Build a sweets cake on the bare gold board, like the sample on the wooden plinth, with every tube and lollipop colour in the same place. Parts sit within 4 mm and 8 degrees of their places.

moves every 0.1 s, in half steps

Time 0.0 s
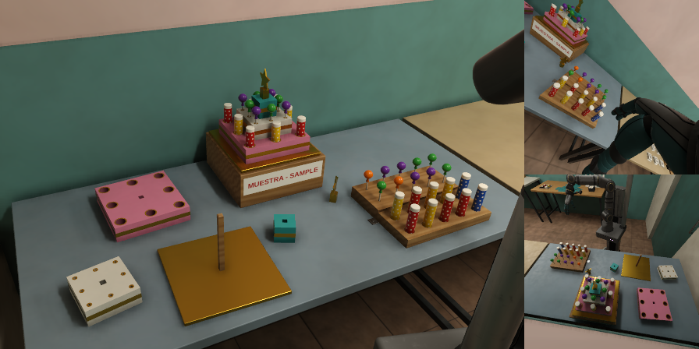C533 R654632468500600500485500599080t513490603i518589604m503590605e611599383

R499500502
R501496503
R501484503e500484500
R501466503e500466500
R500448500e500450500
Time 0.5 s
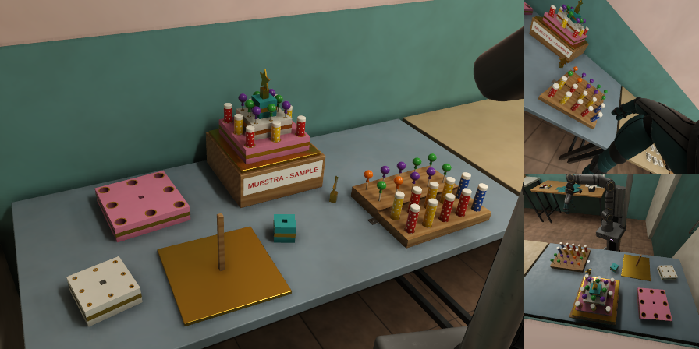C533 R654630468500600500486500599080t513490603i518589604m503590605e612597383

R500436500e500446500
R500436500e501446503
R501442503e501446503
R501446503e500446500
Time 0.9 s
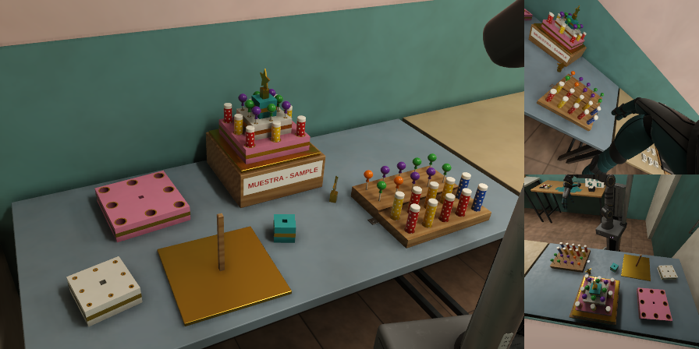C533 R654619467500600500485500599080t513490603i518589604m503590605e612588383

R501448503e500446500
R499446502e500446500
R499450502e500446500
R501458503e499446497
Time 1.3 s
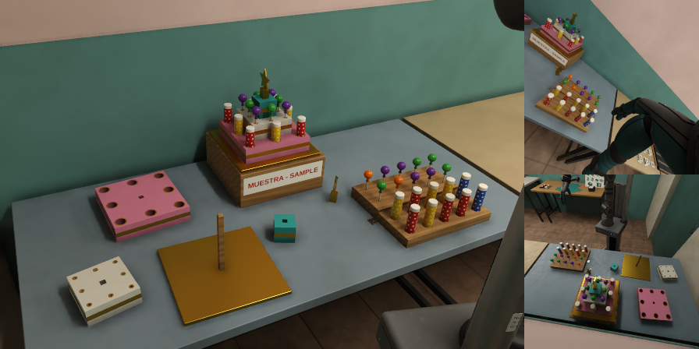C533 R654610467500600500485500599080t513490603i518589604m503590605e612579383

Re499462497
hold
R499498502
hold
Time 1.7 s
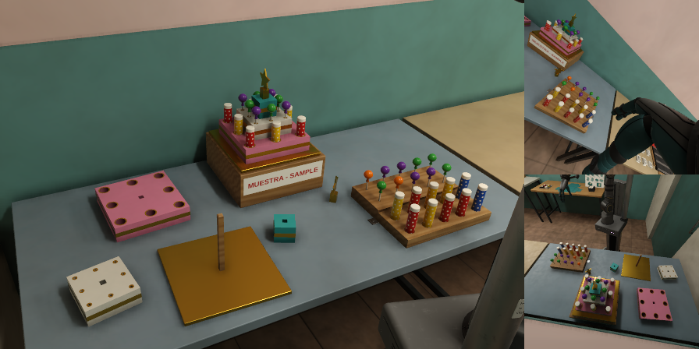C533 R654608468500600500485500599080t513490603i518589604m503590605e611574383

hold
hold
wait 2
Ri498500500m500490501
Ri497500500m500463490
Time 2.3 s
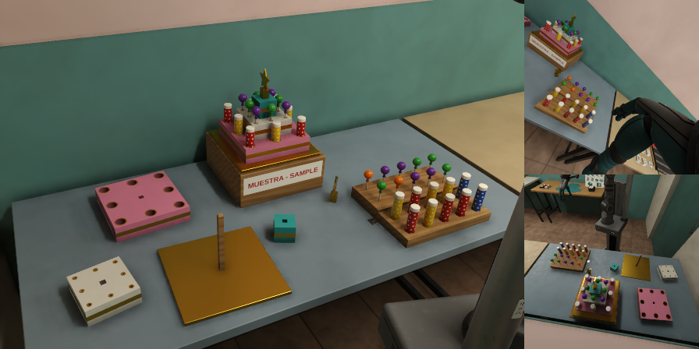C533 R654607468500600500485500599080t513490603i517589604m503583606e611574383

Ri496500500m501451469
Ri497500500m502463462
Rm501483471
hold
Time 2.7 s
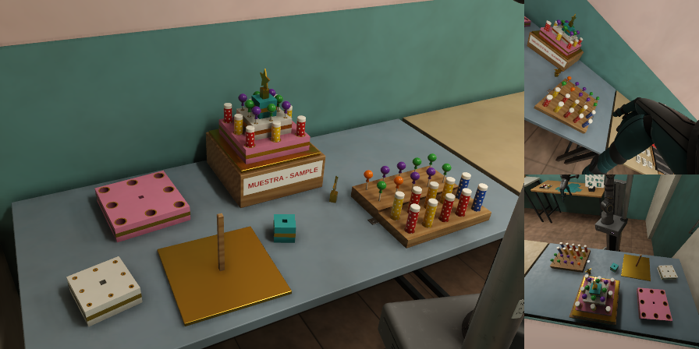C533 R654607468500600500485500599061t513490603i513589604m505537568e611574383

Rm500498494
Rm500500496
B502502502
B507509507
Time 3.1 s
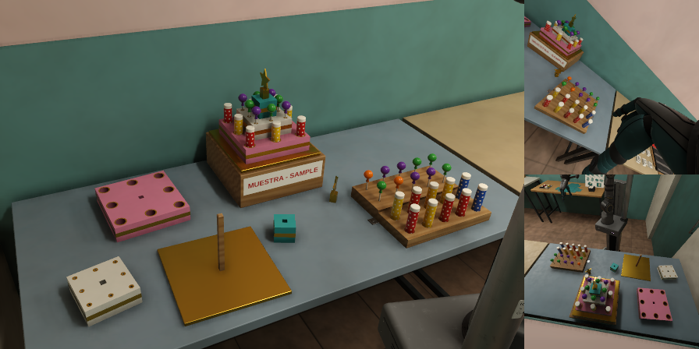C533 R654607468500600500485500599061t513489603i513589604m505537563e611574383

B514519516
B522530525
B529540533
B535548539
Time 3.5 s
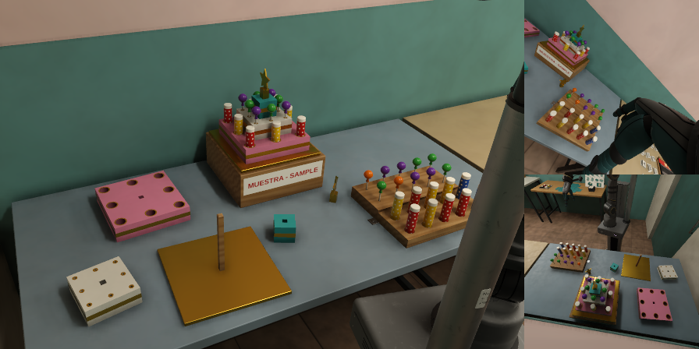C533 R633607478500600500478500598061t513489603i513589604m505537563e599574389

B538553544
B539556546
B539555546
B537552543
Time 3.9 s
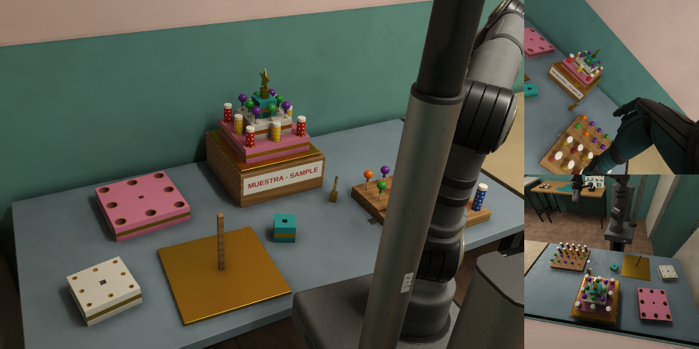C533 R595607491500600500466500594061t513489603i513589604m505537563e574574399

B534547538
B528539532
B521529525
B513518516
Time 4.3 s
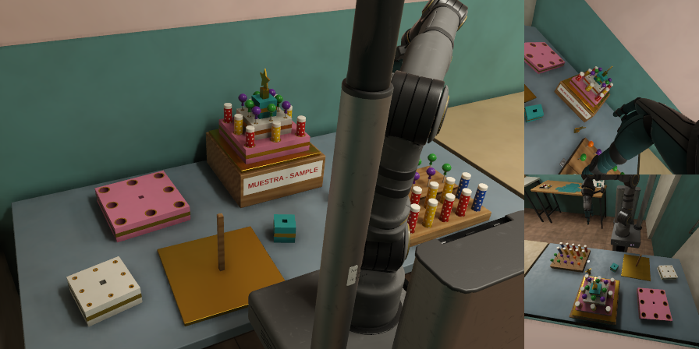C533 R569607497500600500458500591061t513489603i513589604m505537563e554574404

hold
hold
hold
hold
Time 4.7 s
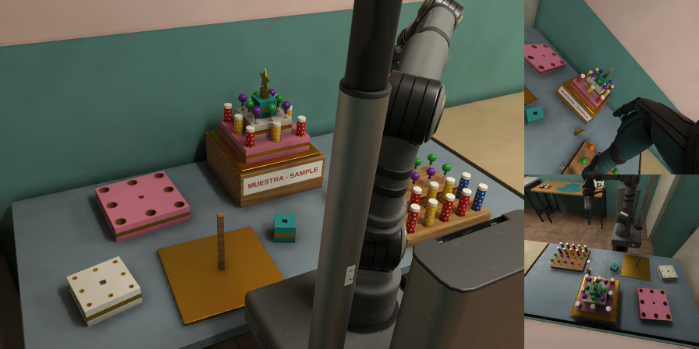C533 R568607497500600500458500591061t513489603i513589604m505537563e552574404

hold
R478510507t500504501i499497501
R454520514t500509501i499491501
R415538524500498500500t500511501i500489501
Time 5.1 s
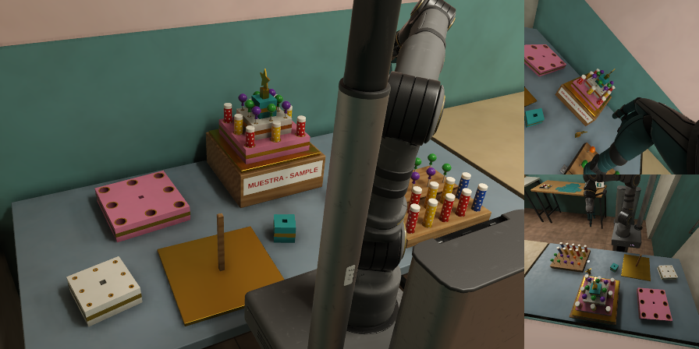C533 R564609498500600500458500591051t513496604i512582605m505537563e551574404

R385550532500496500500t500506500i500494500
R362560538t500505500i500495500
R353564539500496500500t500501500i500498500
R349566539500496500500t500509501i500490501m500500499
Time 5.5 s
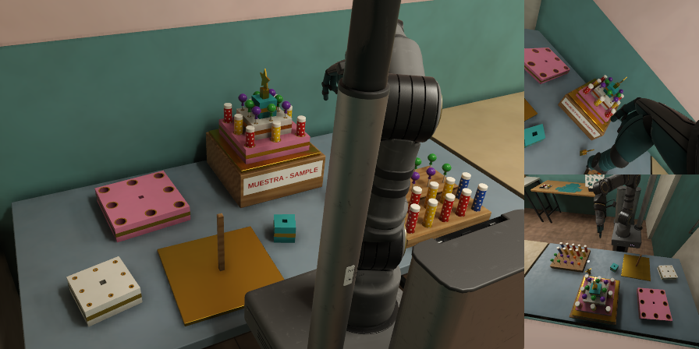C533 R542619504500600500456500590042t513501605i513576605m505537563e551574404

R349566539t500503500i500498500
R348568536502496501500t500506500i500494500
R347568530502496501500t500512499i501488499m501500497
R346570522502494501500t500498500i500503500m500500501
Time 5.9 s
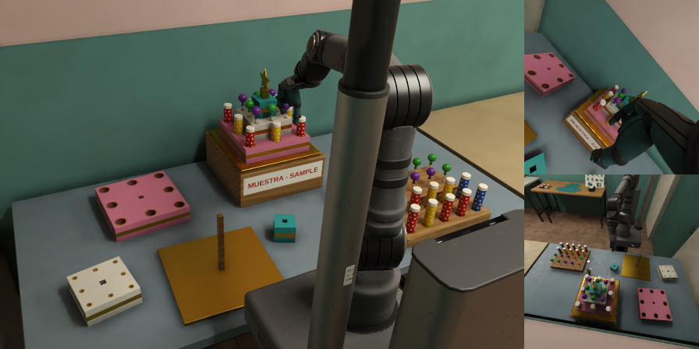C533 R517630510501600500454501589027t513511605i513565605m505537561e549573411

R347570510m500500501
R349574497501496503500
R349574483501496503500
R352576468502494501500
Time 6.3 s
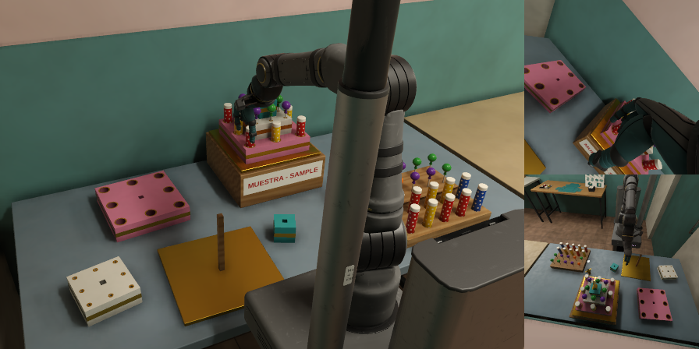C533 R491643509500600500452500588038t513504605i513574606m505537562e546574422

R357574454502494501500
R364574437
R371572423499496502500
R379572408499496502500
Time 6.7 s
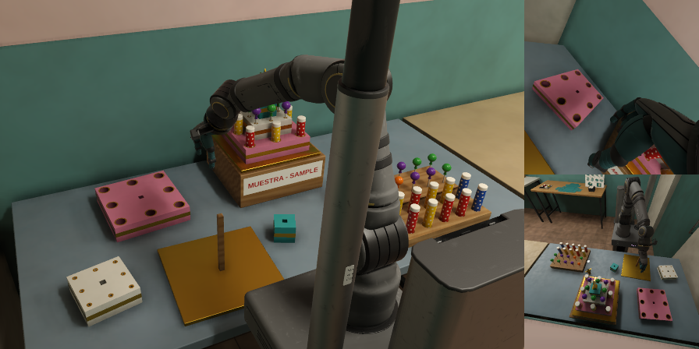C533 R468655498501600500449500586039t513504605i513575606m505537562e539577429

R388570398500496500500
R395566388502496501500
R404564379502496501500
R409562376499496502500
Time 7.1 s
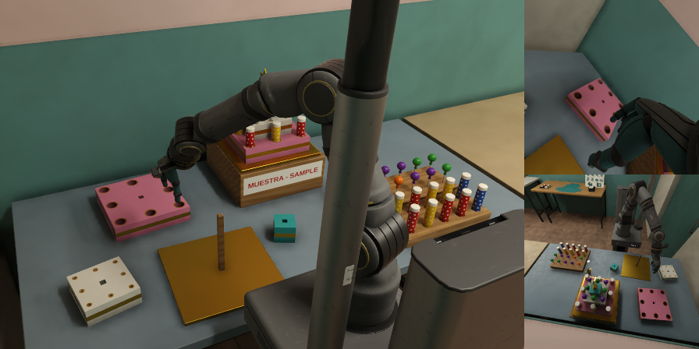C533 R451666479501600500447500585039t513504605i513575606m505537562e529579430

R414562372499496502500
R414560372499496502500
R414560372
R414560372500496500500
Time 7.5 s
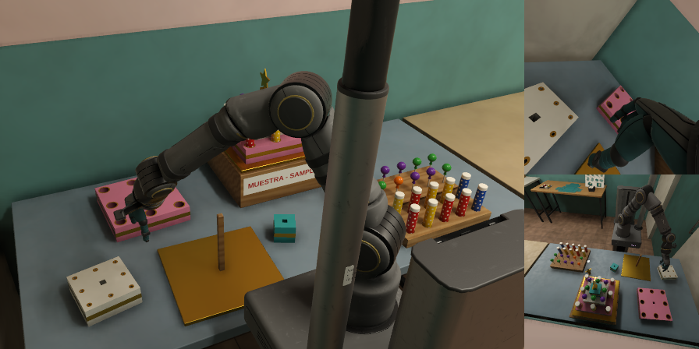C533 R436677458500600500445500584039t513504605i513575606m505537562e518584427

R419560375500496500500
R428558389
R441556410e439550482
R462550442499498502500
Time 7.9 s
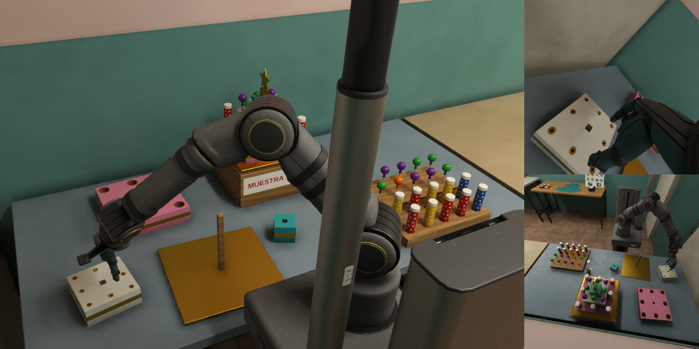C533 R424687440501600500444500583039t513504605i513575606m505537562e505592423

R480544469
R494528488
hold
hold
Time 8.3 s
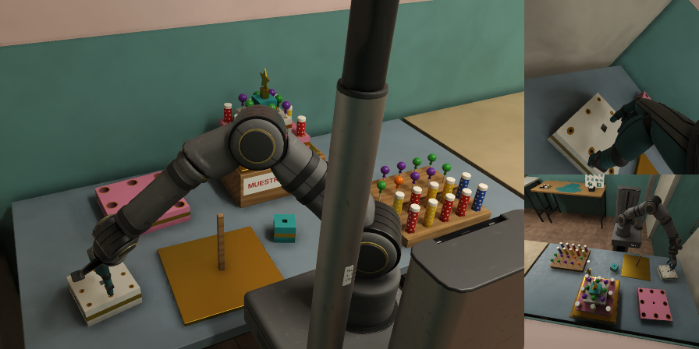C533 R422691437500600500443500582039t513504605i513575606m505537562e501596422

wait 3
R502498504
hold
hold
R509508497
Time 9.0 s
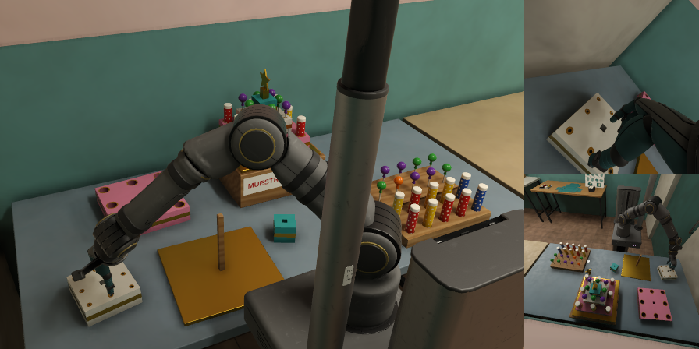C533 R422691437500600500443500582039t513504605i513575606m505537562e501596422

R516516491502498501500
R517520490
R511516495
R506514499
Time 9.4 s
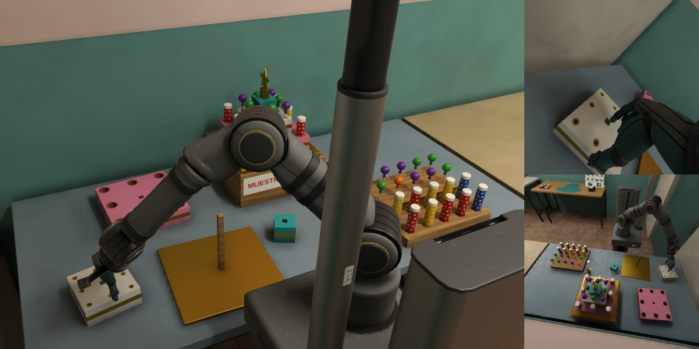C533 R424694436500600501443499582039t513504605i513575606m505537562e501596421

R502514501
R502516501
R502518501
R502520501
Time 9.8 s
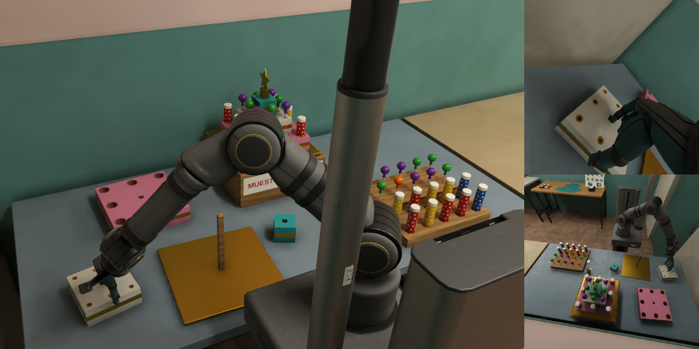C533 R425697436500600501442500582039t513504605i513575606m505537562e500597421

R502518501t500501500i500499500
R502514501t500503500i500496500
Rt500503500
Rt500503500i500496500
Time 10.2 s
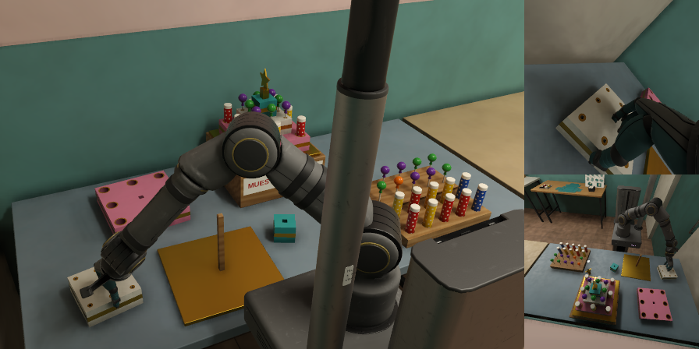C533 R425700436500600501443499582035t513506605i513572606m505537562e499599420

Rt500503500i500501500
Rt500503500
Rt500499500i500499500
Rt500505500i500492500m500500499
Rt500511499i501486499m500500497
Rt501516498i502484498
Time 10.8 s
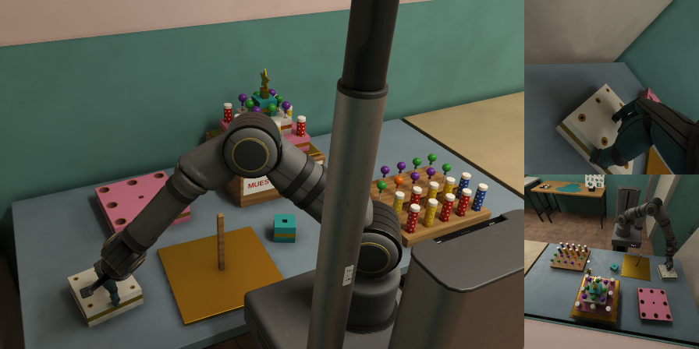C533 R425700436500600501443500582032t513508605i513570606m505537561e499599420

R502496501m500500497
R502478504t501518498i501483498m500500497
R503454507
R507420525m500500497
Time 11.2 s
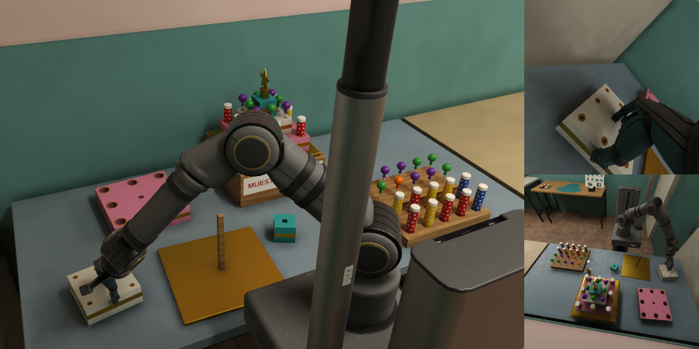C533 R425697436500600501443500582031t513509605i513569605m505537557e500597421

R512398545500502500500
R519388574500504500500
R523392596498506499500m500500498
R526400613
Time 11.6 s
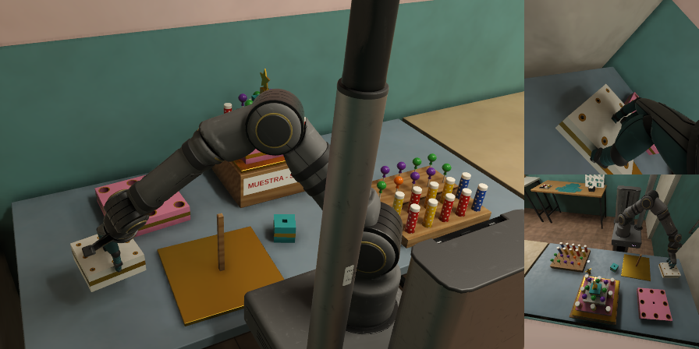C533 R427680446500600500444500583031t513509605i512569605m505537555e509589424

R526410623500504500500
R521426634500504500500m500501499
R515446642500506500500
R508472649500506500500
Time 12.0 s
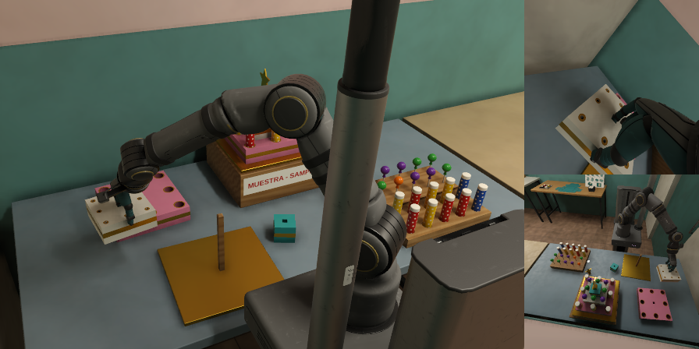C533 R430667467500600500446500584031t513509605i512569605m505538553e516586430

R501498652500506500500
R494522652500506500500
R488536650502506501500
R487544645502506501500
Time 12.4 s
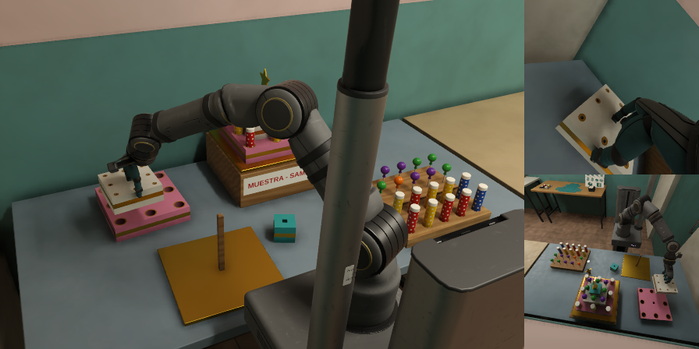C533 R430668492501600499449501586031t513509605i512569605m505538553e513594441

R487548637
R489550617502504501500
R491550594
R495546560
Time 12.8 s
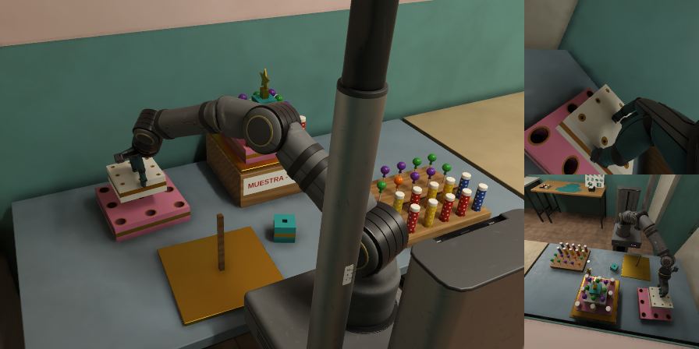C533 R428677513501600500451501587031t513509605i512569605m505538553e508609452

R497540532
R499526512
hold
hold
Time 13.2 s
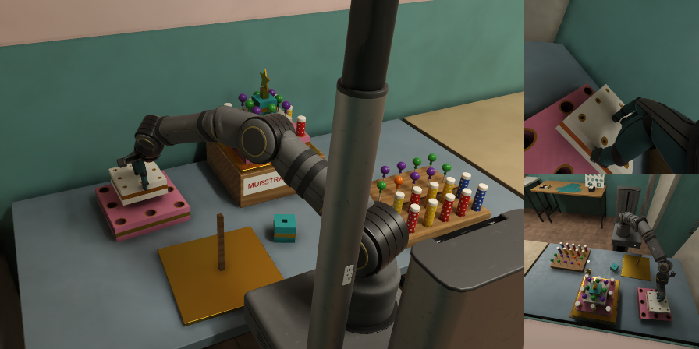C533 R427682517500600500451500587031t513509605i512569605m505538553e506614454

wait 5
R501498498
hold
hold
hold
R508510496500500503500
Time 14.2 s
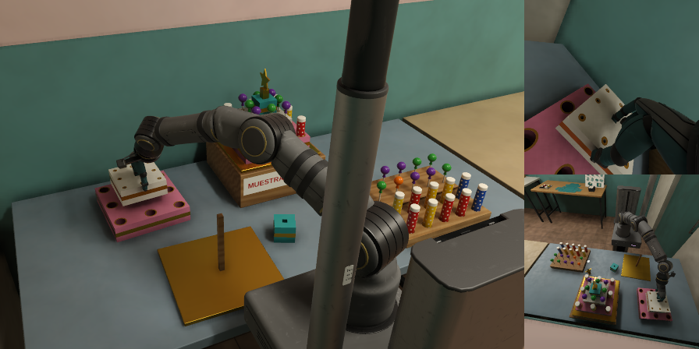C533 R427682516500600500451500587031t513509605i512569605m505538553e506614454

R510522492
R510530492502498504500
R508528496502498501500
R504522498e501506506
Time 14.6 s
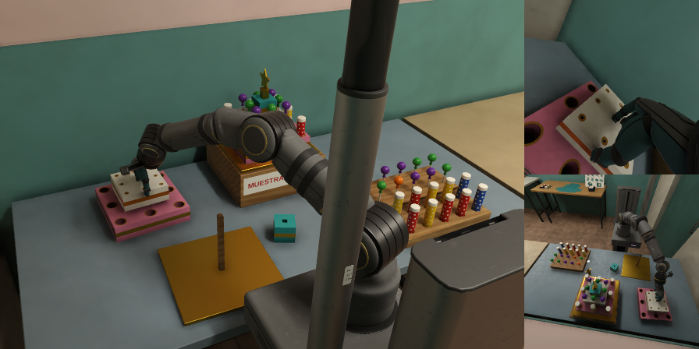C533 R428686515499600501451498587031t513509605i512569605m505538553e506613453

R503516500
hold
Rt500513499i501487499
Rt500504500i500496500
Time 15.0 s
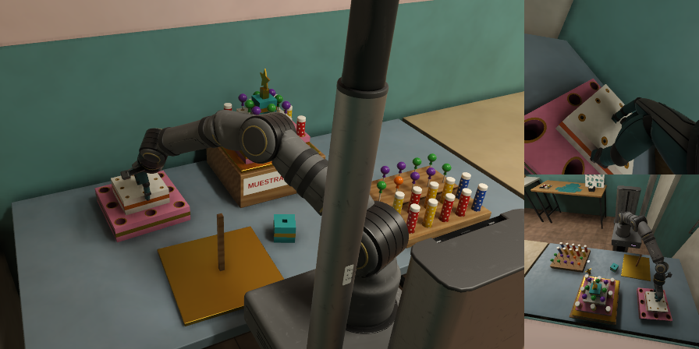C533 R428688515499600501451498587032t513509605i512569605m505538553e506614454

Rt500499500i500501500
Rt500499500i500501500
Rt500498500i500501500
Ri500501500
R502494501
R503474502
R508446503498500503500t500496500i500504500m500500501
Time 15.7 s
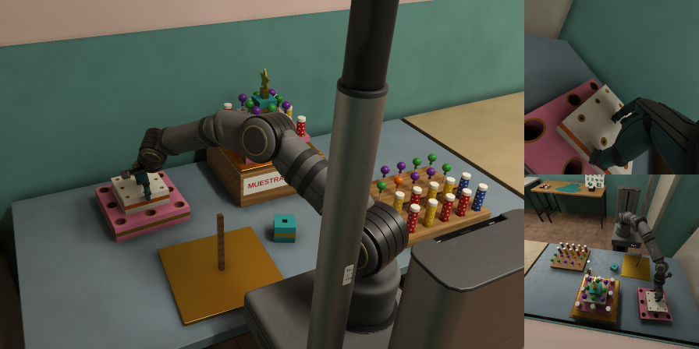C533 R428687515499600501451498587036t513506605i512572606m505538553e507614454

R530412513491500513500i500505500m500499504
R552392524485500526500m500498506
R575406535479500534500m500499506
R585442539478500536500m500500505
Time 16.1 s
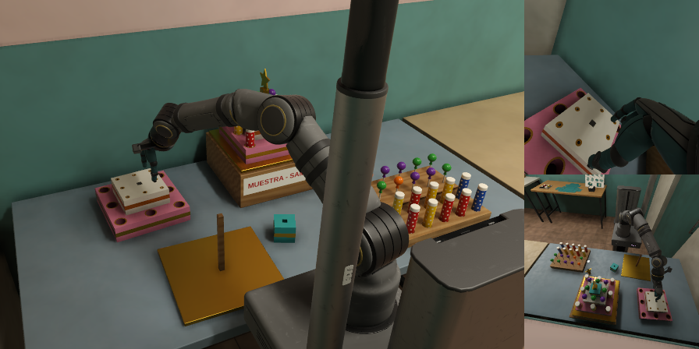C533 R434672518488599495451499587041t513502605i512576606m505536559e517603456

R580504536478500531500
R569556531483500525500
R545596519489500516500m500500501
R524608512
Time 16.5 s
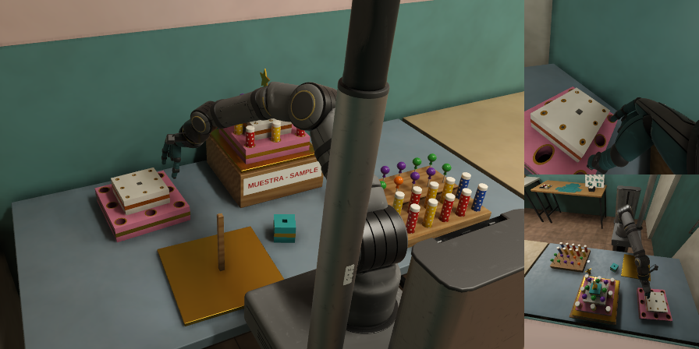C533 R446677523473595485451500587042t513502605i512577606m505536562e530603463

R508594503
R502570501
R502538501
R502518501
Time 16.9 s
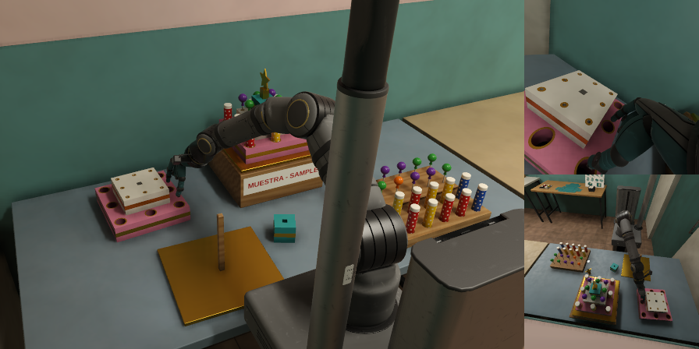C533 R446691524472594484451500587042t513502605i512577606m505536562e528609466

hold
hold
hold
R501514498
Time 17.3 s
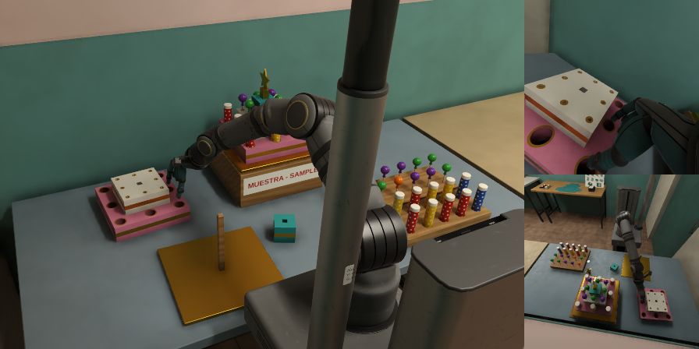C533 R446692524472595484451500587042t513502605i512577606m505536562e528609466

R501526498
R501536498
R503536499
R503534499
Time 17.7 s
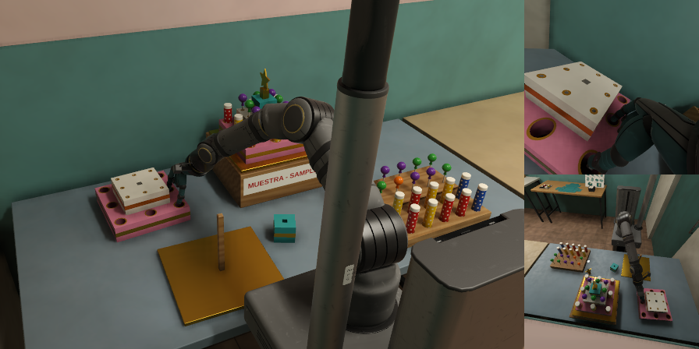C533 R447697523472595484451500587042t513502605i512577606m505536562e527612467

R501532498
R500528500
R502526501t500501500i501499500
R502518501500502500500t500503500i501496500
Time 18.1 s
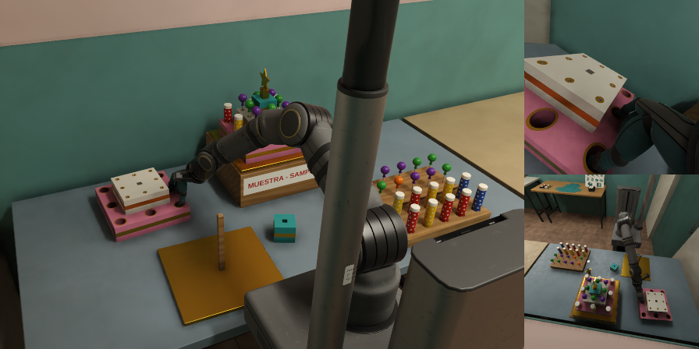C533 R447702523472595484451500587041t513502605i513576606m505536562e525615468

Ri500496500
Rt500503500i500496500
Rt500503500i500496500
Rt500503500i500501500
Rt500503500
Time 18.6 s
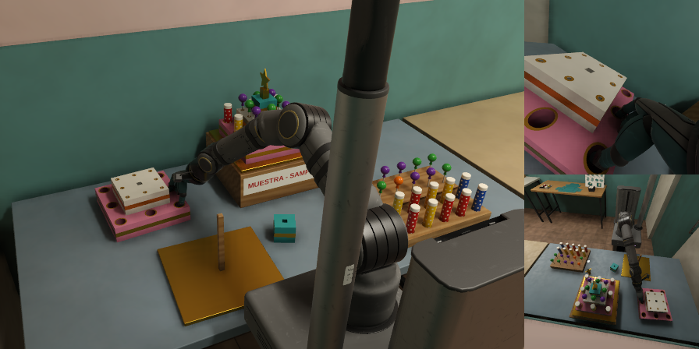C533 R446703523471595485452500588035t513507605i513573606m505536562e524615467

Rt500503500
Rt500503500
Rt500503500
Ri500497500
Rt500511499i501488500m500500498
Rt501519497i502480498m500500497
Rt501521496i502479497
Rt501523496i501478497m500500497
R503498499497500505500
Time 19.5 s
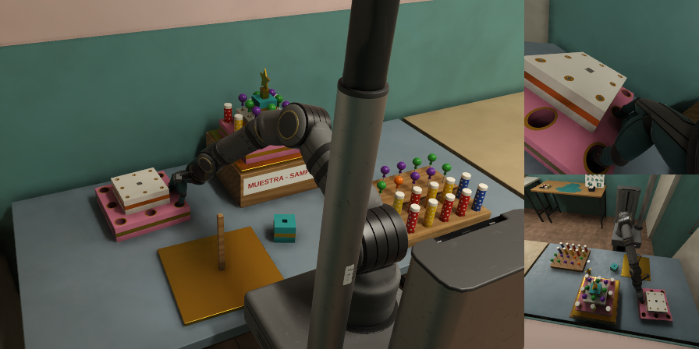C533 R446703523471595485452500588031t513510605i513570606m505537559e524615467

R503492499496502509500m501500497
R503488499496502512500
R502482501498502513500
R502472501m500500497
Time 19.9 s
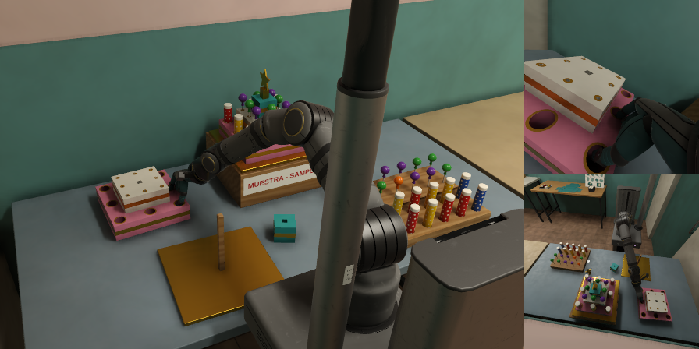C533 R446701523466592483453498588031t512510605i512570606m506537557e527615468

R503456499498500506500
R505430496499494502500
R510408492499486502500m500500498
R517390485499470502500e587484514
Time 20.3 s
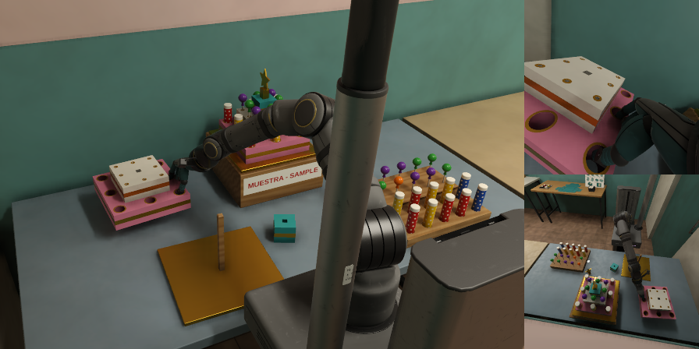C533 R447690523465592482449498586031t512510605i512570606m505537554e532610468

R526382477499454502500
R532376471499442502500
R539374469500436503500
R543380462499434502500
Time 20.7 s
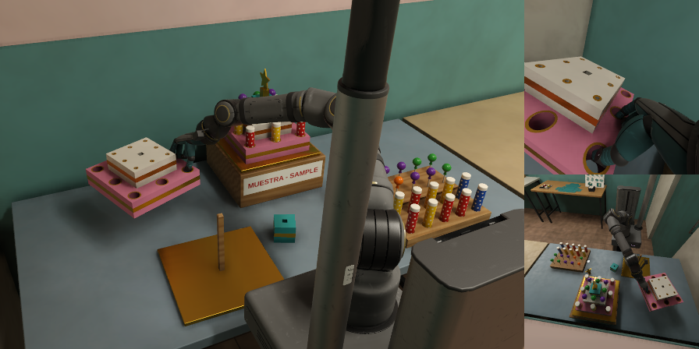C533 R452670517473592472425498566031t512510605i512570606m505537554e548610471

R549386454499432502500
R555396446499432502500
R559404439498432503500
R566418434497432500500
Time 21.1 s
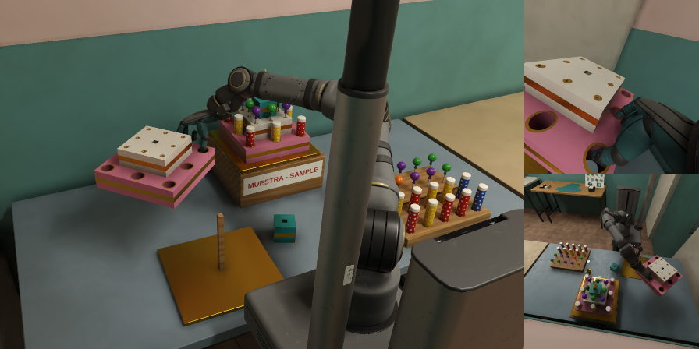C533 R462653508485592464406497533031t512510605i512570606m505537554e556611471

R569430429497434500500
R571452425497434501500e532508500
R570474427497434501500
R566500434497438501500
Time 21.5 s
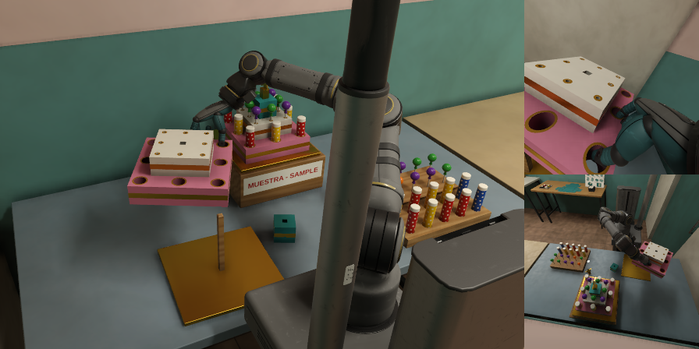C533 R474645496499592461400497497031t512510605i512570606m505537554e562611470

R558520441497444501500
R547532450497452501500
R539538459498460499500
R529534469498470499500
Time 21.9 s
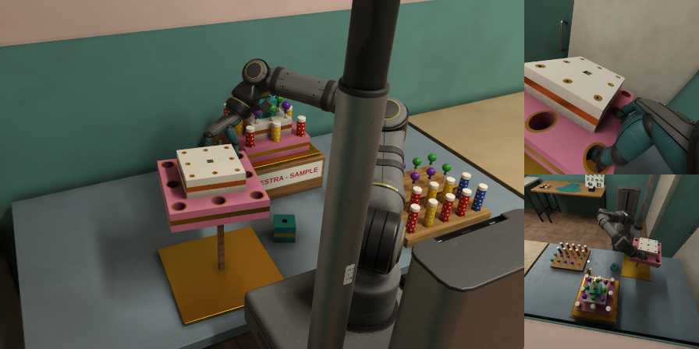C533 R482651488509592462405497470031t512510605i512570606m505537554e565614471

R520528478498478499500
hold
R506506495
hold
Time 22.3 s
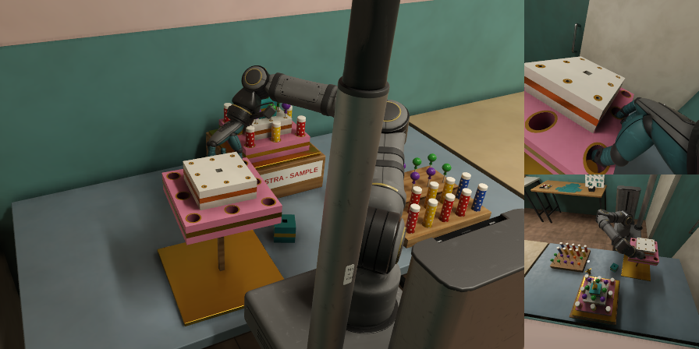C533 R484653486512592463407498463031t512510605i512570606m505537554e566616471

hold
hold
R499510502498498499500
R499522502
R499530502
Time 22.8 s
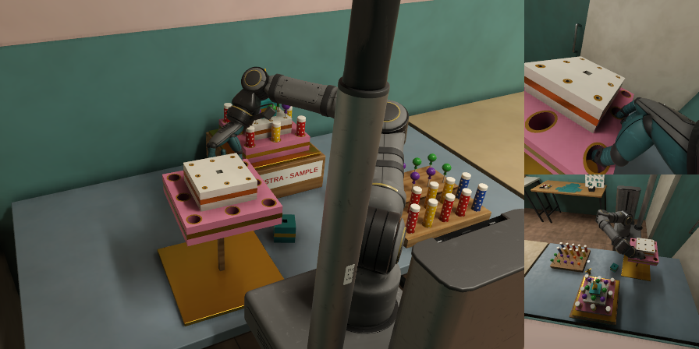C533 R484655486513592462407498463031t512510605i512570606m505537554e566617472

R499528502
R500518500
R500510500
R500506500
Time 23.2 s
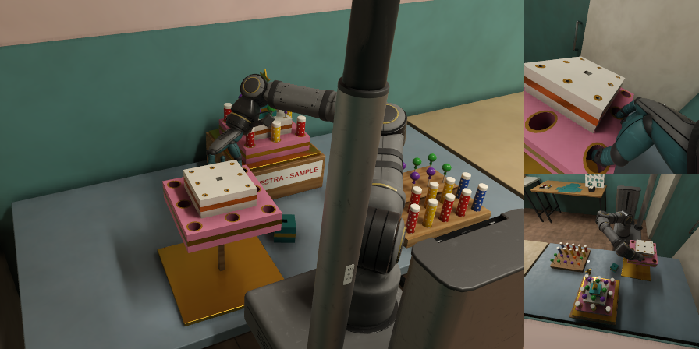C533 R484659486513592462407498462031t512510605i512570606m505537554e566618472

R502506501
R500508500
R500508500
R500508500
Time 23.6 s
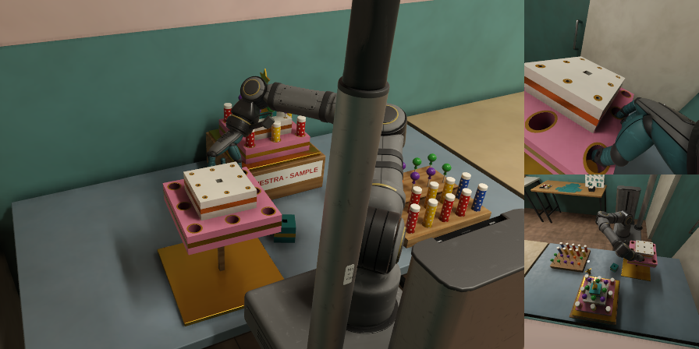C533 R484660486513592462407498462031t512510605i512570606m505537554e566618472

R502506501
R503504500
hold
hold
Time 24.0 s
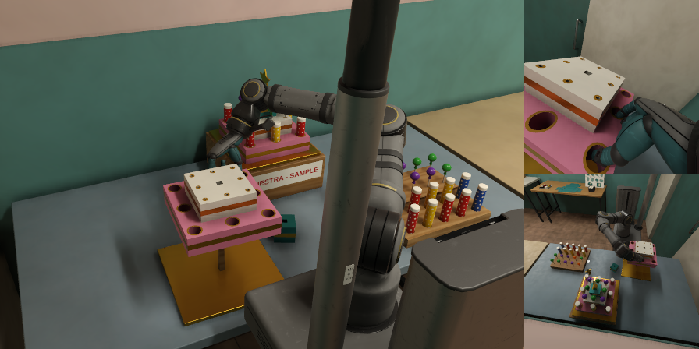C533 R484661486513592462407498462031t512510605i512570606m505537554e566619472

hold
R500506500502500501500
R502514501e503512502
R502528501503500502500
R502536501503500502500
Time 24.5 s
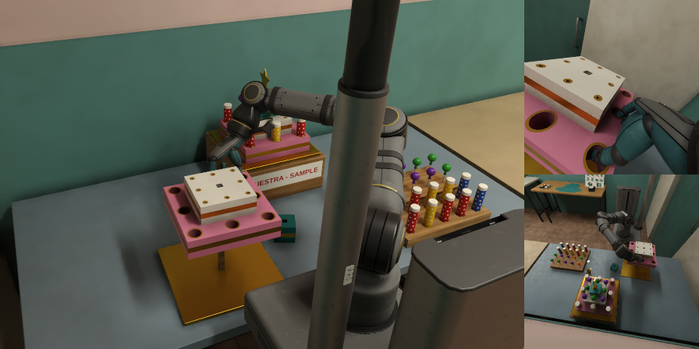C533 R484663486513592463407498462031t513510605i512570606m505537554e567620473

R501538498506498502500
R501536498506498502500
R501530498506500502500
R500528500
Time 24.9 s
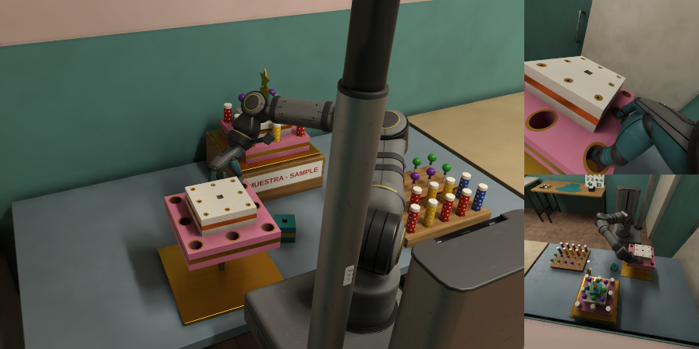C533 R484670486512593467408498462031t513510605i512570606m505537554e568622473

R502528501503500502500
R502532501
R502542501
R500550500
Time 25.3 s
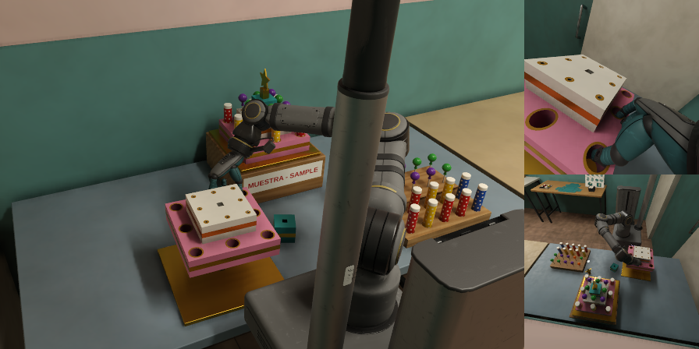C533 R484675486511594468408498462031t513510605i512570606m505537554e568624473

R500556500
R500556500
R500556500e501532506
R500558500t500523495i503478496m500501499
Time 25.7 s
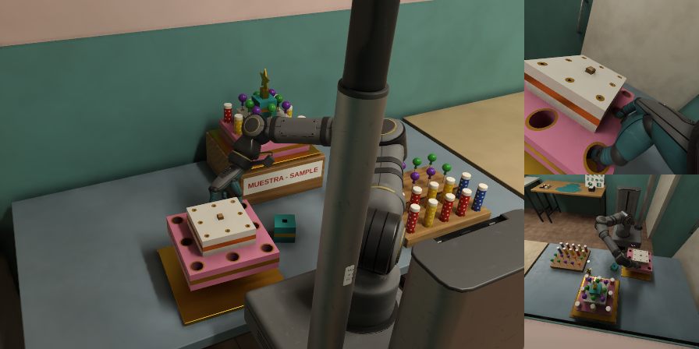C533 R484685486511594468408498462031t513510605i512570606m505537554e568628474

R500558500
R502558501
R502552501
R503544499
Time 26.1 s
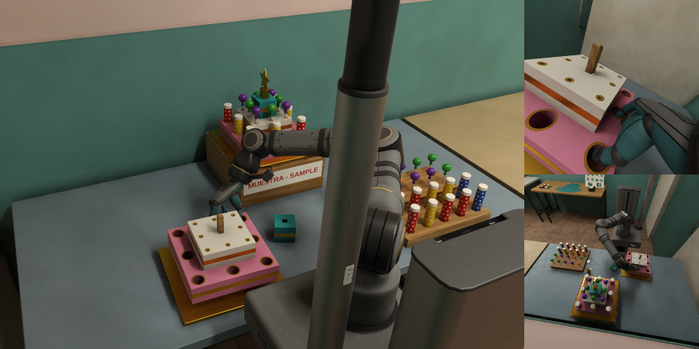C533 R484695486511594468408498462031t512511604i513571605m505538553e567633475

R500528500
hold
hold
hold
hold
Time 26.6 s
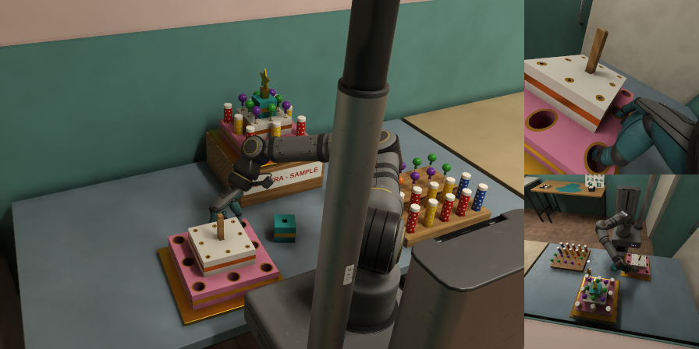C533 R484698486511594468408498462031t512511604i513571605m505538553e567635475

R502502501498500499500
R502504501497500498500
R502508501
R500508503497500498500
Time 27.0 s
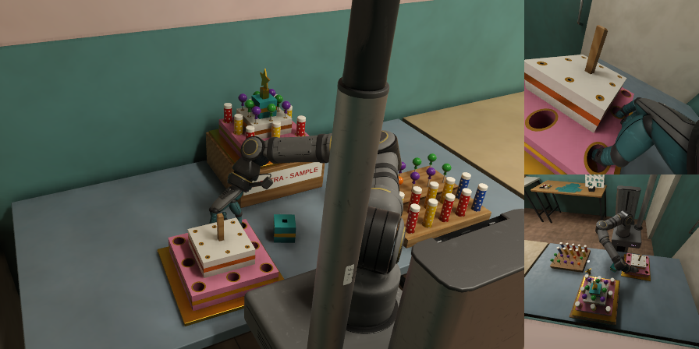C533 R484699486512594467407498462031t512511604i513571605m505538553e566635476

hold
Rt501517498i502483498
Rt500506500i500494500
Rt500499500i500501500
Rt500499500i500501500
hold
R500498500t500499500i500501500
R500496500t500496500i500504500
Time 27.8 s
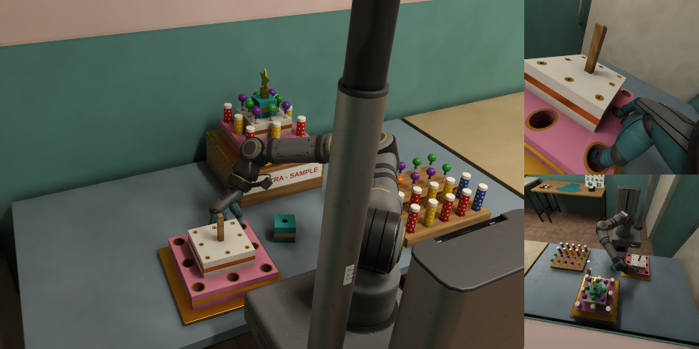C533 R484700486512593466407499462035t513508604i512573605m505538553e566635476

R500490500t500491500i500507500m500498503
R500484500i500504500m500500505
R502464501t500496500i501500500m500500505
R501442503t500496500i500502500m500500505
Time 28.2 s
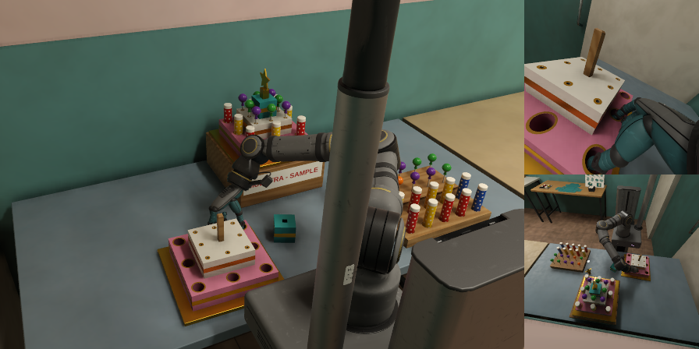C533 R484698486512593466407499462045t513501605i513578605m505538557e566634476

R498410513500502500500t500492499i500508499m500499504e503464495
R493390524500504500500t500489498i500511498m500499504e495462497
R490394532t500492499e488464496
R490418532500504500500
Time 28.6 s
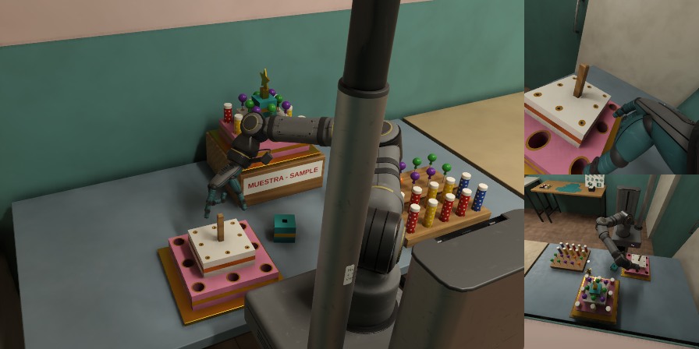C533 R483682489512593466407499464059t513491603i513588604m505536562e566628475

R494462523
R495496514
R498512506
hold
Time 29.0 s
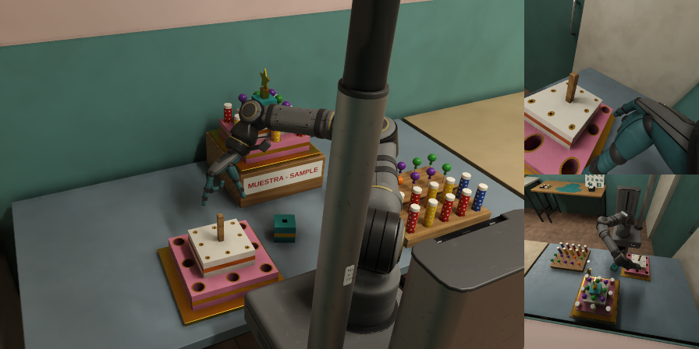C533 R482678492512593466406499465061t513489603i513589604m505536562e564627475

R502504501
hold
hold
hold
B498497500
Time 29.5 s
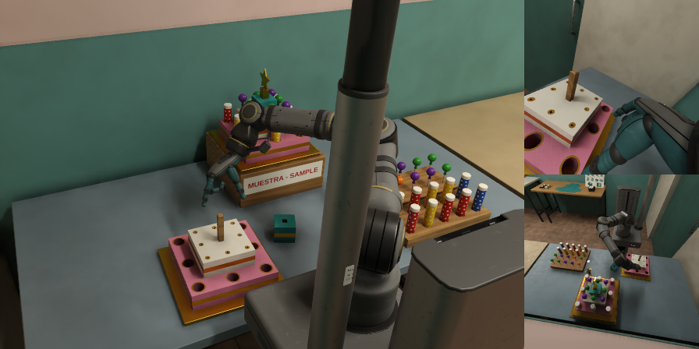C533 R482678492512593466406499465061t513489603i513589604m505536562e564627475

B493487500
B485473499
B478460499
B472451499
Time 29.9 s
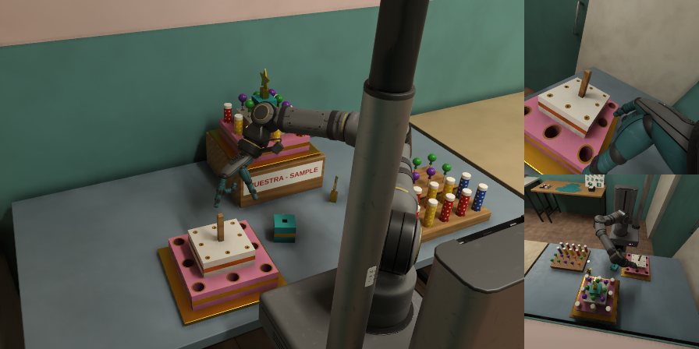C533 R492678492512593466406499465061t513489603i513589604m505536562e574627474

B470447499
B470448498
B474454498
B480464499
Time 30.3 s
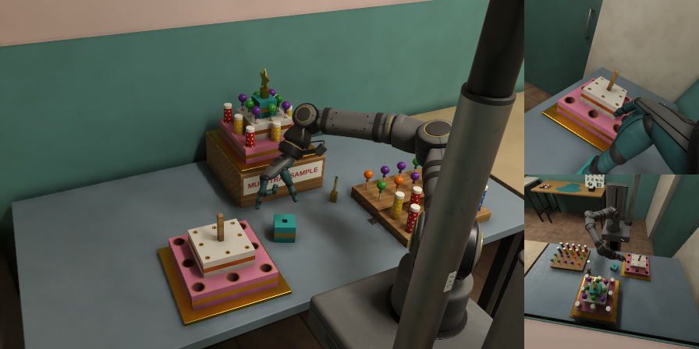C533 R517678490511594466406499465061t513489603i513589604m505536562e598627472

B488477500
hold
hold
hold
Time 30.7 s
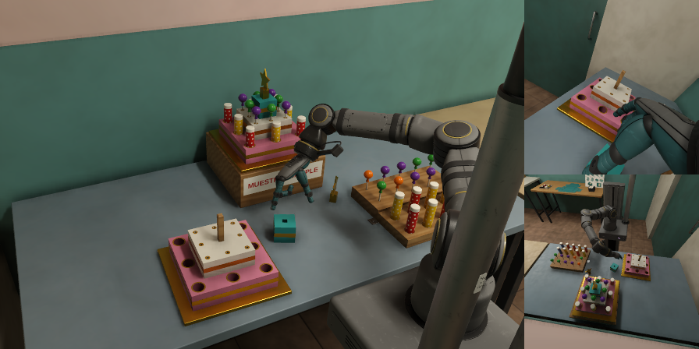C533 R523678490511593466406499465061t513489603i513589604m505536562e604627472

hold
hold
R499506504506506502500
R497514508512512503500
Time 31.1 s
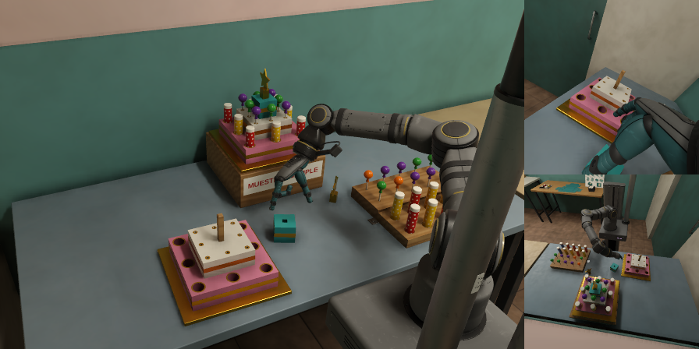C533 R523678490511594467406499466061t513489603i513589604m505536562e604627472

R497526515521522505500
R496532519527530506500
R494538523533536505500
R494540523535536505500
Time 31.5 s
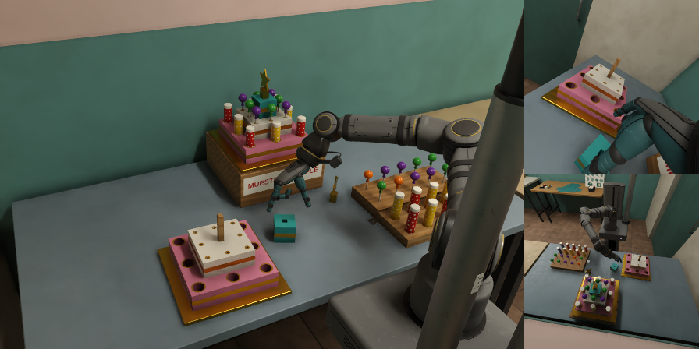C533 R522684493504598479402500480061t513489603i513589604m505536562e610624470

R492538522534534504500
R495534518529530503500
R497526515522522503500
R498516511516516501500
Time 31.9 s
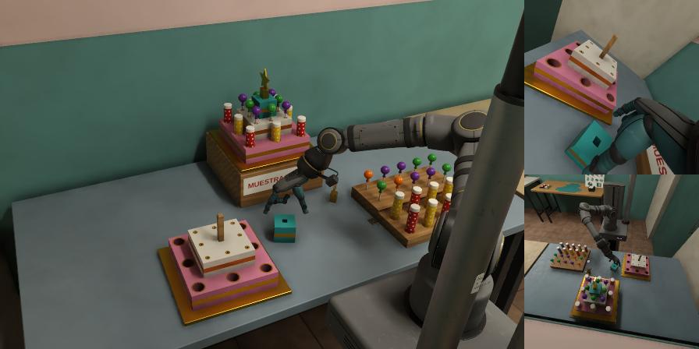C533 R520690497500600496400500498061t513489603i513589604m505536562e612618467

R498508506
R499504502504504501500
hold
R500500500
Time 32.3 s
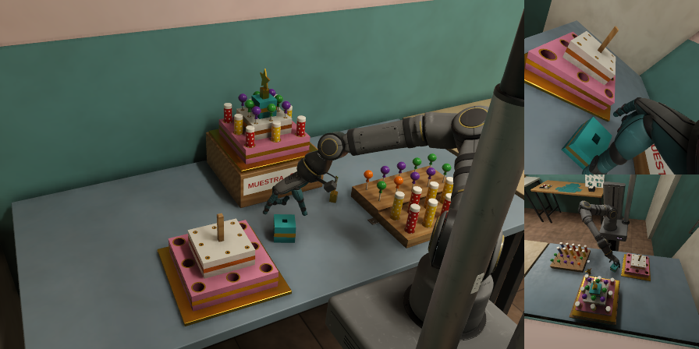C533 R520691498500600500400500502061t513489603i513589604m505536562e612616467

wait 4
R501500503
hold
hold
R500500500
hold
hold
hold
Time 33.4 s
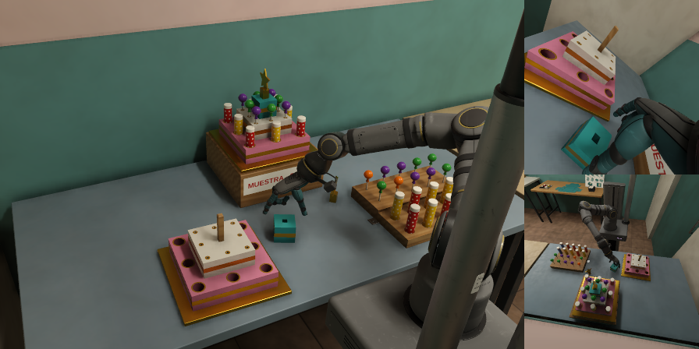C533 R520691498500600500400500502061t513489603i513589604m505536562e612616467

Ri502500501m499501510
Ri505500501m499512530
Ri506500501m499531539
Ri505500500m501549530
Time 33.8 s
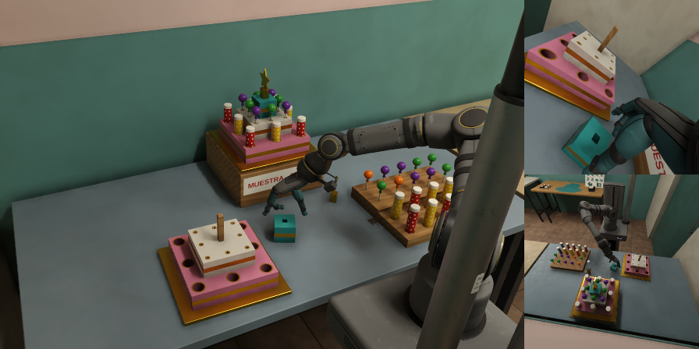C533 R520691498500600500400500502070t513489603i518589604m504555599e612616467

Rm501537513
Rm501523502
Rm500511500
Rm500506500
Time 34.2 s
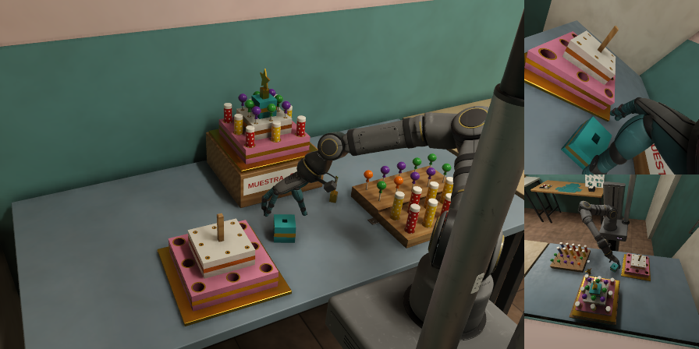C533 R520691498500600500400500502080t513490603i520586605m505588605e612616467

R503506499t500505501i500497500m500495500
R504518498501496498500t500510501i500497500m500491500
R505530496t500508501i500498500m500496500
R504540498501496498500t500506500i501501499m500495500
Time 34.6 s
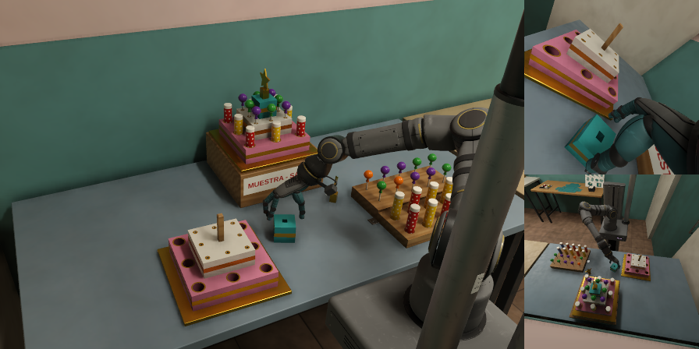C533 R521694497500600500400500500070t513498605i519579607m505582605e611617467

R503542499t500502500i501503498
R502540501
R500530500t500504501i500505499
Rt500502500i500506498m500498500
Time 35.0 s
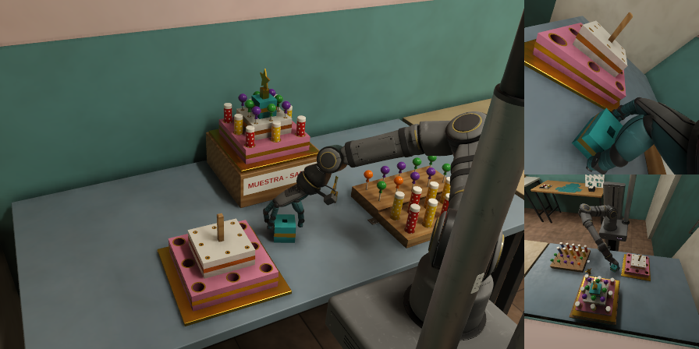C533 R521701497500600500400500500066t513501605i520581607m505578605e610620469

R500506500t500507500i500500498m500493500
Rt500510500i500494499m500488500
Rt500510500i500493499
Rt500503500i500491499m500498500
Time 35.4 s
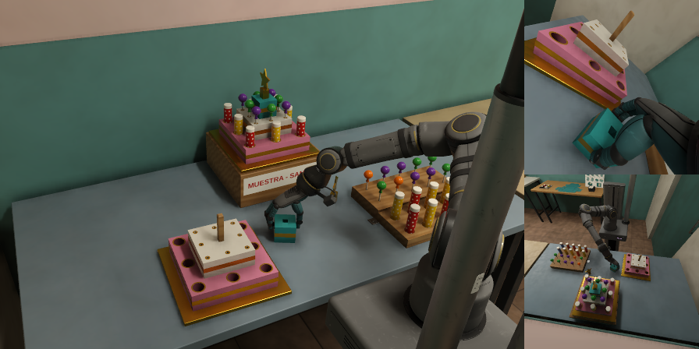C533 R521701497501600501400501500053t513508605i520575606m505571606e610621469

Rt500497500i500490500m500501500
Rt500501500i500502500m500498499
Rt500506499i500503500m500495499
Rt500510499i500502500m500495499
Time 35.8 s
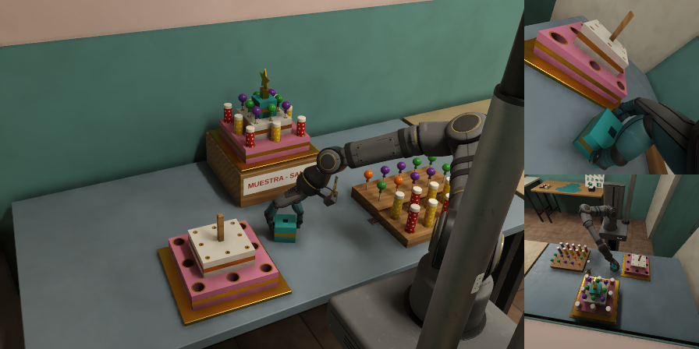C533 R521701497501600501400501500052t513508605i520574606m505570605e610621469

R500488500i500498500m500495499
R498468499500502500500t500508500i500497500m500493499e507486493
R490438490500514500500i500497500m500492499e500454483
R474414477500530500500
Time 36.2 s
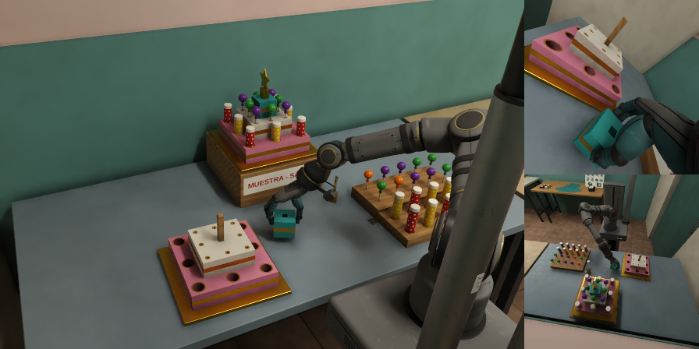C533 R520695497501600501400500504050t513508605i520572606m505570605e611618468

R461396466500546500500t499508499
R452392457500554500500
R446392451499558502500
R443396449499560502500
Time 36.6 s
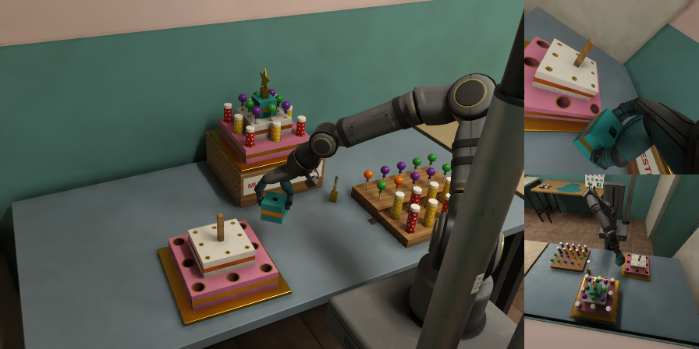C533 R512677490501600500406501534050t513508604i520571606m505570605e601595457

R438400445499560502500
R433404442500560500500
R430404440500560500500
R428404439502560501500
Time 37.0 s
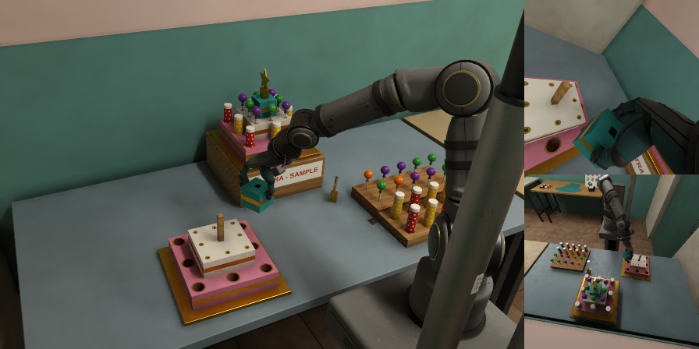C533 R501662480501600500423501564050t513508604i520571606m505570605e586579436

R427410437502560501500
R423422435502560501500
R423444435502558501500
R427470437502552501500
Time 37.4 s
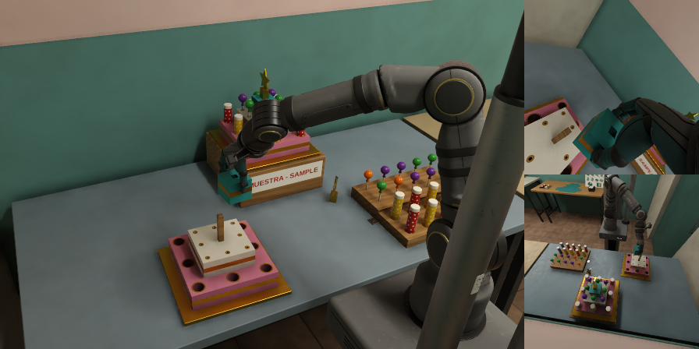C533 R488649469501600500449500586050t513508604i520571606m505570605e577578428

R442496450502540501500
R464516468500524500500
R483524486e475514519
R495518497499504502500e490508515
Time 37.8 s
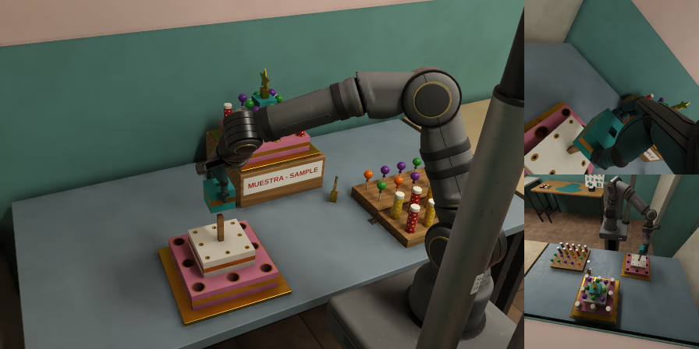C533 R482651463501600501462500592050t513508604i520571606m505570605e569581431

R500508500
hold
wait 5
R503498502
hold
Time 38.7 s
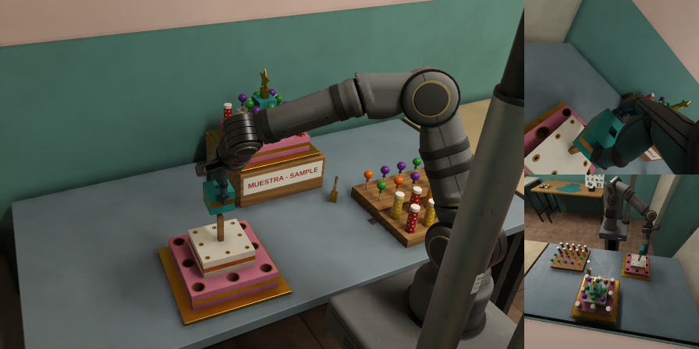C533 R482652463500600500462500593050t513508604i520571606m505570605e569581432

hold
hold
R503512502501496498500
R503524502501494498500
R503532502
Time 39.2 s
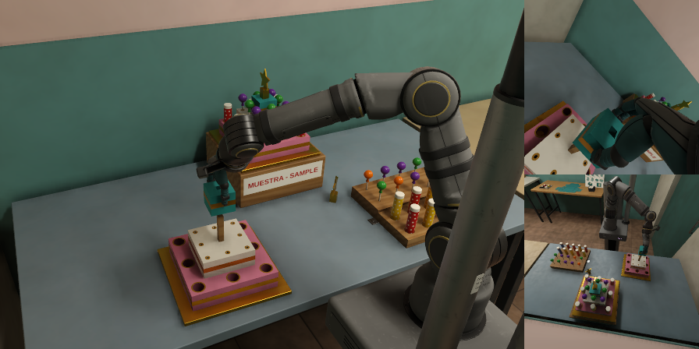C533 R482654463501600501461500592050t513508604i520571606m505570605e569582432

R502528501
R502520501
R502512501t501509500i500499500
R501508503
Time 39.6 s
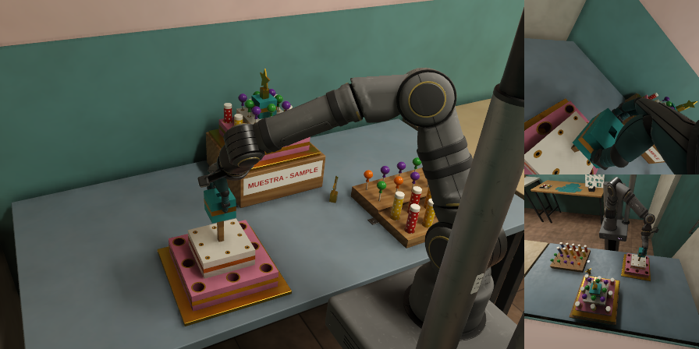C533 R482658463501600501460499591050t513508604i520571606m505570605e568582433

R502508501
R502510501
R502510501
hold
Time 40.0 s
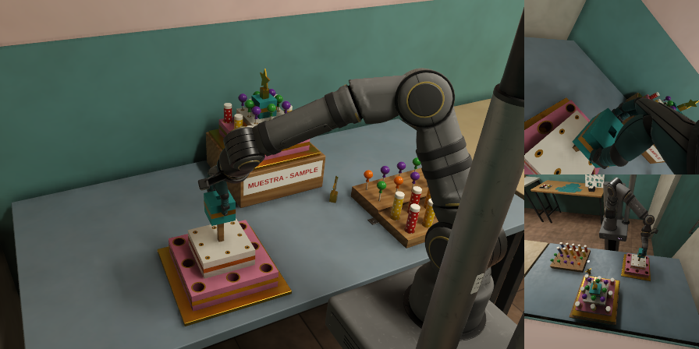C533 R482659463501600501460499591050t514508605i520572606m505570605e567583433

hold
hold
R503514502t499509499
R503530502
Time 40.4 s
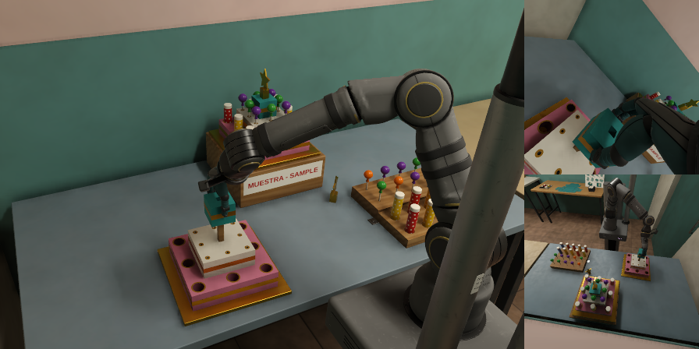C533 R482661464501600501460499591050t514508605i520572606m505570605e567583433

R502548501
R502556501
R502558501
R502556501
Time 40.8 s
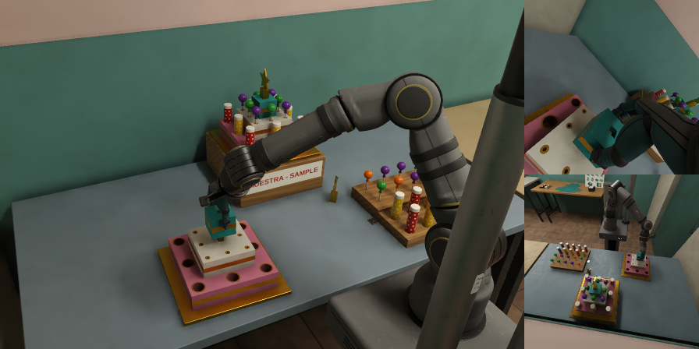C533 R482670464501600501460499591050t513508604i520572606m505570605e564585435

R502548501
R502536501t499506500m500495500
R502522501t500502500i500499500m500498500
Rt500499500i500501500m500501500
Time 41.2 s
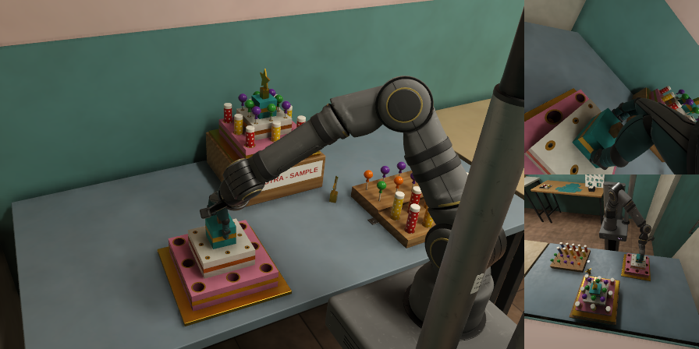C533 R482676464501600501460499592051t513508604i520572606m505571606e561587437

Rt500499500i500502500
R501498503t500498500i500503500m500502500
R501494503t500498500i500503500m500502500
R501488503t500497500i500503500m500503500
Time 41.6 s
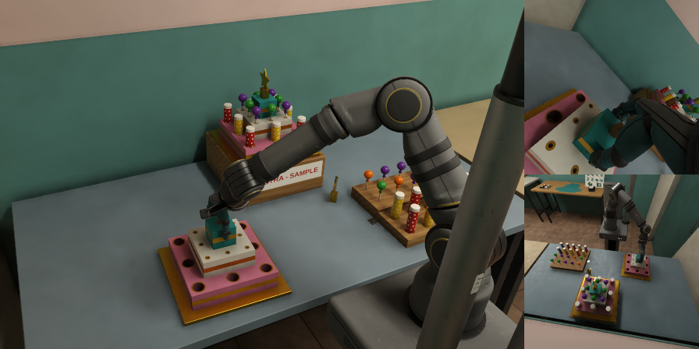C533 R482676464501600501460499591056t513505604i520575606m505573606e561587437

R502466501t500497500i500501500m500503500
R502442501
R502400501
R503370502t499504500i500499500m500497500e545468473
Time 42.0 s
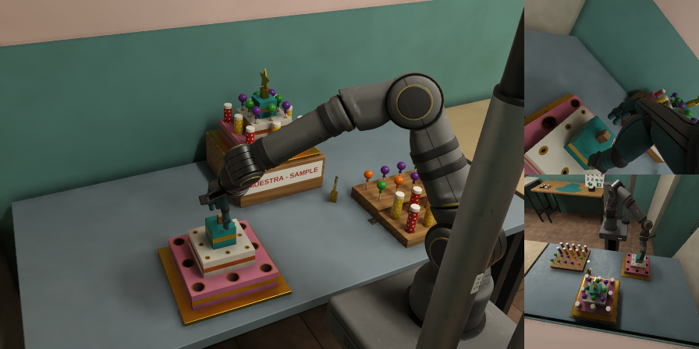C533 R482665464501600501460499591059t513503604i520575606m505575606e564585435

R512350508t499510500i500493500m500491500
R524352519500498500500t500513500i500489500m500488500
R552370545500496500500t500510500i500489500m500493500
R578390570500494500500t500503500i500496500m500494500
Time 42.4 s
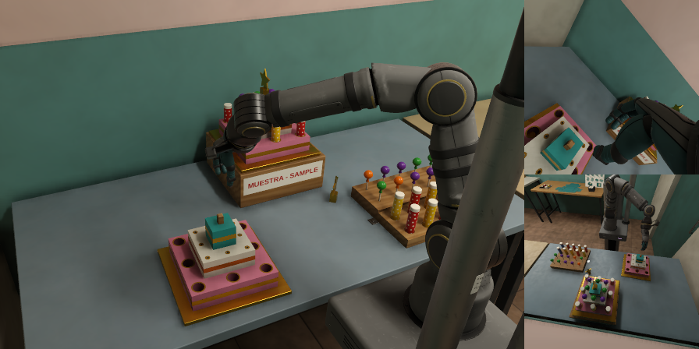C533 R487642468500600501458499591037t513515604i520565606m505565606e573579428

R600406591498494499500t500502500i500496500
R610412597498494499500t500502499i500497499m500497499
R613416600498492499500t500501500i500498500m500499500
R615418601500492500500t500502500i500498500m500499500
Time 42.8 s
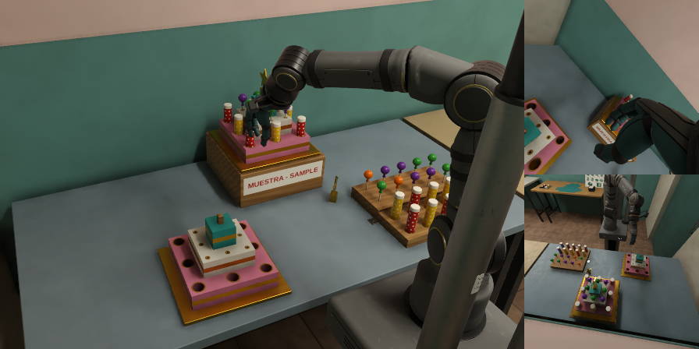C533 R504627483500600500455500589032t513517604i520562605m505561605e583575418

R621428600500492500500t500505499i500497499m500497499
R629442598500492500500t500500501i501500500m501500500
R639468591500490500500t500499500i500501500m500501500
R648494582501490498500
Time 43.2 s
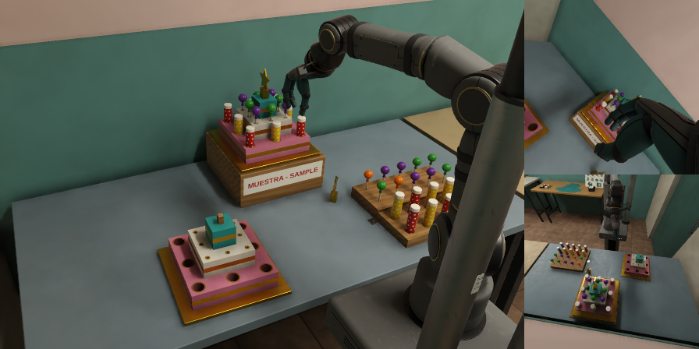C533 R526618499500600500451500587031t513518604i520561605m505561605e585574413

R649528569501490498500t500499500m500501500
R647556555501490498500
R639584537500490500500
R631604525498490499500
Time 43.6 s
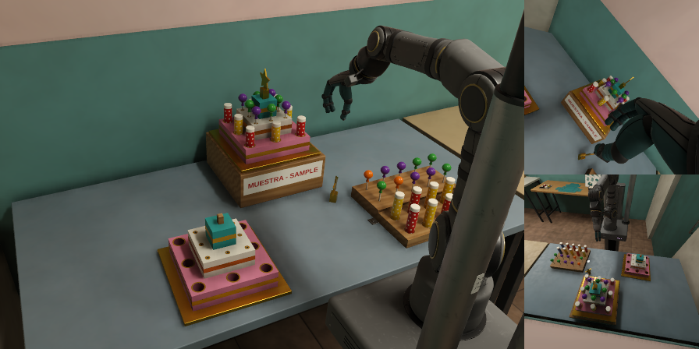C533 R550628508500600501446499584032t513517604i520561605m505562605e587574412

R625618513498492499500
R619626507498492499500
R614628503500492500500
R614628503501492498500
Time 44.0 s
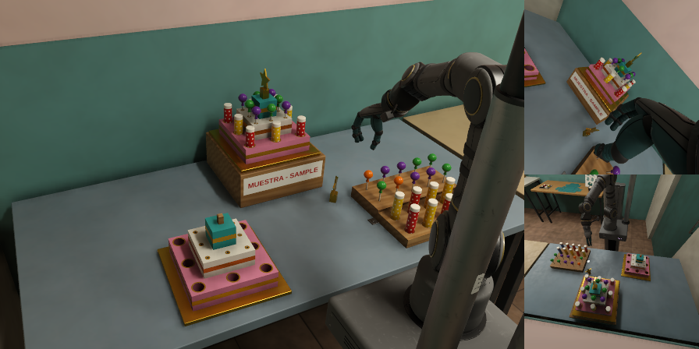C533 R570648509499600500442500581032t513517604i520561605m505562605e589574416

R613628502501492498500
R610624503
R600612503500494500500
R585598503498494499500e549524563
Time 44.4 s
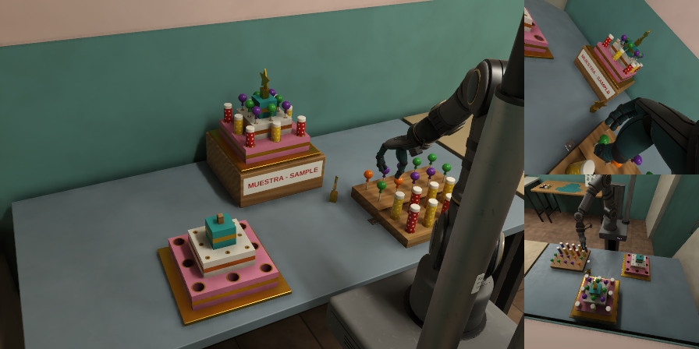C533 R588669510499600500439500579032t513517604i520561605m505562605e595576426

R567574502e545522548
R545552502501496498500
R526528501
hold
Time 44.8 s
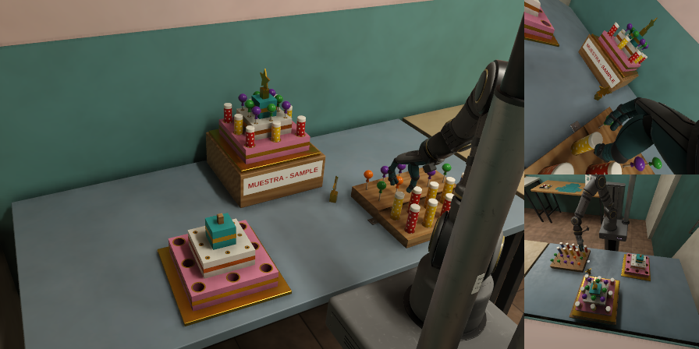C533 R595677510500600500437500578032t513517604i520561605m505562605e601579433

hold
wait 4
R497500501
hold
hold
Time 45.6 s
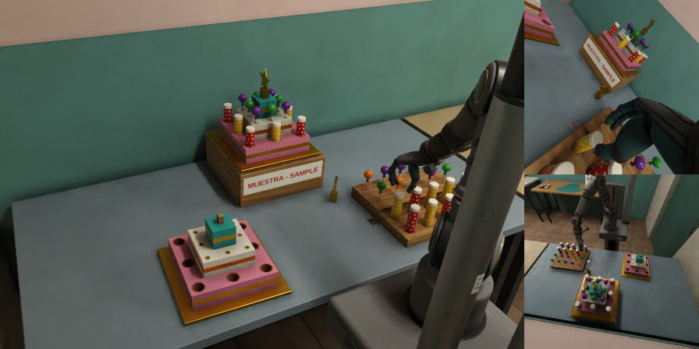C533 R595677510500600500437500578032t513517604i520561605m505562605e602579433

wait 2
R500510500
R501522498
R501536498
R502540501t500502500i500498500m500498500
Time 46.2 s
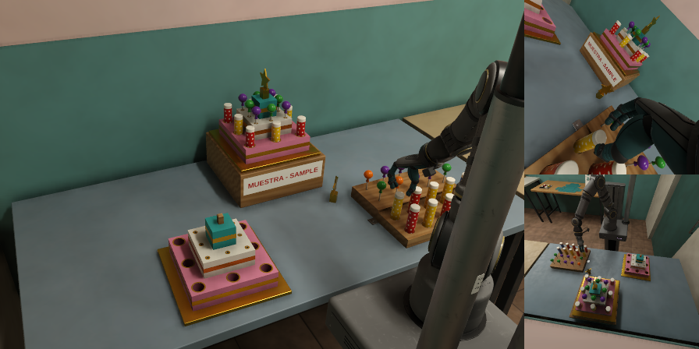C533 R595680509500600500437500578032t513517604i520561605m505562605e603580435

R502538501498500499500t500504500i500499500
R499532502t500502500i500498500
R500522500t500505500i500496500m500495500
Ri500496500
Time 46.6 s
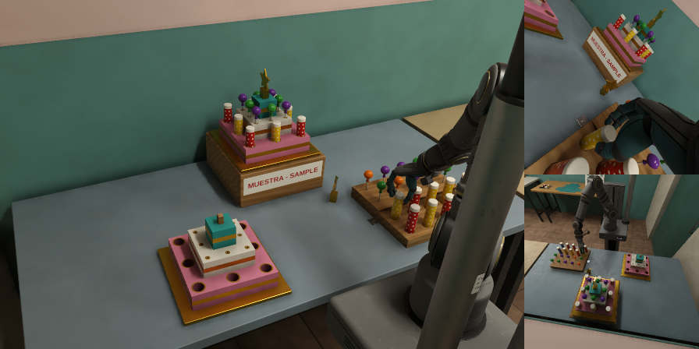C533 R595686509501600500437501578026t513520605i520559605m505559605e605582438

Rt500504500i500496500m500495500
Rt500504500i500495500m500496500
Rt500503499i500499499m500499499
R499496502i500501500
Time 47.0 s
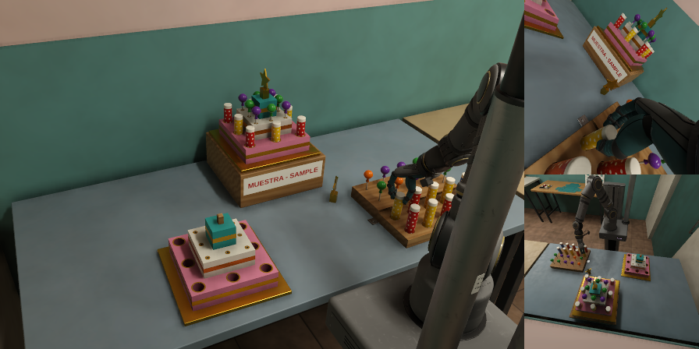C533 R595687509501600500437501578019t513523605i520555605m505555605e605582438

R499474502
R499444502t500503499i500498500m500498500
R491402503500498500500m500497500
R475372507500494500500
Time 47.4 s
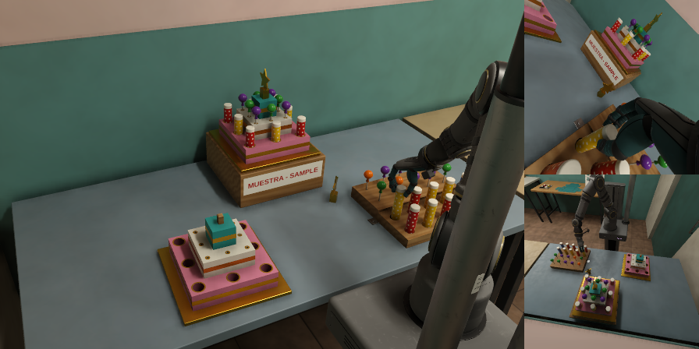C533 R595679510501600500437500578019t513524604i520556605m505556605e602580434

R443364516499488502500
R410376525499480502500
R374414535499474502500
R352448542500468500500
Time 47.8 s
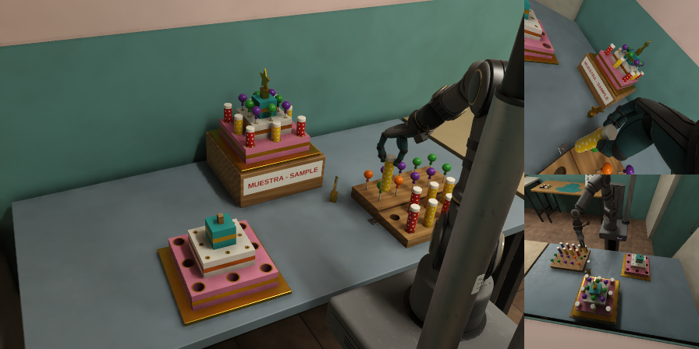C533 R583658513500600500430500571019t513523604i520555605m506555605e595576427

R337478543500466500500
R332494540500464500500
R329500530502464501500
R328502518501462503500
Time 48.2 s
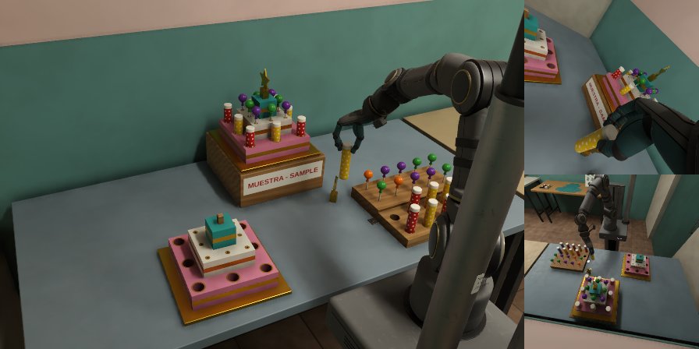C533 R555656520501600499417501556019t513523604i520555605m506555605e592580436

R327502500501462503500
R329502484502462501500
R331502467502462501500
R335500450502462501500
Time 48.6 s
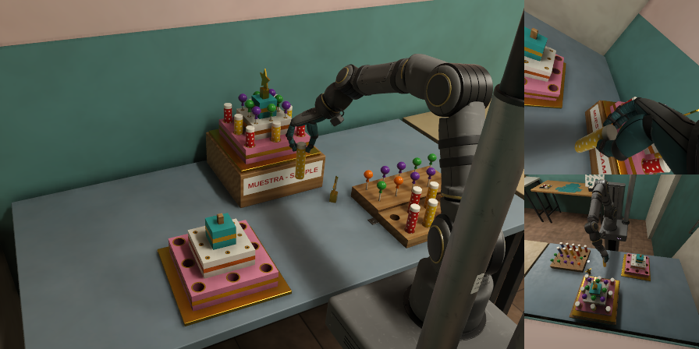C533 R526656518501600500407501536019t513523604i520555605m506555605e585585445

R341502435499464502500
R345500422499464502500
R349502416502464501500
R355500415502466501500
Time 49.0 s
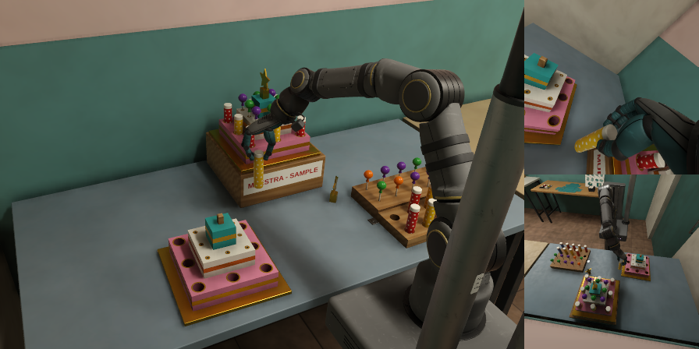C533 R500656506501600499401501516019t513523604i520555605m506555605e575589448

R369500422502470501500
R388500433499474502500
R416500449499480502500
R442500465499486502500
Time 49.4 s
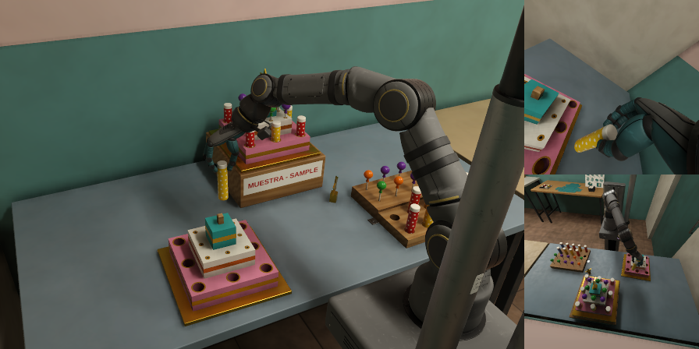C533 R480657494501600500400501500019t513523604i520555605m506555605e565594449

R468500480502492501500
R486498493502496501500
R498498499
hold
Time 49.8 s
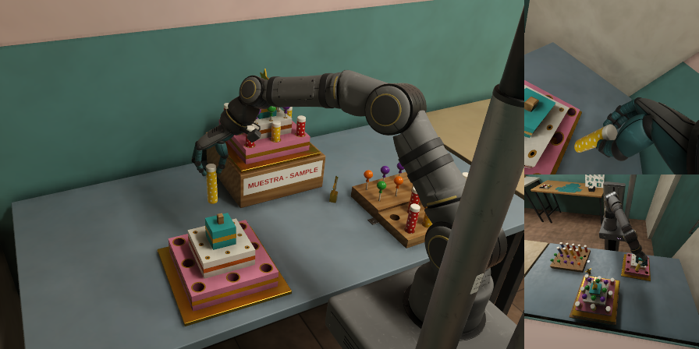C533 R475657492500600500400500496019t513523604i520555605m506555605e563596449

hold
hold
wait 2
R503498502
hold
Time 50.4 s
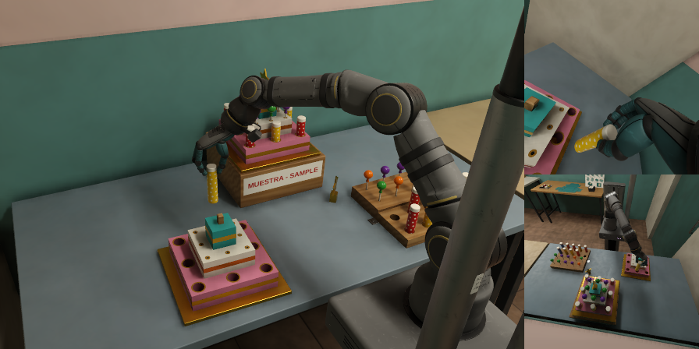C533 R476657492500600500400500496019t513523604i520555605m506555605e563595449

hold
hold
R502516487
R499536473
R497560454502500501500
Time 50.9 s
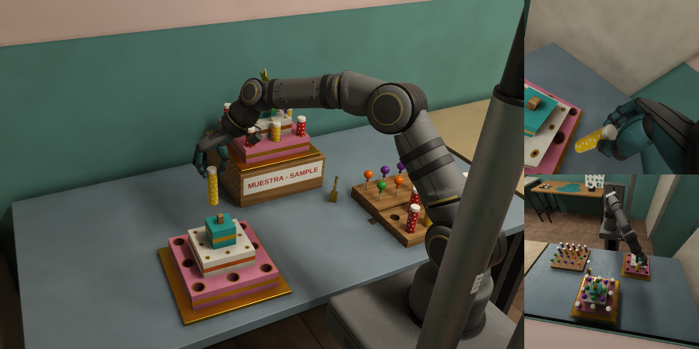C533 R476659490500600500400500496019t513523604i520555605m506555605e563595449

R495570448
R496562453
R497546466
R500530483
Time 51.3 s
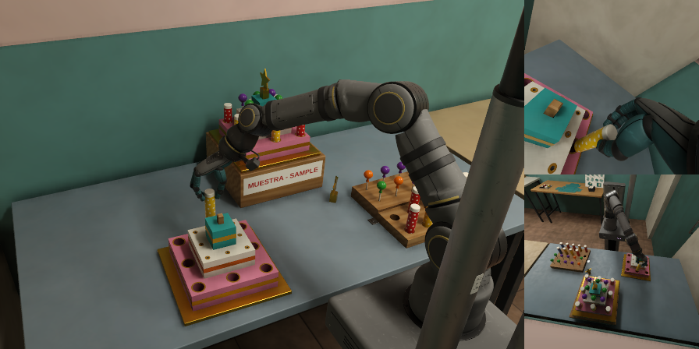C533 R475669483500600501400500496019t513523604i520555605m506555605e563594448

R500520493
R501516498
R502514501
R503512499
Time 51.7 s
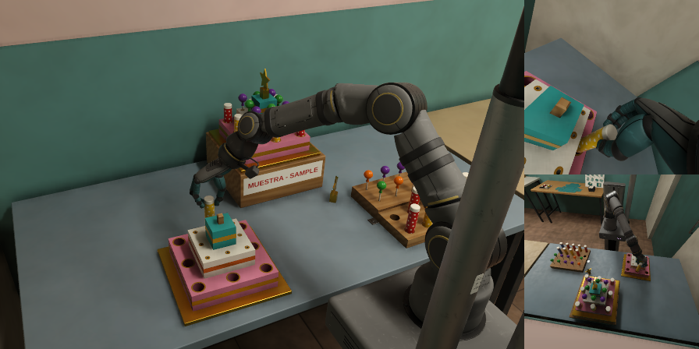C533 R474673482500600501400500496019t513523604i520555605m506555605e563595449

R502510501
R502506501
R502506501
R502508501
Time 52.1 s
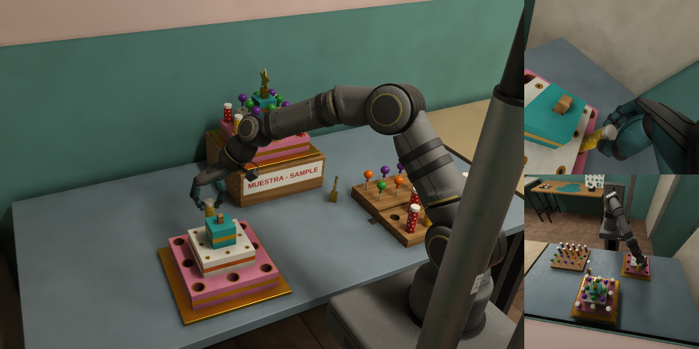C533 R474674482500600501400500496019t513523604i520555605m506555605e562596449

R503510499
R502508501
hold
hold
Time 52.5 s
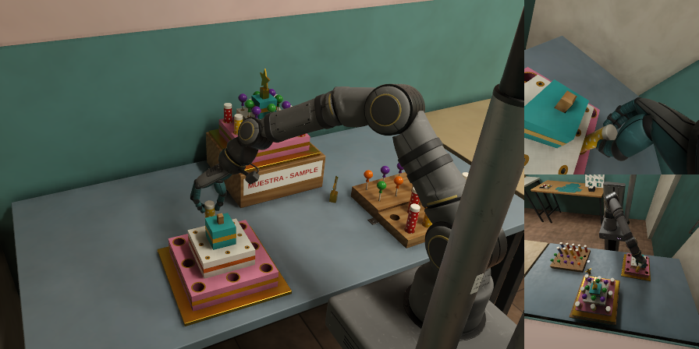C533 R475676482500600501400500496019t513523604i520555605m506555605e562596450

hold
R502512501
R502524501
R502540501
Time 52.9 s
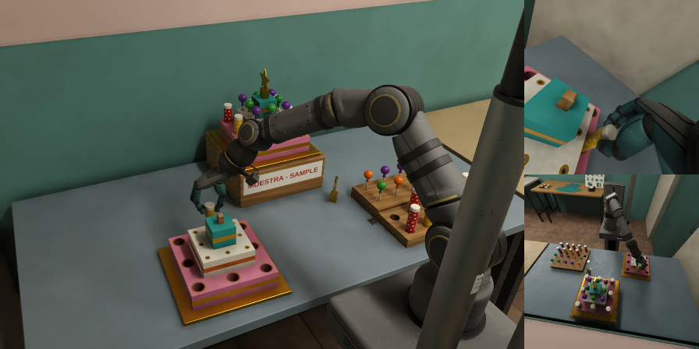C533 R475678482500600501400500496019t513523604i520555605m506555605e562597450

R502542501
R502538501502500501500
R502530501t500502500i500499500
R502518501t500501500i500499500m500499500
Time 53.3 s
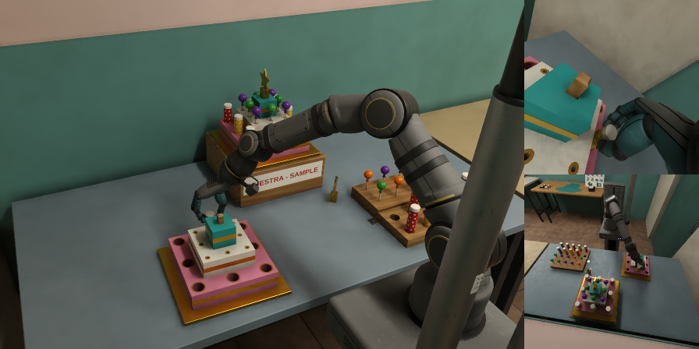C533 R474684482500600502400500496019t513523604i520555605m506555605e561600452

R503510499t500499500i500501500m500501500
Rt500499500i500502500m500502500
R502498501t500498500i500503500m500502500
R502494501t500497500i500503500m500503500
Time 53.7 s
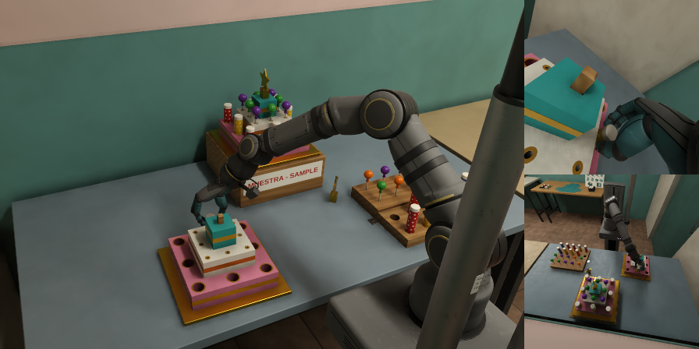C533 R475686482499600502400499496023t513521604i520557605m506557606e561600453

R502486501t500495500i500505500m500506500
R502466501
R504444501t500499500i500502500m500502500
R518418502500504500500t500499500
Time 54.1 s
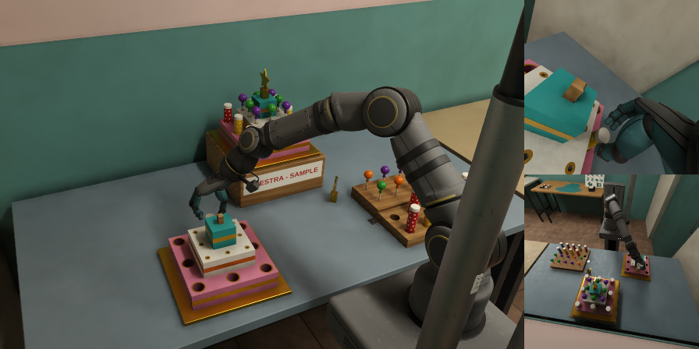C533 R475680482499600502400499496031t513518604i520561605m506562606e562598451

R537404506500508500500
R579410513498518499500
R618428518498528499500
R649446523498536499500
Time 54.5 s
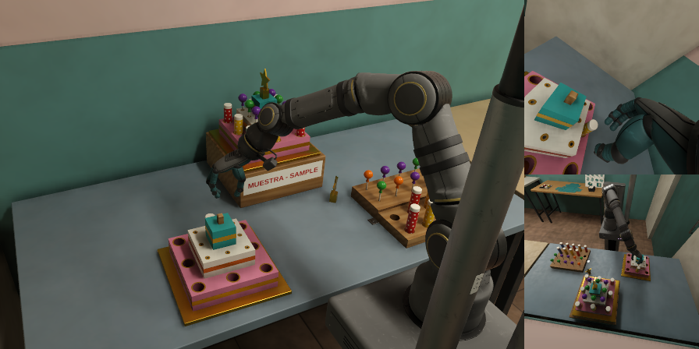C533 R488666484499600502400499507031t512517604i520561605m506561606e571588444

R663454524498538499500
R667460525498538499500
R670462525498540499500
R672470526498540499500
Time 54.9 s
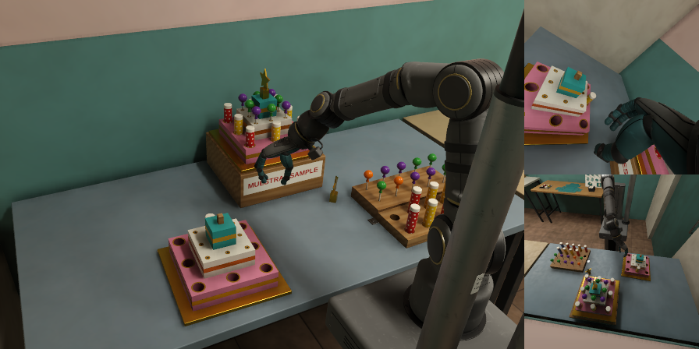C533 R515659488499600501404499529031t512517604i520561605m506561606e584577430

R672476526498542499500
R672486526498540499500
R673496527498542499500
R673508527498542499500
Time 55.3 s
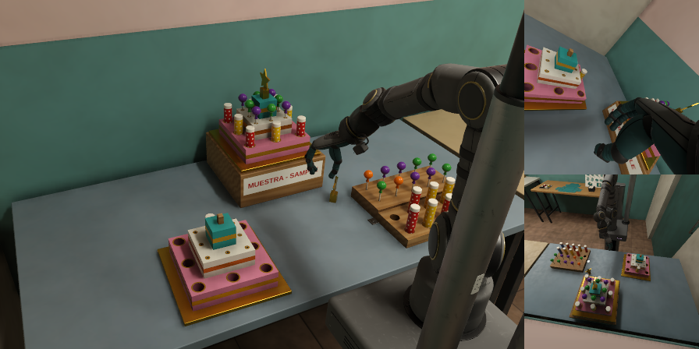C533 R544656492500600501414499551031t512517604i520561605m506561606e587574415

R673520527498542499500
R672532526498540499500
R670540525498540499500
R666550524498540499500
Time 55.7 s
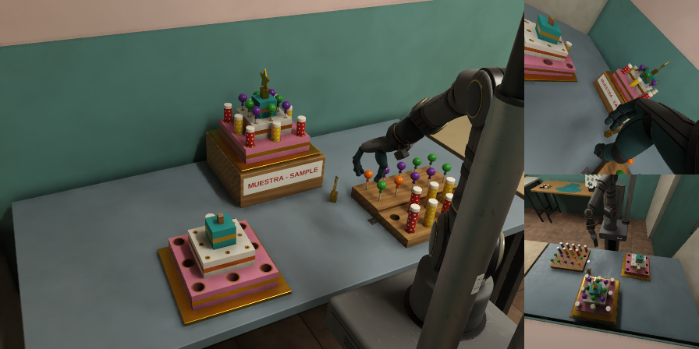C533 R572661496499600501428499569031t512517604i520561605m506561606e589574413

R663556524498540499500
R661560523499540497500
R658560524499540497500
R643554521499536497500
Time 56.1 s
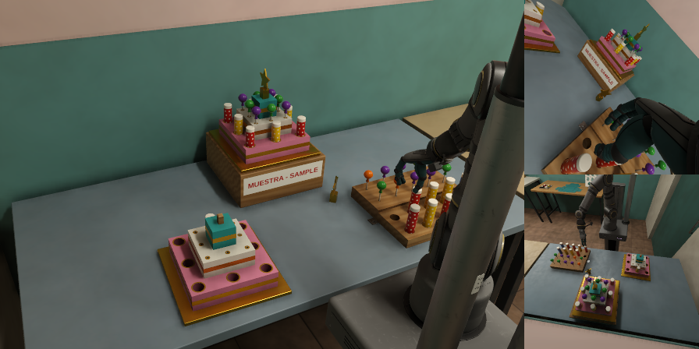C533 R598671500500600500446500584031t512517604i520561605m506561606e595575421

R623548519498530499500
R592536515500522500500
R565524511500516500500
R537512506501510498500
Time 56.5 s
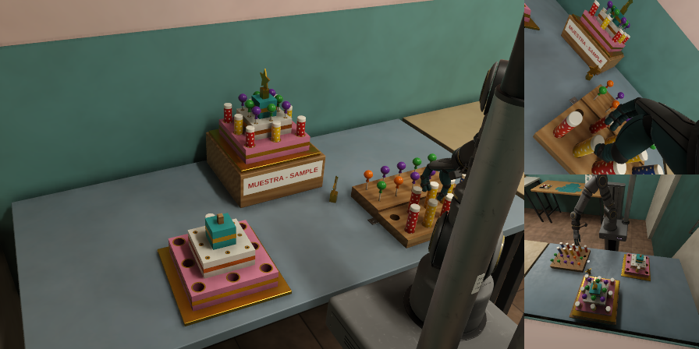C533 R614677502499600500457500590031t512517604i520561605m506561606e601577428

hold
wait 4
R499500502
R497502501
hold
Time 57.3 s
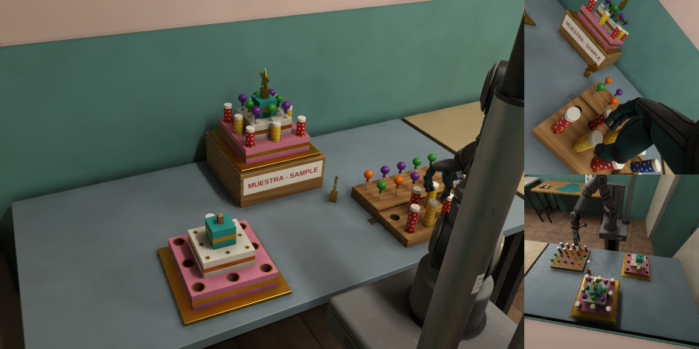C533 R615677502500600500458500591031t512517604i520561605m506561606e601578429

hold
R499500502
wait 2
R499510502
R500522500
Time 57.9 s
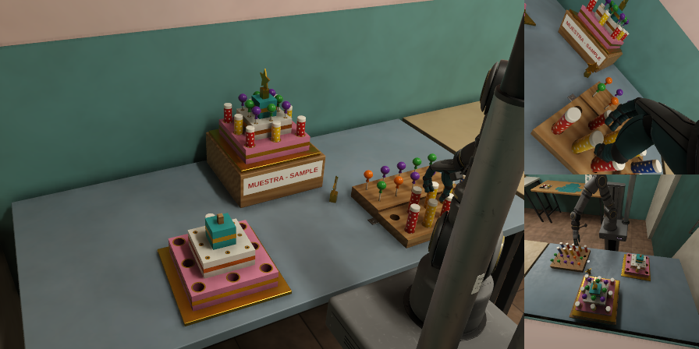C533 R615678502500600500458500591031t512517604i520561605m506561606e601578429

R502534501
R502538501t500502500i500498500m500498500
R499536502t500504500
R499532502t500502500i500498500m500497500
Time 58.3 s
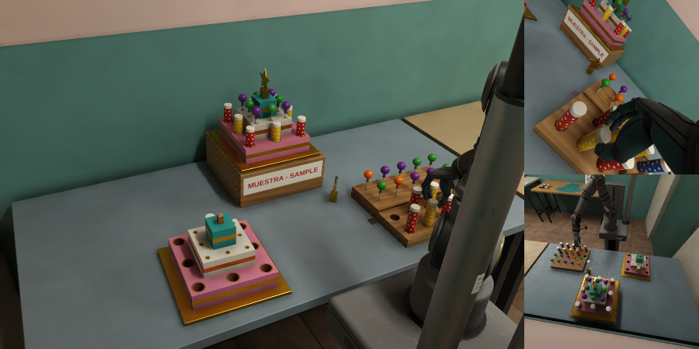C533 R615684502500600500458500591028t513519604i520560605m506560606e604580433

R500522500t500504500i500495500m500494500
Rt500504500i500495500
Ri500495500m500495500
Rt500504500i500496500
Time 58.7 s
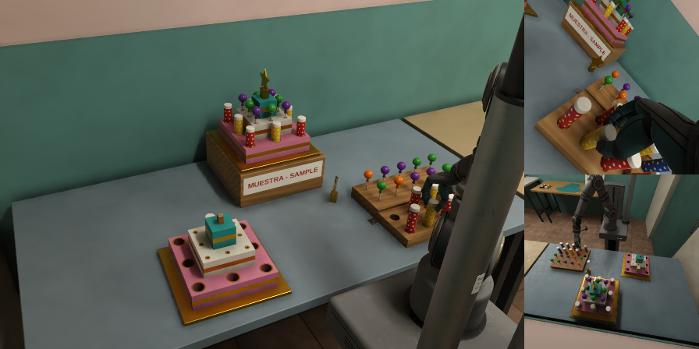C533 R615686502500600500458500591020t513522604i520555606m506555606e605580434

Rt500503499i499498499m500498499
R499496502i499499499
R499476502
R498446503
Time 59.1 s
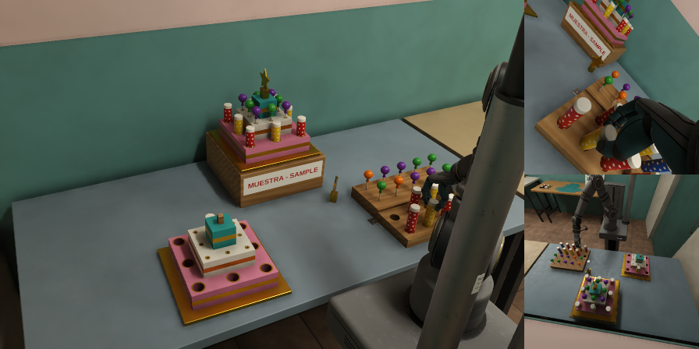C533 R615686502500600500458500591019t513522604i520555605m506554605e605580434

R491402506
R479370510500502500500
R454354522500504500500
R430358532500506500500
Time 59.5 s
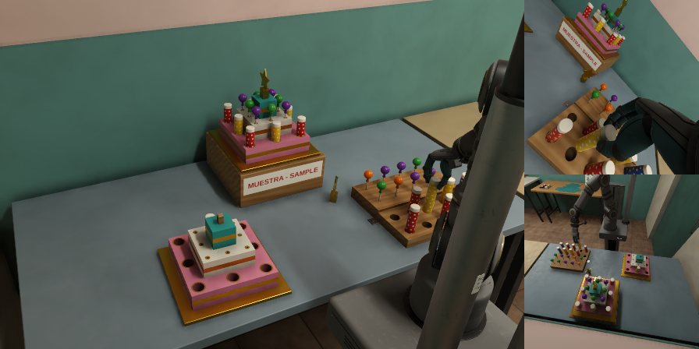C533 R612667504500600500459500591019t513522604i520555605m506554605e597576423

R403370545499508502500
R389380552499510502500
R381386557499512502500
R378390557500512500500
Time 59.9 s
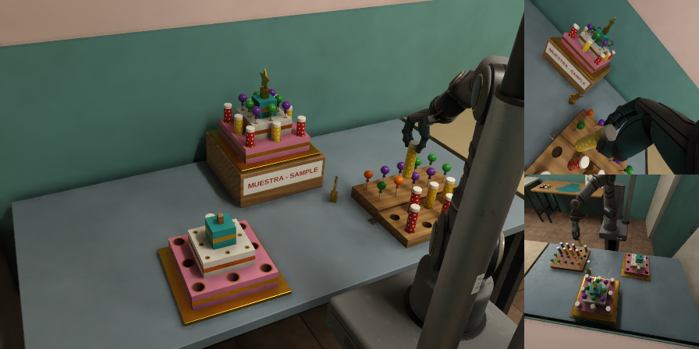C533 R595646511500600500463500593019t513522604i520555605m506554605e592574416

R375392555500512500500
R372396553500512500500
R364402543500512500500
R356414530502514501500
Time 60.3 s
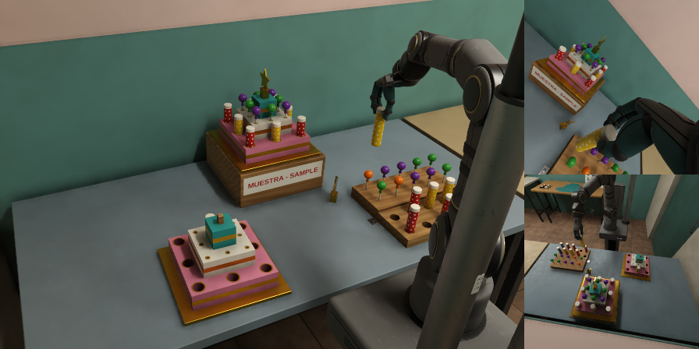C533 R574628520501600499470501595019t513522604i520555605m506554605e590574419

R348436505502516501500
R344462480501518503500
R348498449501518503500
R360530425502516501500
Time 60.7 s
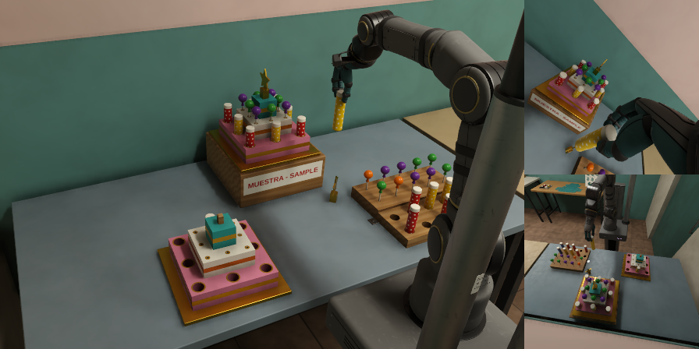C533 R548621518500600499479501598019t513522604i520555605m506554605e587575421

R378558406502514501500
R395576394502512501500
R410590387499512502500
R419596384499512502500
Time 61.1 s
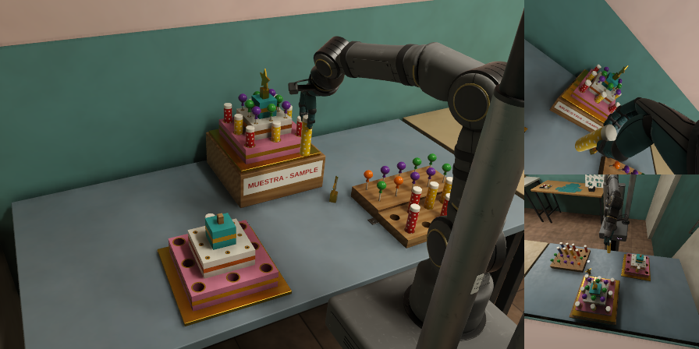C533 R529632502500600501486499599019t513522604i520555605m506554605e585574416

R424598385499512502500
R427596387500510500500
R432588398500510500500
R442576412
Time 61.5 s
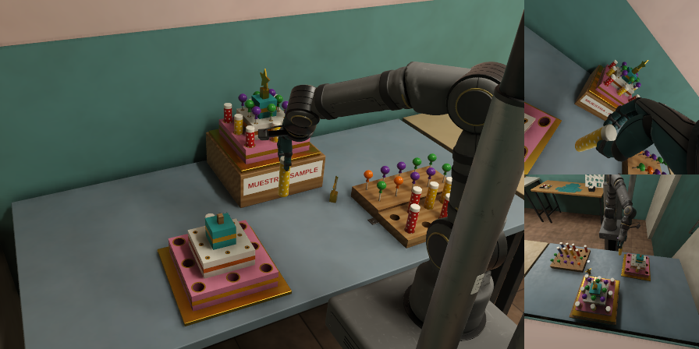C533 R516648482500600501492499600019t513522604i520555605m506554605e583574416

R456558433499506502500
R471540454497504501500
R484522474
hold
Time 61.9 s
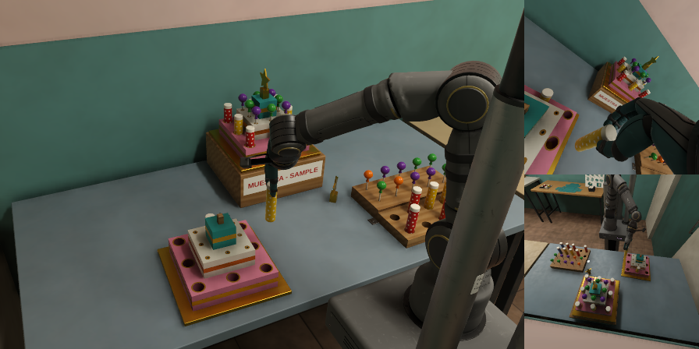C533 R510656473500600500495500600019t513522604i520555605m506554605e579575419

hold
hold
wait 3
R503498502
hold
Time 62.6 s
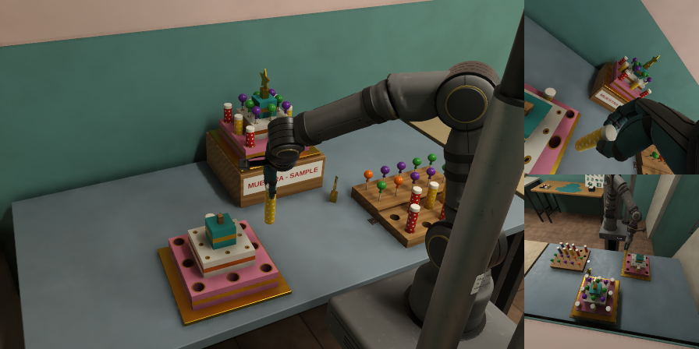C533 R510657472500600500495500600019t513522604i520555605m506554605e579575419

hold
R503500502
hold
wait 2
R488518499
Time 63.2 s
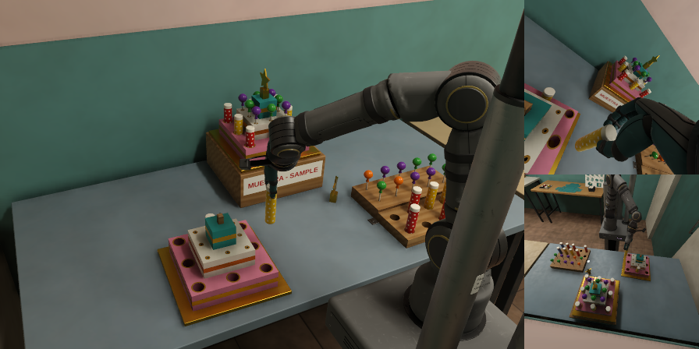C533 R510657473500600500495500600019t513522604i520555605m506554605e579575419

R474538499e477512545
R459560496498502499500
R453570497498502499500
R459564496
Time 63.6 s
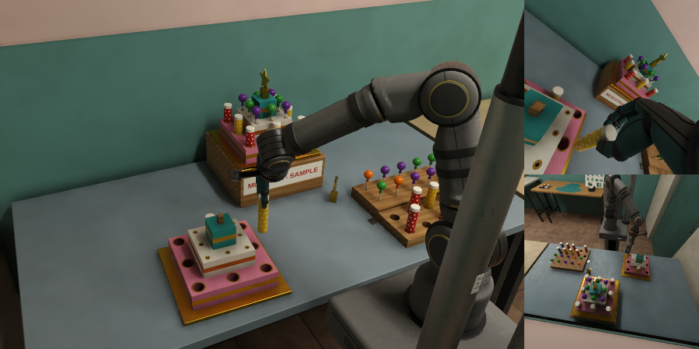C533 R505665472501600499496501600019t513522604i520555605m506554605e574578428

R470550498498500499500
R486532500
R494520501
R500516500
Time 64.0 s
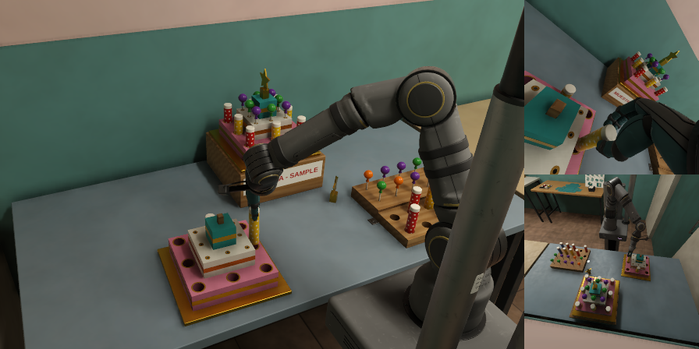C533 R501672472502600498496502600019t513522604i520555605m506554605e569582433

R502514501
R502512501
R502508501
R502508501
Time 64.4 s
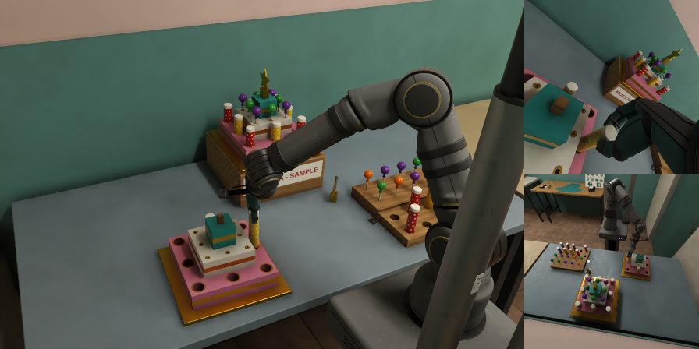C533 R501674472502600498496502600019t513522604i520555605m506554605e568583434

R502508501
R502510501
R502510501
hold
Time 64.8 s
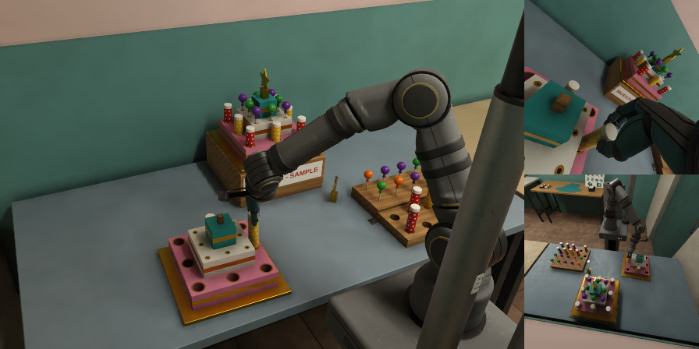C533 R501675471502600498496502600019t512523604i520555605m506553605e567583434

hold
R502502501
hold
hold
hold
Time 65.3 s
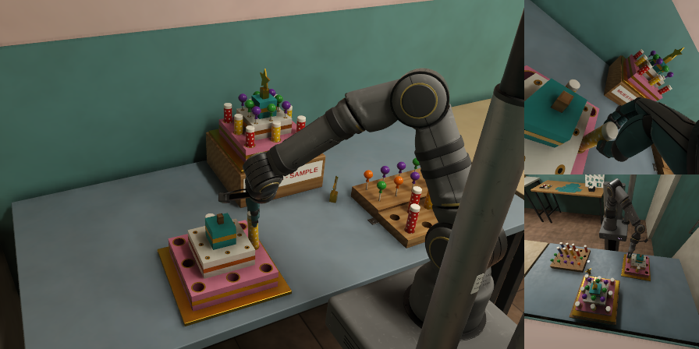C533 R501676471502600498496502600019t512523604i520555605m506553605e567583434

R503476502
R508450506499500502500
R530416513499500504500
R550402522498500506500
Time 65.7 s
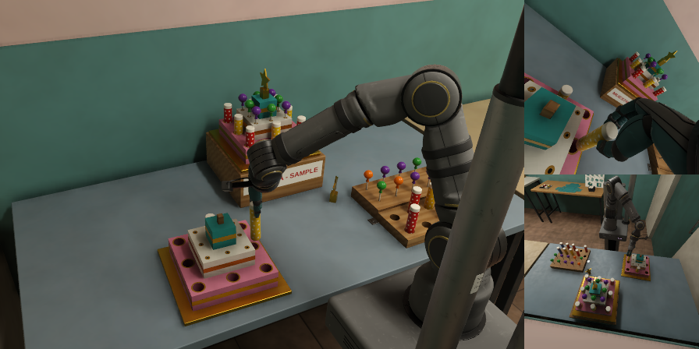C533 R503668472500600498496502600019t512523604i520555605m506553605e570581431

R555404530498500506500
R547424534499500504500
R527462528
R515496520501500503500
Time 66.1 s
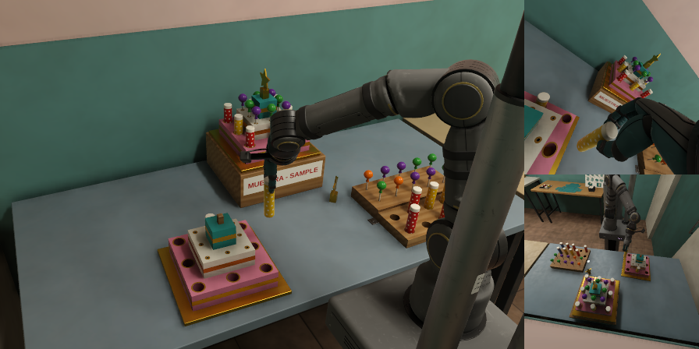C533 R510656477497600498496502600019t512523604i520555605m506553605e579576422

R508512510
hold
R502504501
hold
hold
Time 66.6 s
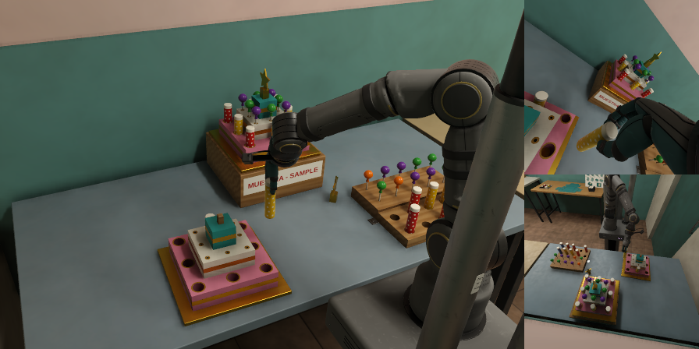C533 R510658478497600498496502600019t512523604i520555605m506553605e579576422

hold
R492512494
R482528488
R470548480
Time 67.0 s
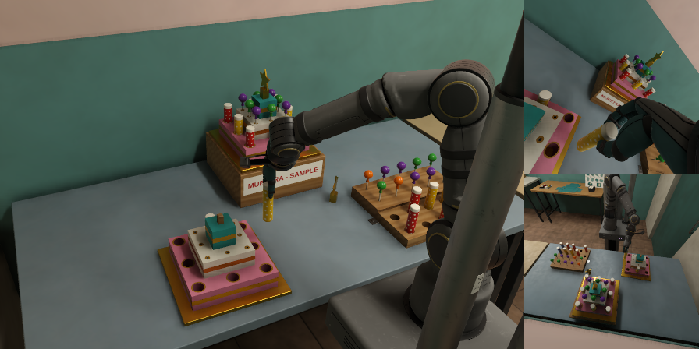C533 R509661477497600498496502600019t512523604i520555605m506553605e578576423

R464560475
R462560474
R467554475499498502500t499502500
R477540484
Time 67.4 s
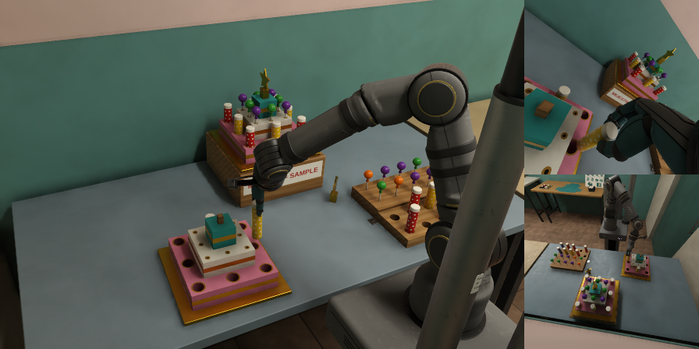C533 R502670472497600498496502600019t512523604i520555605m506553605e572580430

R488530492
R497522498
R500518500
R502514501
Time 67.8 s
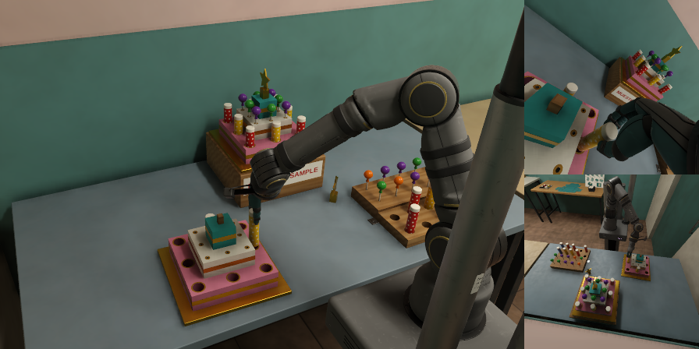C533 R501674471496600497495503600019t511523604i520555605m506553605e570581432

R502510501
R502508501
R502508501t501503500i500498500m500499500
R502508501
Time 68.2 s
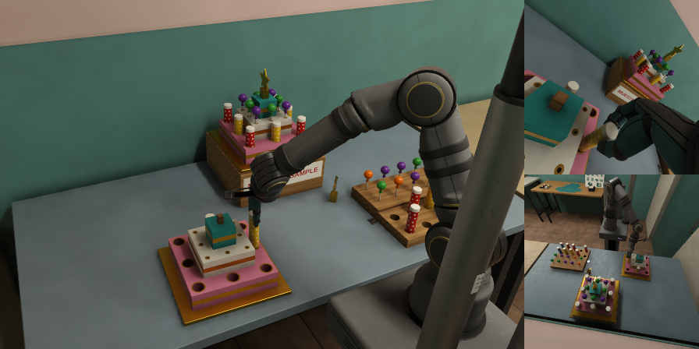C533 R501676471496600497495502600019t511523604i520555605m506553605e569582433

R502510501
hold
R502506501
Rt501503499i500496500m500498500
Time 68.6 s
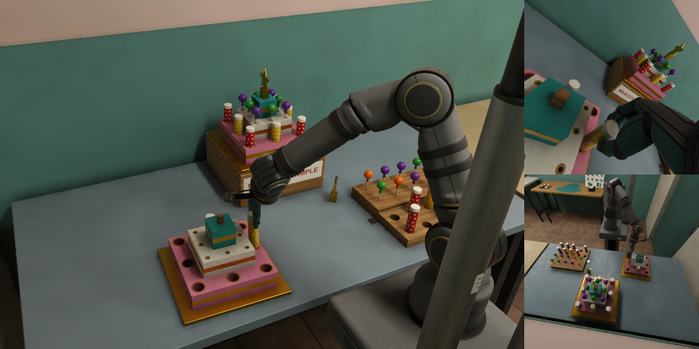C533 R501677471496600497495502600018t512523605i520555605m505552605e568582433

hold
hold
hold
R503476502
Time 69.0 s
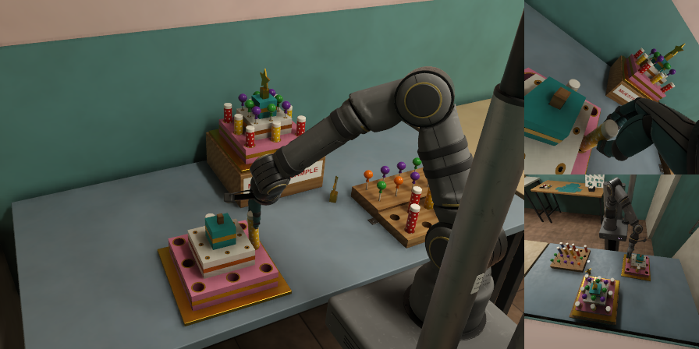C533 R501677471496600497495502600017t512523604i521555606m505551605e568582433

R508448503
R532414507501500503500
R555400509501500506500
R568404510500502507500
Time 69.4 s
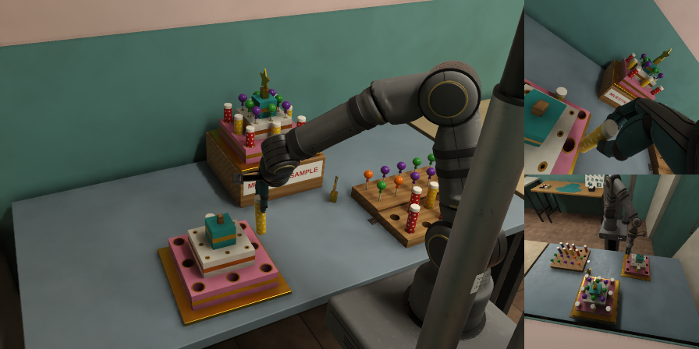C533 R507664472494600498495502600017t512523604i521555606m505551605e575578426

R564426510500500507500
R546464507499500504500
R528496505
R513512502
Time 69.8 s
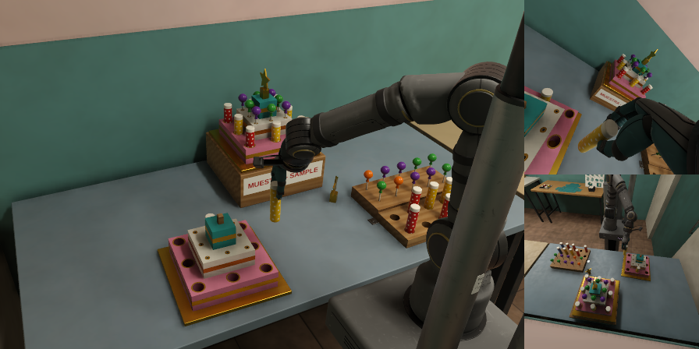C533 R514658473491600498495502600017t512523604i521555606m505551605e583574414

hold
hold
hold
Rt502504500i499497499
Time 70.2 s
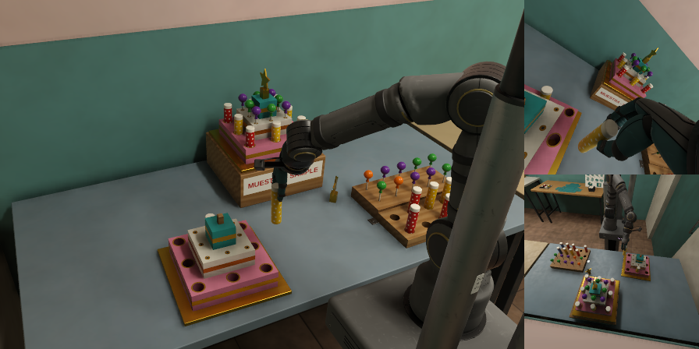C533 R514659473492600498495502600017t512523604i521555606m505551605e582574415

hold
R493506503
R483518500
R470534498501500503500
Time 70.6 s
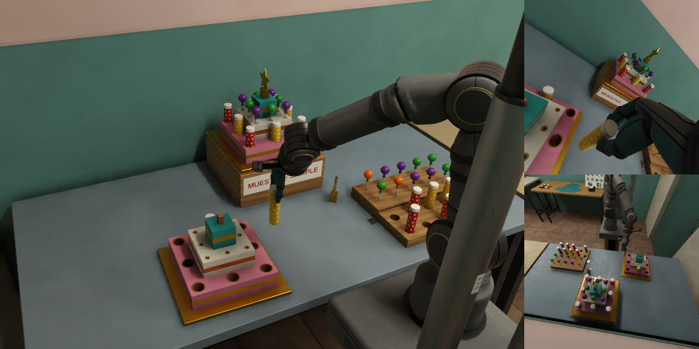C533 R513661473492600498495502600017t513523605i520555606m505551605e582574416

R459544496t501503499
R455550495t501502499m500501500
R453552494e460526565
R459548496501500503500t501503499
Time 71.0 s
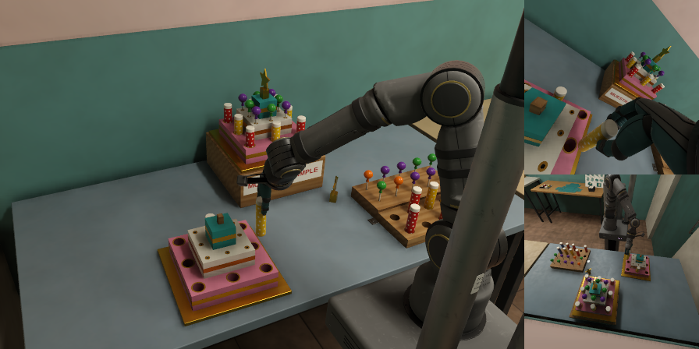C533 R505669472491600498495502600018t513523604i520555606m506551605e576577426

R468538497t501504499
R481528499m500499500
R491518499
R497516501
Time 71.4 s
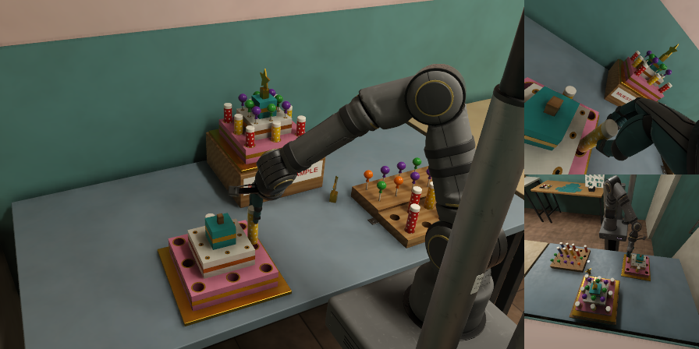C533 R501674472490599498495501600017t513523604i520555606m505551605e572580431

R502514501
R502514501
R502510501
R502508501
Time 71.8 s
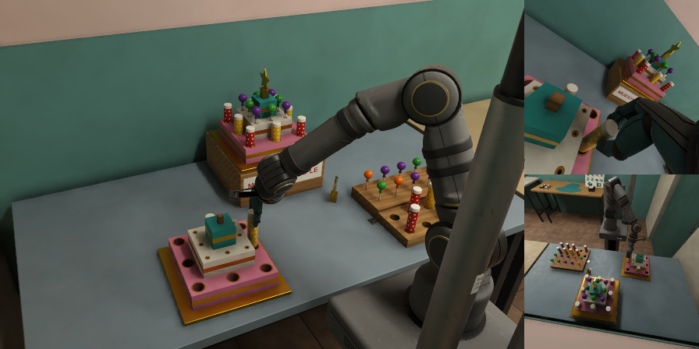C533 R501676472490599498496501600017t513523604i520555606m505551605e571581432

R502506501
R502508501
R502510501
R502510501
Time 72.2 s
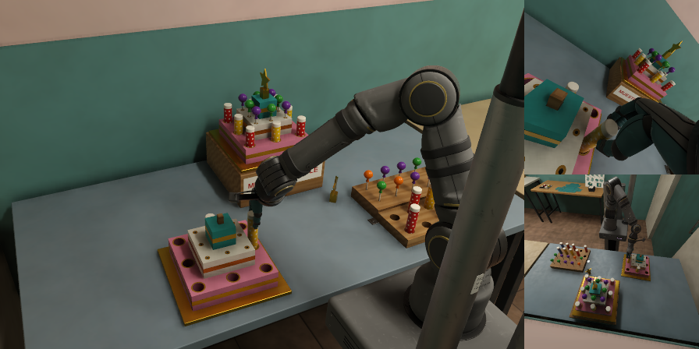C533 R501678472490599498495501600017t513523604i520555606m505551605e570582433

hold
hold
hold
R502512501
R502526501
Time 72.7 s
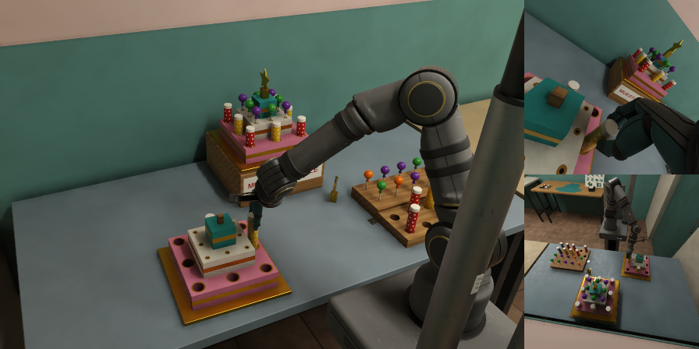C533 R502679472490599498496501600017t513523604i520555606m505551605e570582434

R503538499
R503542499
R503538499
R503532499t500502500
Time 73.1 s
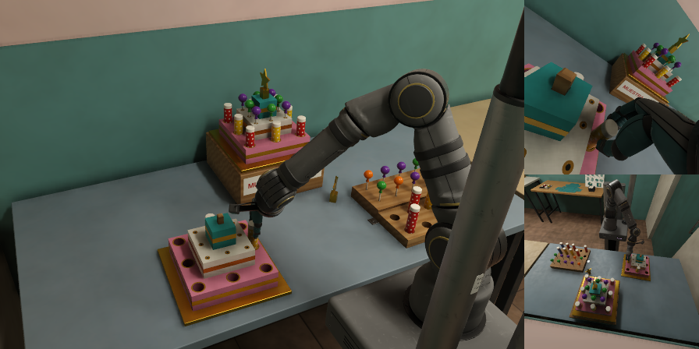C533 R502685471490599498496501600017t513523604i520555606m505551605e567584436

R502520501t500501500i500499500
Rt500499500i500501500m500501500
Rt500499500i500502500m500502500
R502496501t500498500i500502500m500503500
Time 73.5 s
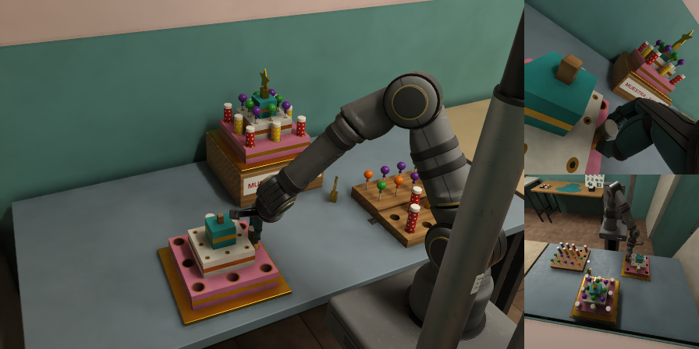C533 R502688471490599498495502600019t513522605i520556606m506551605e565586437

R502494501t500497500i500503500m500503500
R502488501t500494500i500506500m500508500
R502470501i500506499m500509500
R502444501t500497500i500504499
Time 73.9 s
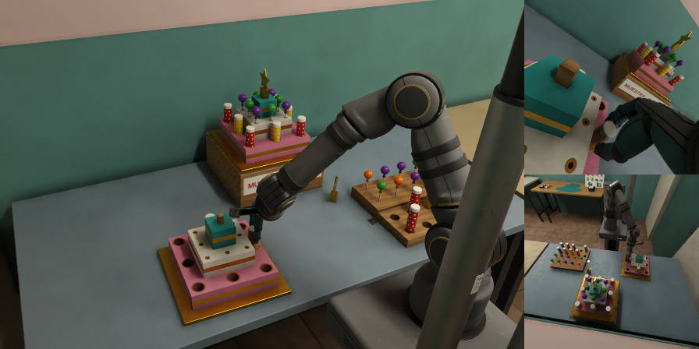C533 R502686471490599498496501600031t513517605i520562606m506559605e566585436

R503406502
R507378507t500501500i500499500m500501500
R528376526
R554388549499498497500
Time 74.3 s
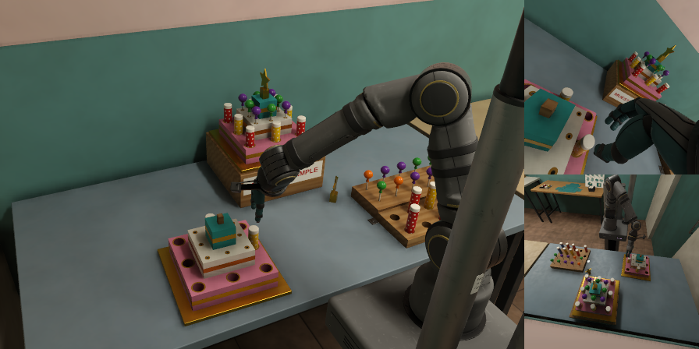C533 R503669473490599498496501600033t513517605i520562605m506562605e574578428

R580408574
R599420592501496496500
R610428602
R613430604502494497500
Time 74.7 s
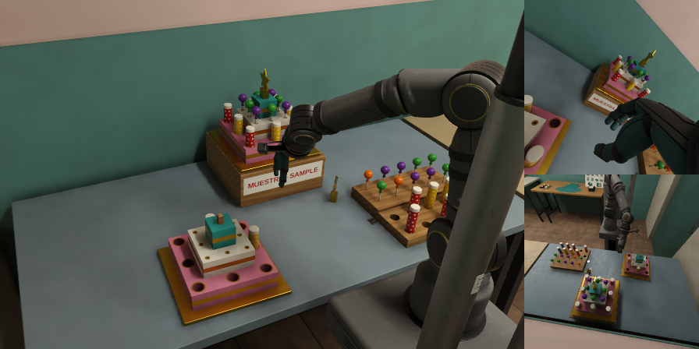C533 R518655486491600498494501600032t513517605i520562605m506562605e583575418

R617434605
R621440603501494496500
R629454598501496496500
R636470591501494496500
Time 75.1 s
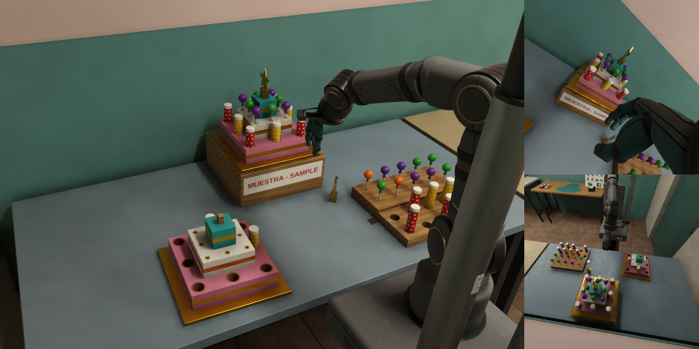C533 R537644503493600498491501600032t513517605i520562605m506562605e586574415

R646490581501494496500
R651508570502494494500
R655528558
R654546545503496495500
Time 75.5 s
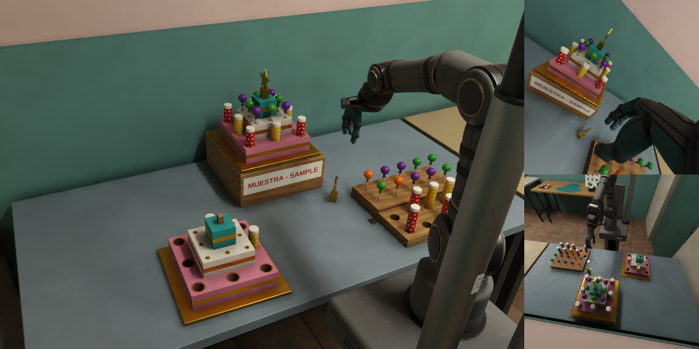C533 R562644515495600498488501599032t513517605i520562605m506562605e588574418

R651564531502494497500
R648576521501494496500
R645584515501496496500
R645586512501496496500e550516551
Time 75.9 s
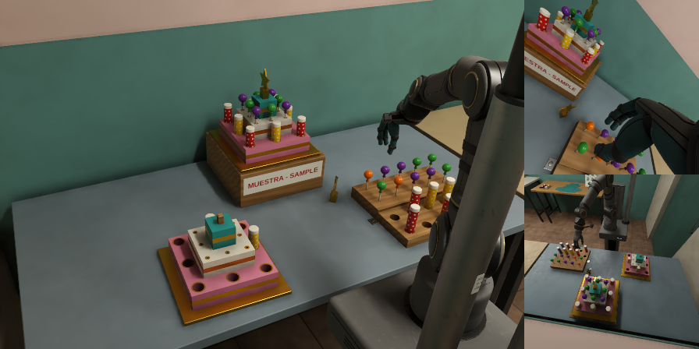C533 R587656520497600499486501599032t513517605i520562605m506562605e592575424

R641588510501496496500
R639586510502496497500
R624578507502496497500
R606566508502496497500
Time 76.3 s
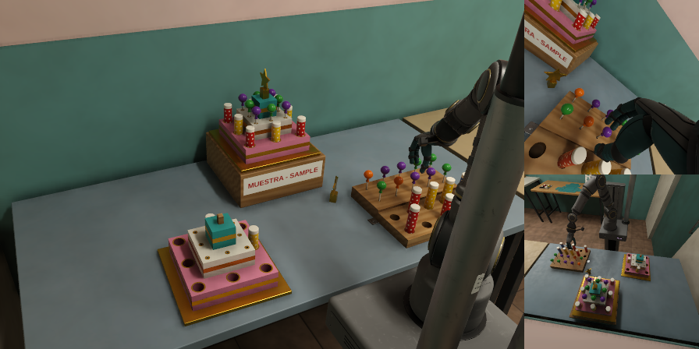C533 R610670521498600499484500599032t513517605i520562605m506562605e604580433

R580550504
R555534504
R530520502
hold
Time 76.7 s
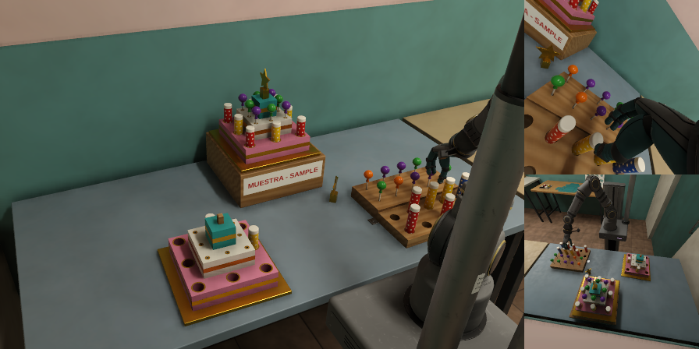C533 R622677522499600500482500598032t513517605i520562605m506562605e611584437

hold
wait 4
R497500501
hold
hold
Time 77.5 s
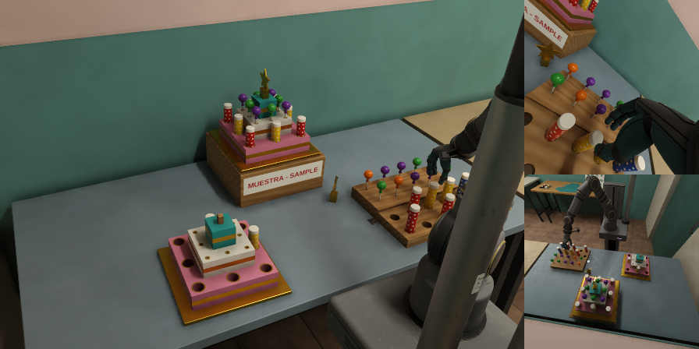C533 R622678522500600500482500598032t513517605i520562605m506562605e612584437

R498510499
R498520499
R498534499498498499500
R500538500t500502500i500498500m500498500
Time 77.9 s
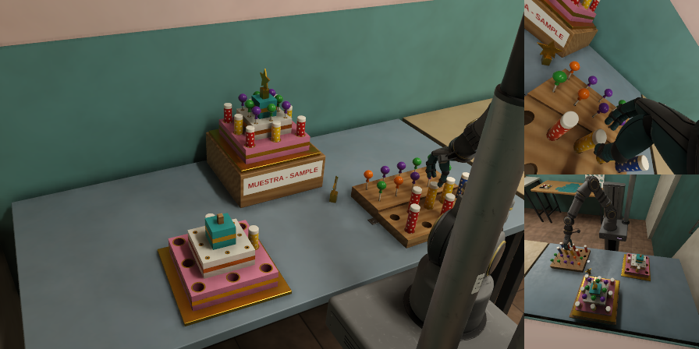C533 R622680522500600500482500598032t513517605i520562605m506562605e613585438

R499538502t500504500m500499500
R499532502t500502500m500498500
R499520502t500505500i500495500m500495500
R500510500
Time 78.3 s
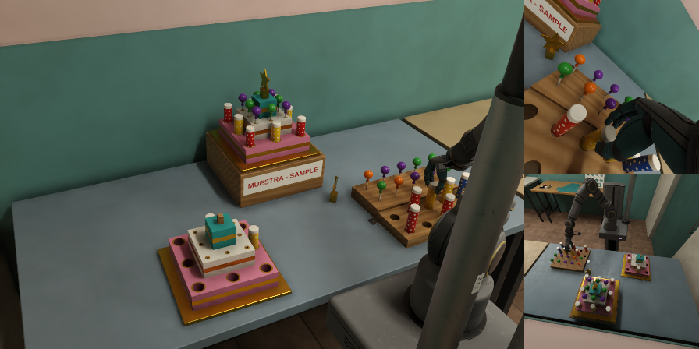C533 R621686522500600499481501598026t513520605i520559605m506559605e616587440

Rt500504500i500495500m500495500
Rt500504500i500496500m500495500
Rt500503499i499499499m500499499
R499496502
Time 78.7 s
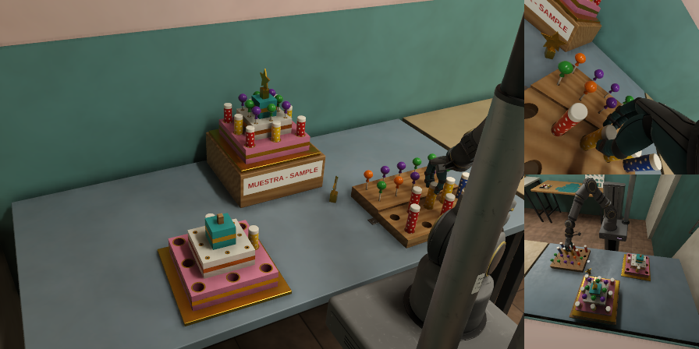C533 R621686522500600499481501598019t513523605i520555605m506555605e616587440

R499476502m500501500
R499448502i500499500m500499500
R500406500
R496372499
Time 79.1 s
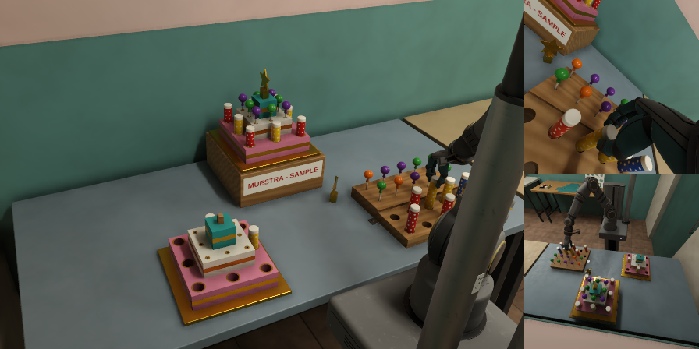C533 R621680522500600499481501598020t513524604i520556605m506556605e612584438

R480350494500494500500
R457348485500486500500
R421372470500472500500
R390402459500460500500
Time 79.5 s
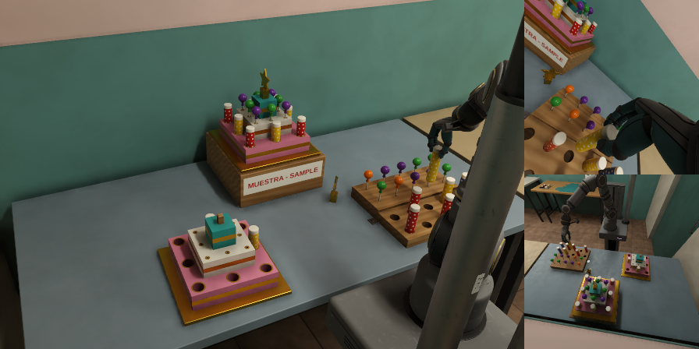C533 R616655520500600500475500597020t513524604i520556605m506556605e601577427

R364444448500450500500
R350476443499446502500
R342498440499444502500
R341508439499442502500
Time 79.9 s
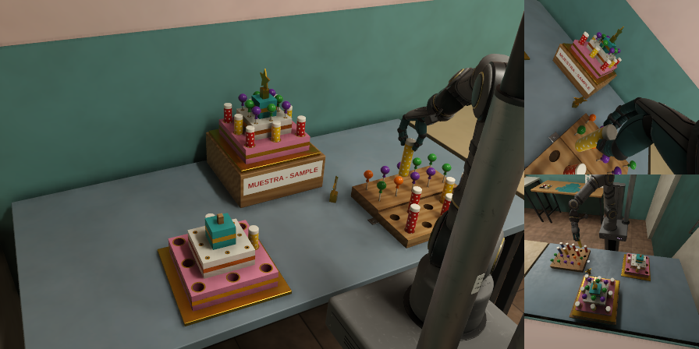C533 R592648511501600501449500586020t513524604i520556605m506556605e593574418

R342512437497442501500
R343512436497442501500
R345512430499442502500
R347512426499442502500
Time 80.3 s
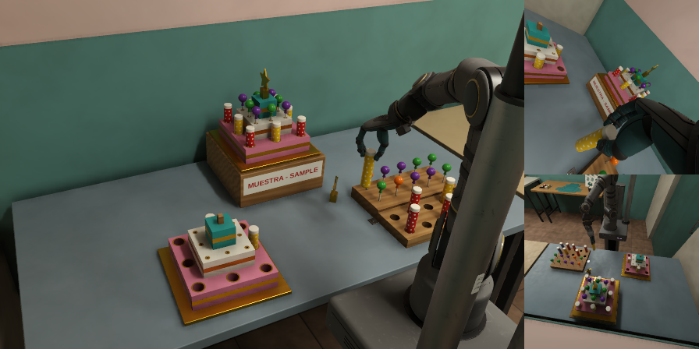C533 R566650500501600500423501564020t513524604i520556605m506556605e588574413

R349512420499442502500
R354512416499442502500
R357512412499442502500
R360512407499442502500
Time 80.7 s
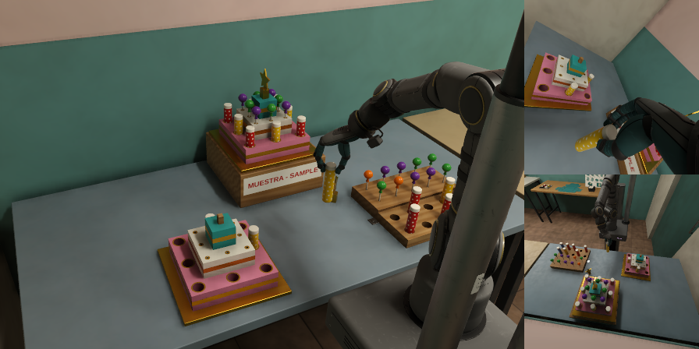C533 R541652486501600500407501536020t513524604i520556605m506556605e586574411

R363510403499442502500
R367510401499442502500
R370510396499444502500
R372510393499444502500
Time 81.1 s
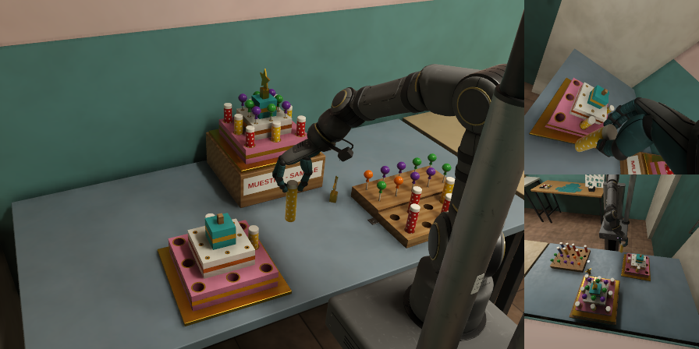C533 R519654469501600500400501503020t513524604i520556605m506556605e585574414

R373510391499444502500
R377510393499444502500e485516582
R389510404499450502500
R405506420501458503500
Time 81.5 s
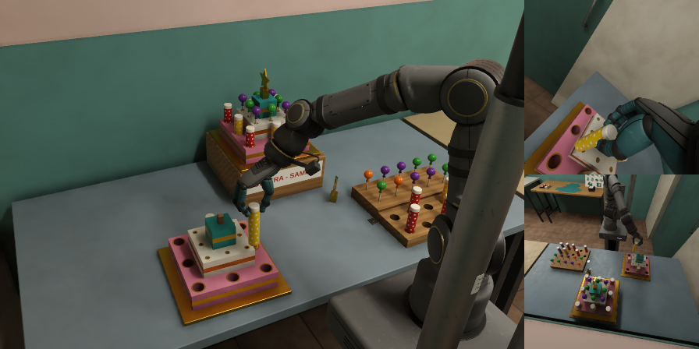C533 R498656451501600500404501471020t513524604i520556605m506556605e583576425

R428504439501468503500
R449502458501478503500
R471502478499488502500
hold
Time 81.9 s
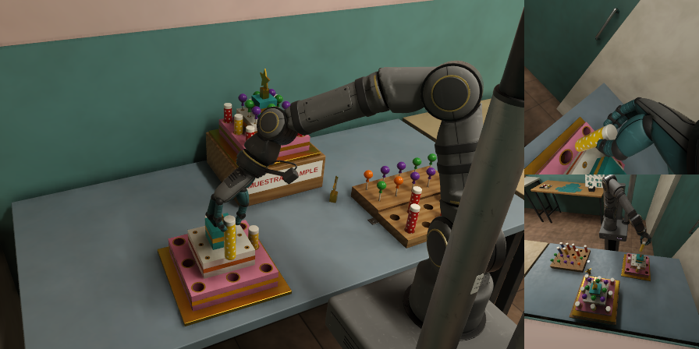C533 R488657442500600500410501457020t513524604i520556605m506556605e578579432

hold
hold
R502498501
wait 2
R503498502
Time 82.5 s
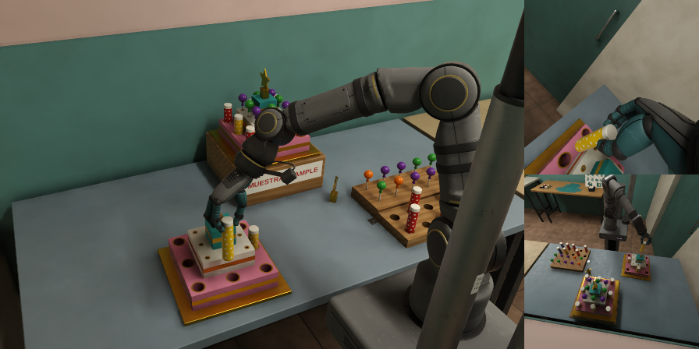C533 R487657442500600500410500456020t513524604i520556605m506556605e578579433

hold
hold
hold
R505520506
R508542510
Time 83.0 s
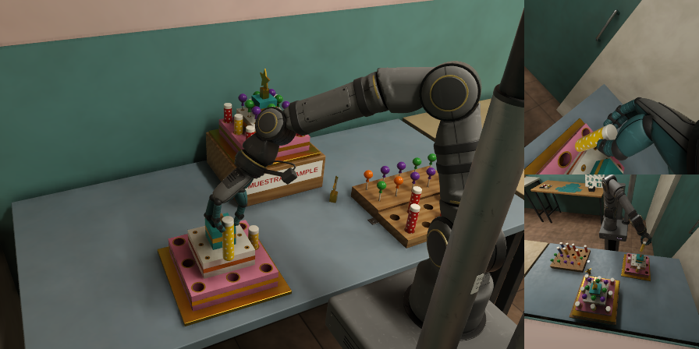C533 R488657442500600500410500456020t513524604i520556605m506556605e578579433

R513568516501500498500
R512576518503500499500
R511566515
R506546509
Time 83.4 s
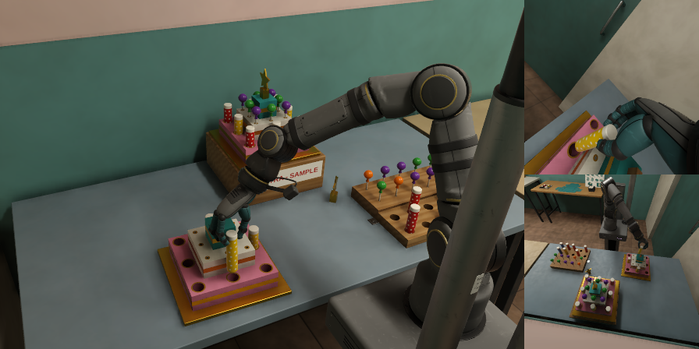C533 R489669445501600501410501456020t513524604i520556605m506556605e576583439

R505530503
R503522502
R502516501
R502510501
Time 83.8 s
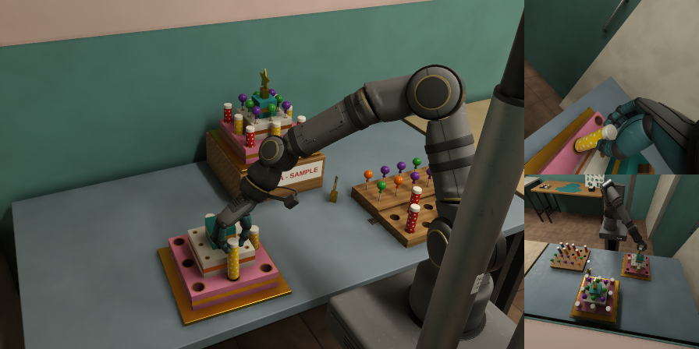C533 R490673445501600501410501456020t513524604i520556605m506556605e576584441

R502506501
R502506501
R501508503
R500510500
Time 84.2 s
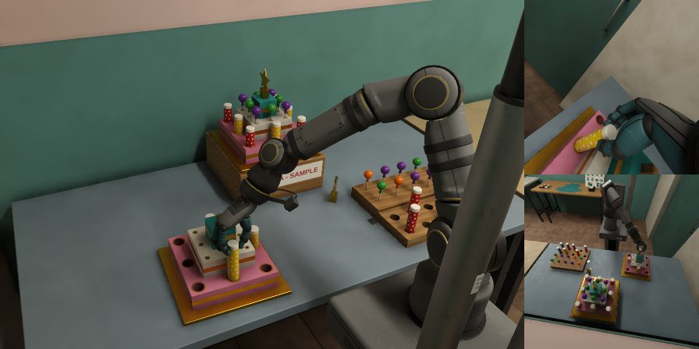C533 R490675445501600501410501456020t513524604i520556605m506556605e575585442

hold
R502504501
hold
hold
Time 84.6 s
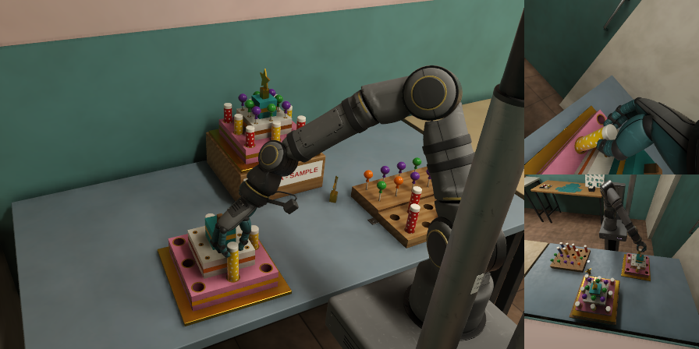C533 R490676445500600501410501456020t513524604i520556605m506556605e575585443

hold
R502510501
R502524501
R502538501
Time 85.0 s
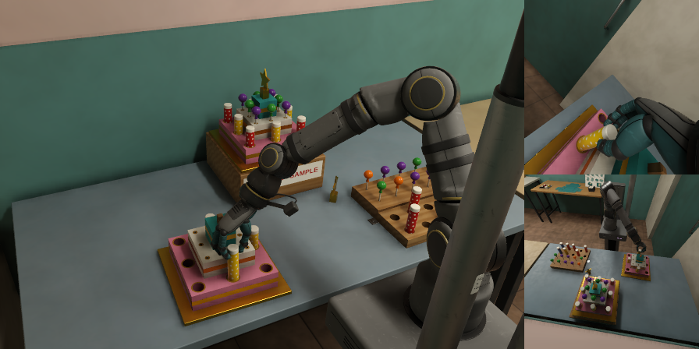C533 R490678445500600501410501456020t513524604i520556605m506556605e575586444

R500544500
R500540500
R500530500t499501500
R502518501t500501500i500499500m500499500
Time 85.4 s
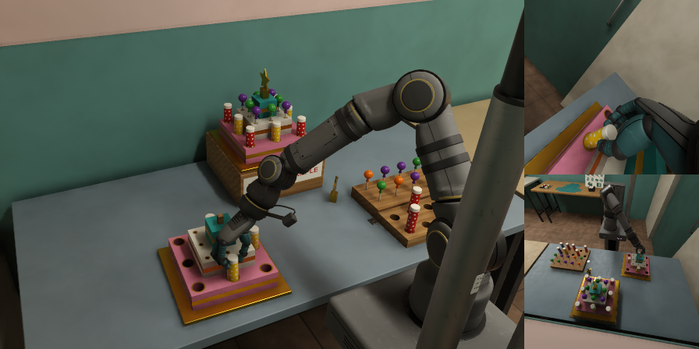C533 R490685445500600501410501456020t513523604i520556605m506556605e572589447

R502510501t500499500i500501500m500501500
R502502501i500502500m500502500
R502498501t500498500i500503500m500503500
R502494501t500497500i500503500m500503500
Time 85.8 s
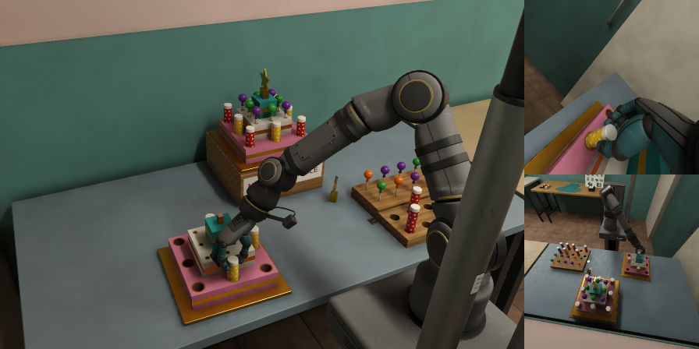C533 R490685445500600501410501456024t513522604i520558605m506558605e572590448

R502488501t500495500i500505500m500505500
R502468501t500495500
R502442501
R505406503
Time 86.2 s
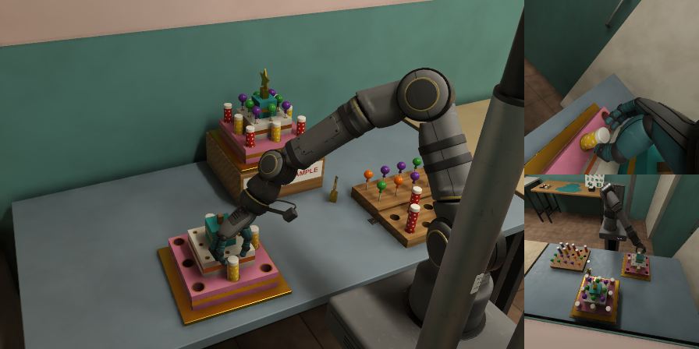C533 R490679445500600501410501456033t512517604i520562605m506563605e574587446

R514386507500504500500i500499500m500499500
R542398524500514500500i500499500
R574428541500526500500
R610468559498538499500
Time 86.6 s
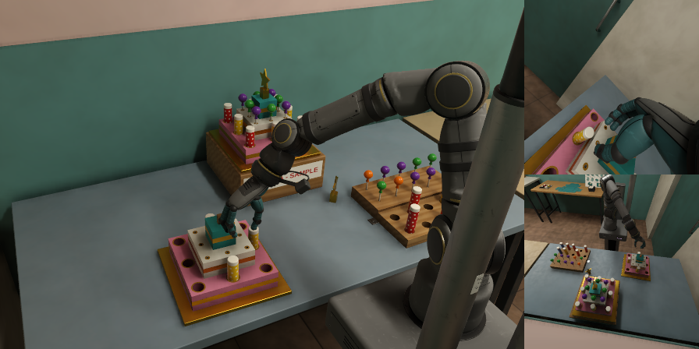C533 R497664449500600502406501465032t512517604i520561605m506562605e581579434

R635494571498546499500
R649512576498552499500
R657518576500554500500
R658520574500554500500
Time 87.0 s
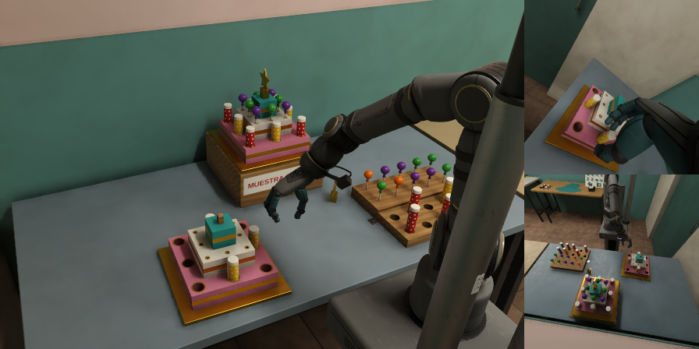C533 R521665461500600501400500493032t512516604i520561605m506562605e585574416

R658518574500554500500
R658518574498554499500
R658518574498554499500
R660520574499556497500
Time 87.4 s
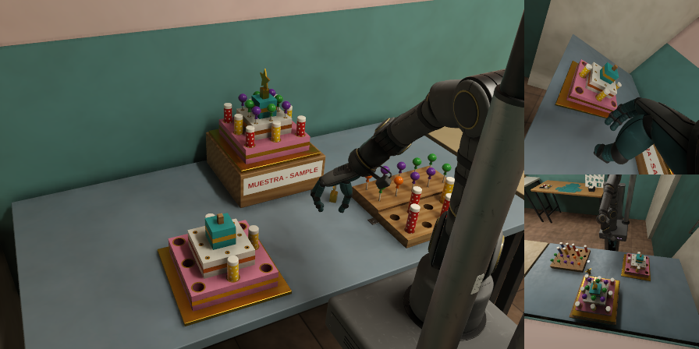C533 R547668474500600500403500524032t512516604i520561605m506562605e584574409

R660520574501556498500
R659520573501556498500
R659520573501554498500
R659520575498554499500
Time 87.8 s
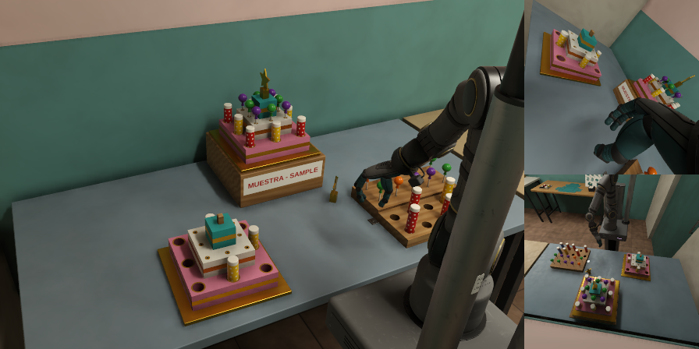C533 R573671486500600501415499553032t512516604i520561605m506562605e588574414

R659520580498554499500
R656520583498556499500
R653518588499556497500
R650518593499556497500
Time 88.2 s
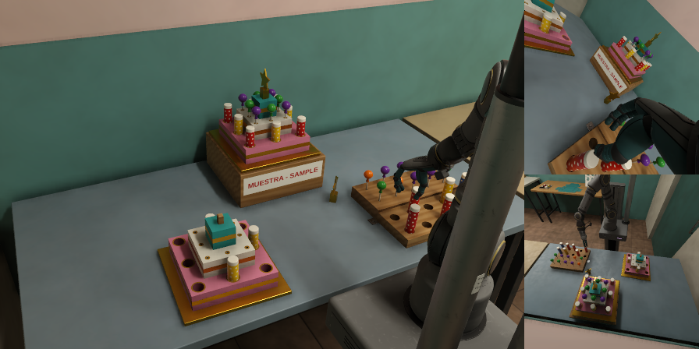C533 R599674499500600500436500577032t512516604i520561605m506562605e599576424

R646516598501556498500
R641516602501556498500
R634514604501554498500
R619512599501550498500
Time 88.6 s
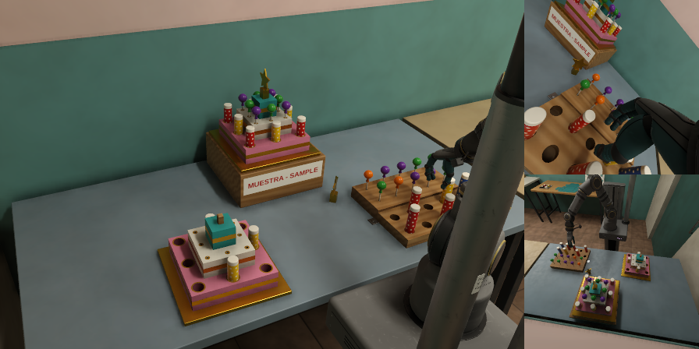C533 R622676516499600499463500593032t512516604i520561605m506562605e609581434

R601510589501542498500
R575508571501534498500
R553506551501524498500
R528504529
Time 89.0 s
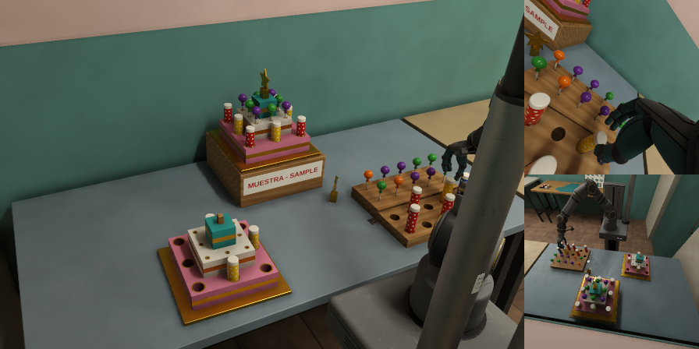C533 R634677527499600500480500598032t512516604i520561605m506562605e613588443

R513502513
hold
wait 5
R497500501
hold
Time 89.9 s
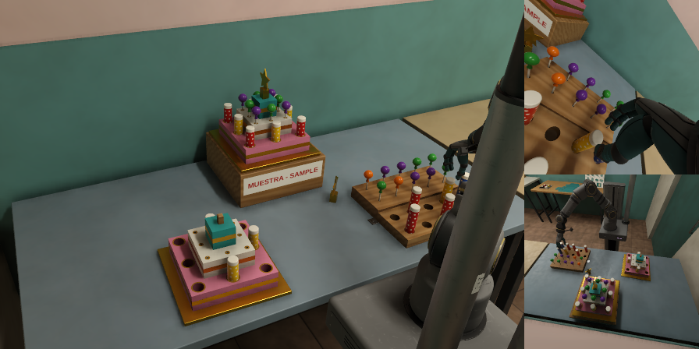C533 R635678528500600500482500598032t512516604i520561605m506562605e614589444

hold
hold
R499512502
R499522502
R499534502
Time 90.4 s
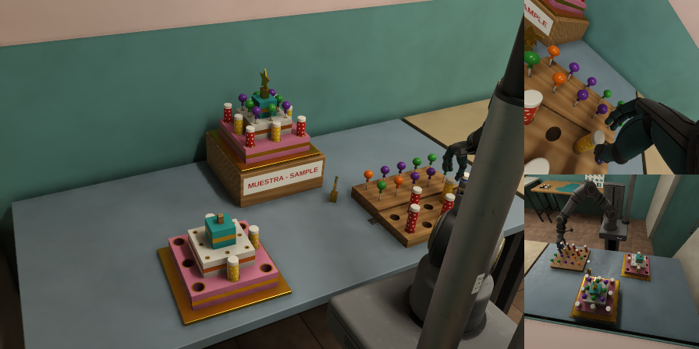C533 R635679528500600500482500598032t512516604i520561605m506562605e614589444

R500538500t500502500i500498500m500498500
R500538500t500503500i500499500
R500532500t500502500i500498500
R499520502t500504500i500496500m500495500
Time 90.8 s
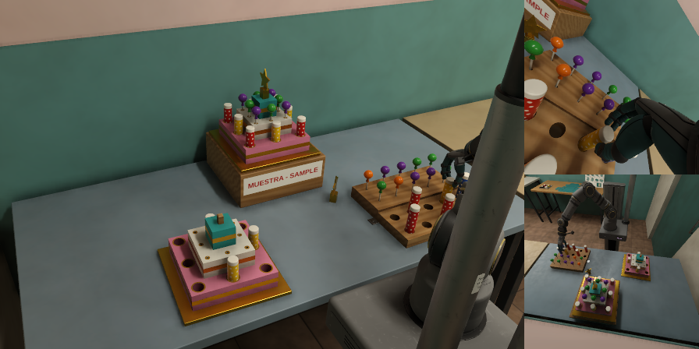C533 R635685528500600500482500598029t513519604i520560605m506560605e617592446

R500510500t500504500i500496500
Rt500504500i500496500m500495500
Rt500504500i500496500m500496500
Rt500504500
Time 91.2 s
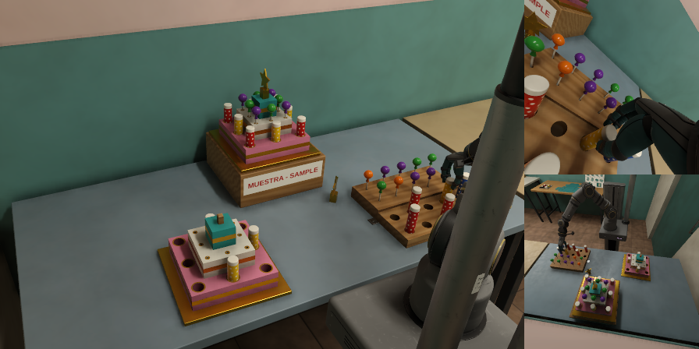C533 R635687528500600500482500598020t513522604i520555605m506555605e617592446

Rt500502500i500499500m500499500
Rt500503499m500499499
R499496502
R499474502t500504499i499498499m500497499
R499446502
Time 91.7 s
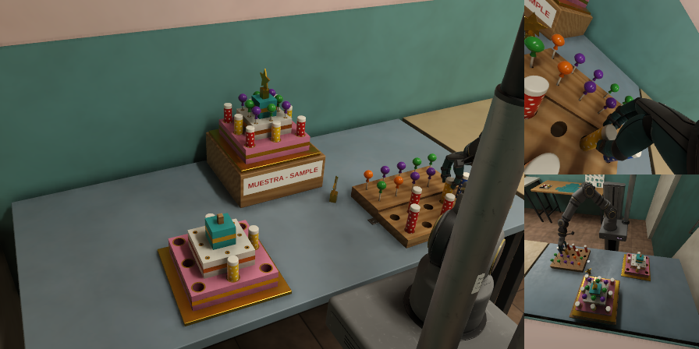C533 R635686528500600500482500598019t513523604i520555605m506555605e617592446

R491402499
R478372497498498499500
R445358491498496499500
R414368487498492499500
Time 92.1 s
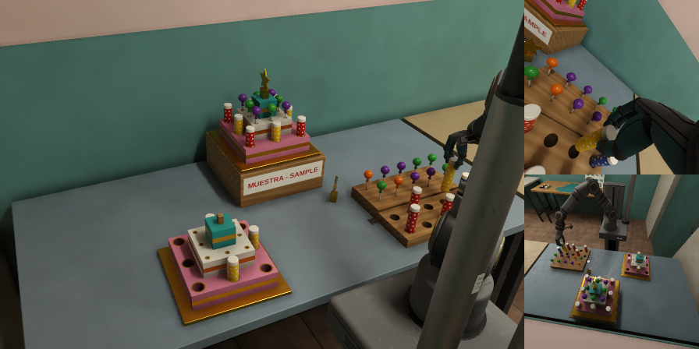C533 R632667528500600500481500598019t513523604i520554605m506554605e609584440

R377398481500490500500
R353428477500488500500
R337456476499486502500
R330472475499486502500
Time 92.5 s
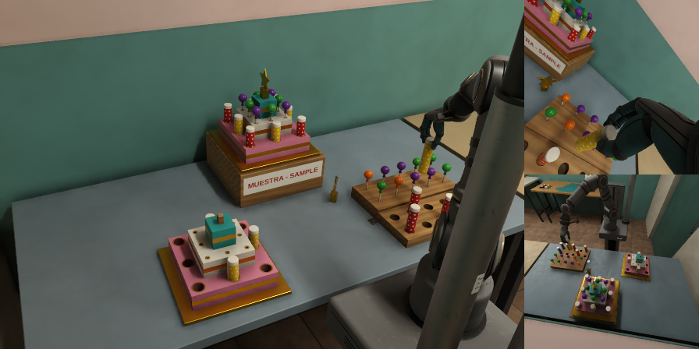C533 R609653524501600500475500597019t513523604i520554605m506554605e598577430

R330480475499486502500
R330482473500486500500
R332482469500484500500
R332482465500484500500
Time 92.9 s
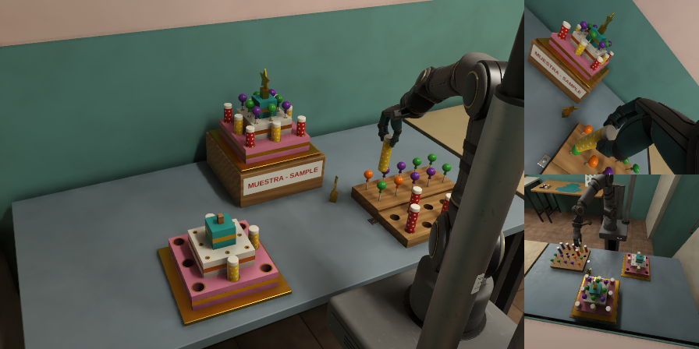C533 R581650519501600500467500594019t513523604i520554605m506554605e591575423

R333482461499484502500
R335482454499486502500
R336484448499484502500
R338482442500484500500
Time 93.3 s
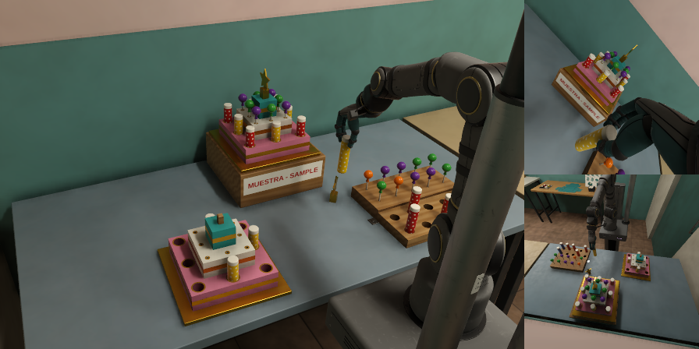C533 R553647512501600500459500591019t513523604i520554605m506554605e588574419

R340482436499484502500
R342482430499486502500
R345484425499486502500
R349482420500486500500
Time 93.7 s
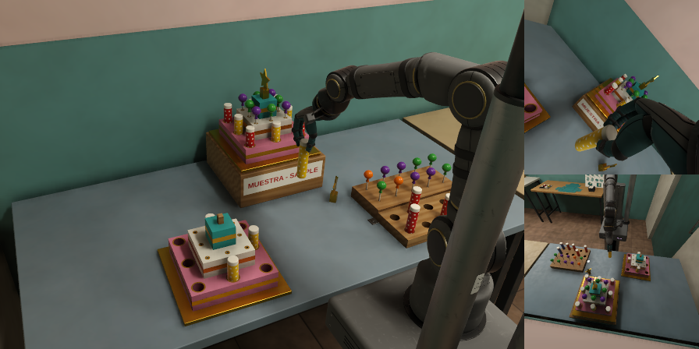C533 R526644501501600500451500587019t513523604i520554605m506554605e585574418

R352482415500486500500
R355482410499486502500
R358484407501486503500
R357484404501484503500
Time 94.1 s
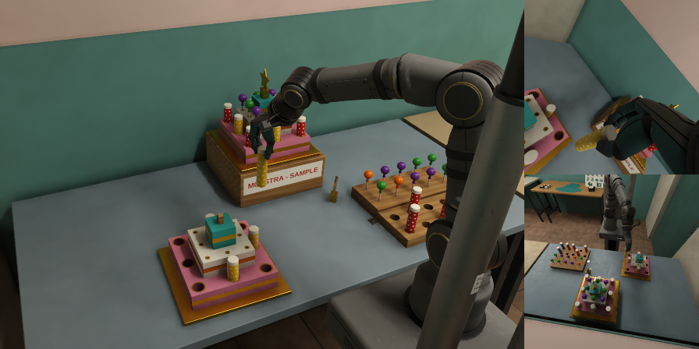C533 R502641486501600500444501583019t513523604i520554605m506554605e580576421

R357484404501484503500e448520540
R357482404499484502500
R360484407499486502500
R368488409500486500500
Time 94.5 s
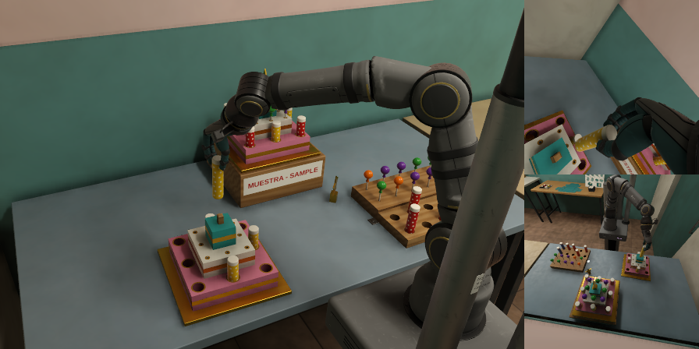C533 R478639470500600500437500577019t513523604i520554605m506554605e570580428

R390512424500488500500
R416540442
R451574466501496503500
R477592484
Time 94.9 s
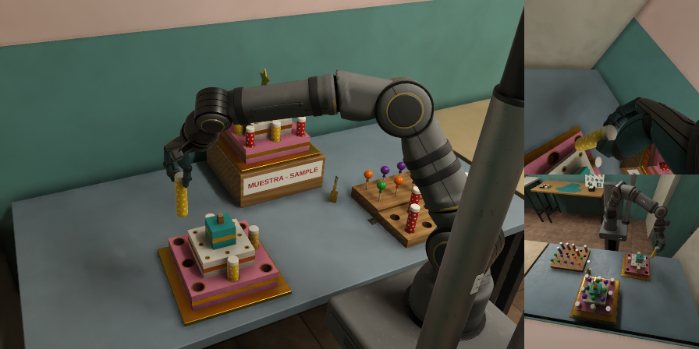C533 R461644459501600500433501574019t513523604i520554605m506554605e558586431

R495586497
R502566501
R502538501
R502518501
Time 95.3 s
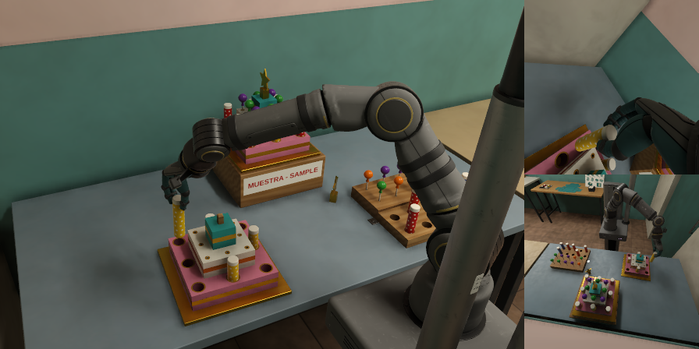C533 R460656458500600500433500574019t513523604i520554605m506554605e556588431

hold
hold
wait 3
R503496502
hold
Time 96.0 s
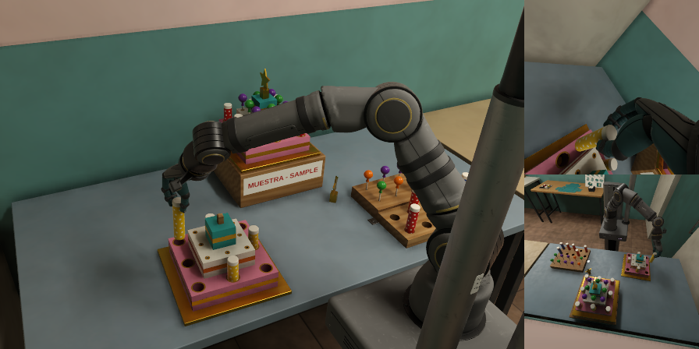C533 R460657458500600500433500574019t513523604i520554605m506554605e555588431

hold
R504498501
hold
hold
hold
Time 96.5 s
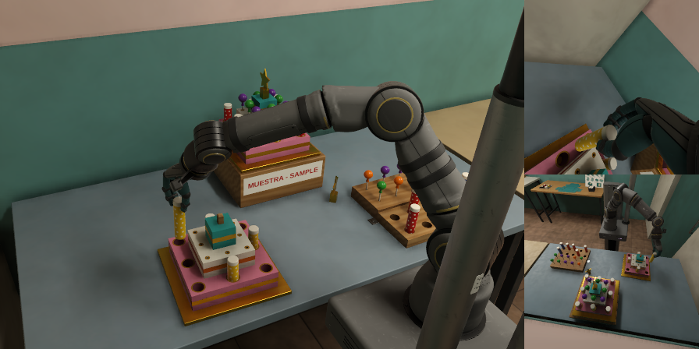C533 R461657458500600500433500574019t513523604i520554605m506554605e556588431

R506520499499500497500
R511544495
R516568491499500494500
R517576490
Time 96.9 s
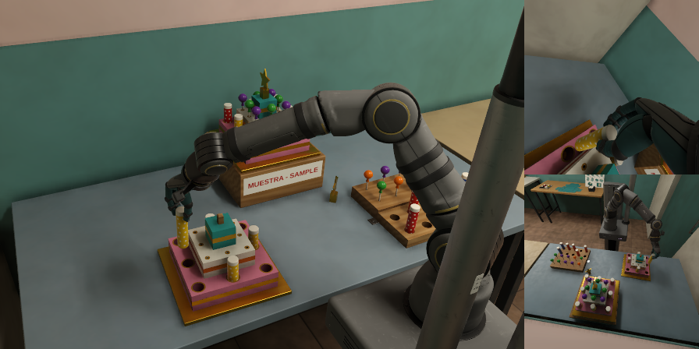C533 R462664457502600500433501574019t513523604i520554605m506554605e555589431

R515564493498500496500
R511546495
R506528499
R504522501
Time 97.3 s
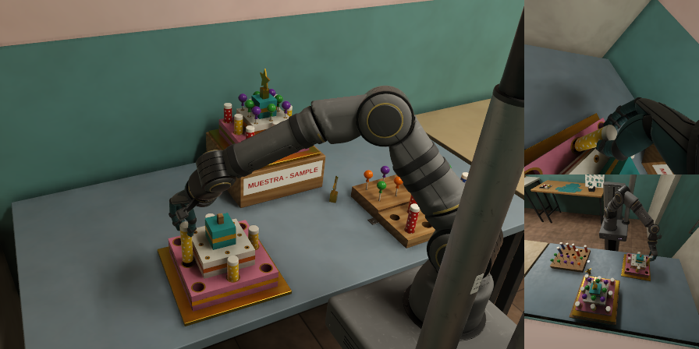C533 R464672456503600499433503574019t513523604i520554605m506554605e553590431

R502516501
R502510501
R502506501
R502506501
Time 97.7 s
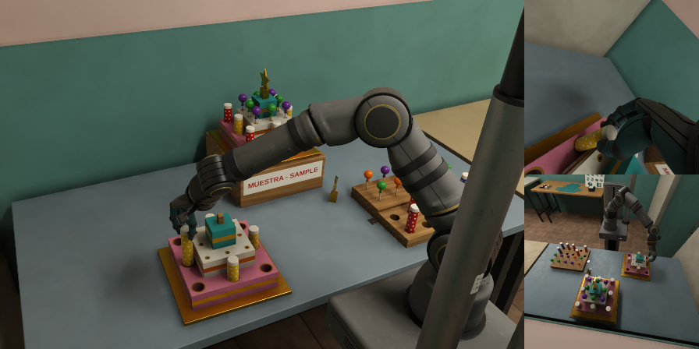C533 R464674456503600499433503574019t513523604i520554605m506554605e552591431

R502508501
R501510503
hold
R502504501
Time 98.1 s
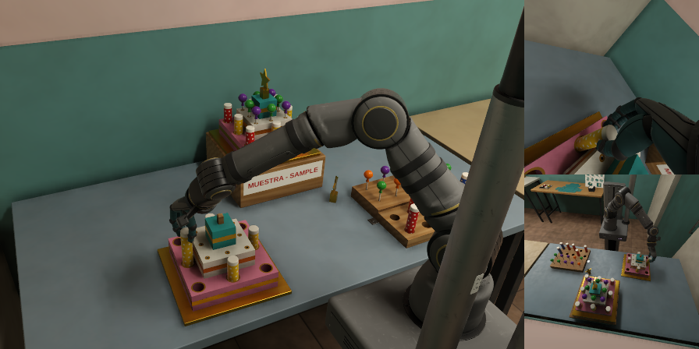C533 R464676456503600499433503574019t513523604i520554605m506554605e551592431

R502500501
hold
hold
R502512501
R502524501
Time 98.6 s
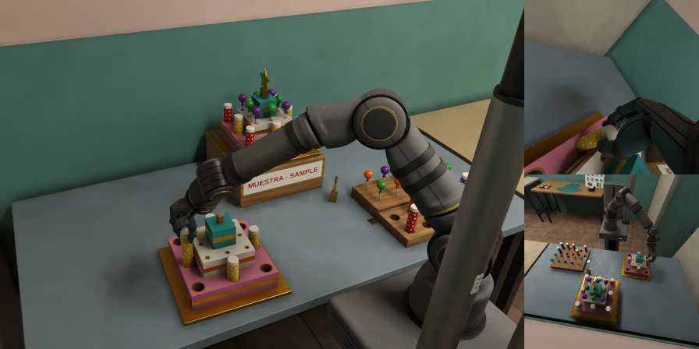C533 R464677456503600499433503574019t513523604i520554605m506554605e551592431

R502540501e487516508
R502542501
R503538502
R503530502t499503499i500499500
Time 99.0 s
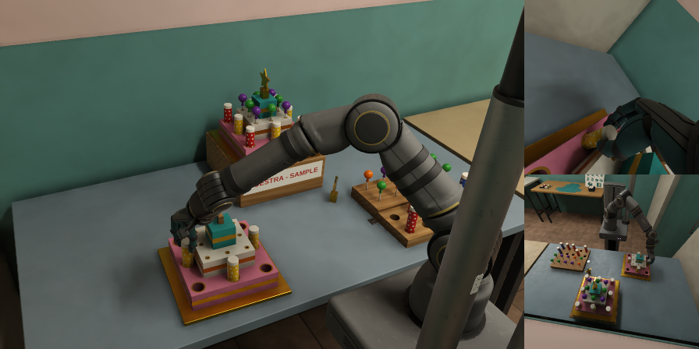C533 R464684456503600499433503574019t513523604i520554605m506554605e549594433

R502518501t500501500m500499500
R502510501t500499500i500501500m500501500
Rt500499500m500502500
R502498501t500498500i500502500m500502500
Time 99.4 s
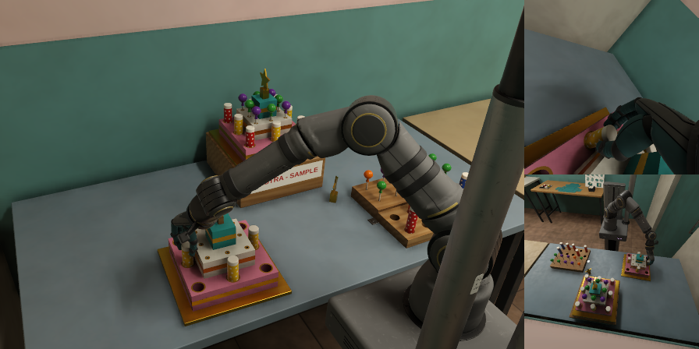C533 R464686456503600499433503574022t512521604i520555605m506556605e548595433

R502494501t500497500i500503500m500503500
R502486501t500495500i500506500m500507500
R502466501
R505442503t500499500i500502500m500502500
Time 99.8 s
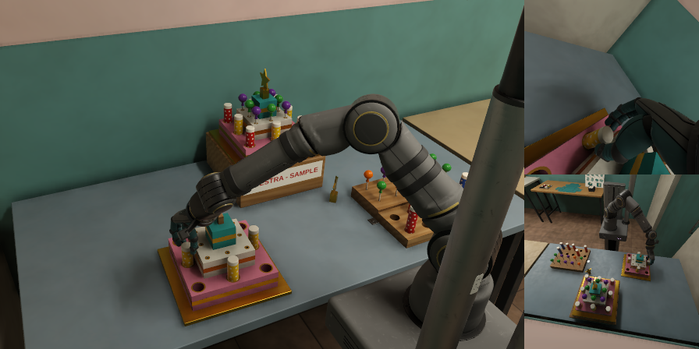C533 R464683456503600499433503574032t512517604i520561605m506562605e549595432

R515412510i500501500m500501500
R532390524
R560386546
R589394568
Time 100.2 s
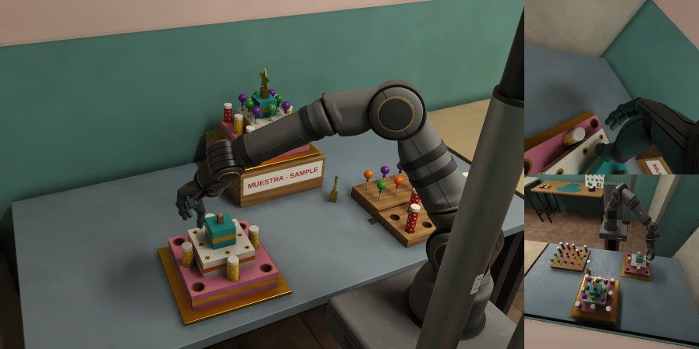C533 R470666461503600499433502574031t512518604i520561605m506562605e557587432

R609404585t500499500
R617410590500502500500
R619410591
R619412591
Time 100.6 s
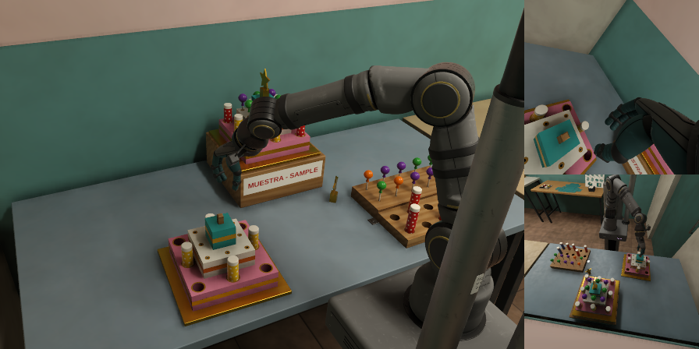C533 R488650475502600500433502574032t512517604i520561605m506562605e573579428

R622414591500502500500m500499500
R625418590
R631426588500502500500
R640438582500502500500
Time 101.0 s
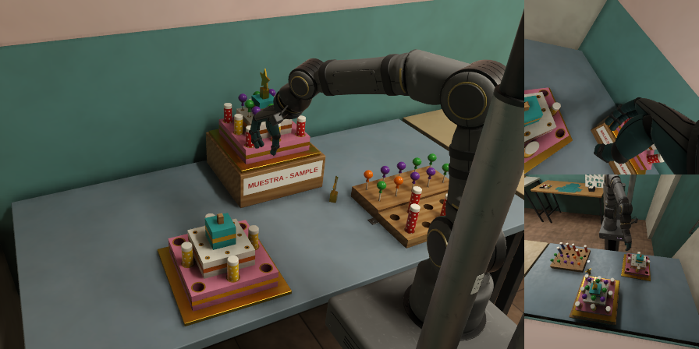C533 R509637490502600500434502575032t512517604i520561605m506561605e583575420

R649458573
R656476566500502500500
R660500554500502500500
R663522542
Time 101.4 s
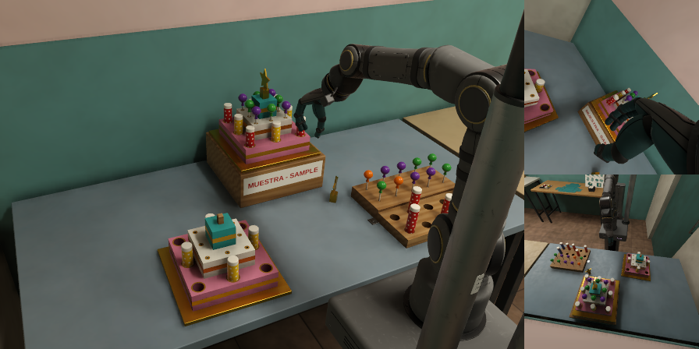C533 R535634500501600500435501576032t512517604i520561605m506561605e586574413

R660546525500502500500
R656564513
R650582501500502500500
R644592492
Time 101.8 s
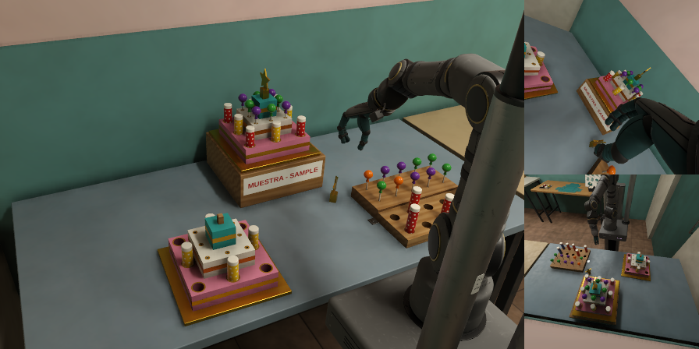C533 R561644502500600500436500577032t512517604i520561605m506561605e588574410

R638602486500502500500
R633606482
R630608480
R627606481
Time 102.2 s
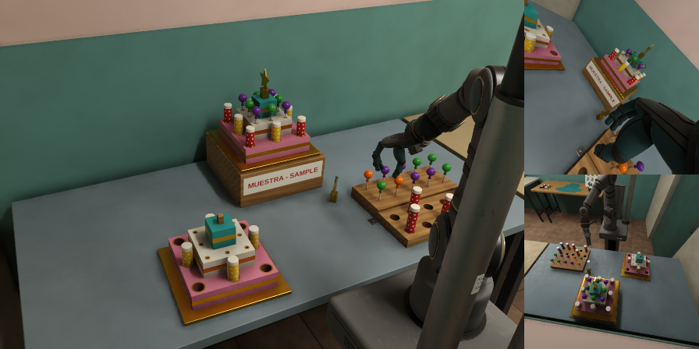C533 R583662499500600500436500577032t512517604i520561605m506561605e591574414

R616596483500502500500
R601582484
R576562489
R552544492
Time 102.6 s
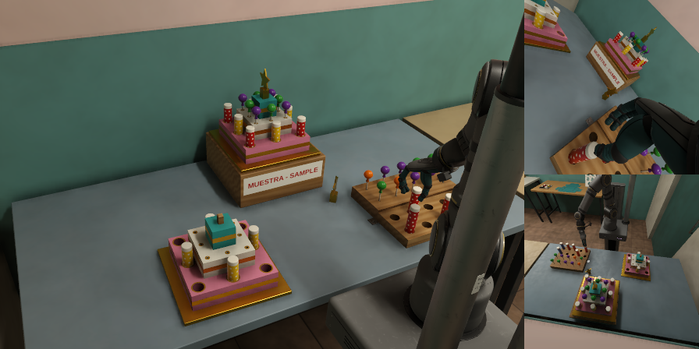C533 R599675497499600500437500578032t512517604i520561605m506561605e596576424

R529524496
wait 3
R499500502
hold
R499506502
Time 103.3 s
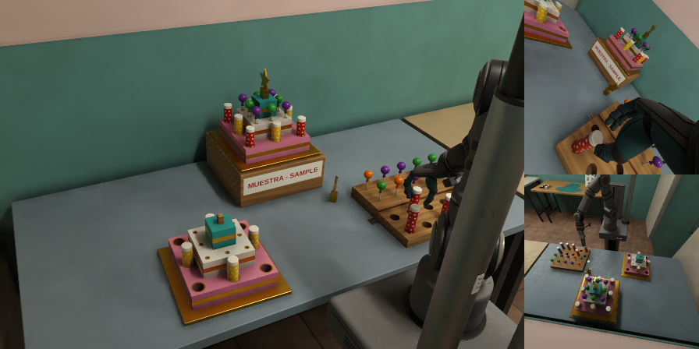C533 R602677496500600500437500578032t512517604i520561605m506561605e597576427

R500518500
R500530500
R502538501e517508524
R501538503t500502500m500499500
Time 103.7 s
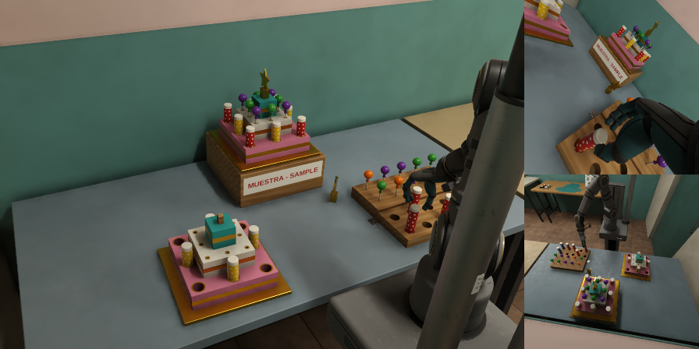C533 R602681496500600500437500578032t512517604i520561605m506561605e598577430

R501534503t501504499i500499500m500498499
R500526500t500505500i500496500m500495500
R500516500t500504500m500495500
Rt500503500i500496500m500496500
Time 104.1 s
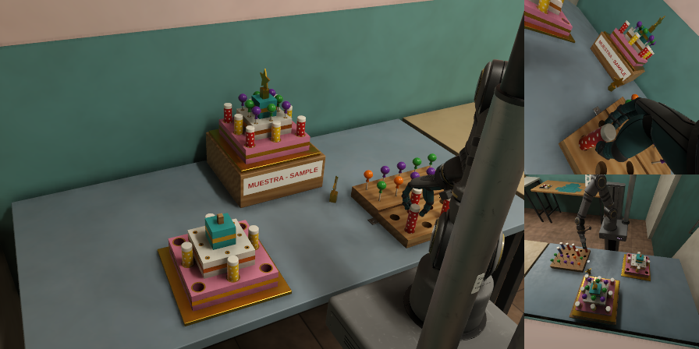C533 R602686496500600500437500578024t513521604i520558605m506557605e601579433

Rt500503500i500496500m500496500
Rt500503500i500496500
Rt500499500i500498500m500499500
Rt500502499i500500499
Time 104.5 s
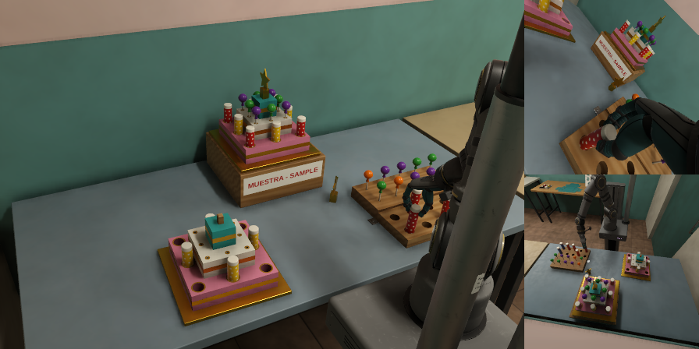C533 R602687496500600500437500578020t513522605i520555605m506554605e601579433

Rt500503499i500501500
R499486502t500505499i500499500m500498499
R499462502t500503500
R499424502
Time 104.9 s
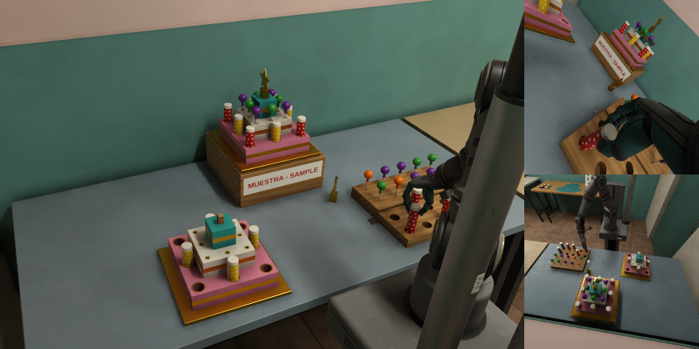C533 R602685496500600500437500578019t513523604i520556605m506555605e600578432

R496386502
R476370510500502500500
R445374523500504500500
R411392538498506499500
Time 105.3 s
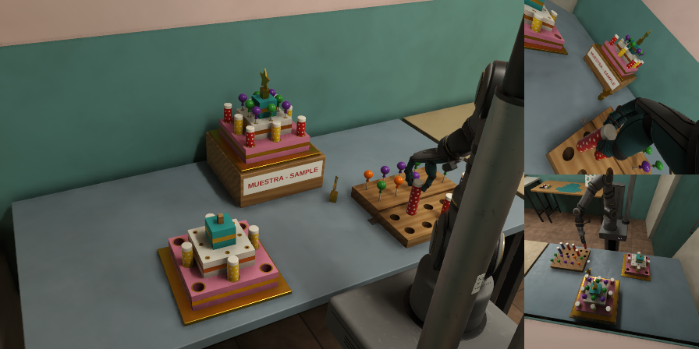C533 R599665497500600500438500578019t513523604i520556605m506554605e594574419

R383404551498508499500
R367412556500510500500
R360416559502510501500
R358418558501512503500
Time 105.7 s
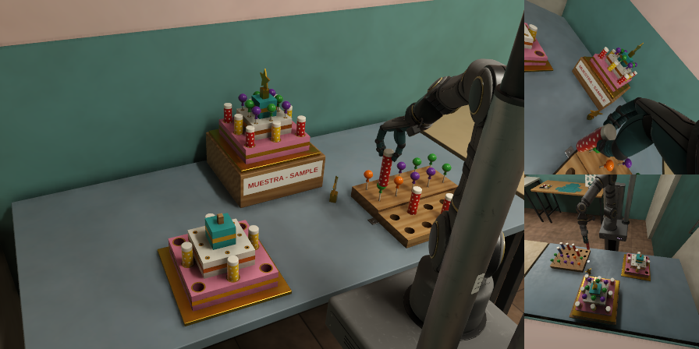C533 R578650506501600500441501581019t513523604i520556605m506554605e590574414

R357420557501512503500
R351426551499512502500
R345434542502512501500
R340446531502512501500
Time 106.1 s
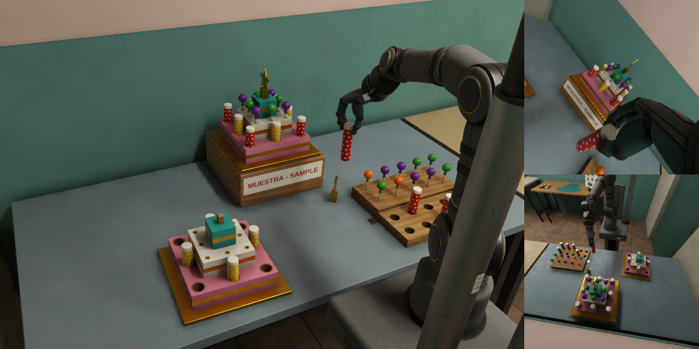C533 R554637515501600499447501585019t513523604i520556605m506554605e588574420

R335458518502512501500
R332476501501512503500
R330492485501514503500
R332510469502514501500
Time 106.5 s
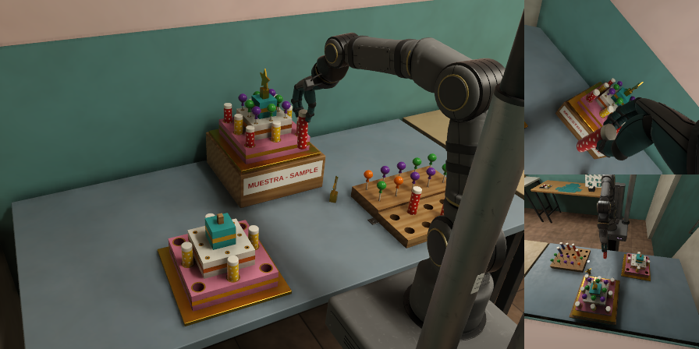C533 R526632516501600499453501588019t513523604i520556605m506554605e583577429

R338524457502514501500
R344538444502512501500t501504499
R350548436502512501500
R355556429502510501500
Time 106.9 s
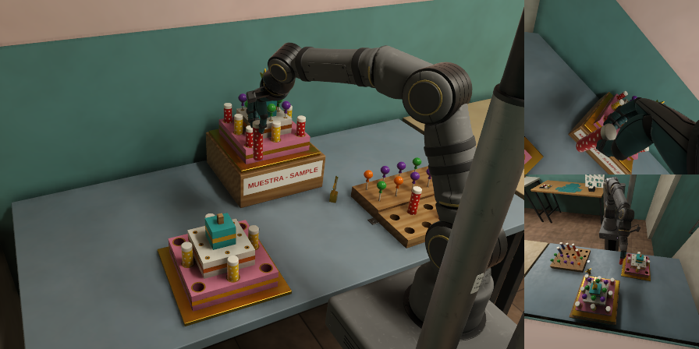C533 R499637508501600500459501591019t513523604i520556605m506554605e571582434

R357560426502510501500
R361562424501510503500
R361560424499510502500
R369558429499510502500
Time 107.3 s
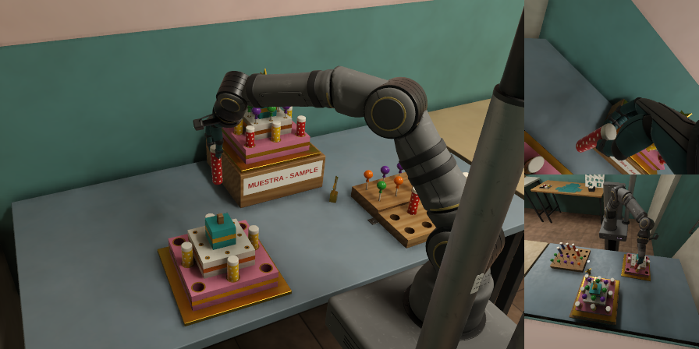C533 R475648495500600500465501594019t513523604i520556605m506554605e556590435

R383552437502508501500
R409542449502508501500
R433530464
R460518477
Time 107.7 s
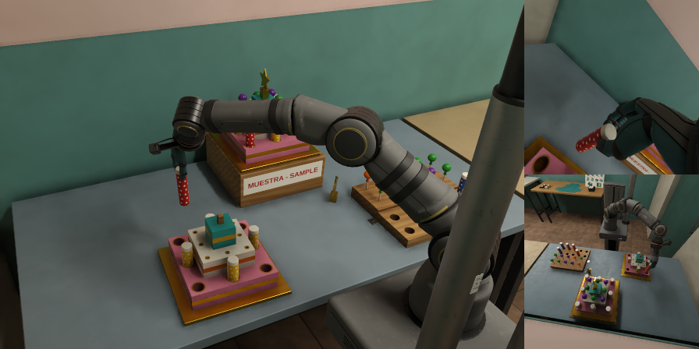C533 R458655485501600500469500595019t513523604i520556605m506554605e542603434

R481508489
hold
R500498500
hold
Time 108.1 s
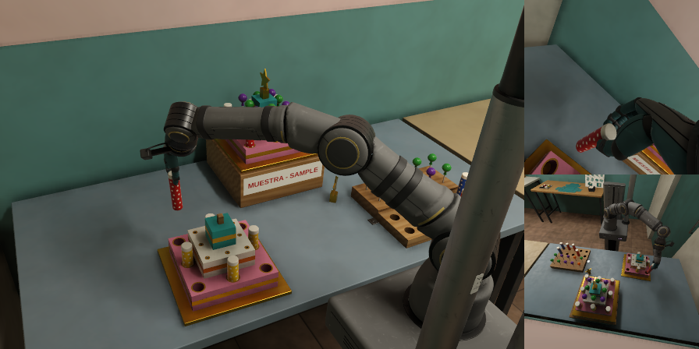C533 R455657484500600500470500595019t513523604i520556605m506554605e540605433

hold
R505516489499500502500
R507536476498500503500
R510560461495500504500e511480495
R510570454495500504500
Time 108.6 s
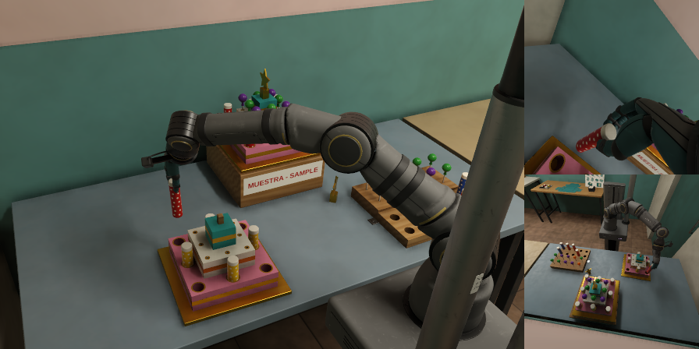C533 R455661481499600499470500595019t513523604i520556605m506554605e541603432

R511562459
R507546468496500502500
R506528485
R502520494
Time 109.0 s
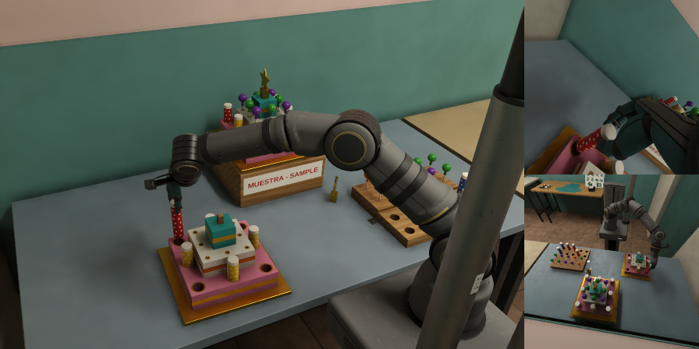C533 R456671475497600497470502595019t513523604i520556605m506554605e541602431

R503518499
R502516501
R502512501
R502508501
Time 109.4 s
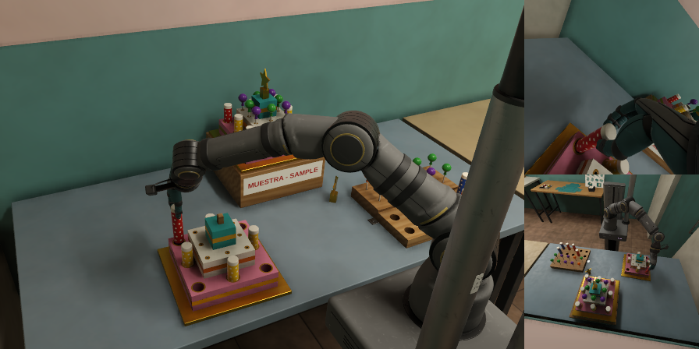C533 R457674474498600497470503595019t513523604i520556605m506554605e541603431

R502506501
R502506501
R502508501
R502510501
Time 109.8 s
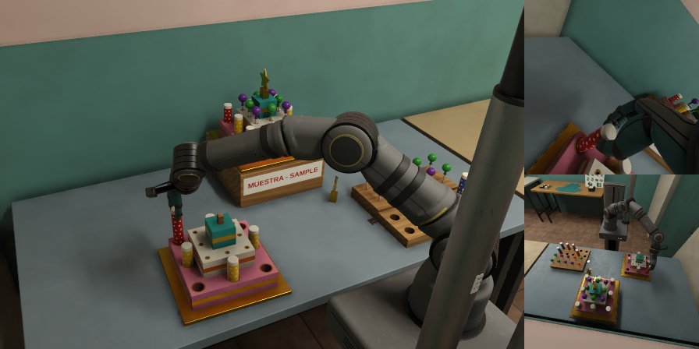C533 R456675474498600497470503595019t513523604i520556605m506554605e540603431

hold
hold
hold
hold
R502512501
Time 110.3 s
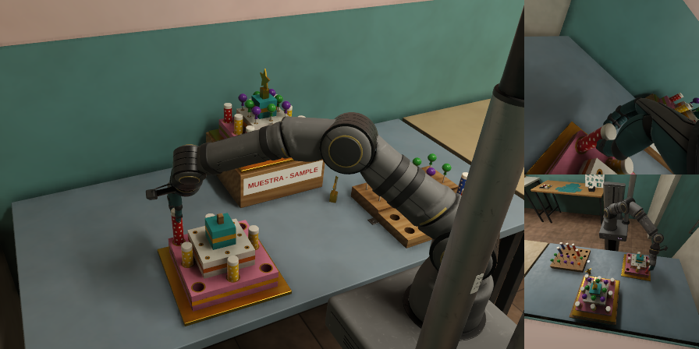C533 R457676474498600497470503595019t513523604i520556605m506554605e540603431

R503526499
R503540499t499503499i500498499m500499500
R503542499
R502538501
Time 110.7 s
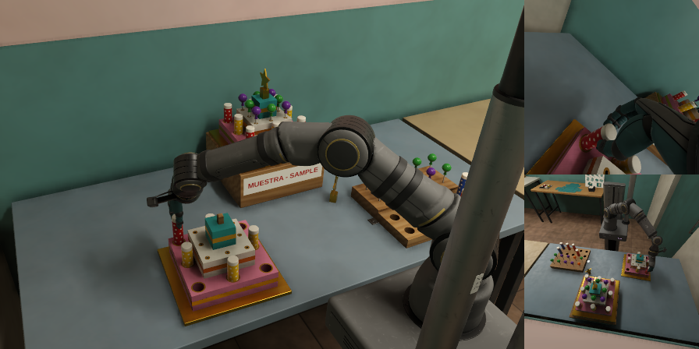C533 R457681474498600497470503595019t512523604i520555605m506555605e539605431

R502530501t500502500
R502518501t500501500i500499500m500499500
R502510501t501500500i500501500m500501500
R502502501t501499500i500502500m500502500
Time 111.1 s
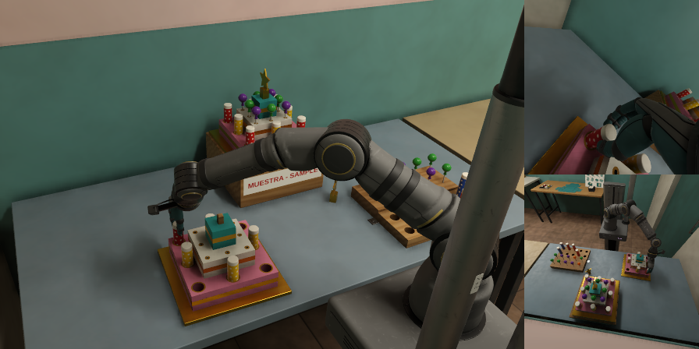C533 R457686474498600497470503595020t512522604i520556605m506555605e538607432

R502498501t500498500i500503500m500502500
R502494501t500497500i500503500m500503500
R502488501t500495500i500505500m500507500
R502466501m500506500
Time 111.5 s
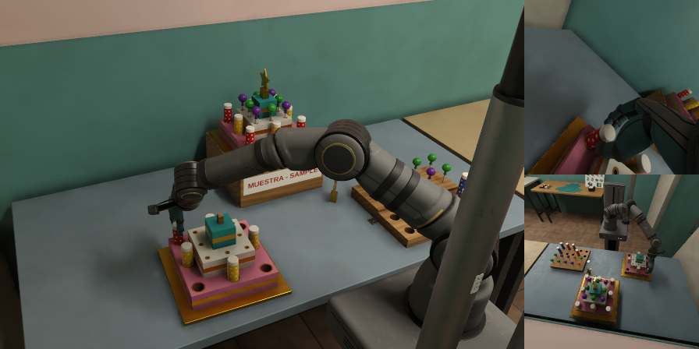C533 R457685474498600497470503595027t513519604i520560605m506559605e538607432

R502440501t500497500
R508400506
R520370514m499499500
R545354531
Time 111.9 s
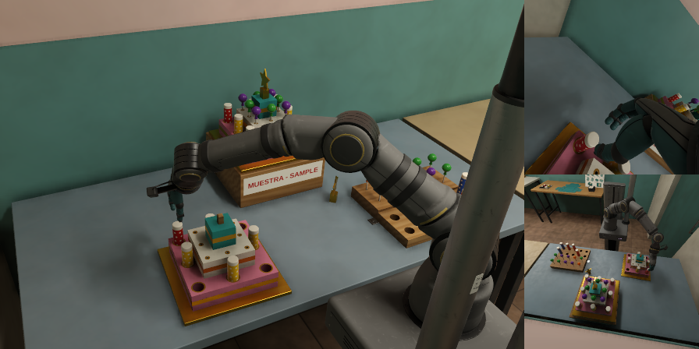C533 R457672475497600497470502595033t512517604i520562605m506563605e542601431

R570358546501498498500i500499500
R598382565
R618408579501496498500
R632436591
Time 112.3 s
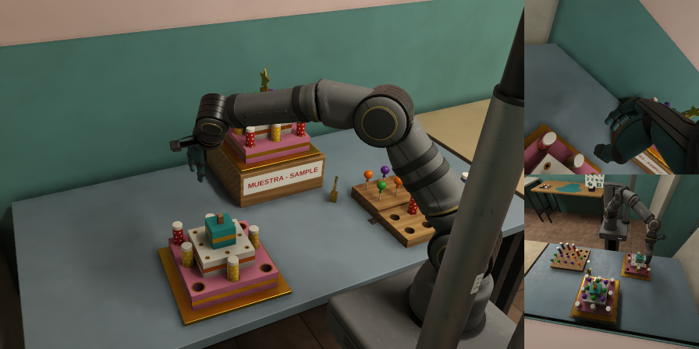C533 R471651484498600497468502595032t512516604i520561605m505562605e555589432

R638450595
R640458596501498498500
R643460596501496498500
R645466592
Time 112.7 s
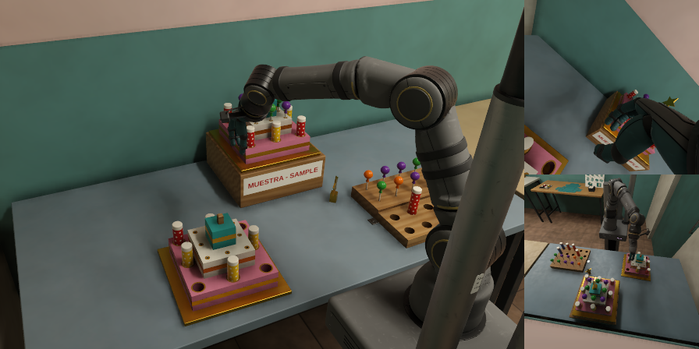C533 R494643500498600498467501594032t512516604i520561605m505562605e569581431

R649470587500496500500
R653476578500496500500
R657482572501496498500
R663492559501496498500
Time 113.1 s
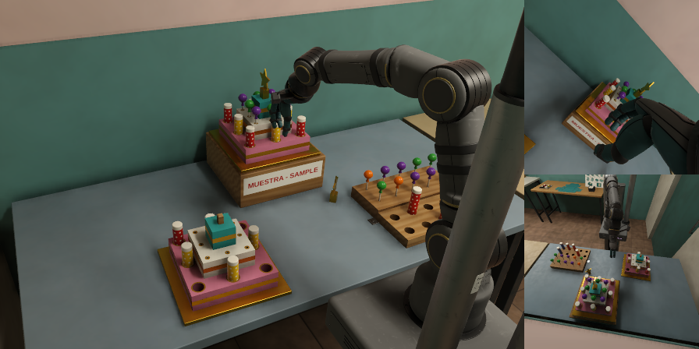C533 R519639514498600498464501593032t512516604i520561605m505562605e579578430

R667502549
R669512536501496498500
R670522525501496498500
R669532512
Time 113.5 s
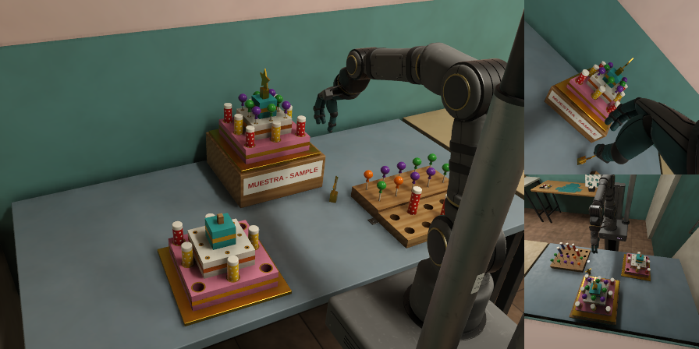C533 R547640520498600499463500593032t512516604i520561605m505562605e586576426

R670538500499496497500
R668544492499496497500
R667548486501496498500
R664554484501496498500
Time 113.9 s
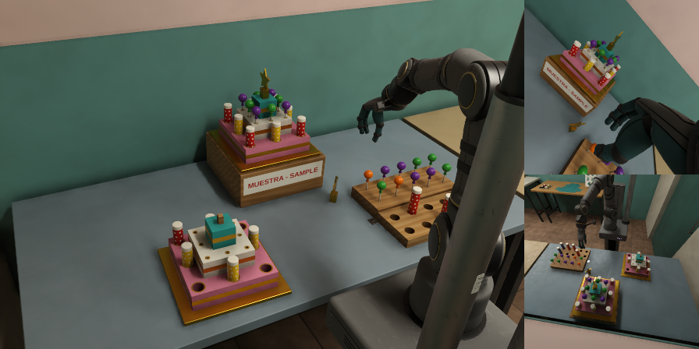C533 R575647520499600499461500592032t512516604i520561605m505562605e591575423

R659560483501496498500
R647578484
R628596486501496498500
R594610490e550522551
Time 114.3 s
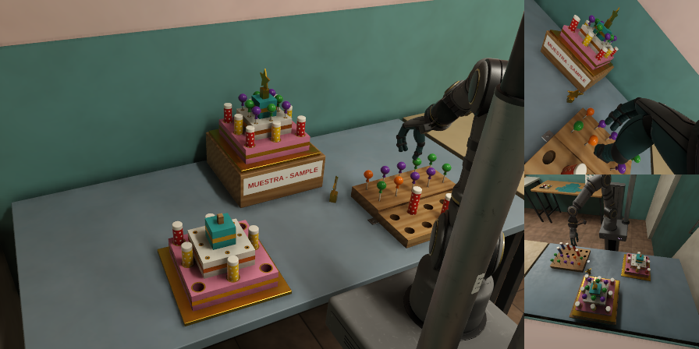C533 R600659517499600500459500591032t512516604i520561605m505562605e596576427

R563610493
R532592495
R513568499
R503540499
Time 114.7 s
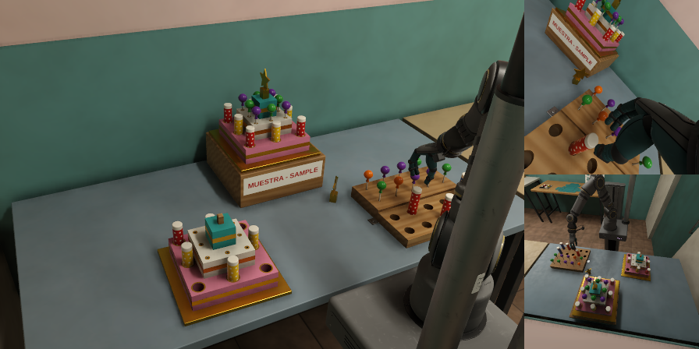C533 R609675516500600500458500591032t512516604i520561605m505562605e603580435

hold
hold
hold
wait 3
R497500501
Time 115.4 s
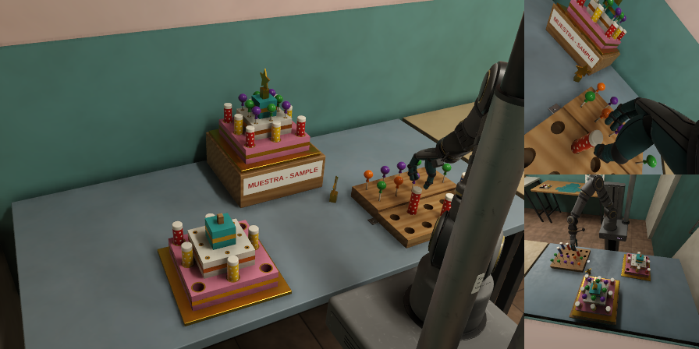C533 R609678516500600500458500591032t512516604i520561605m505562605e604581436

hold
hold
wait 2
R500510500
R500522500
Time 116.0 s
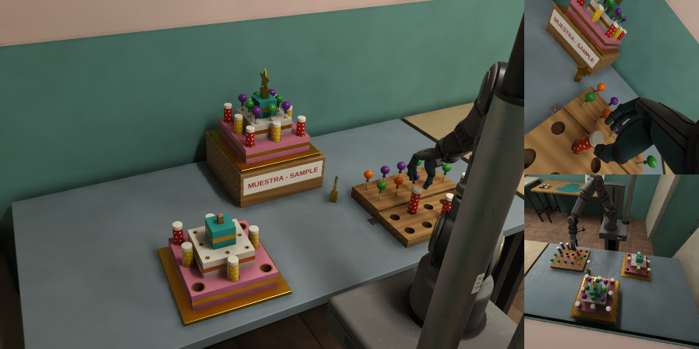C533 R608678516500600500458500591032t512516604i520561605m505562605e604581436

R500534500
R500538500t500503500i500498500m500498500
R500536500i500499500m500498499
R500532500t500502500m500498500
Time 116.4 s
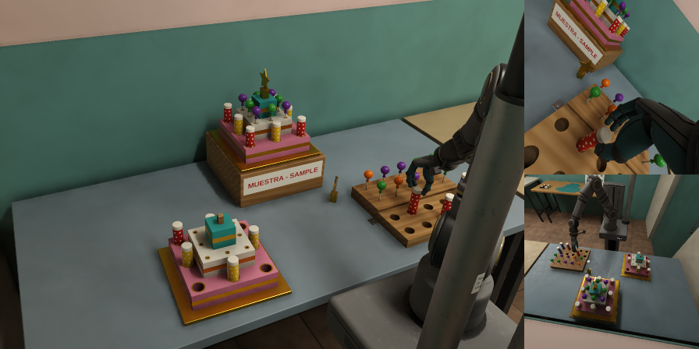C533 R608684516500600500458500591029t513518604i520560605m505560605e607583439

R500522500t500504500i500496500m500495500
Rt500504500
Rt500504500m500495500
Rt500504500i500496500m500496500
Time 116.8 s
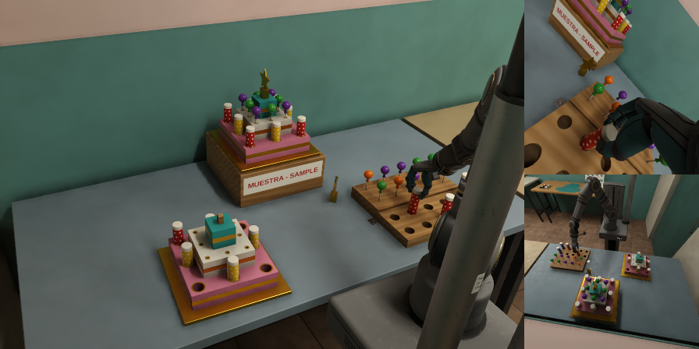C533 R609687516500600500458500591021t513522604i520557605m505555605e608584440

Rt500504500
Rt500502499i499500500m500499499
hold
R499496502t500502499
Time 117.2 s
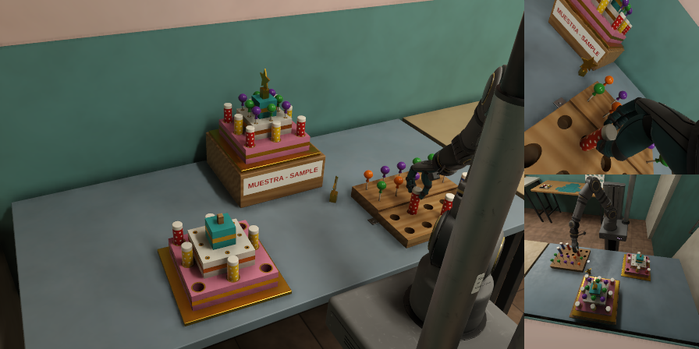C533 R608687516500600500458500591020t513523604i520556605m505555605e608584440

R501474503t500504500i500498500m500497500
R501444503
R499402502
R494368501
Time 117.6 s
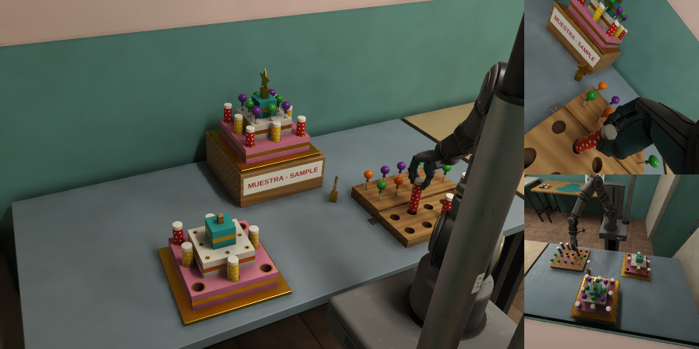C533 R608677516500600500458500591019t513523605i520556605m505554606e605581437

R477348501
R452346503
R415368504497498501500
R379398507
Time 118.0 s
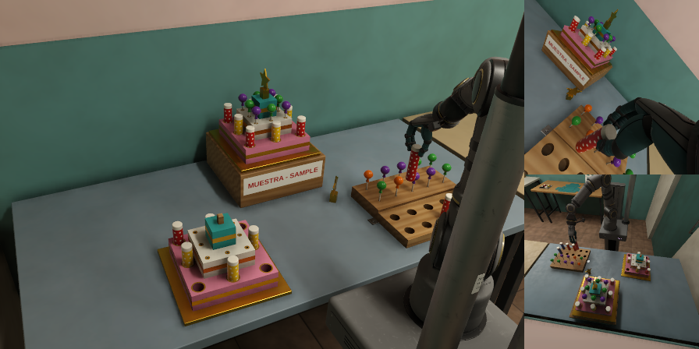C533 R600652516500600500458500591019t513523605i520556605m505554606e596576425

R352438507
R337466507500498500500
R331486503
R328494496
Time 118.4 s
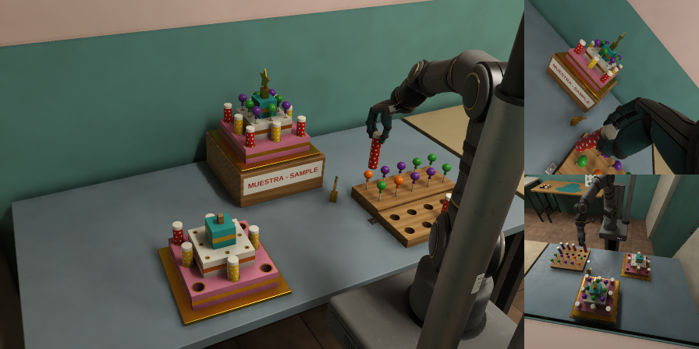C533 R573646517501600500457501590019t513523605i520556605m505554606e591575421

R328498486500498500500
R328498474
R331498464501498503500
R335496454501498503500
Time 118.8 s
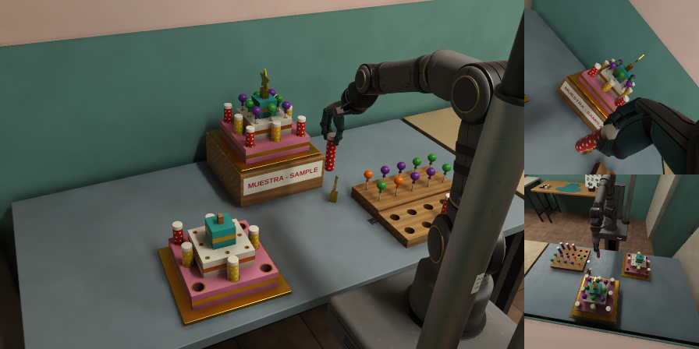C533 R544646513501600500456501590019t513523605i520556605m505554606e587575422

R337498444
R339498438
R344500434502498501500
R352506437
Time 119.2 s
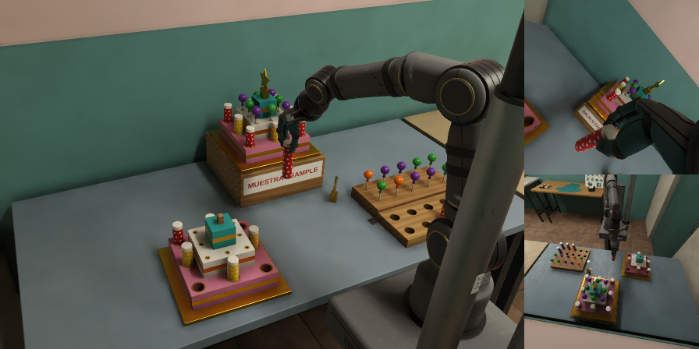C533 R517646502501600500455500589019t513523605i520556605m505554606e582576424

R376528447
R408550461
R447560475499500502500
R476554489
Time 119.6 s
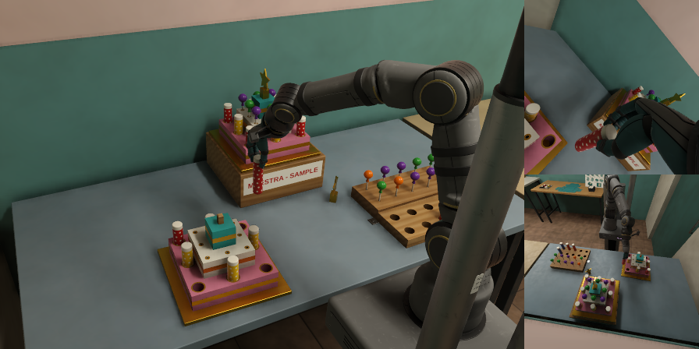C533 R502653496501600500455500589019t513523605i520556605m505554606e575578429

R492534497
hold
R502504501
hold
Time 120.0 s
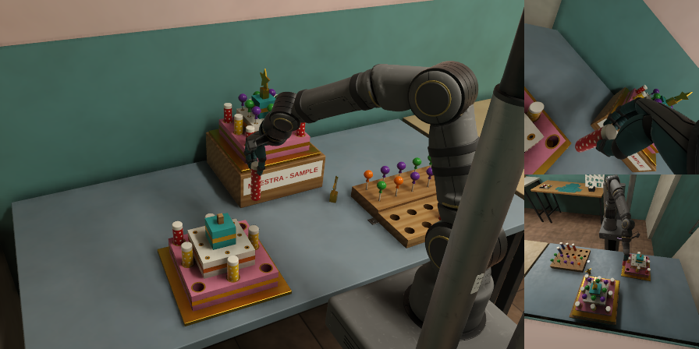C533 R502657495500600500454500589019t513523605i520556605m505554606e574579430

hold
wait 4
R503498502
hold
hold
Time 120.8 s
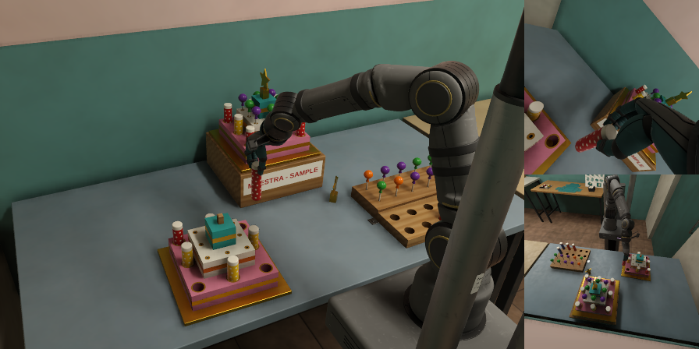C533 R502657495500600500454500589019t513523605i520556605m505554606e574579430

hold
R492514494
R482530488
R468550480
R461560476498498499500
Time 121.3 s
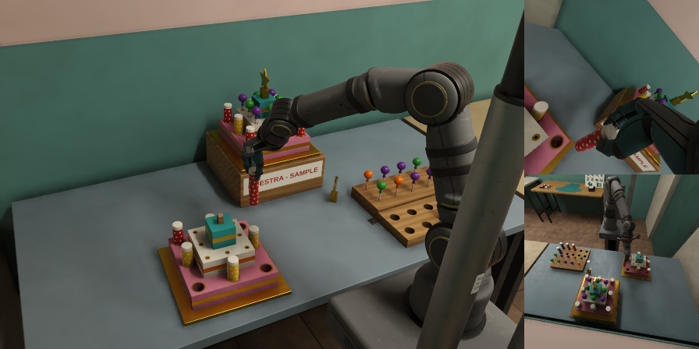C533 R499661494500600500454500589019t513523605i520556605m505554606e572580431

R461560476
R466554479
R479540485499500502500
R488528492
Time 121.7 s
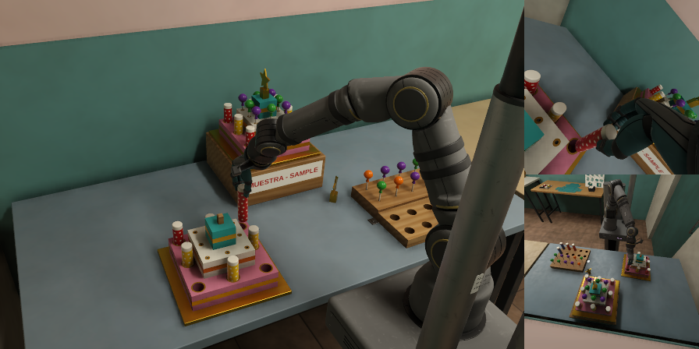C533 R493670490501600499454501589019t513523605i520556605m505554606e566583433

R498520499e495508511
R500518500
R502514501
R502510501
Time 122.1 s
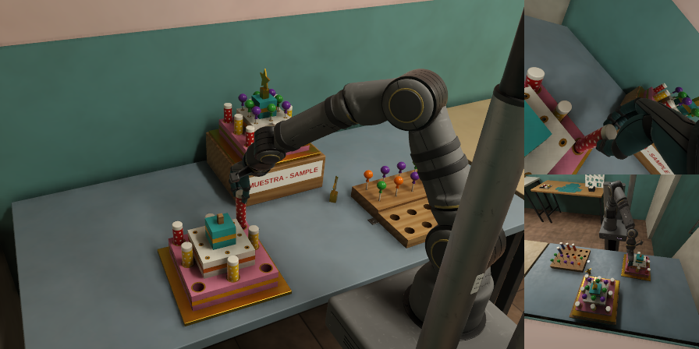C533 R493673489500600499454501589019t513523605i520556605m505554606e565584435

R502506501
R502506501
R502508501
R502510501
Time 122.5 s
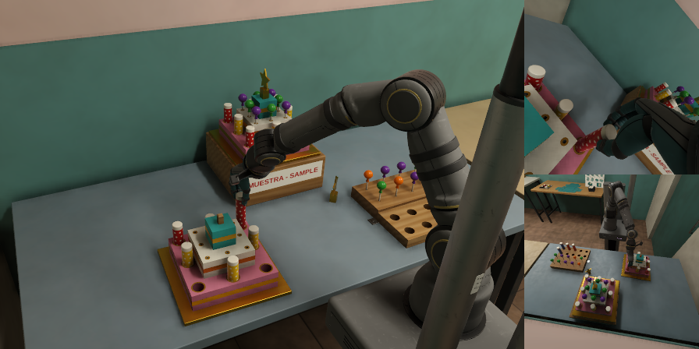C533 R493675489500600499454501589019t513523605i520556605m505554606e564585435

R502508501
hold
hold
hold
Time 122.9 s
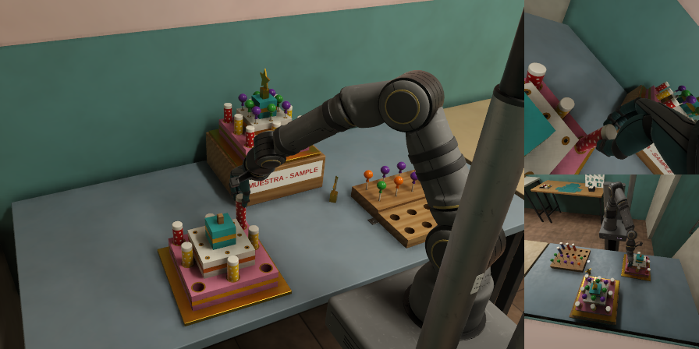C533 R493676490500600499454501589019t513523605i520556605m505554606e564585435

R502512501
R502526501
R502538501
R502542501
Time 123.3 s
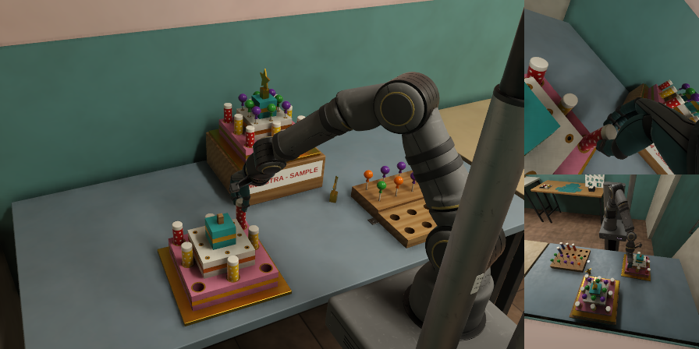C533 R493680490500600499454501589019t513523605i520556605m505554606e562586436

R502538501
R502532501t499503499i500499500m500498499
R502520501t500501500m500499500
R502510501t500499500i500501500m500501500
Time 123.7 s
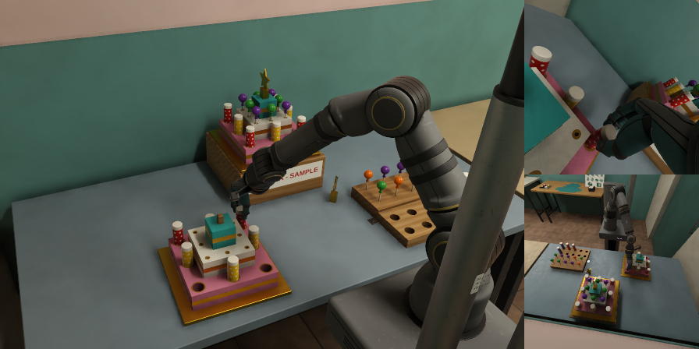C533 R493685490500600499454501589020t512522605i520556606m505554606e559588436

Rt500499500i500502500m500502500
R502498501t500498500i500503500m500502500
R502494501t500497500i500503500m500503500
R500488500t500495500i500505500m500507500
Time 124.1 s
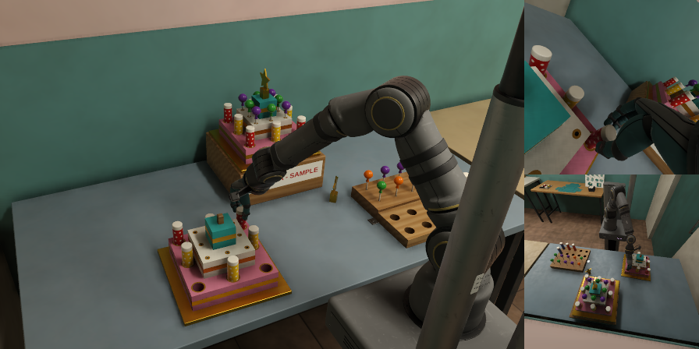C533 R493685490500600499454501589025t512520605i520559606m505557606e559588436

R502468501t500495500
R503444502t501500500i500500499m500501500
R518406510500502500500t500499500i500501500m500501500
R536380518m500500499
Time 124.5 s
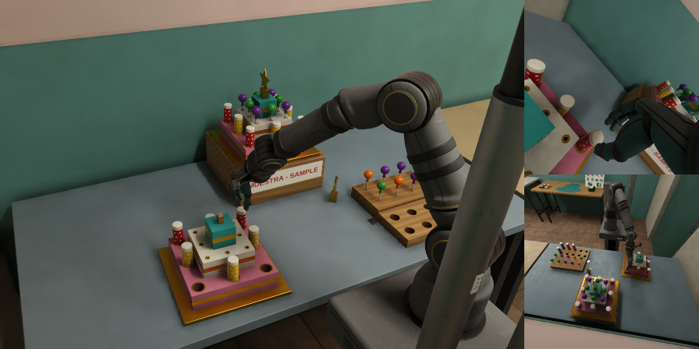C533 R494675490500600499454501589031t513517605i520561605m505561606e563586435

R572380533500504500500i500501500
R605402548500506500500
R633434560498508499500
R649460566498510499500
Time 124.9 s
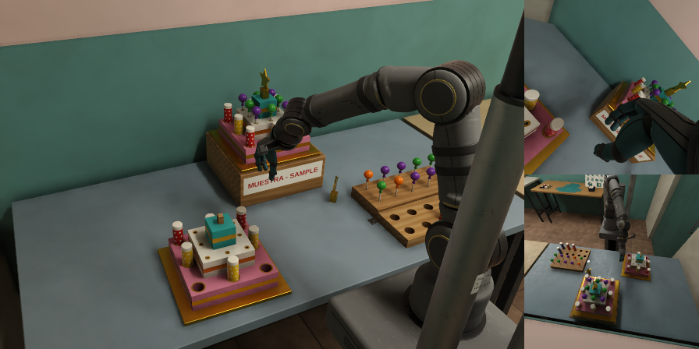C533 R511659498500600499457501590032t512517605i520562605m505561605e576579429

R656478566498510499500
R660490564501510498500
R662498558501510498500
R665506553501510498500
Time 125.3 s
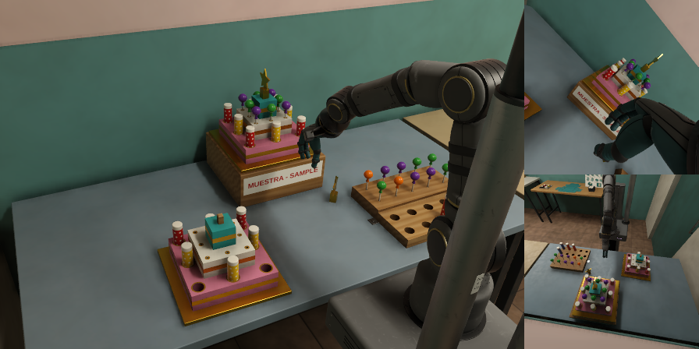C533 R537658508500600499463501593032t512517605i520562605m505561605e584576425

R666512548500510500500
R667516547500510500500
R666520541500510500500
R666522537501510498500
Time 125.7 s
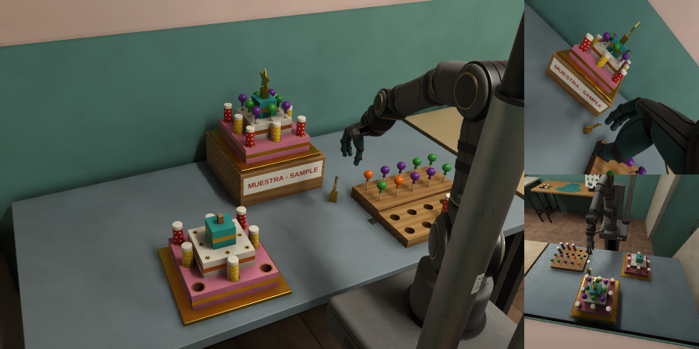C533 R565660516499600499469501595032t512517605i520562605m505561605e590575425

R667526525501510498500
R668530516501510498500
R669536502501510498500
R667542491501510498500e559510514
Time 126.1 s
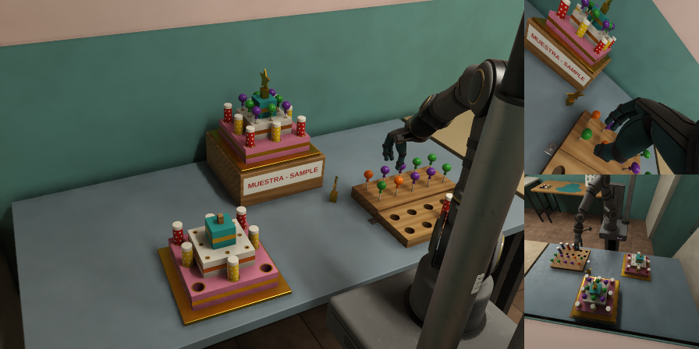C533 R593665518500600500474500597032t512517605i520562605m505561605e596577427

R661546477500510500500
R654550467500510500500
R636548460500508500500
R615544460501508498500
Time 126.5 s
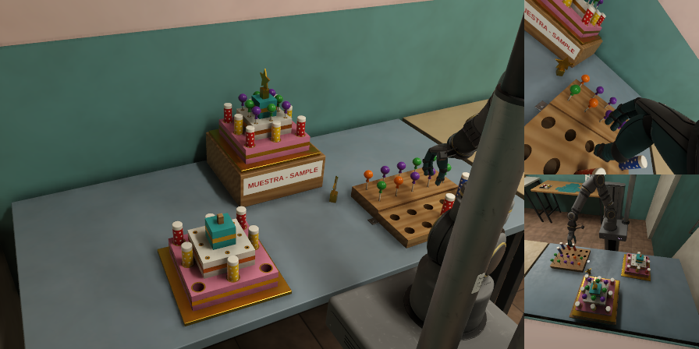C533 R618674513499600500480500598032t512517605i520562605m505561605e607579429

R584532466
R559524475499504497500
R532512485
R513506495
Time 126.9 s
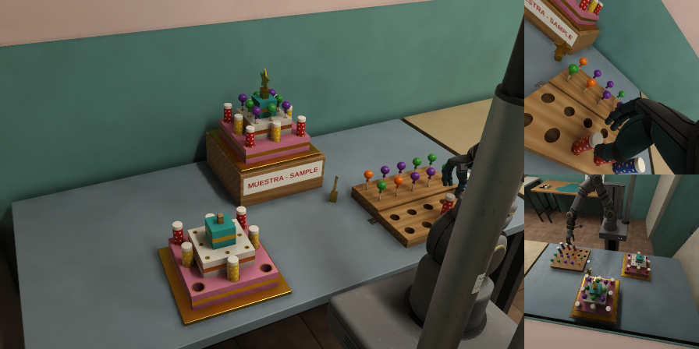C533 R628678508500600500482500598032t512517605i520562605m505561605e613580428

hold
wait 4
R497500501
hold
hold
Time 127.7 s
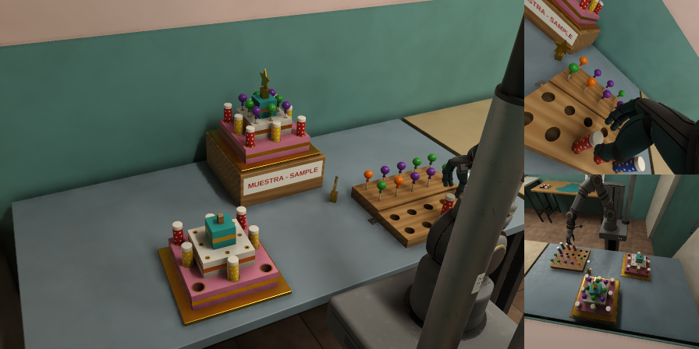C533 R628678508500600500482500598032t512517605i520562605m505561605e613580428

hold
R500512500
R500522500
R500534500
R499538502t500502499i500498500m500498500
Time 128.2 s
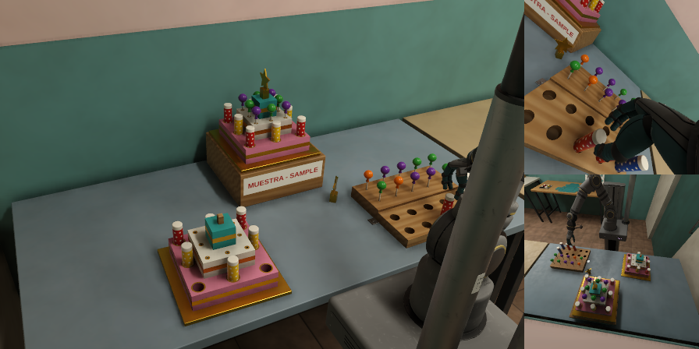C533 R628681508500600500482500598032t512517605i520562605m505561605e615581429

R499538502t500506499i500499500m500499500
R499532502t500503500i500499500m500499500
R500522500t500504500i500496500m500496500
R499510502t500504500
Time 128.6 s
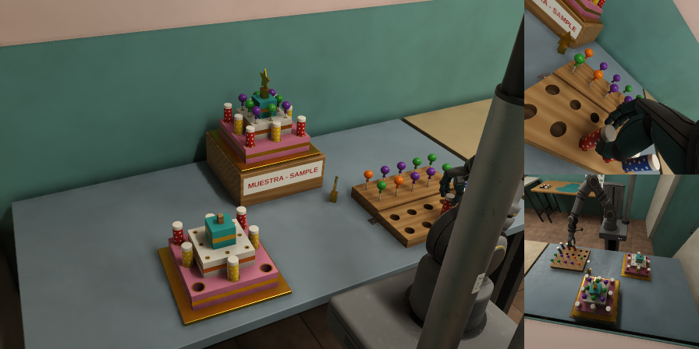C533 R628686508500600500482500598026t513521604i520560605m505559605e619584430

Rt500504500i500496500m500496500
Rt500504500i500496500m500496500
Rt500499500i500501500m501500500
R500496500t500502499i499500500m500500499
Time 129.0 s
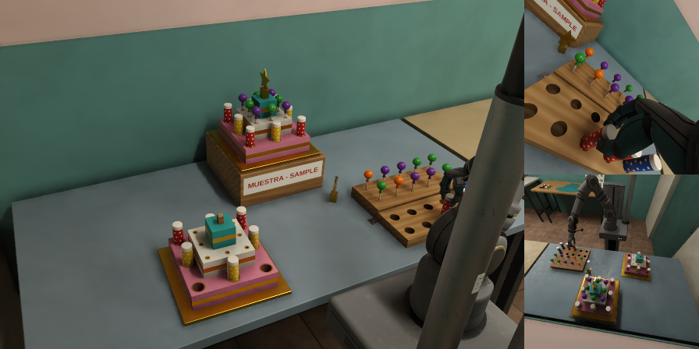C533 R628687508500600500482500598021t513523605i520556605m505556605e619584430

R500476500
R499446502t500504499i500498500m500498500
R490406510i500497500m500497500
R474378524500502500500
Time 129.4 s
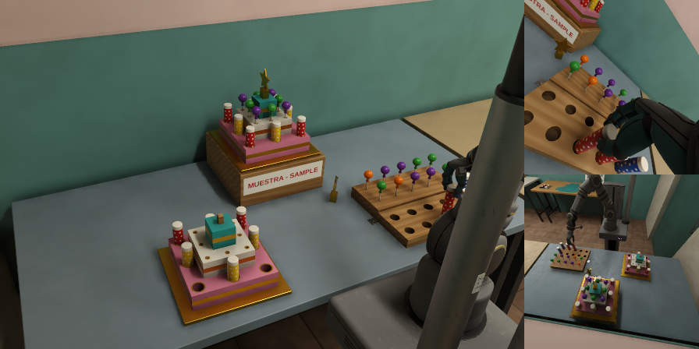C533 R627677509500600500482500598019t513524604i520556606m505556605e614581429

R446376548
R417394572499504502500
R395420593499504502500
R379440602499506502500
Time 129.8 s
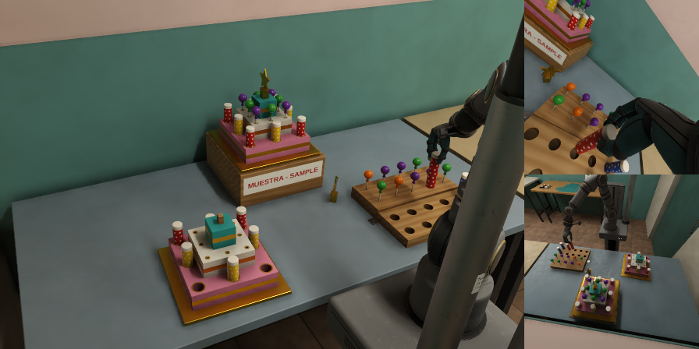C533 R614660521500600499484501599019t513524604i520556606m505556605e603577427

R367454595500508500500
R354462579
R343468552503508499500
R337474526502508501500
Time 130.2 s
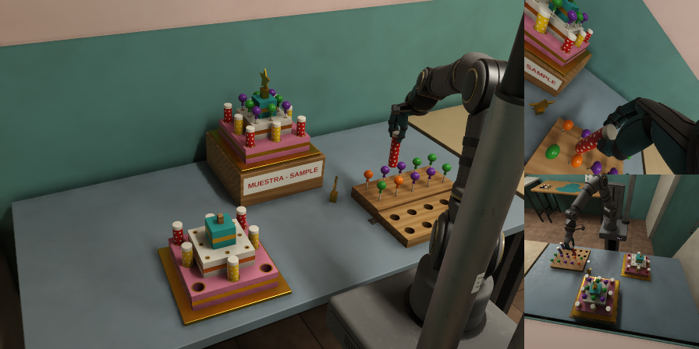C533 R590654533501600499488501599019t513524604i520556606m505556605e596579434

R333480497502508501500
R333484475502506501500
R334488459502506501500
R335490450502506501500
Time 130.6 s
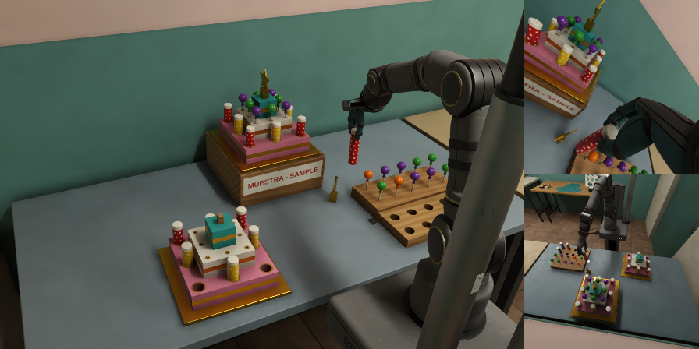C533 R562651529500600500491500600019t513524604i520556606m505556605e587578432

R338492442499506502500
R344496434499506502500
R350496421499506502500
R360500407500508500500
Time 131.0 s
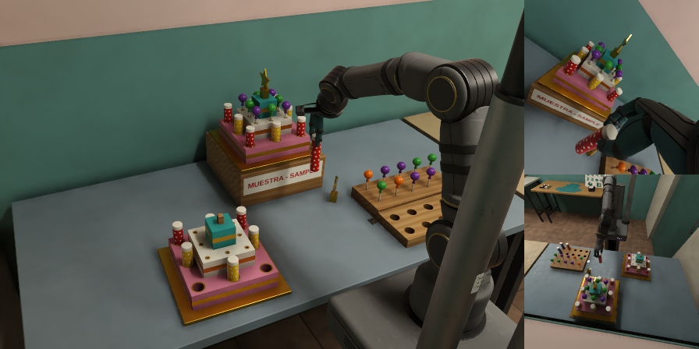C533 R536650518500600500495500600019t513524604i520556606m505556605e580577429

R374504390500508500500
R392508375500508500500
R413512358499508502500
R436516347
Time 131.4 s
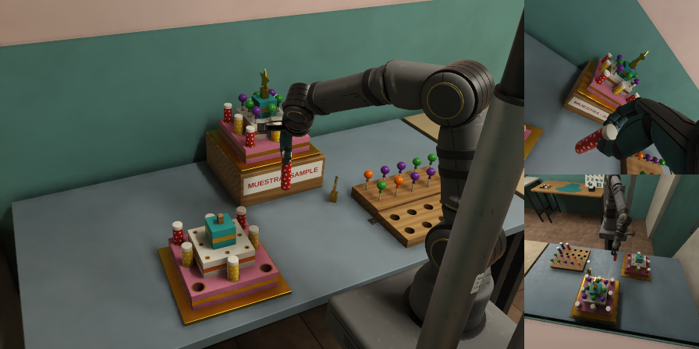C533 R518652496500600500499500600019t513524604i520556606m505556605e577577424

R459518341500508500500
R476520340
R491520353498506499500
R502518373497504501500
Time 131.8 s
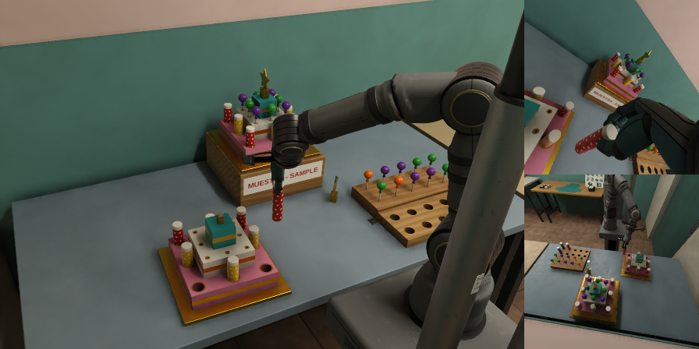C533 R513655470500600501502499600019t513524604i520556606m505556605e580575415

R507514405497504501500
R506510434
R503506463498502499500
hold
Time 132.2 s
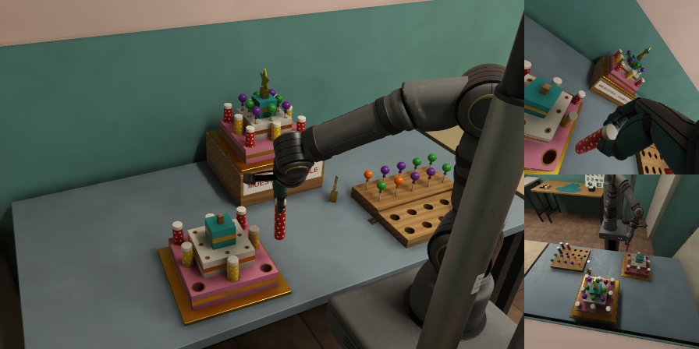C533 R514657459500600500504500600019t513524604i520556606m505556605e583574411

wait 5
R502498504
hold
hold
hold
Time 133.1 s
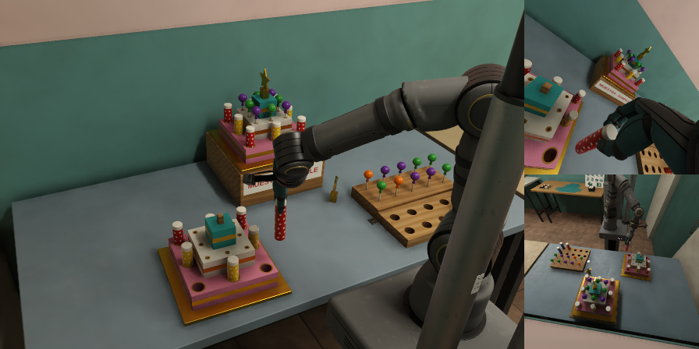C533 R514657459500600500504500600019t513524604i520556606m505556605e583574411

R495518494
R484538484502500501500
R472562474503500502500
R467572470505500503500
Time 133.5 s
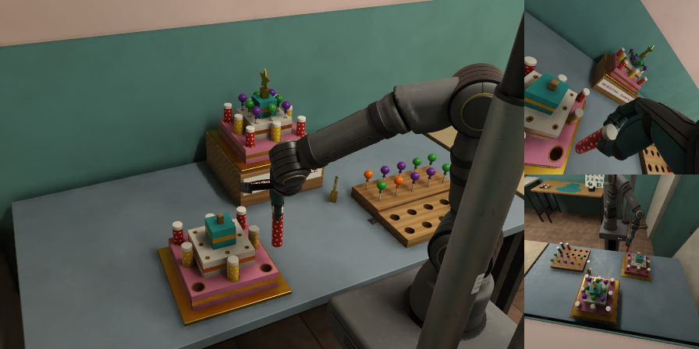C533 R512662457500600501504499600019t513524604i520556606m505556605e579575413

R472564474
R481548482
R491530492
R497520498
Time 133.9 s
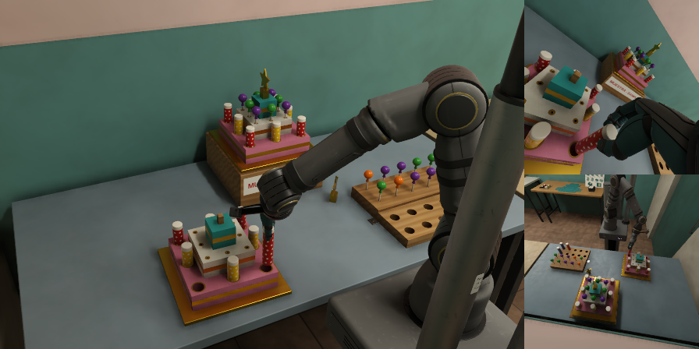C533 R508671453499600502504498600019t513524604i520556606m505556605e572577417

R500516500
R502514501
R502512501
R502508501
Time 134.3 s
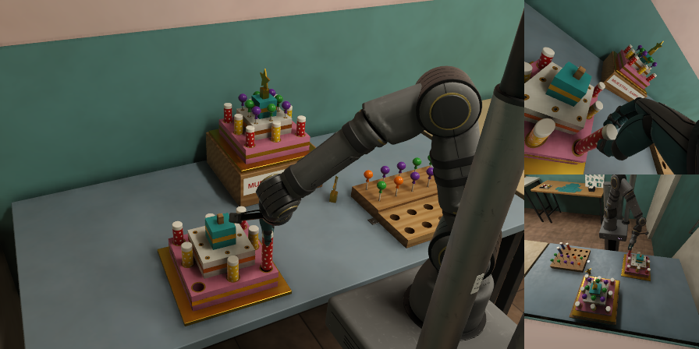C533 R508674453499600502504498600019t513524604i520556606m505556605e570577417

R501506503
R501508503
R501510503
R502510501
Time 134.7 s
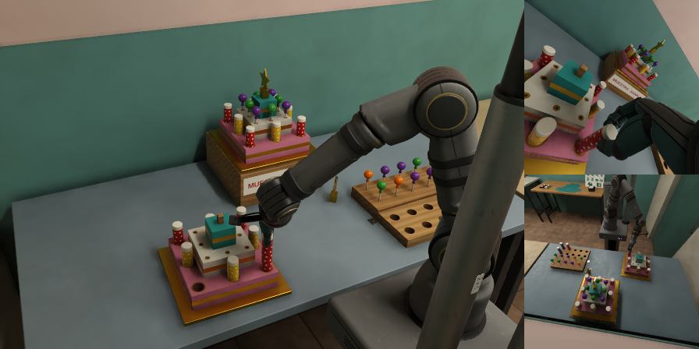C533 R508675453498600502504498600019t513524604i520556606m505556605e569578418

R502508501
hold
hold
hold
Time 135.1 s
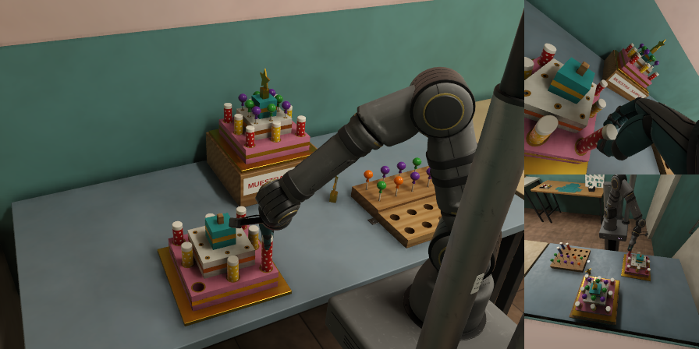C533 R508676453499600502504498600019t513524604i520556606m505556605e569578418

R503512502
R503524502e487508515
R503540502
R501544503
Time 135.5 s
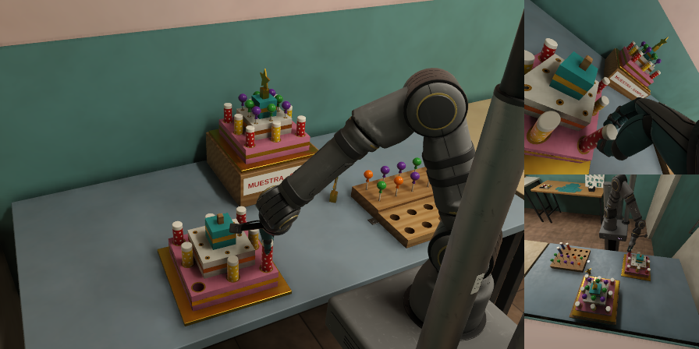C533 R508681453499600502504498600019t513524604i520556606m505556605e567579420

R502540501
R502530501t501502500
R502518501t500501500i500499500m500499500
Rt500499500i500501500m500501500
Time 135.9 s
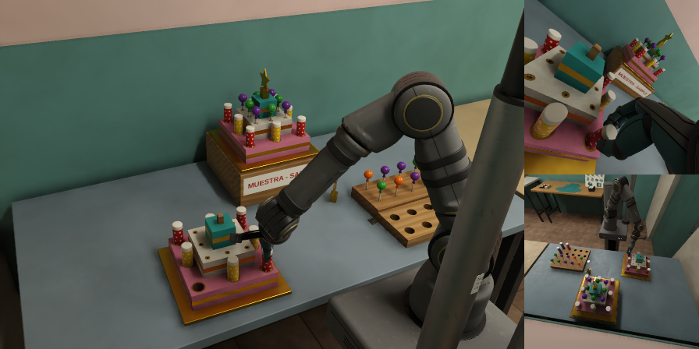C533 R508686453499600502504498600020t513523604i520556606m505556605e563581422

Ri500502500m500502500
R502498501t500498500i500503500m500503500
R502496501t500497500i500503500m500503500
R502488501t500494500i500506500m500505500
R502468501
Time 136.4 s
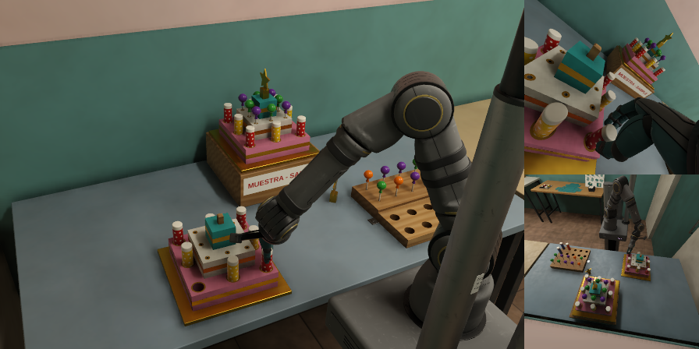C533 R508685453498600502504498600027t513520604i520560606m505560605e563581422

R502446504t500498500i500501500m500501500
R511422512500504500500t500499500i500500499m500501500
R524412526500506500500i500499500
R549426556500514500500
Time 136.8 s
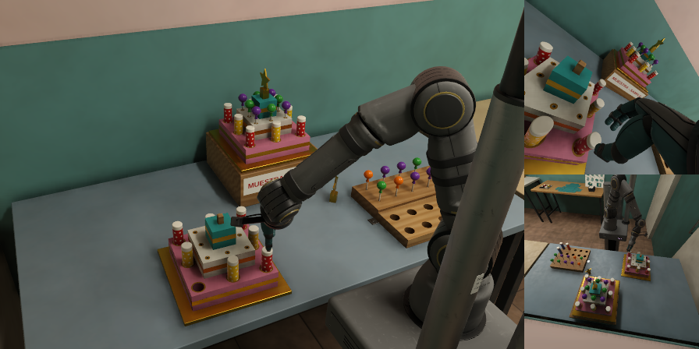C533 R509674454498600502506498600032t513517604i520562605m505562605e571577418

R575450585500520500500
R595474609500526500500m500499500
R606484621498530499500
R613486626498532499500
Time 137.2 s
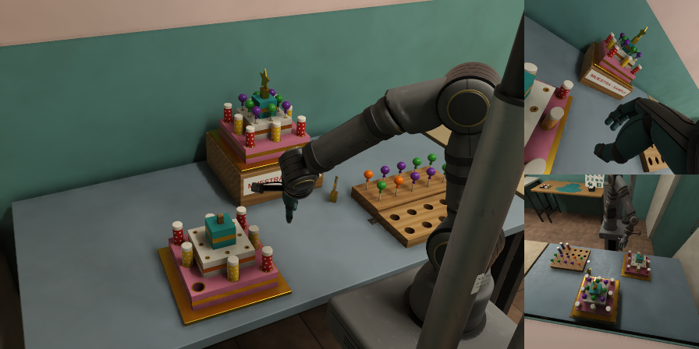C533 R523668470498600502518498598032t513517604i520562606m505562605e579575416

R615488625498532499500
R620488621500532500500
R625492615500532500500
R633496606501534498500
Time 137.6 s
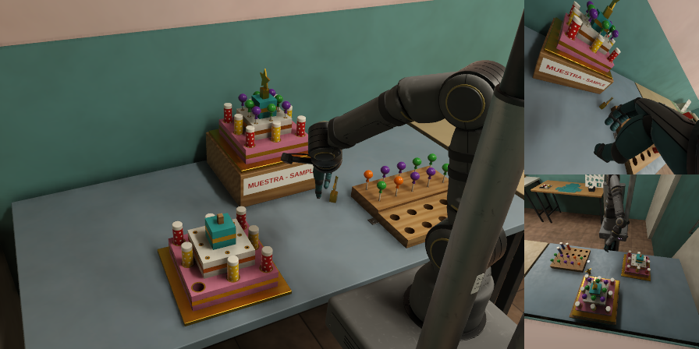C533 R542666490499600501536499593032t513517604i520562606m505561605e582575418

R640500596501534498500
R648506582501534498500
R653510571500534500500
R657514557500532500500
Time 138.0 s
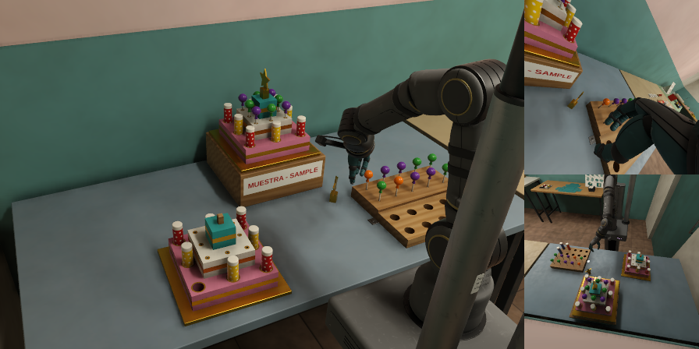C533 R566667505500600501554499584032t513517604i520562606m505561605e583575423

R661516545500532500500
R664522533498532499500
R666524524498532499500
R667526518498532499500
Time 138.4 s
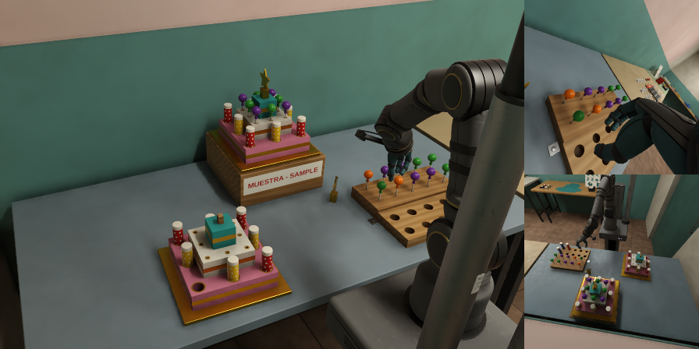C533 R593670511499600500569500573032t513517604i520562606m505561605e586576428

R665526514501532498500
R665526511501532498500
R660528511500530500500
R646524510500526500500
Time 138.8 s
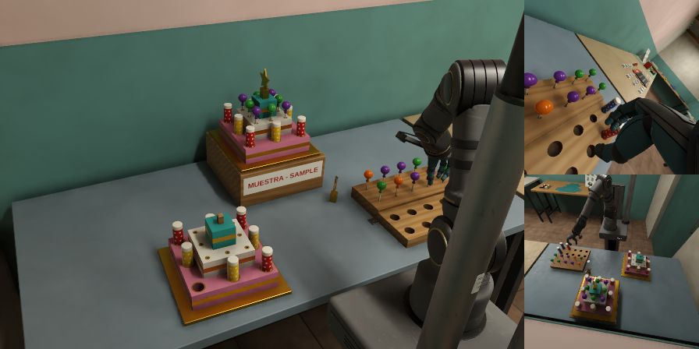C533 R621674513500600500581500559032t513517604i520562606m505561605e589579435

R627520510500524500500
R595514507501518498500
R567510505501512498500
R537506503
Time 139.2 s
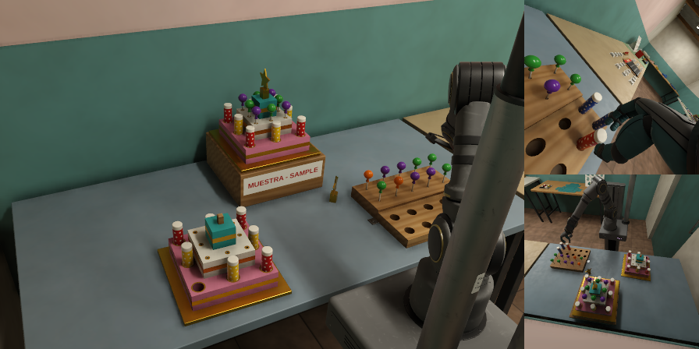C533 R639678514500600500587500549032t513517604i520562606m505561605e593583442

hold
R502500501500502500500
hold
hold
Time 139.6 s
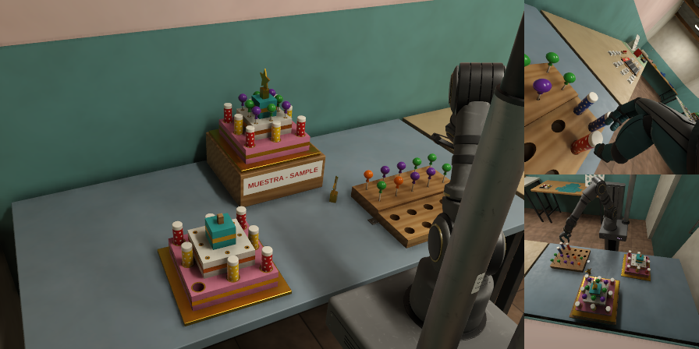C533 R641678515500600500588500548032t513517604i520562606m505561605e594583443

hold
hold
R500500500
hold
R498500499
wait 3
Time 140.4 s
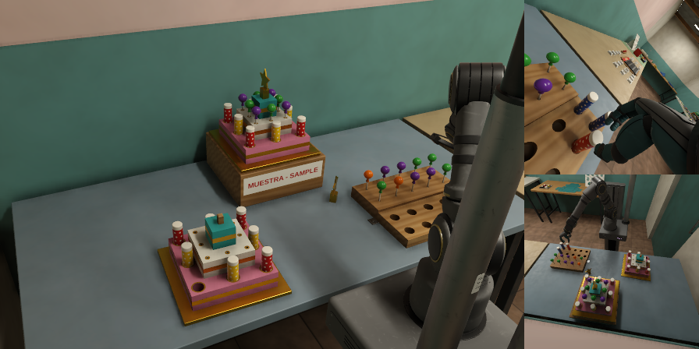C533 R641678514500600500588500548032t513517604i520562606m505561605e594583443

R499510502
R499522502
R497534501
R499538502t500502500i500498500m500498500
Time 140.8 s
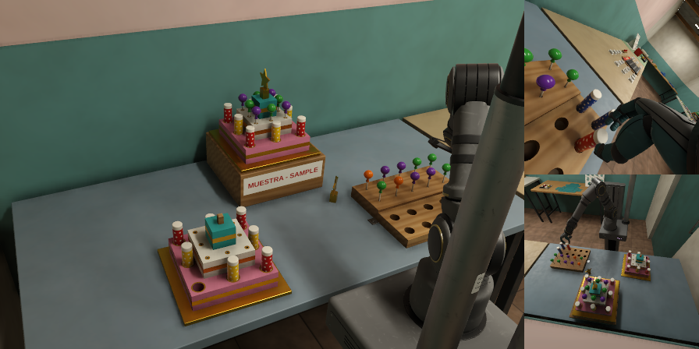C533 R641682514500600500588500548032t513517604i520561606m505561605e593584445

R500536500t500504499i500497499
R499532502t500502500i500497500m500498500
R500520500t500504500i500494500m500495500
Rm500495500
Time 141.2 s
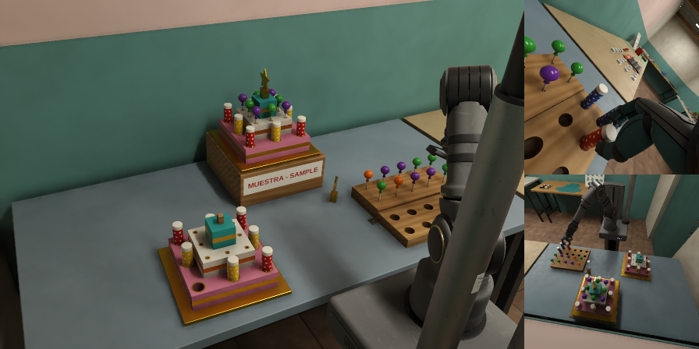C533 R641686515500600500588500548023t513521604i520556606m505557605e592586448

Rt500503500i500495500m500495500
Rt500503500m500497500
Rt500502499m500499499
R499496502t500503499
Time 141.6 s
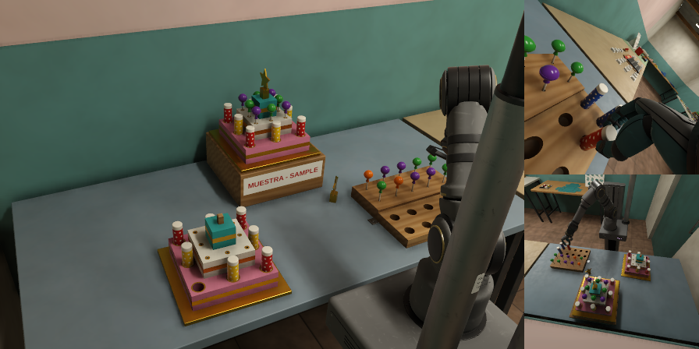C533 R641687514500600500588500548020t513522604i520554606m505555605e592587448

R499476502t500504499i500497499m500498499
R497446501500498500500
R488406497500494500500
R469378488498490499500
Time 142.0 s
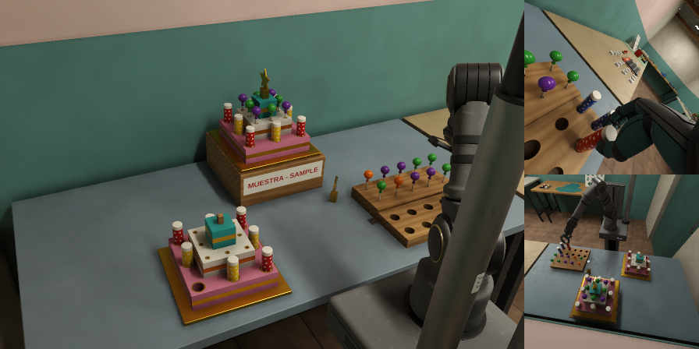C533 R640677514500600500587500549019t513522604i520553605m505554605e593583444

R431378477498478499500
R395396466500466500500
R364426455499456502500
R347448451499450502500
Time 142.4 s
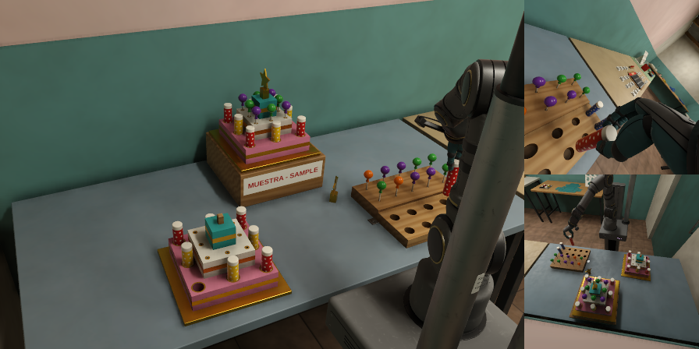C533 R622660509500600501576500565019t513522604i520553605m505554605e592575425

R339460448497448501500
R338466447498448499500
R338466447497448501500
R339468445499448502500
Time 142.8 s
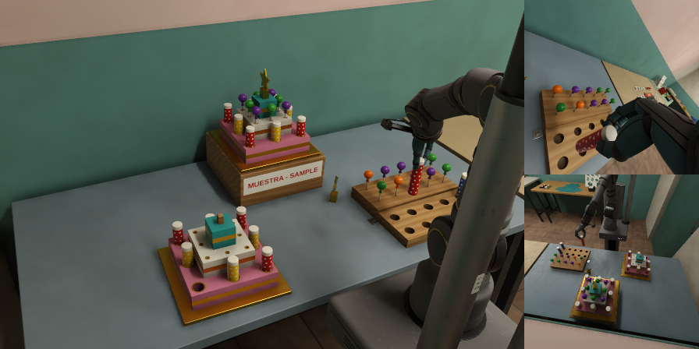C533 R596654500501600500554499584019t513522604i520553605m505554605e592574407

R338468442499448502500
R341470439499448502500e514508441
R340472436499446502500
R341476432497446501500
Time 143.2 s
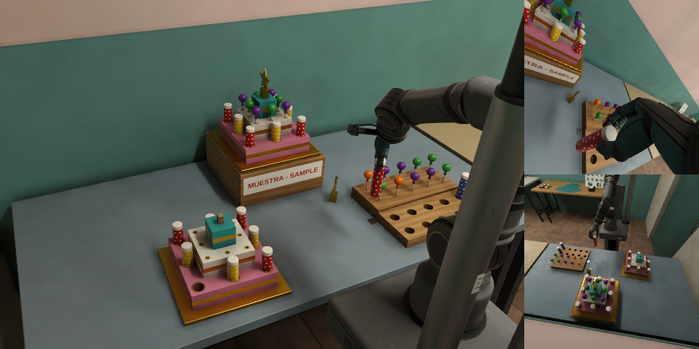C533 R569649489501600501526499596019t513522604i520553605m505554605e594575397

R341480427499446502500
R345482422499446502500
R347486419499446502500
R349488416497446501500
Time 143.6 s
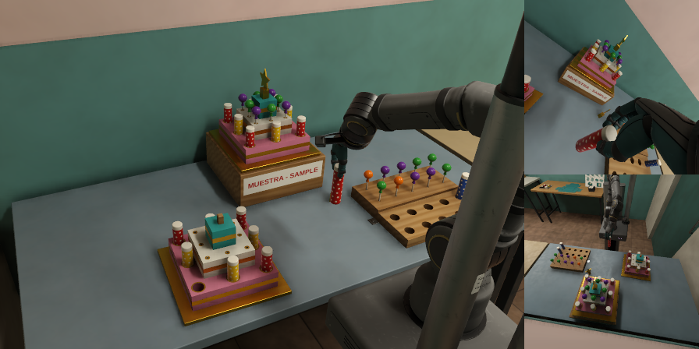C533 R544646476501600501496499600019t513522604i520553605m505554605e597576394

R350492411497446501500
R352494408498446503500t501504500m500499500
R353498404498446503500
R355500400498448503500
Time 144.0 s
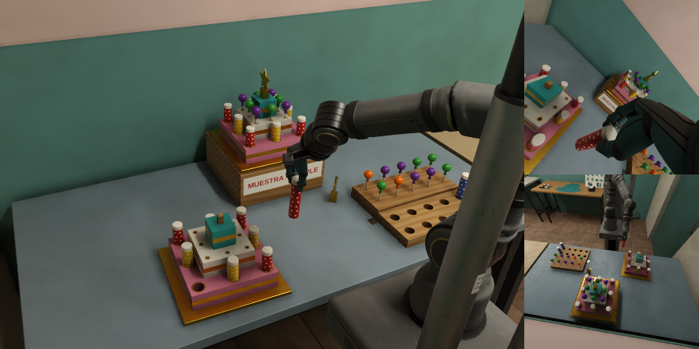C533 R519645461501600501466500594019t513522605i520553605m505554605e595575398

R358502400499448502500
R359502398499448502500
R360504399499448502500
R365510403497450501500
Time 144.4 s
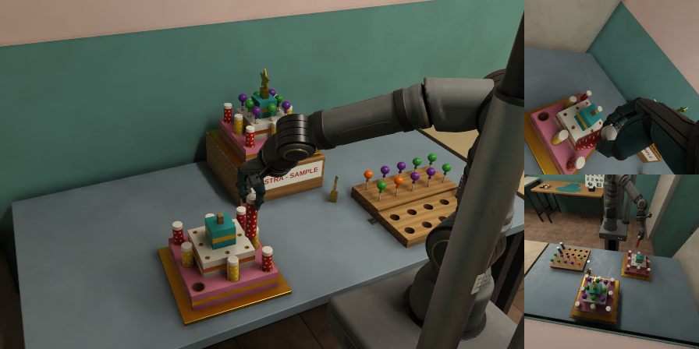C533 R496645444501600501440500580019t513522605i520553605m505554605e588574405

R386532419497458501500
R415554439499468502500
R449562465498480503500
R475556480
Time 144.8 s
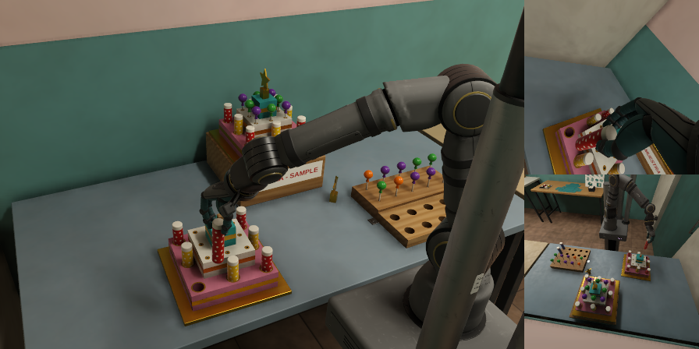C533 R482653434501600500427500568019t513522605i520553605m505554605e576575415

R492536494
hold
hold
hold
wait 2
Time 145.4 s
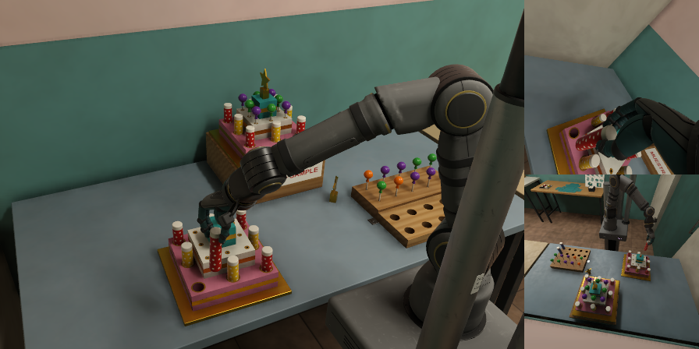C533 R482657434500600500427500568019t513522605i520553605m505554605e574576416

hold
hold
R503498502
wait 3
R490514508501500498500
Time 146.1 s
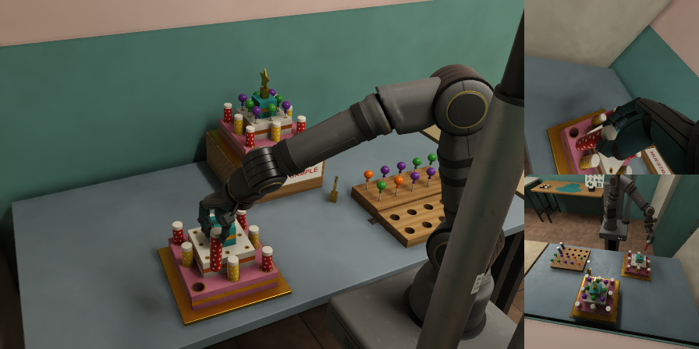C533 R482657434500600500427500568019t513522605i520553605m505554605e574576416

R478528511499500497500
R461548517499500494500
R453558519496500495500
R453560519496500495500
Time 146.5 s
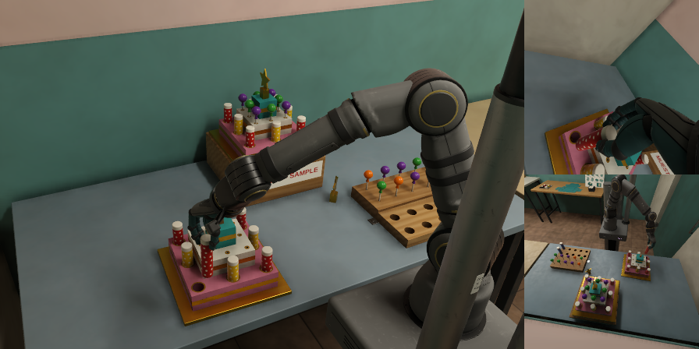C533 R476664436503600499427503568019t513522605i520553605m505554605e567579421

R460554516498500496500
R472540512
R485528507
R495520504
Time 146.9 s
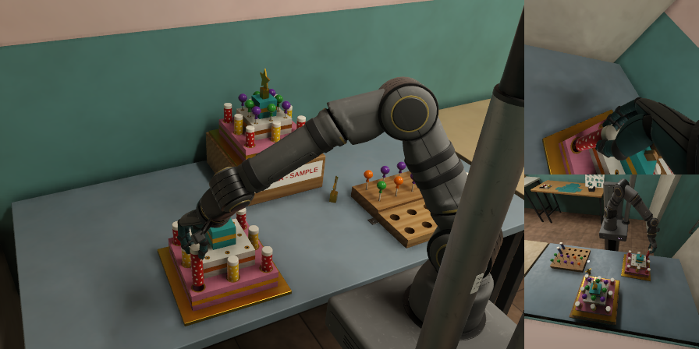C533 R471671438505600498427505568019t513522605i520553605m505554605e559584426

R501518503
R502514501
R503510502
R502506501
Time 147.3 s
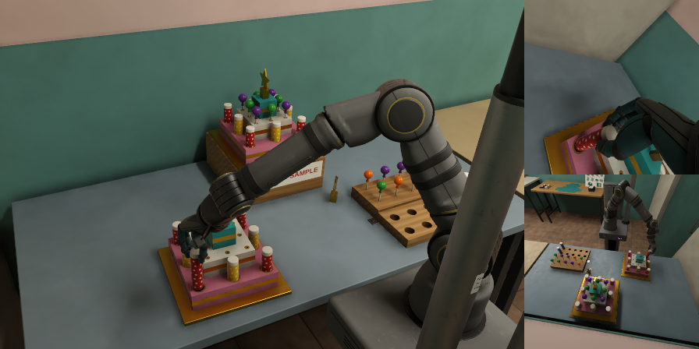C533 R471674438504600498427504568019t513522605i520553605m505554605e557585426

R503506502
R502508501
R502510501
R502508501
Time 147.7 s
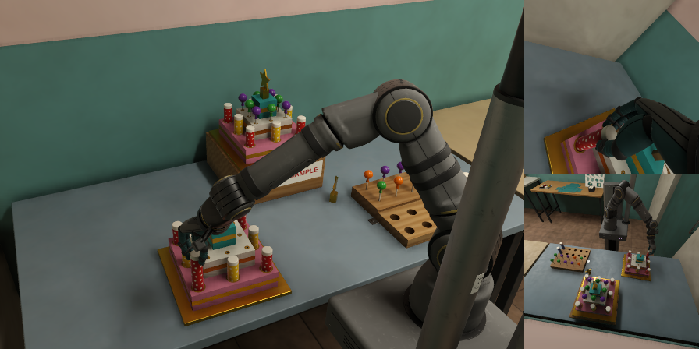C533 R471675438504600498427504568019t513522605i520553605m505554605e557585426

hold
hold
hold
R502512501
R502524501
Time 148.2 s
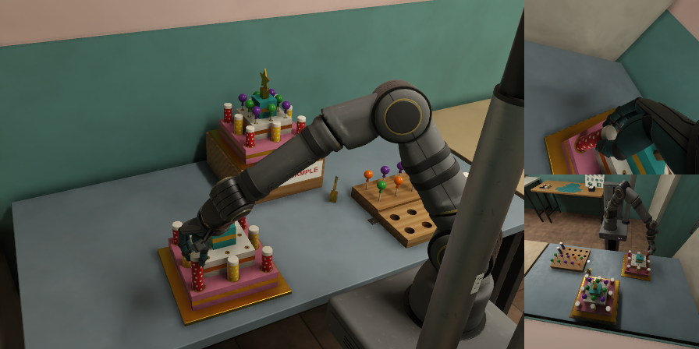C533 R471676438504600498427504568019t513522605i520553605m505554605e556586426

R503538502
R503542502498500499500
R503540502
R502530501t500503500i499498500
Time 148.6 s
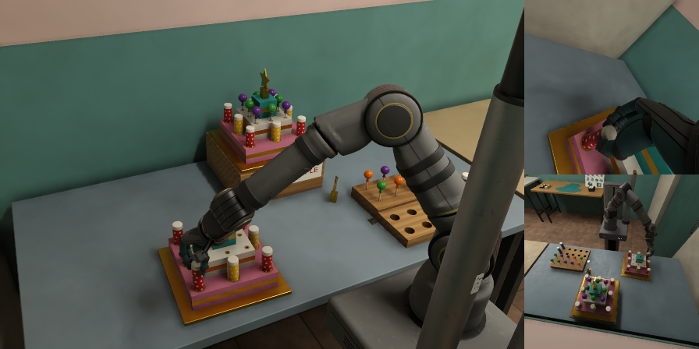C533 R471683438505600498427505568019t513522605i520553605m505554605e553588427

R503520502t500501500i500499500m500499500
Rt500499500i500501500m500501500
R502502501t500499500m500502500
R502498501t500498500i500502500m500503500
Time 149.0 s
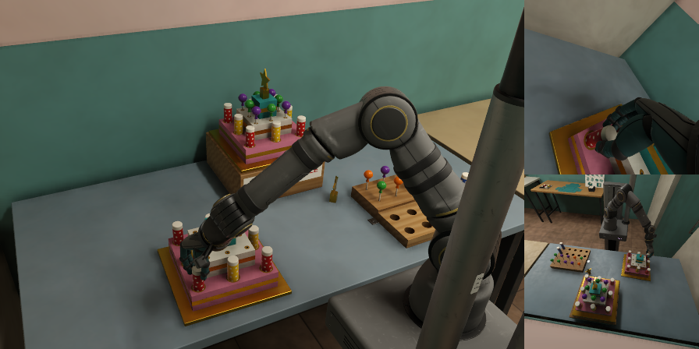C533 R471685438505600498427505568021t513521605i520554606m505555605e552589427

R502494501t500497500i500503500m500503500
R502486501t500494500i500507500m500506500
R502466501t500496500i500507500
R502440504m500504500
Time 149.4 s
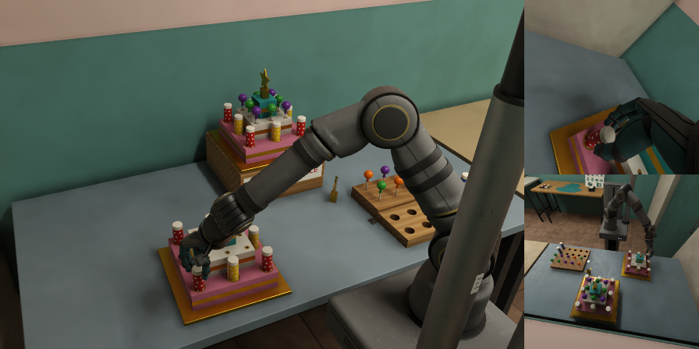C533 R471684438505600498427505568032t513516605i520561606m505561605e553588426

R508400510
R517370521t500501500
R534358545
R555366569500502500500i500499500
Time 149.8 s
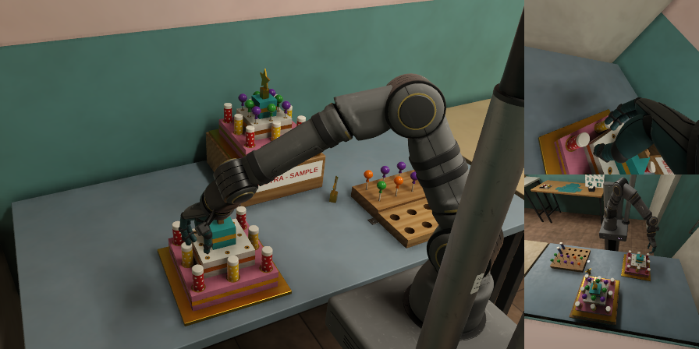C533 R473665441504600498427505568034t513516605i520563606m505563605e563582425

R576396598500504500500
R591424618502504501500
R602452631502504501500
R606466636502504501500
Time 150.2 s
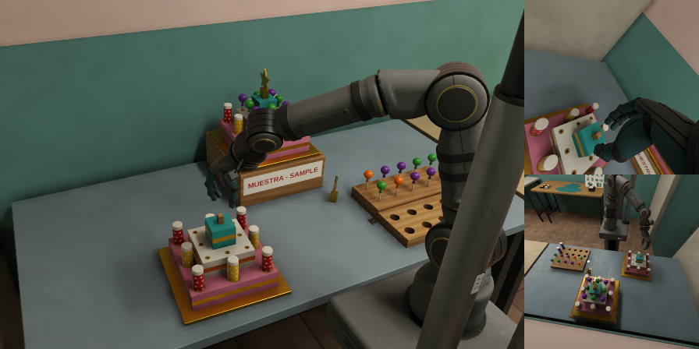C533 R487650458504600498428504569033t513517605i520562606m505563605e577576420

R610478636500506500500
R614484634
R619494630500504500500
R624502624502504501500
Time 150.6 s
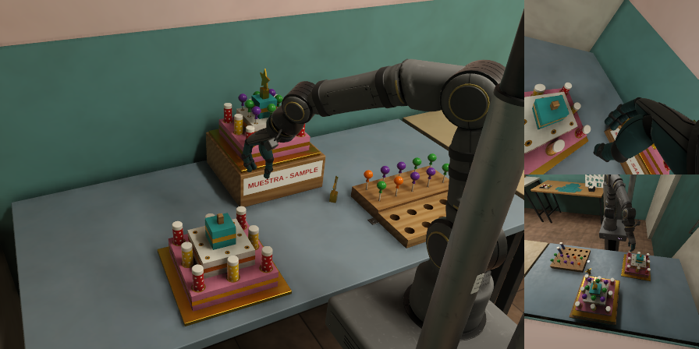C533 R505647480503600498430504571033t513517605i520562606m505563605e582575418

R629514616502506501500
R635524607502506501500
R641534599
R645544590502504501500
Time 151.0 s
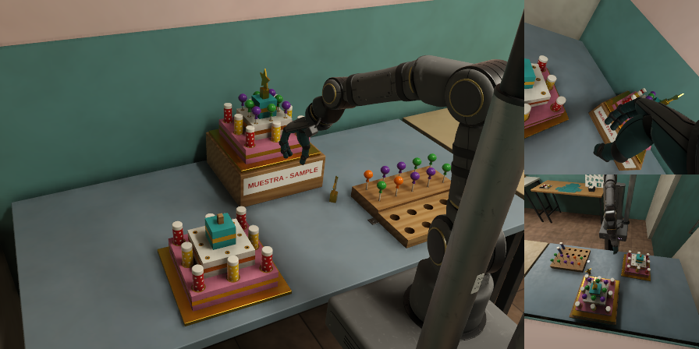C533 R527650499502600498432502573033t513517605i520562606m505563605e585575421

R647554579502504501500
R648562570502504501500
R648566563502504501500
R646570559502504501500
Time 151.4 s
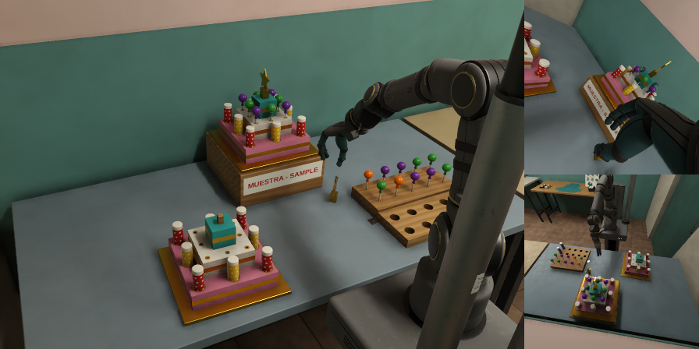C533 R551660511501600499434501575033t513517605i520562606m505563605e590576428

R646572556502504501500
R644572555501504498500e562532562
R631566549501504498500
R614556542500504500500
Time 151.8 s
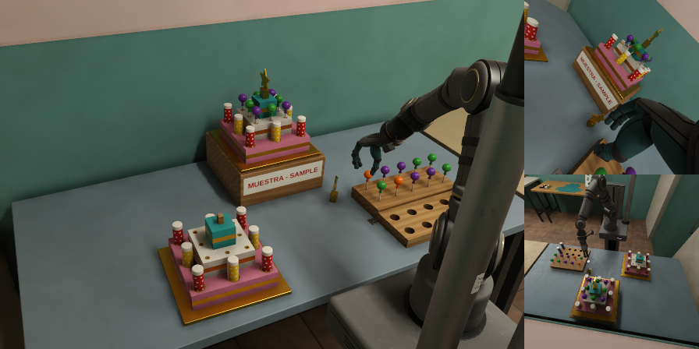C533 R575672521500600499436501577033t513517605i520562606m505563605e599581438

R585542532502504501500
R560530522
R533516513
hold
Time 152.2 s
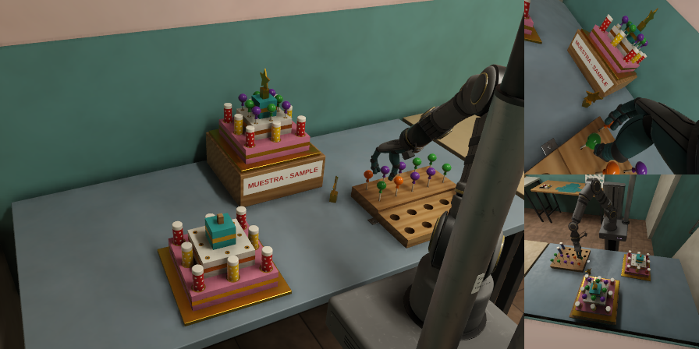C533 R587678525500600500437500578033t513517605i520562606m505563605e605585443

hold
hold
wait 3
R498500499
hold
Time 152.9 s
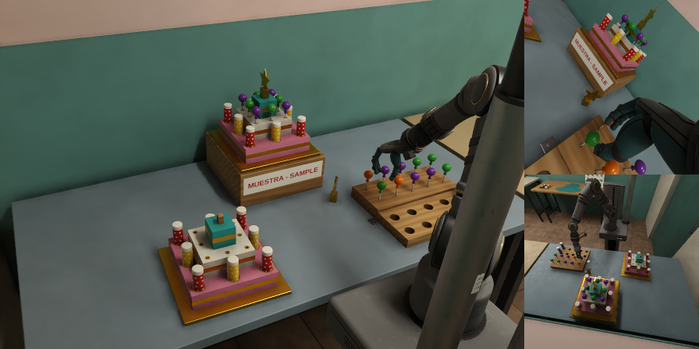C533 R588678525500600500437500578033t513517605i520562606m505563605e606585443

hold
hold
R499510502
R497522501
R497534501
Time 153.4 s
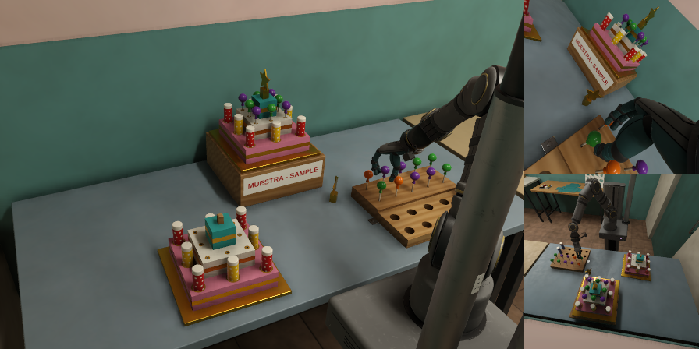C533 R588680525500600500437500578033t513517605i520562606m505563605e606586444

R498538499t500502500i500498500m500498500
R500536500
R500530500t500504500i500496500m500497500
R500520500t500506500i500493500m500495500
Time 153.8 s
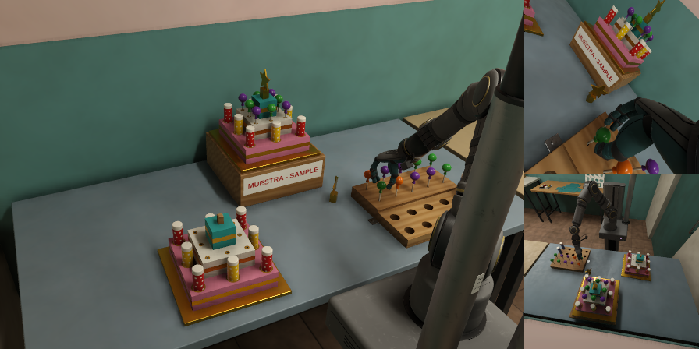C533 R587686525500600500437500578028t513519605i520559606m505561605e608588447

Rt500506500m500495500
Rt500505500i500495500m500494500
Rt500503499i499497499m500499499
Rt500504498i499497499
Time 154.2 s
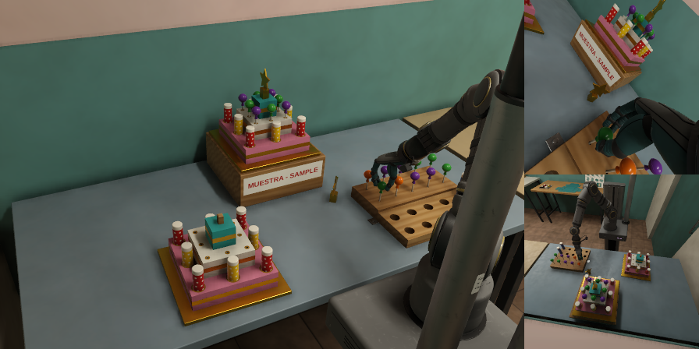C533 R587687525500600500437500578021t513522605i521555606m505556606e609589447

R500496500
R499476502
R499446502m500499500
R497408501
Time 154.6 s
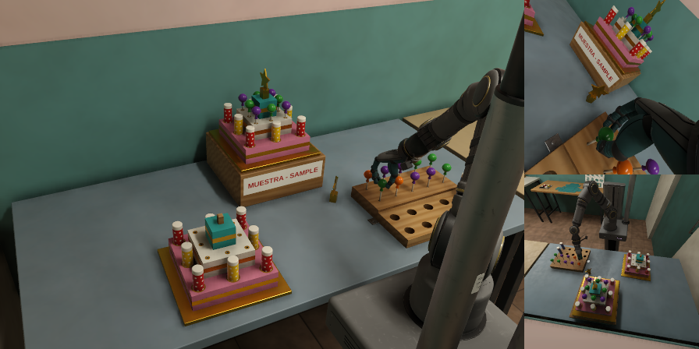C533 R587684525500600500437500578021t512522604i520555606m505557605e608588446

R490382500500498500500
R462388498500490500500
R426410498498482499500
R384442496497474501500
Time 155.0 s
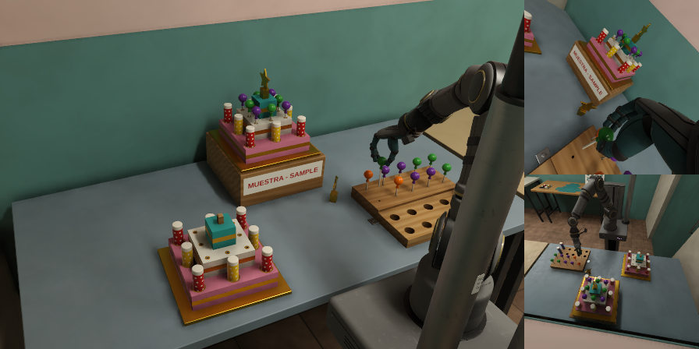C533 R582666525500600500434500575021t512522604i520555606m505557605e601582438

R354460497499468502500
R336472494499464502500
R330474493502460501500
R332474484500460500500
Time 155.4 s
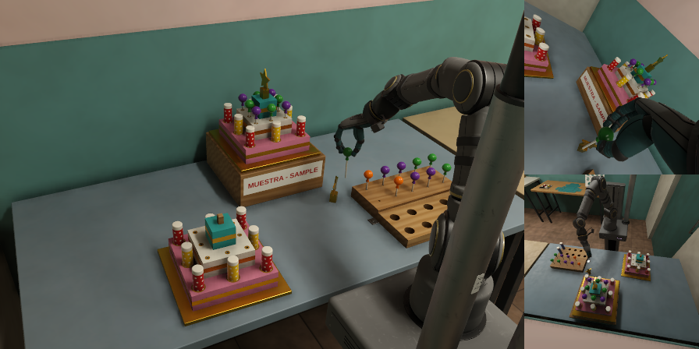C533 R557660524500600500420500561021t512522604i520555606m505557605e595582440

R333474475501460503500
R335474462499460502500
R339474452501460503500
R342472440499460502500t502504500
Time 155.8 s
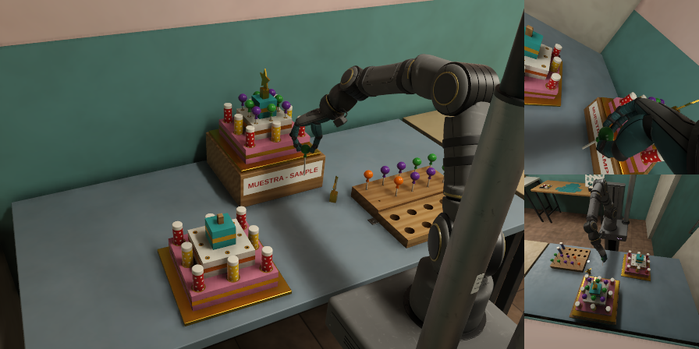C533 R529656518500600499409500540021t512522604i520555606m505557605e588584444

R347474429501460503500
R354474416499460502500
R358474407499460502500
R364474402499462502500
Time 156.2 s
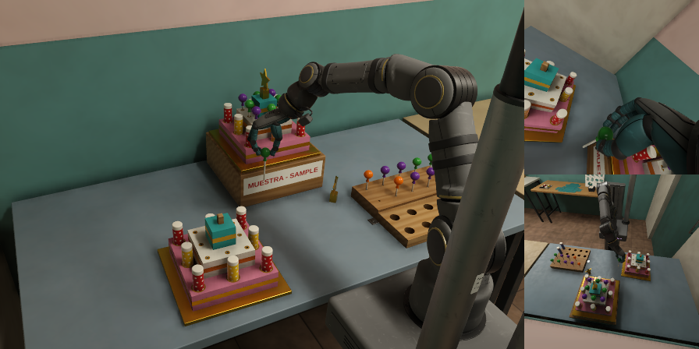C533 R504651505499600499402500518021t513522605i520555606m505557605e580586446

R368476402499462502500
R381480411501466503500
R398482423501470503500
R423484442501478503500
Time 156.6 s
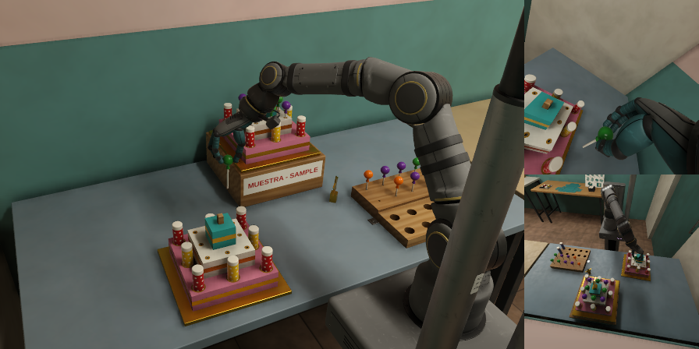C533 R483648490499600499400499498021t513522605i520555606m505557605e571589446

R448488459499484502500
R471492478t500504499
hold
hold
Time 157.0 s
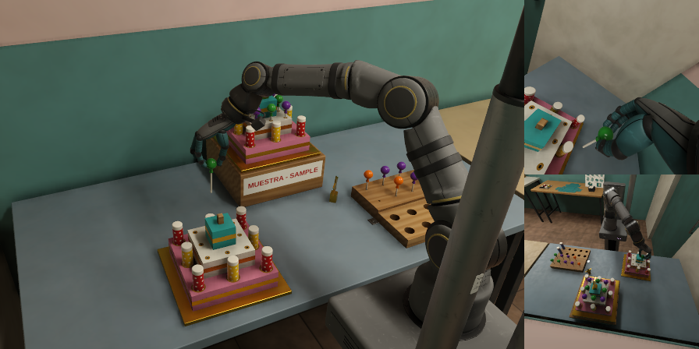C533 R476647484499600498400499491021t513522605i520555606m505557605e567591447

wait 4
R503498502
hold
hold
hold
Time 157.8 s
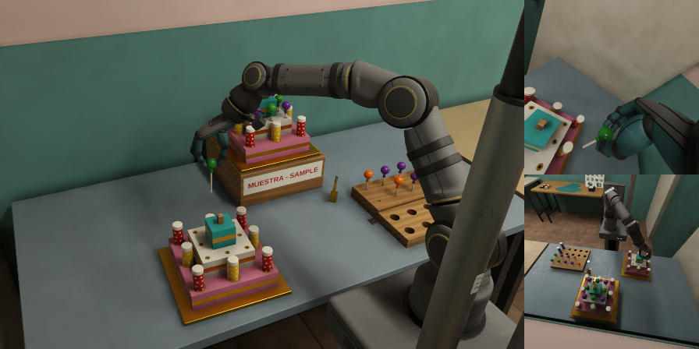C533 R476646485498600498400498491021t513522605i520555606m505557605e567591447

R505516486498500499500
R506534473497500498500
R509556455495500497500
R509566448495500497500
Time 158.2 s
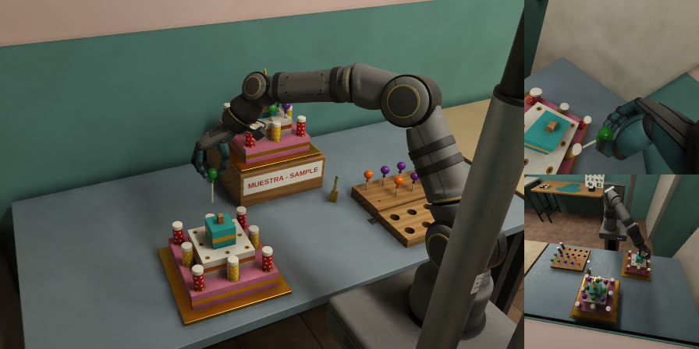C533 R477652480500600496400499491021t513522605i520555606m505557605e568590446

R507560454495500497500
R507544468
R504528483
R503518495497500501500
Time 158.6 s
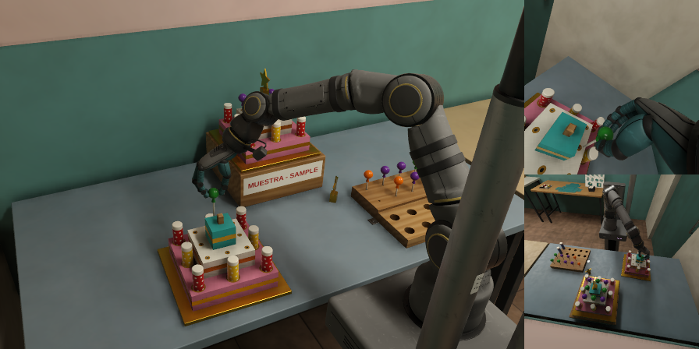C533 R478660474501600495400501491021t513522605i520555606m505557605e568589445

R501516498
R502514501
R502512501
R502508501
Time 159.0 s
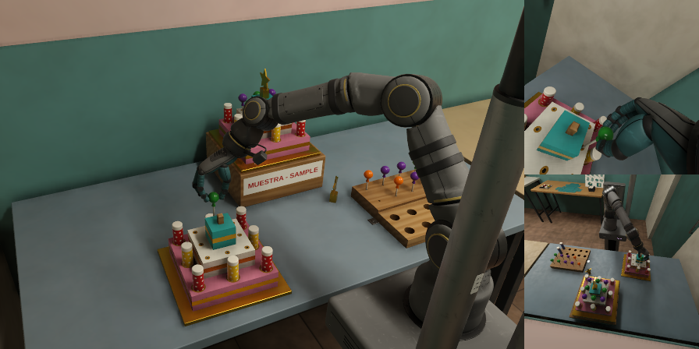C533 R478663474501600494400500491021t513522605i520555606m505557605e568590446

R502508501
R502508501
R502508501
R502508501
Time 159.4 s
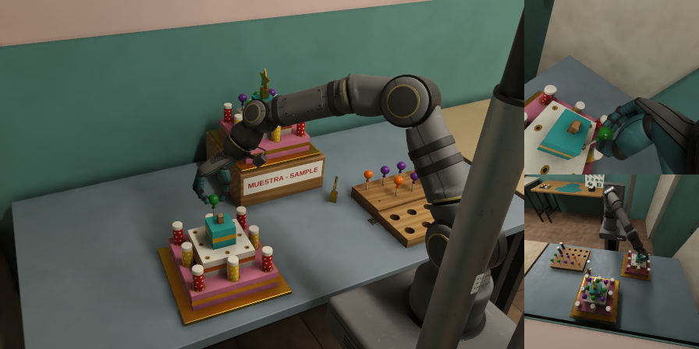C533 R478664474501600494400500491021t513522605i520555606m505557605e568591447

hold
hold
hold
hold
R501512498t499503499
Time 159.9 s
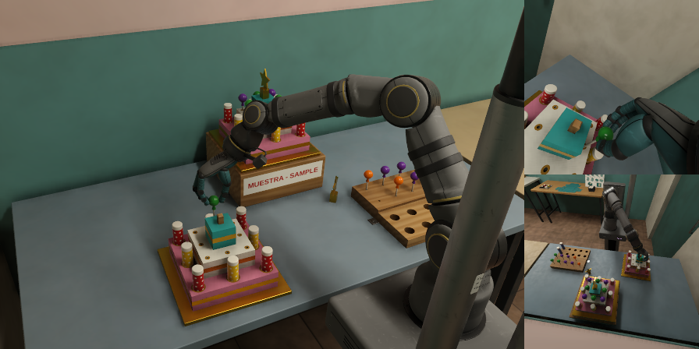C533 R478665474501600494400500491021t513522605i520555606m505557605e568591447

R501526498
R501540498
R500546500
R502540501
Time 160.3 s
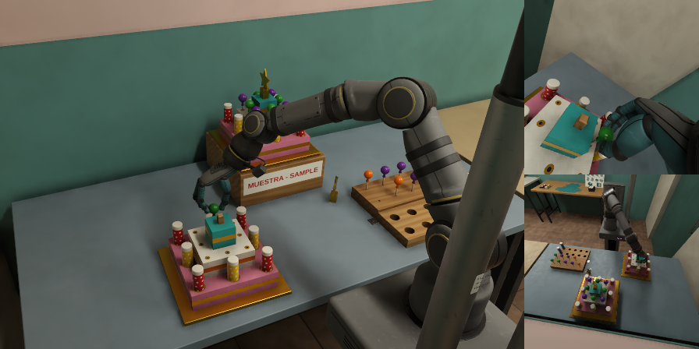C533 R478671474501600494400500491021t512522604i520555606m505557605e567593449

R502532501t501503500
R502518501t500501500i500499500
R502510501t500499500i500501500m500501500
Rt500499500i500502500m500502500
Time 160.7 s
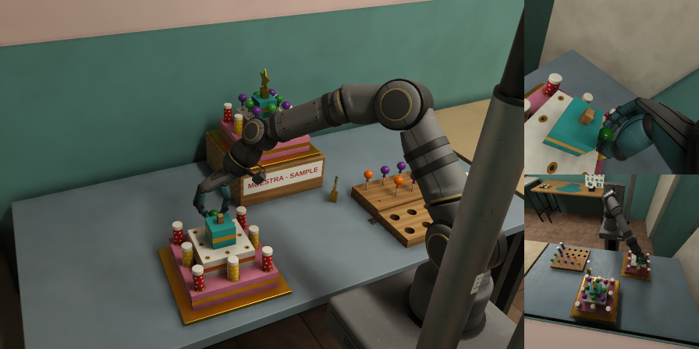C533 R478675474501600494400500491023t512521605i520556606m505557605e566594450

R502498501t500498500i500502500m500503500
R502494501t500497500i500503500m500503500
R500486500t500495500i500507500m500505500
R500468500t501496500m500503500
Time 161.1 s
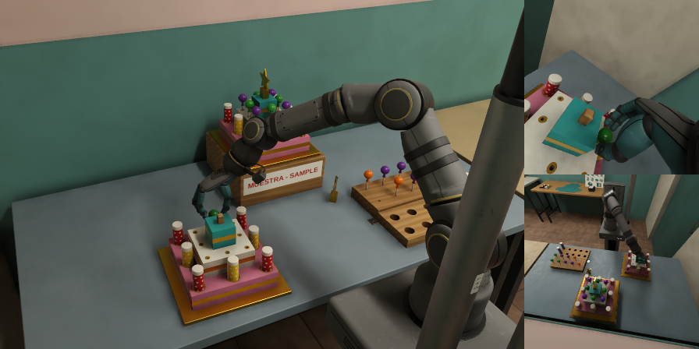C533 R478674474501600494400500491031t512518605i520561606m505562605e566594450

R503446499t501499500i500502500m500501500
R514426505500502500500t501499500i500500499
R530420513500508500500
R561440527500516500500
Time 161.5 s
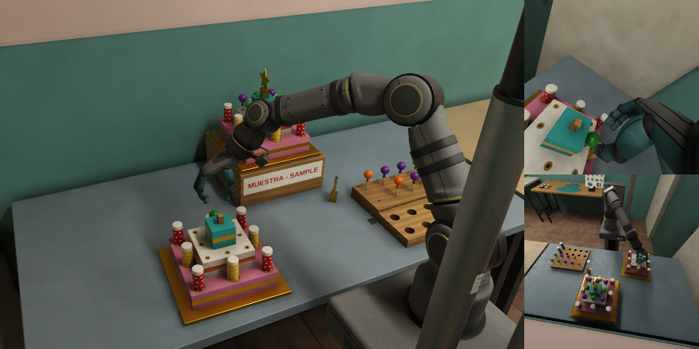C533 R480662475501600494400500493033t513516605i520562605m505562605e569590446

R594470543501526498500
R624498556501534498500
R643514564501540498500
R652520568501542498500
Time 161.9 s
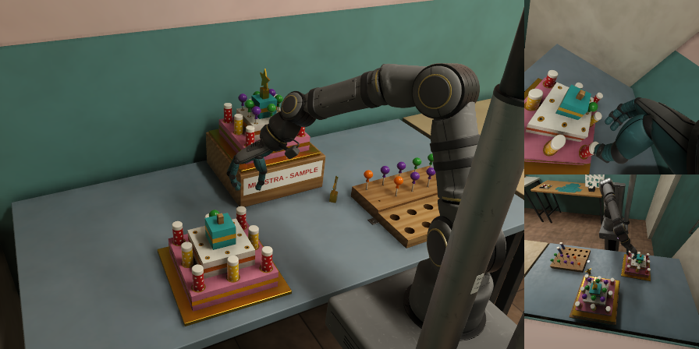C533 R500661484500600495401500513033t513516605i520562605m505562605e579583440

R654522569501542498500
R653520571501542498500
R650520571501542498500
R650520574501542498500
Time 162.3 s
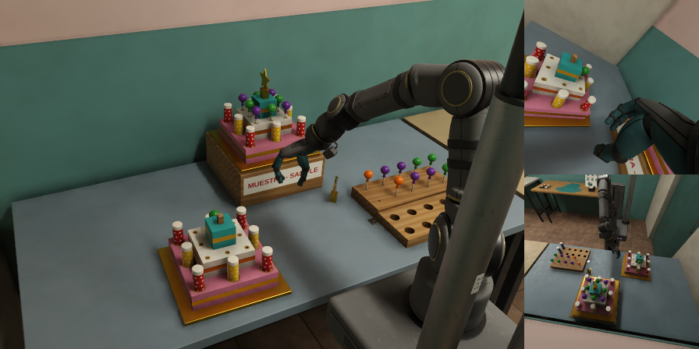C533 R525665496499600496407500536033t513516605i520562605m505562605e588579435

R649522576501542498500
R648520577501544498500
R646520581501544498500
R645520582501544498500
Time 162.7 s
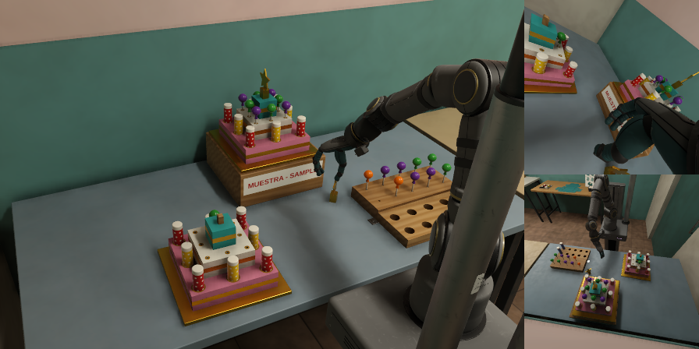C533 R550668509498600497419500559033t513516605i520562605m505562605e593579434

R643520586502542497500
R642520590502542497500
R639518591502542497500
R637518594501544498500
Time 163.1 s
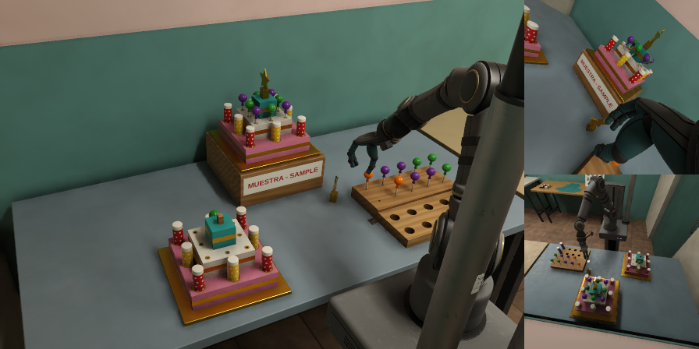C533 R573672524499600498435501576033t513516605i520562605m505562605e599582440

R637518594501544498500
R637518597501542498500
R637518597502542497500
R635518597502542497500
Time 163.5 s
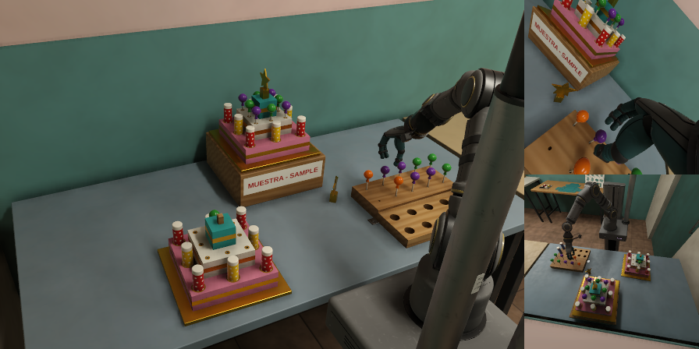C533 R596675540499600498456501590033t513516605i520562605m505562605e604589449

R630518594504542498500
R616516585504538498500
R598514572504532498500
R575510554502524497500
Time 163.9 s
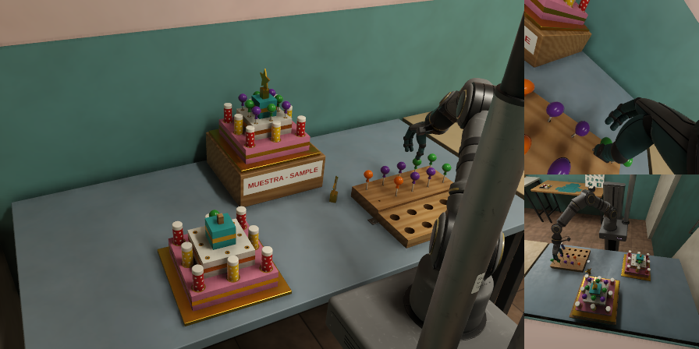C533 R616677553499600499476500597033t513516605i520562605m505562605e607599458

R552506538501518498500
R529502522
hold
hold
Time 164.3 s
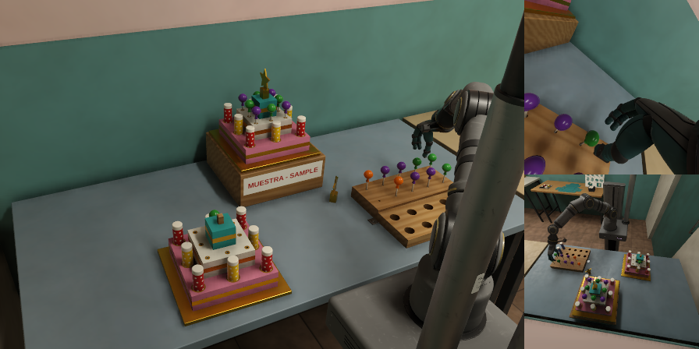C533 R621678557500600500482500598033t513516605i520562605m505562605e608604462

hold
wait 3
R496500499
hold
hold
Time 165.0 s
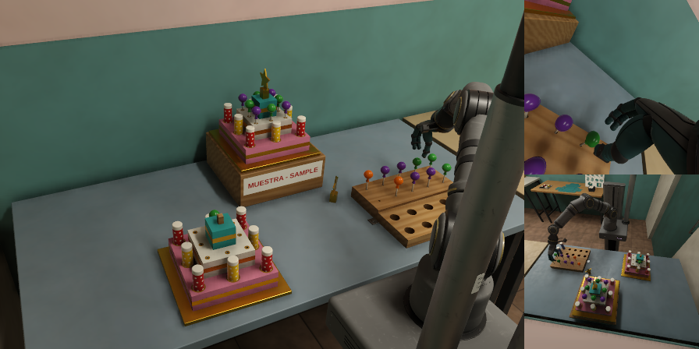C533 R621678557500600500482500598033t513516605i520562605m505562605e608604461

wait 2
R498510499
R498522499
R498534499
R497538501t500502500i500498500m500498500
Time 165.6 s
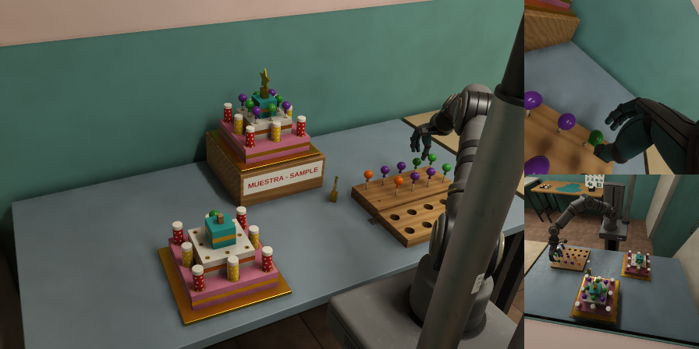C533 R620681557500600500482500598033t513516605i520562605m505562605e608605462

R499536502t500504500i500500501m500499500
R500532500i500499500m500499499
R500520500t500504500i500496500m500496500
Rt500505500i500495500
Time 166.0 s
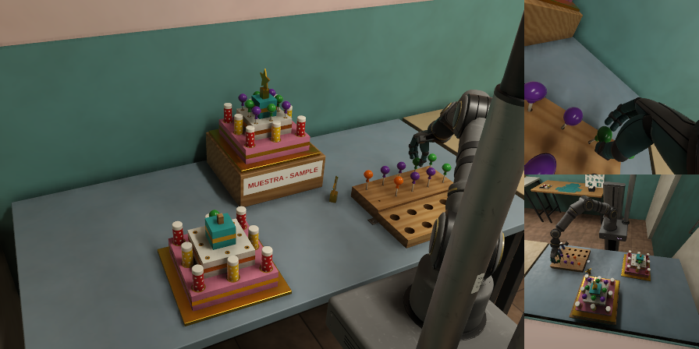C533 R620687557500600500482500598027t513520605i520560605m505560605e609607463

Ri500496500m500496501
R500500500t500504500i500495500m500496500
Rt500501500i500499500m500499500
R500496500t500503499m500499499
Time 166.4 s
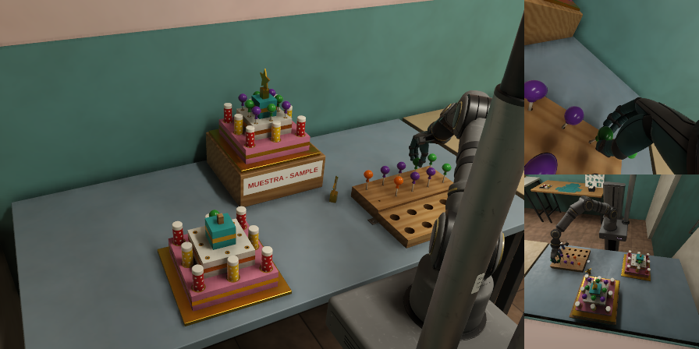C533 R620687557500600500482500598021t513522605i520556605m505556606e609607463

R500476500t500506498i499498499m500498499
R500446500t500505499
R496404499
R486370495
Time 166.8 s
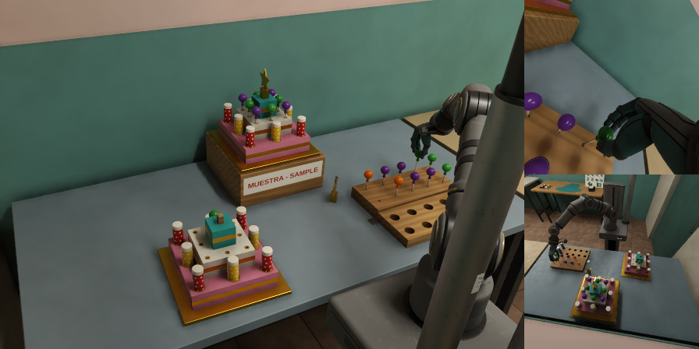C533 R620677557500600500482500598021t513523605i520556605m505556605e608604462

R459356486
R429360476500502500500
R392388462
R368418455
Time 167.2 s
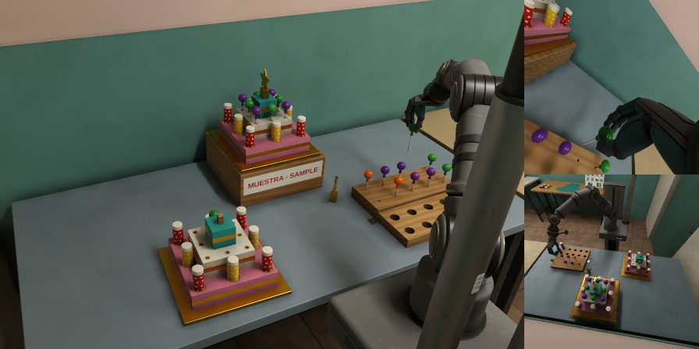C533 R608655553500600500483500599020t513523605i520556605m505556605e600592454

R351446449499502502500
R343460446
R340468443499504502500
R341470442
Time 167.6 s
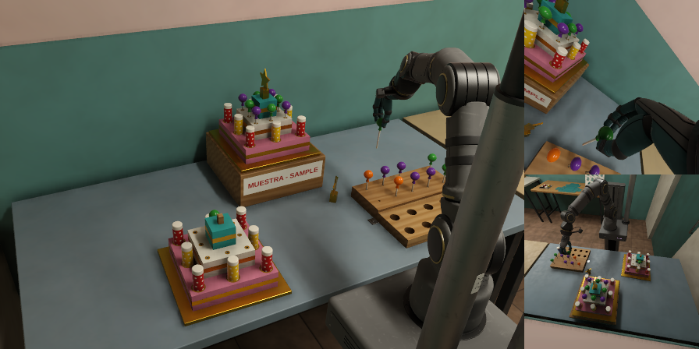C533 R582649543499600500484500599020t513523605i520556605m505556605e589583443

R343474436
R347476429500502500500
R351480420
R357482412499504502500
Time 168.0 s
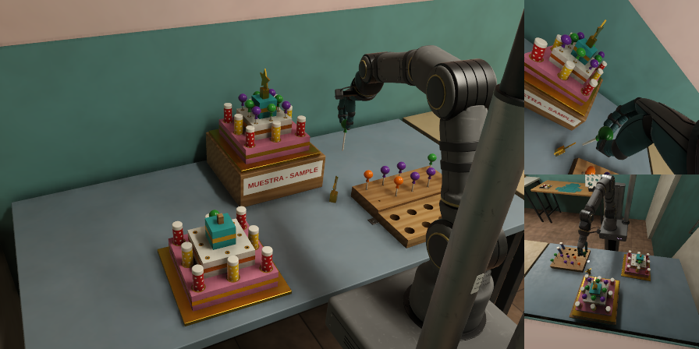C533 R556645531500600501485499599020t513523605i520556605m505556605e582579433

R361486402499504502500
R367492394
R374496387499504502500
R381500380
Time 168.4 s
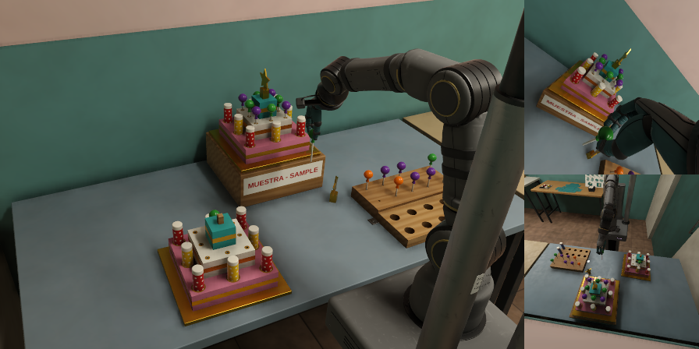C533 R534643513499600501487499599020t513523605i520556605m505556605e580576424

R389502373499504502500
R395506367
R400510366
R406512368499502502500
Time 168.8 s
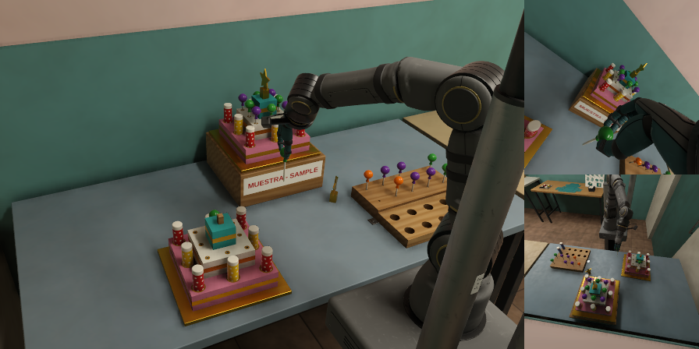C533 R516645491499600501489499599020t513523605i520556605m505556605e580575418

R417512377499504502500
R430508394
R446506419
R462504445
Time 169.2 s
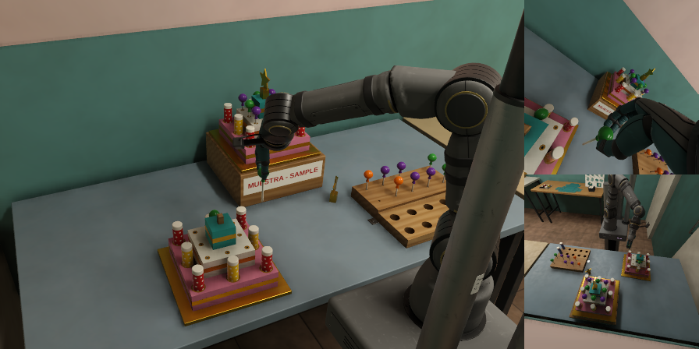C533 R504646474498600501491499600020t513523605i520556605m505556605e578575415

R479504471
hold
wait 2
R502498501
hold
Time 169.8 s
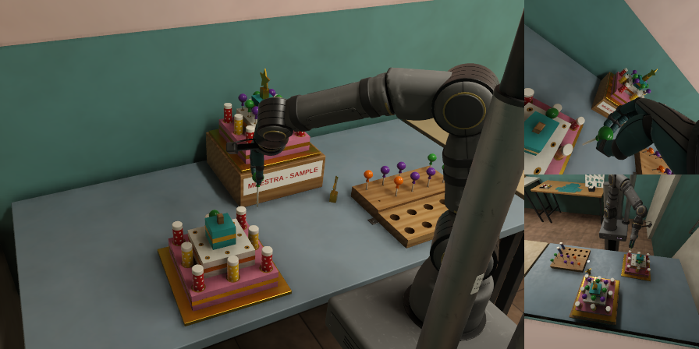C533 R502646471498600500491500600020t513523605i520556605m505556605e577575415

R496508499
R482524495497500501500
R465546491496500499500
R451564486493500500500
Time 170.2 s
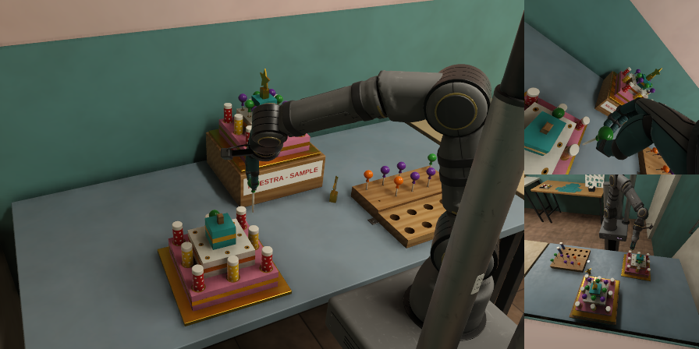C533 R499651470498600499491501600020t513523605i520556605m505556605e574576416

R451566486491500499500
R461552490
R477534494
R491522499
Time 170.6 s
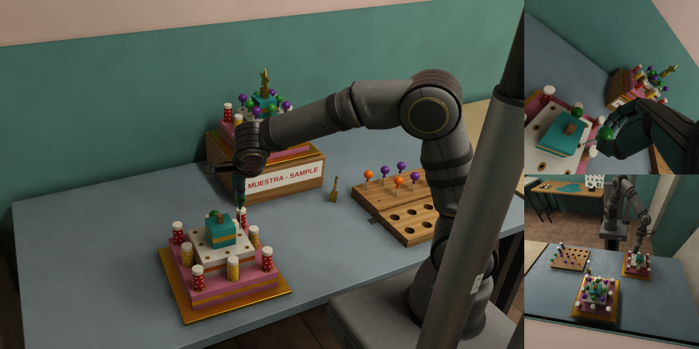C533 R492660468499600495491505599020t513523605i520556605m505556605e566579419

R497516501499500502500
R502516501
R502514501
R502510501
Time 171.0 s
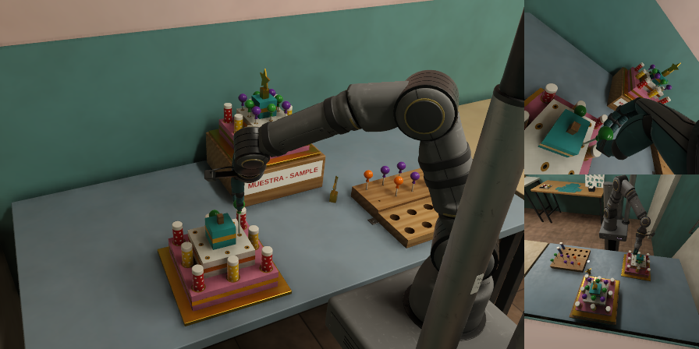C533 R492662468498600495491505599020t513523605i520556605m505556605e565580419

R502508501
R502506501
R503508502
R503508502
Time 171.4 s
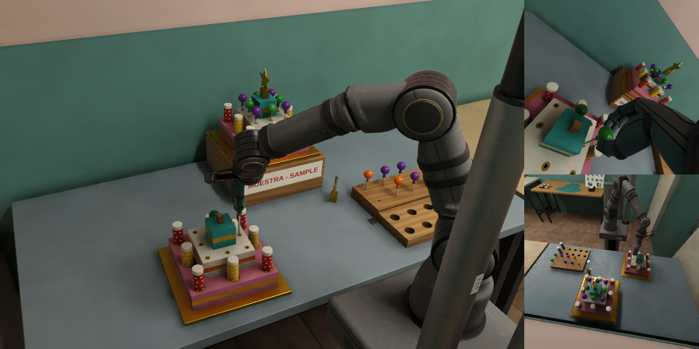C533 R492664468498600495491505599020t513523605i520556605m505556605e564580420

R502508501
hold
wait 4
R502500504
R505498503
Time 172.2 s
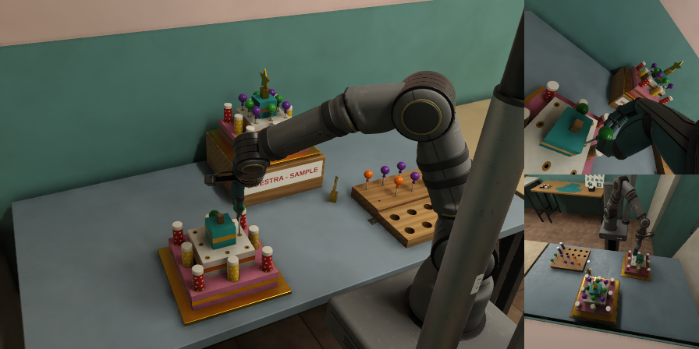C533 R492665468498600495491505599020t513523605i520556605m505556605e564580420

hold
R503498502
hold
hold
R502512501
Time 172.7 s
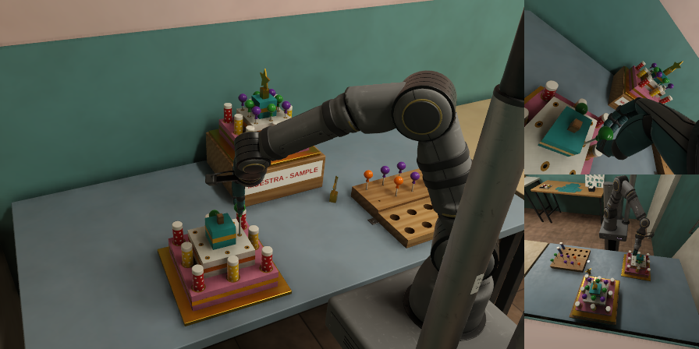C533 R492665468498600495491505599020t513523605i520556605m505556605e564580420

R502526501
R500542500
R499546502
R499540502
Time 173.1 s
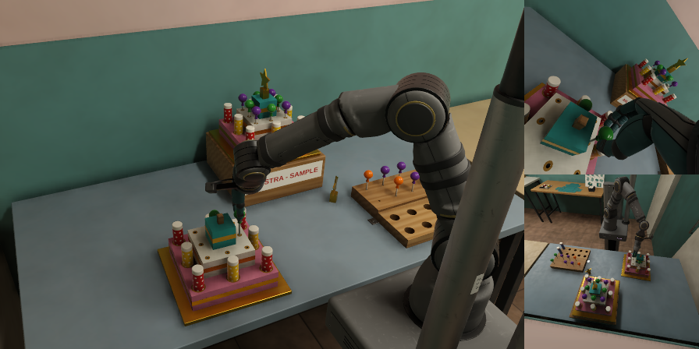C533 R492670468498600495491505599020t513523605i520556605m505556605e561582421

R502532501t500504499i500499500
R502518501t500501500m500499500
R502510501t500499500i500501500m500501500
Rt500498500i500501500m500502500
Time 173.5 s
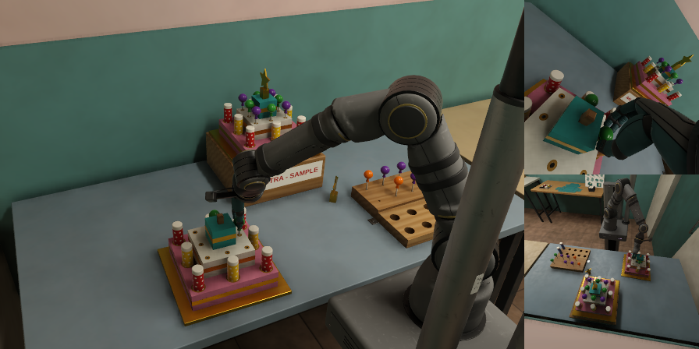C533 R492674468498600495491505599022t513522605i520557605m505557605e559583421

R502498501t500498500i500502500m500502500
R503494502t500497500i500503500m500503500
R503486502t500494500i500505500m500505500
R502466501t500495500m500504500
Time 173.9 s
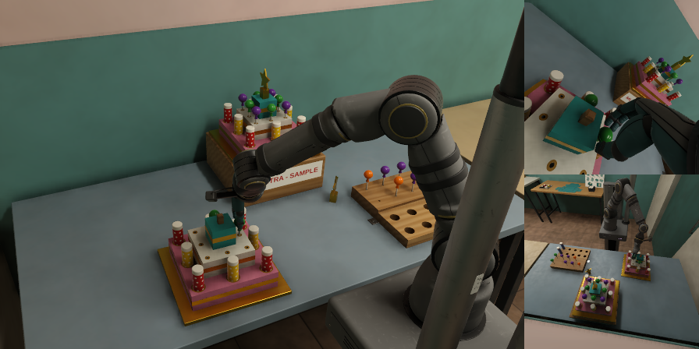C533 R492674468498600495491505599029t512519605i520560605m505560605e560582421

R502444504t500498500i500501500m500501500
R512420511i500501500
R529408525
R561420552500502500500
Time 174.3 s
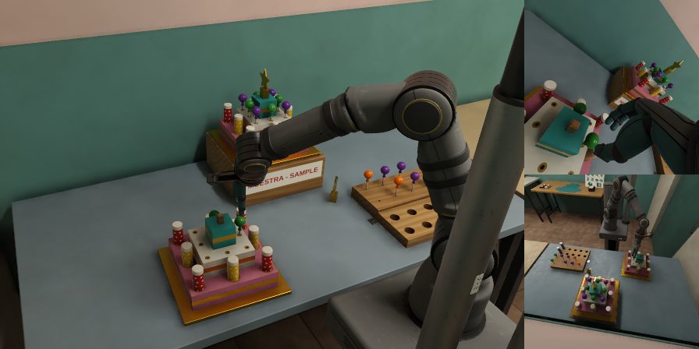C533 R494663469498600495491505599033t512517605i520562605m505562605e565580420

R594440579501504498500m500501500
R617462598
R628468607501504498500
R631472609501504498500
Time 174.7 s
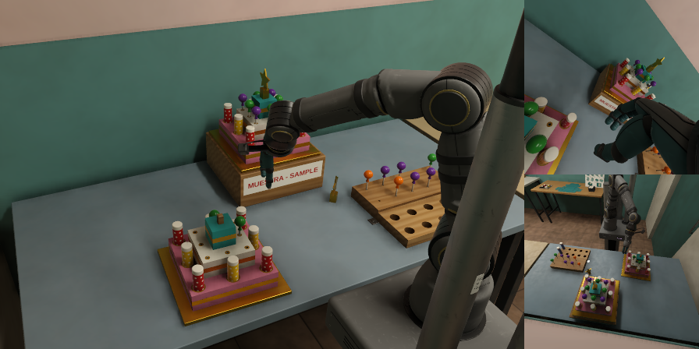C533 R510654483498600495493504600033t512517605i520563605m505562605e576576419

R634474609503506499500
R637478608
R639482605503506499500
R642492600
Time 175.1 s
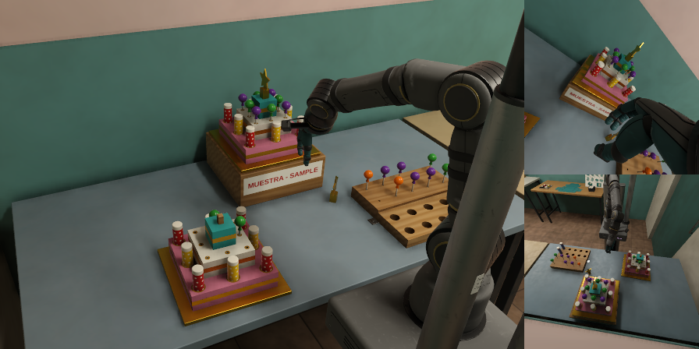C533 R533650501498600496495503600033t512517605i520563605m505563605e582575419

R645498597501506498500
R648508592
R651516587501506498500
R653526581
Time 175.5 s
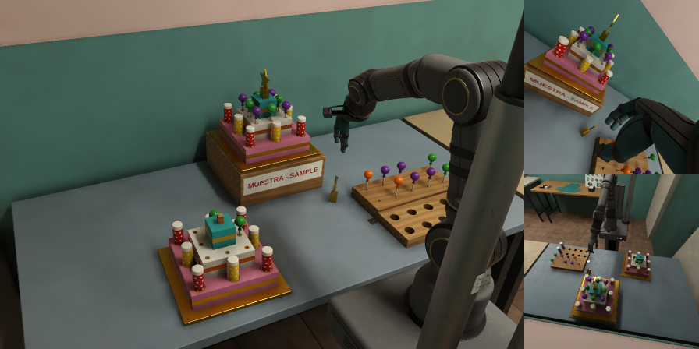C533 R557651517499600497498503600033t512517605i520563605m505563605e584575423

R655532575503504499500
R654540569503504499500
R656546563504504498500
R655552560504506498500
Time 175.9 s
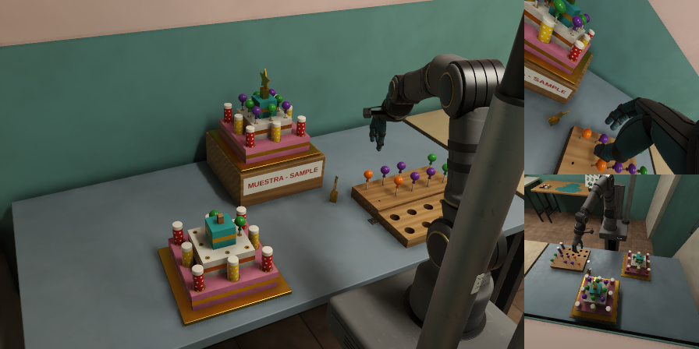C533 R583657529499600498501502600033t512517605i520563605m505563605e586578432

R655554558
R656556556501504498500
R654556555503504499500
R654556555503504499500
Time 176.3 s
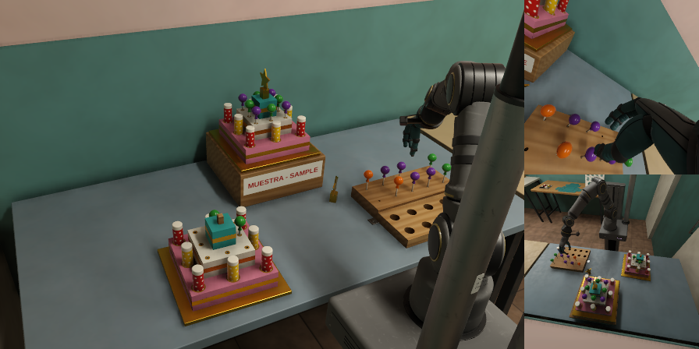C533 R609666538499600498503502600033t512517605i520563605m505563605e595584444

R650554554503504499500
R636550550501504498500
R616542543
R587532533503502499500
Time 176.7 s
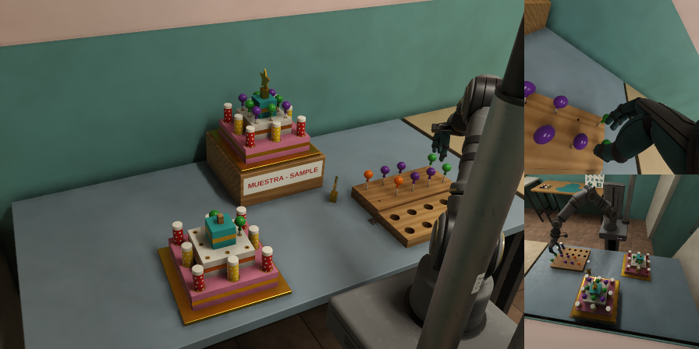C533 R632675547499600499506501600033t512517605i520563605m505563605e607595455

R560522522503502499500
R533512513
hold
hold
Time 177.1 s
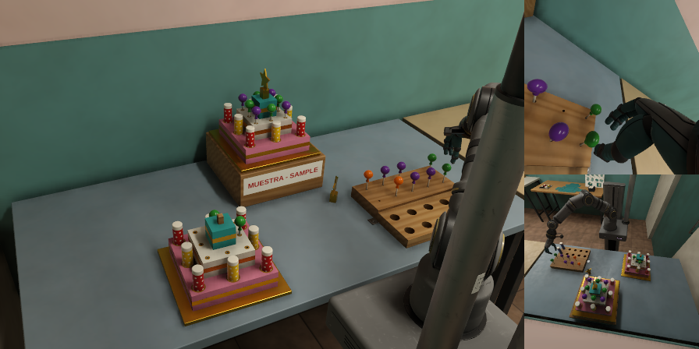C533 R640678550499600500507500600033t512517605i520563605m505563605e612601458

R500500500
hold
hold
R497510501
R496520499
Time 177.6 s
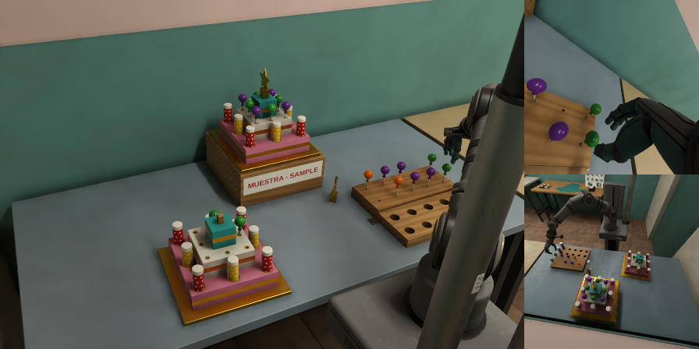C533 R640679549500600500507500600033t512517605i520563605m505563605e612601458

R496532499
R497538501t500502500i500498500m500498500
R497538501t501505499
R497534501t500503500m500498500
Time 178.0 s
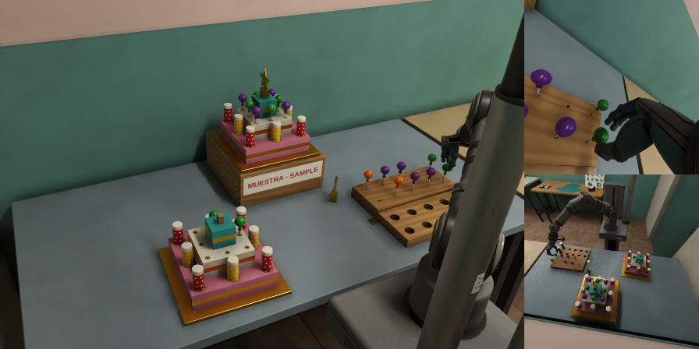C533 R640685550500600500507500600029t513520604i520561605m505561605e613603459

R498520499t500505500i500495500m500495500
Rm500495500
Rt500504500i500495500m500495500
Rt500501500i500495500m500495500
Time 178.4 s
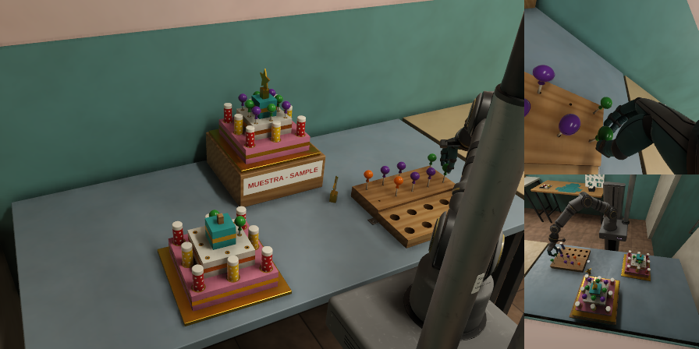C533 R640687549500600500507500600021t513522605i520556605m505556606e614604459

Rt500503499i500499500m500499499
R500496500t500504499
R500474500
R500444500t500505499i499498499m500498499
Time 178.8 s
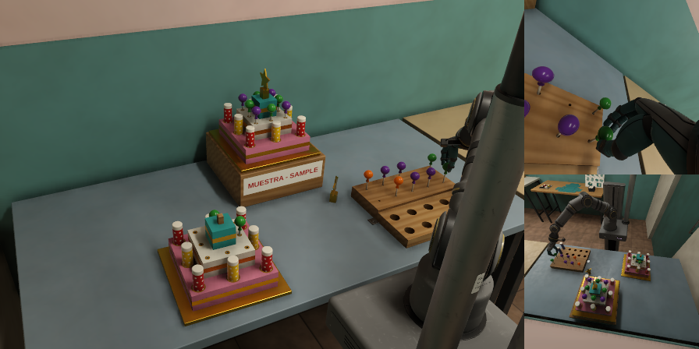C533 R640685549500600500507500600021t513523604i520557606m505557605e613603459

R499402502e470462484
R493366500498498499500e464454478
R476346493498492499500
R453344484498484499500
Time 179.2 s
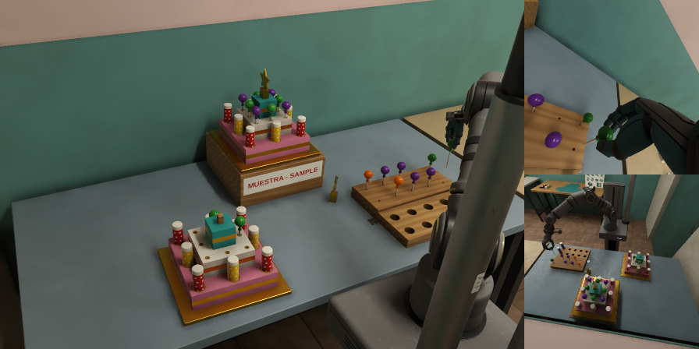C533 R638664549500600500505500600021t512523604i520556605m505556605e608596455

R417368469500470500500
R386398458500458500500
R358438449499448502500
R343468443499444502500
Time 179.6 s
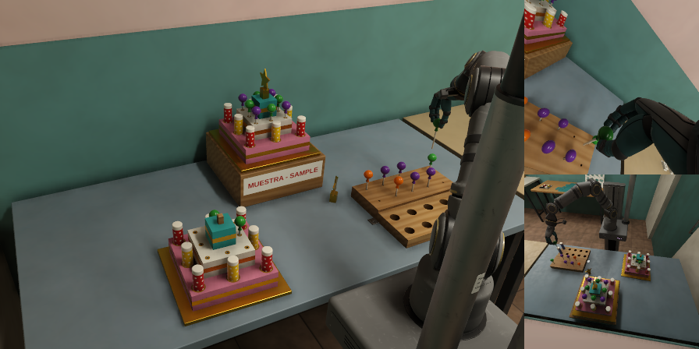C533 R619647542500600500481500598021t512523604i520556605m505556605e603586446

R337490441499442502500
R334498442499440502500
R333500439499440502500
R334500437497440501500
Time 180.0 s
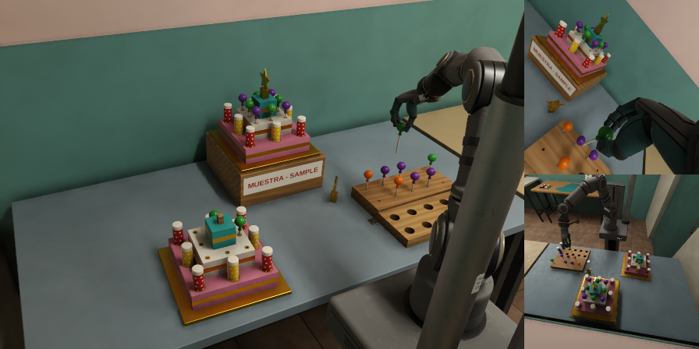C533 R592647532500600500450500587021t512523604i520556605m505556605e598580437

R337500434497440501500
R339502431499440502500
R342502426499440502500
R344500420499440502500
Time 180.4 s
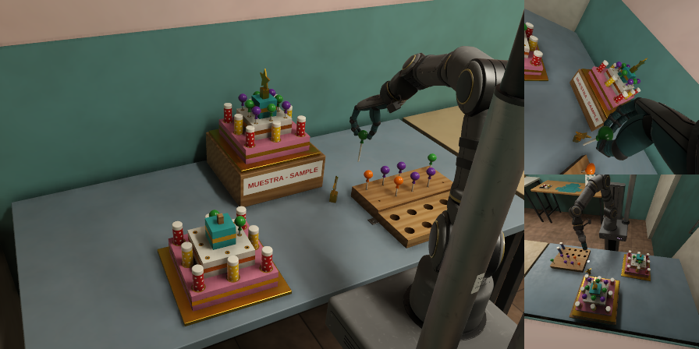C533 R565647520500600500424500565021t512523604i520556605m505556605e593578432

R349498416499440502500
R351498413499440502500
R355500408497440501500
R357500402497440501500
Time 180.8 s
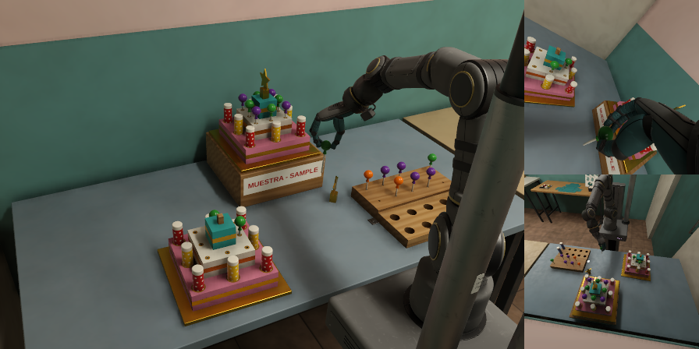C533 R540646505500600499406501535021t512523604i520556605m505556605e589576428

R360500397497440501500
R364498394499440502500
R369498391499440502500
R371498387499442502500
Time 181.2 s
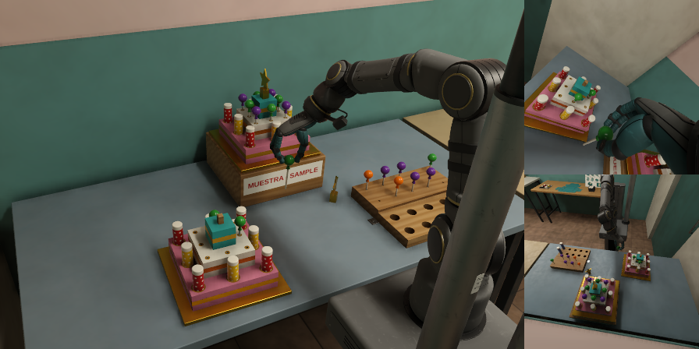C533 R518646487501600499400501501021t512523604i520556605m505556605e586577428

R373498384499442502500
R378500385497444501500
R390500395497448501500
R407500409497456501500
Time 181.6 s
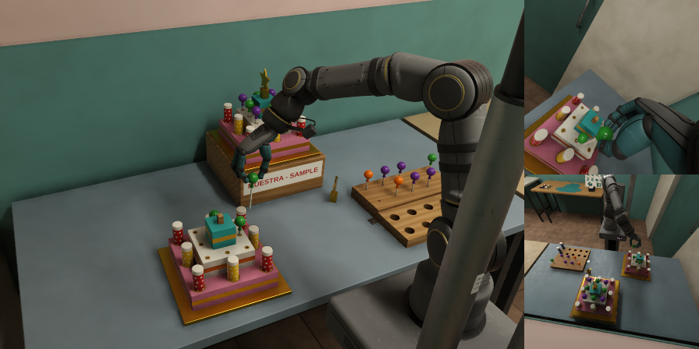C533 R497647468501600498405501469021t512523604i520556605m505556605e580579432

R430498432499466502500
R451498452499476502500
R474498475
hold
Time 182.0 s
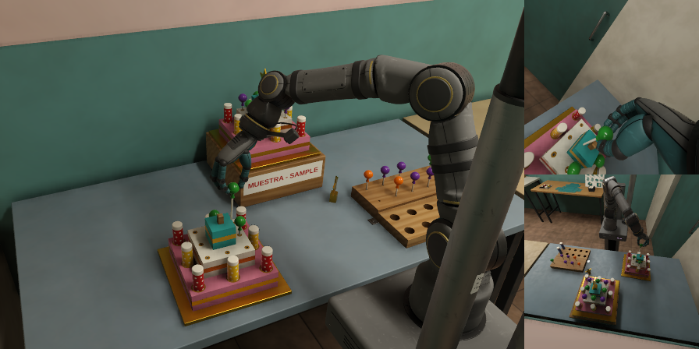C533 R489646460501600498410500456021t512523604i520556605m505556605e576581435

R498500499
hold
hold
R497508491501500498500
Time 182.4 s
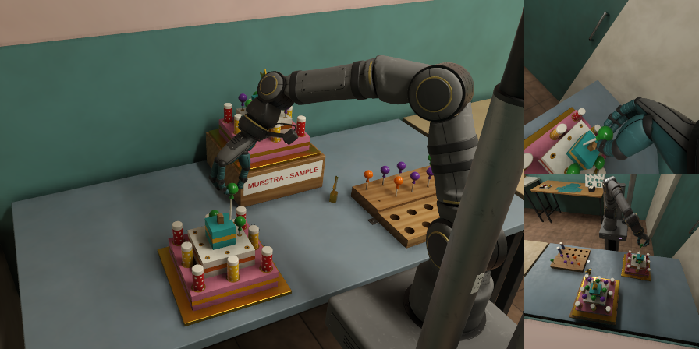C533 R489647460501600498410500456021t512523604i520556605m505556605e575581436

R491520477501500496500
R486540464501500491500
R484556460500500490500
R489564470501500491500
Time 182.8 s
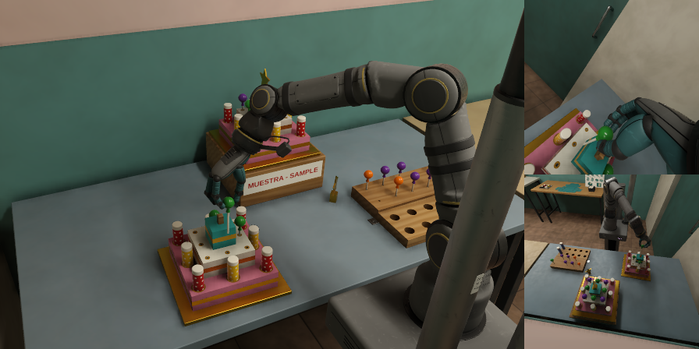C533 R487653454506600498410504456021t512523604i520556605m505556605e573582436

R494564484
R501552496
R503538499
R502522501
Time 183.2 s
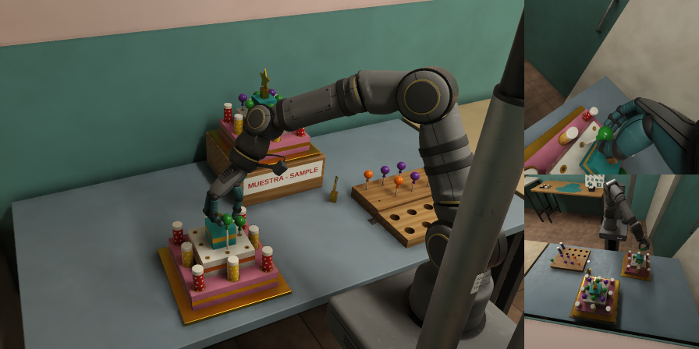C533 R486662453507600499410506456021t512523604i520556605m505556605e571583438

R502512501
R501506503
R502506501
R502508501
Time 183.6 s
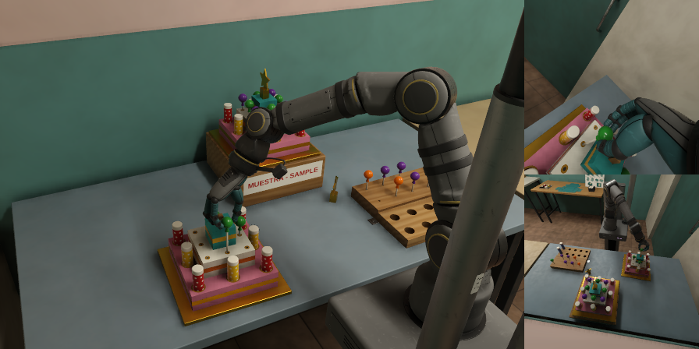C533 R486664453507600499410506457021t512523604i520556605m505556605e571584438

R502508501
R502506501
hold
hold
hold
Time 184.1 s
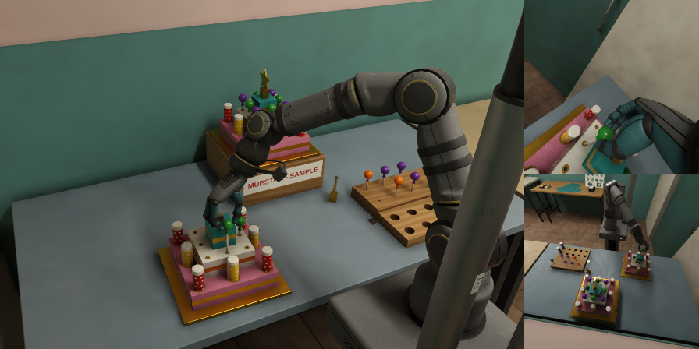C533 R486665453507600499410506456021t512523604i520556605m505556605e570584439

R502512501
R503526499
R503540499
R503544499
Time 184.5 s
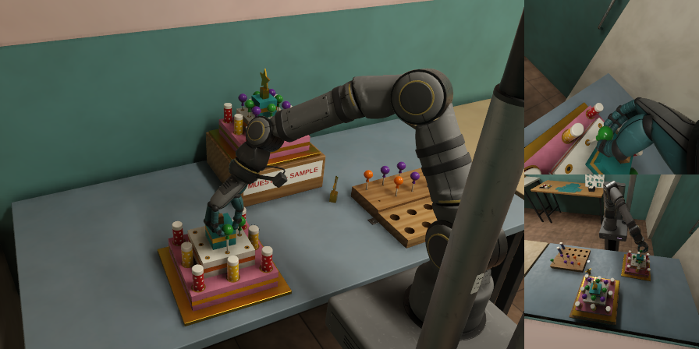C533 R486669453507600499410506456021t512523604i520556605m505556605e570585440

R502540501
R502530501t501503499m500498500
R502520501t500501500i500499500m500499500
Rt500499500i500501500m500501500
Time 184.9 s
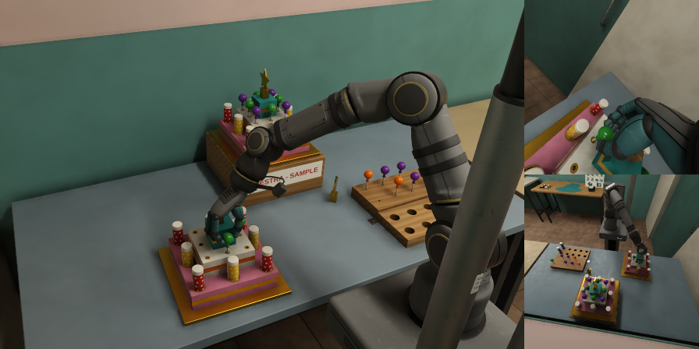C533 R486674453507600499410506456021t513522605i520557605m505556605e568587442

Rt500499500i500502500m500502500
R500498500t500498500i500502500m500503500
R500494500t500497500i500503500m500503500
R500486500t500495500i500504500m500504500
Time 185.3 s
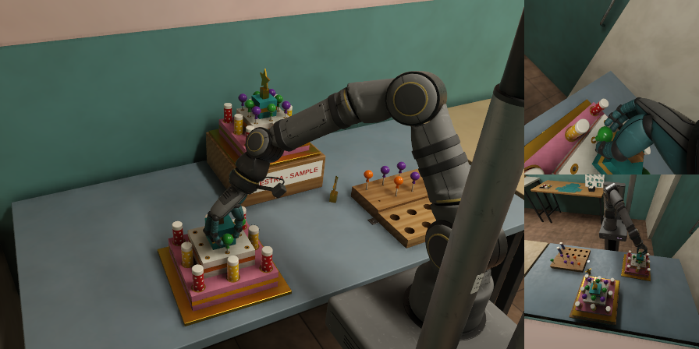C533 R486674453507600499410506456027t512520605i520559605m505560605e568587442

R502466501
R505444503t500498500
R513420513500504500500t500499500
R527408528500512500500
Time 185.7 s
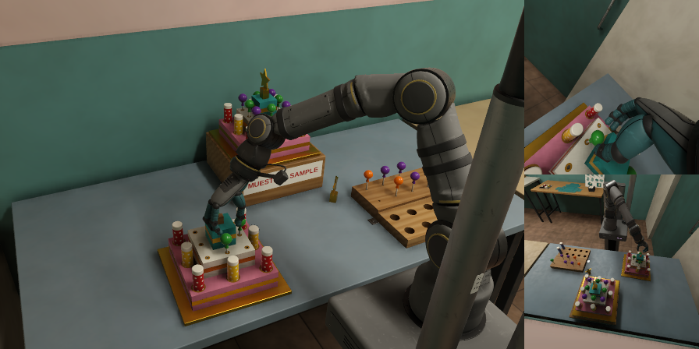C533 R487665454507600499410506457032t512517605i520562605m505562605e570585440

R553420561500526500500
R580442589499538502500
R602462613499546502500
R614470624499552502500
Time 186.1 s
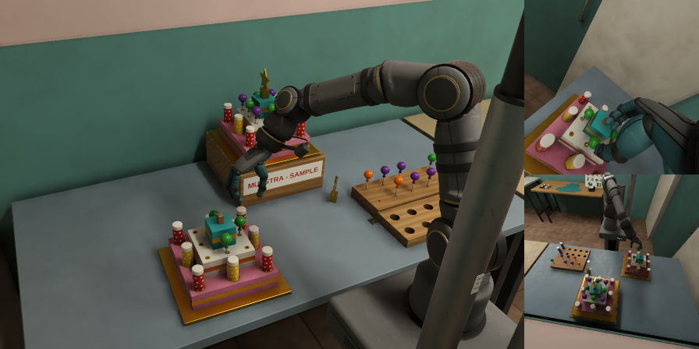C533 R500655468506600497403505478032t512517605i520562605m505562605e578579433

R616472628502552501500
R619474628502554501500
R620478626503554499500
R621482624500556500500
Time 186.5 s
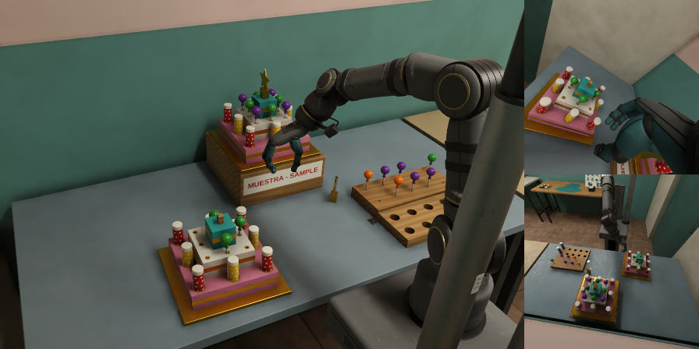C533 R519651489504600496400504509032t512517605i520562605m505562605e584577430

R625488622503556499500
R630496618502556501500
R633504613503556499500
R637510608503556499500
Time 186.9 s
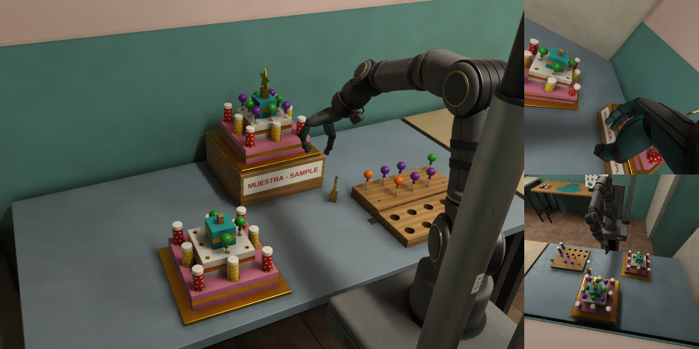C533 R541650509502600496408503540032t512517605i520562605m505562605e588578432

R639518605503556499500
R641524599503556499500
R641532595503556499500
R643538588503556499500
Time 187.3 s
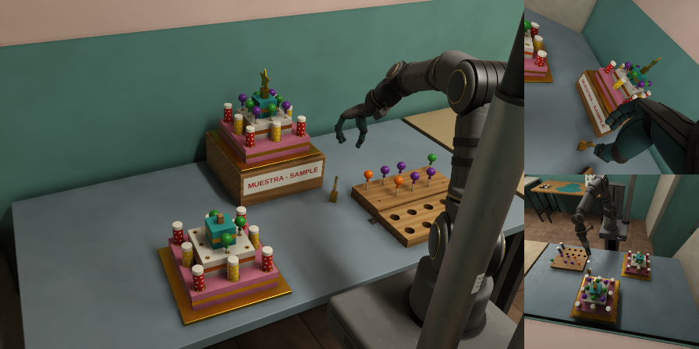C533 R564654525501600497426503567032t512517605i520562605m505562605e592580437

R645544585503554499500
R648548582503554499500
R647550579503554499500
R647550579504554498500
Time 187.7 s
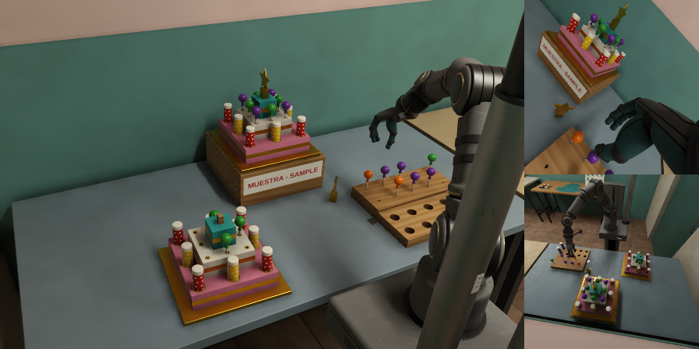C533 R589662539500600497451502587032t512517605i520562605m505562605e597585445

R644550580504554498500
R644550580504554498500
R643550579503554499500
R641550577503554499500
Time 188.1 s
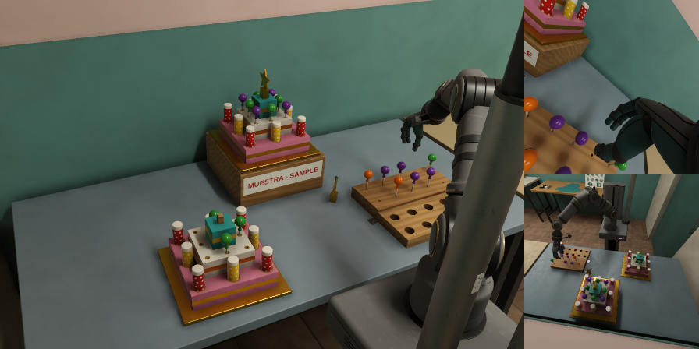C533 R613670552499600499480501598032t512517605i520562605m505562605e602594456

R627546570503548499500
R608540562504542498500
R581528548504532498500
R557520534501522498500
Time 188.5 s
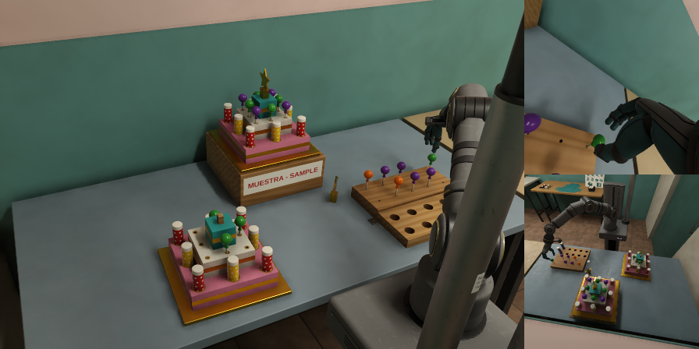C533 R631677562500600500503500600032t512517605i520562605m505562605e606608465

R531510519501512498500
hold
hold
hold
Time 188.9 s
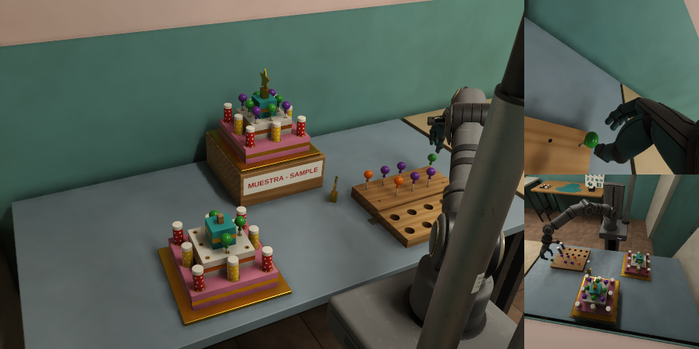C533 R634678563500600500507500600032t512517605i520562605m505562605e607612467

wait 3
R497500501
hold
hold
R497510498
R498522496
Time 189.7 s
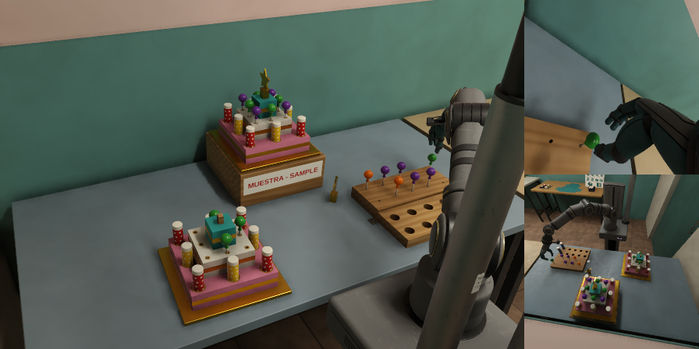C533 R633679563500600500507500600032t512517605i520562605m505562605e606612467

R498534496
R499540497t500502500i500498500m500498500
R498540499t501504500i500499500
R500534500t500502500i500498500
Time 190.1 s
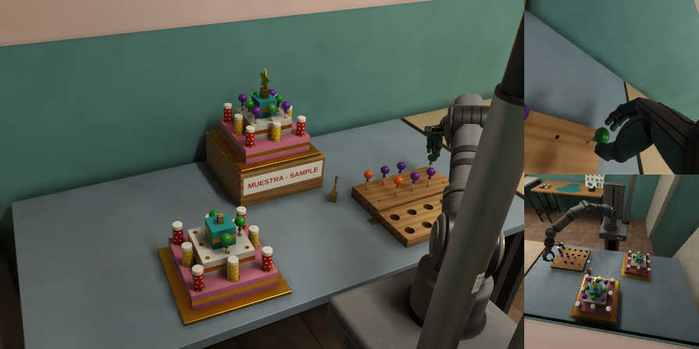C533 R633685563500600500507500600029t513519605i520561605m505561605e607614467

R500520500t500505500i500496500m500495500
Rt500505500i500496500
Ri500495500m500495500
Rt500502500i500495500m500495500
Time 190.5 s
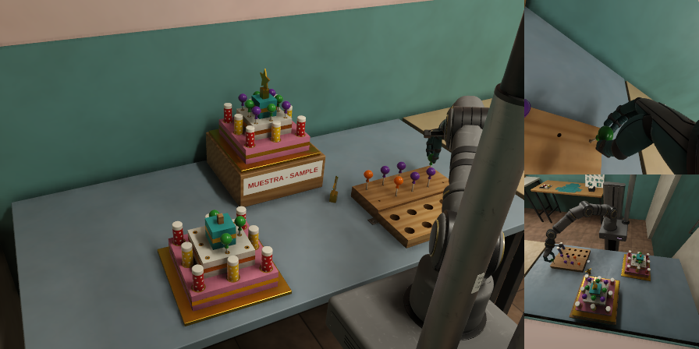C533 R633687563500600500507500600021t513522605i520557605m505556605e607615468

Ri500499500m500499500
R499496502t500504499
R499474502m500500499
R500446500t500506499i500498500m500497499
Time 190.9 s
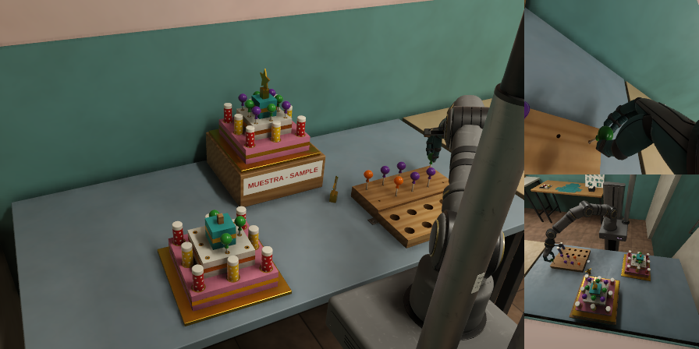C533 R633685563500600500507500600021t513523605i520557606m506557605e607615468

R497406498i500497499
R491382492
R467384477500496500500
R437408457499492502500
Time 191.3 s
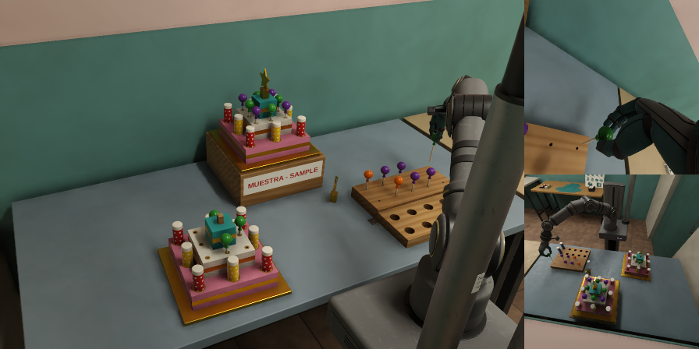C533 R630667561500600500506500600020t513523605i520556605m506556605e605606464

R402436435499486502500
R377454418499484502500
R362464408499482502500
R357468404499480502500
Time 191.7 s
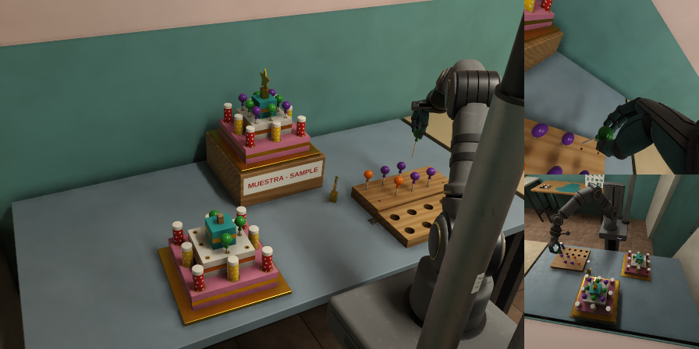C533 R611659548499600501497499600020t513523605i520556605m506556605e597590452

R358470403497480501500
R358470403497480501500
R355470403497480501500
R356470406499480502500
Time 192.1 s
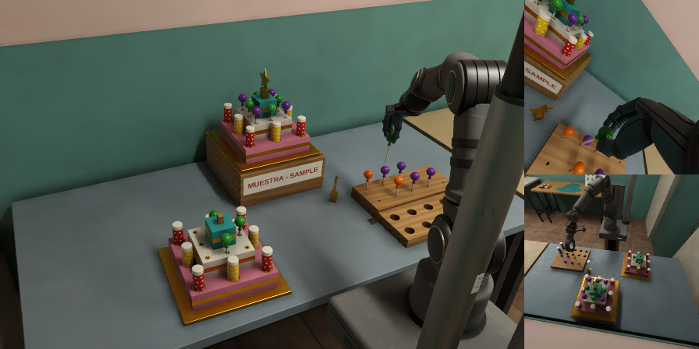C533 R587654532499600500486499599020t513523605i520556605m506556605e590579436

R354472409499480502500
R353474411499480502500
R349478413497480501500
R349480416497480501500t501505499
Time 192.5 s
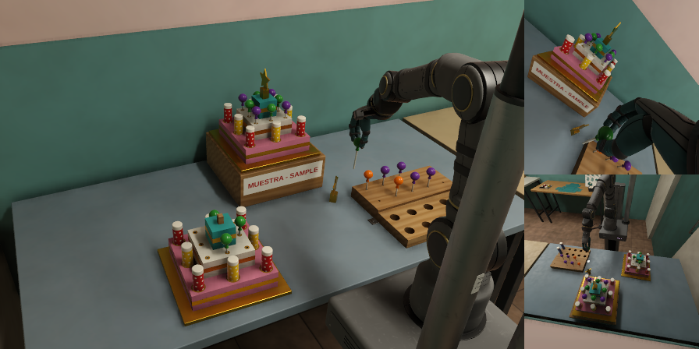C533 R562650517499600500474500597020t513523605i520556605m506556605e588575422

R350482419497480501500
R347482422500480500500
R346484424499480502500
R344488427499480502500
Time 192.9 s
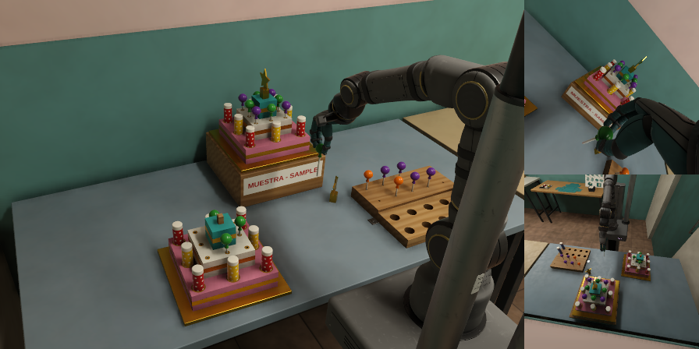C533 R537647504499600500464500593020t513523605i520556605m506556605e587574416

R343490429499480502500
R342494430499482502500
R339494433499482502500
R339496438499480502500
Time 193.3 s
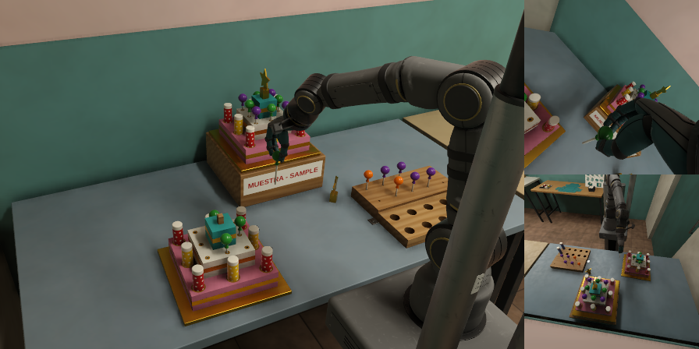C533 R510646492499600499454500589020t513523605i520556605m506556605e581575419

R338498440501480503500
R339500441501480503500
R339502441501480503500
R344502444499482502500
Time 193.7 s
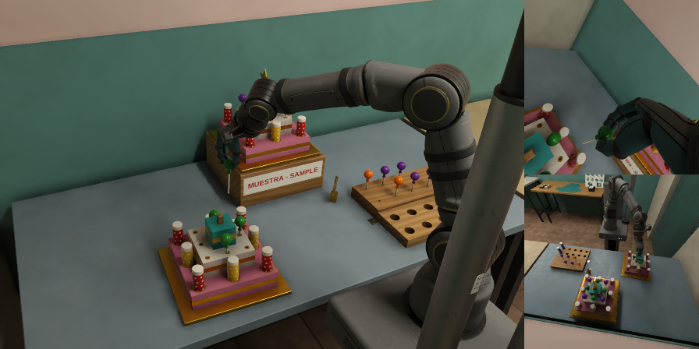C533 R483646482499600499444500583020t513523605i520556605m506556605e570579426

R357502450499484502500
R377502457501486503500
R408500468502488501500
R437500479
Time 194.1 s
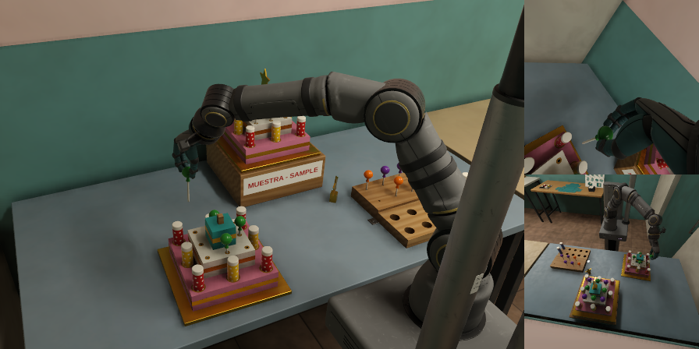C533 R463646474499600499438500578020t513523605i520556605m506556605e556587430

R466498489
R486500495501498503500
hold
hold
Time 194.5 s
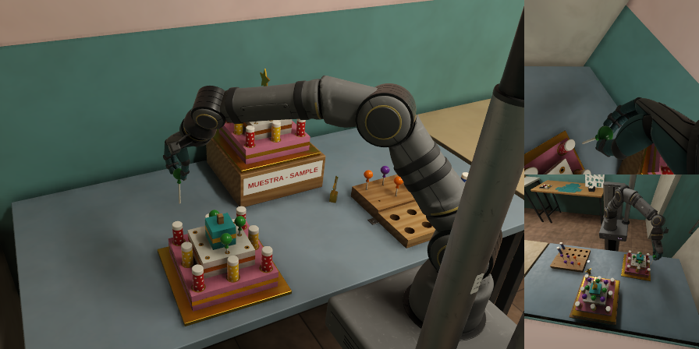C533 R460647473498600499437500577020t513523605i520556605m506556605e553589430

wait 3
R503498502
R505496503
hold
hold
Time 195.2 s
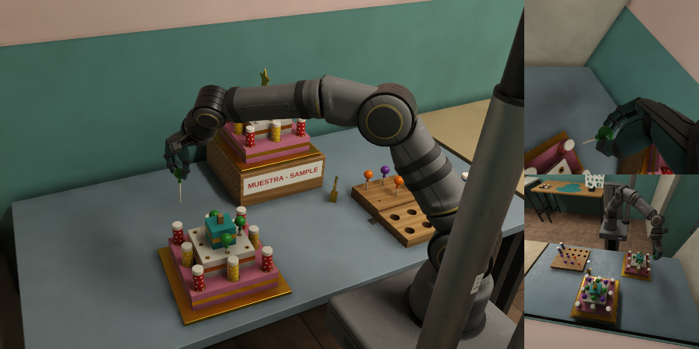C533 R460646474498600499437499577020t513523605i520556605m506556605e554589430

hold
hold
R512512489498498499500
R523524474497498498500
R536538459496500495500
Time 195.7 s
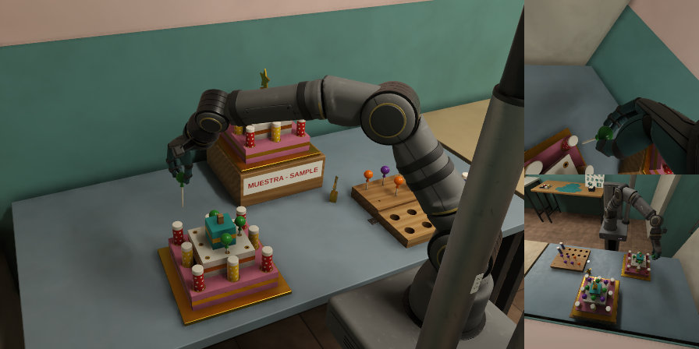C533 R462649471499600498436501577020t513523605i520556605m506556605e555588430

R541544451495500494500
R543548447495500494500
R543548447495500494500
R537540457496500495500
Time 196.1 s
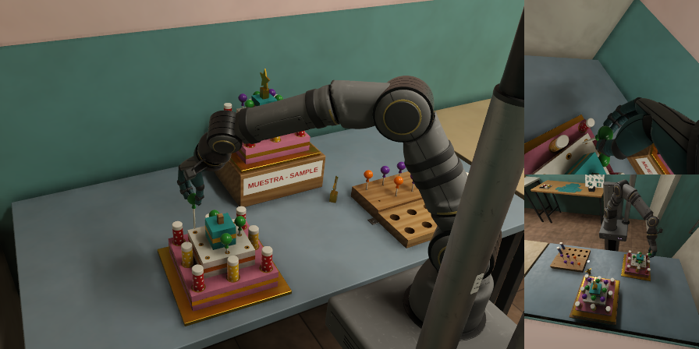C533 R469657462502600496436505577020t513523605i520556605m506556605e558584426

R526530469
R516522484497500498500
R507518493
R504516498
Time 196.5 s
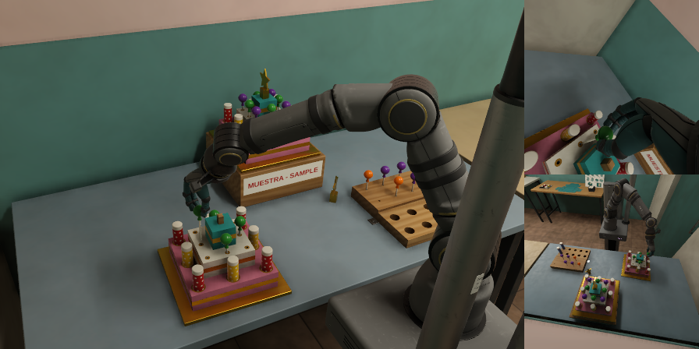C533 R471661459503600494436506577020t513523605i520556605m506556605e560583424

R502514501
R502512501
R501508503
R502506501
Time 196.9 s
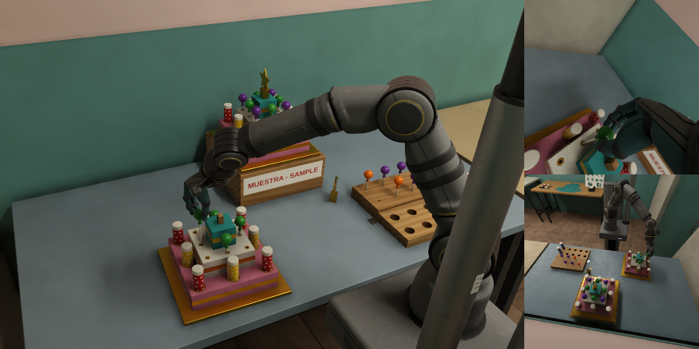C533 R471663459503600494436507577020t513523605i520556605m506556605e559584424

R502506501
R502508501
R502508504
R502506504
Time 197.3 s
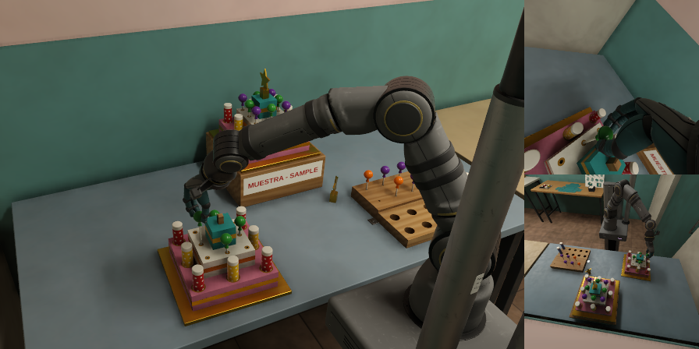C533 R471664459503600494436507577020t513523605i520556605m506556605e558584425

hold
hold
hold
R502512501
R502526501
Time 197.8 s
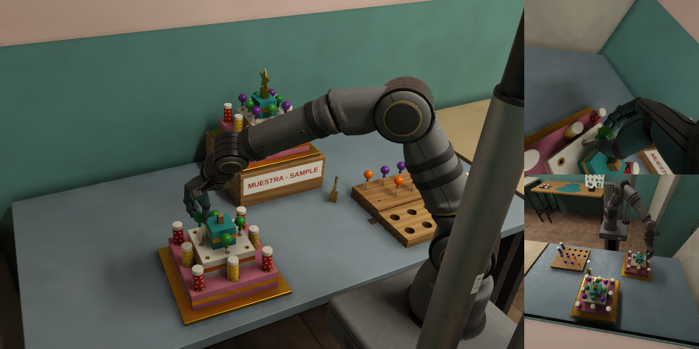C533 R471666459503600494436507577020t513523605i520556605m506556605e558584425

R502540501
R502544501
R503540499
R502532501t501504499i500499500m500498499
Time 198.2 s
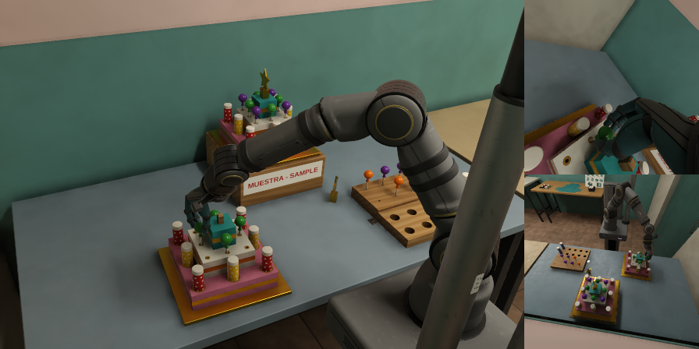C533 R471673459503600494436507577020t513523605i520556605m506556605e555586425

R502520501t500501500m500499500
Rt500499500i500501500m500501500
Rt500499500i500501500m500502500
R502498501t500498500i500502500m500502500
R502494501t500497500i500503500m500503500
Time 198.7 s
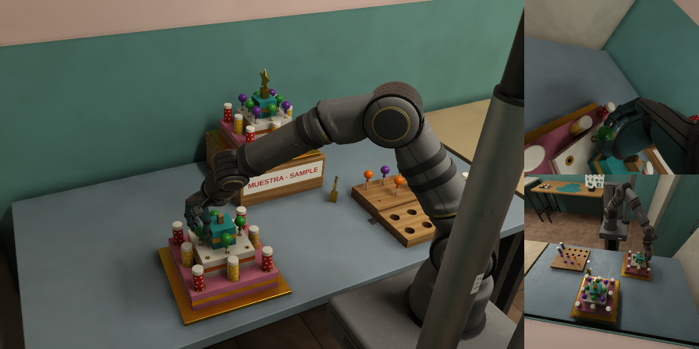C533 R471675459503600494436507577024t513521605i520558605m506558605e554587425

R502486501t500494500i500506500m500505500
R502466501i500504500
R505442503t500499500i499500500m500501500
R515410510t500500499i499500500m500501500
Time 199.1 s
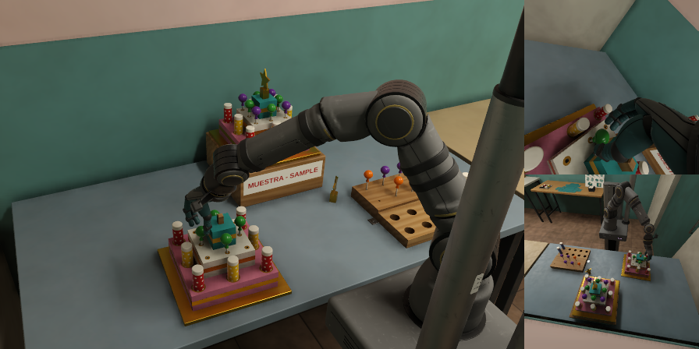C533 R471670459503600494436507577033t513516605i520562605m506562606e556585425

R533392523500502500500
R565402547502504501500i500501500
R594430567502506501500
R621470585502508501500
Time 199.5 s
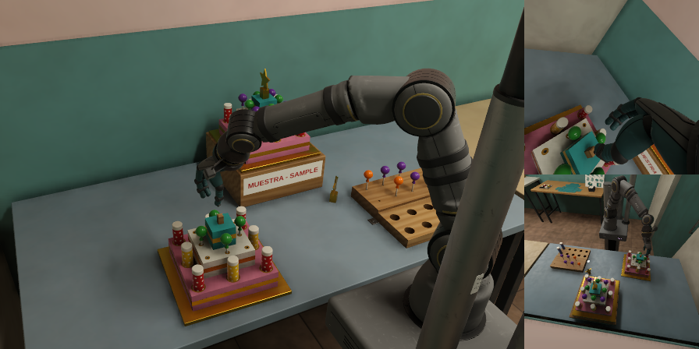C533 R480655465502600495438506578033t513517604i520562605m506562606e567580423

R634496592500508500500
R640512596501508498500
R641516599501508498500
R641516599503508499500
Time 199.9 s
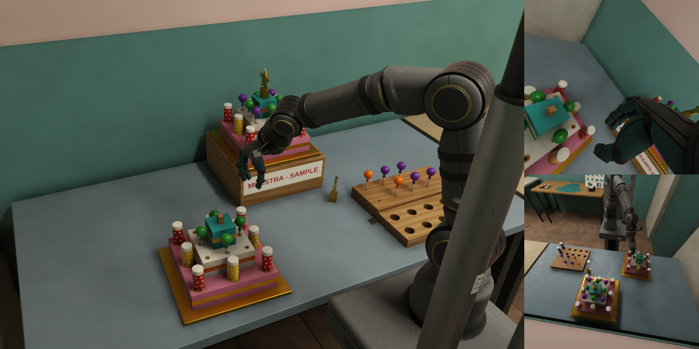C533 R502655480502600495441505581033t513517604i520562605m506562606e577576421

R641516599502510501500
R641516599502510501500
R641518599503510499500
R642518600503508499500
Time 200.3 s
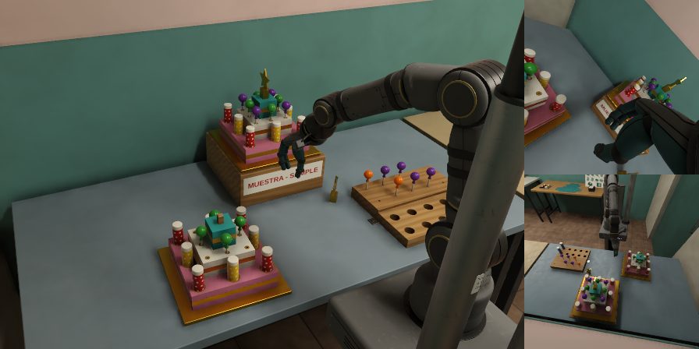C533 R525658497501600496446504584033t513517604i520562605m506562606e583575421

R642518597503508499500
R643518598503508499500
R642518597503508499500
R641518599503508499500
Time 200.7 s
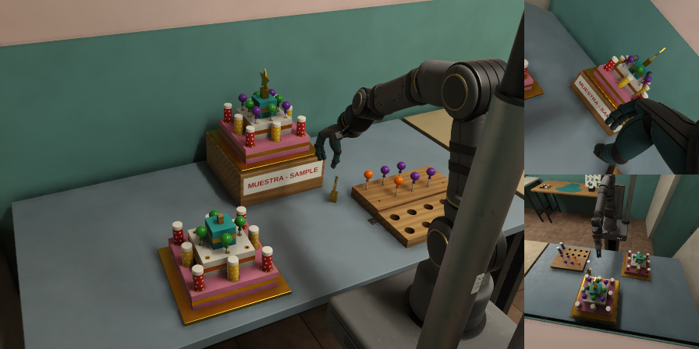C533 R549661513501600497450503586033t513517604i520562605m506563606e586576428

R639518598503508499500
R639518598503508499500
R639518598503508499500
R640520596502508501500
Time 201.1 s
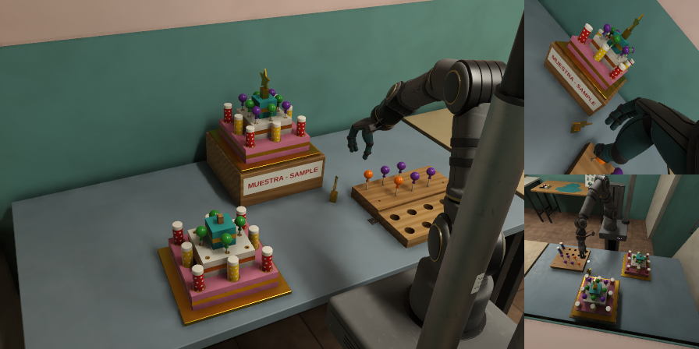C533 R572664530501600498454502589033t513517604i520562605m506563606e591581439

R634526592502508501500
R610546576504508501500
R581562555
R546566532503504499500
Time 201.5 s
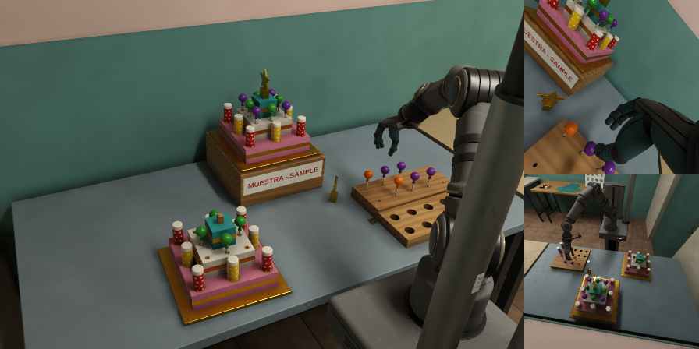C533 R592670543500600500457500591033t513517604i520562605m506563606e599589451

R521556515
R505536506
hold
hold
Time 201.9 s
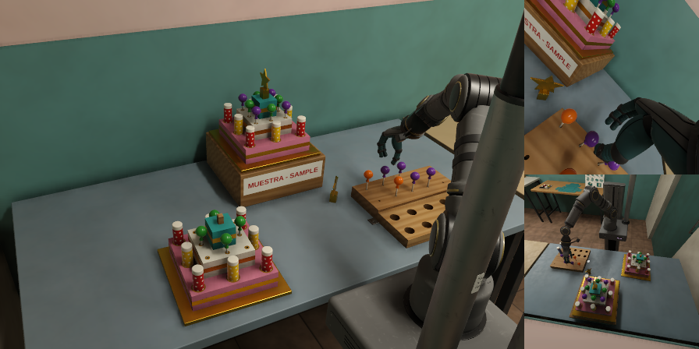C533 R595678545500600500458500591033t513517604i520562605m506563606e601593455

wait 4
R498500499
hold
hold
hold
R498510499
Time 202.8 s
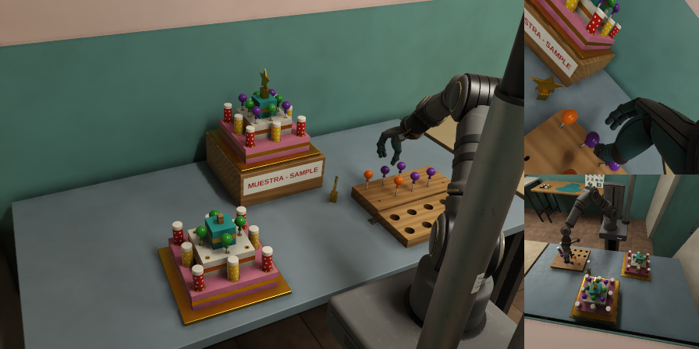C533 R594678545500600500458500591033t513517604i520562605m506563606e601593454

R498520496
R498534496
R499540497t500502501i500498500m500498500
R500540500t500503500m500498499
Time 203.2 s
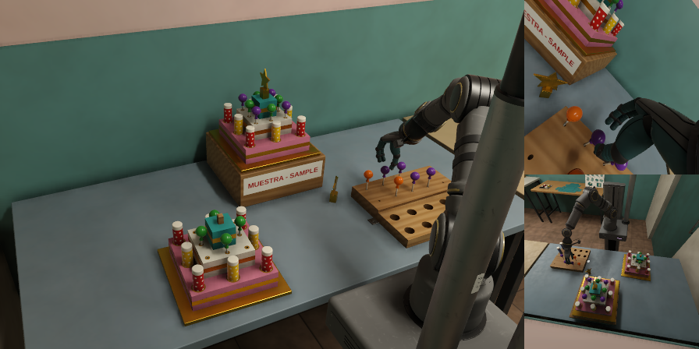C533 R594683544500600500458500591032t513517604i520562605m506562606e602594456

R500532500t500501500m500497500
R500520500t499505500i500495500m500495500
hold
Ri500495500m500495500
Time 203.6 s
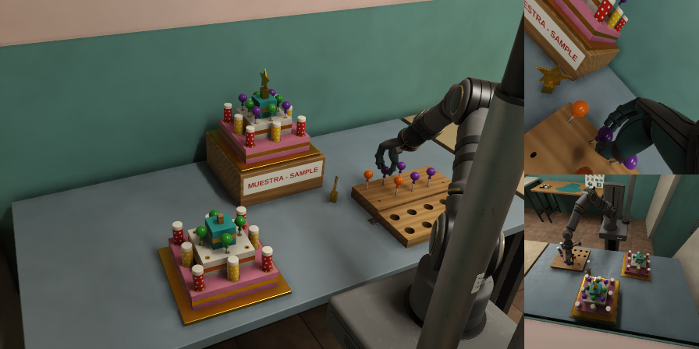C533 R594687544500600500458500591023t513521605i520557605m506557605e603596457

Rt500504500i500495500m500495500
Rt501503499i500499499m500499499
R500496500
R500476500
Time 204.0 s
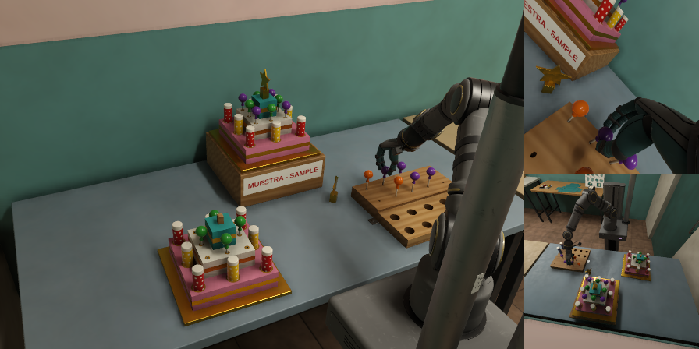C533 R594687544500600500458500591021t513522604i520556605m506556605e603596457

R500448500t500504499i500499500m500498500
R497408501
R491378499
R467364492500504500500
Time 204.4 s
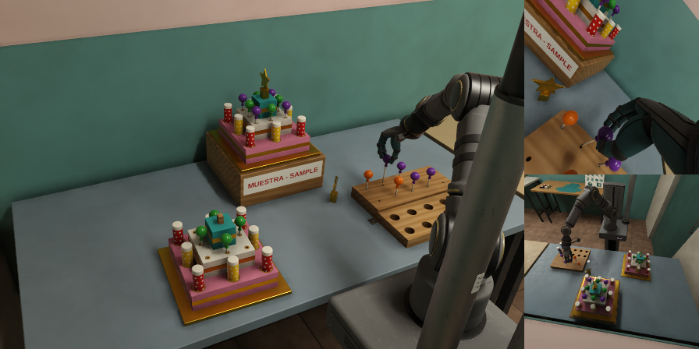C533 R594675544500600500458500591021t513523604i520556605m506556606e600591453

R435368482500506500500
R403380475500510500500
R385390470499512502500
R374400464499514502500
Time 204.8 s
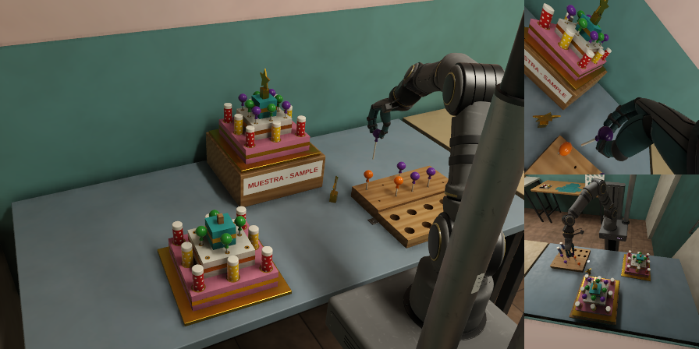C533 R580654541500600500463500593021t513523604i520556605m506556606e592583443

R369408458499514502500
R363420452500514500500
R360430445500514500500
R356446438500514500500
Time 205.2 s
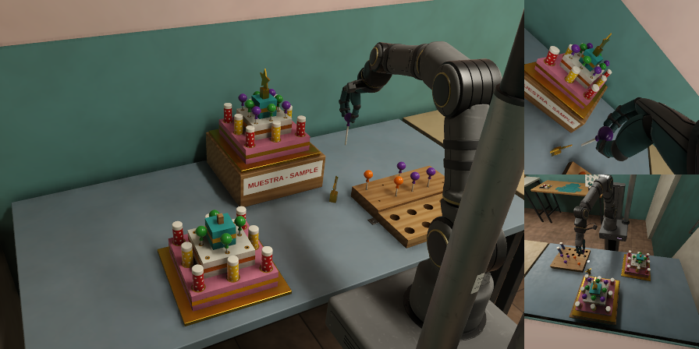C533 R558640533500600500470500595021t513523604i520556605m506556606e584579434

R355458432499514502500
R354468426499514502500
R355474425499514502500
R353482424502514501500
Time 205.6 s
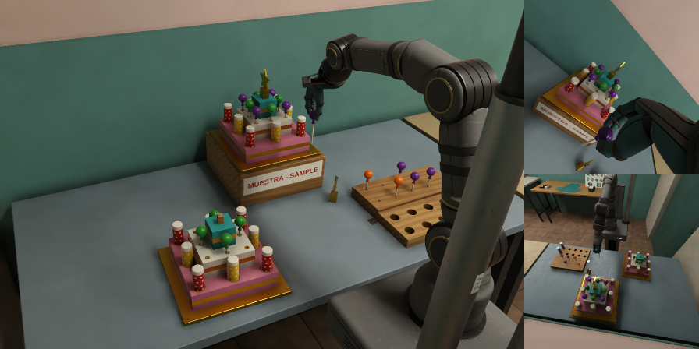C533 R534633521499600500478500597021t513523604i520556605m506556606e579577428

R355490422502514501500
R353500421501514503500
R356508420499514502500
R357520421499514502500
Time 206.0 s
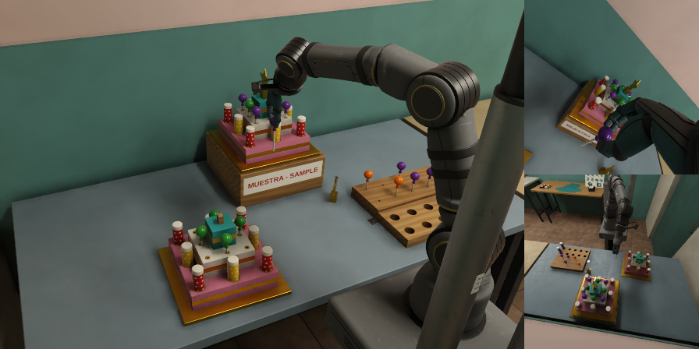C533 R509632508499600501486499599021t513523604i520556605m506556606e571579427

R357530421500514500500
R362540422502512501500
R367548426502512501500
R386550434501512503500
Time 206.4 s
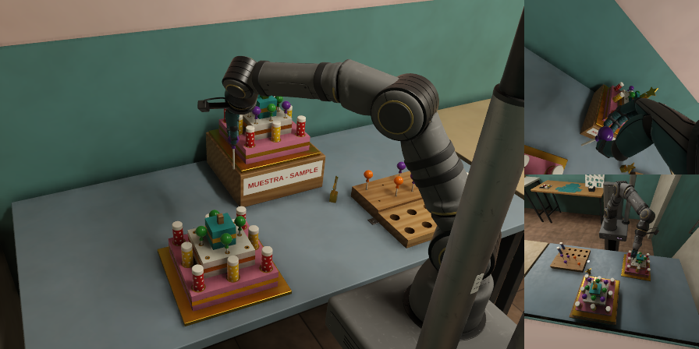C533 R485638495499600501493499600021t513523604i520556605m506556606e557586427

R403548443499510502500
R429538459
R452528472500504500500
R474516485
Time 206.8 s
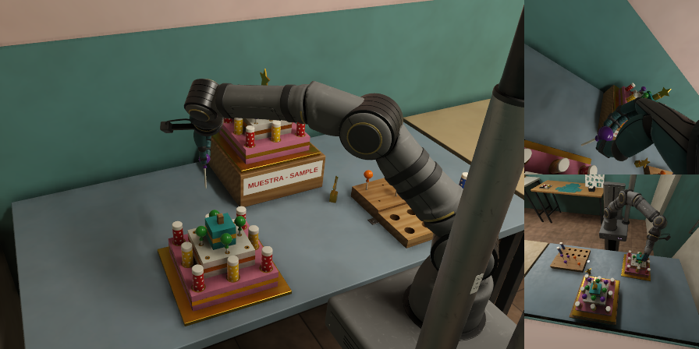C533 R471645487499600501498499600021t513523604i520556605m506556606e547594427

hold
hold
R501498503501500503500
hold
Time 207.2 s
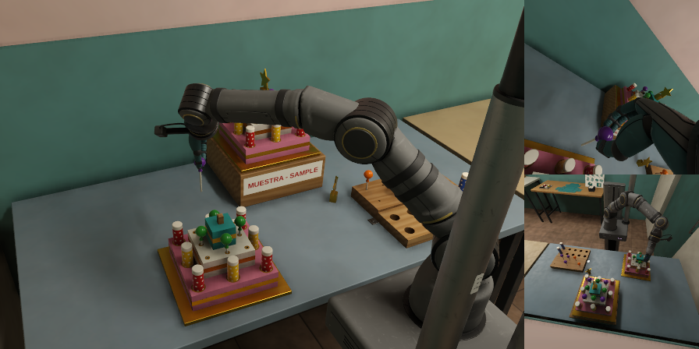C533 R469646486499600501499499600021t513523604i520556605m506556606e545595427

hold
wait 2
R504500501
R506500502
hold
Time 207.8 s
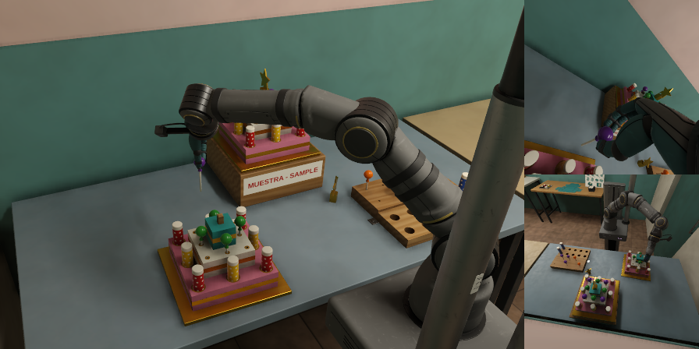C533 R470647486498600501499499600021t513523604i520556605m506556606e546595427

hold
Rt499502500m500498499
hold
hold
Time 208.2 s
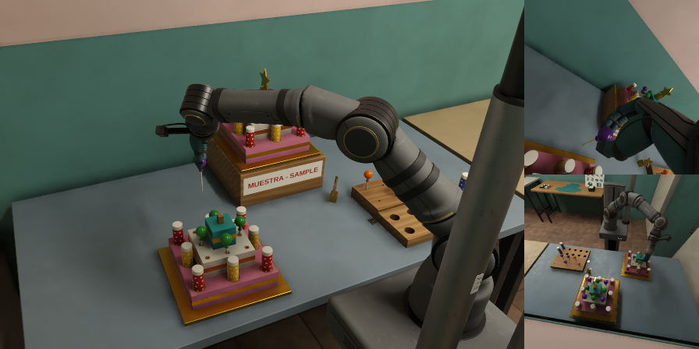C533 R470647486498600501499499600021t512522604i520556605m506556605e546595427

R499512484498500499500
R496528463t501504499
R490550437497500498500
R487560423
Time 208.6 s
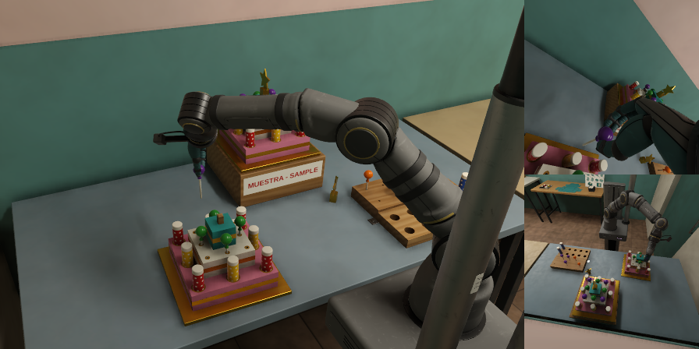C533 R469650481498600501499499600021t513522604i520556605m506556605e545594425

R488558429497500498500
R491546443
R497530466
R500518483
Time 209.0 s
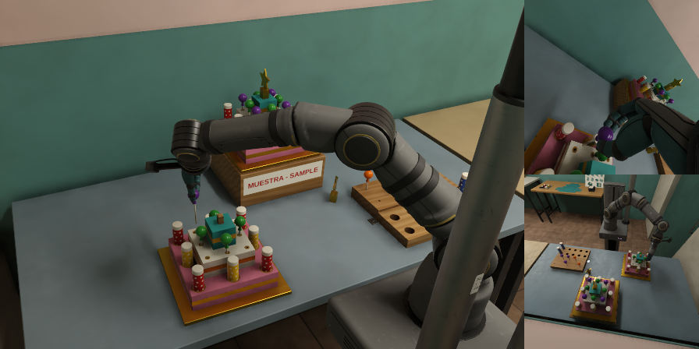C533 R467659470499600499499501600021t513522604i520556605m506556605e544595421

R501512496
R500510500
R502512501
R502512501
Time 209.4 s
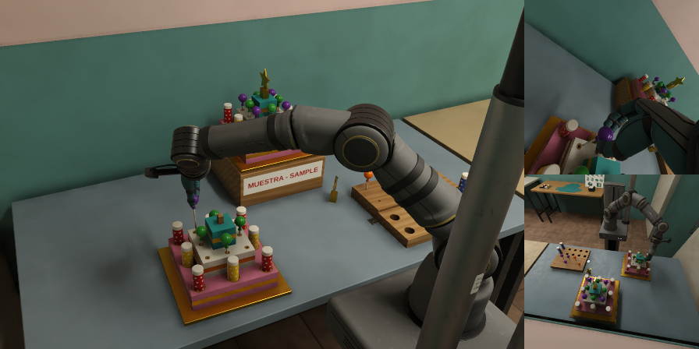C533 R467661469499600499499501600021t513522604i520556605m506556605e543595421

R502510501
R502508501
R502506501
R502508501
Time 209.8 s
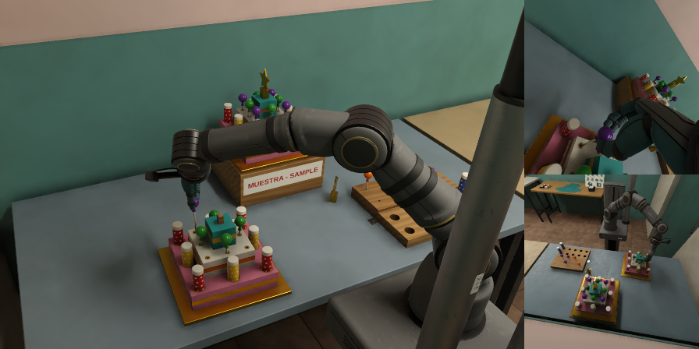C533 R467663469499600499499501600021t513522604i520556605m506556605e543596421

R502508501
R502508501
R502506501
hold
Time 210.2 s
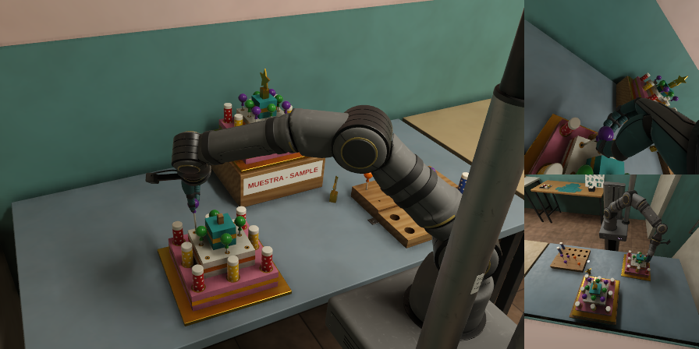C533 R467664469499600499499501600021t513522604i520556605m506556605e543596421

hold
hold
hold
R502480504
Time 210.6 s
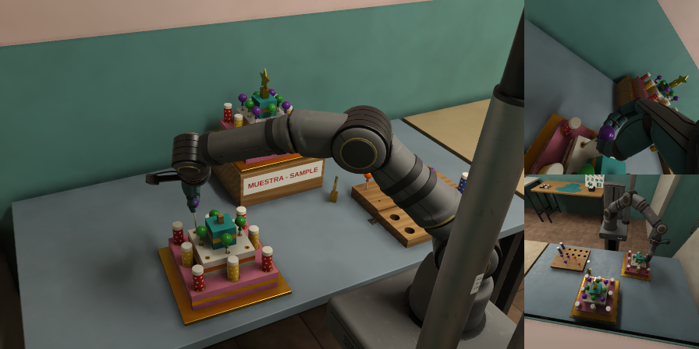C533 R467665469499600499499501600020t513523604i520556605m506555605e542596421

R500460507
R493440524499500502500t500502500i499498500
R487432544
R481434560499502502500
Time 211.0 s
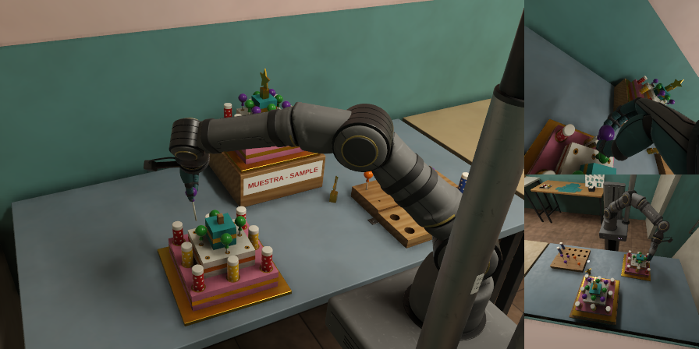C533 R466657472499600499499501600021t513522604i520556605m506555605e543596422

R477442565501500503500
R483456554
R486468541501500503500
hold
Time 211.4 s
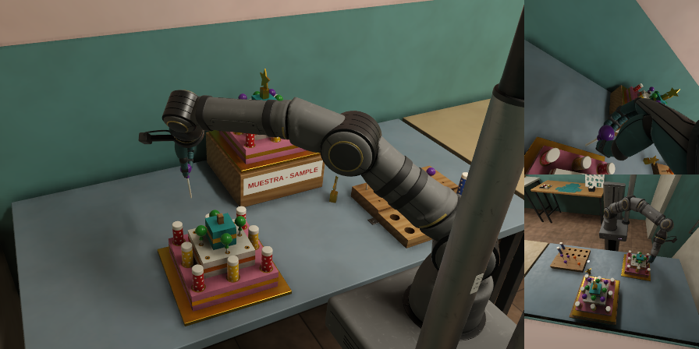C533 R462648482498600499499501600021t513522605i519556606m506555605e540602427

R498492511
hold
hold
R507512490501500503500
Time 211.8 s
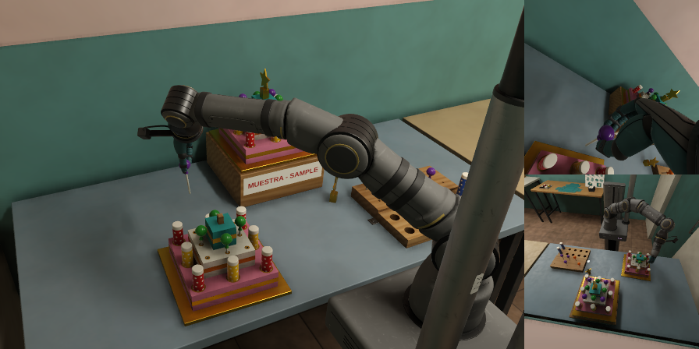C533 R462648483497600499500501600021t513522605i519556606m506555605e539603428

R513524475498500506500
R520538460495500507500
R523546453494500508500
R523550448494500508500
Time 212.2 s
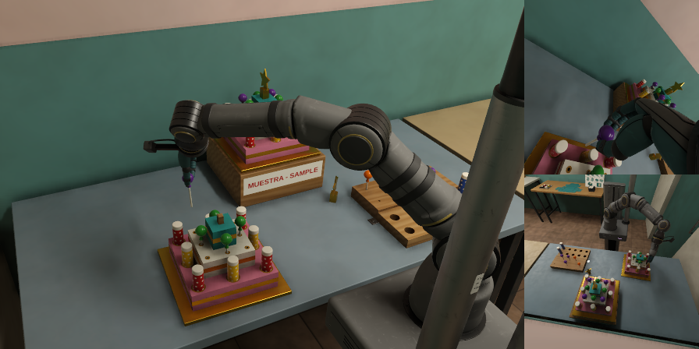C533 R464654476493600497499503600021t513522605i519556606m506555605e543597425

R522548450495500507500
R519538462497500505500
R514528476498500503500
R508520488
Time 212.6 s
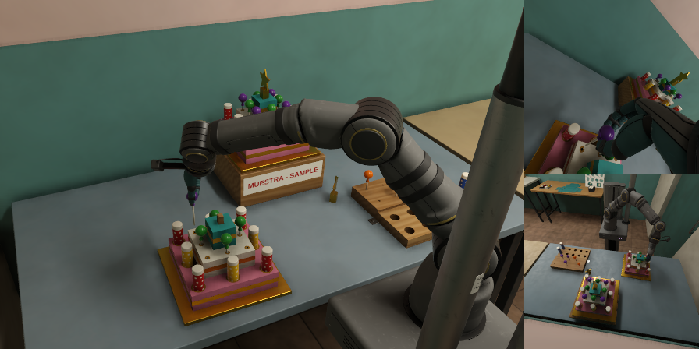C533 R467660470490599495499505600021t513522605i519556606m506555605e546592422

R505516496
R503514499
R502514501
R502512501
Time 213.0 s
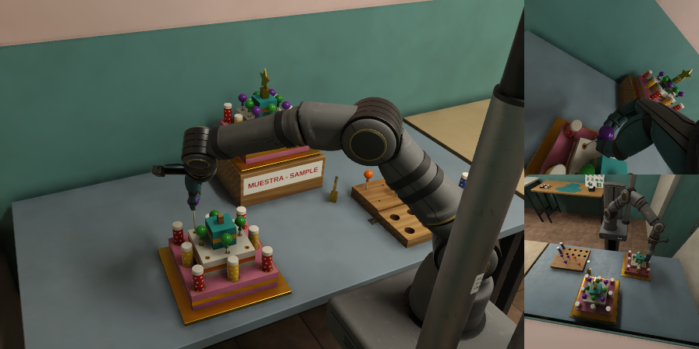C533 R467663469490599495499505600021t513522605i519556606m506555605e546592421

R502508501
R502506501
R502506501
R502508501
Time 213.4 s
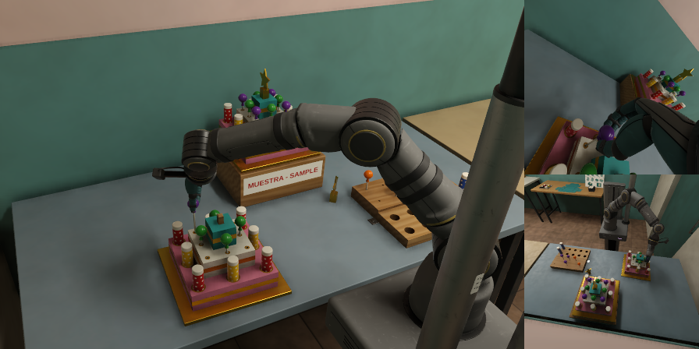C533 R467665469490599495499505600021t513522605i519556606m506555605e546593421

R501508503
R501506503
hold
R502500501
hold
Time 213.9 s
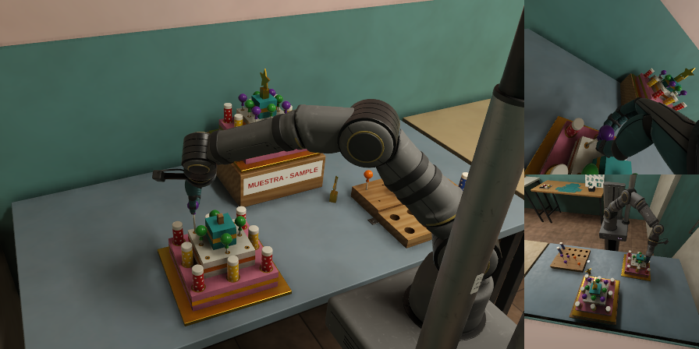C533 R467666470490599495499505600021t513522605i519556606m506555605e545593421

hold
R502512501
R502526501
R503540499
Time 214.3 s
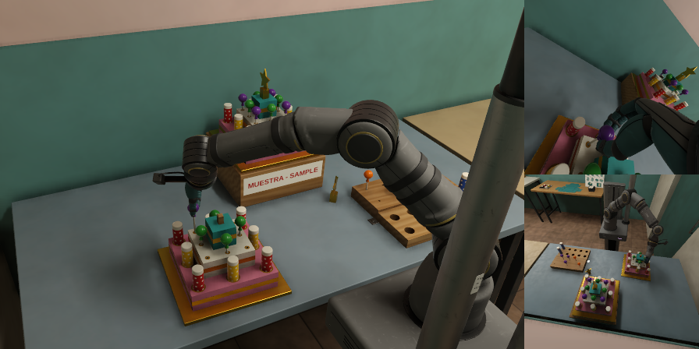C533 R467668469490599495499505600021t513522605i519556606m506555605e545594421

R503544499
R503540499
R503530502t499502500i500498500
R502520501t500501500i500499500m500499500
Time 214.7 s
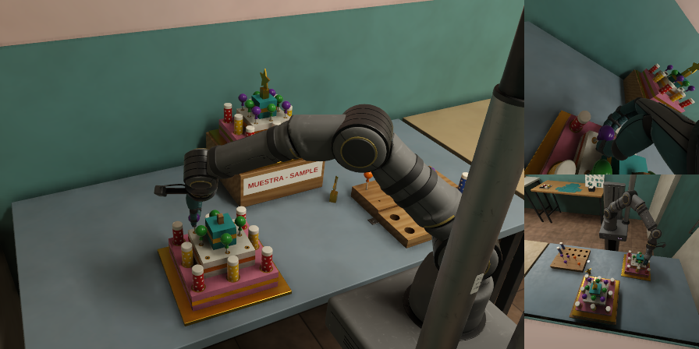C533 R467675469490599495499505600021t512522605i520556606m506555605e543596421

Rt500499500i500501500m500501500
Ri500502500m500502500
R502498501t500498500i500503500m500503500
R502494501t500497500i500503500m500503500
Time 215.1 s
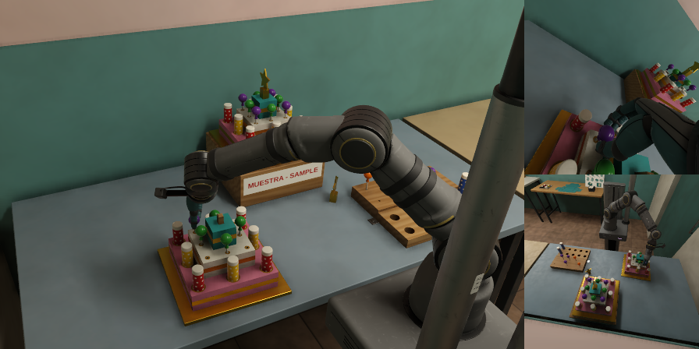C533 R467676469490599495499505600025t512520605i520558606m506558605e542596421

R502486501t500495500i500505500m500505500
R502466501
R502444504t500499500i500501500m500501500
R514420512t500499500i500500499m500501500
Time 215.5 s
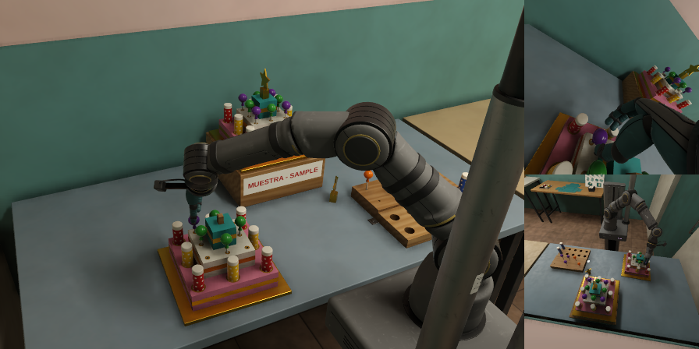C533 R467670469490599495499505600032t512517605i520562606m506561605e544595421

R529408525
R561418552500498500500
R591438579499496497500i500501500
R613458600499496497500
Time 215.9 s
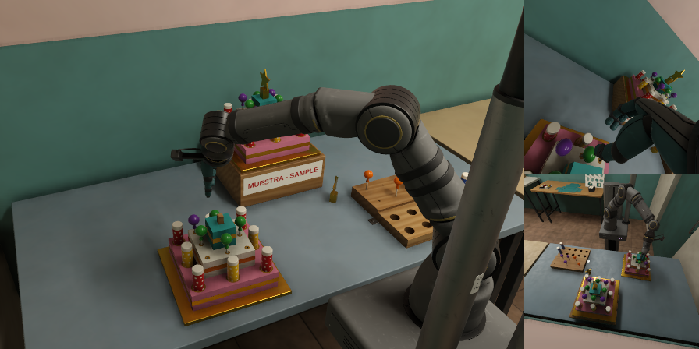C533 R477657478491599495498505600033t512516605i520562605m506562605e552588422

R625466608501496496500
R630468611502496497500
R632468612502494497500
R633472611
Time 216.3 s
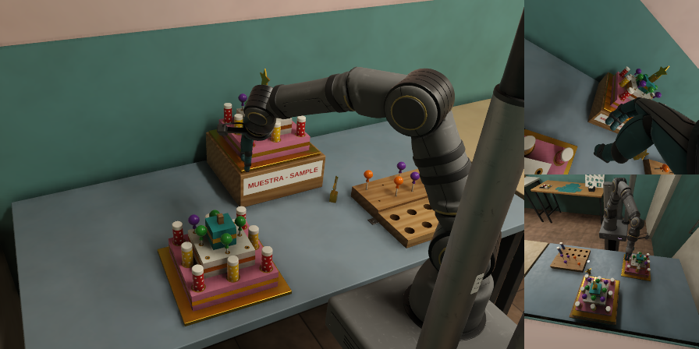C533 R499652497492600496495504600033t512516605i520562605m506562605e564581425

R635476607502494497500
R640482601
R646488595502494497500
R650498589
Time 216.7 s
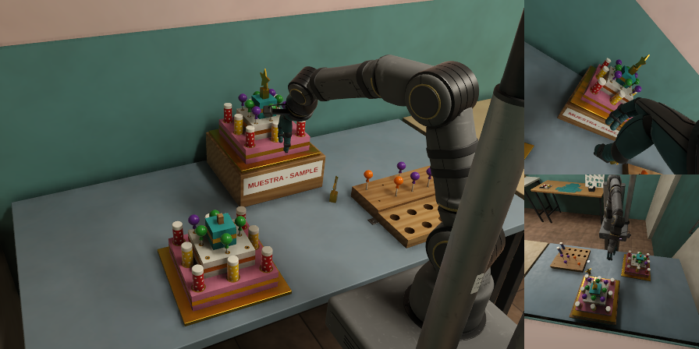C533 R522649513494600496492503600033t512516605i520562605m506562605e572579428

R653506581502494497500
R656514573502494497500
R658522563502494497500
R661530555502496497500
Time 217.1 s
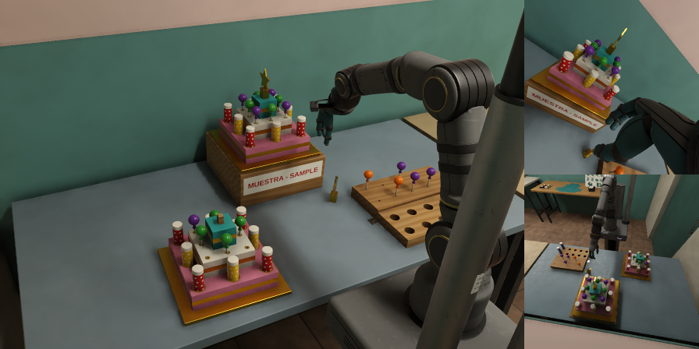C533 R548652525496600497489502599033t512516605i520562605m506562605e579578431

R662538546502496497500
R663546539502496497500
R663552532502494497500
R662556529502494497500
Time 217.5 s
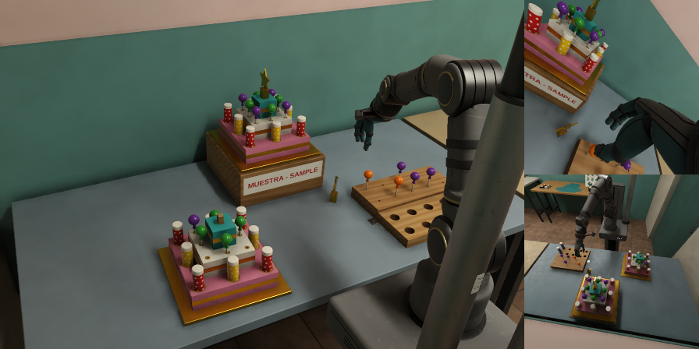C533 R575659532497600498486501599033t512516605i520562605m506562605e587579435

R662556526502494497500
R661556523502494497500
R657556523502496497500
R639556520502496497500
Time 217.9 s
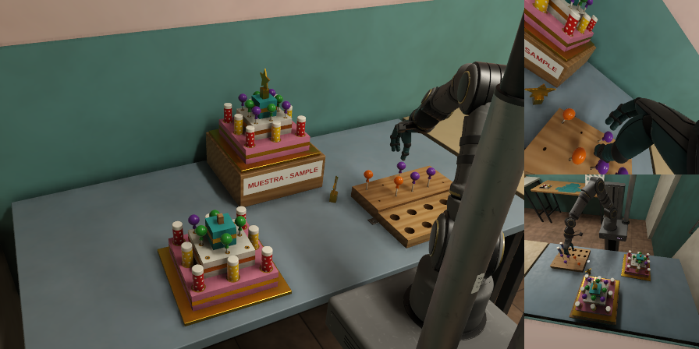C533 R601669536499600499483501599033t512516605i520562605m506562605e598583442

R617554517502496497500
R577550512
R544544506
R515530503
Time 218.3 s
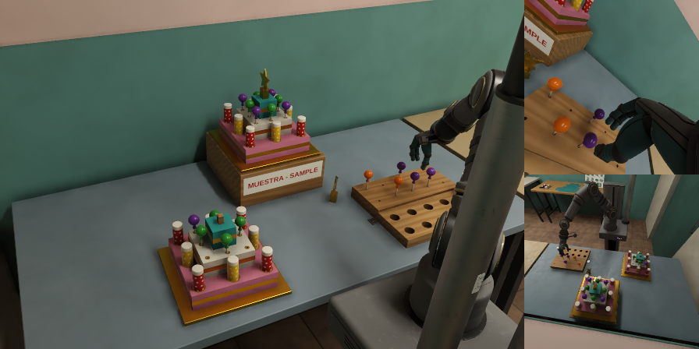C533 R614677538500600500482500598033t512516605i520562605m506562605e608589447

R504516501
hold
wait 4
R497500501
hold
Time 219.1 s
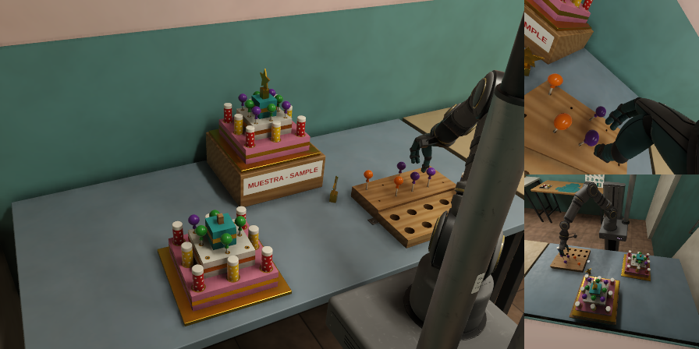C533 R615678538500600500482500598033t512516605i520562605m506562605e609589448

hold
hold
R496504499
R494508498
R494512498
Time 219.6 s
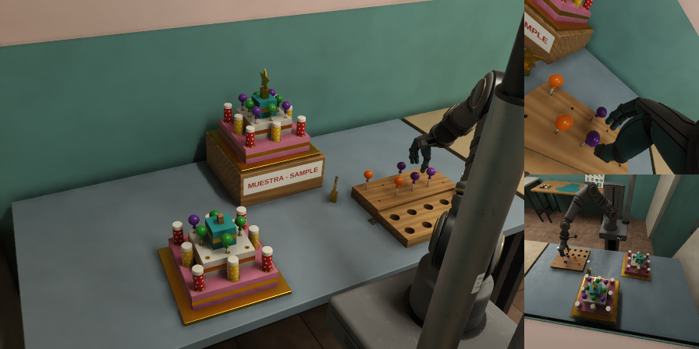C533 R614679537500600500482500598033t512516605i520562605m506562605e609589448

R496516499
R498522499
R500528500t501502500i500498500m499498500
R500534500t501505499i500499500
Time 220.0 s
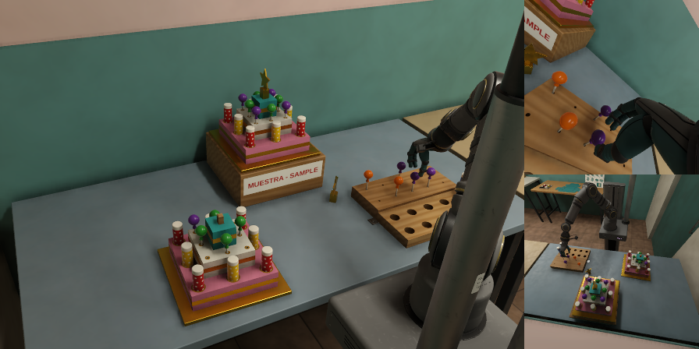C533 R613682537500600500482500598033t512517605i520562605m506562605e610591449

R500534500
R500524500t500505500i500497500m500496500
R500512500i500496500m500495500
Rt500503500m500495500
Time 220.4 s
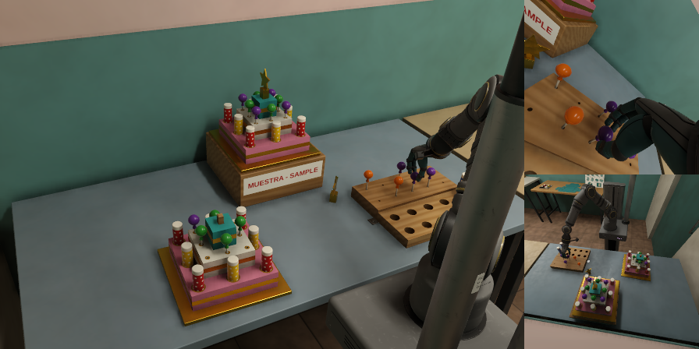C533 R613687537500600500482500598023t513522604i520559605m505558605e611593450

Rt500504500i500496500m500495500
Rt500499500i500496500m500501500
Rm500501500
Rt500503499i500501500m500498499
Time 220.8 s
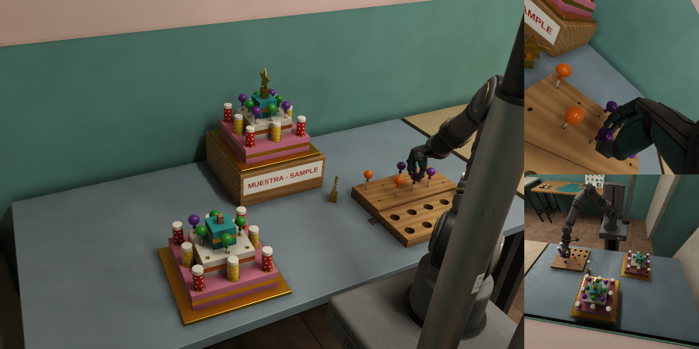C533 R613687537500600500482500598022t513521605i520555605m505557605e611593450

R499496502t500506499i500501500m500496499
R499476502
R499446502t500504500i500499500m500498500
R494404498
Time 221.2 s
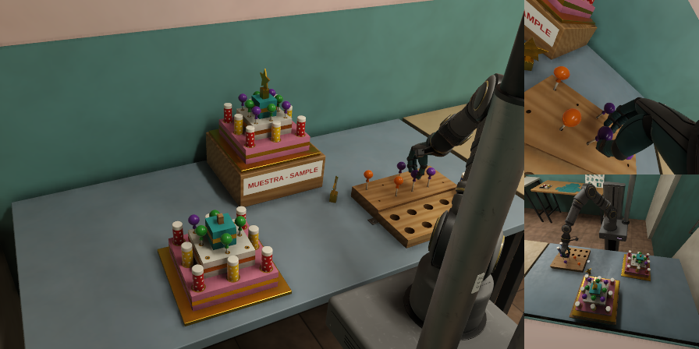C533 R613684537500600500482500598021t513523605i520557605m505556606e610591449

R484370499500496500500t500503499m500497499
R455358495500490500500
R420368493500484500500
R380402488499476502500
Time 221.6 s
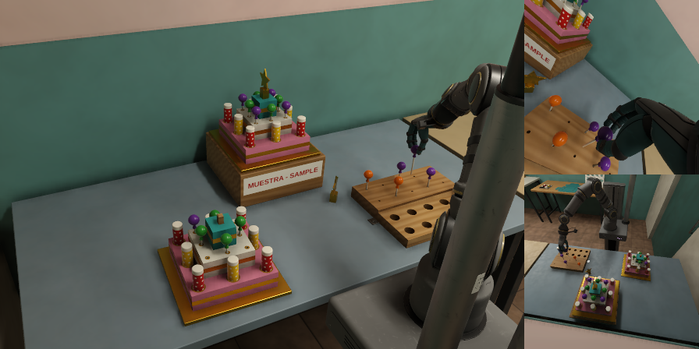C533 R607662537500600500478500597021t513523604i520557605m505556605e602583442

R352436486499470502500
R337466483499466502500
R330480483500466500500
R331486478500466500500
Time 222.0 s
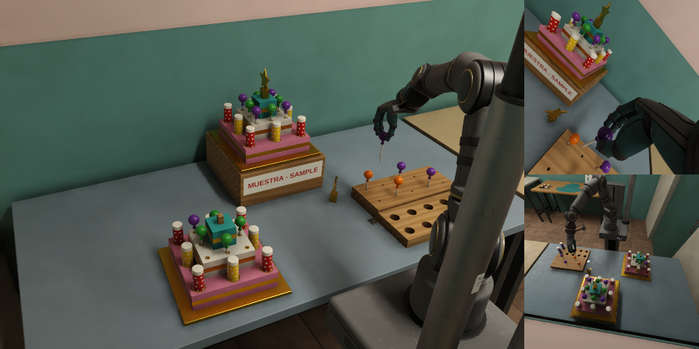C533 R582654534500600500461500592021t513523604i520557605m505556605e595580437

R330488473499464502500
R334488463499464502500
R335488454499464502500
R340488443499464502500
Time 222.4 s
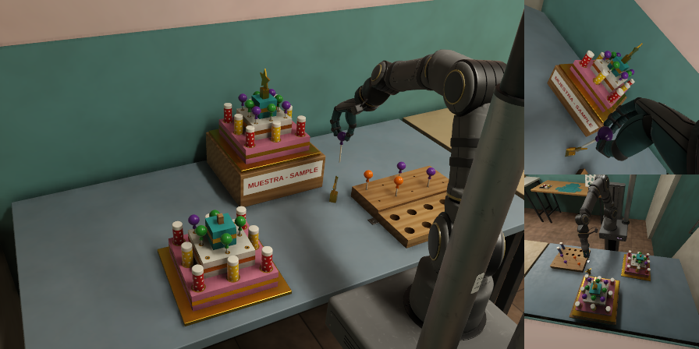C533 R554652528500600500443500582021t513523604i520557605m505556605e590580437

R342488433499464502500
R349488423499464502500
R351488413499464502500
R360488404499464502500
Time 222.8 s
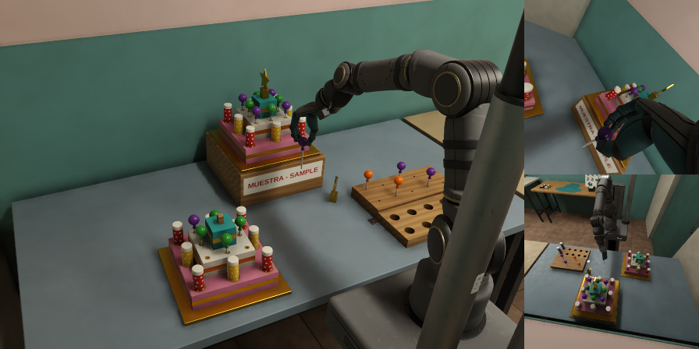C533 R528650516499600499427500568021t513523604i520557605m505556605e585579435

R364488397499464502500
R368488395499464502500
R373488396501466503500
R384488404501470503500
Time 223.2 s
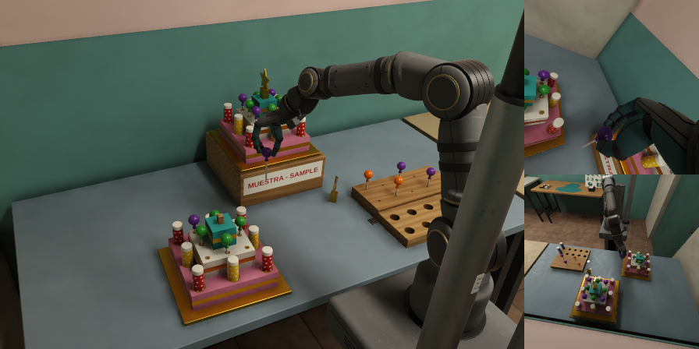C533 R505648499499600499415500552021t513523604i520557605m505556605e580579433

R400490417499474502500
R425492436499480502500
R447494457500486500500
R473496476500492500500
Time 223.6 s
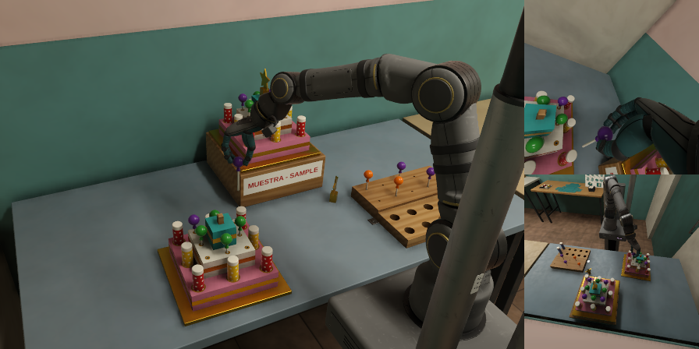C533 R490647487499600499409499540021t513523604i520557605m505556605e576580433

hold
R498500499499498502500
hold
hold
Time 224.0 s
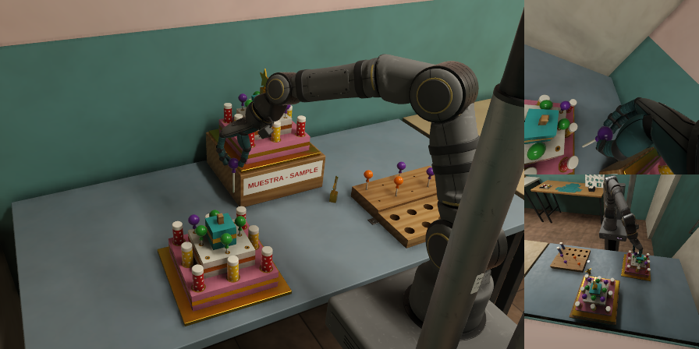C533 R489646485499600498408499539021t513523604i520557605m505556605e575580433

hold
R501518491498500499500
R499540480
R497562469496500499500
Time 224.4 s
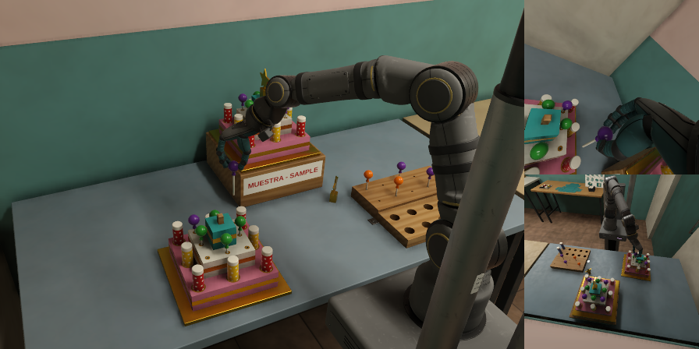C533 R489649484499600498408500539021t513523604i520557605m505556605e575580433

R498570464494500501500
R499560470
R501544481497500501500
R500530493498500499500
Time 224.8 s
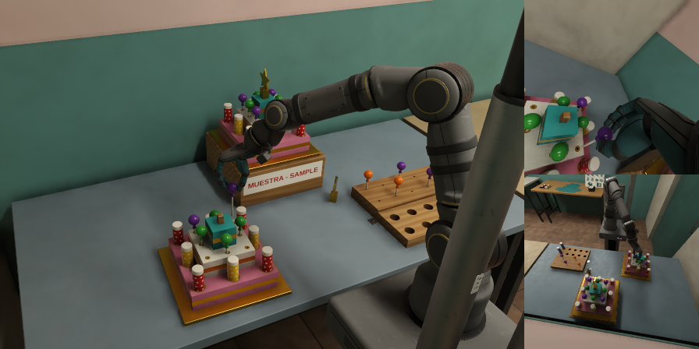C533 R488659479498600495408500539021t513523604i520557605m505556605e574581434

R501524498
R502518501
R502510501
R502506501
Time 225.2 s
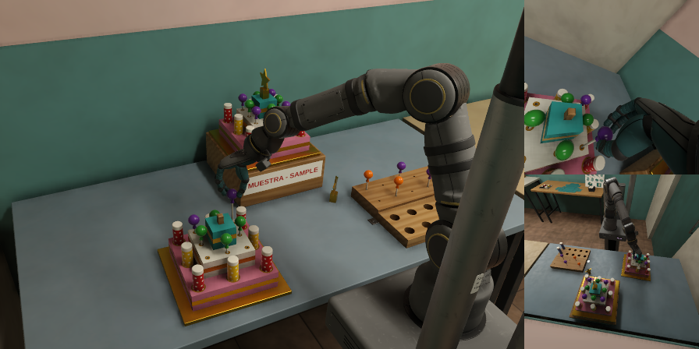C533 R488663478499600495408501539021t513523604i520557605m505556605e573581435

R502506501
R502508501
R502508501
R502506501
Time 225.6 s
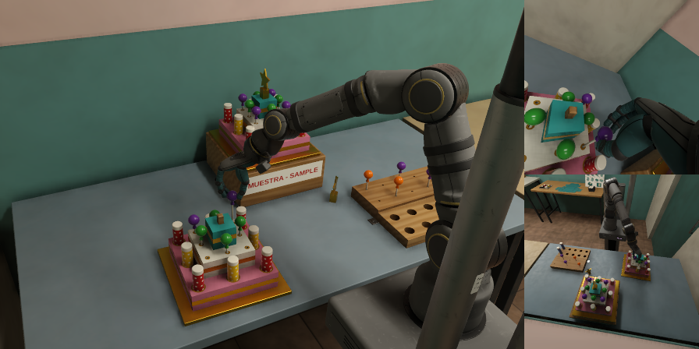C533 R488664478499600495408501539021t513523604i520557605m505556605e573582436

hold
hold
hold
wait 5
R503512502
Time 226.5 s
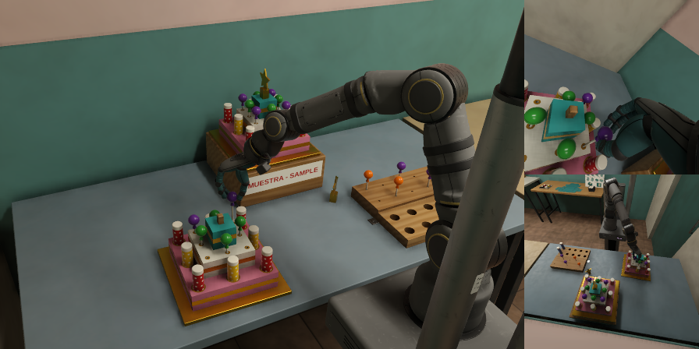C533 R488665478499600495408501539021t513523604i520557605m505556605e573582436

R503526502
R502540501
R502546501
R500540500
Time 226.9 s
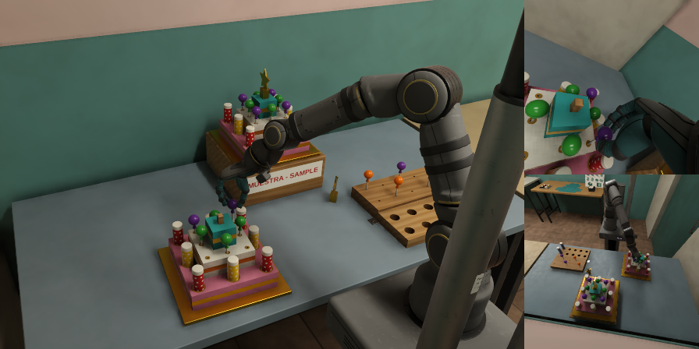C533 R488671478499600495408501539021t513523604i520557605m505556605e572583438

R502532501t500502500m500498500
R502518501t500501500m500499500
R502510501t500499500i500501500m500501500
Rt500499500i500502500
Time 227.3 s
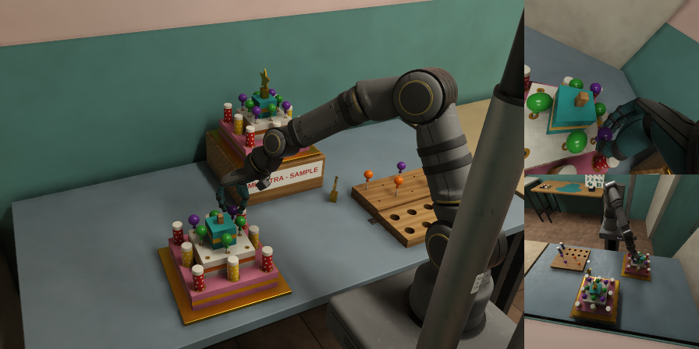C533 R488674478499600495408501539023t513521605i520557605m505556606e571585440

R500498500t500498500i500503500m500502500
R502494501t500497500i500503500m500503500
R502486501t500495500i500504500m500506500
R502466501t500496500
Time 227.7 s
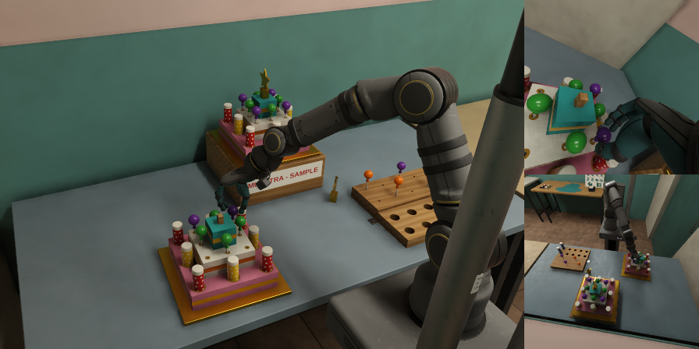C533 R488673478499600495408501539030t513518605i520561605m505561606e571584440

R503444502t500499500i500501500m500502500
R514426505500502500500t500499500i500501500
R532422510500506500500
R570444519500514500500
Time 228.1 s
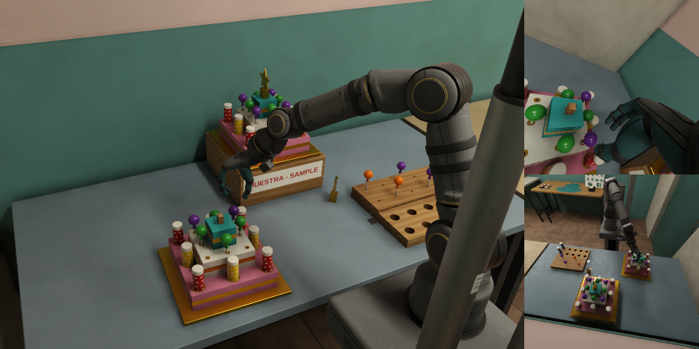C533 R491662479499600495408501540033t513517605i520562605m505562606e574581435

R606476529500522500500
R638504539501528498500
R656520544501532498500
R662524546501534498500
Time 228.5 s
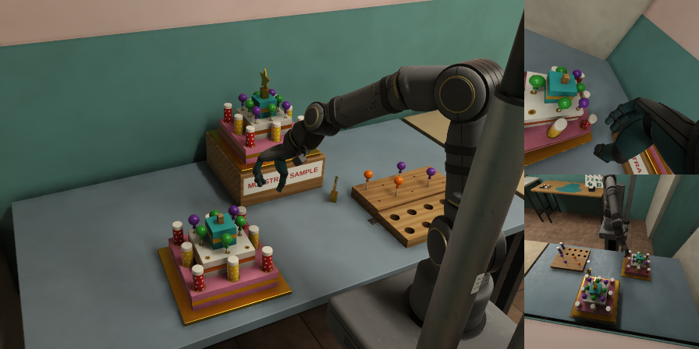C533 R513662485498600496416500554033t512516605i520562605m505562606e583576427

R665526550501534498500
R663526556501534498500
R660526564501534498500
R656526573501534498500
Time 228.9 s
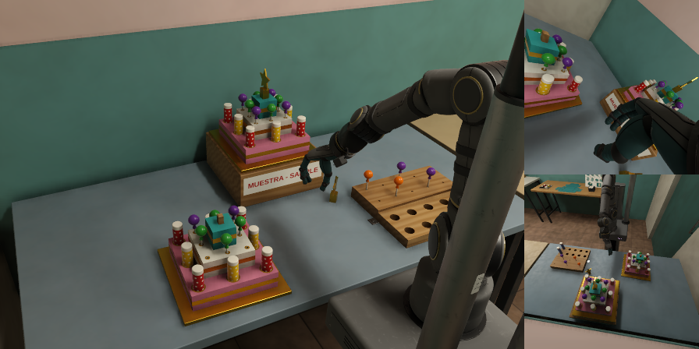C533 R540666495498600497428500570033t512516605i520562605m505562606e587575421

R650526581501536498500
R646526591501536496500
R641524599501536496500
R635522607502534497500
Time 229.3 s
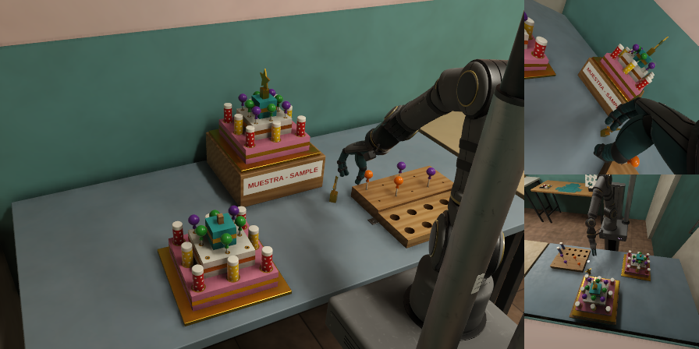C533 R564670510498600498444501583033t513516605i520562605m505562606e592576428

R630522611501534498500
R627522616501534498500
R624522619501534498500
R622522620502534497500
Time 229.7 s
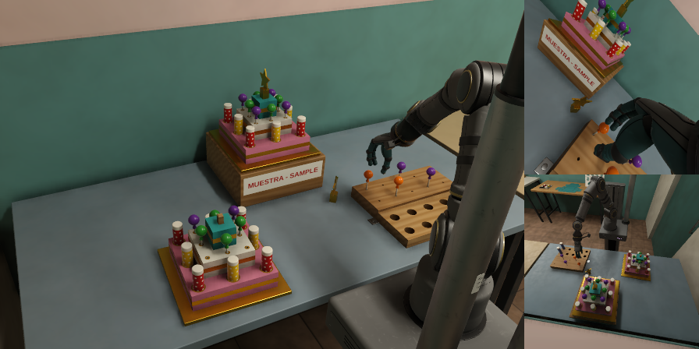C533 R585674529499600498461501592033t513516605i520562605m505562606e597582440

R618522618502534497500
R606518607502530497500
R590516591504526498500
R566510570504520498500
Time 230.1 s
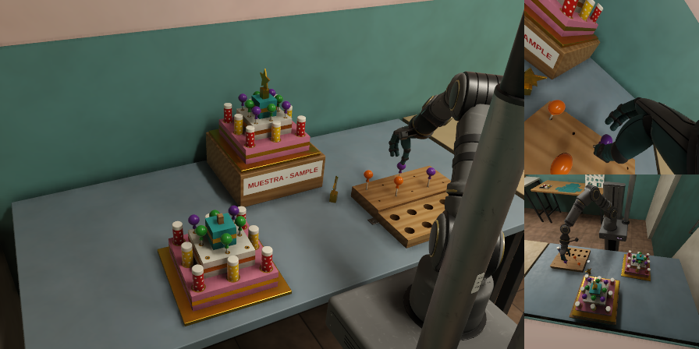C533 R603677546500600499477501597033t513516605i520562605m505562606e600591453

R546508549503514499500
R524502529
hold
hold
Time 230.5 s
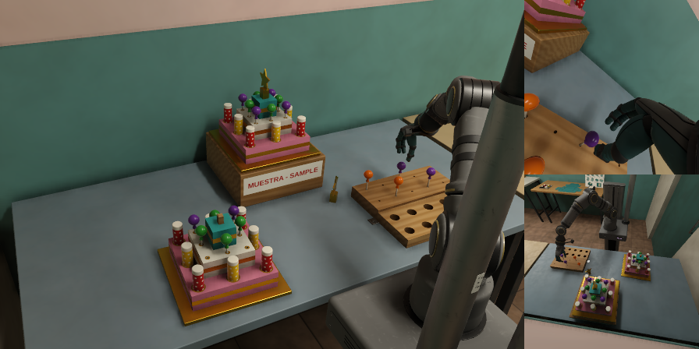C533 R608678551500600500482500598033t513516605i520562605m505562606e601596457

R499500502
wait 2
R497508498
R495516497
R495526497
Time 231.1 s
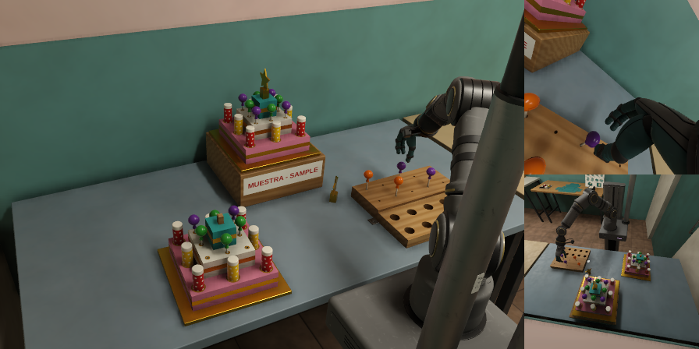C533 R607679551500600500482500598033t513516605i520562605m505562606e601596458

R498532499t500502500i500498500m500499500
R500538500t500504500m500497499
R500540500500502500500t500502500i500498500
R500528500t500505500i500495500m500494500
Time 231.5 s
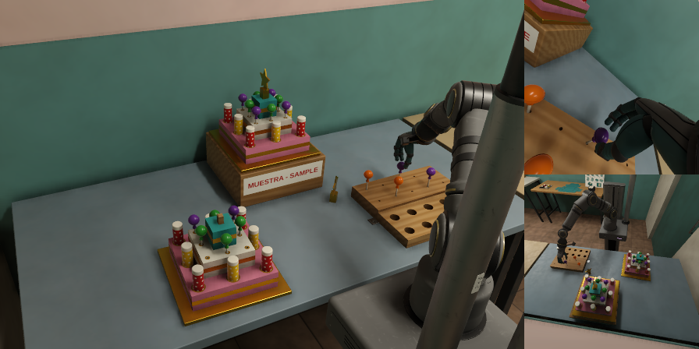C533 R607685551500600500482500598028t513519605i520561605m505559605e603599459

R500516500t500505500i500495500
Ri500495500m500495500
Rt500500499m500499500
Rt500503499i500499499m500498499
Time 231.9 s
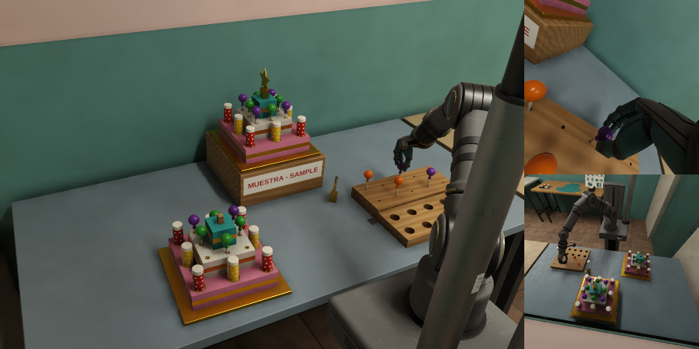C533 R607687551500600500482500598021t513521605i520556606m505555606e603599460

R500496500m500499499
R500474500t500505499m500498499
R500444500i500499500
R498404499
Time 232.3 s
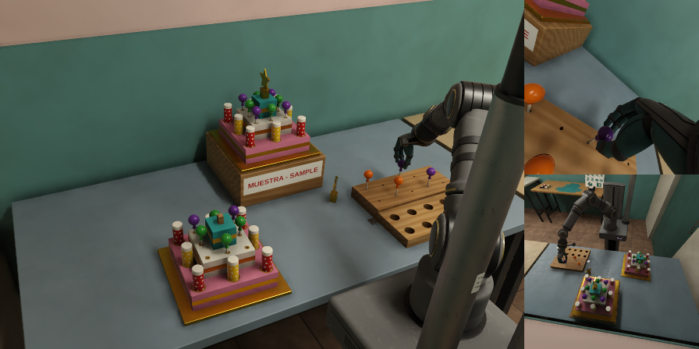C533 R607684551500600500482500598021t513522604i520556605m505555605e602598459

R490376493
R468372473
R439384448500502500500
R411406422500504500500
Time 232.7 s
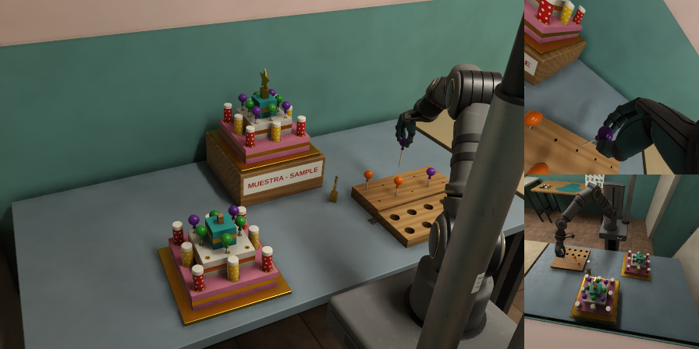C533 R603664547500600500483500598021t513522604i520556605m505555605e597588450

R394418408500506500500
R385424399499506502500
R382428397497506501500
R378432395497506501500
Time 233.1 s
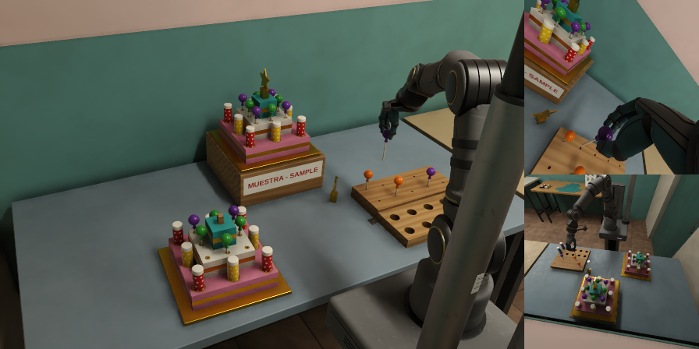C533 R585650531500600501486499599021t513522604i520556605m505555605e589578432

R377438393497506501500
R375446392499506502500
R373454391499506502500
R370466389499506502500
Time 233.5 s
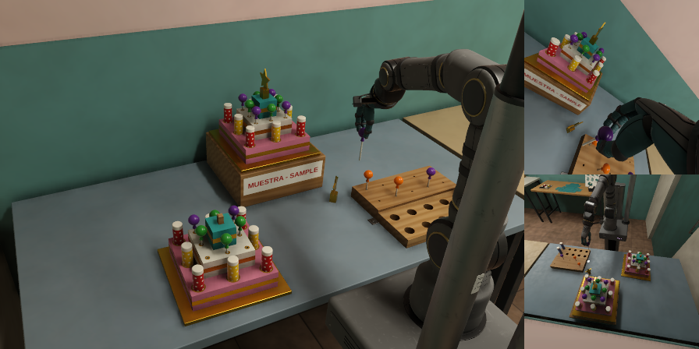C533 R564641513499600501490499599021t513522604i520556605m505555605e590574414

R368478388499506502500
R368490388500506500500
R368500388500506500500
R371512387500506500500
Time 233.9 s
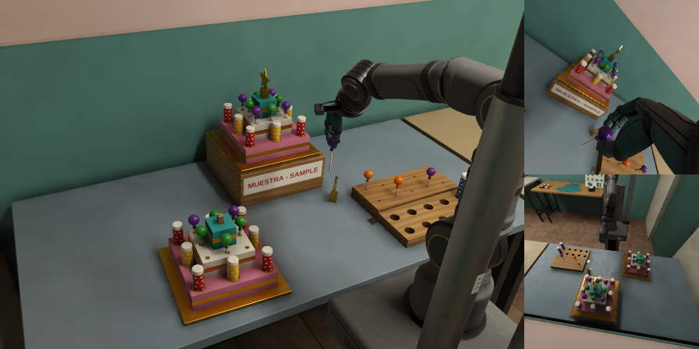C533 R542638494499600501493499600021t513522604i520556605m505555605e591574405

R370520389499506502500
R372528390499506502500
R375530392499506502500
R387530403499506502500
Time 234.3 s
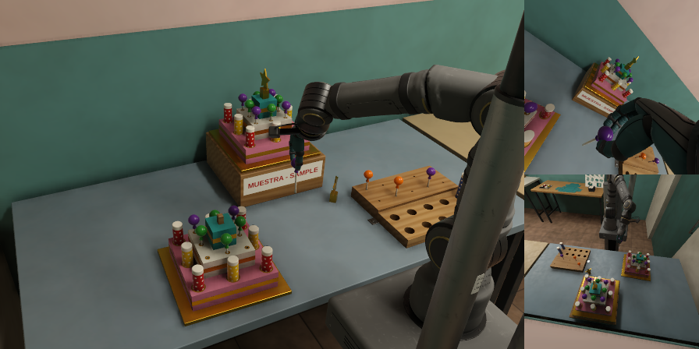C533 R521642476499600501497499600021t513522604i520556605m505555605e588574407

R402526416
R427518437499504502500
R450512456
R473506476
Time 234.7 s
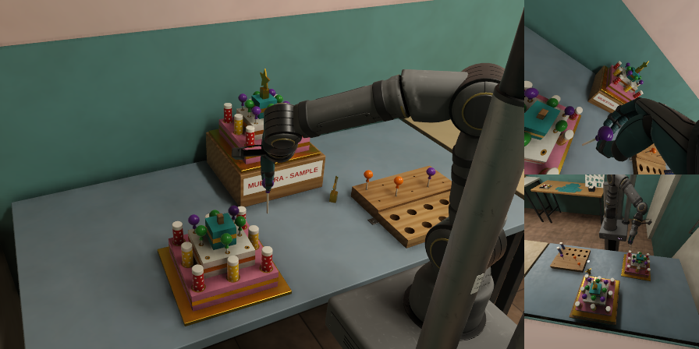C533 R507646463498600501499499600021t513522604i520556605m505555605e581574413

hold
R498500499499500502500
R501500503
hold
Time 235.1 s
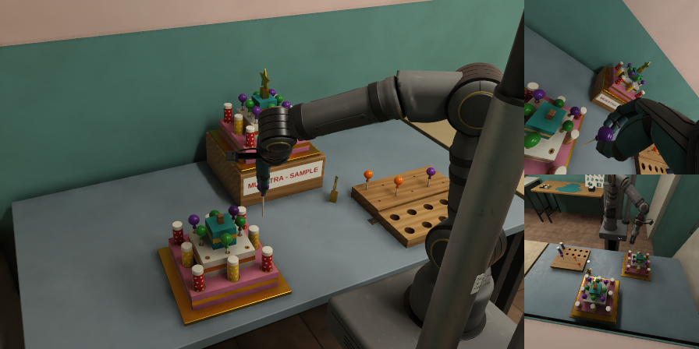C533 R505646462498600501500499600021t513522604i520556605m505555605e580574414

hold
R491516496497500501500
R479536488
R465558481494500501500
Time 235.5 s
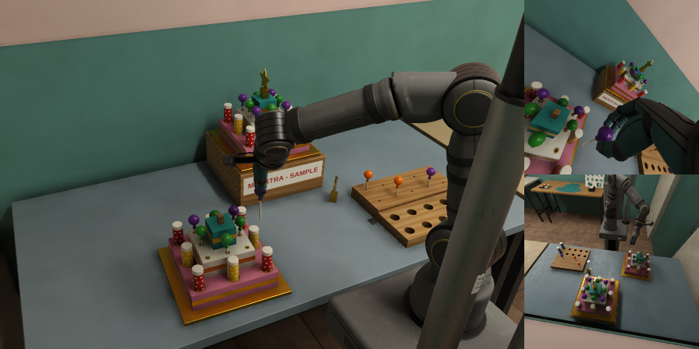C533 R503650461498600500500500600021t513522604i520556605m505555605e579575415

R458568476494500501500t501503500i499498500
R465560481494500501500
R476546486496500502500
R489528495
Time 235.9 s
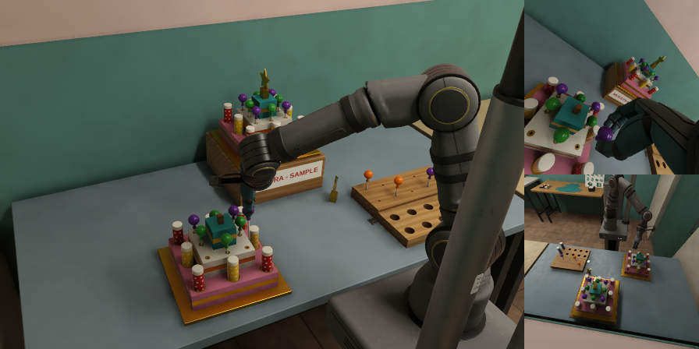C533 R497659457497600497500503600021t513522605i520556605m505555605e572577421

R497518498
R500514500
R502514501
R501512503
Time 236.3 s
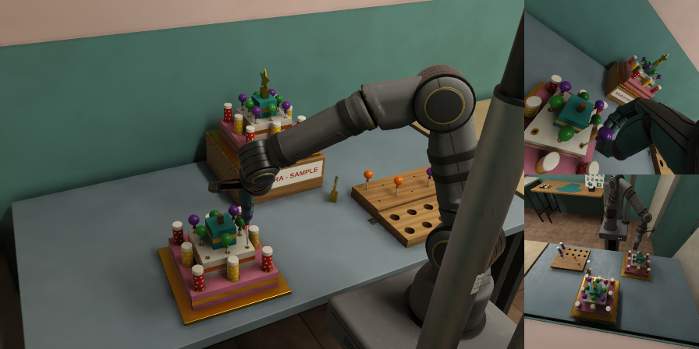C533 R497662457497600497500503600021t513522605i520556605m505555605e570578422

R501510503
R502508501
R502508501
R502508501
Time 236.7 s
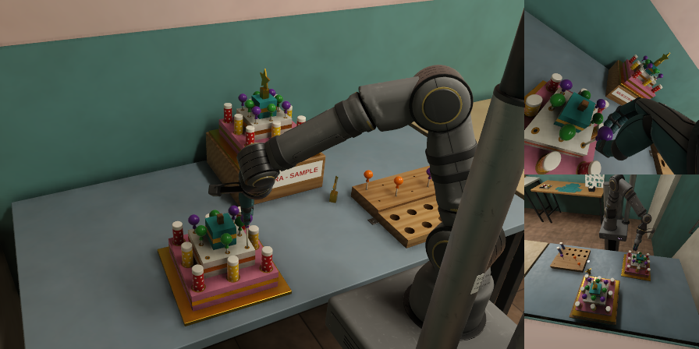C533 R497664457497600497500503600021t513522605i520556605m505555605e570578423

R502508501
R502506501t499504499
hold
hold
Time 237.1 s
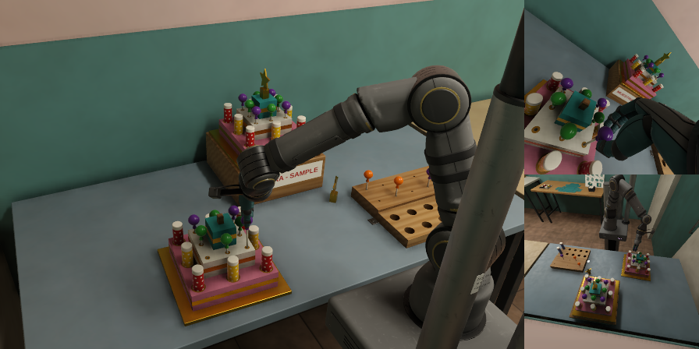C533 R497665457497600497500503600021t513522604i520556605m505555605e569579423

hold
R502512504
R502526504
R502540504
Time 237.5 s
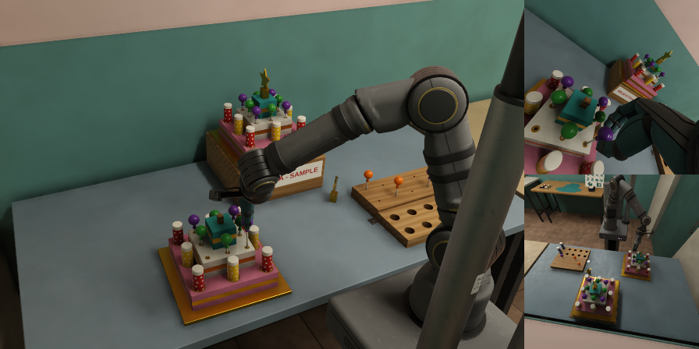C533 R497667457497600497500503600021t512522604i520556605m505555605e569579424

R501544503e483514522
R503540502
R503532502t500503500m500499500
R503520502t500501500i500499500
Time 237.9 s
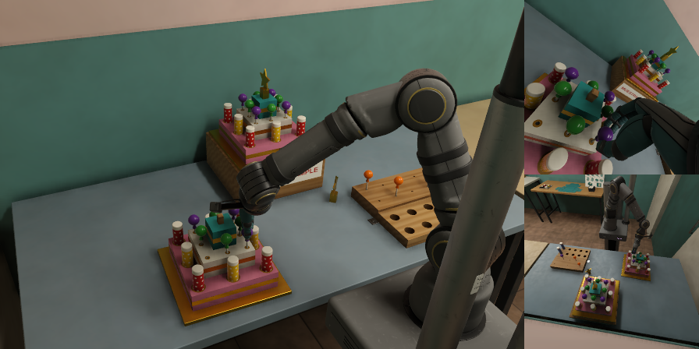C533 R497674457497600497500503600021t512522605i520556605m505555605e566581427

R502510501t500499500i500501500m500501500
Rt500499500i500502500m500501500
R502496501t500498500i500502500m500502500
R502494501t500497500i500503500m500503500
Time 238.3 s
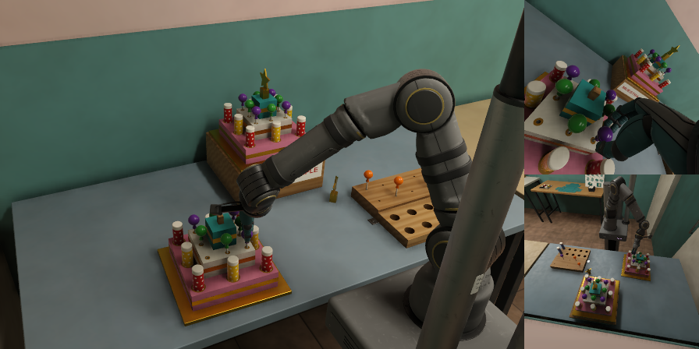C533 R497674457497600497500503600024t512520605i520558606m505557605e565581427

R502486501t500495500i500505500m500506500
R501468503
R502442504t500499500i500501500m500501500
R511406515t501500500i500501500m500501500
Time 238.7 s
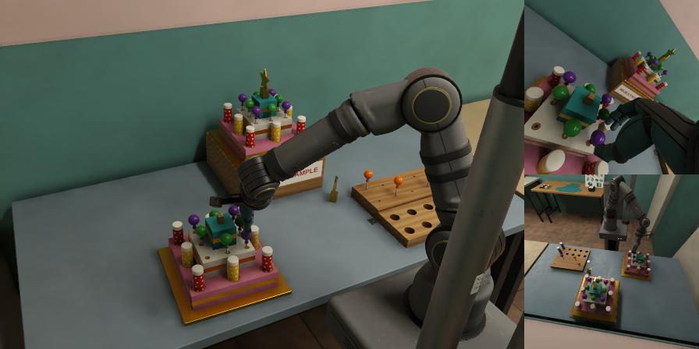C533 R497668458497600497500503600032t512517605i520562606m505561605e567580426

R526380530500498500500
R550380561
R574398587499496497500
R593426612499496497500
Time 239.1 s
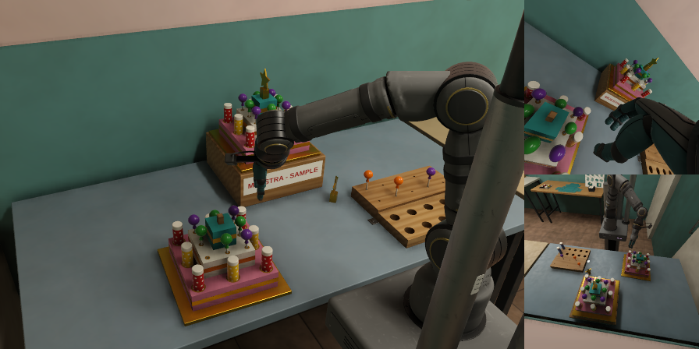C533 R505650468497600497498503600033t513517605i520563606m505562605e578575418

R602448623501494498500
R608462630
R612468630501494498500
R616474628
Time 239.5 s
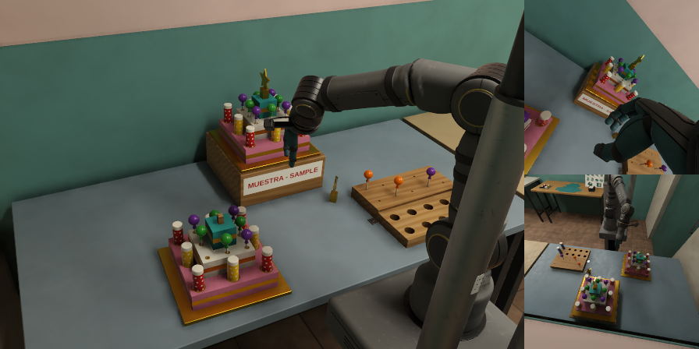C533 R523643489498600497495503600033t513517605i520563606m505562605e584574414

R619480623501494498500
R625488618503494499500
R633498611503494499500
R638508602504494498500
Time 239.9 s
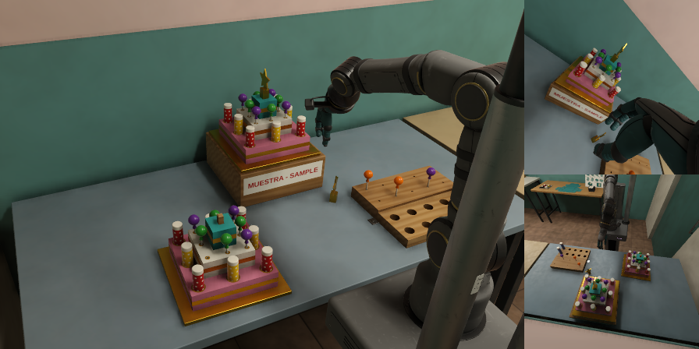C533 R544641508498600497492503600033t513517605i520563606m505562605e586574416

R643516596
R647526586501494498500
R650534579501494498500
R652542568
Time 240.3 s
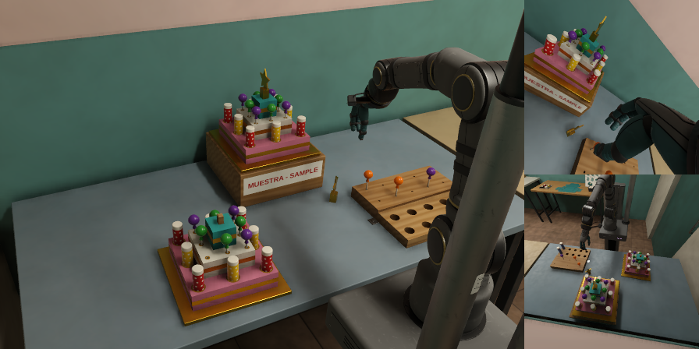C533 R568646522499600497489502599033t513517605i520563606m505562605e588575423

R654550562503494499500
R653554556
R654556555504494498500
R654556552
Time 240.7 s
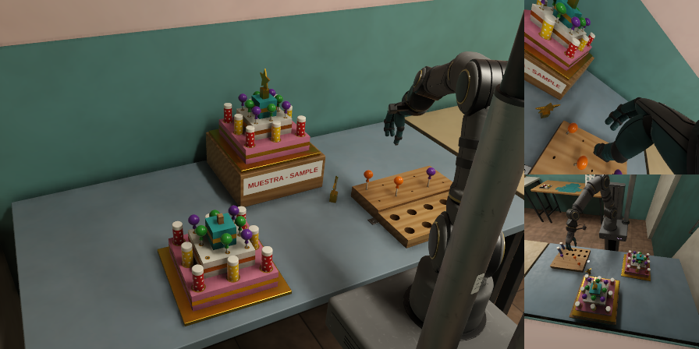C533 R594655532499600499486501599033t513517605i520563606m505562605e593578433

R654556552502494497500e573542567
R651558553501494498500
R645564551
R617574542503496499500
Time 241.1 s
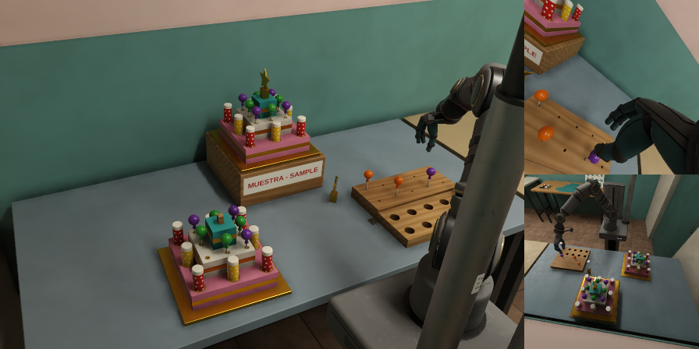C533 R619665541500600499483501599033t513517605i520563606m505562605e606586445

R583584528
R545576516
R522560508
R505534503
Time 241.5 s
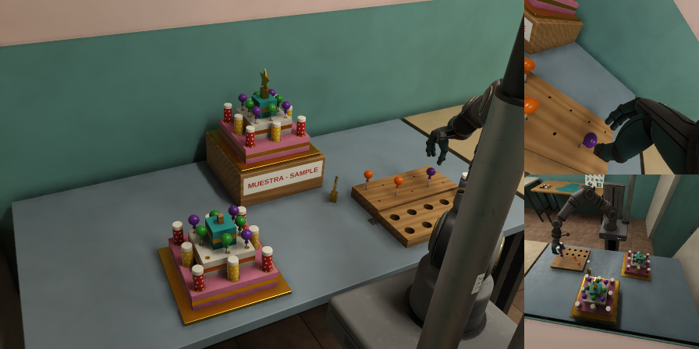C533 R627677543500600500482500598033t513517605i520563606m505562605e614595451

hold
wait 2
R499500502
hold
R499506502
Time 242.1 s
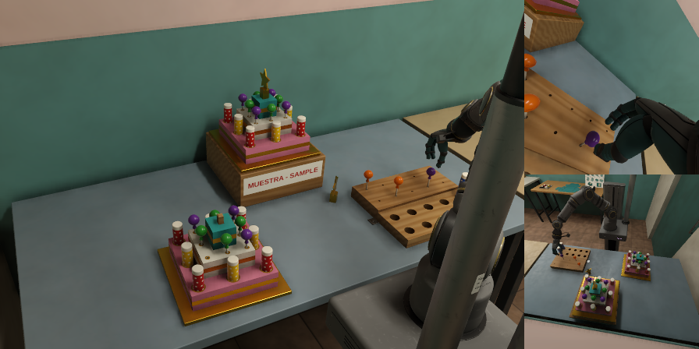C533 R627678544500600500482500598033t513517605i520563606m505562605e615596451

R497516501
R497528501
R497536501
R499538502t500503499i500498499m500498499
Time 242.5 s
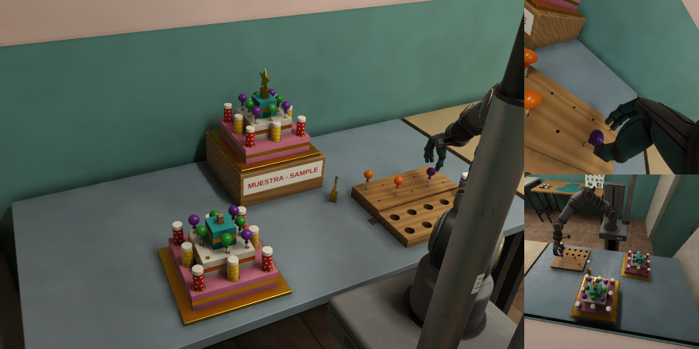C533 R627682544500600500482500598033t513517605i520563606m505562605e616597452

R498536499t500505499
R500526500t500505500i500495500m500495500
R498516499
Rt500503500m500496500
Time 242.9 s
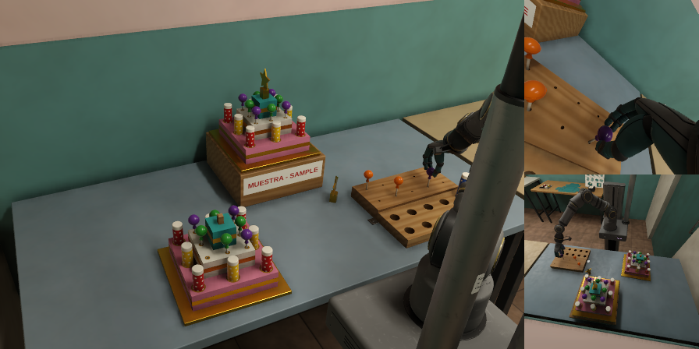C533 R627687543500600500482500598024t513522604i520558605m505558605e617599454

Rt500504500i500495500m500495500
Rt499500500i500499500m500499500
Rt500502499i500499499
R500486500t500503499
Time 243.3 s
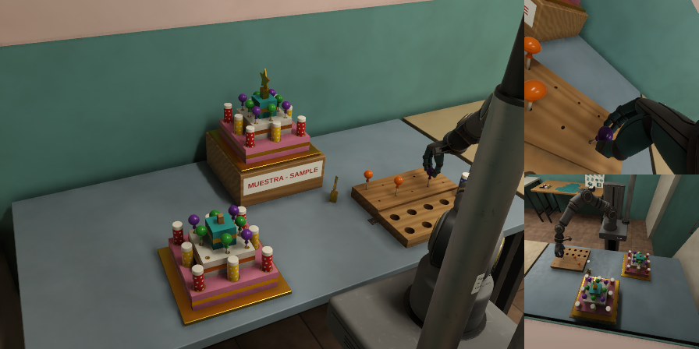C533 R627687543500600500482500598022t513522604i520557605m505556605e617599454

R500462500t500505499i500498499m500498499
R499426502
R497394501500498500500i500497500
R478384500500494500500
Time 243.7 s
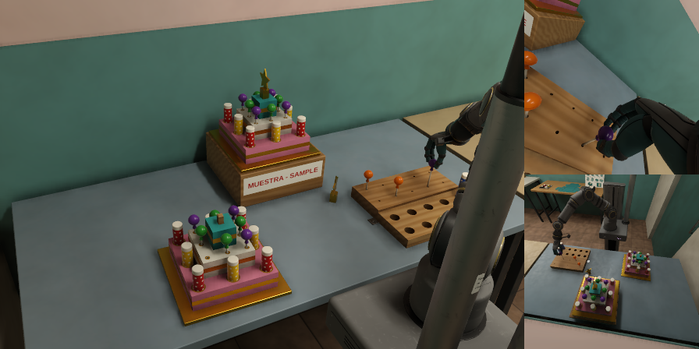C533 R626678544500600500482500598021t513523604i520557605m505556605e614595451

R450398495500490500500t501503500
R406428492500482500500
R370456488500476500500
R346472484497470501500
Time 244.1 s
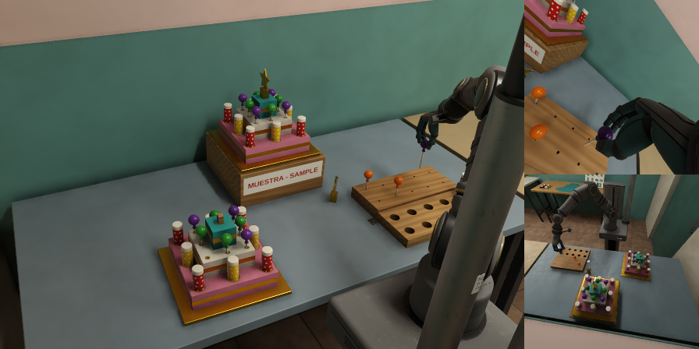C533 R614663542500600501474499596021t513522605i520556605m505556605e608588446

R335480482497468501500
R332482477499466502500
R332482469499466502500
R336480460499466502500
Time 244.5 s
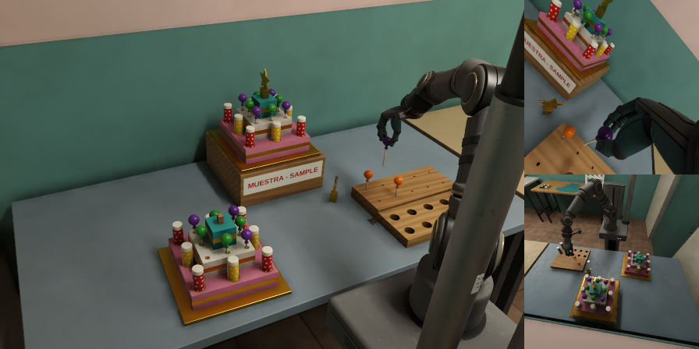C533 R587660539500600500456500590021t513522605i520556605m505556605e600584444

R340480451500466500500
R342480440500466500500
R345480432499466502500
R348480425499466502500
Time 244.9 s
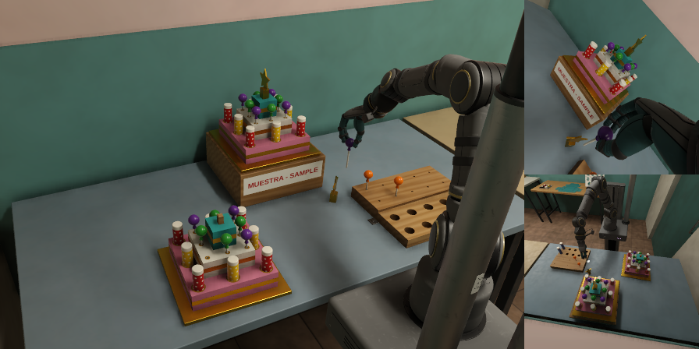C533 R560657529500600500439500580021t513522605i520556605m505556605e594581439

R350480421499466502500
R352480418499466502500
R354480416499466502500
R355478415499466502500
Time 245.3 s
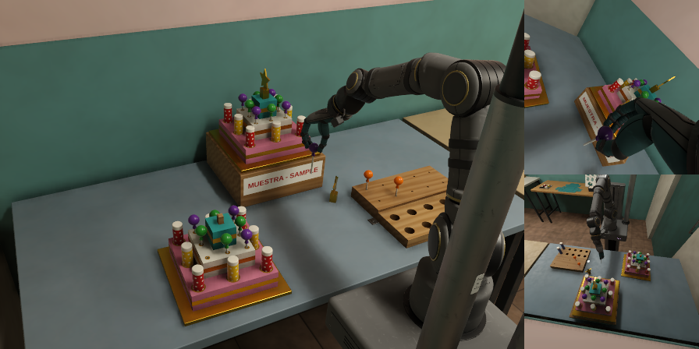C533 R535654516500600499425500566021t513522605i520556605m505556605e588579435

R355478415499466502500
R355478415499468502500
R355480415499466502500
R359480408499466502500
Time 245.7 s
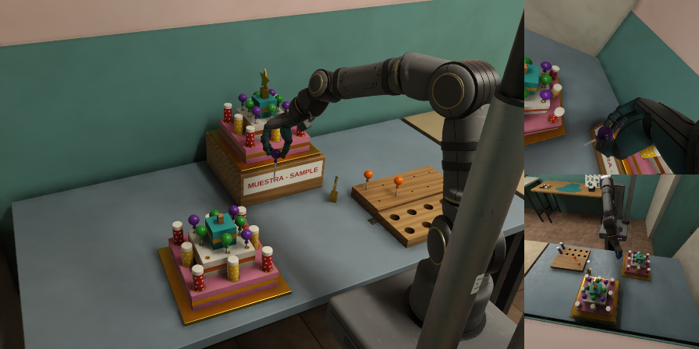C533 R510650501499600499414500551021t513522605i520556605m505556605e583579434

R365480403499466502500
R373480391502466501500
R382480382500466500500
R390480374499466502500
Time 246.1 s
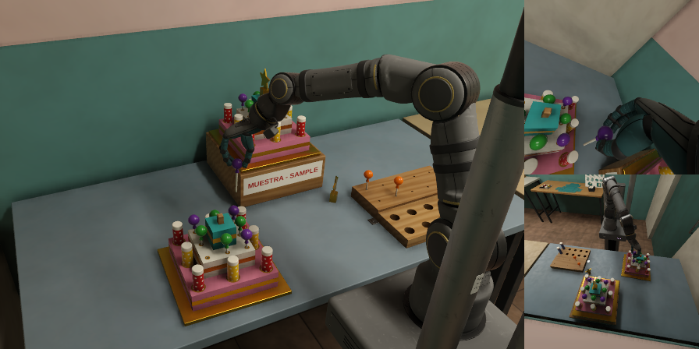C533 R488647484500600499405500532021t513522605i520556605m505556605e576581434

R402478367499466502500
R409478360499466502500
R419480357499466502500
R428484365499470502500
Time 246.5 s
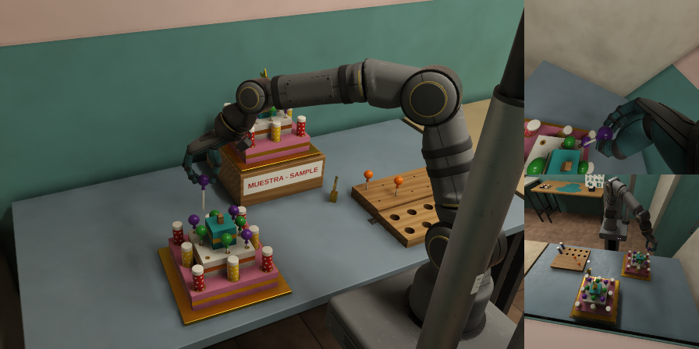C533 R472644461500600498401500513021t513522605i520556605m505556605e570581432

R438492382499474502500
R453504412499480502500
R471520446
R486524474499494502500
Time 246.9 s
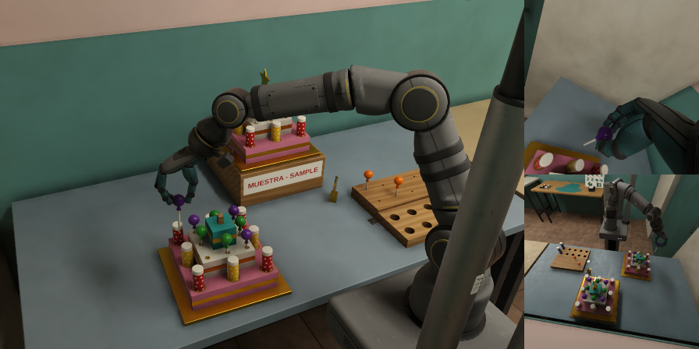C533 R463644444499600498400499500021t513522605i520556605m505556605e565583431

R497520491
R500508500
hold
hold
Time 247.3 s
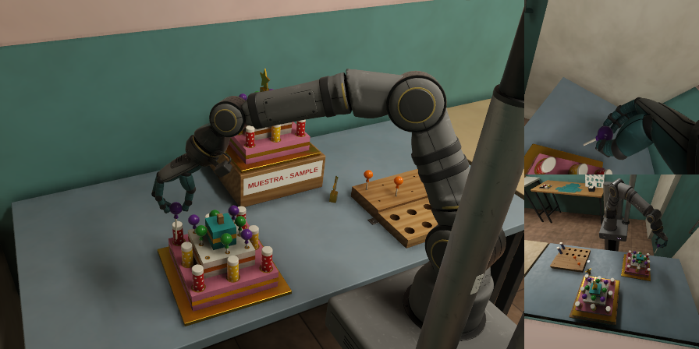C533 R462646443499600498400499499021t513522605i520556605m505556605e564583431

hold
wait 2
R518514510499500497500
R535532517497500493500
R557554527494500491500
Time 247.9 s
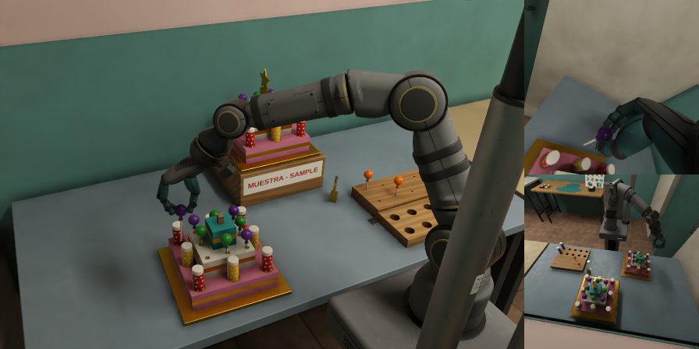C533 R465650444501600497400501500021t513522605i520556605m505556605e565583432

R566562531492500490500
R560558529494500491500
R547546523496500492500
R527532514
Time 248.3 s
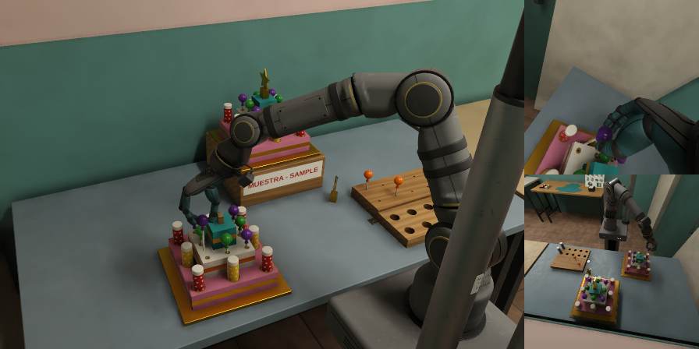C533 R475659448506600494400506499021t513522605i520556605m505556605e568583434

R513522506
R505518503
R502516501
R502512501
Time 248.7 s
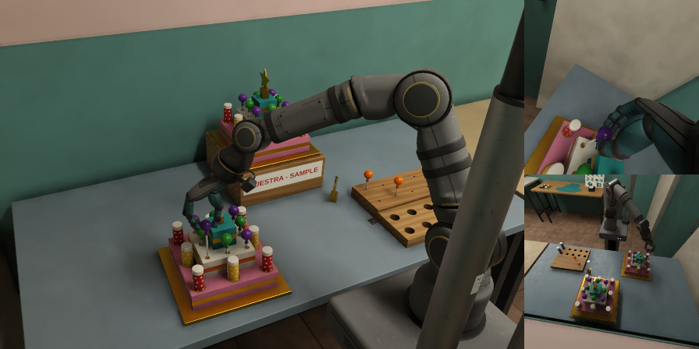C533 R476662449507600493400507499021t513522605i520556605m505556605e568583435

R502508501
R502506501
R502506501
R502508501
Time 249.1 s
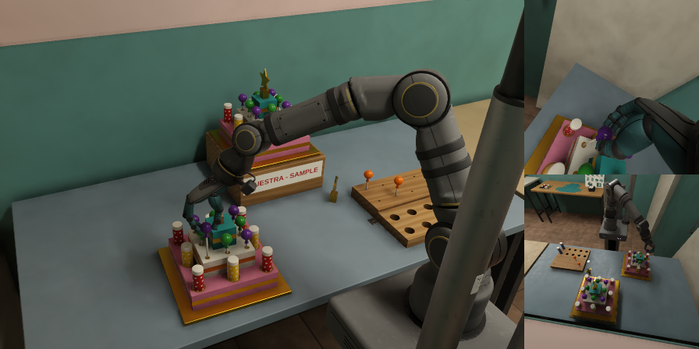C533 R476664449507600494400507500021t513522605i520556605m505556605e568584436

R502508501
R502506501
hold
hold
hold
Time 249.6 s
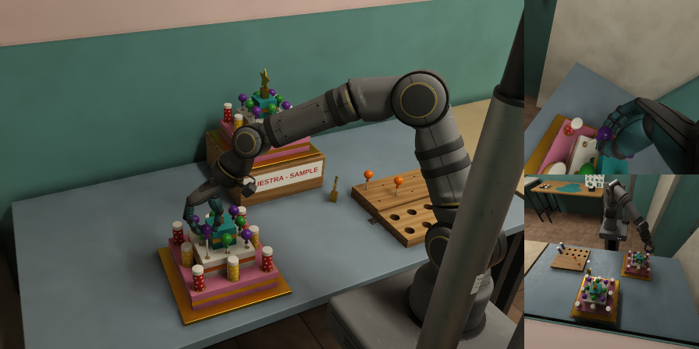C533 R476665449507600494400507499021t513522605i520556605m505556605e568584436

R502512501
R502526501
R502540501
R502544501
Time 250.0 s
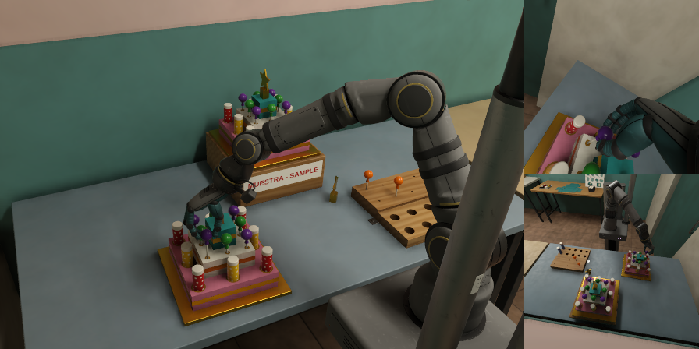C533 R476669449507600493400507499021t513522605i520556605m505556605e567585437

R502540501
R502532501i500499500m500499500
R502520501t500501500m500499500
R502510501t500499500i500501500m500501500
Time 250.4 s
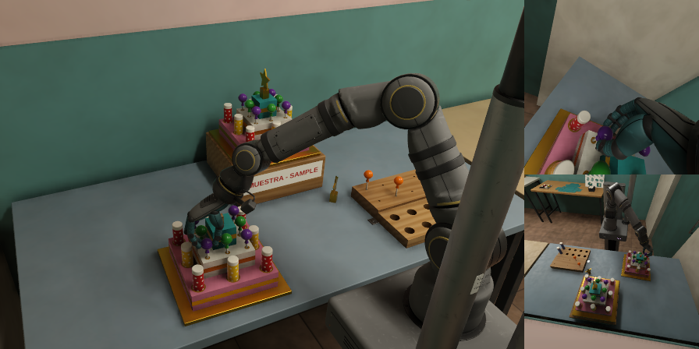C533 R476674449507600493400507499021t513522605i520556605m505556605e565587439

Rt500498500i500501500m500501500
R502496501t500498500i500502500m500502500
R502492501t500497500i500503500m500503500
R502486501t500495500i500505500m500506500
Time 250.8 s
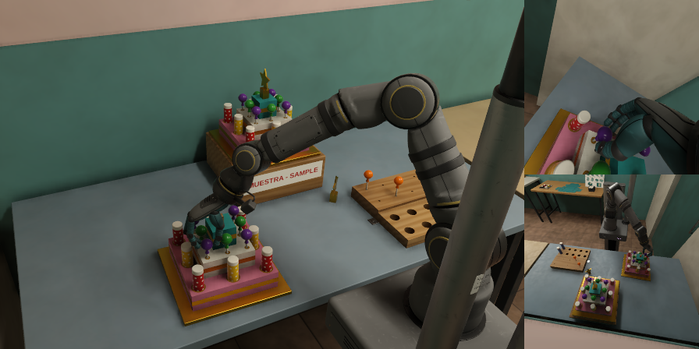C533 R476674449507600494400507499027t513519605i520559605m505559605e565587439

R502468501m500504500
R503442502
R514406512m500501500
R532380524500502500500
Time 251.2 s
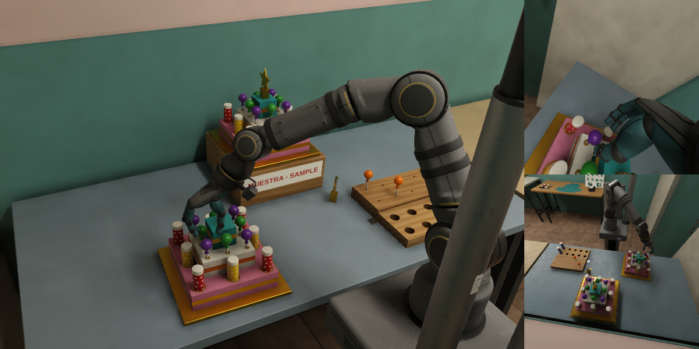C533 R476664449506600494400506500034t513516605i520562605m505562605e568584437

R566384545502506501500
R598408565502508501500
R624446585502510501500
R636476598502512501500
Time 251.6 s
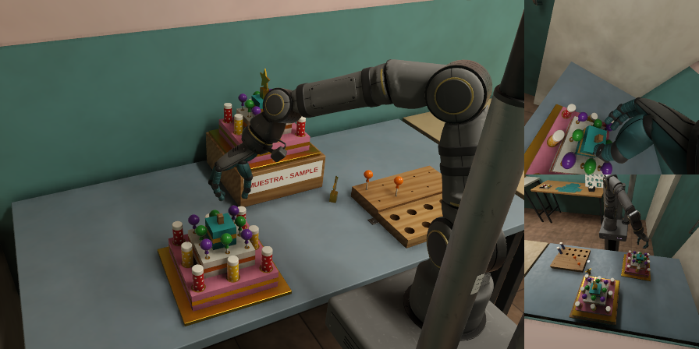C533 R492649460505600495400505504034t513516605i520563605m505563605e579578428

R639502605502512501500
R638516610502514501500
R634530612502512501500
R630536614502514501500
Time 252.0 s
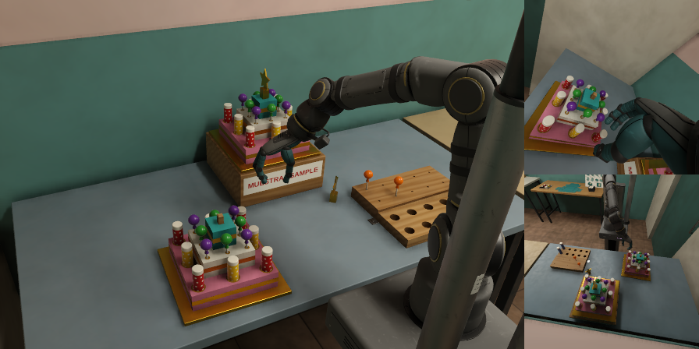C533 R514652478503600496401504512034t513516605i520563605m505563605e585576424

R627542616502512501500
R623544618503514502500
R618548622504512501500
R610552626504514501500
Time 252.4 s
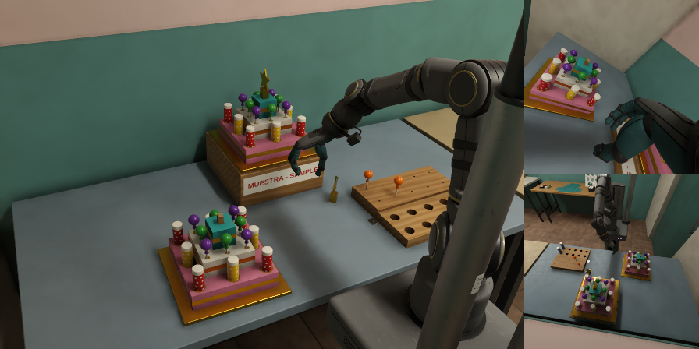C533 R534659498501600497402502519034t513516605i520563605m505563605e590578432

R599558631504512501500
R591560636504514501500e541560599
R582564639504512501500
R576564637504512501500
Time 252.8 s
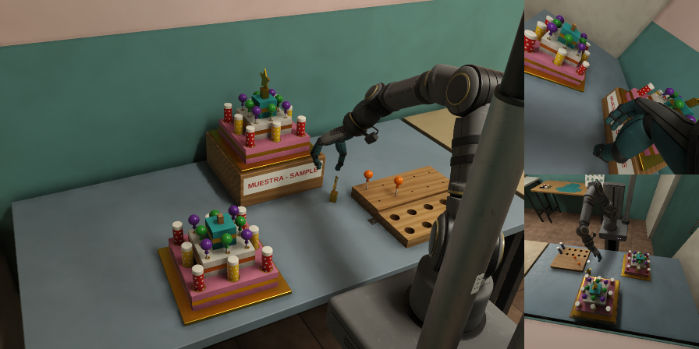C533 R550669520501600498403501526034t513516605i520563605m505563605e597587448

R563564623503512502500
R551560603503510502500
R531554568
R517546539503504499500
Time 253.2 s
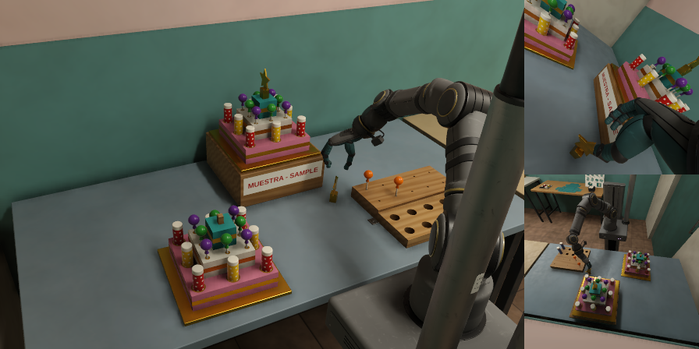C533 R558680536500600499405500531034t513516605i520563605m505563605e600601461

R504530515
hold
R499504502
hold
hold
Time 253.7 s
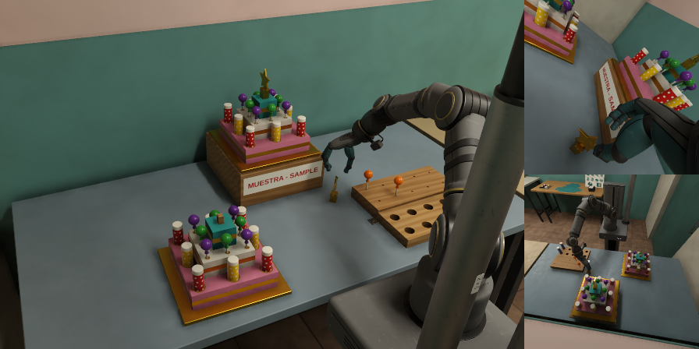C533 R558683538500600500405500531034t513516605i520563605m505563605e600603463

hold
hold
hold
R498498499
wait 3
R500500500
hold
hold
R502514501
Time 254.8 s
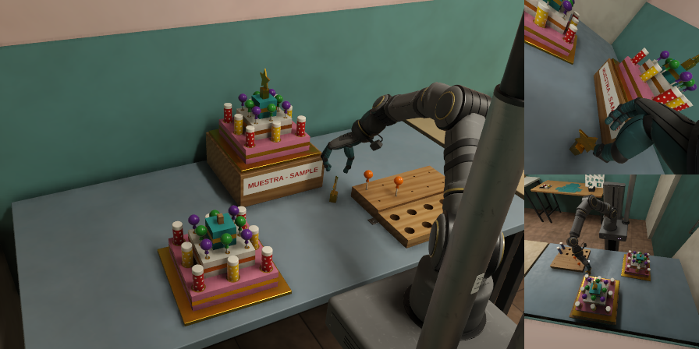C533 R558682538500600500405500531034t513516605i520563605m505563605e600603463

R503528499500502500500
R503544499
R502550501
R500556500
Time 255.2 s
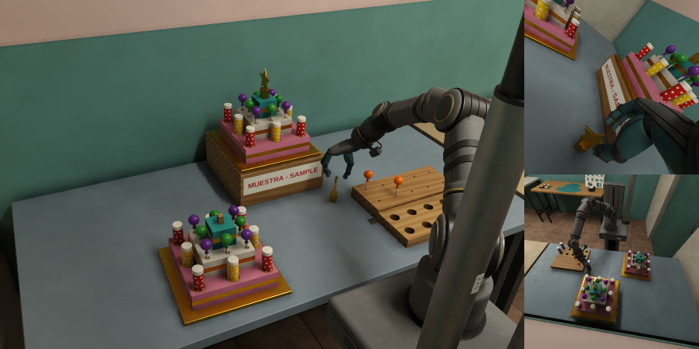C533 R558688537500600500405500532034t513516605i520563605m505563605e600606465

R500558500
R500562500
R500562500
R500554500
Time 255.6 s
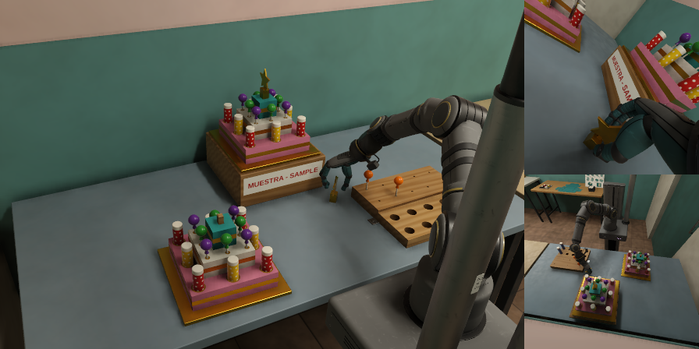C533 R558699538500600500405500532034t513516605i520563605m505563605e601611467

R500544500t500504500i500497500m500497500
R500528500t500510500i500491500m500492500
Rt500513500i500487500m500488500
Rt500507500i500493500m500493500
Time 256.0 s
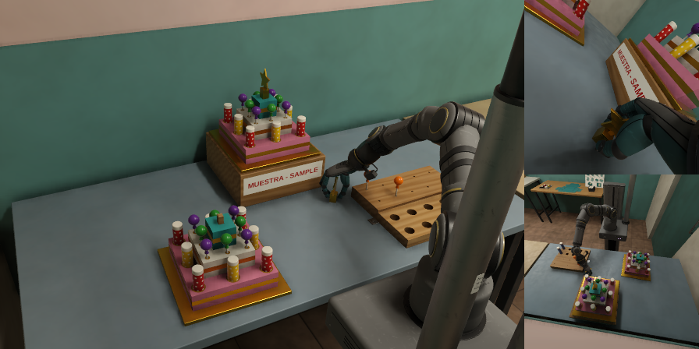C533 R558705538500600500405500532019t513524605i521555606m505556605e601615469

Rt500505498i499497499m500498499
Ri499499499
R500496500
R498476499
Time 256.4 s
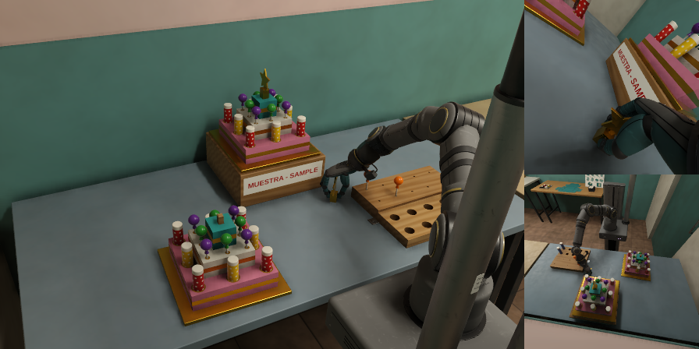C533 R558705538500600500405500532016t513525604i520554606m505555605e601615469

R493452495500498500500
R469426486500494500500
R442414472500488500500
R404420456500480500500
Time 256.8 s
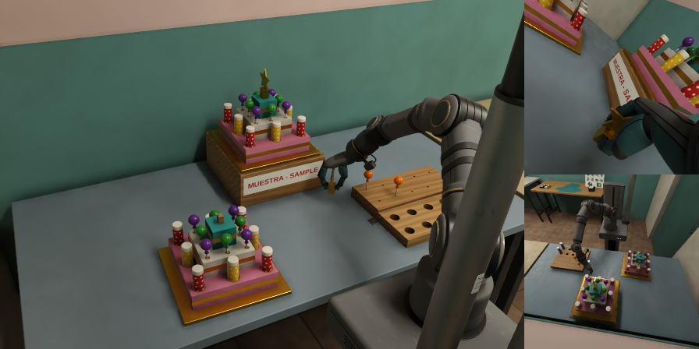C533 R554695536500600500404500530016t513525604i520554606m505555605e599608466

R382432443500476500500
R368442431500472500500
R366446423498472499500
R371448416498470499500
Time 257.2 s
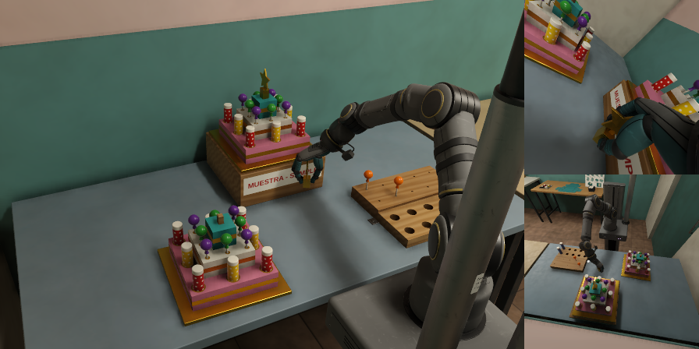C533 R534684525500600501401500515016t513525604i520554606m505555605e591601462

R373448410499470502500
R378448406499470502500
R380446403499472502500
R386446397500472500500
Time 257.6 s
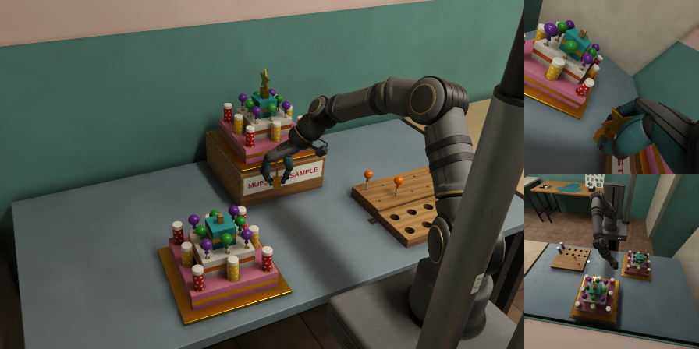C533 R513675510500600500400500498016t513525604i520554606m505555605e583596458

R389446393500472500500
R397446385500470500500
R406446379500470500500
R416446375499470502500
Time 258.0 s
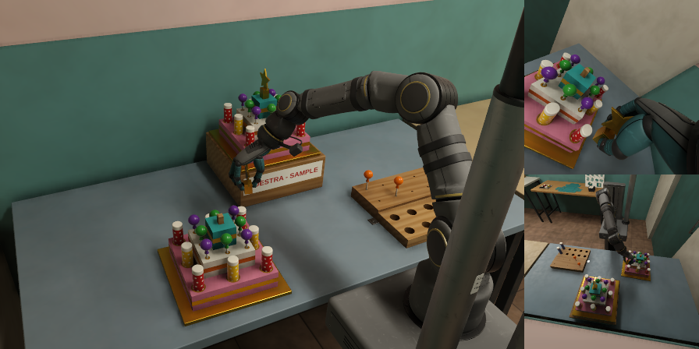C533 R495667491500600500402501481016t513525604i520554606m505555605e576592452

R429446374499472502500
R443452381499474502500
R458460396500478500500
R472470420500484500500
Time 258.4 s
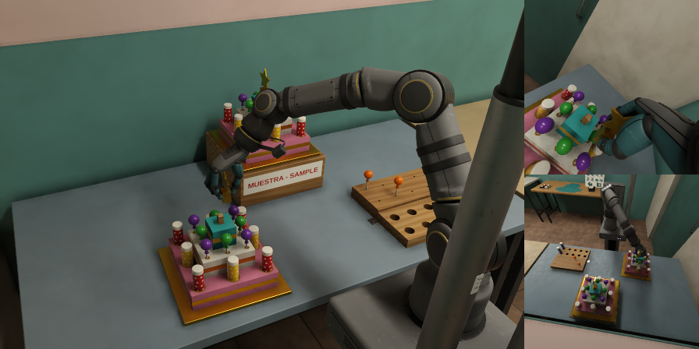C533 R484659471500600500406500467016t513525604i520554606m505555605e572588446

R484480445498488499500
R492488470
hold
hold
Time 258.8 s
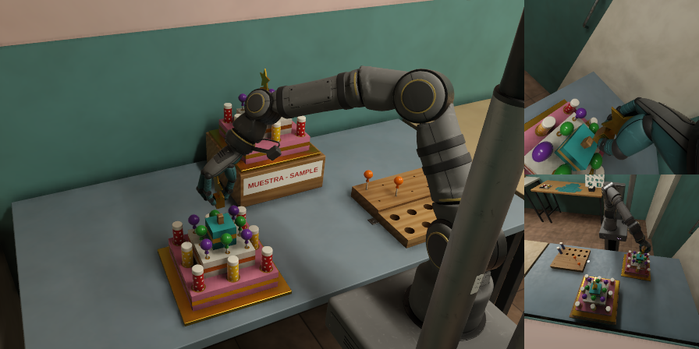C533 R481656464500600500408500462016t513525604i520554606m505555605e572587443

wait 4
R503498502
hold
hold
hold
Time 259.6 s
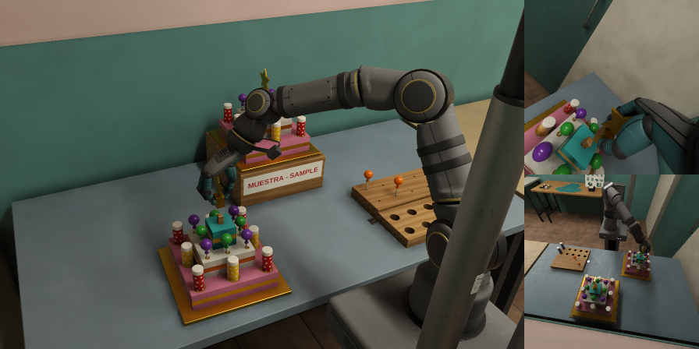C533 R482656464500600500408500462016t513525604i520554606m505555605e572587443

R502512501498500503500
R502524501495498504500
R502530501495498504500
R502528501
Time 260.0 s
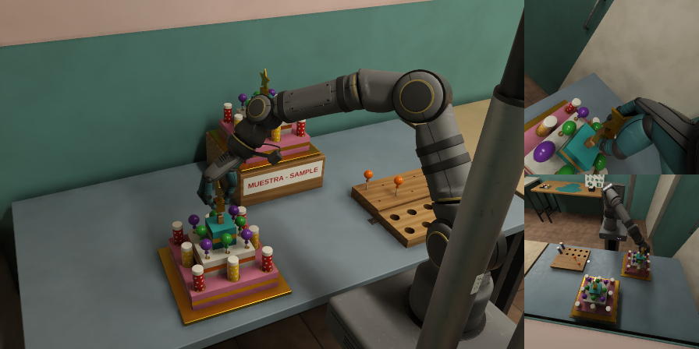C533 R482660464499600498408498461016t513525604i520554606m505555605e572588445

R502518501499500502500
R503512499
R502508501
R500508500
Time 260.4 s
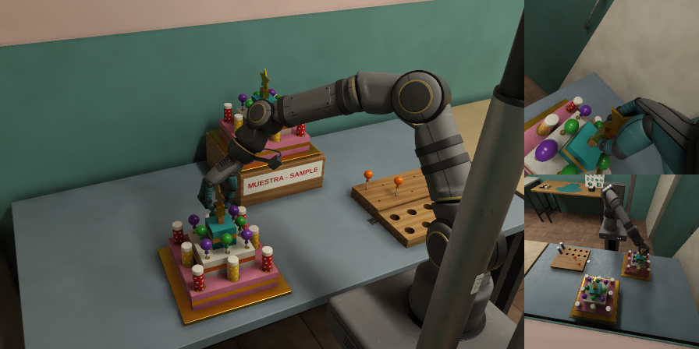C533 R482662464498600497408497461016t513525604i520554606m505555605e572588446

R500510500
R502510501
hold
R502506501
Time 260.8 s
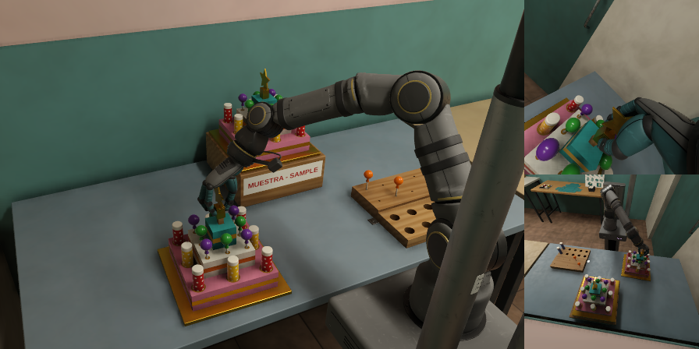C533 R482663464498600497408497461016t513525604i520554605m505555605e571589447

hold
hold
hold
R502508501
R502516501
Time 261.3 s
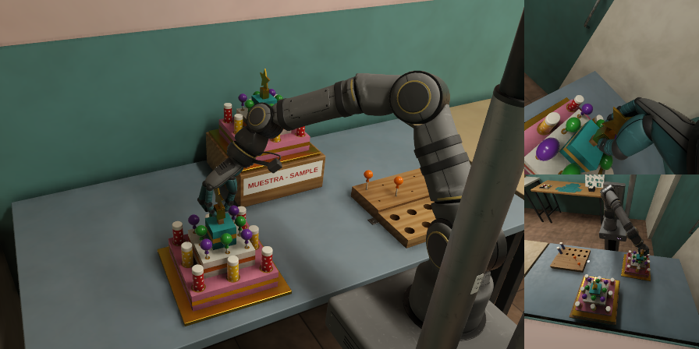C533 R482664464498600497408497461016t513525604i520554605m505555605e571589447

R502520501
R500518500t500502500
R500512500t500501500i500499500
R500508500t500499500i500501500m500501500
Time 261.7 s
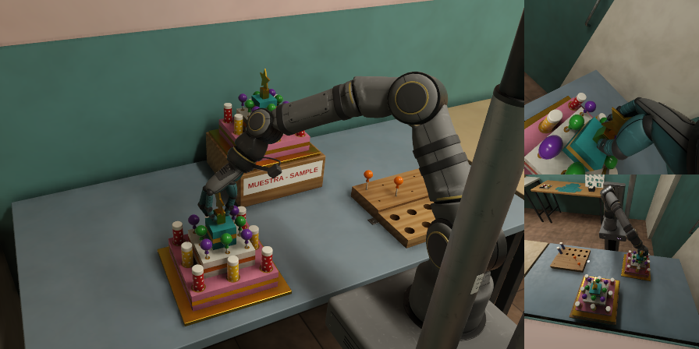C533 R482667463498600497408497461017t513524604i520554605m505554605e571590448

R502502501i500502500m500502500
R502498501t500499500i500503500m500503500
R502494501t500498500i500503500m500503500
R502488501t500494500i500507500m500506500
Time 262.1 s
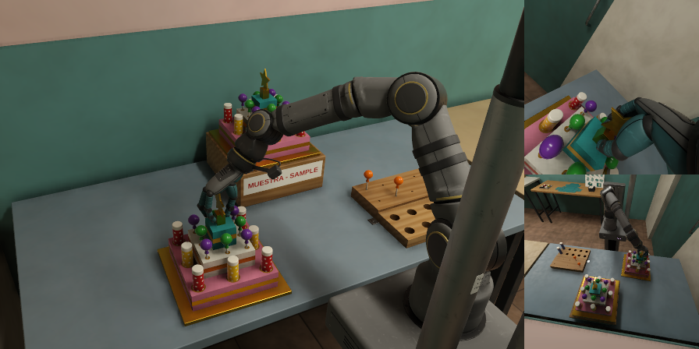C533 R482667464498600497408497461021t513523604i520557605m505557605e571590448

R502472501t500494500
R502448501t500495500
R502414501
R502386501
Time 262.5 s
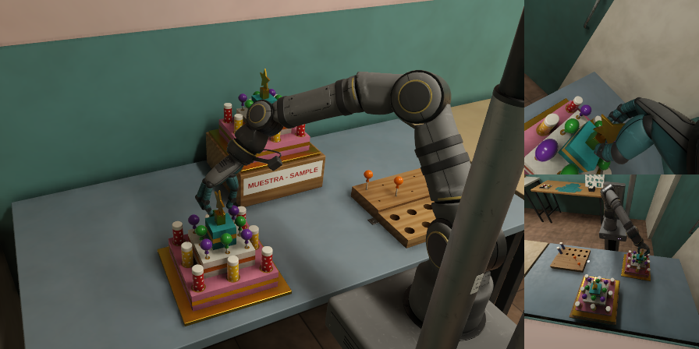C533 R482660464498600497408497461032t512517604i520562605m505562605e572588446

R506370499
R513372495t500497501i500502500m500503501
R536402483t500496501i500503500m500504501
R564436471t500497500m500503500
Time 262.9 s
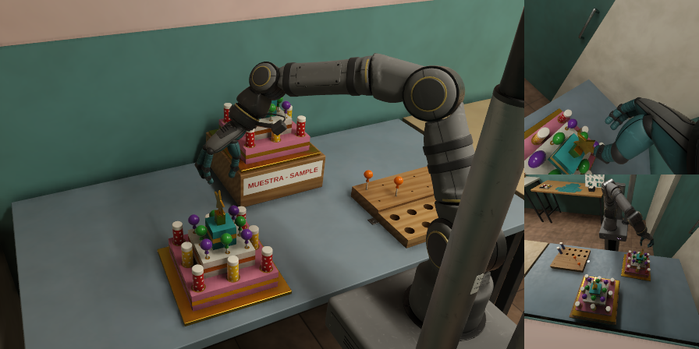C533 R483640463498600498408497461037t512514605i520564606m505564605e575583439

R594472455
R612494446
R612506446
R601510453
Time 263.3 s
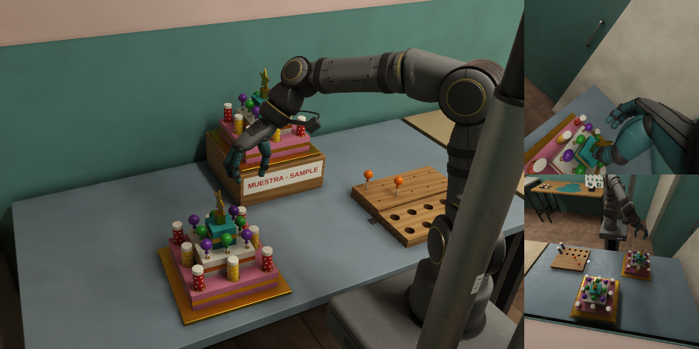C533 R500636455498600498408497461040t512513604i520565605m505566605e584575421

R575508464
R553506476
R531504487
hold
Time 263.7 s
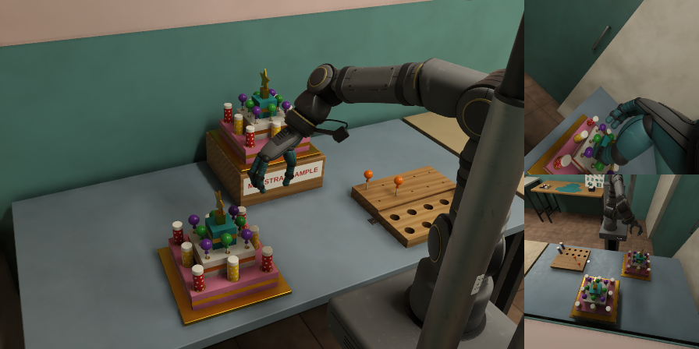C533 R510637449498600498408497461040t512513604i520565605m505566605e584574406

hold
hold
hold
hold
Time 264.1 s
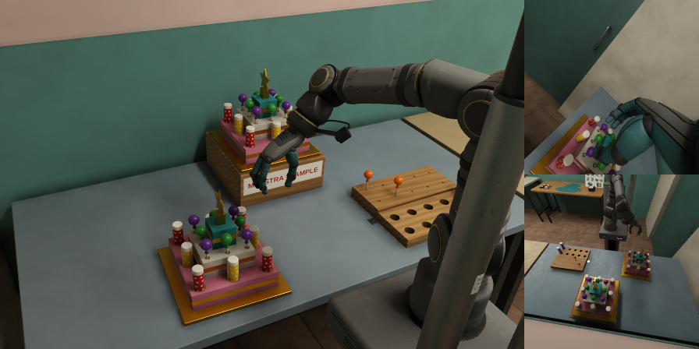C533 R511638449498600497408497461040t512513604i520565605m505566605e584574406

hold
hold
hold
hold
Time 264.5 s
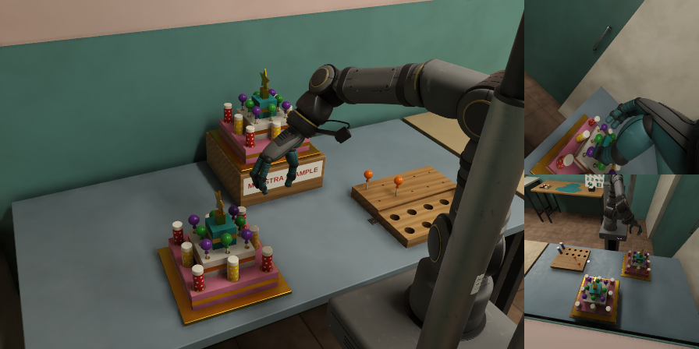C533 R511638449498600497408497461040t512513604i520565605m505566605e584574406

done
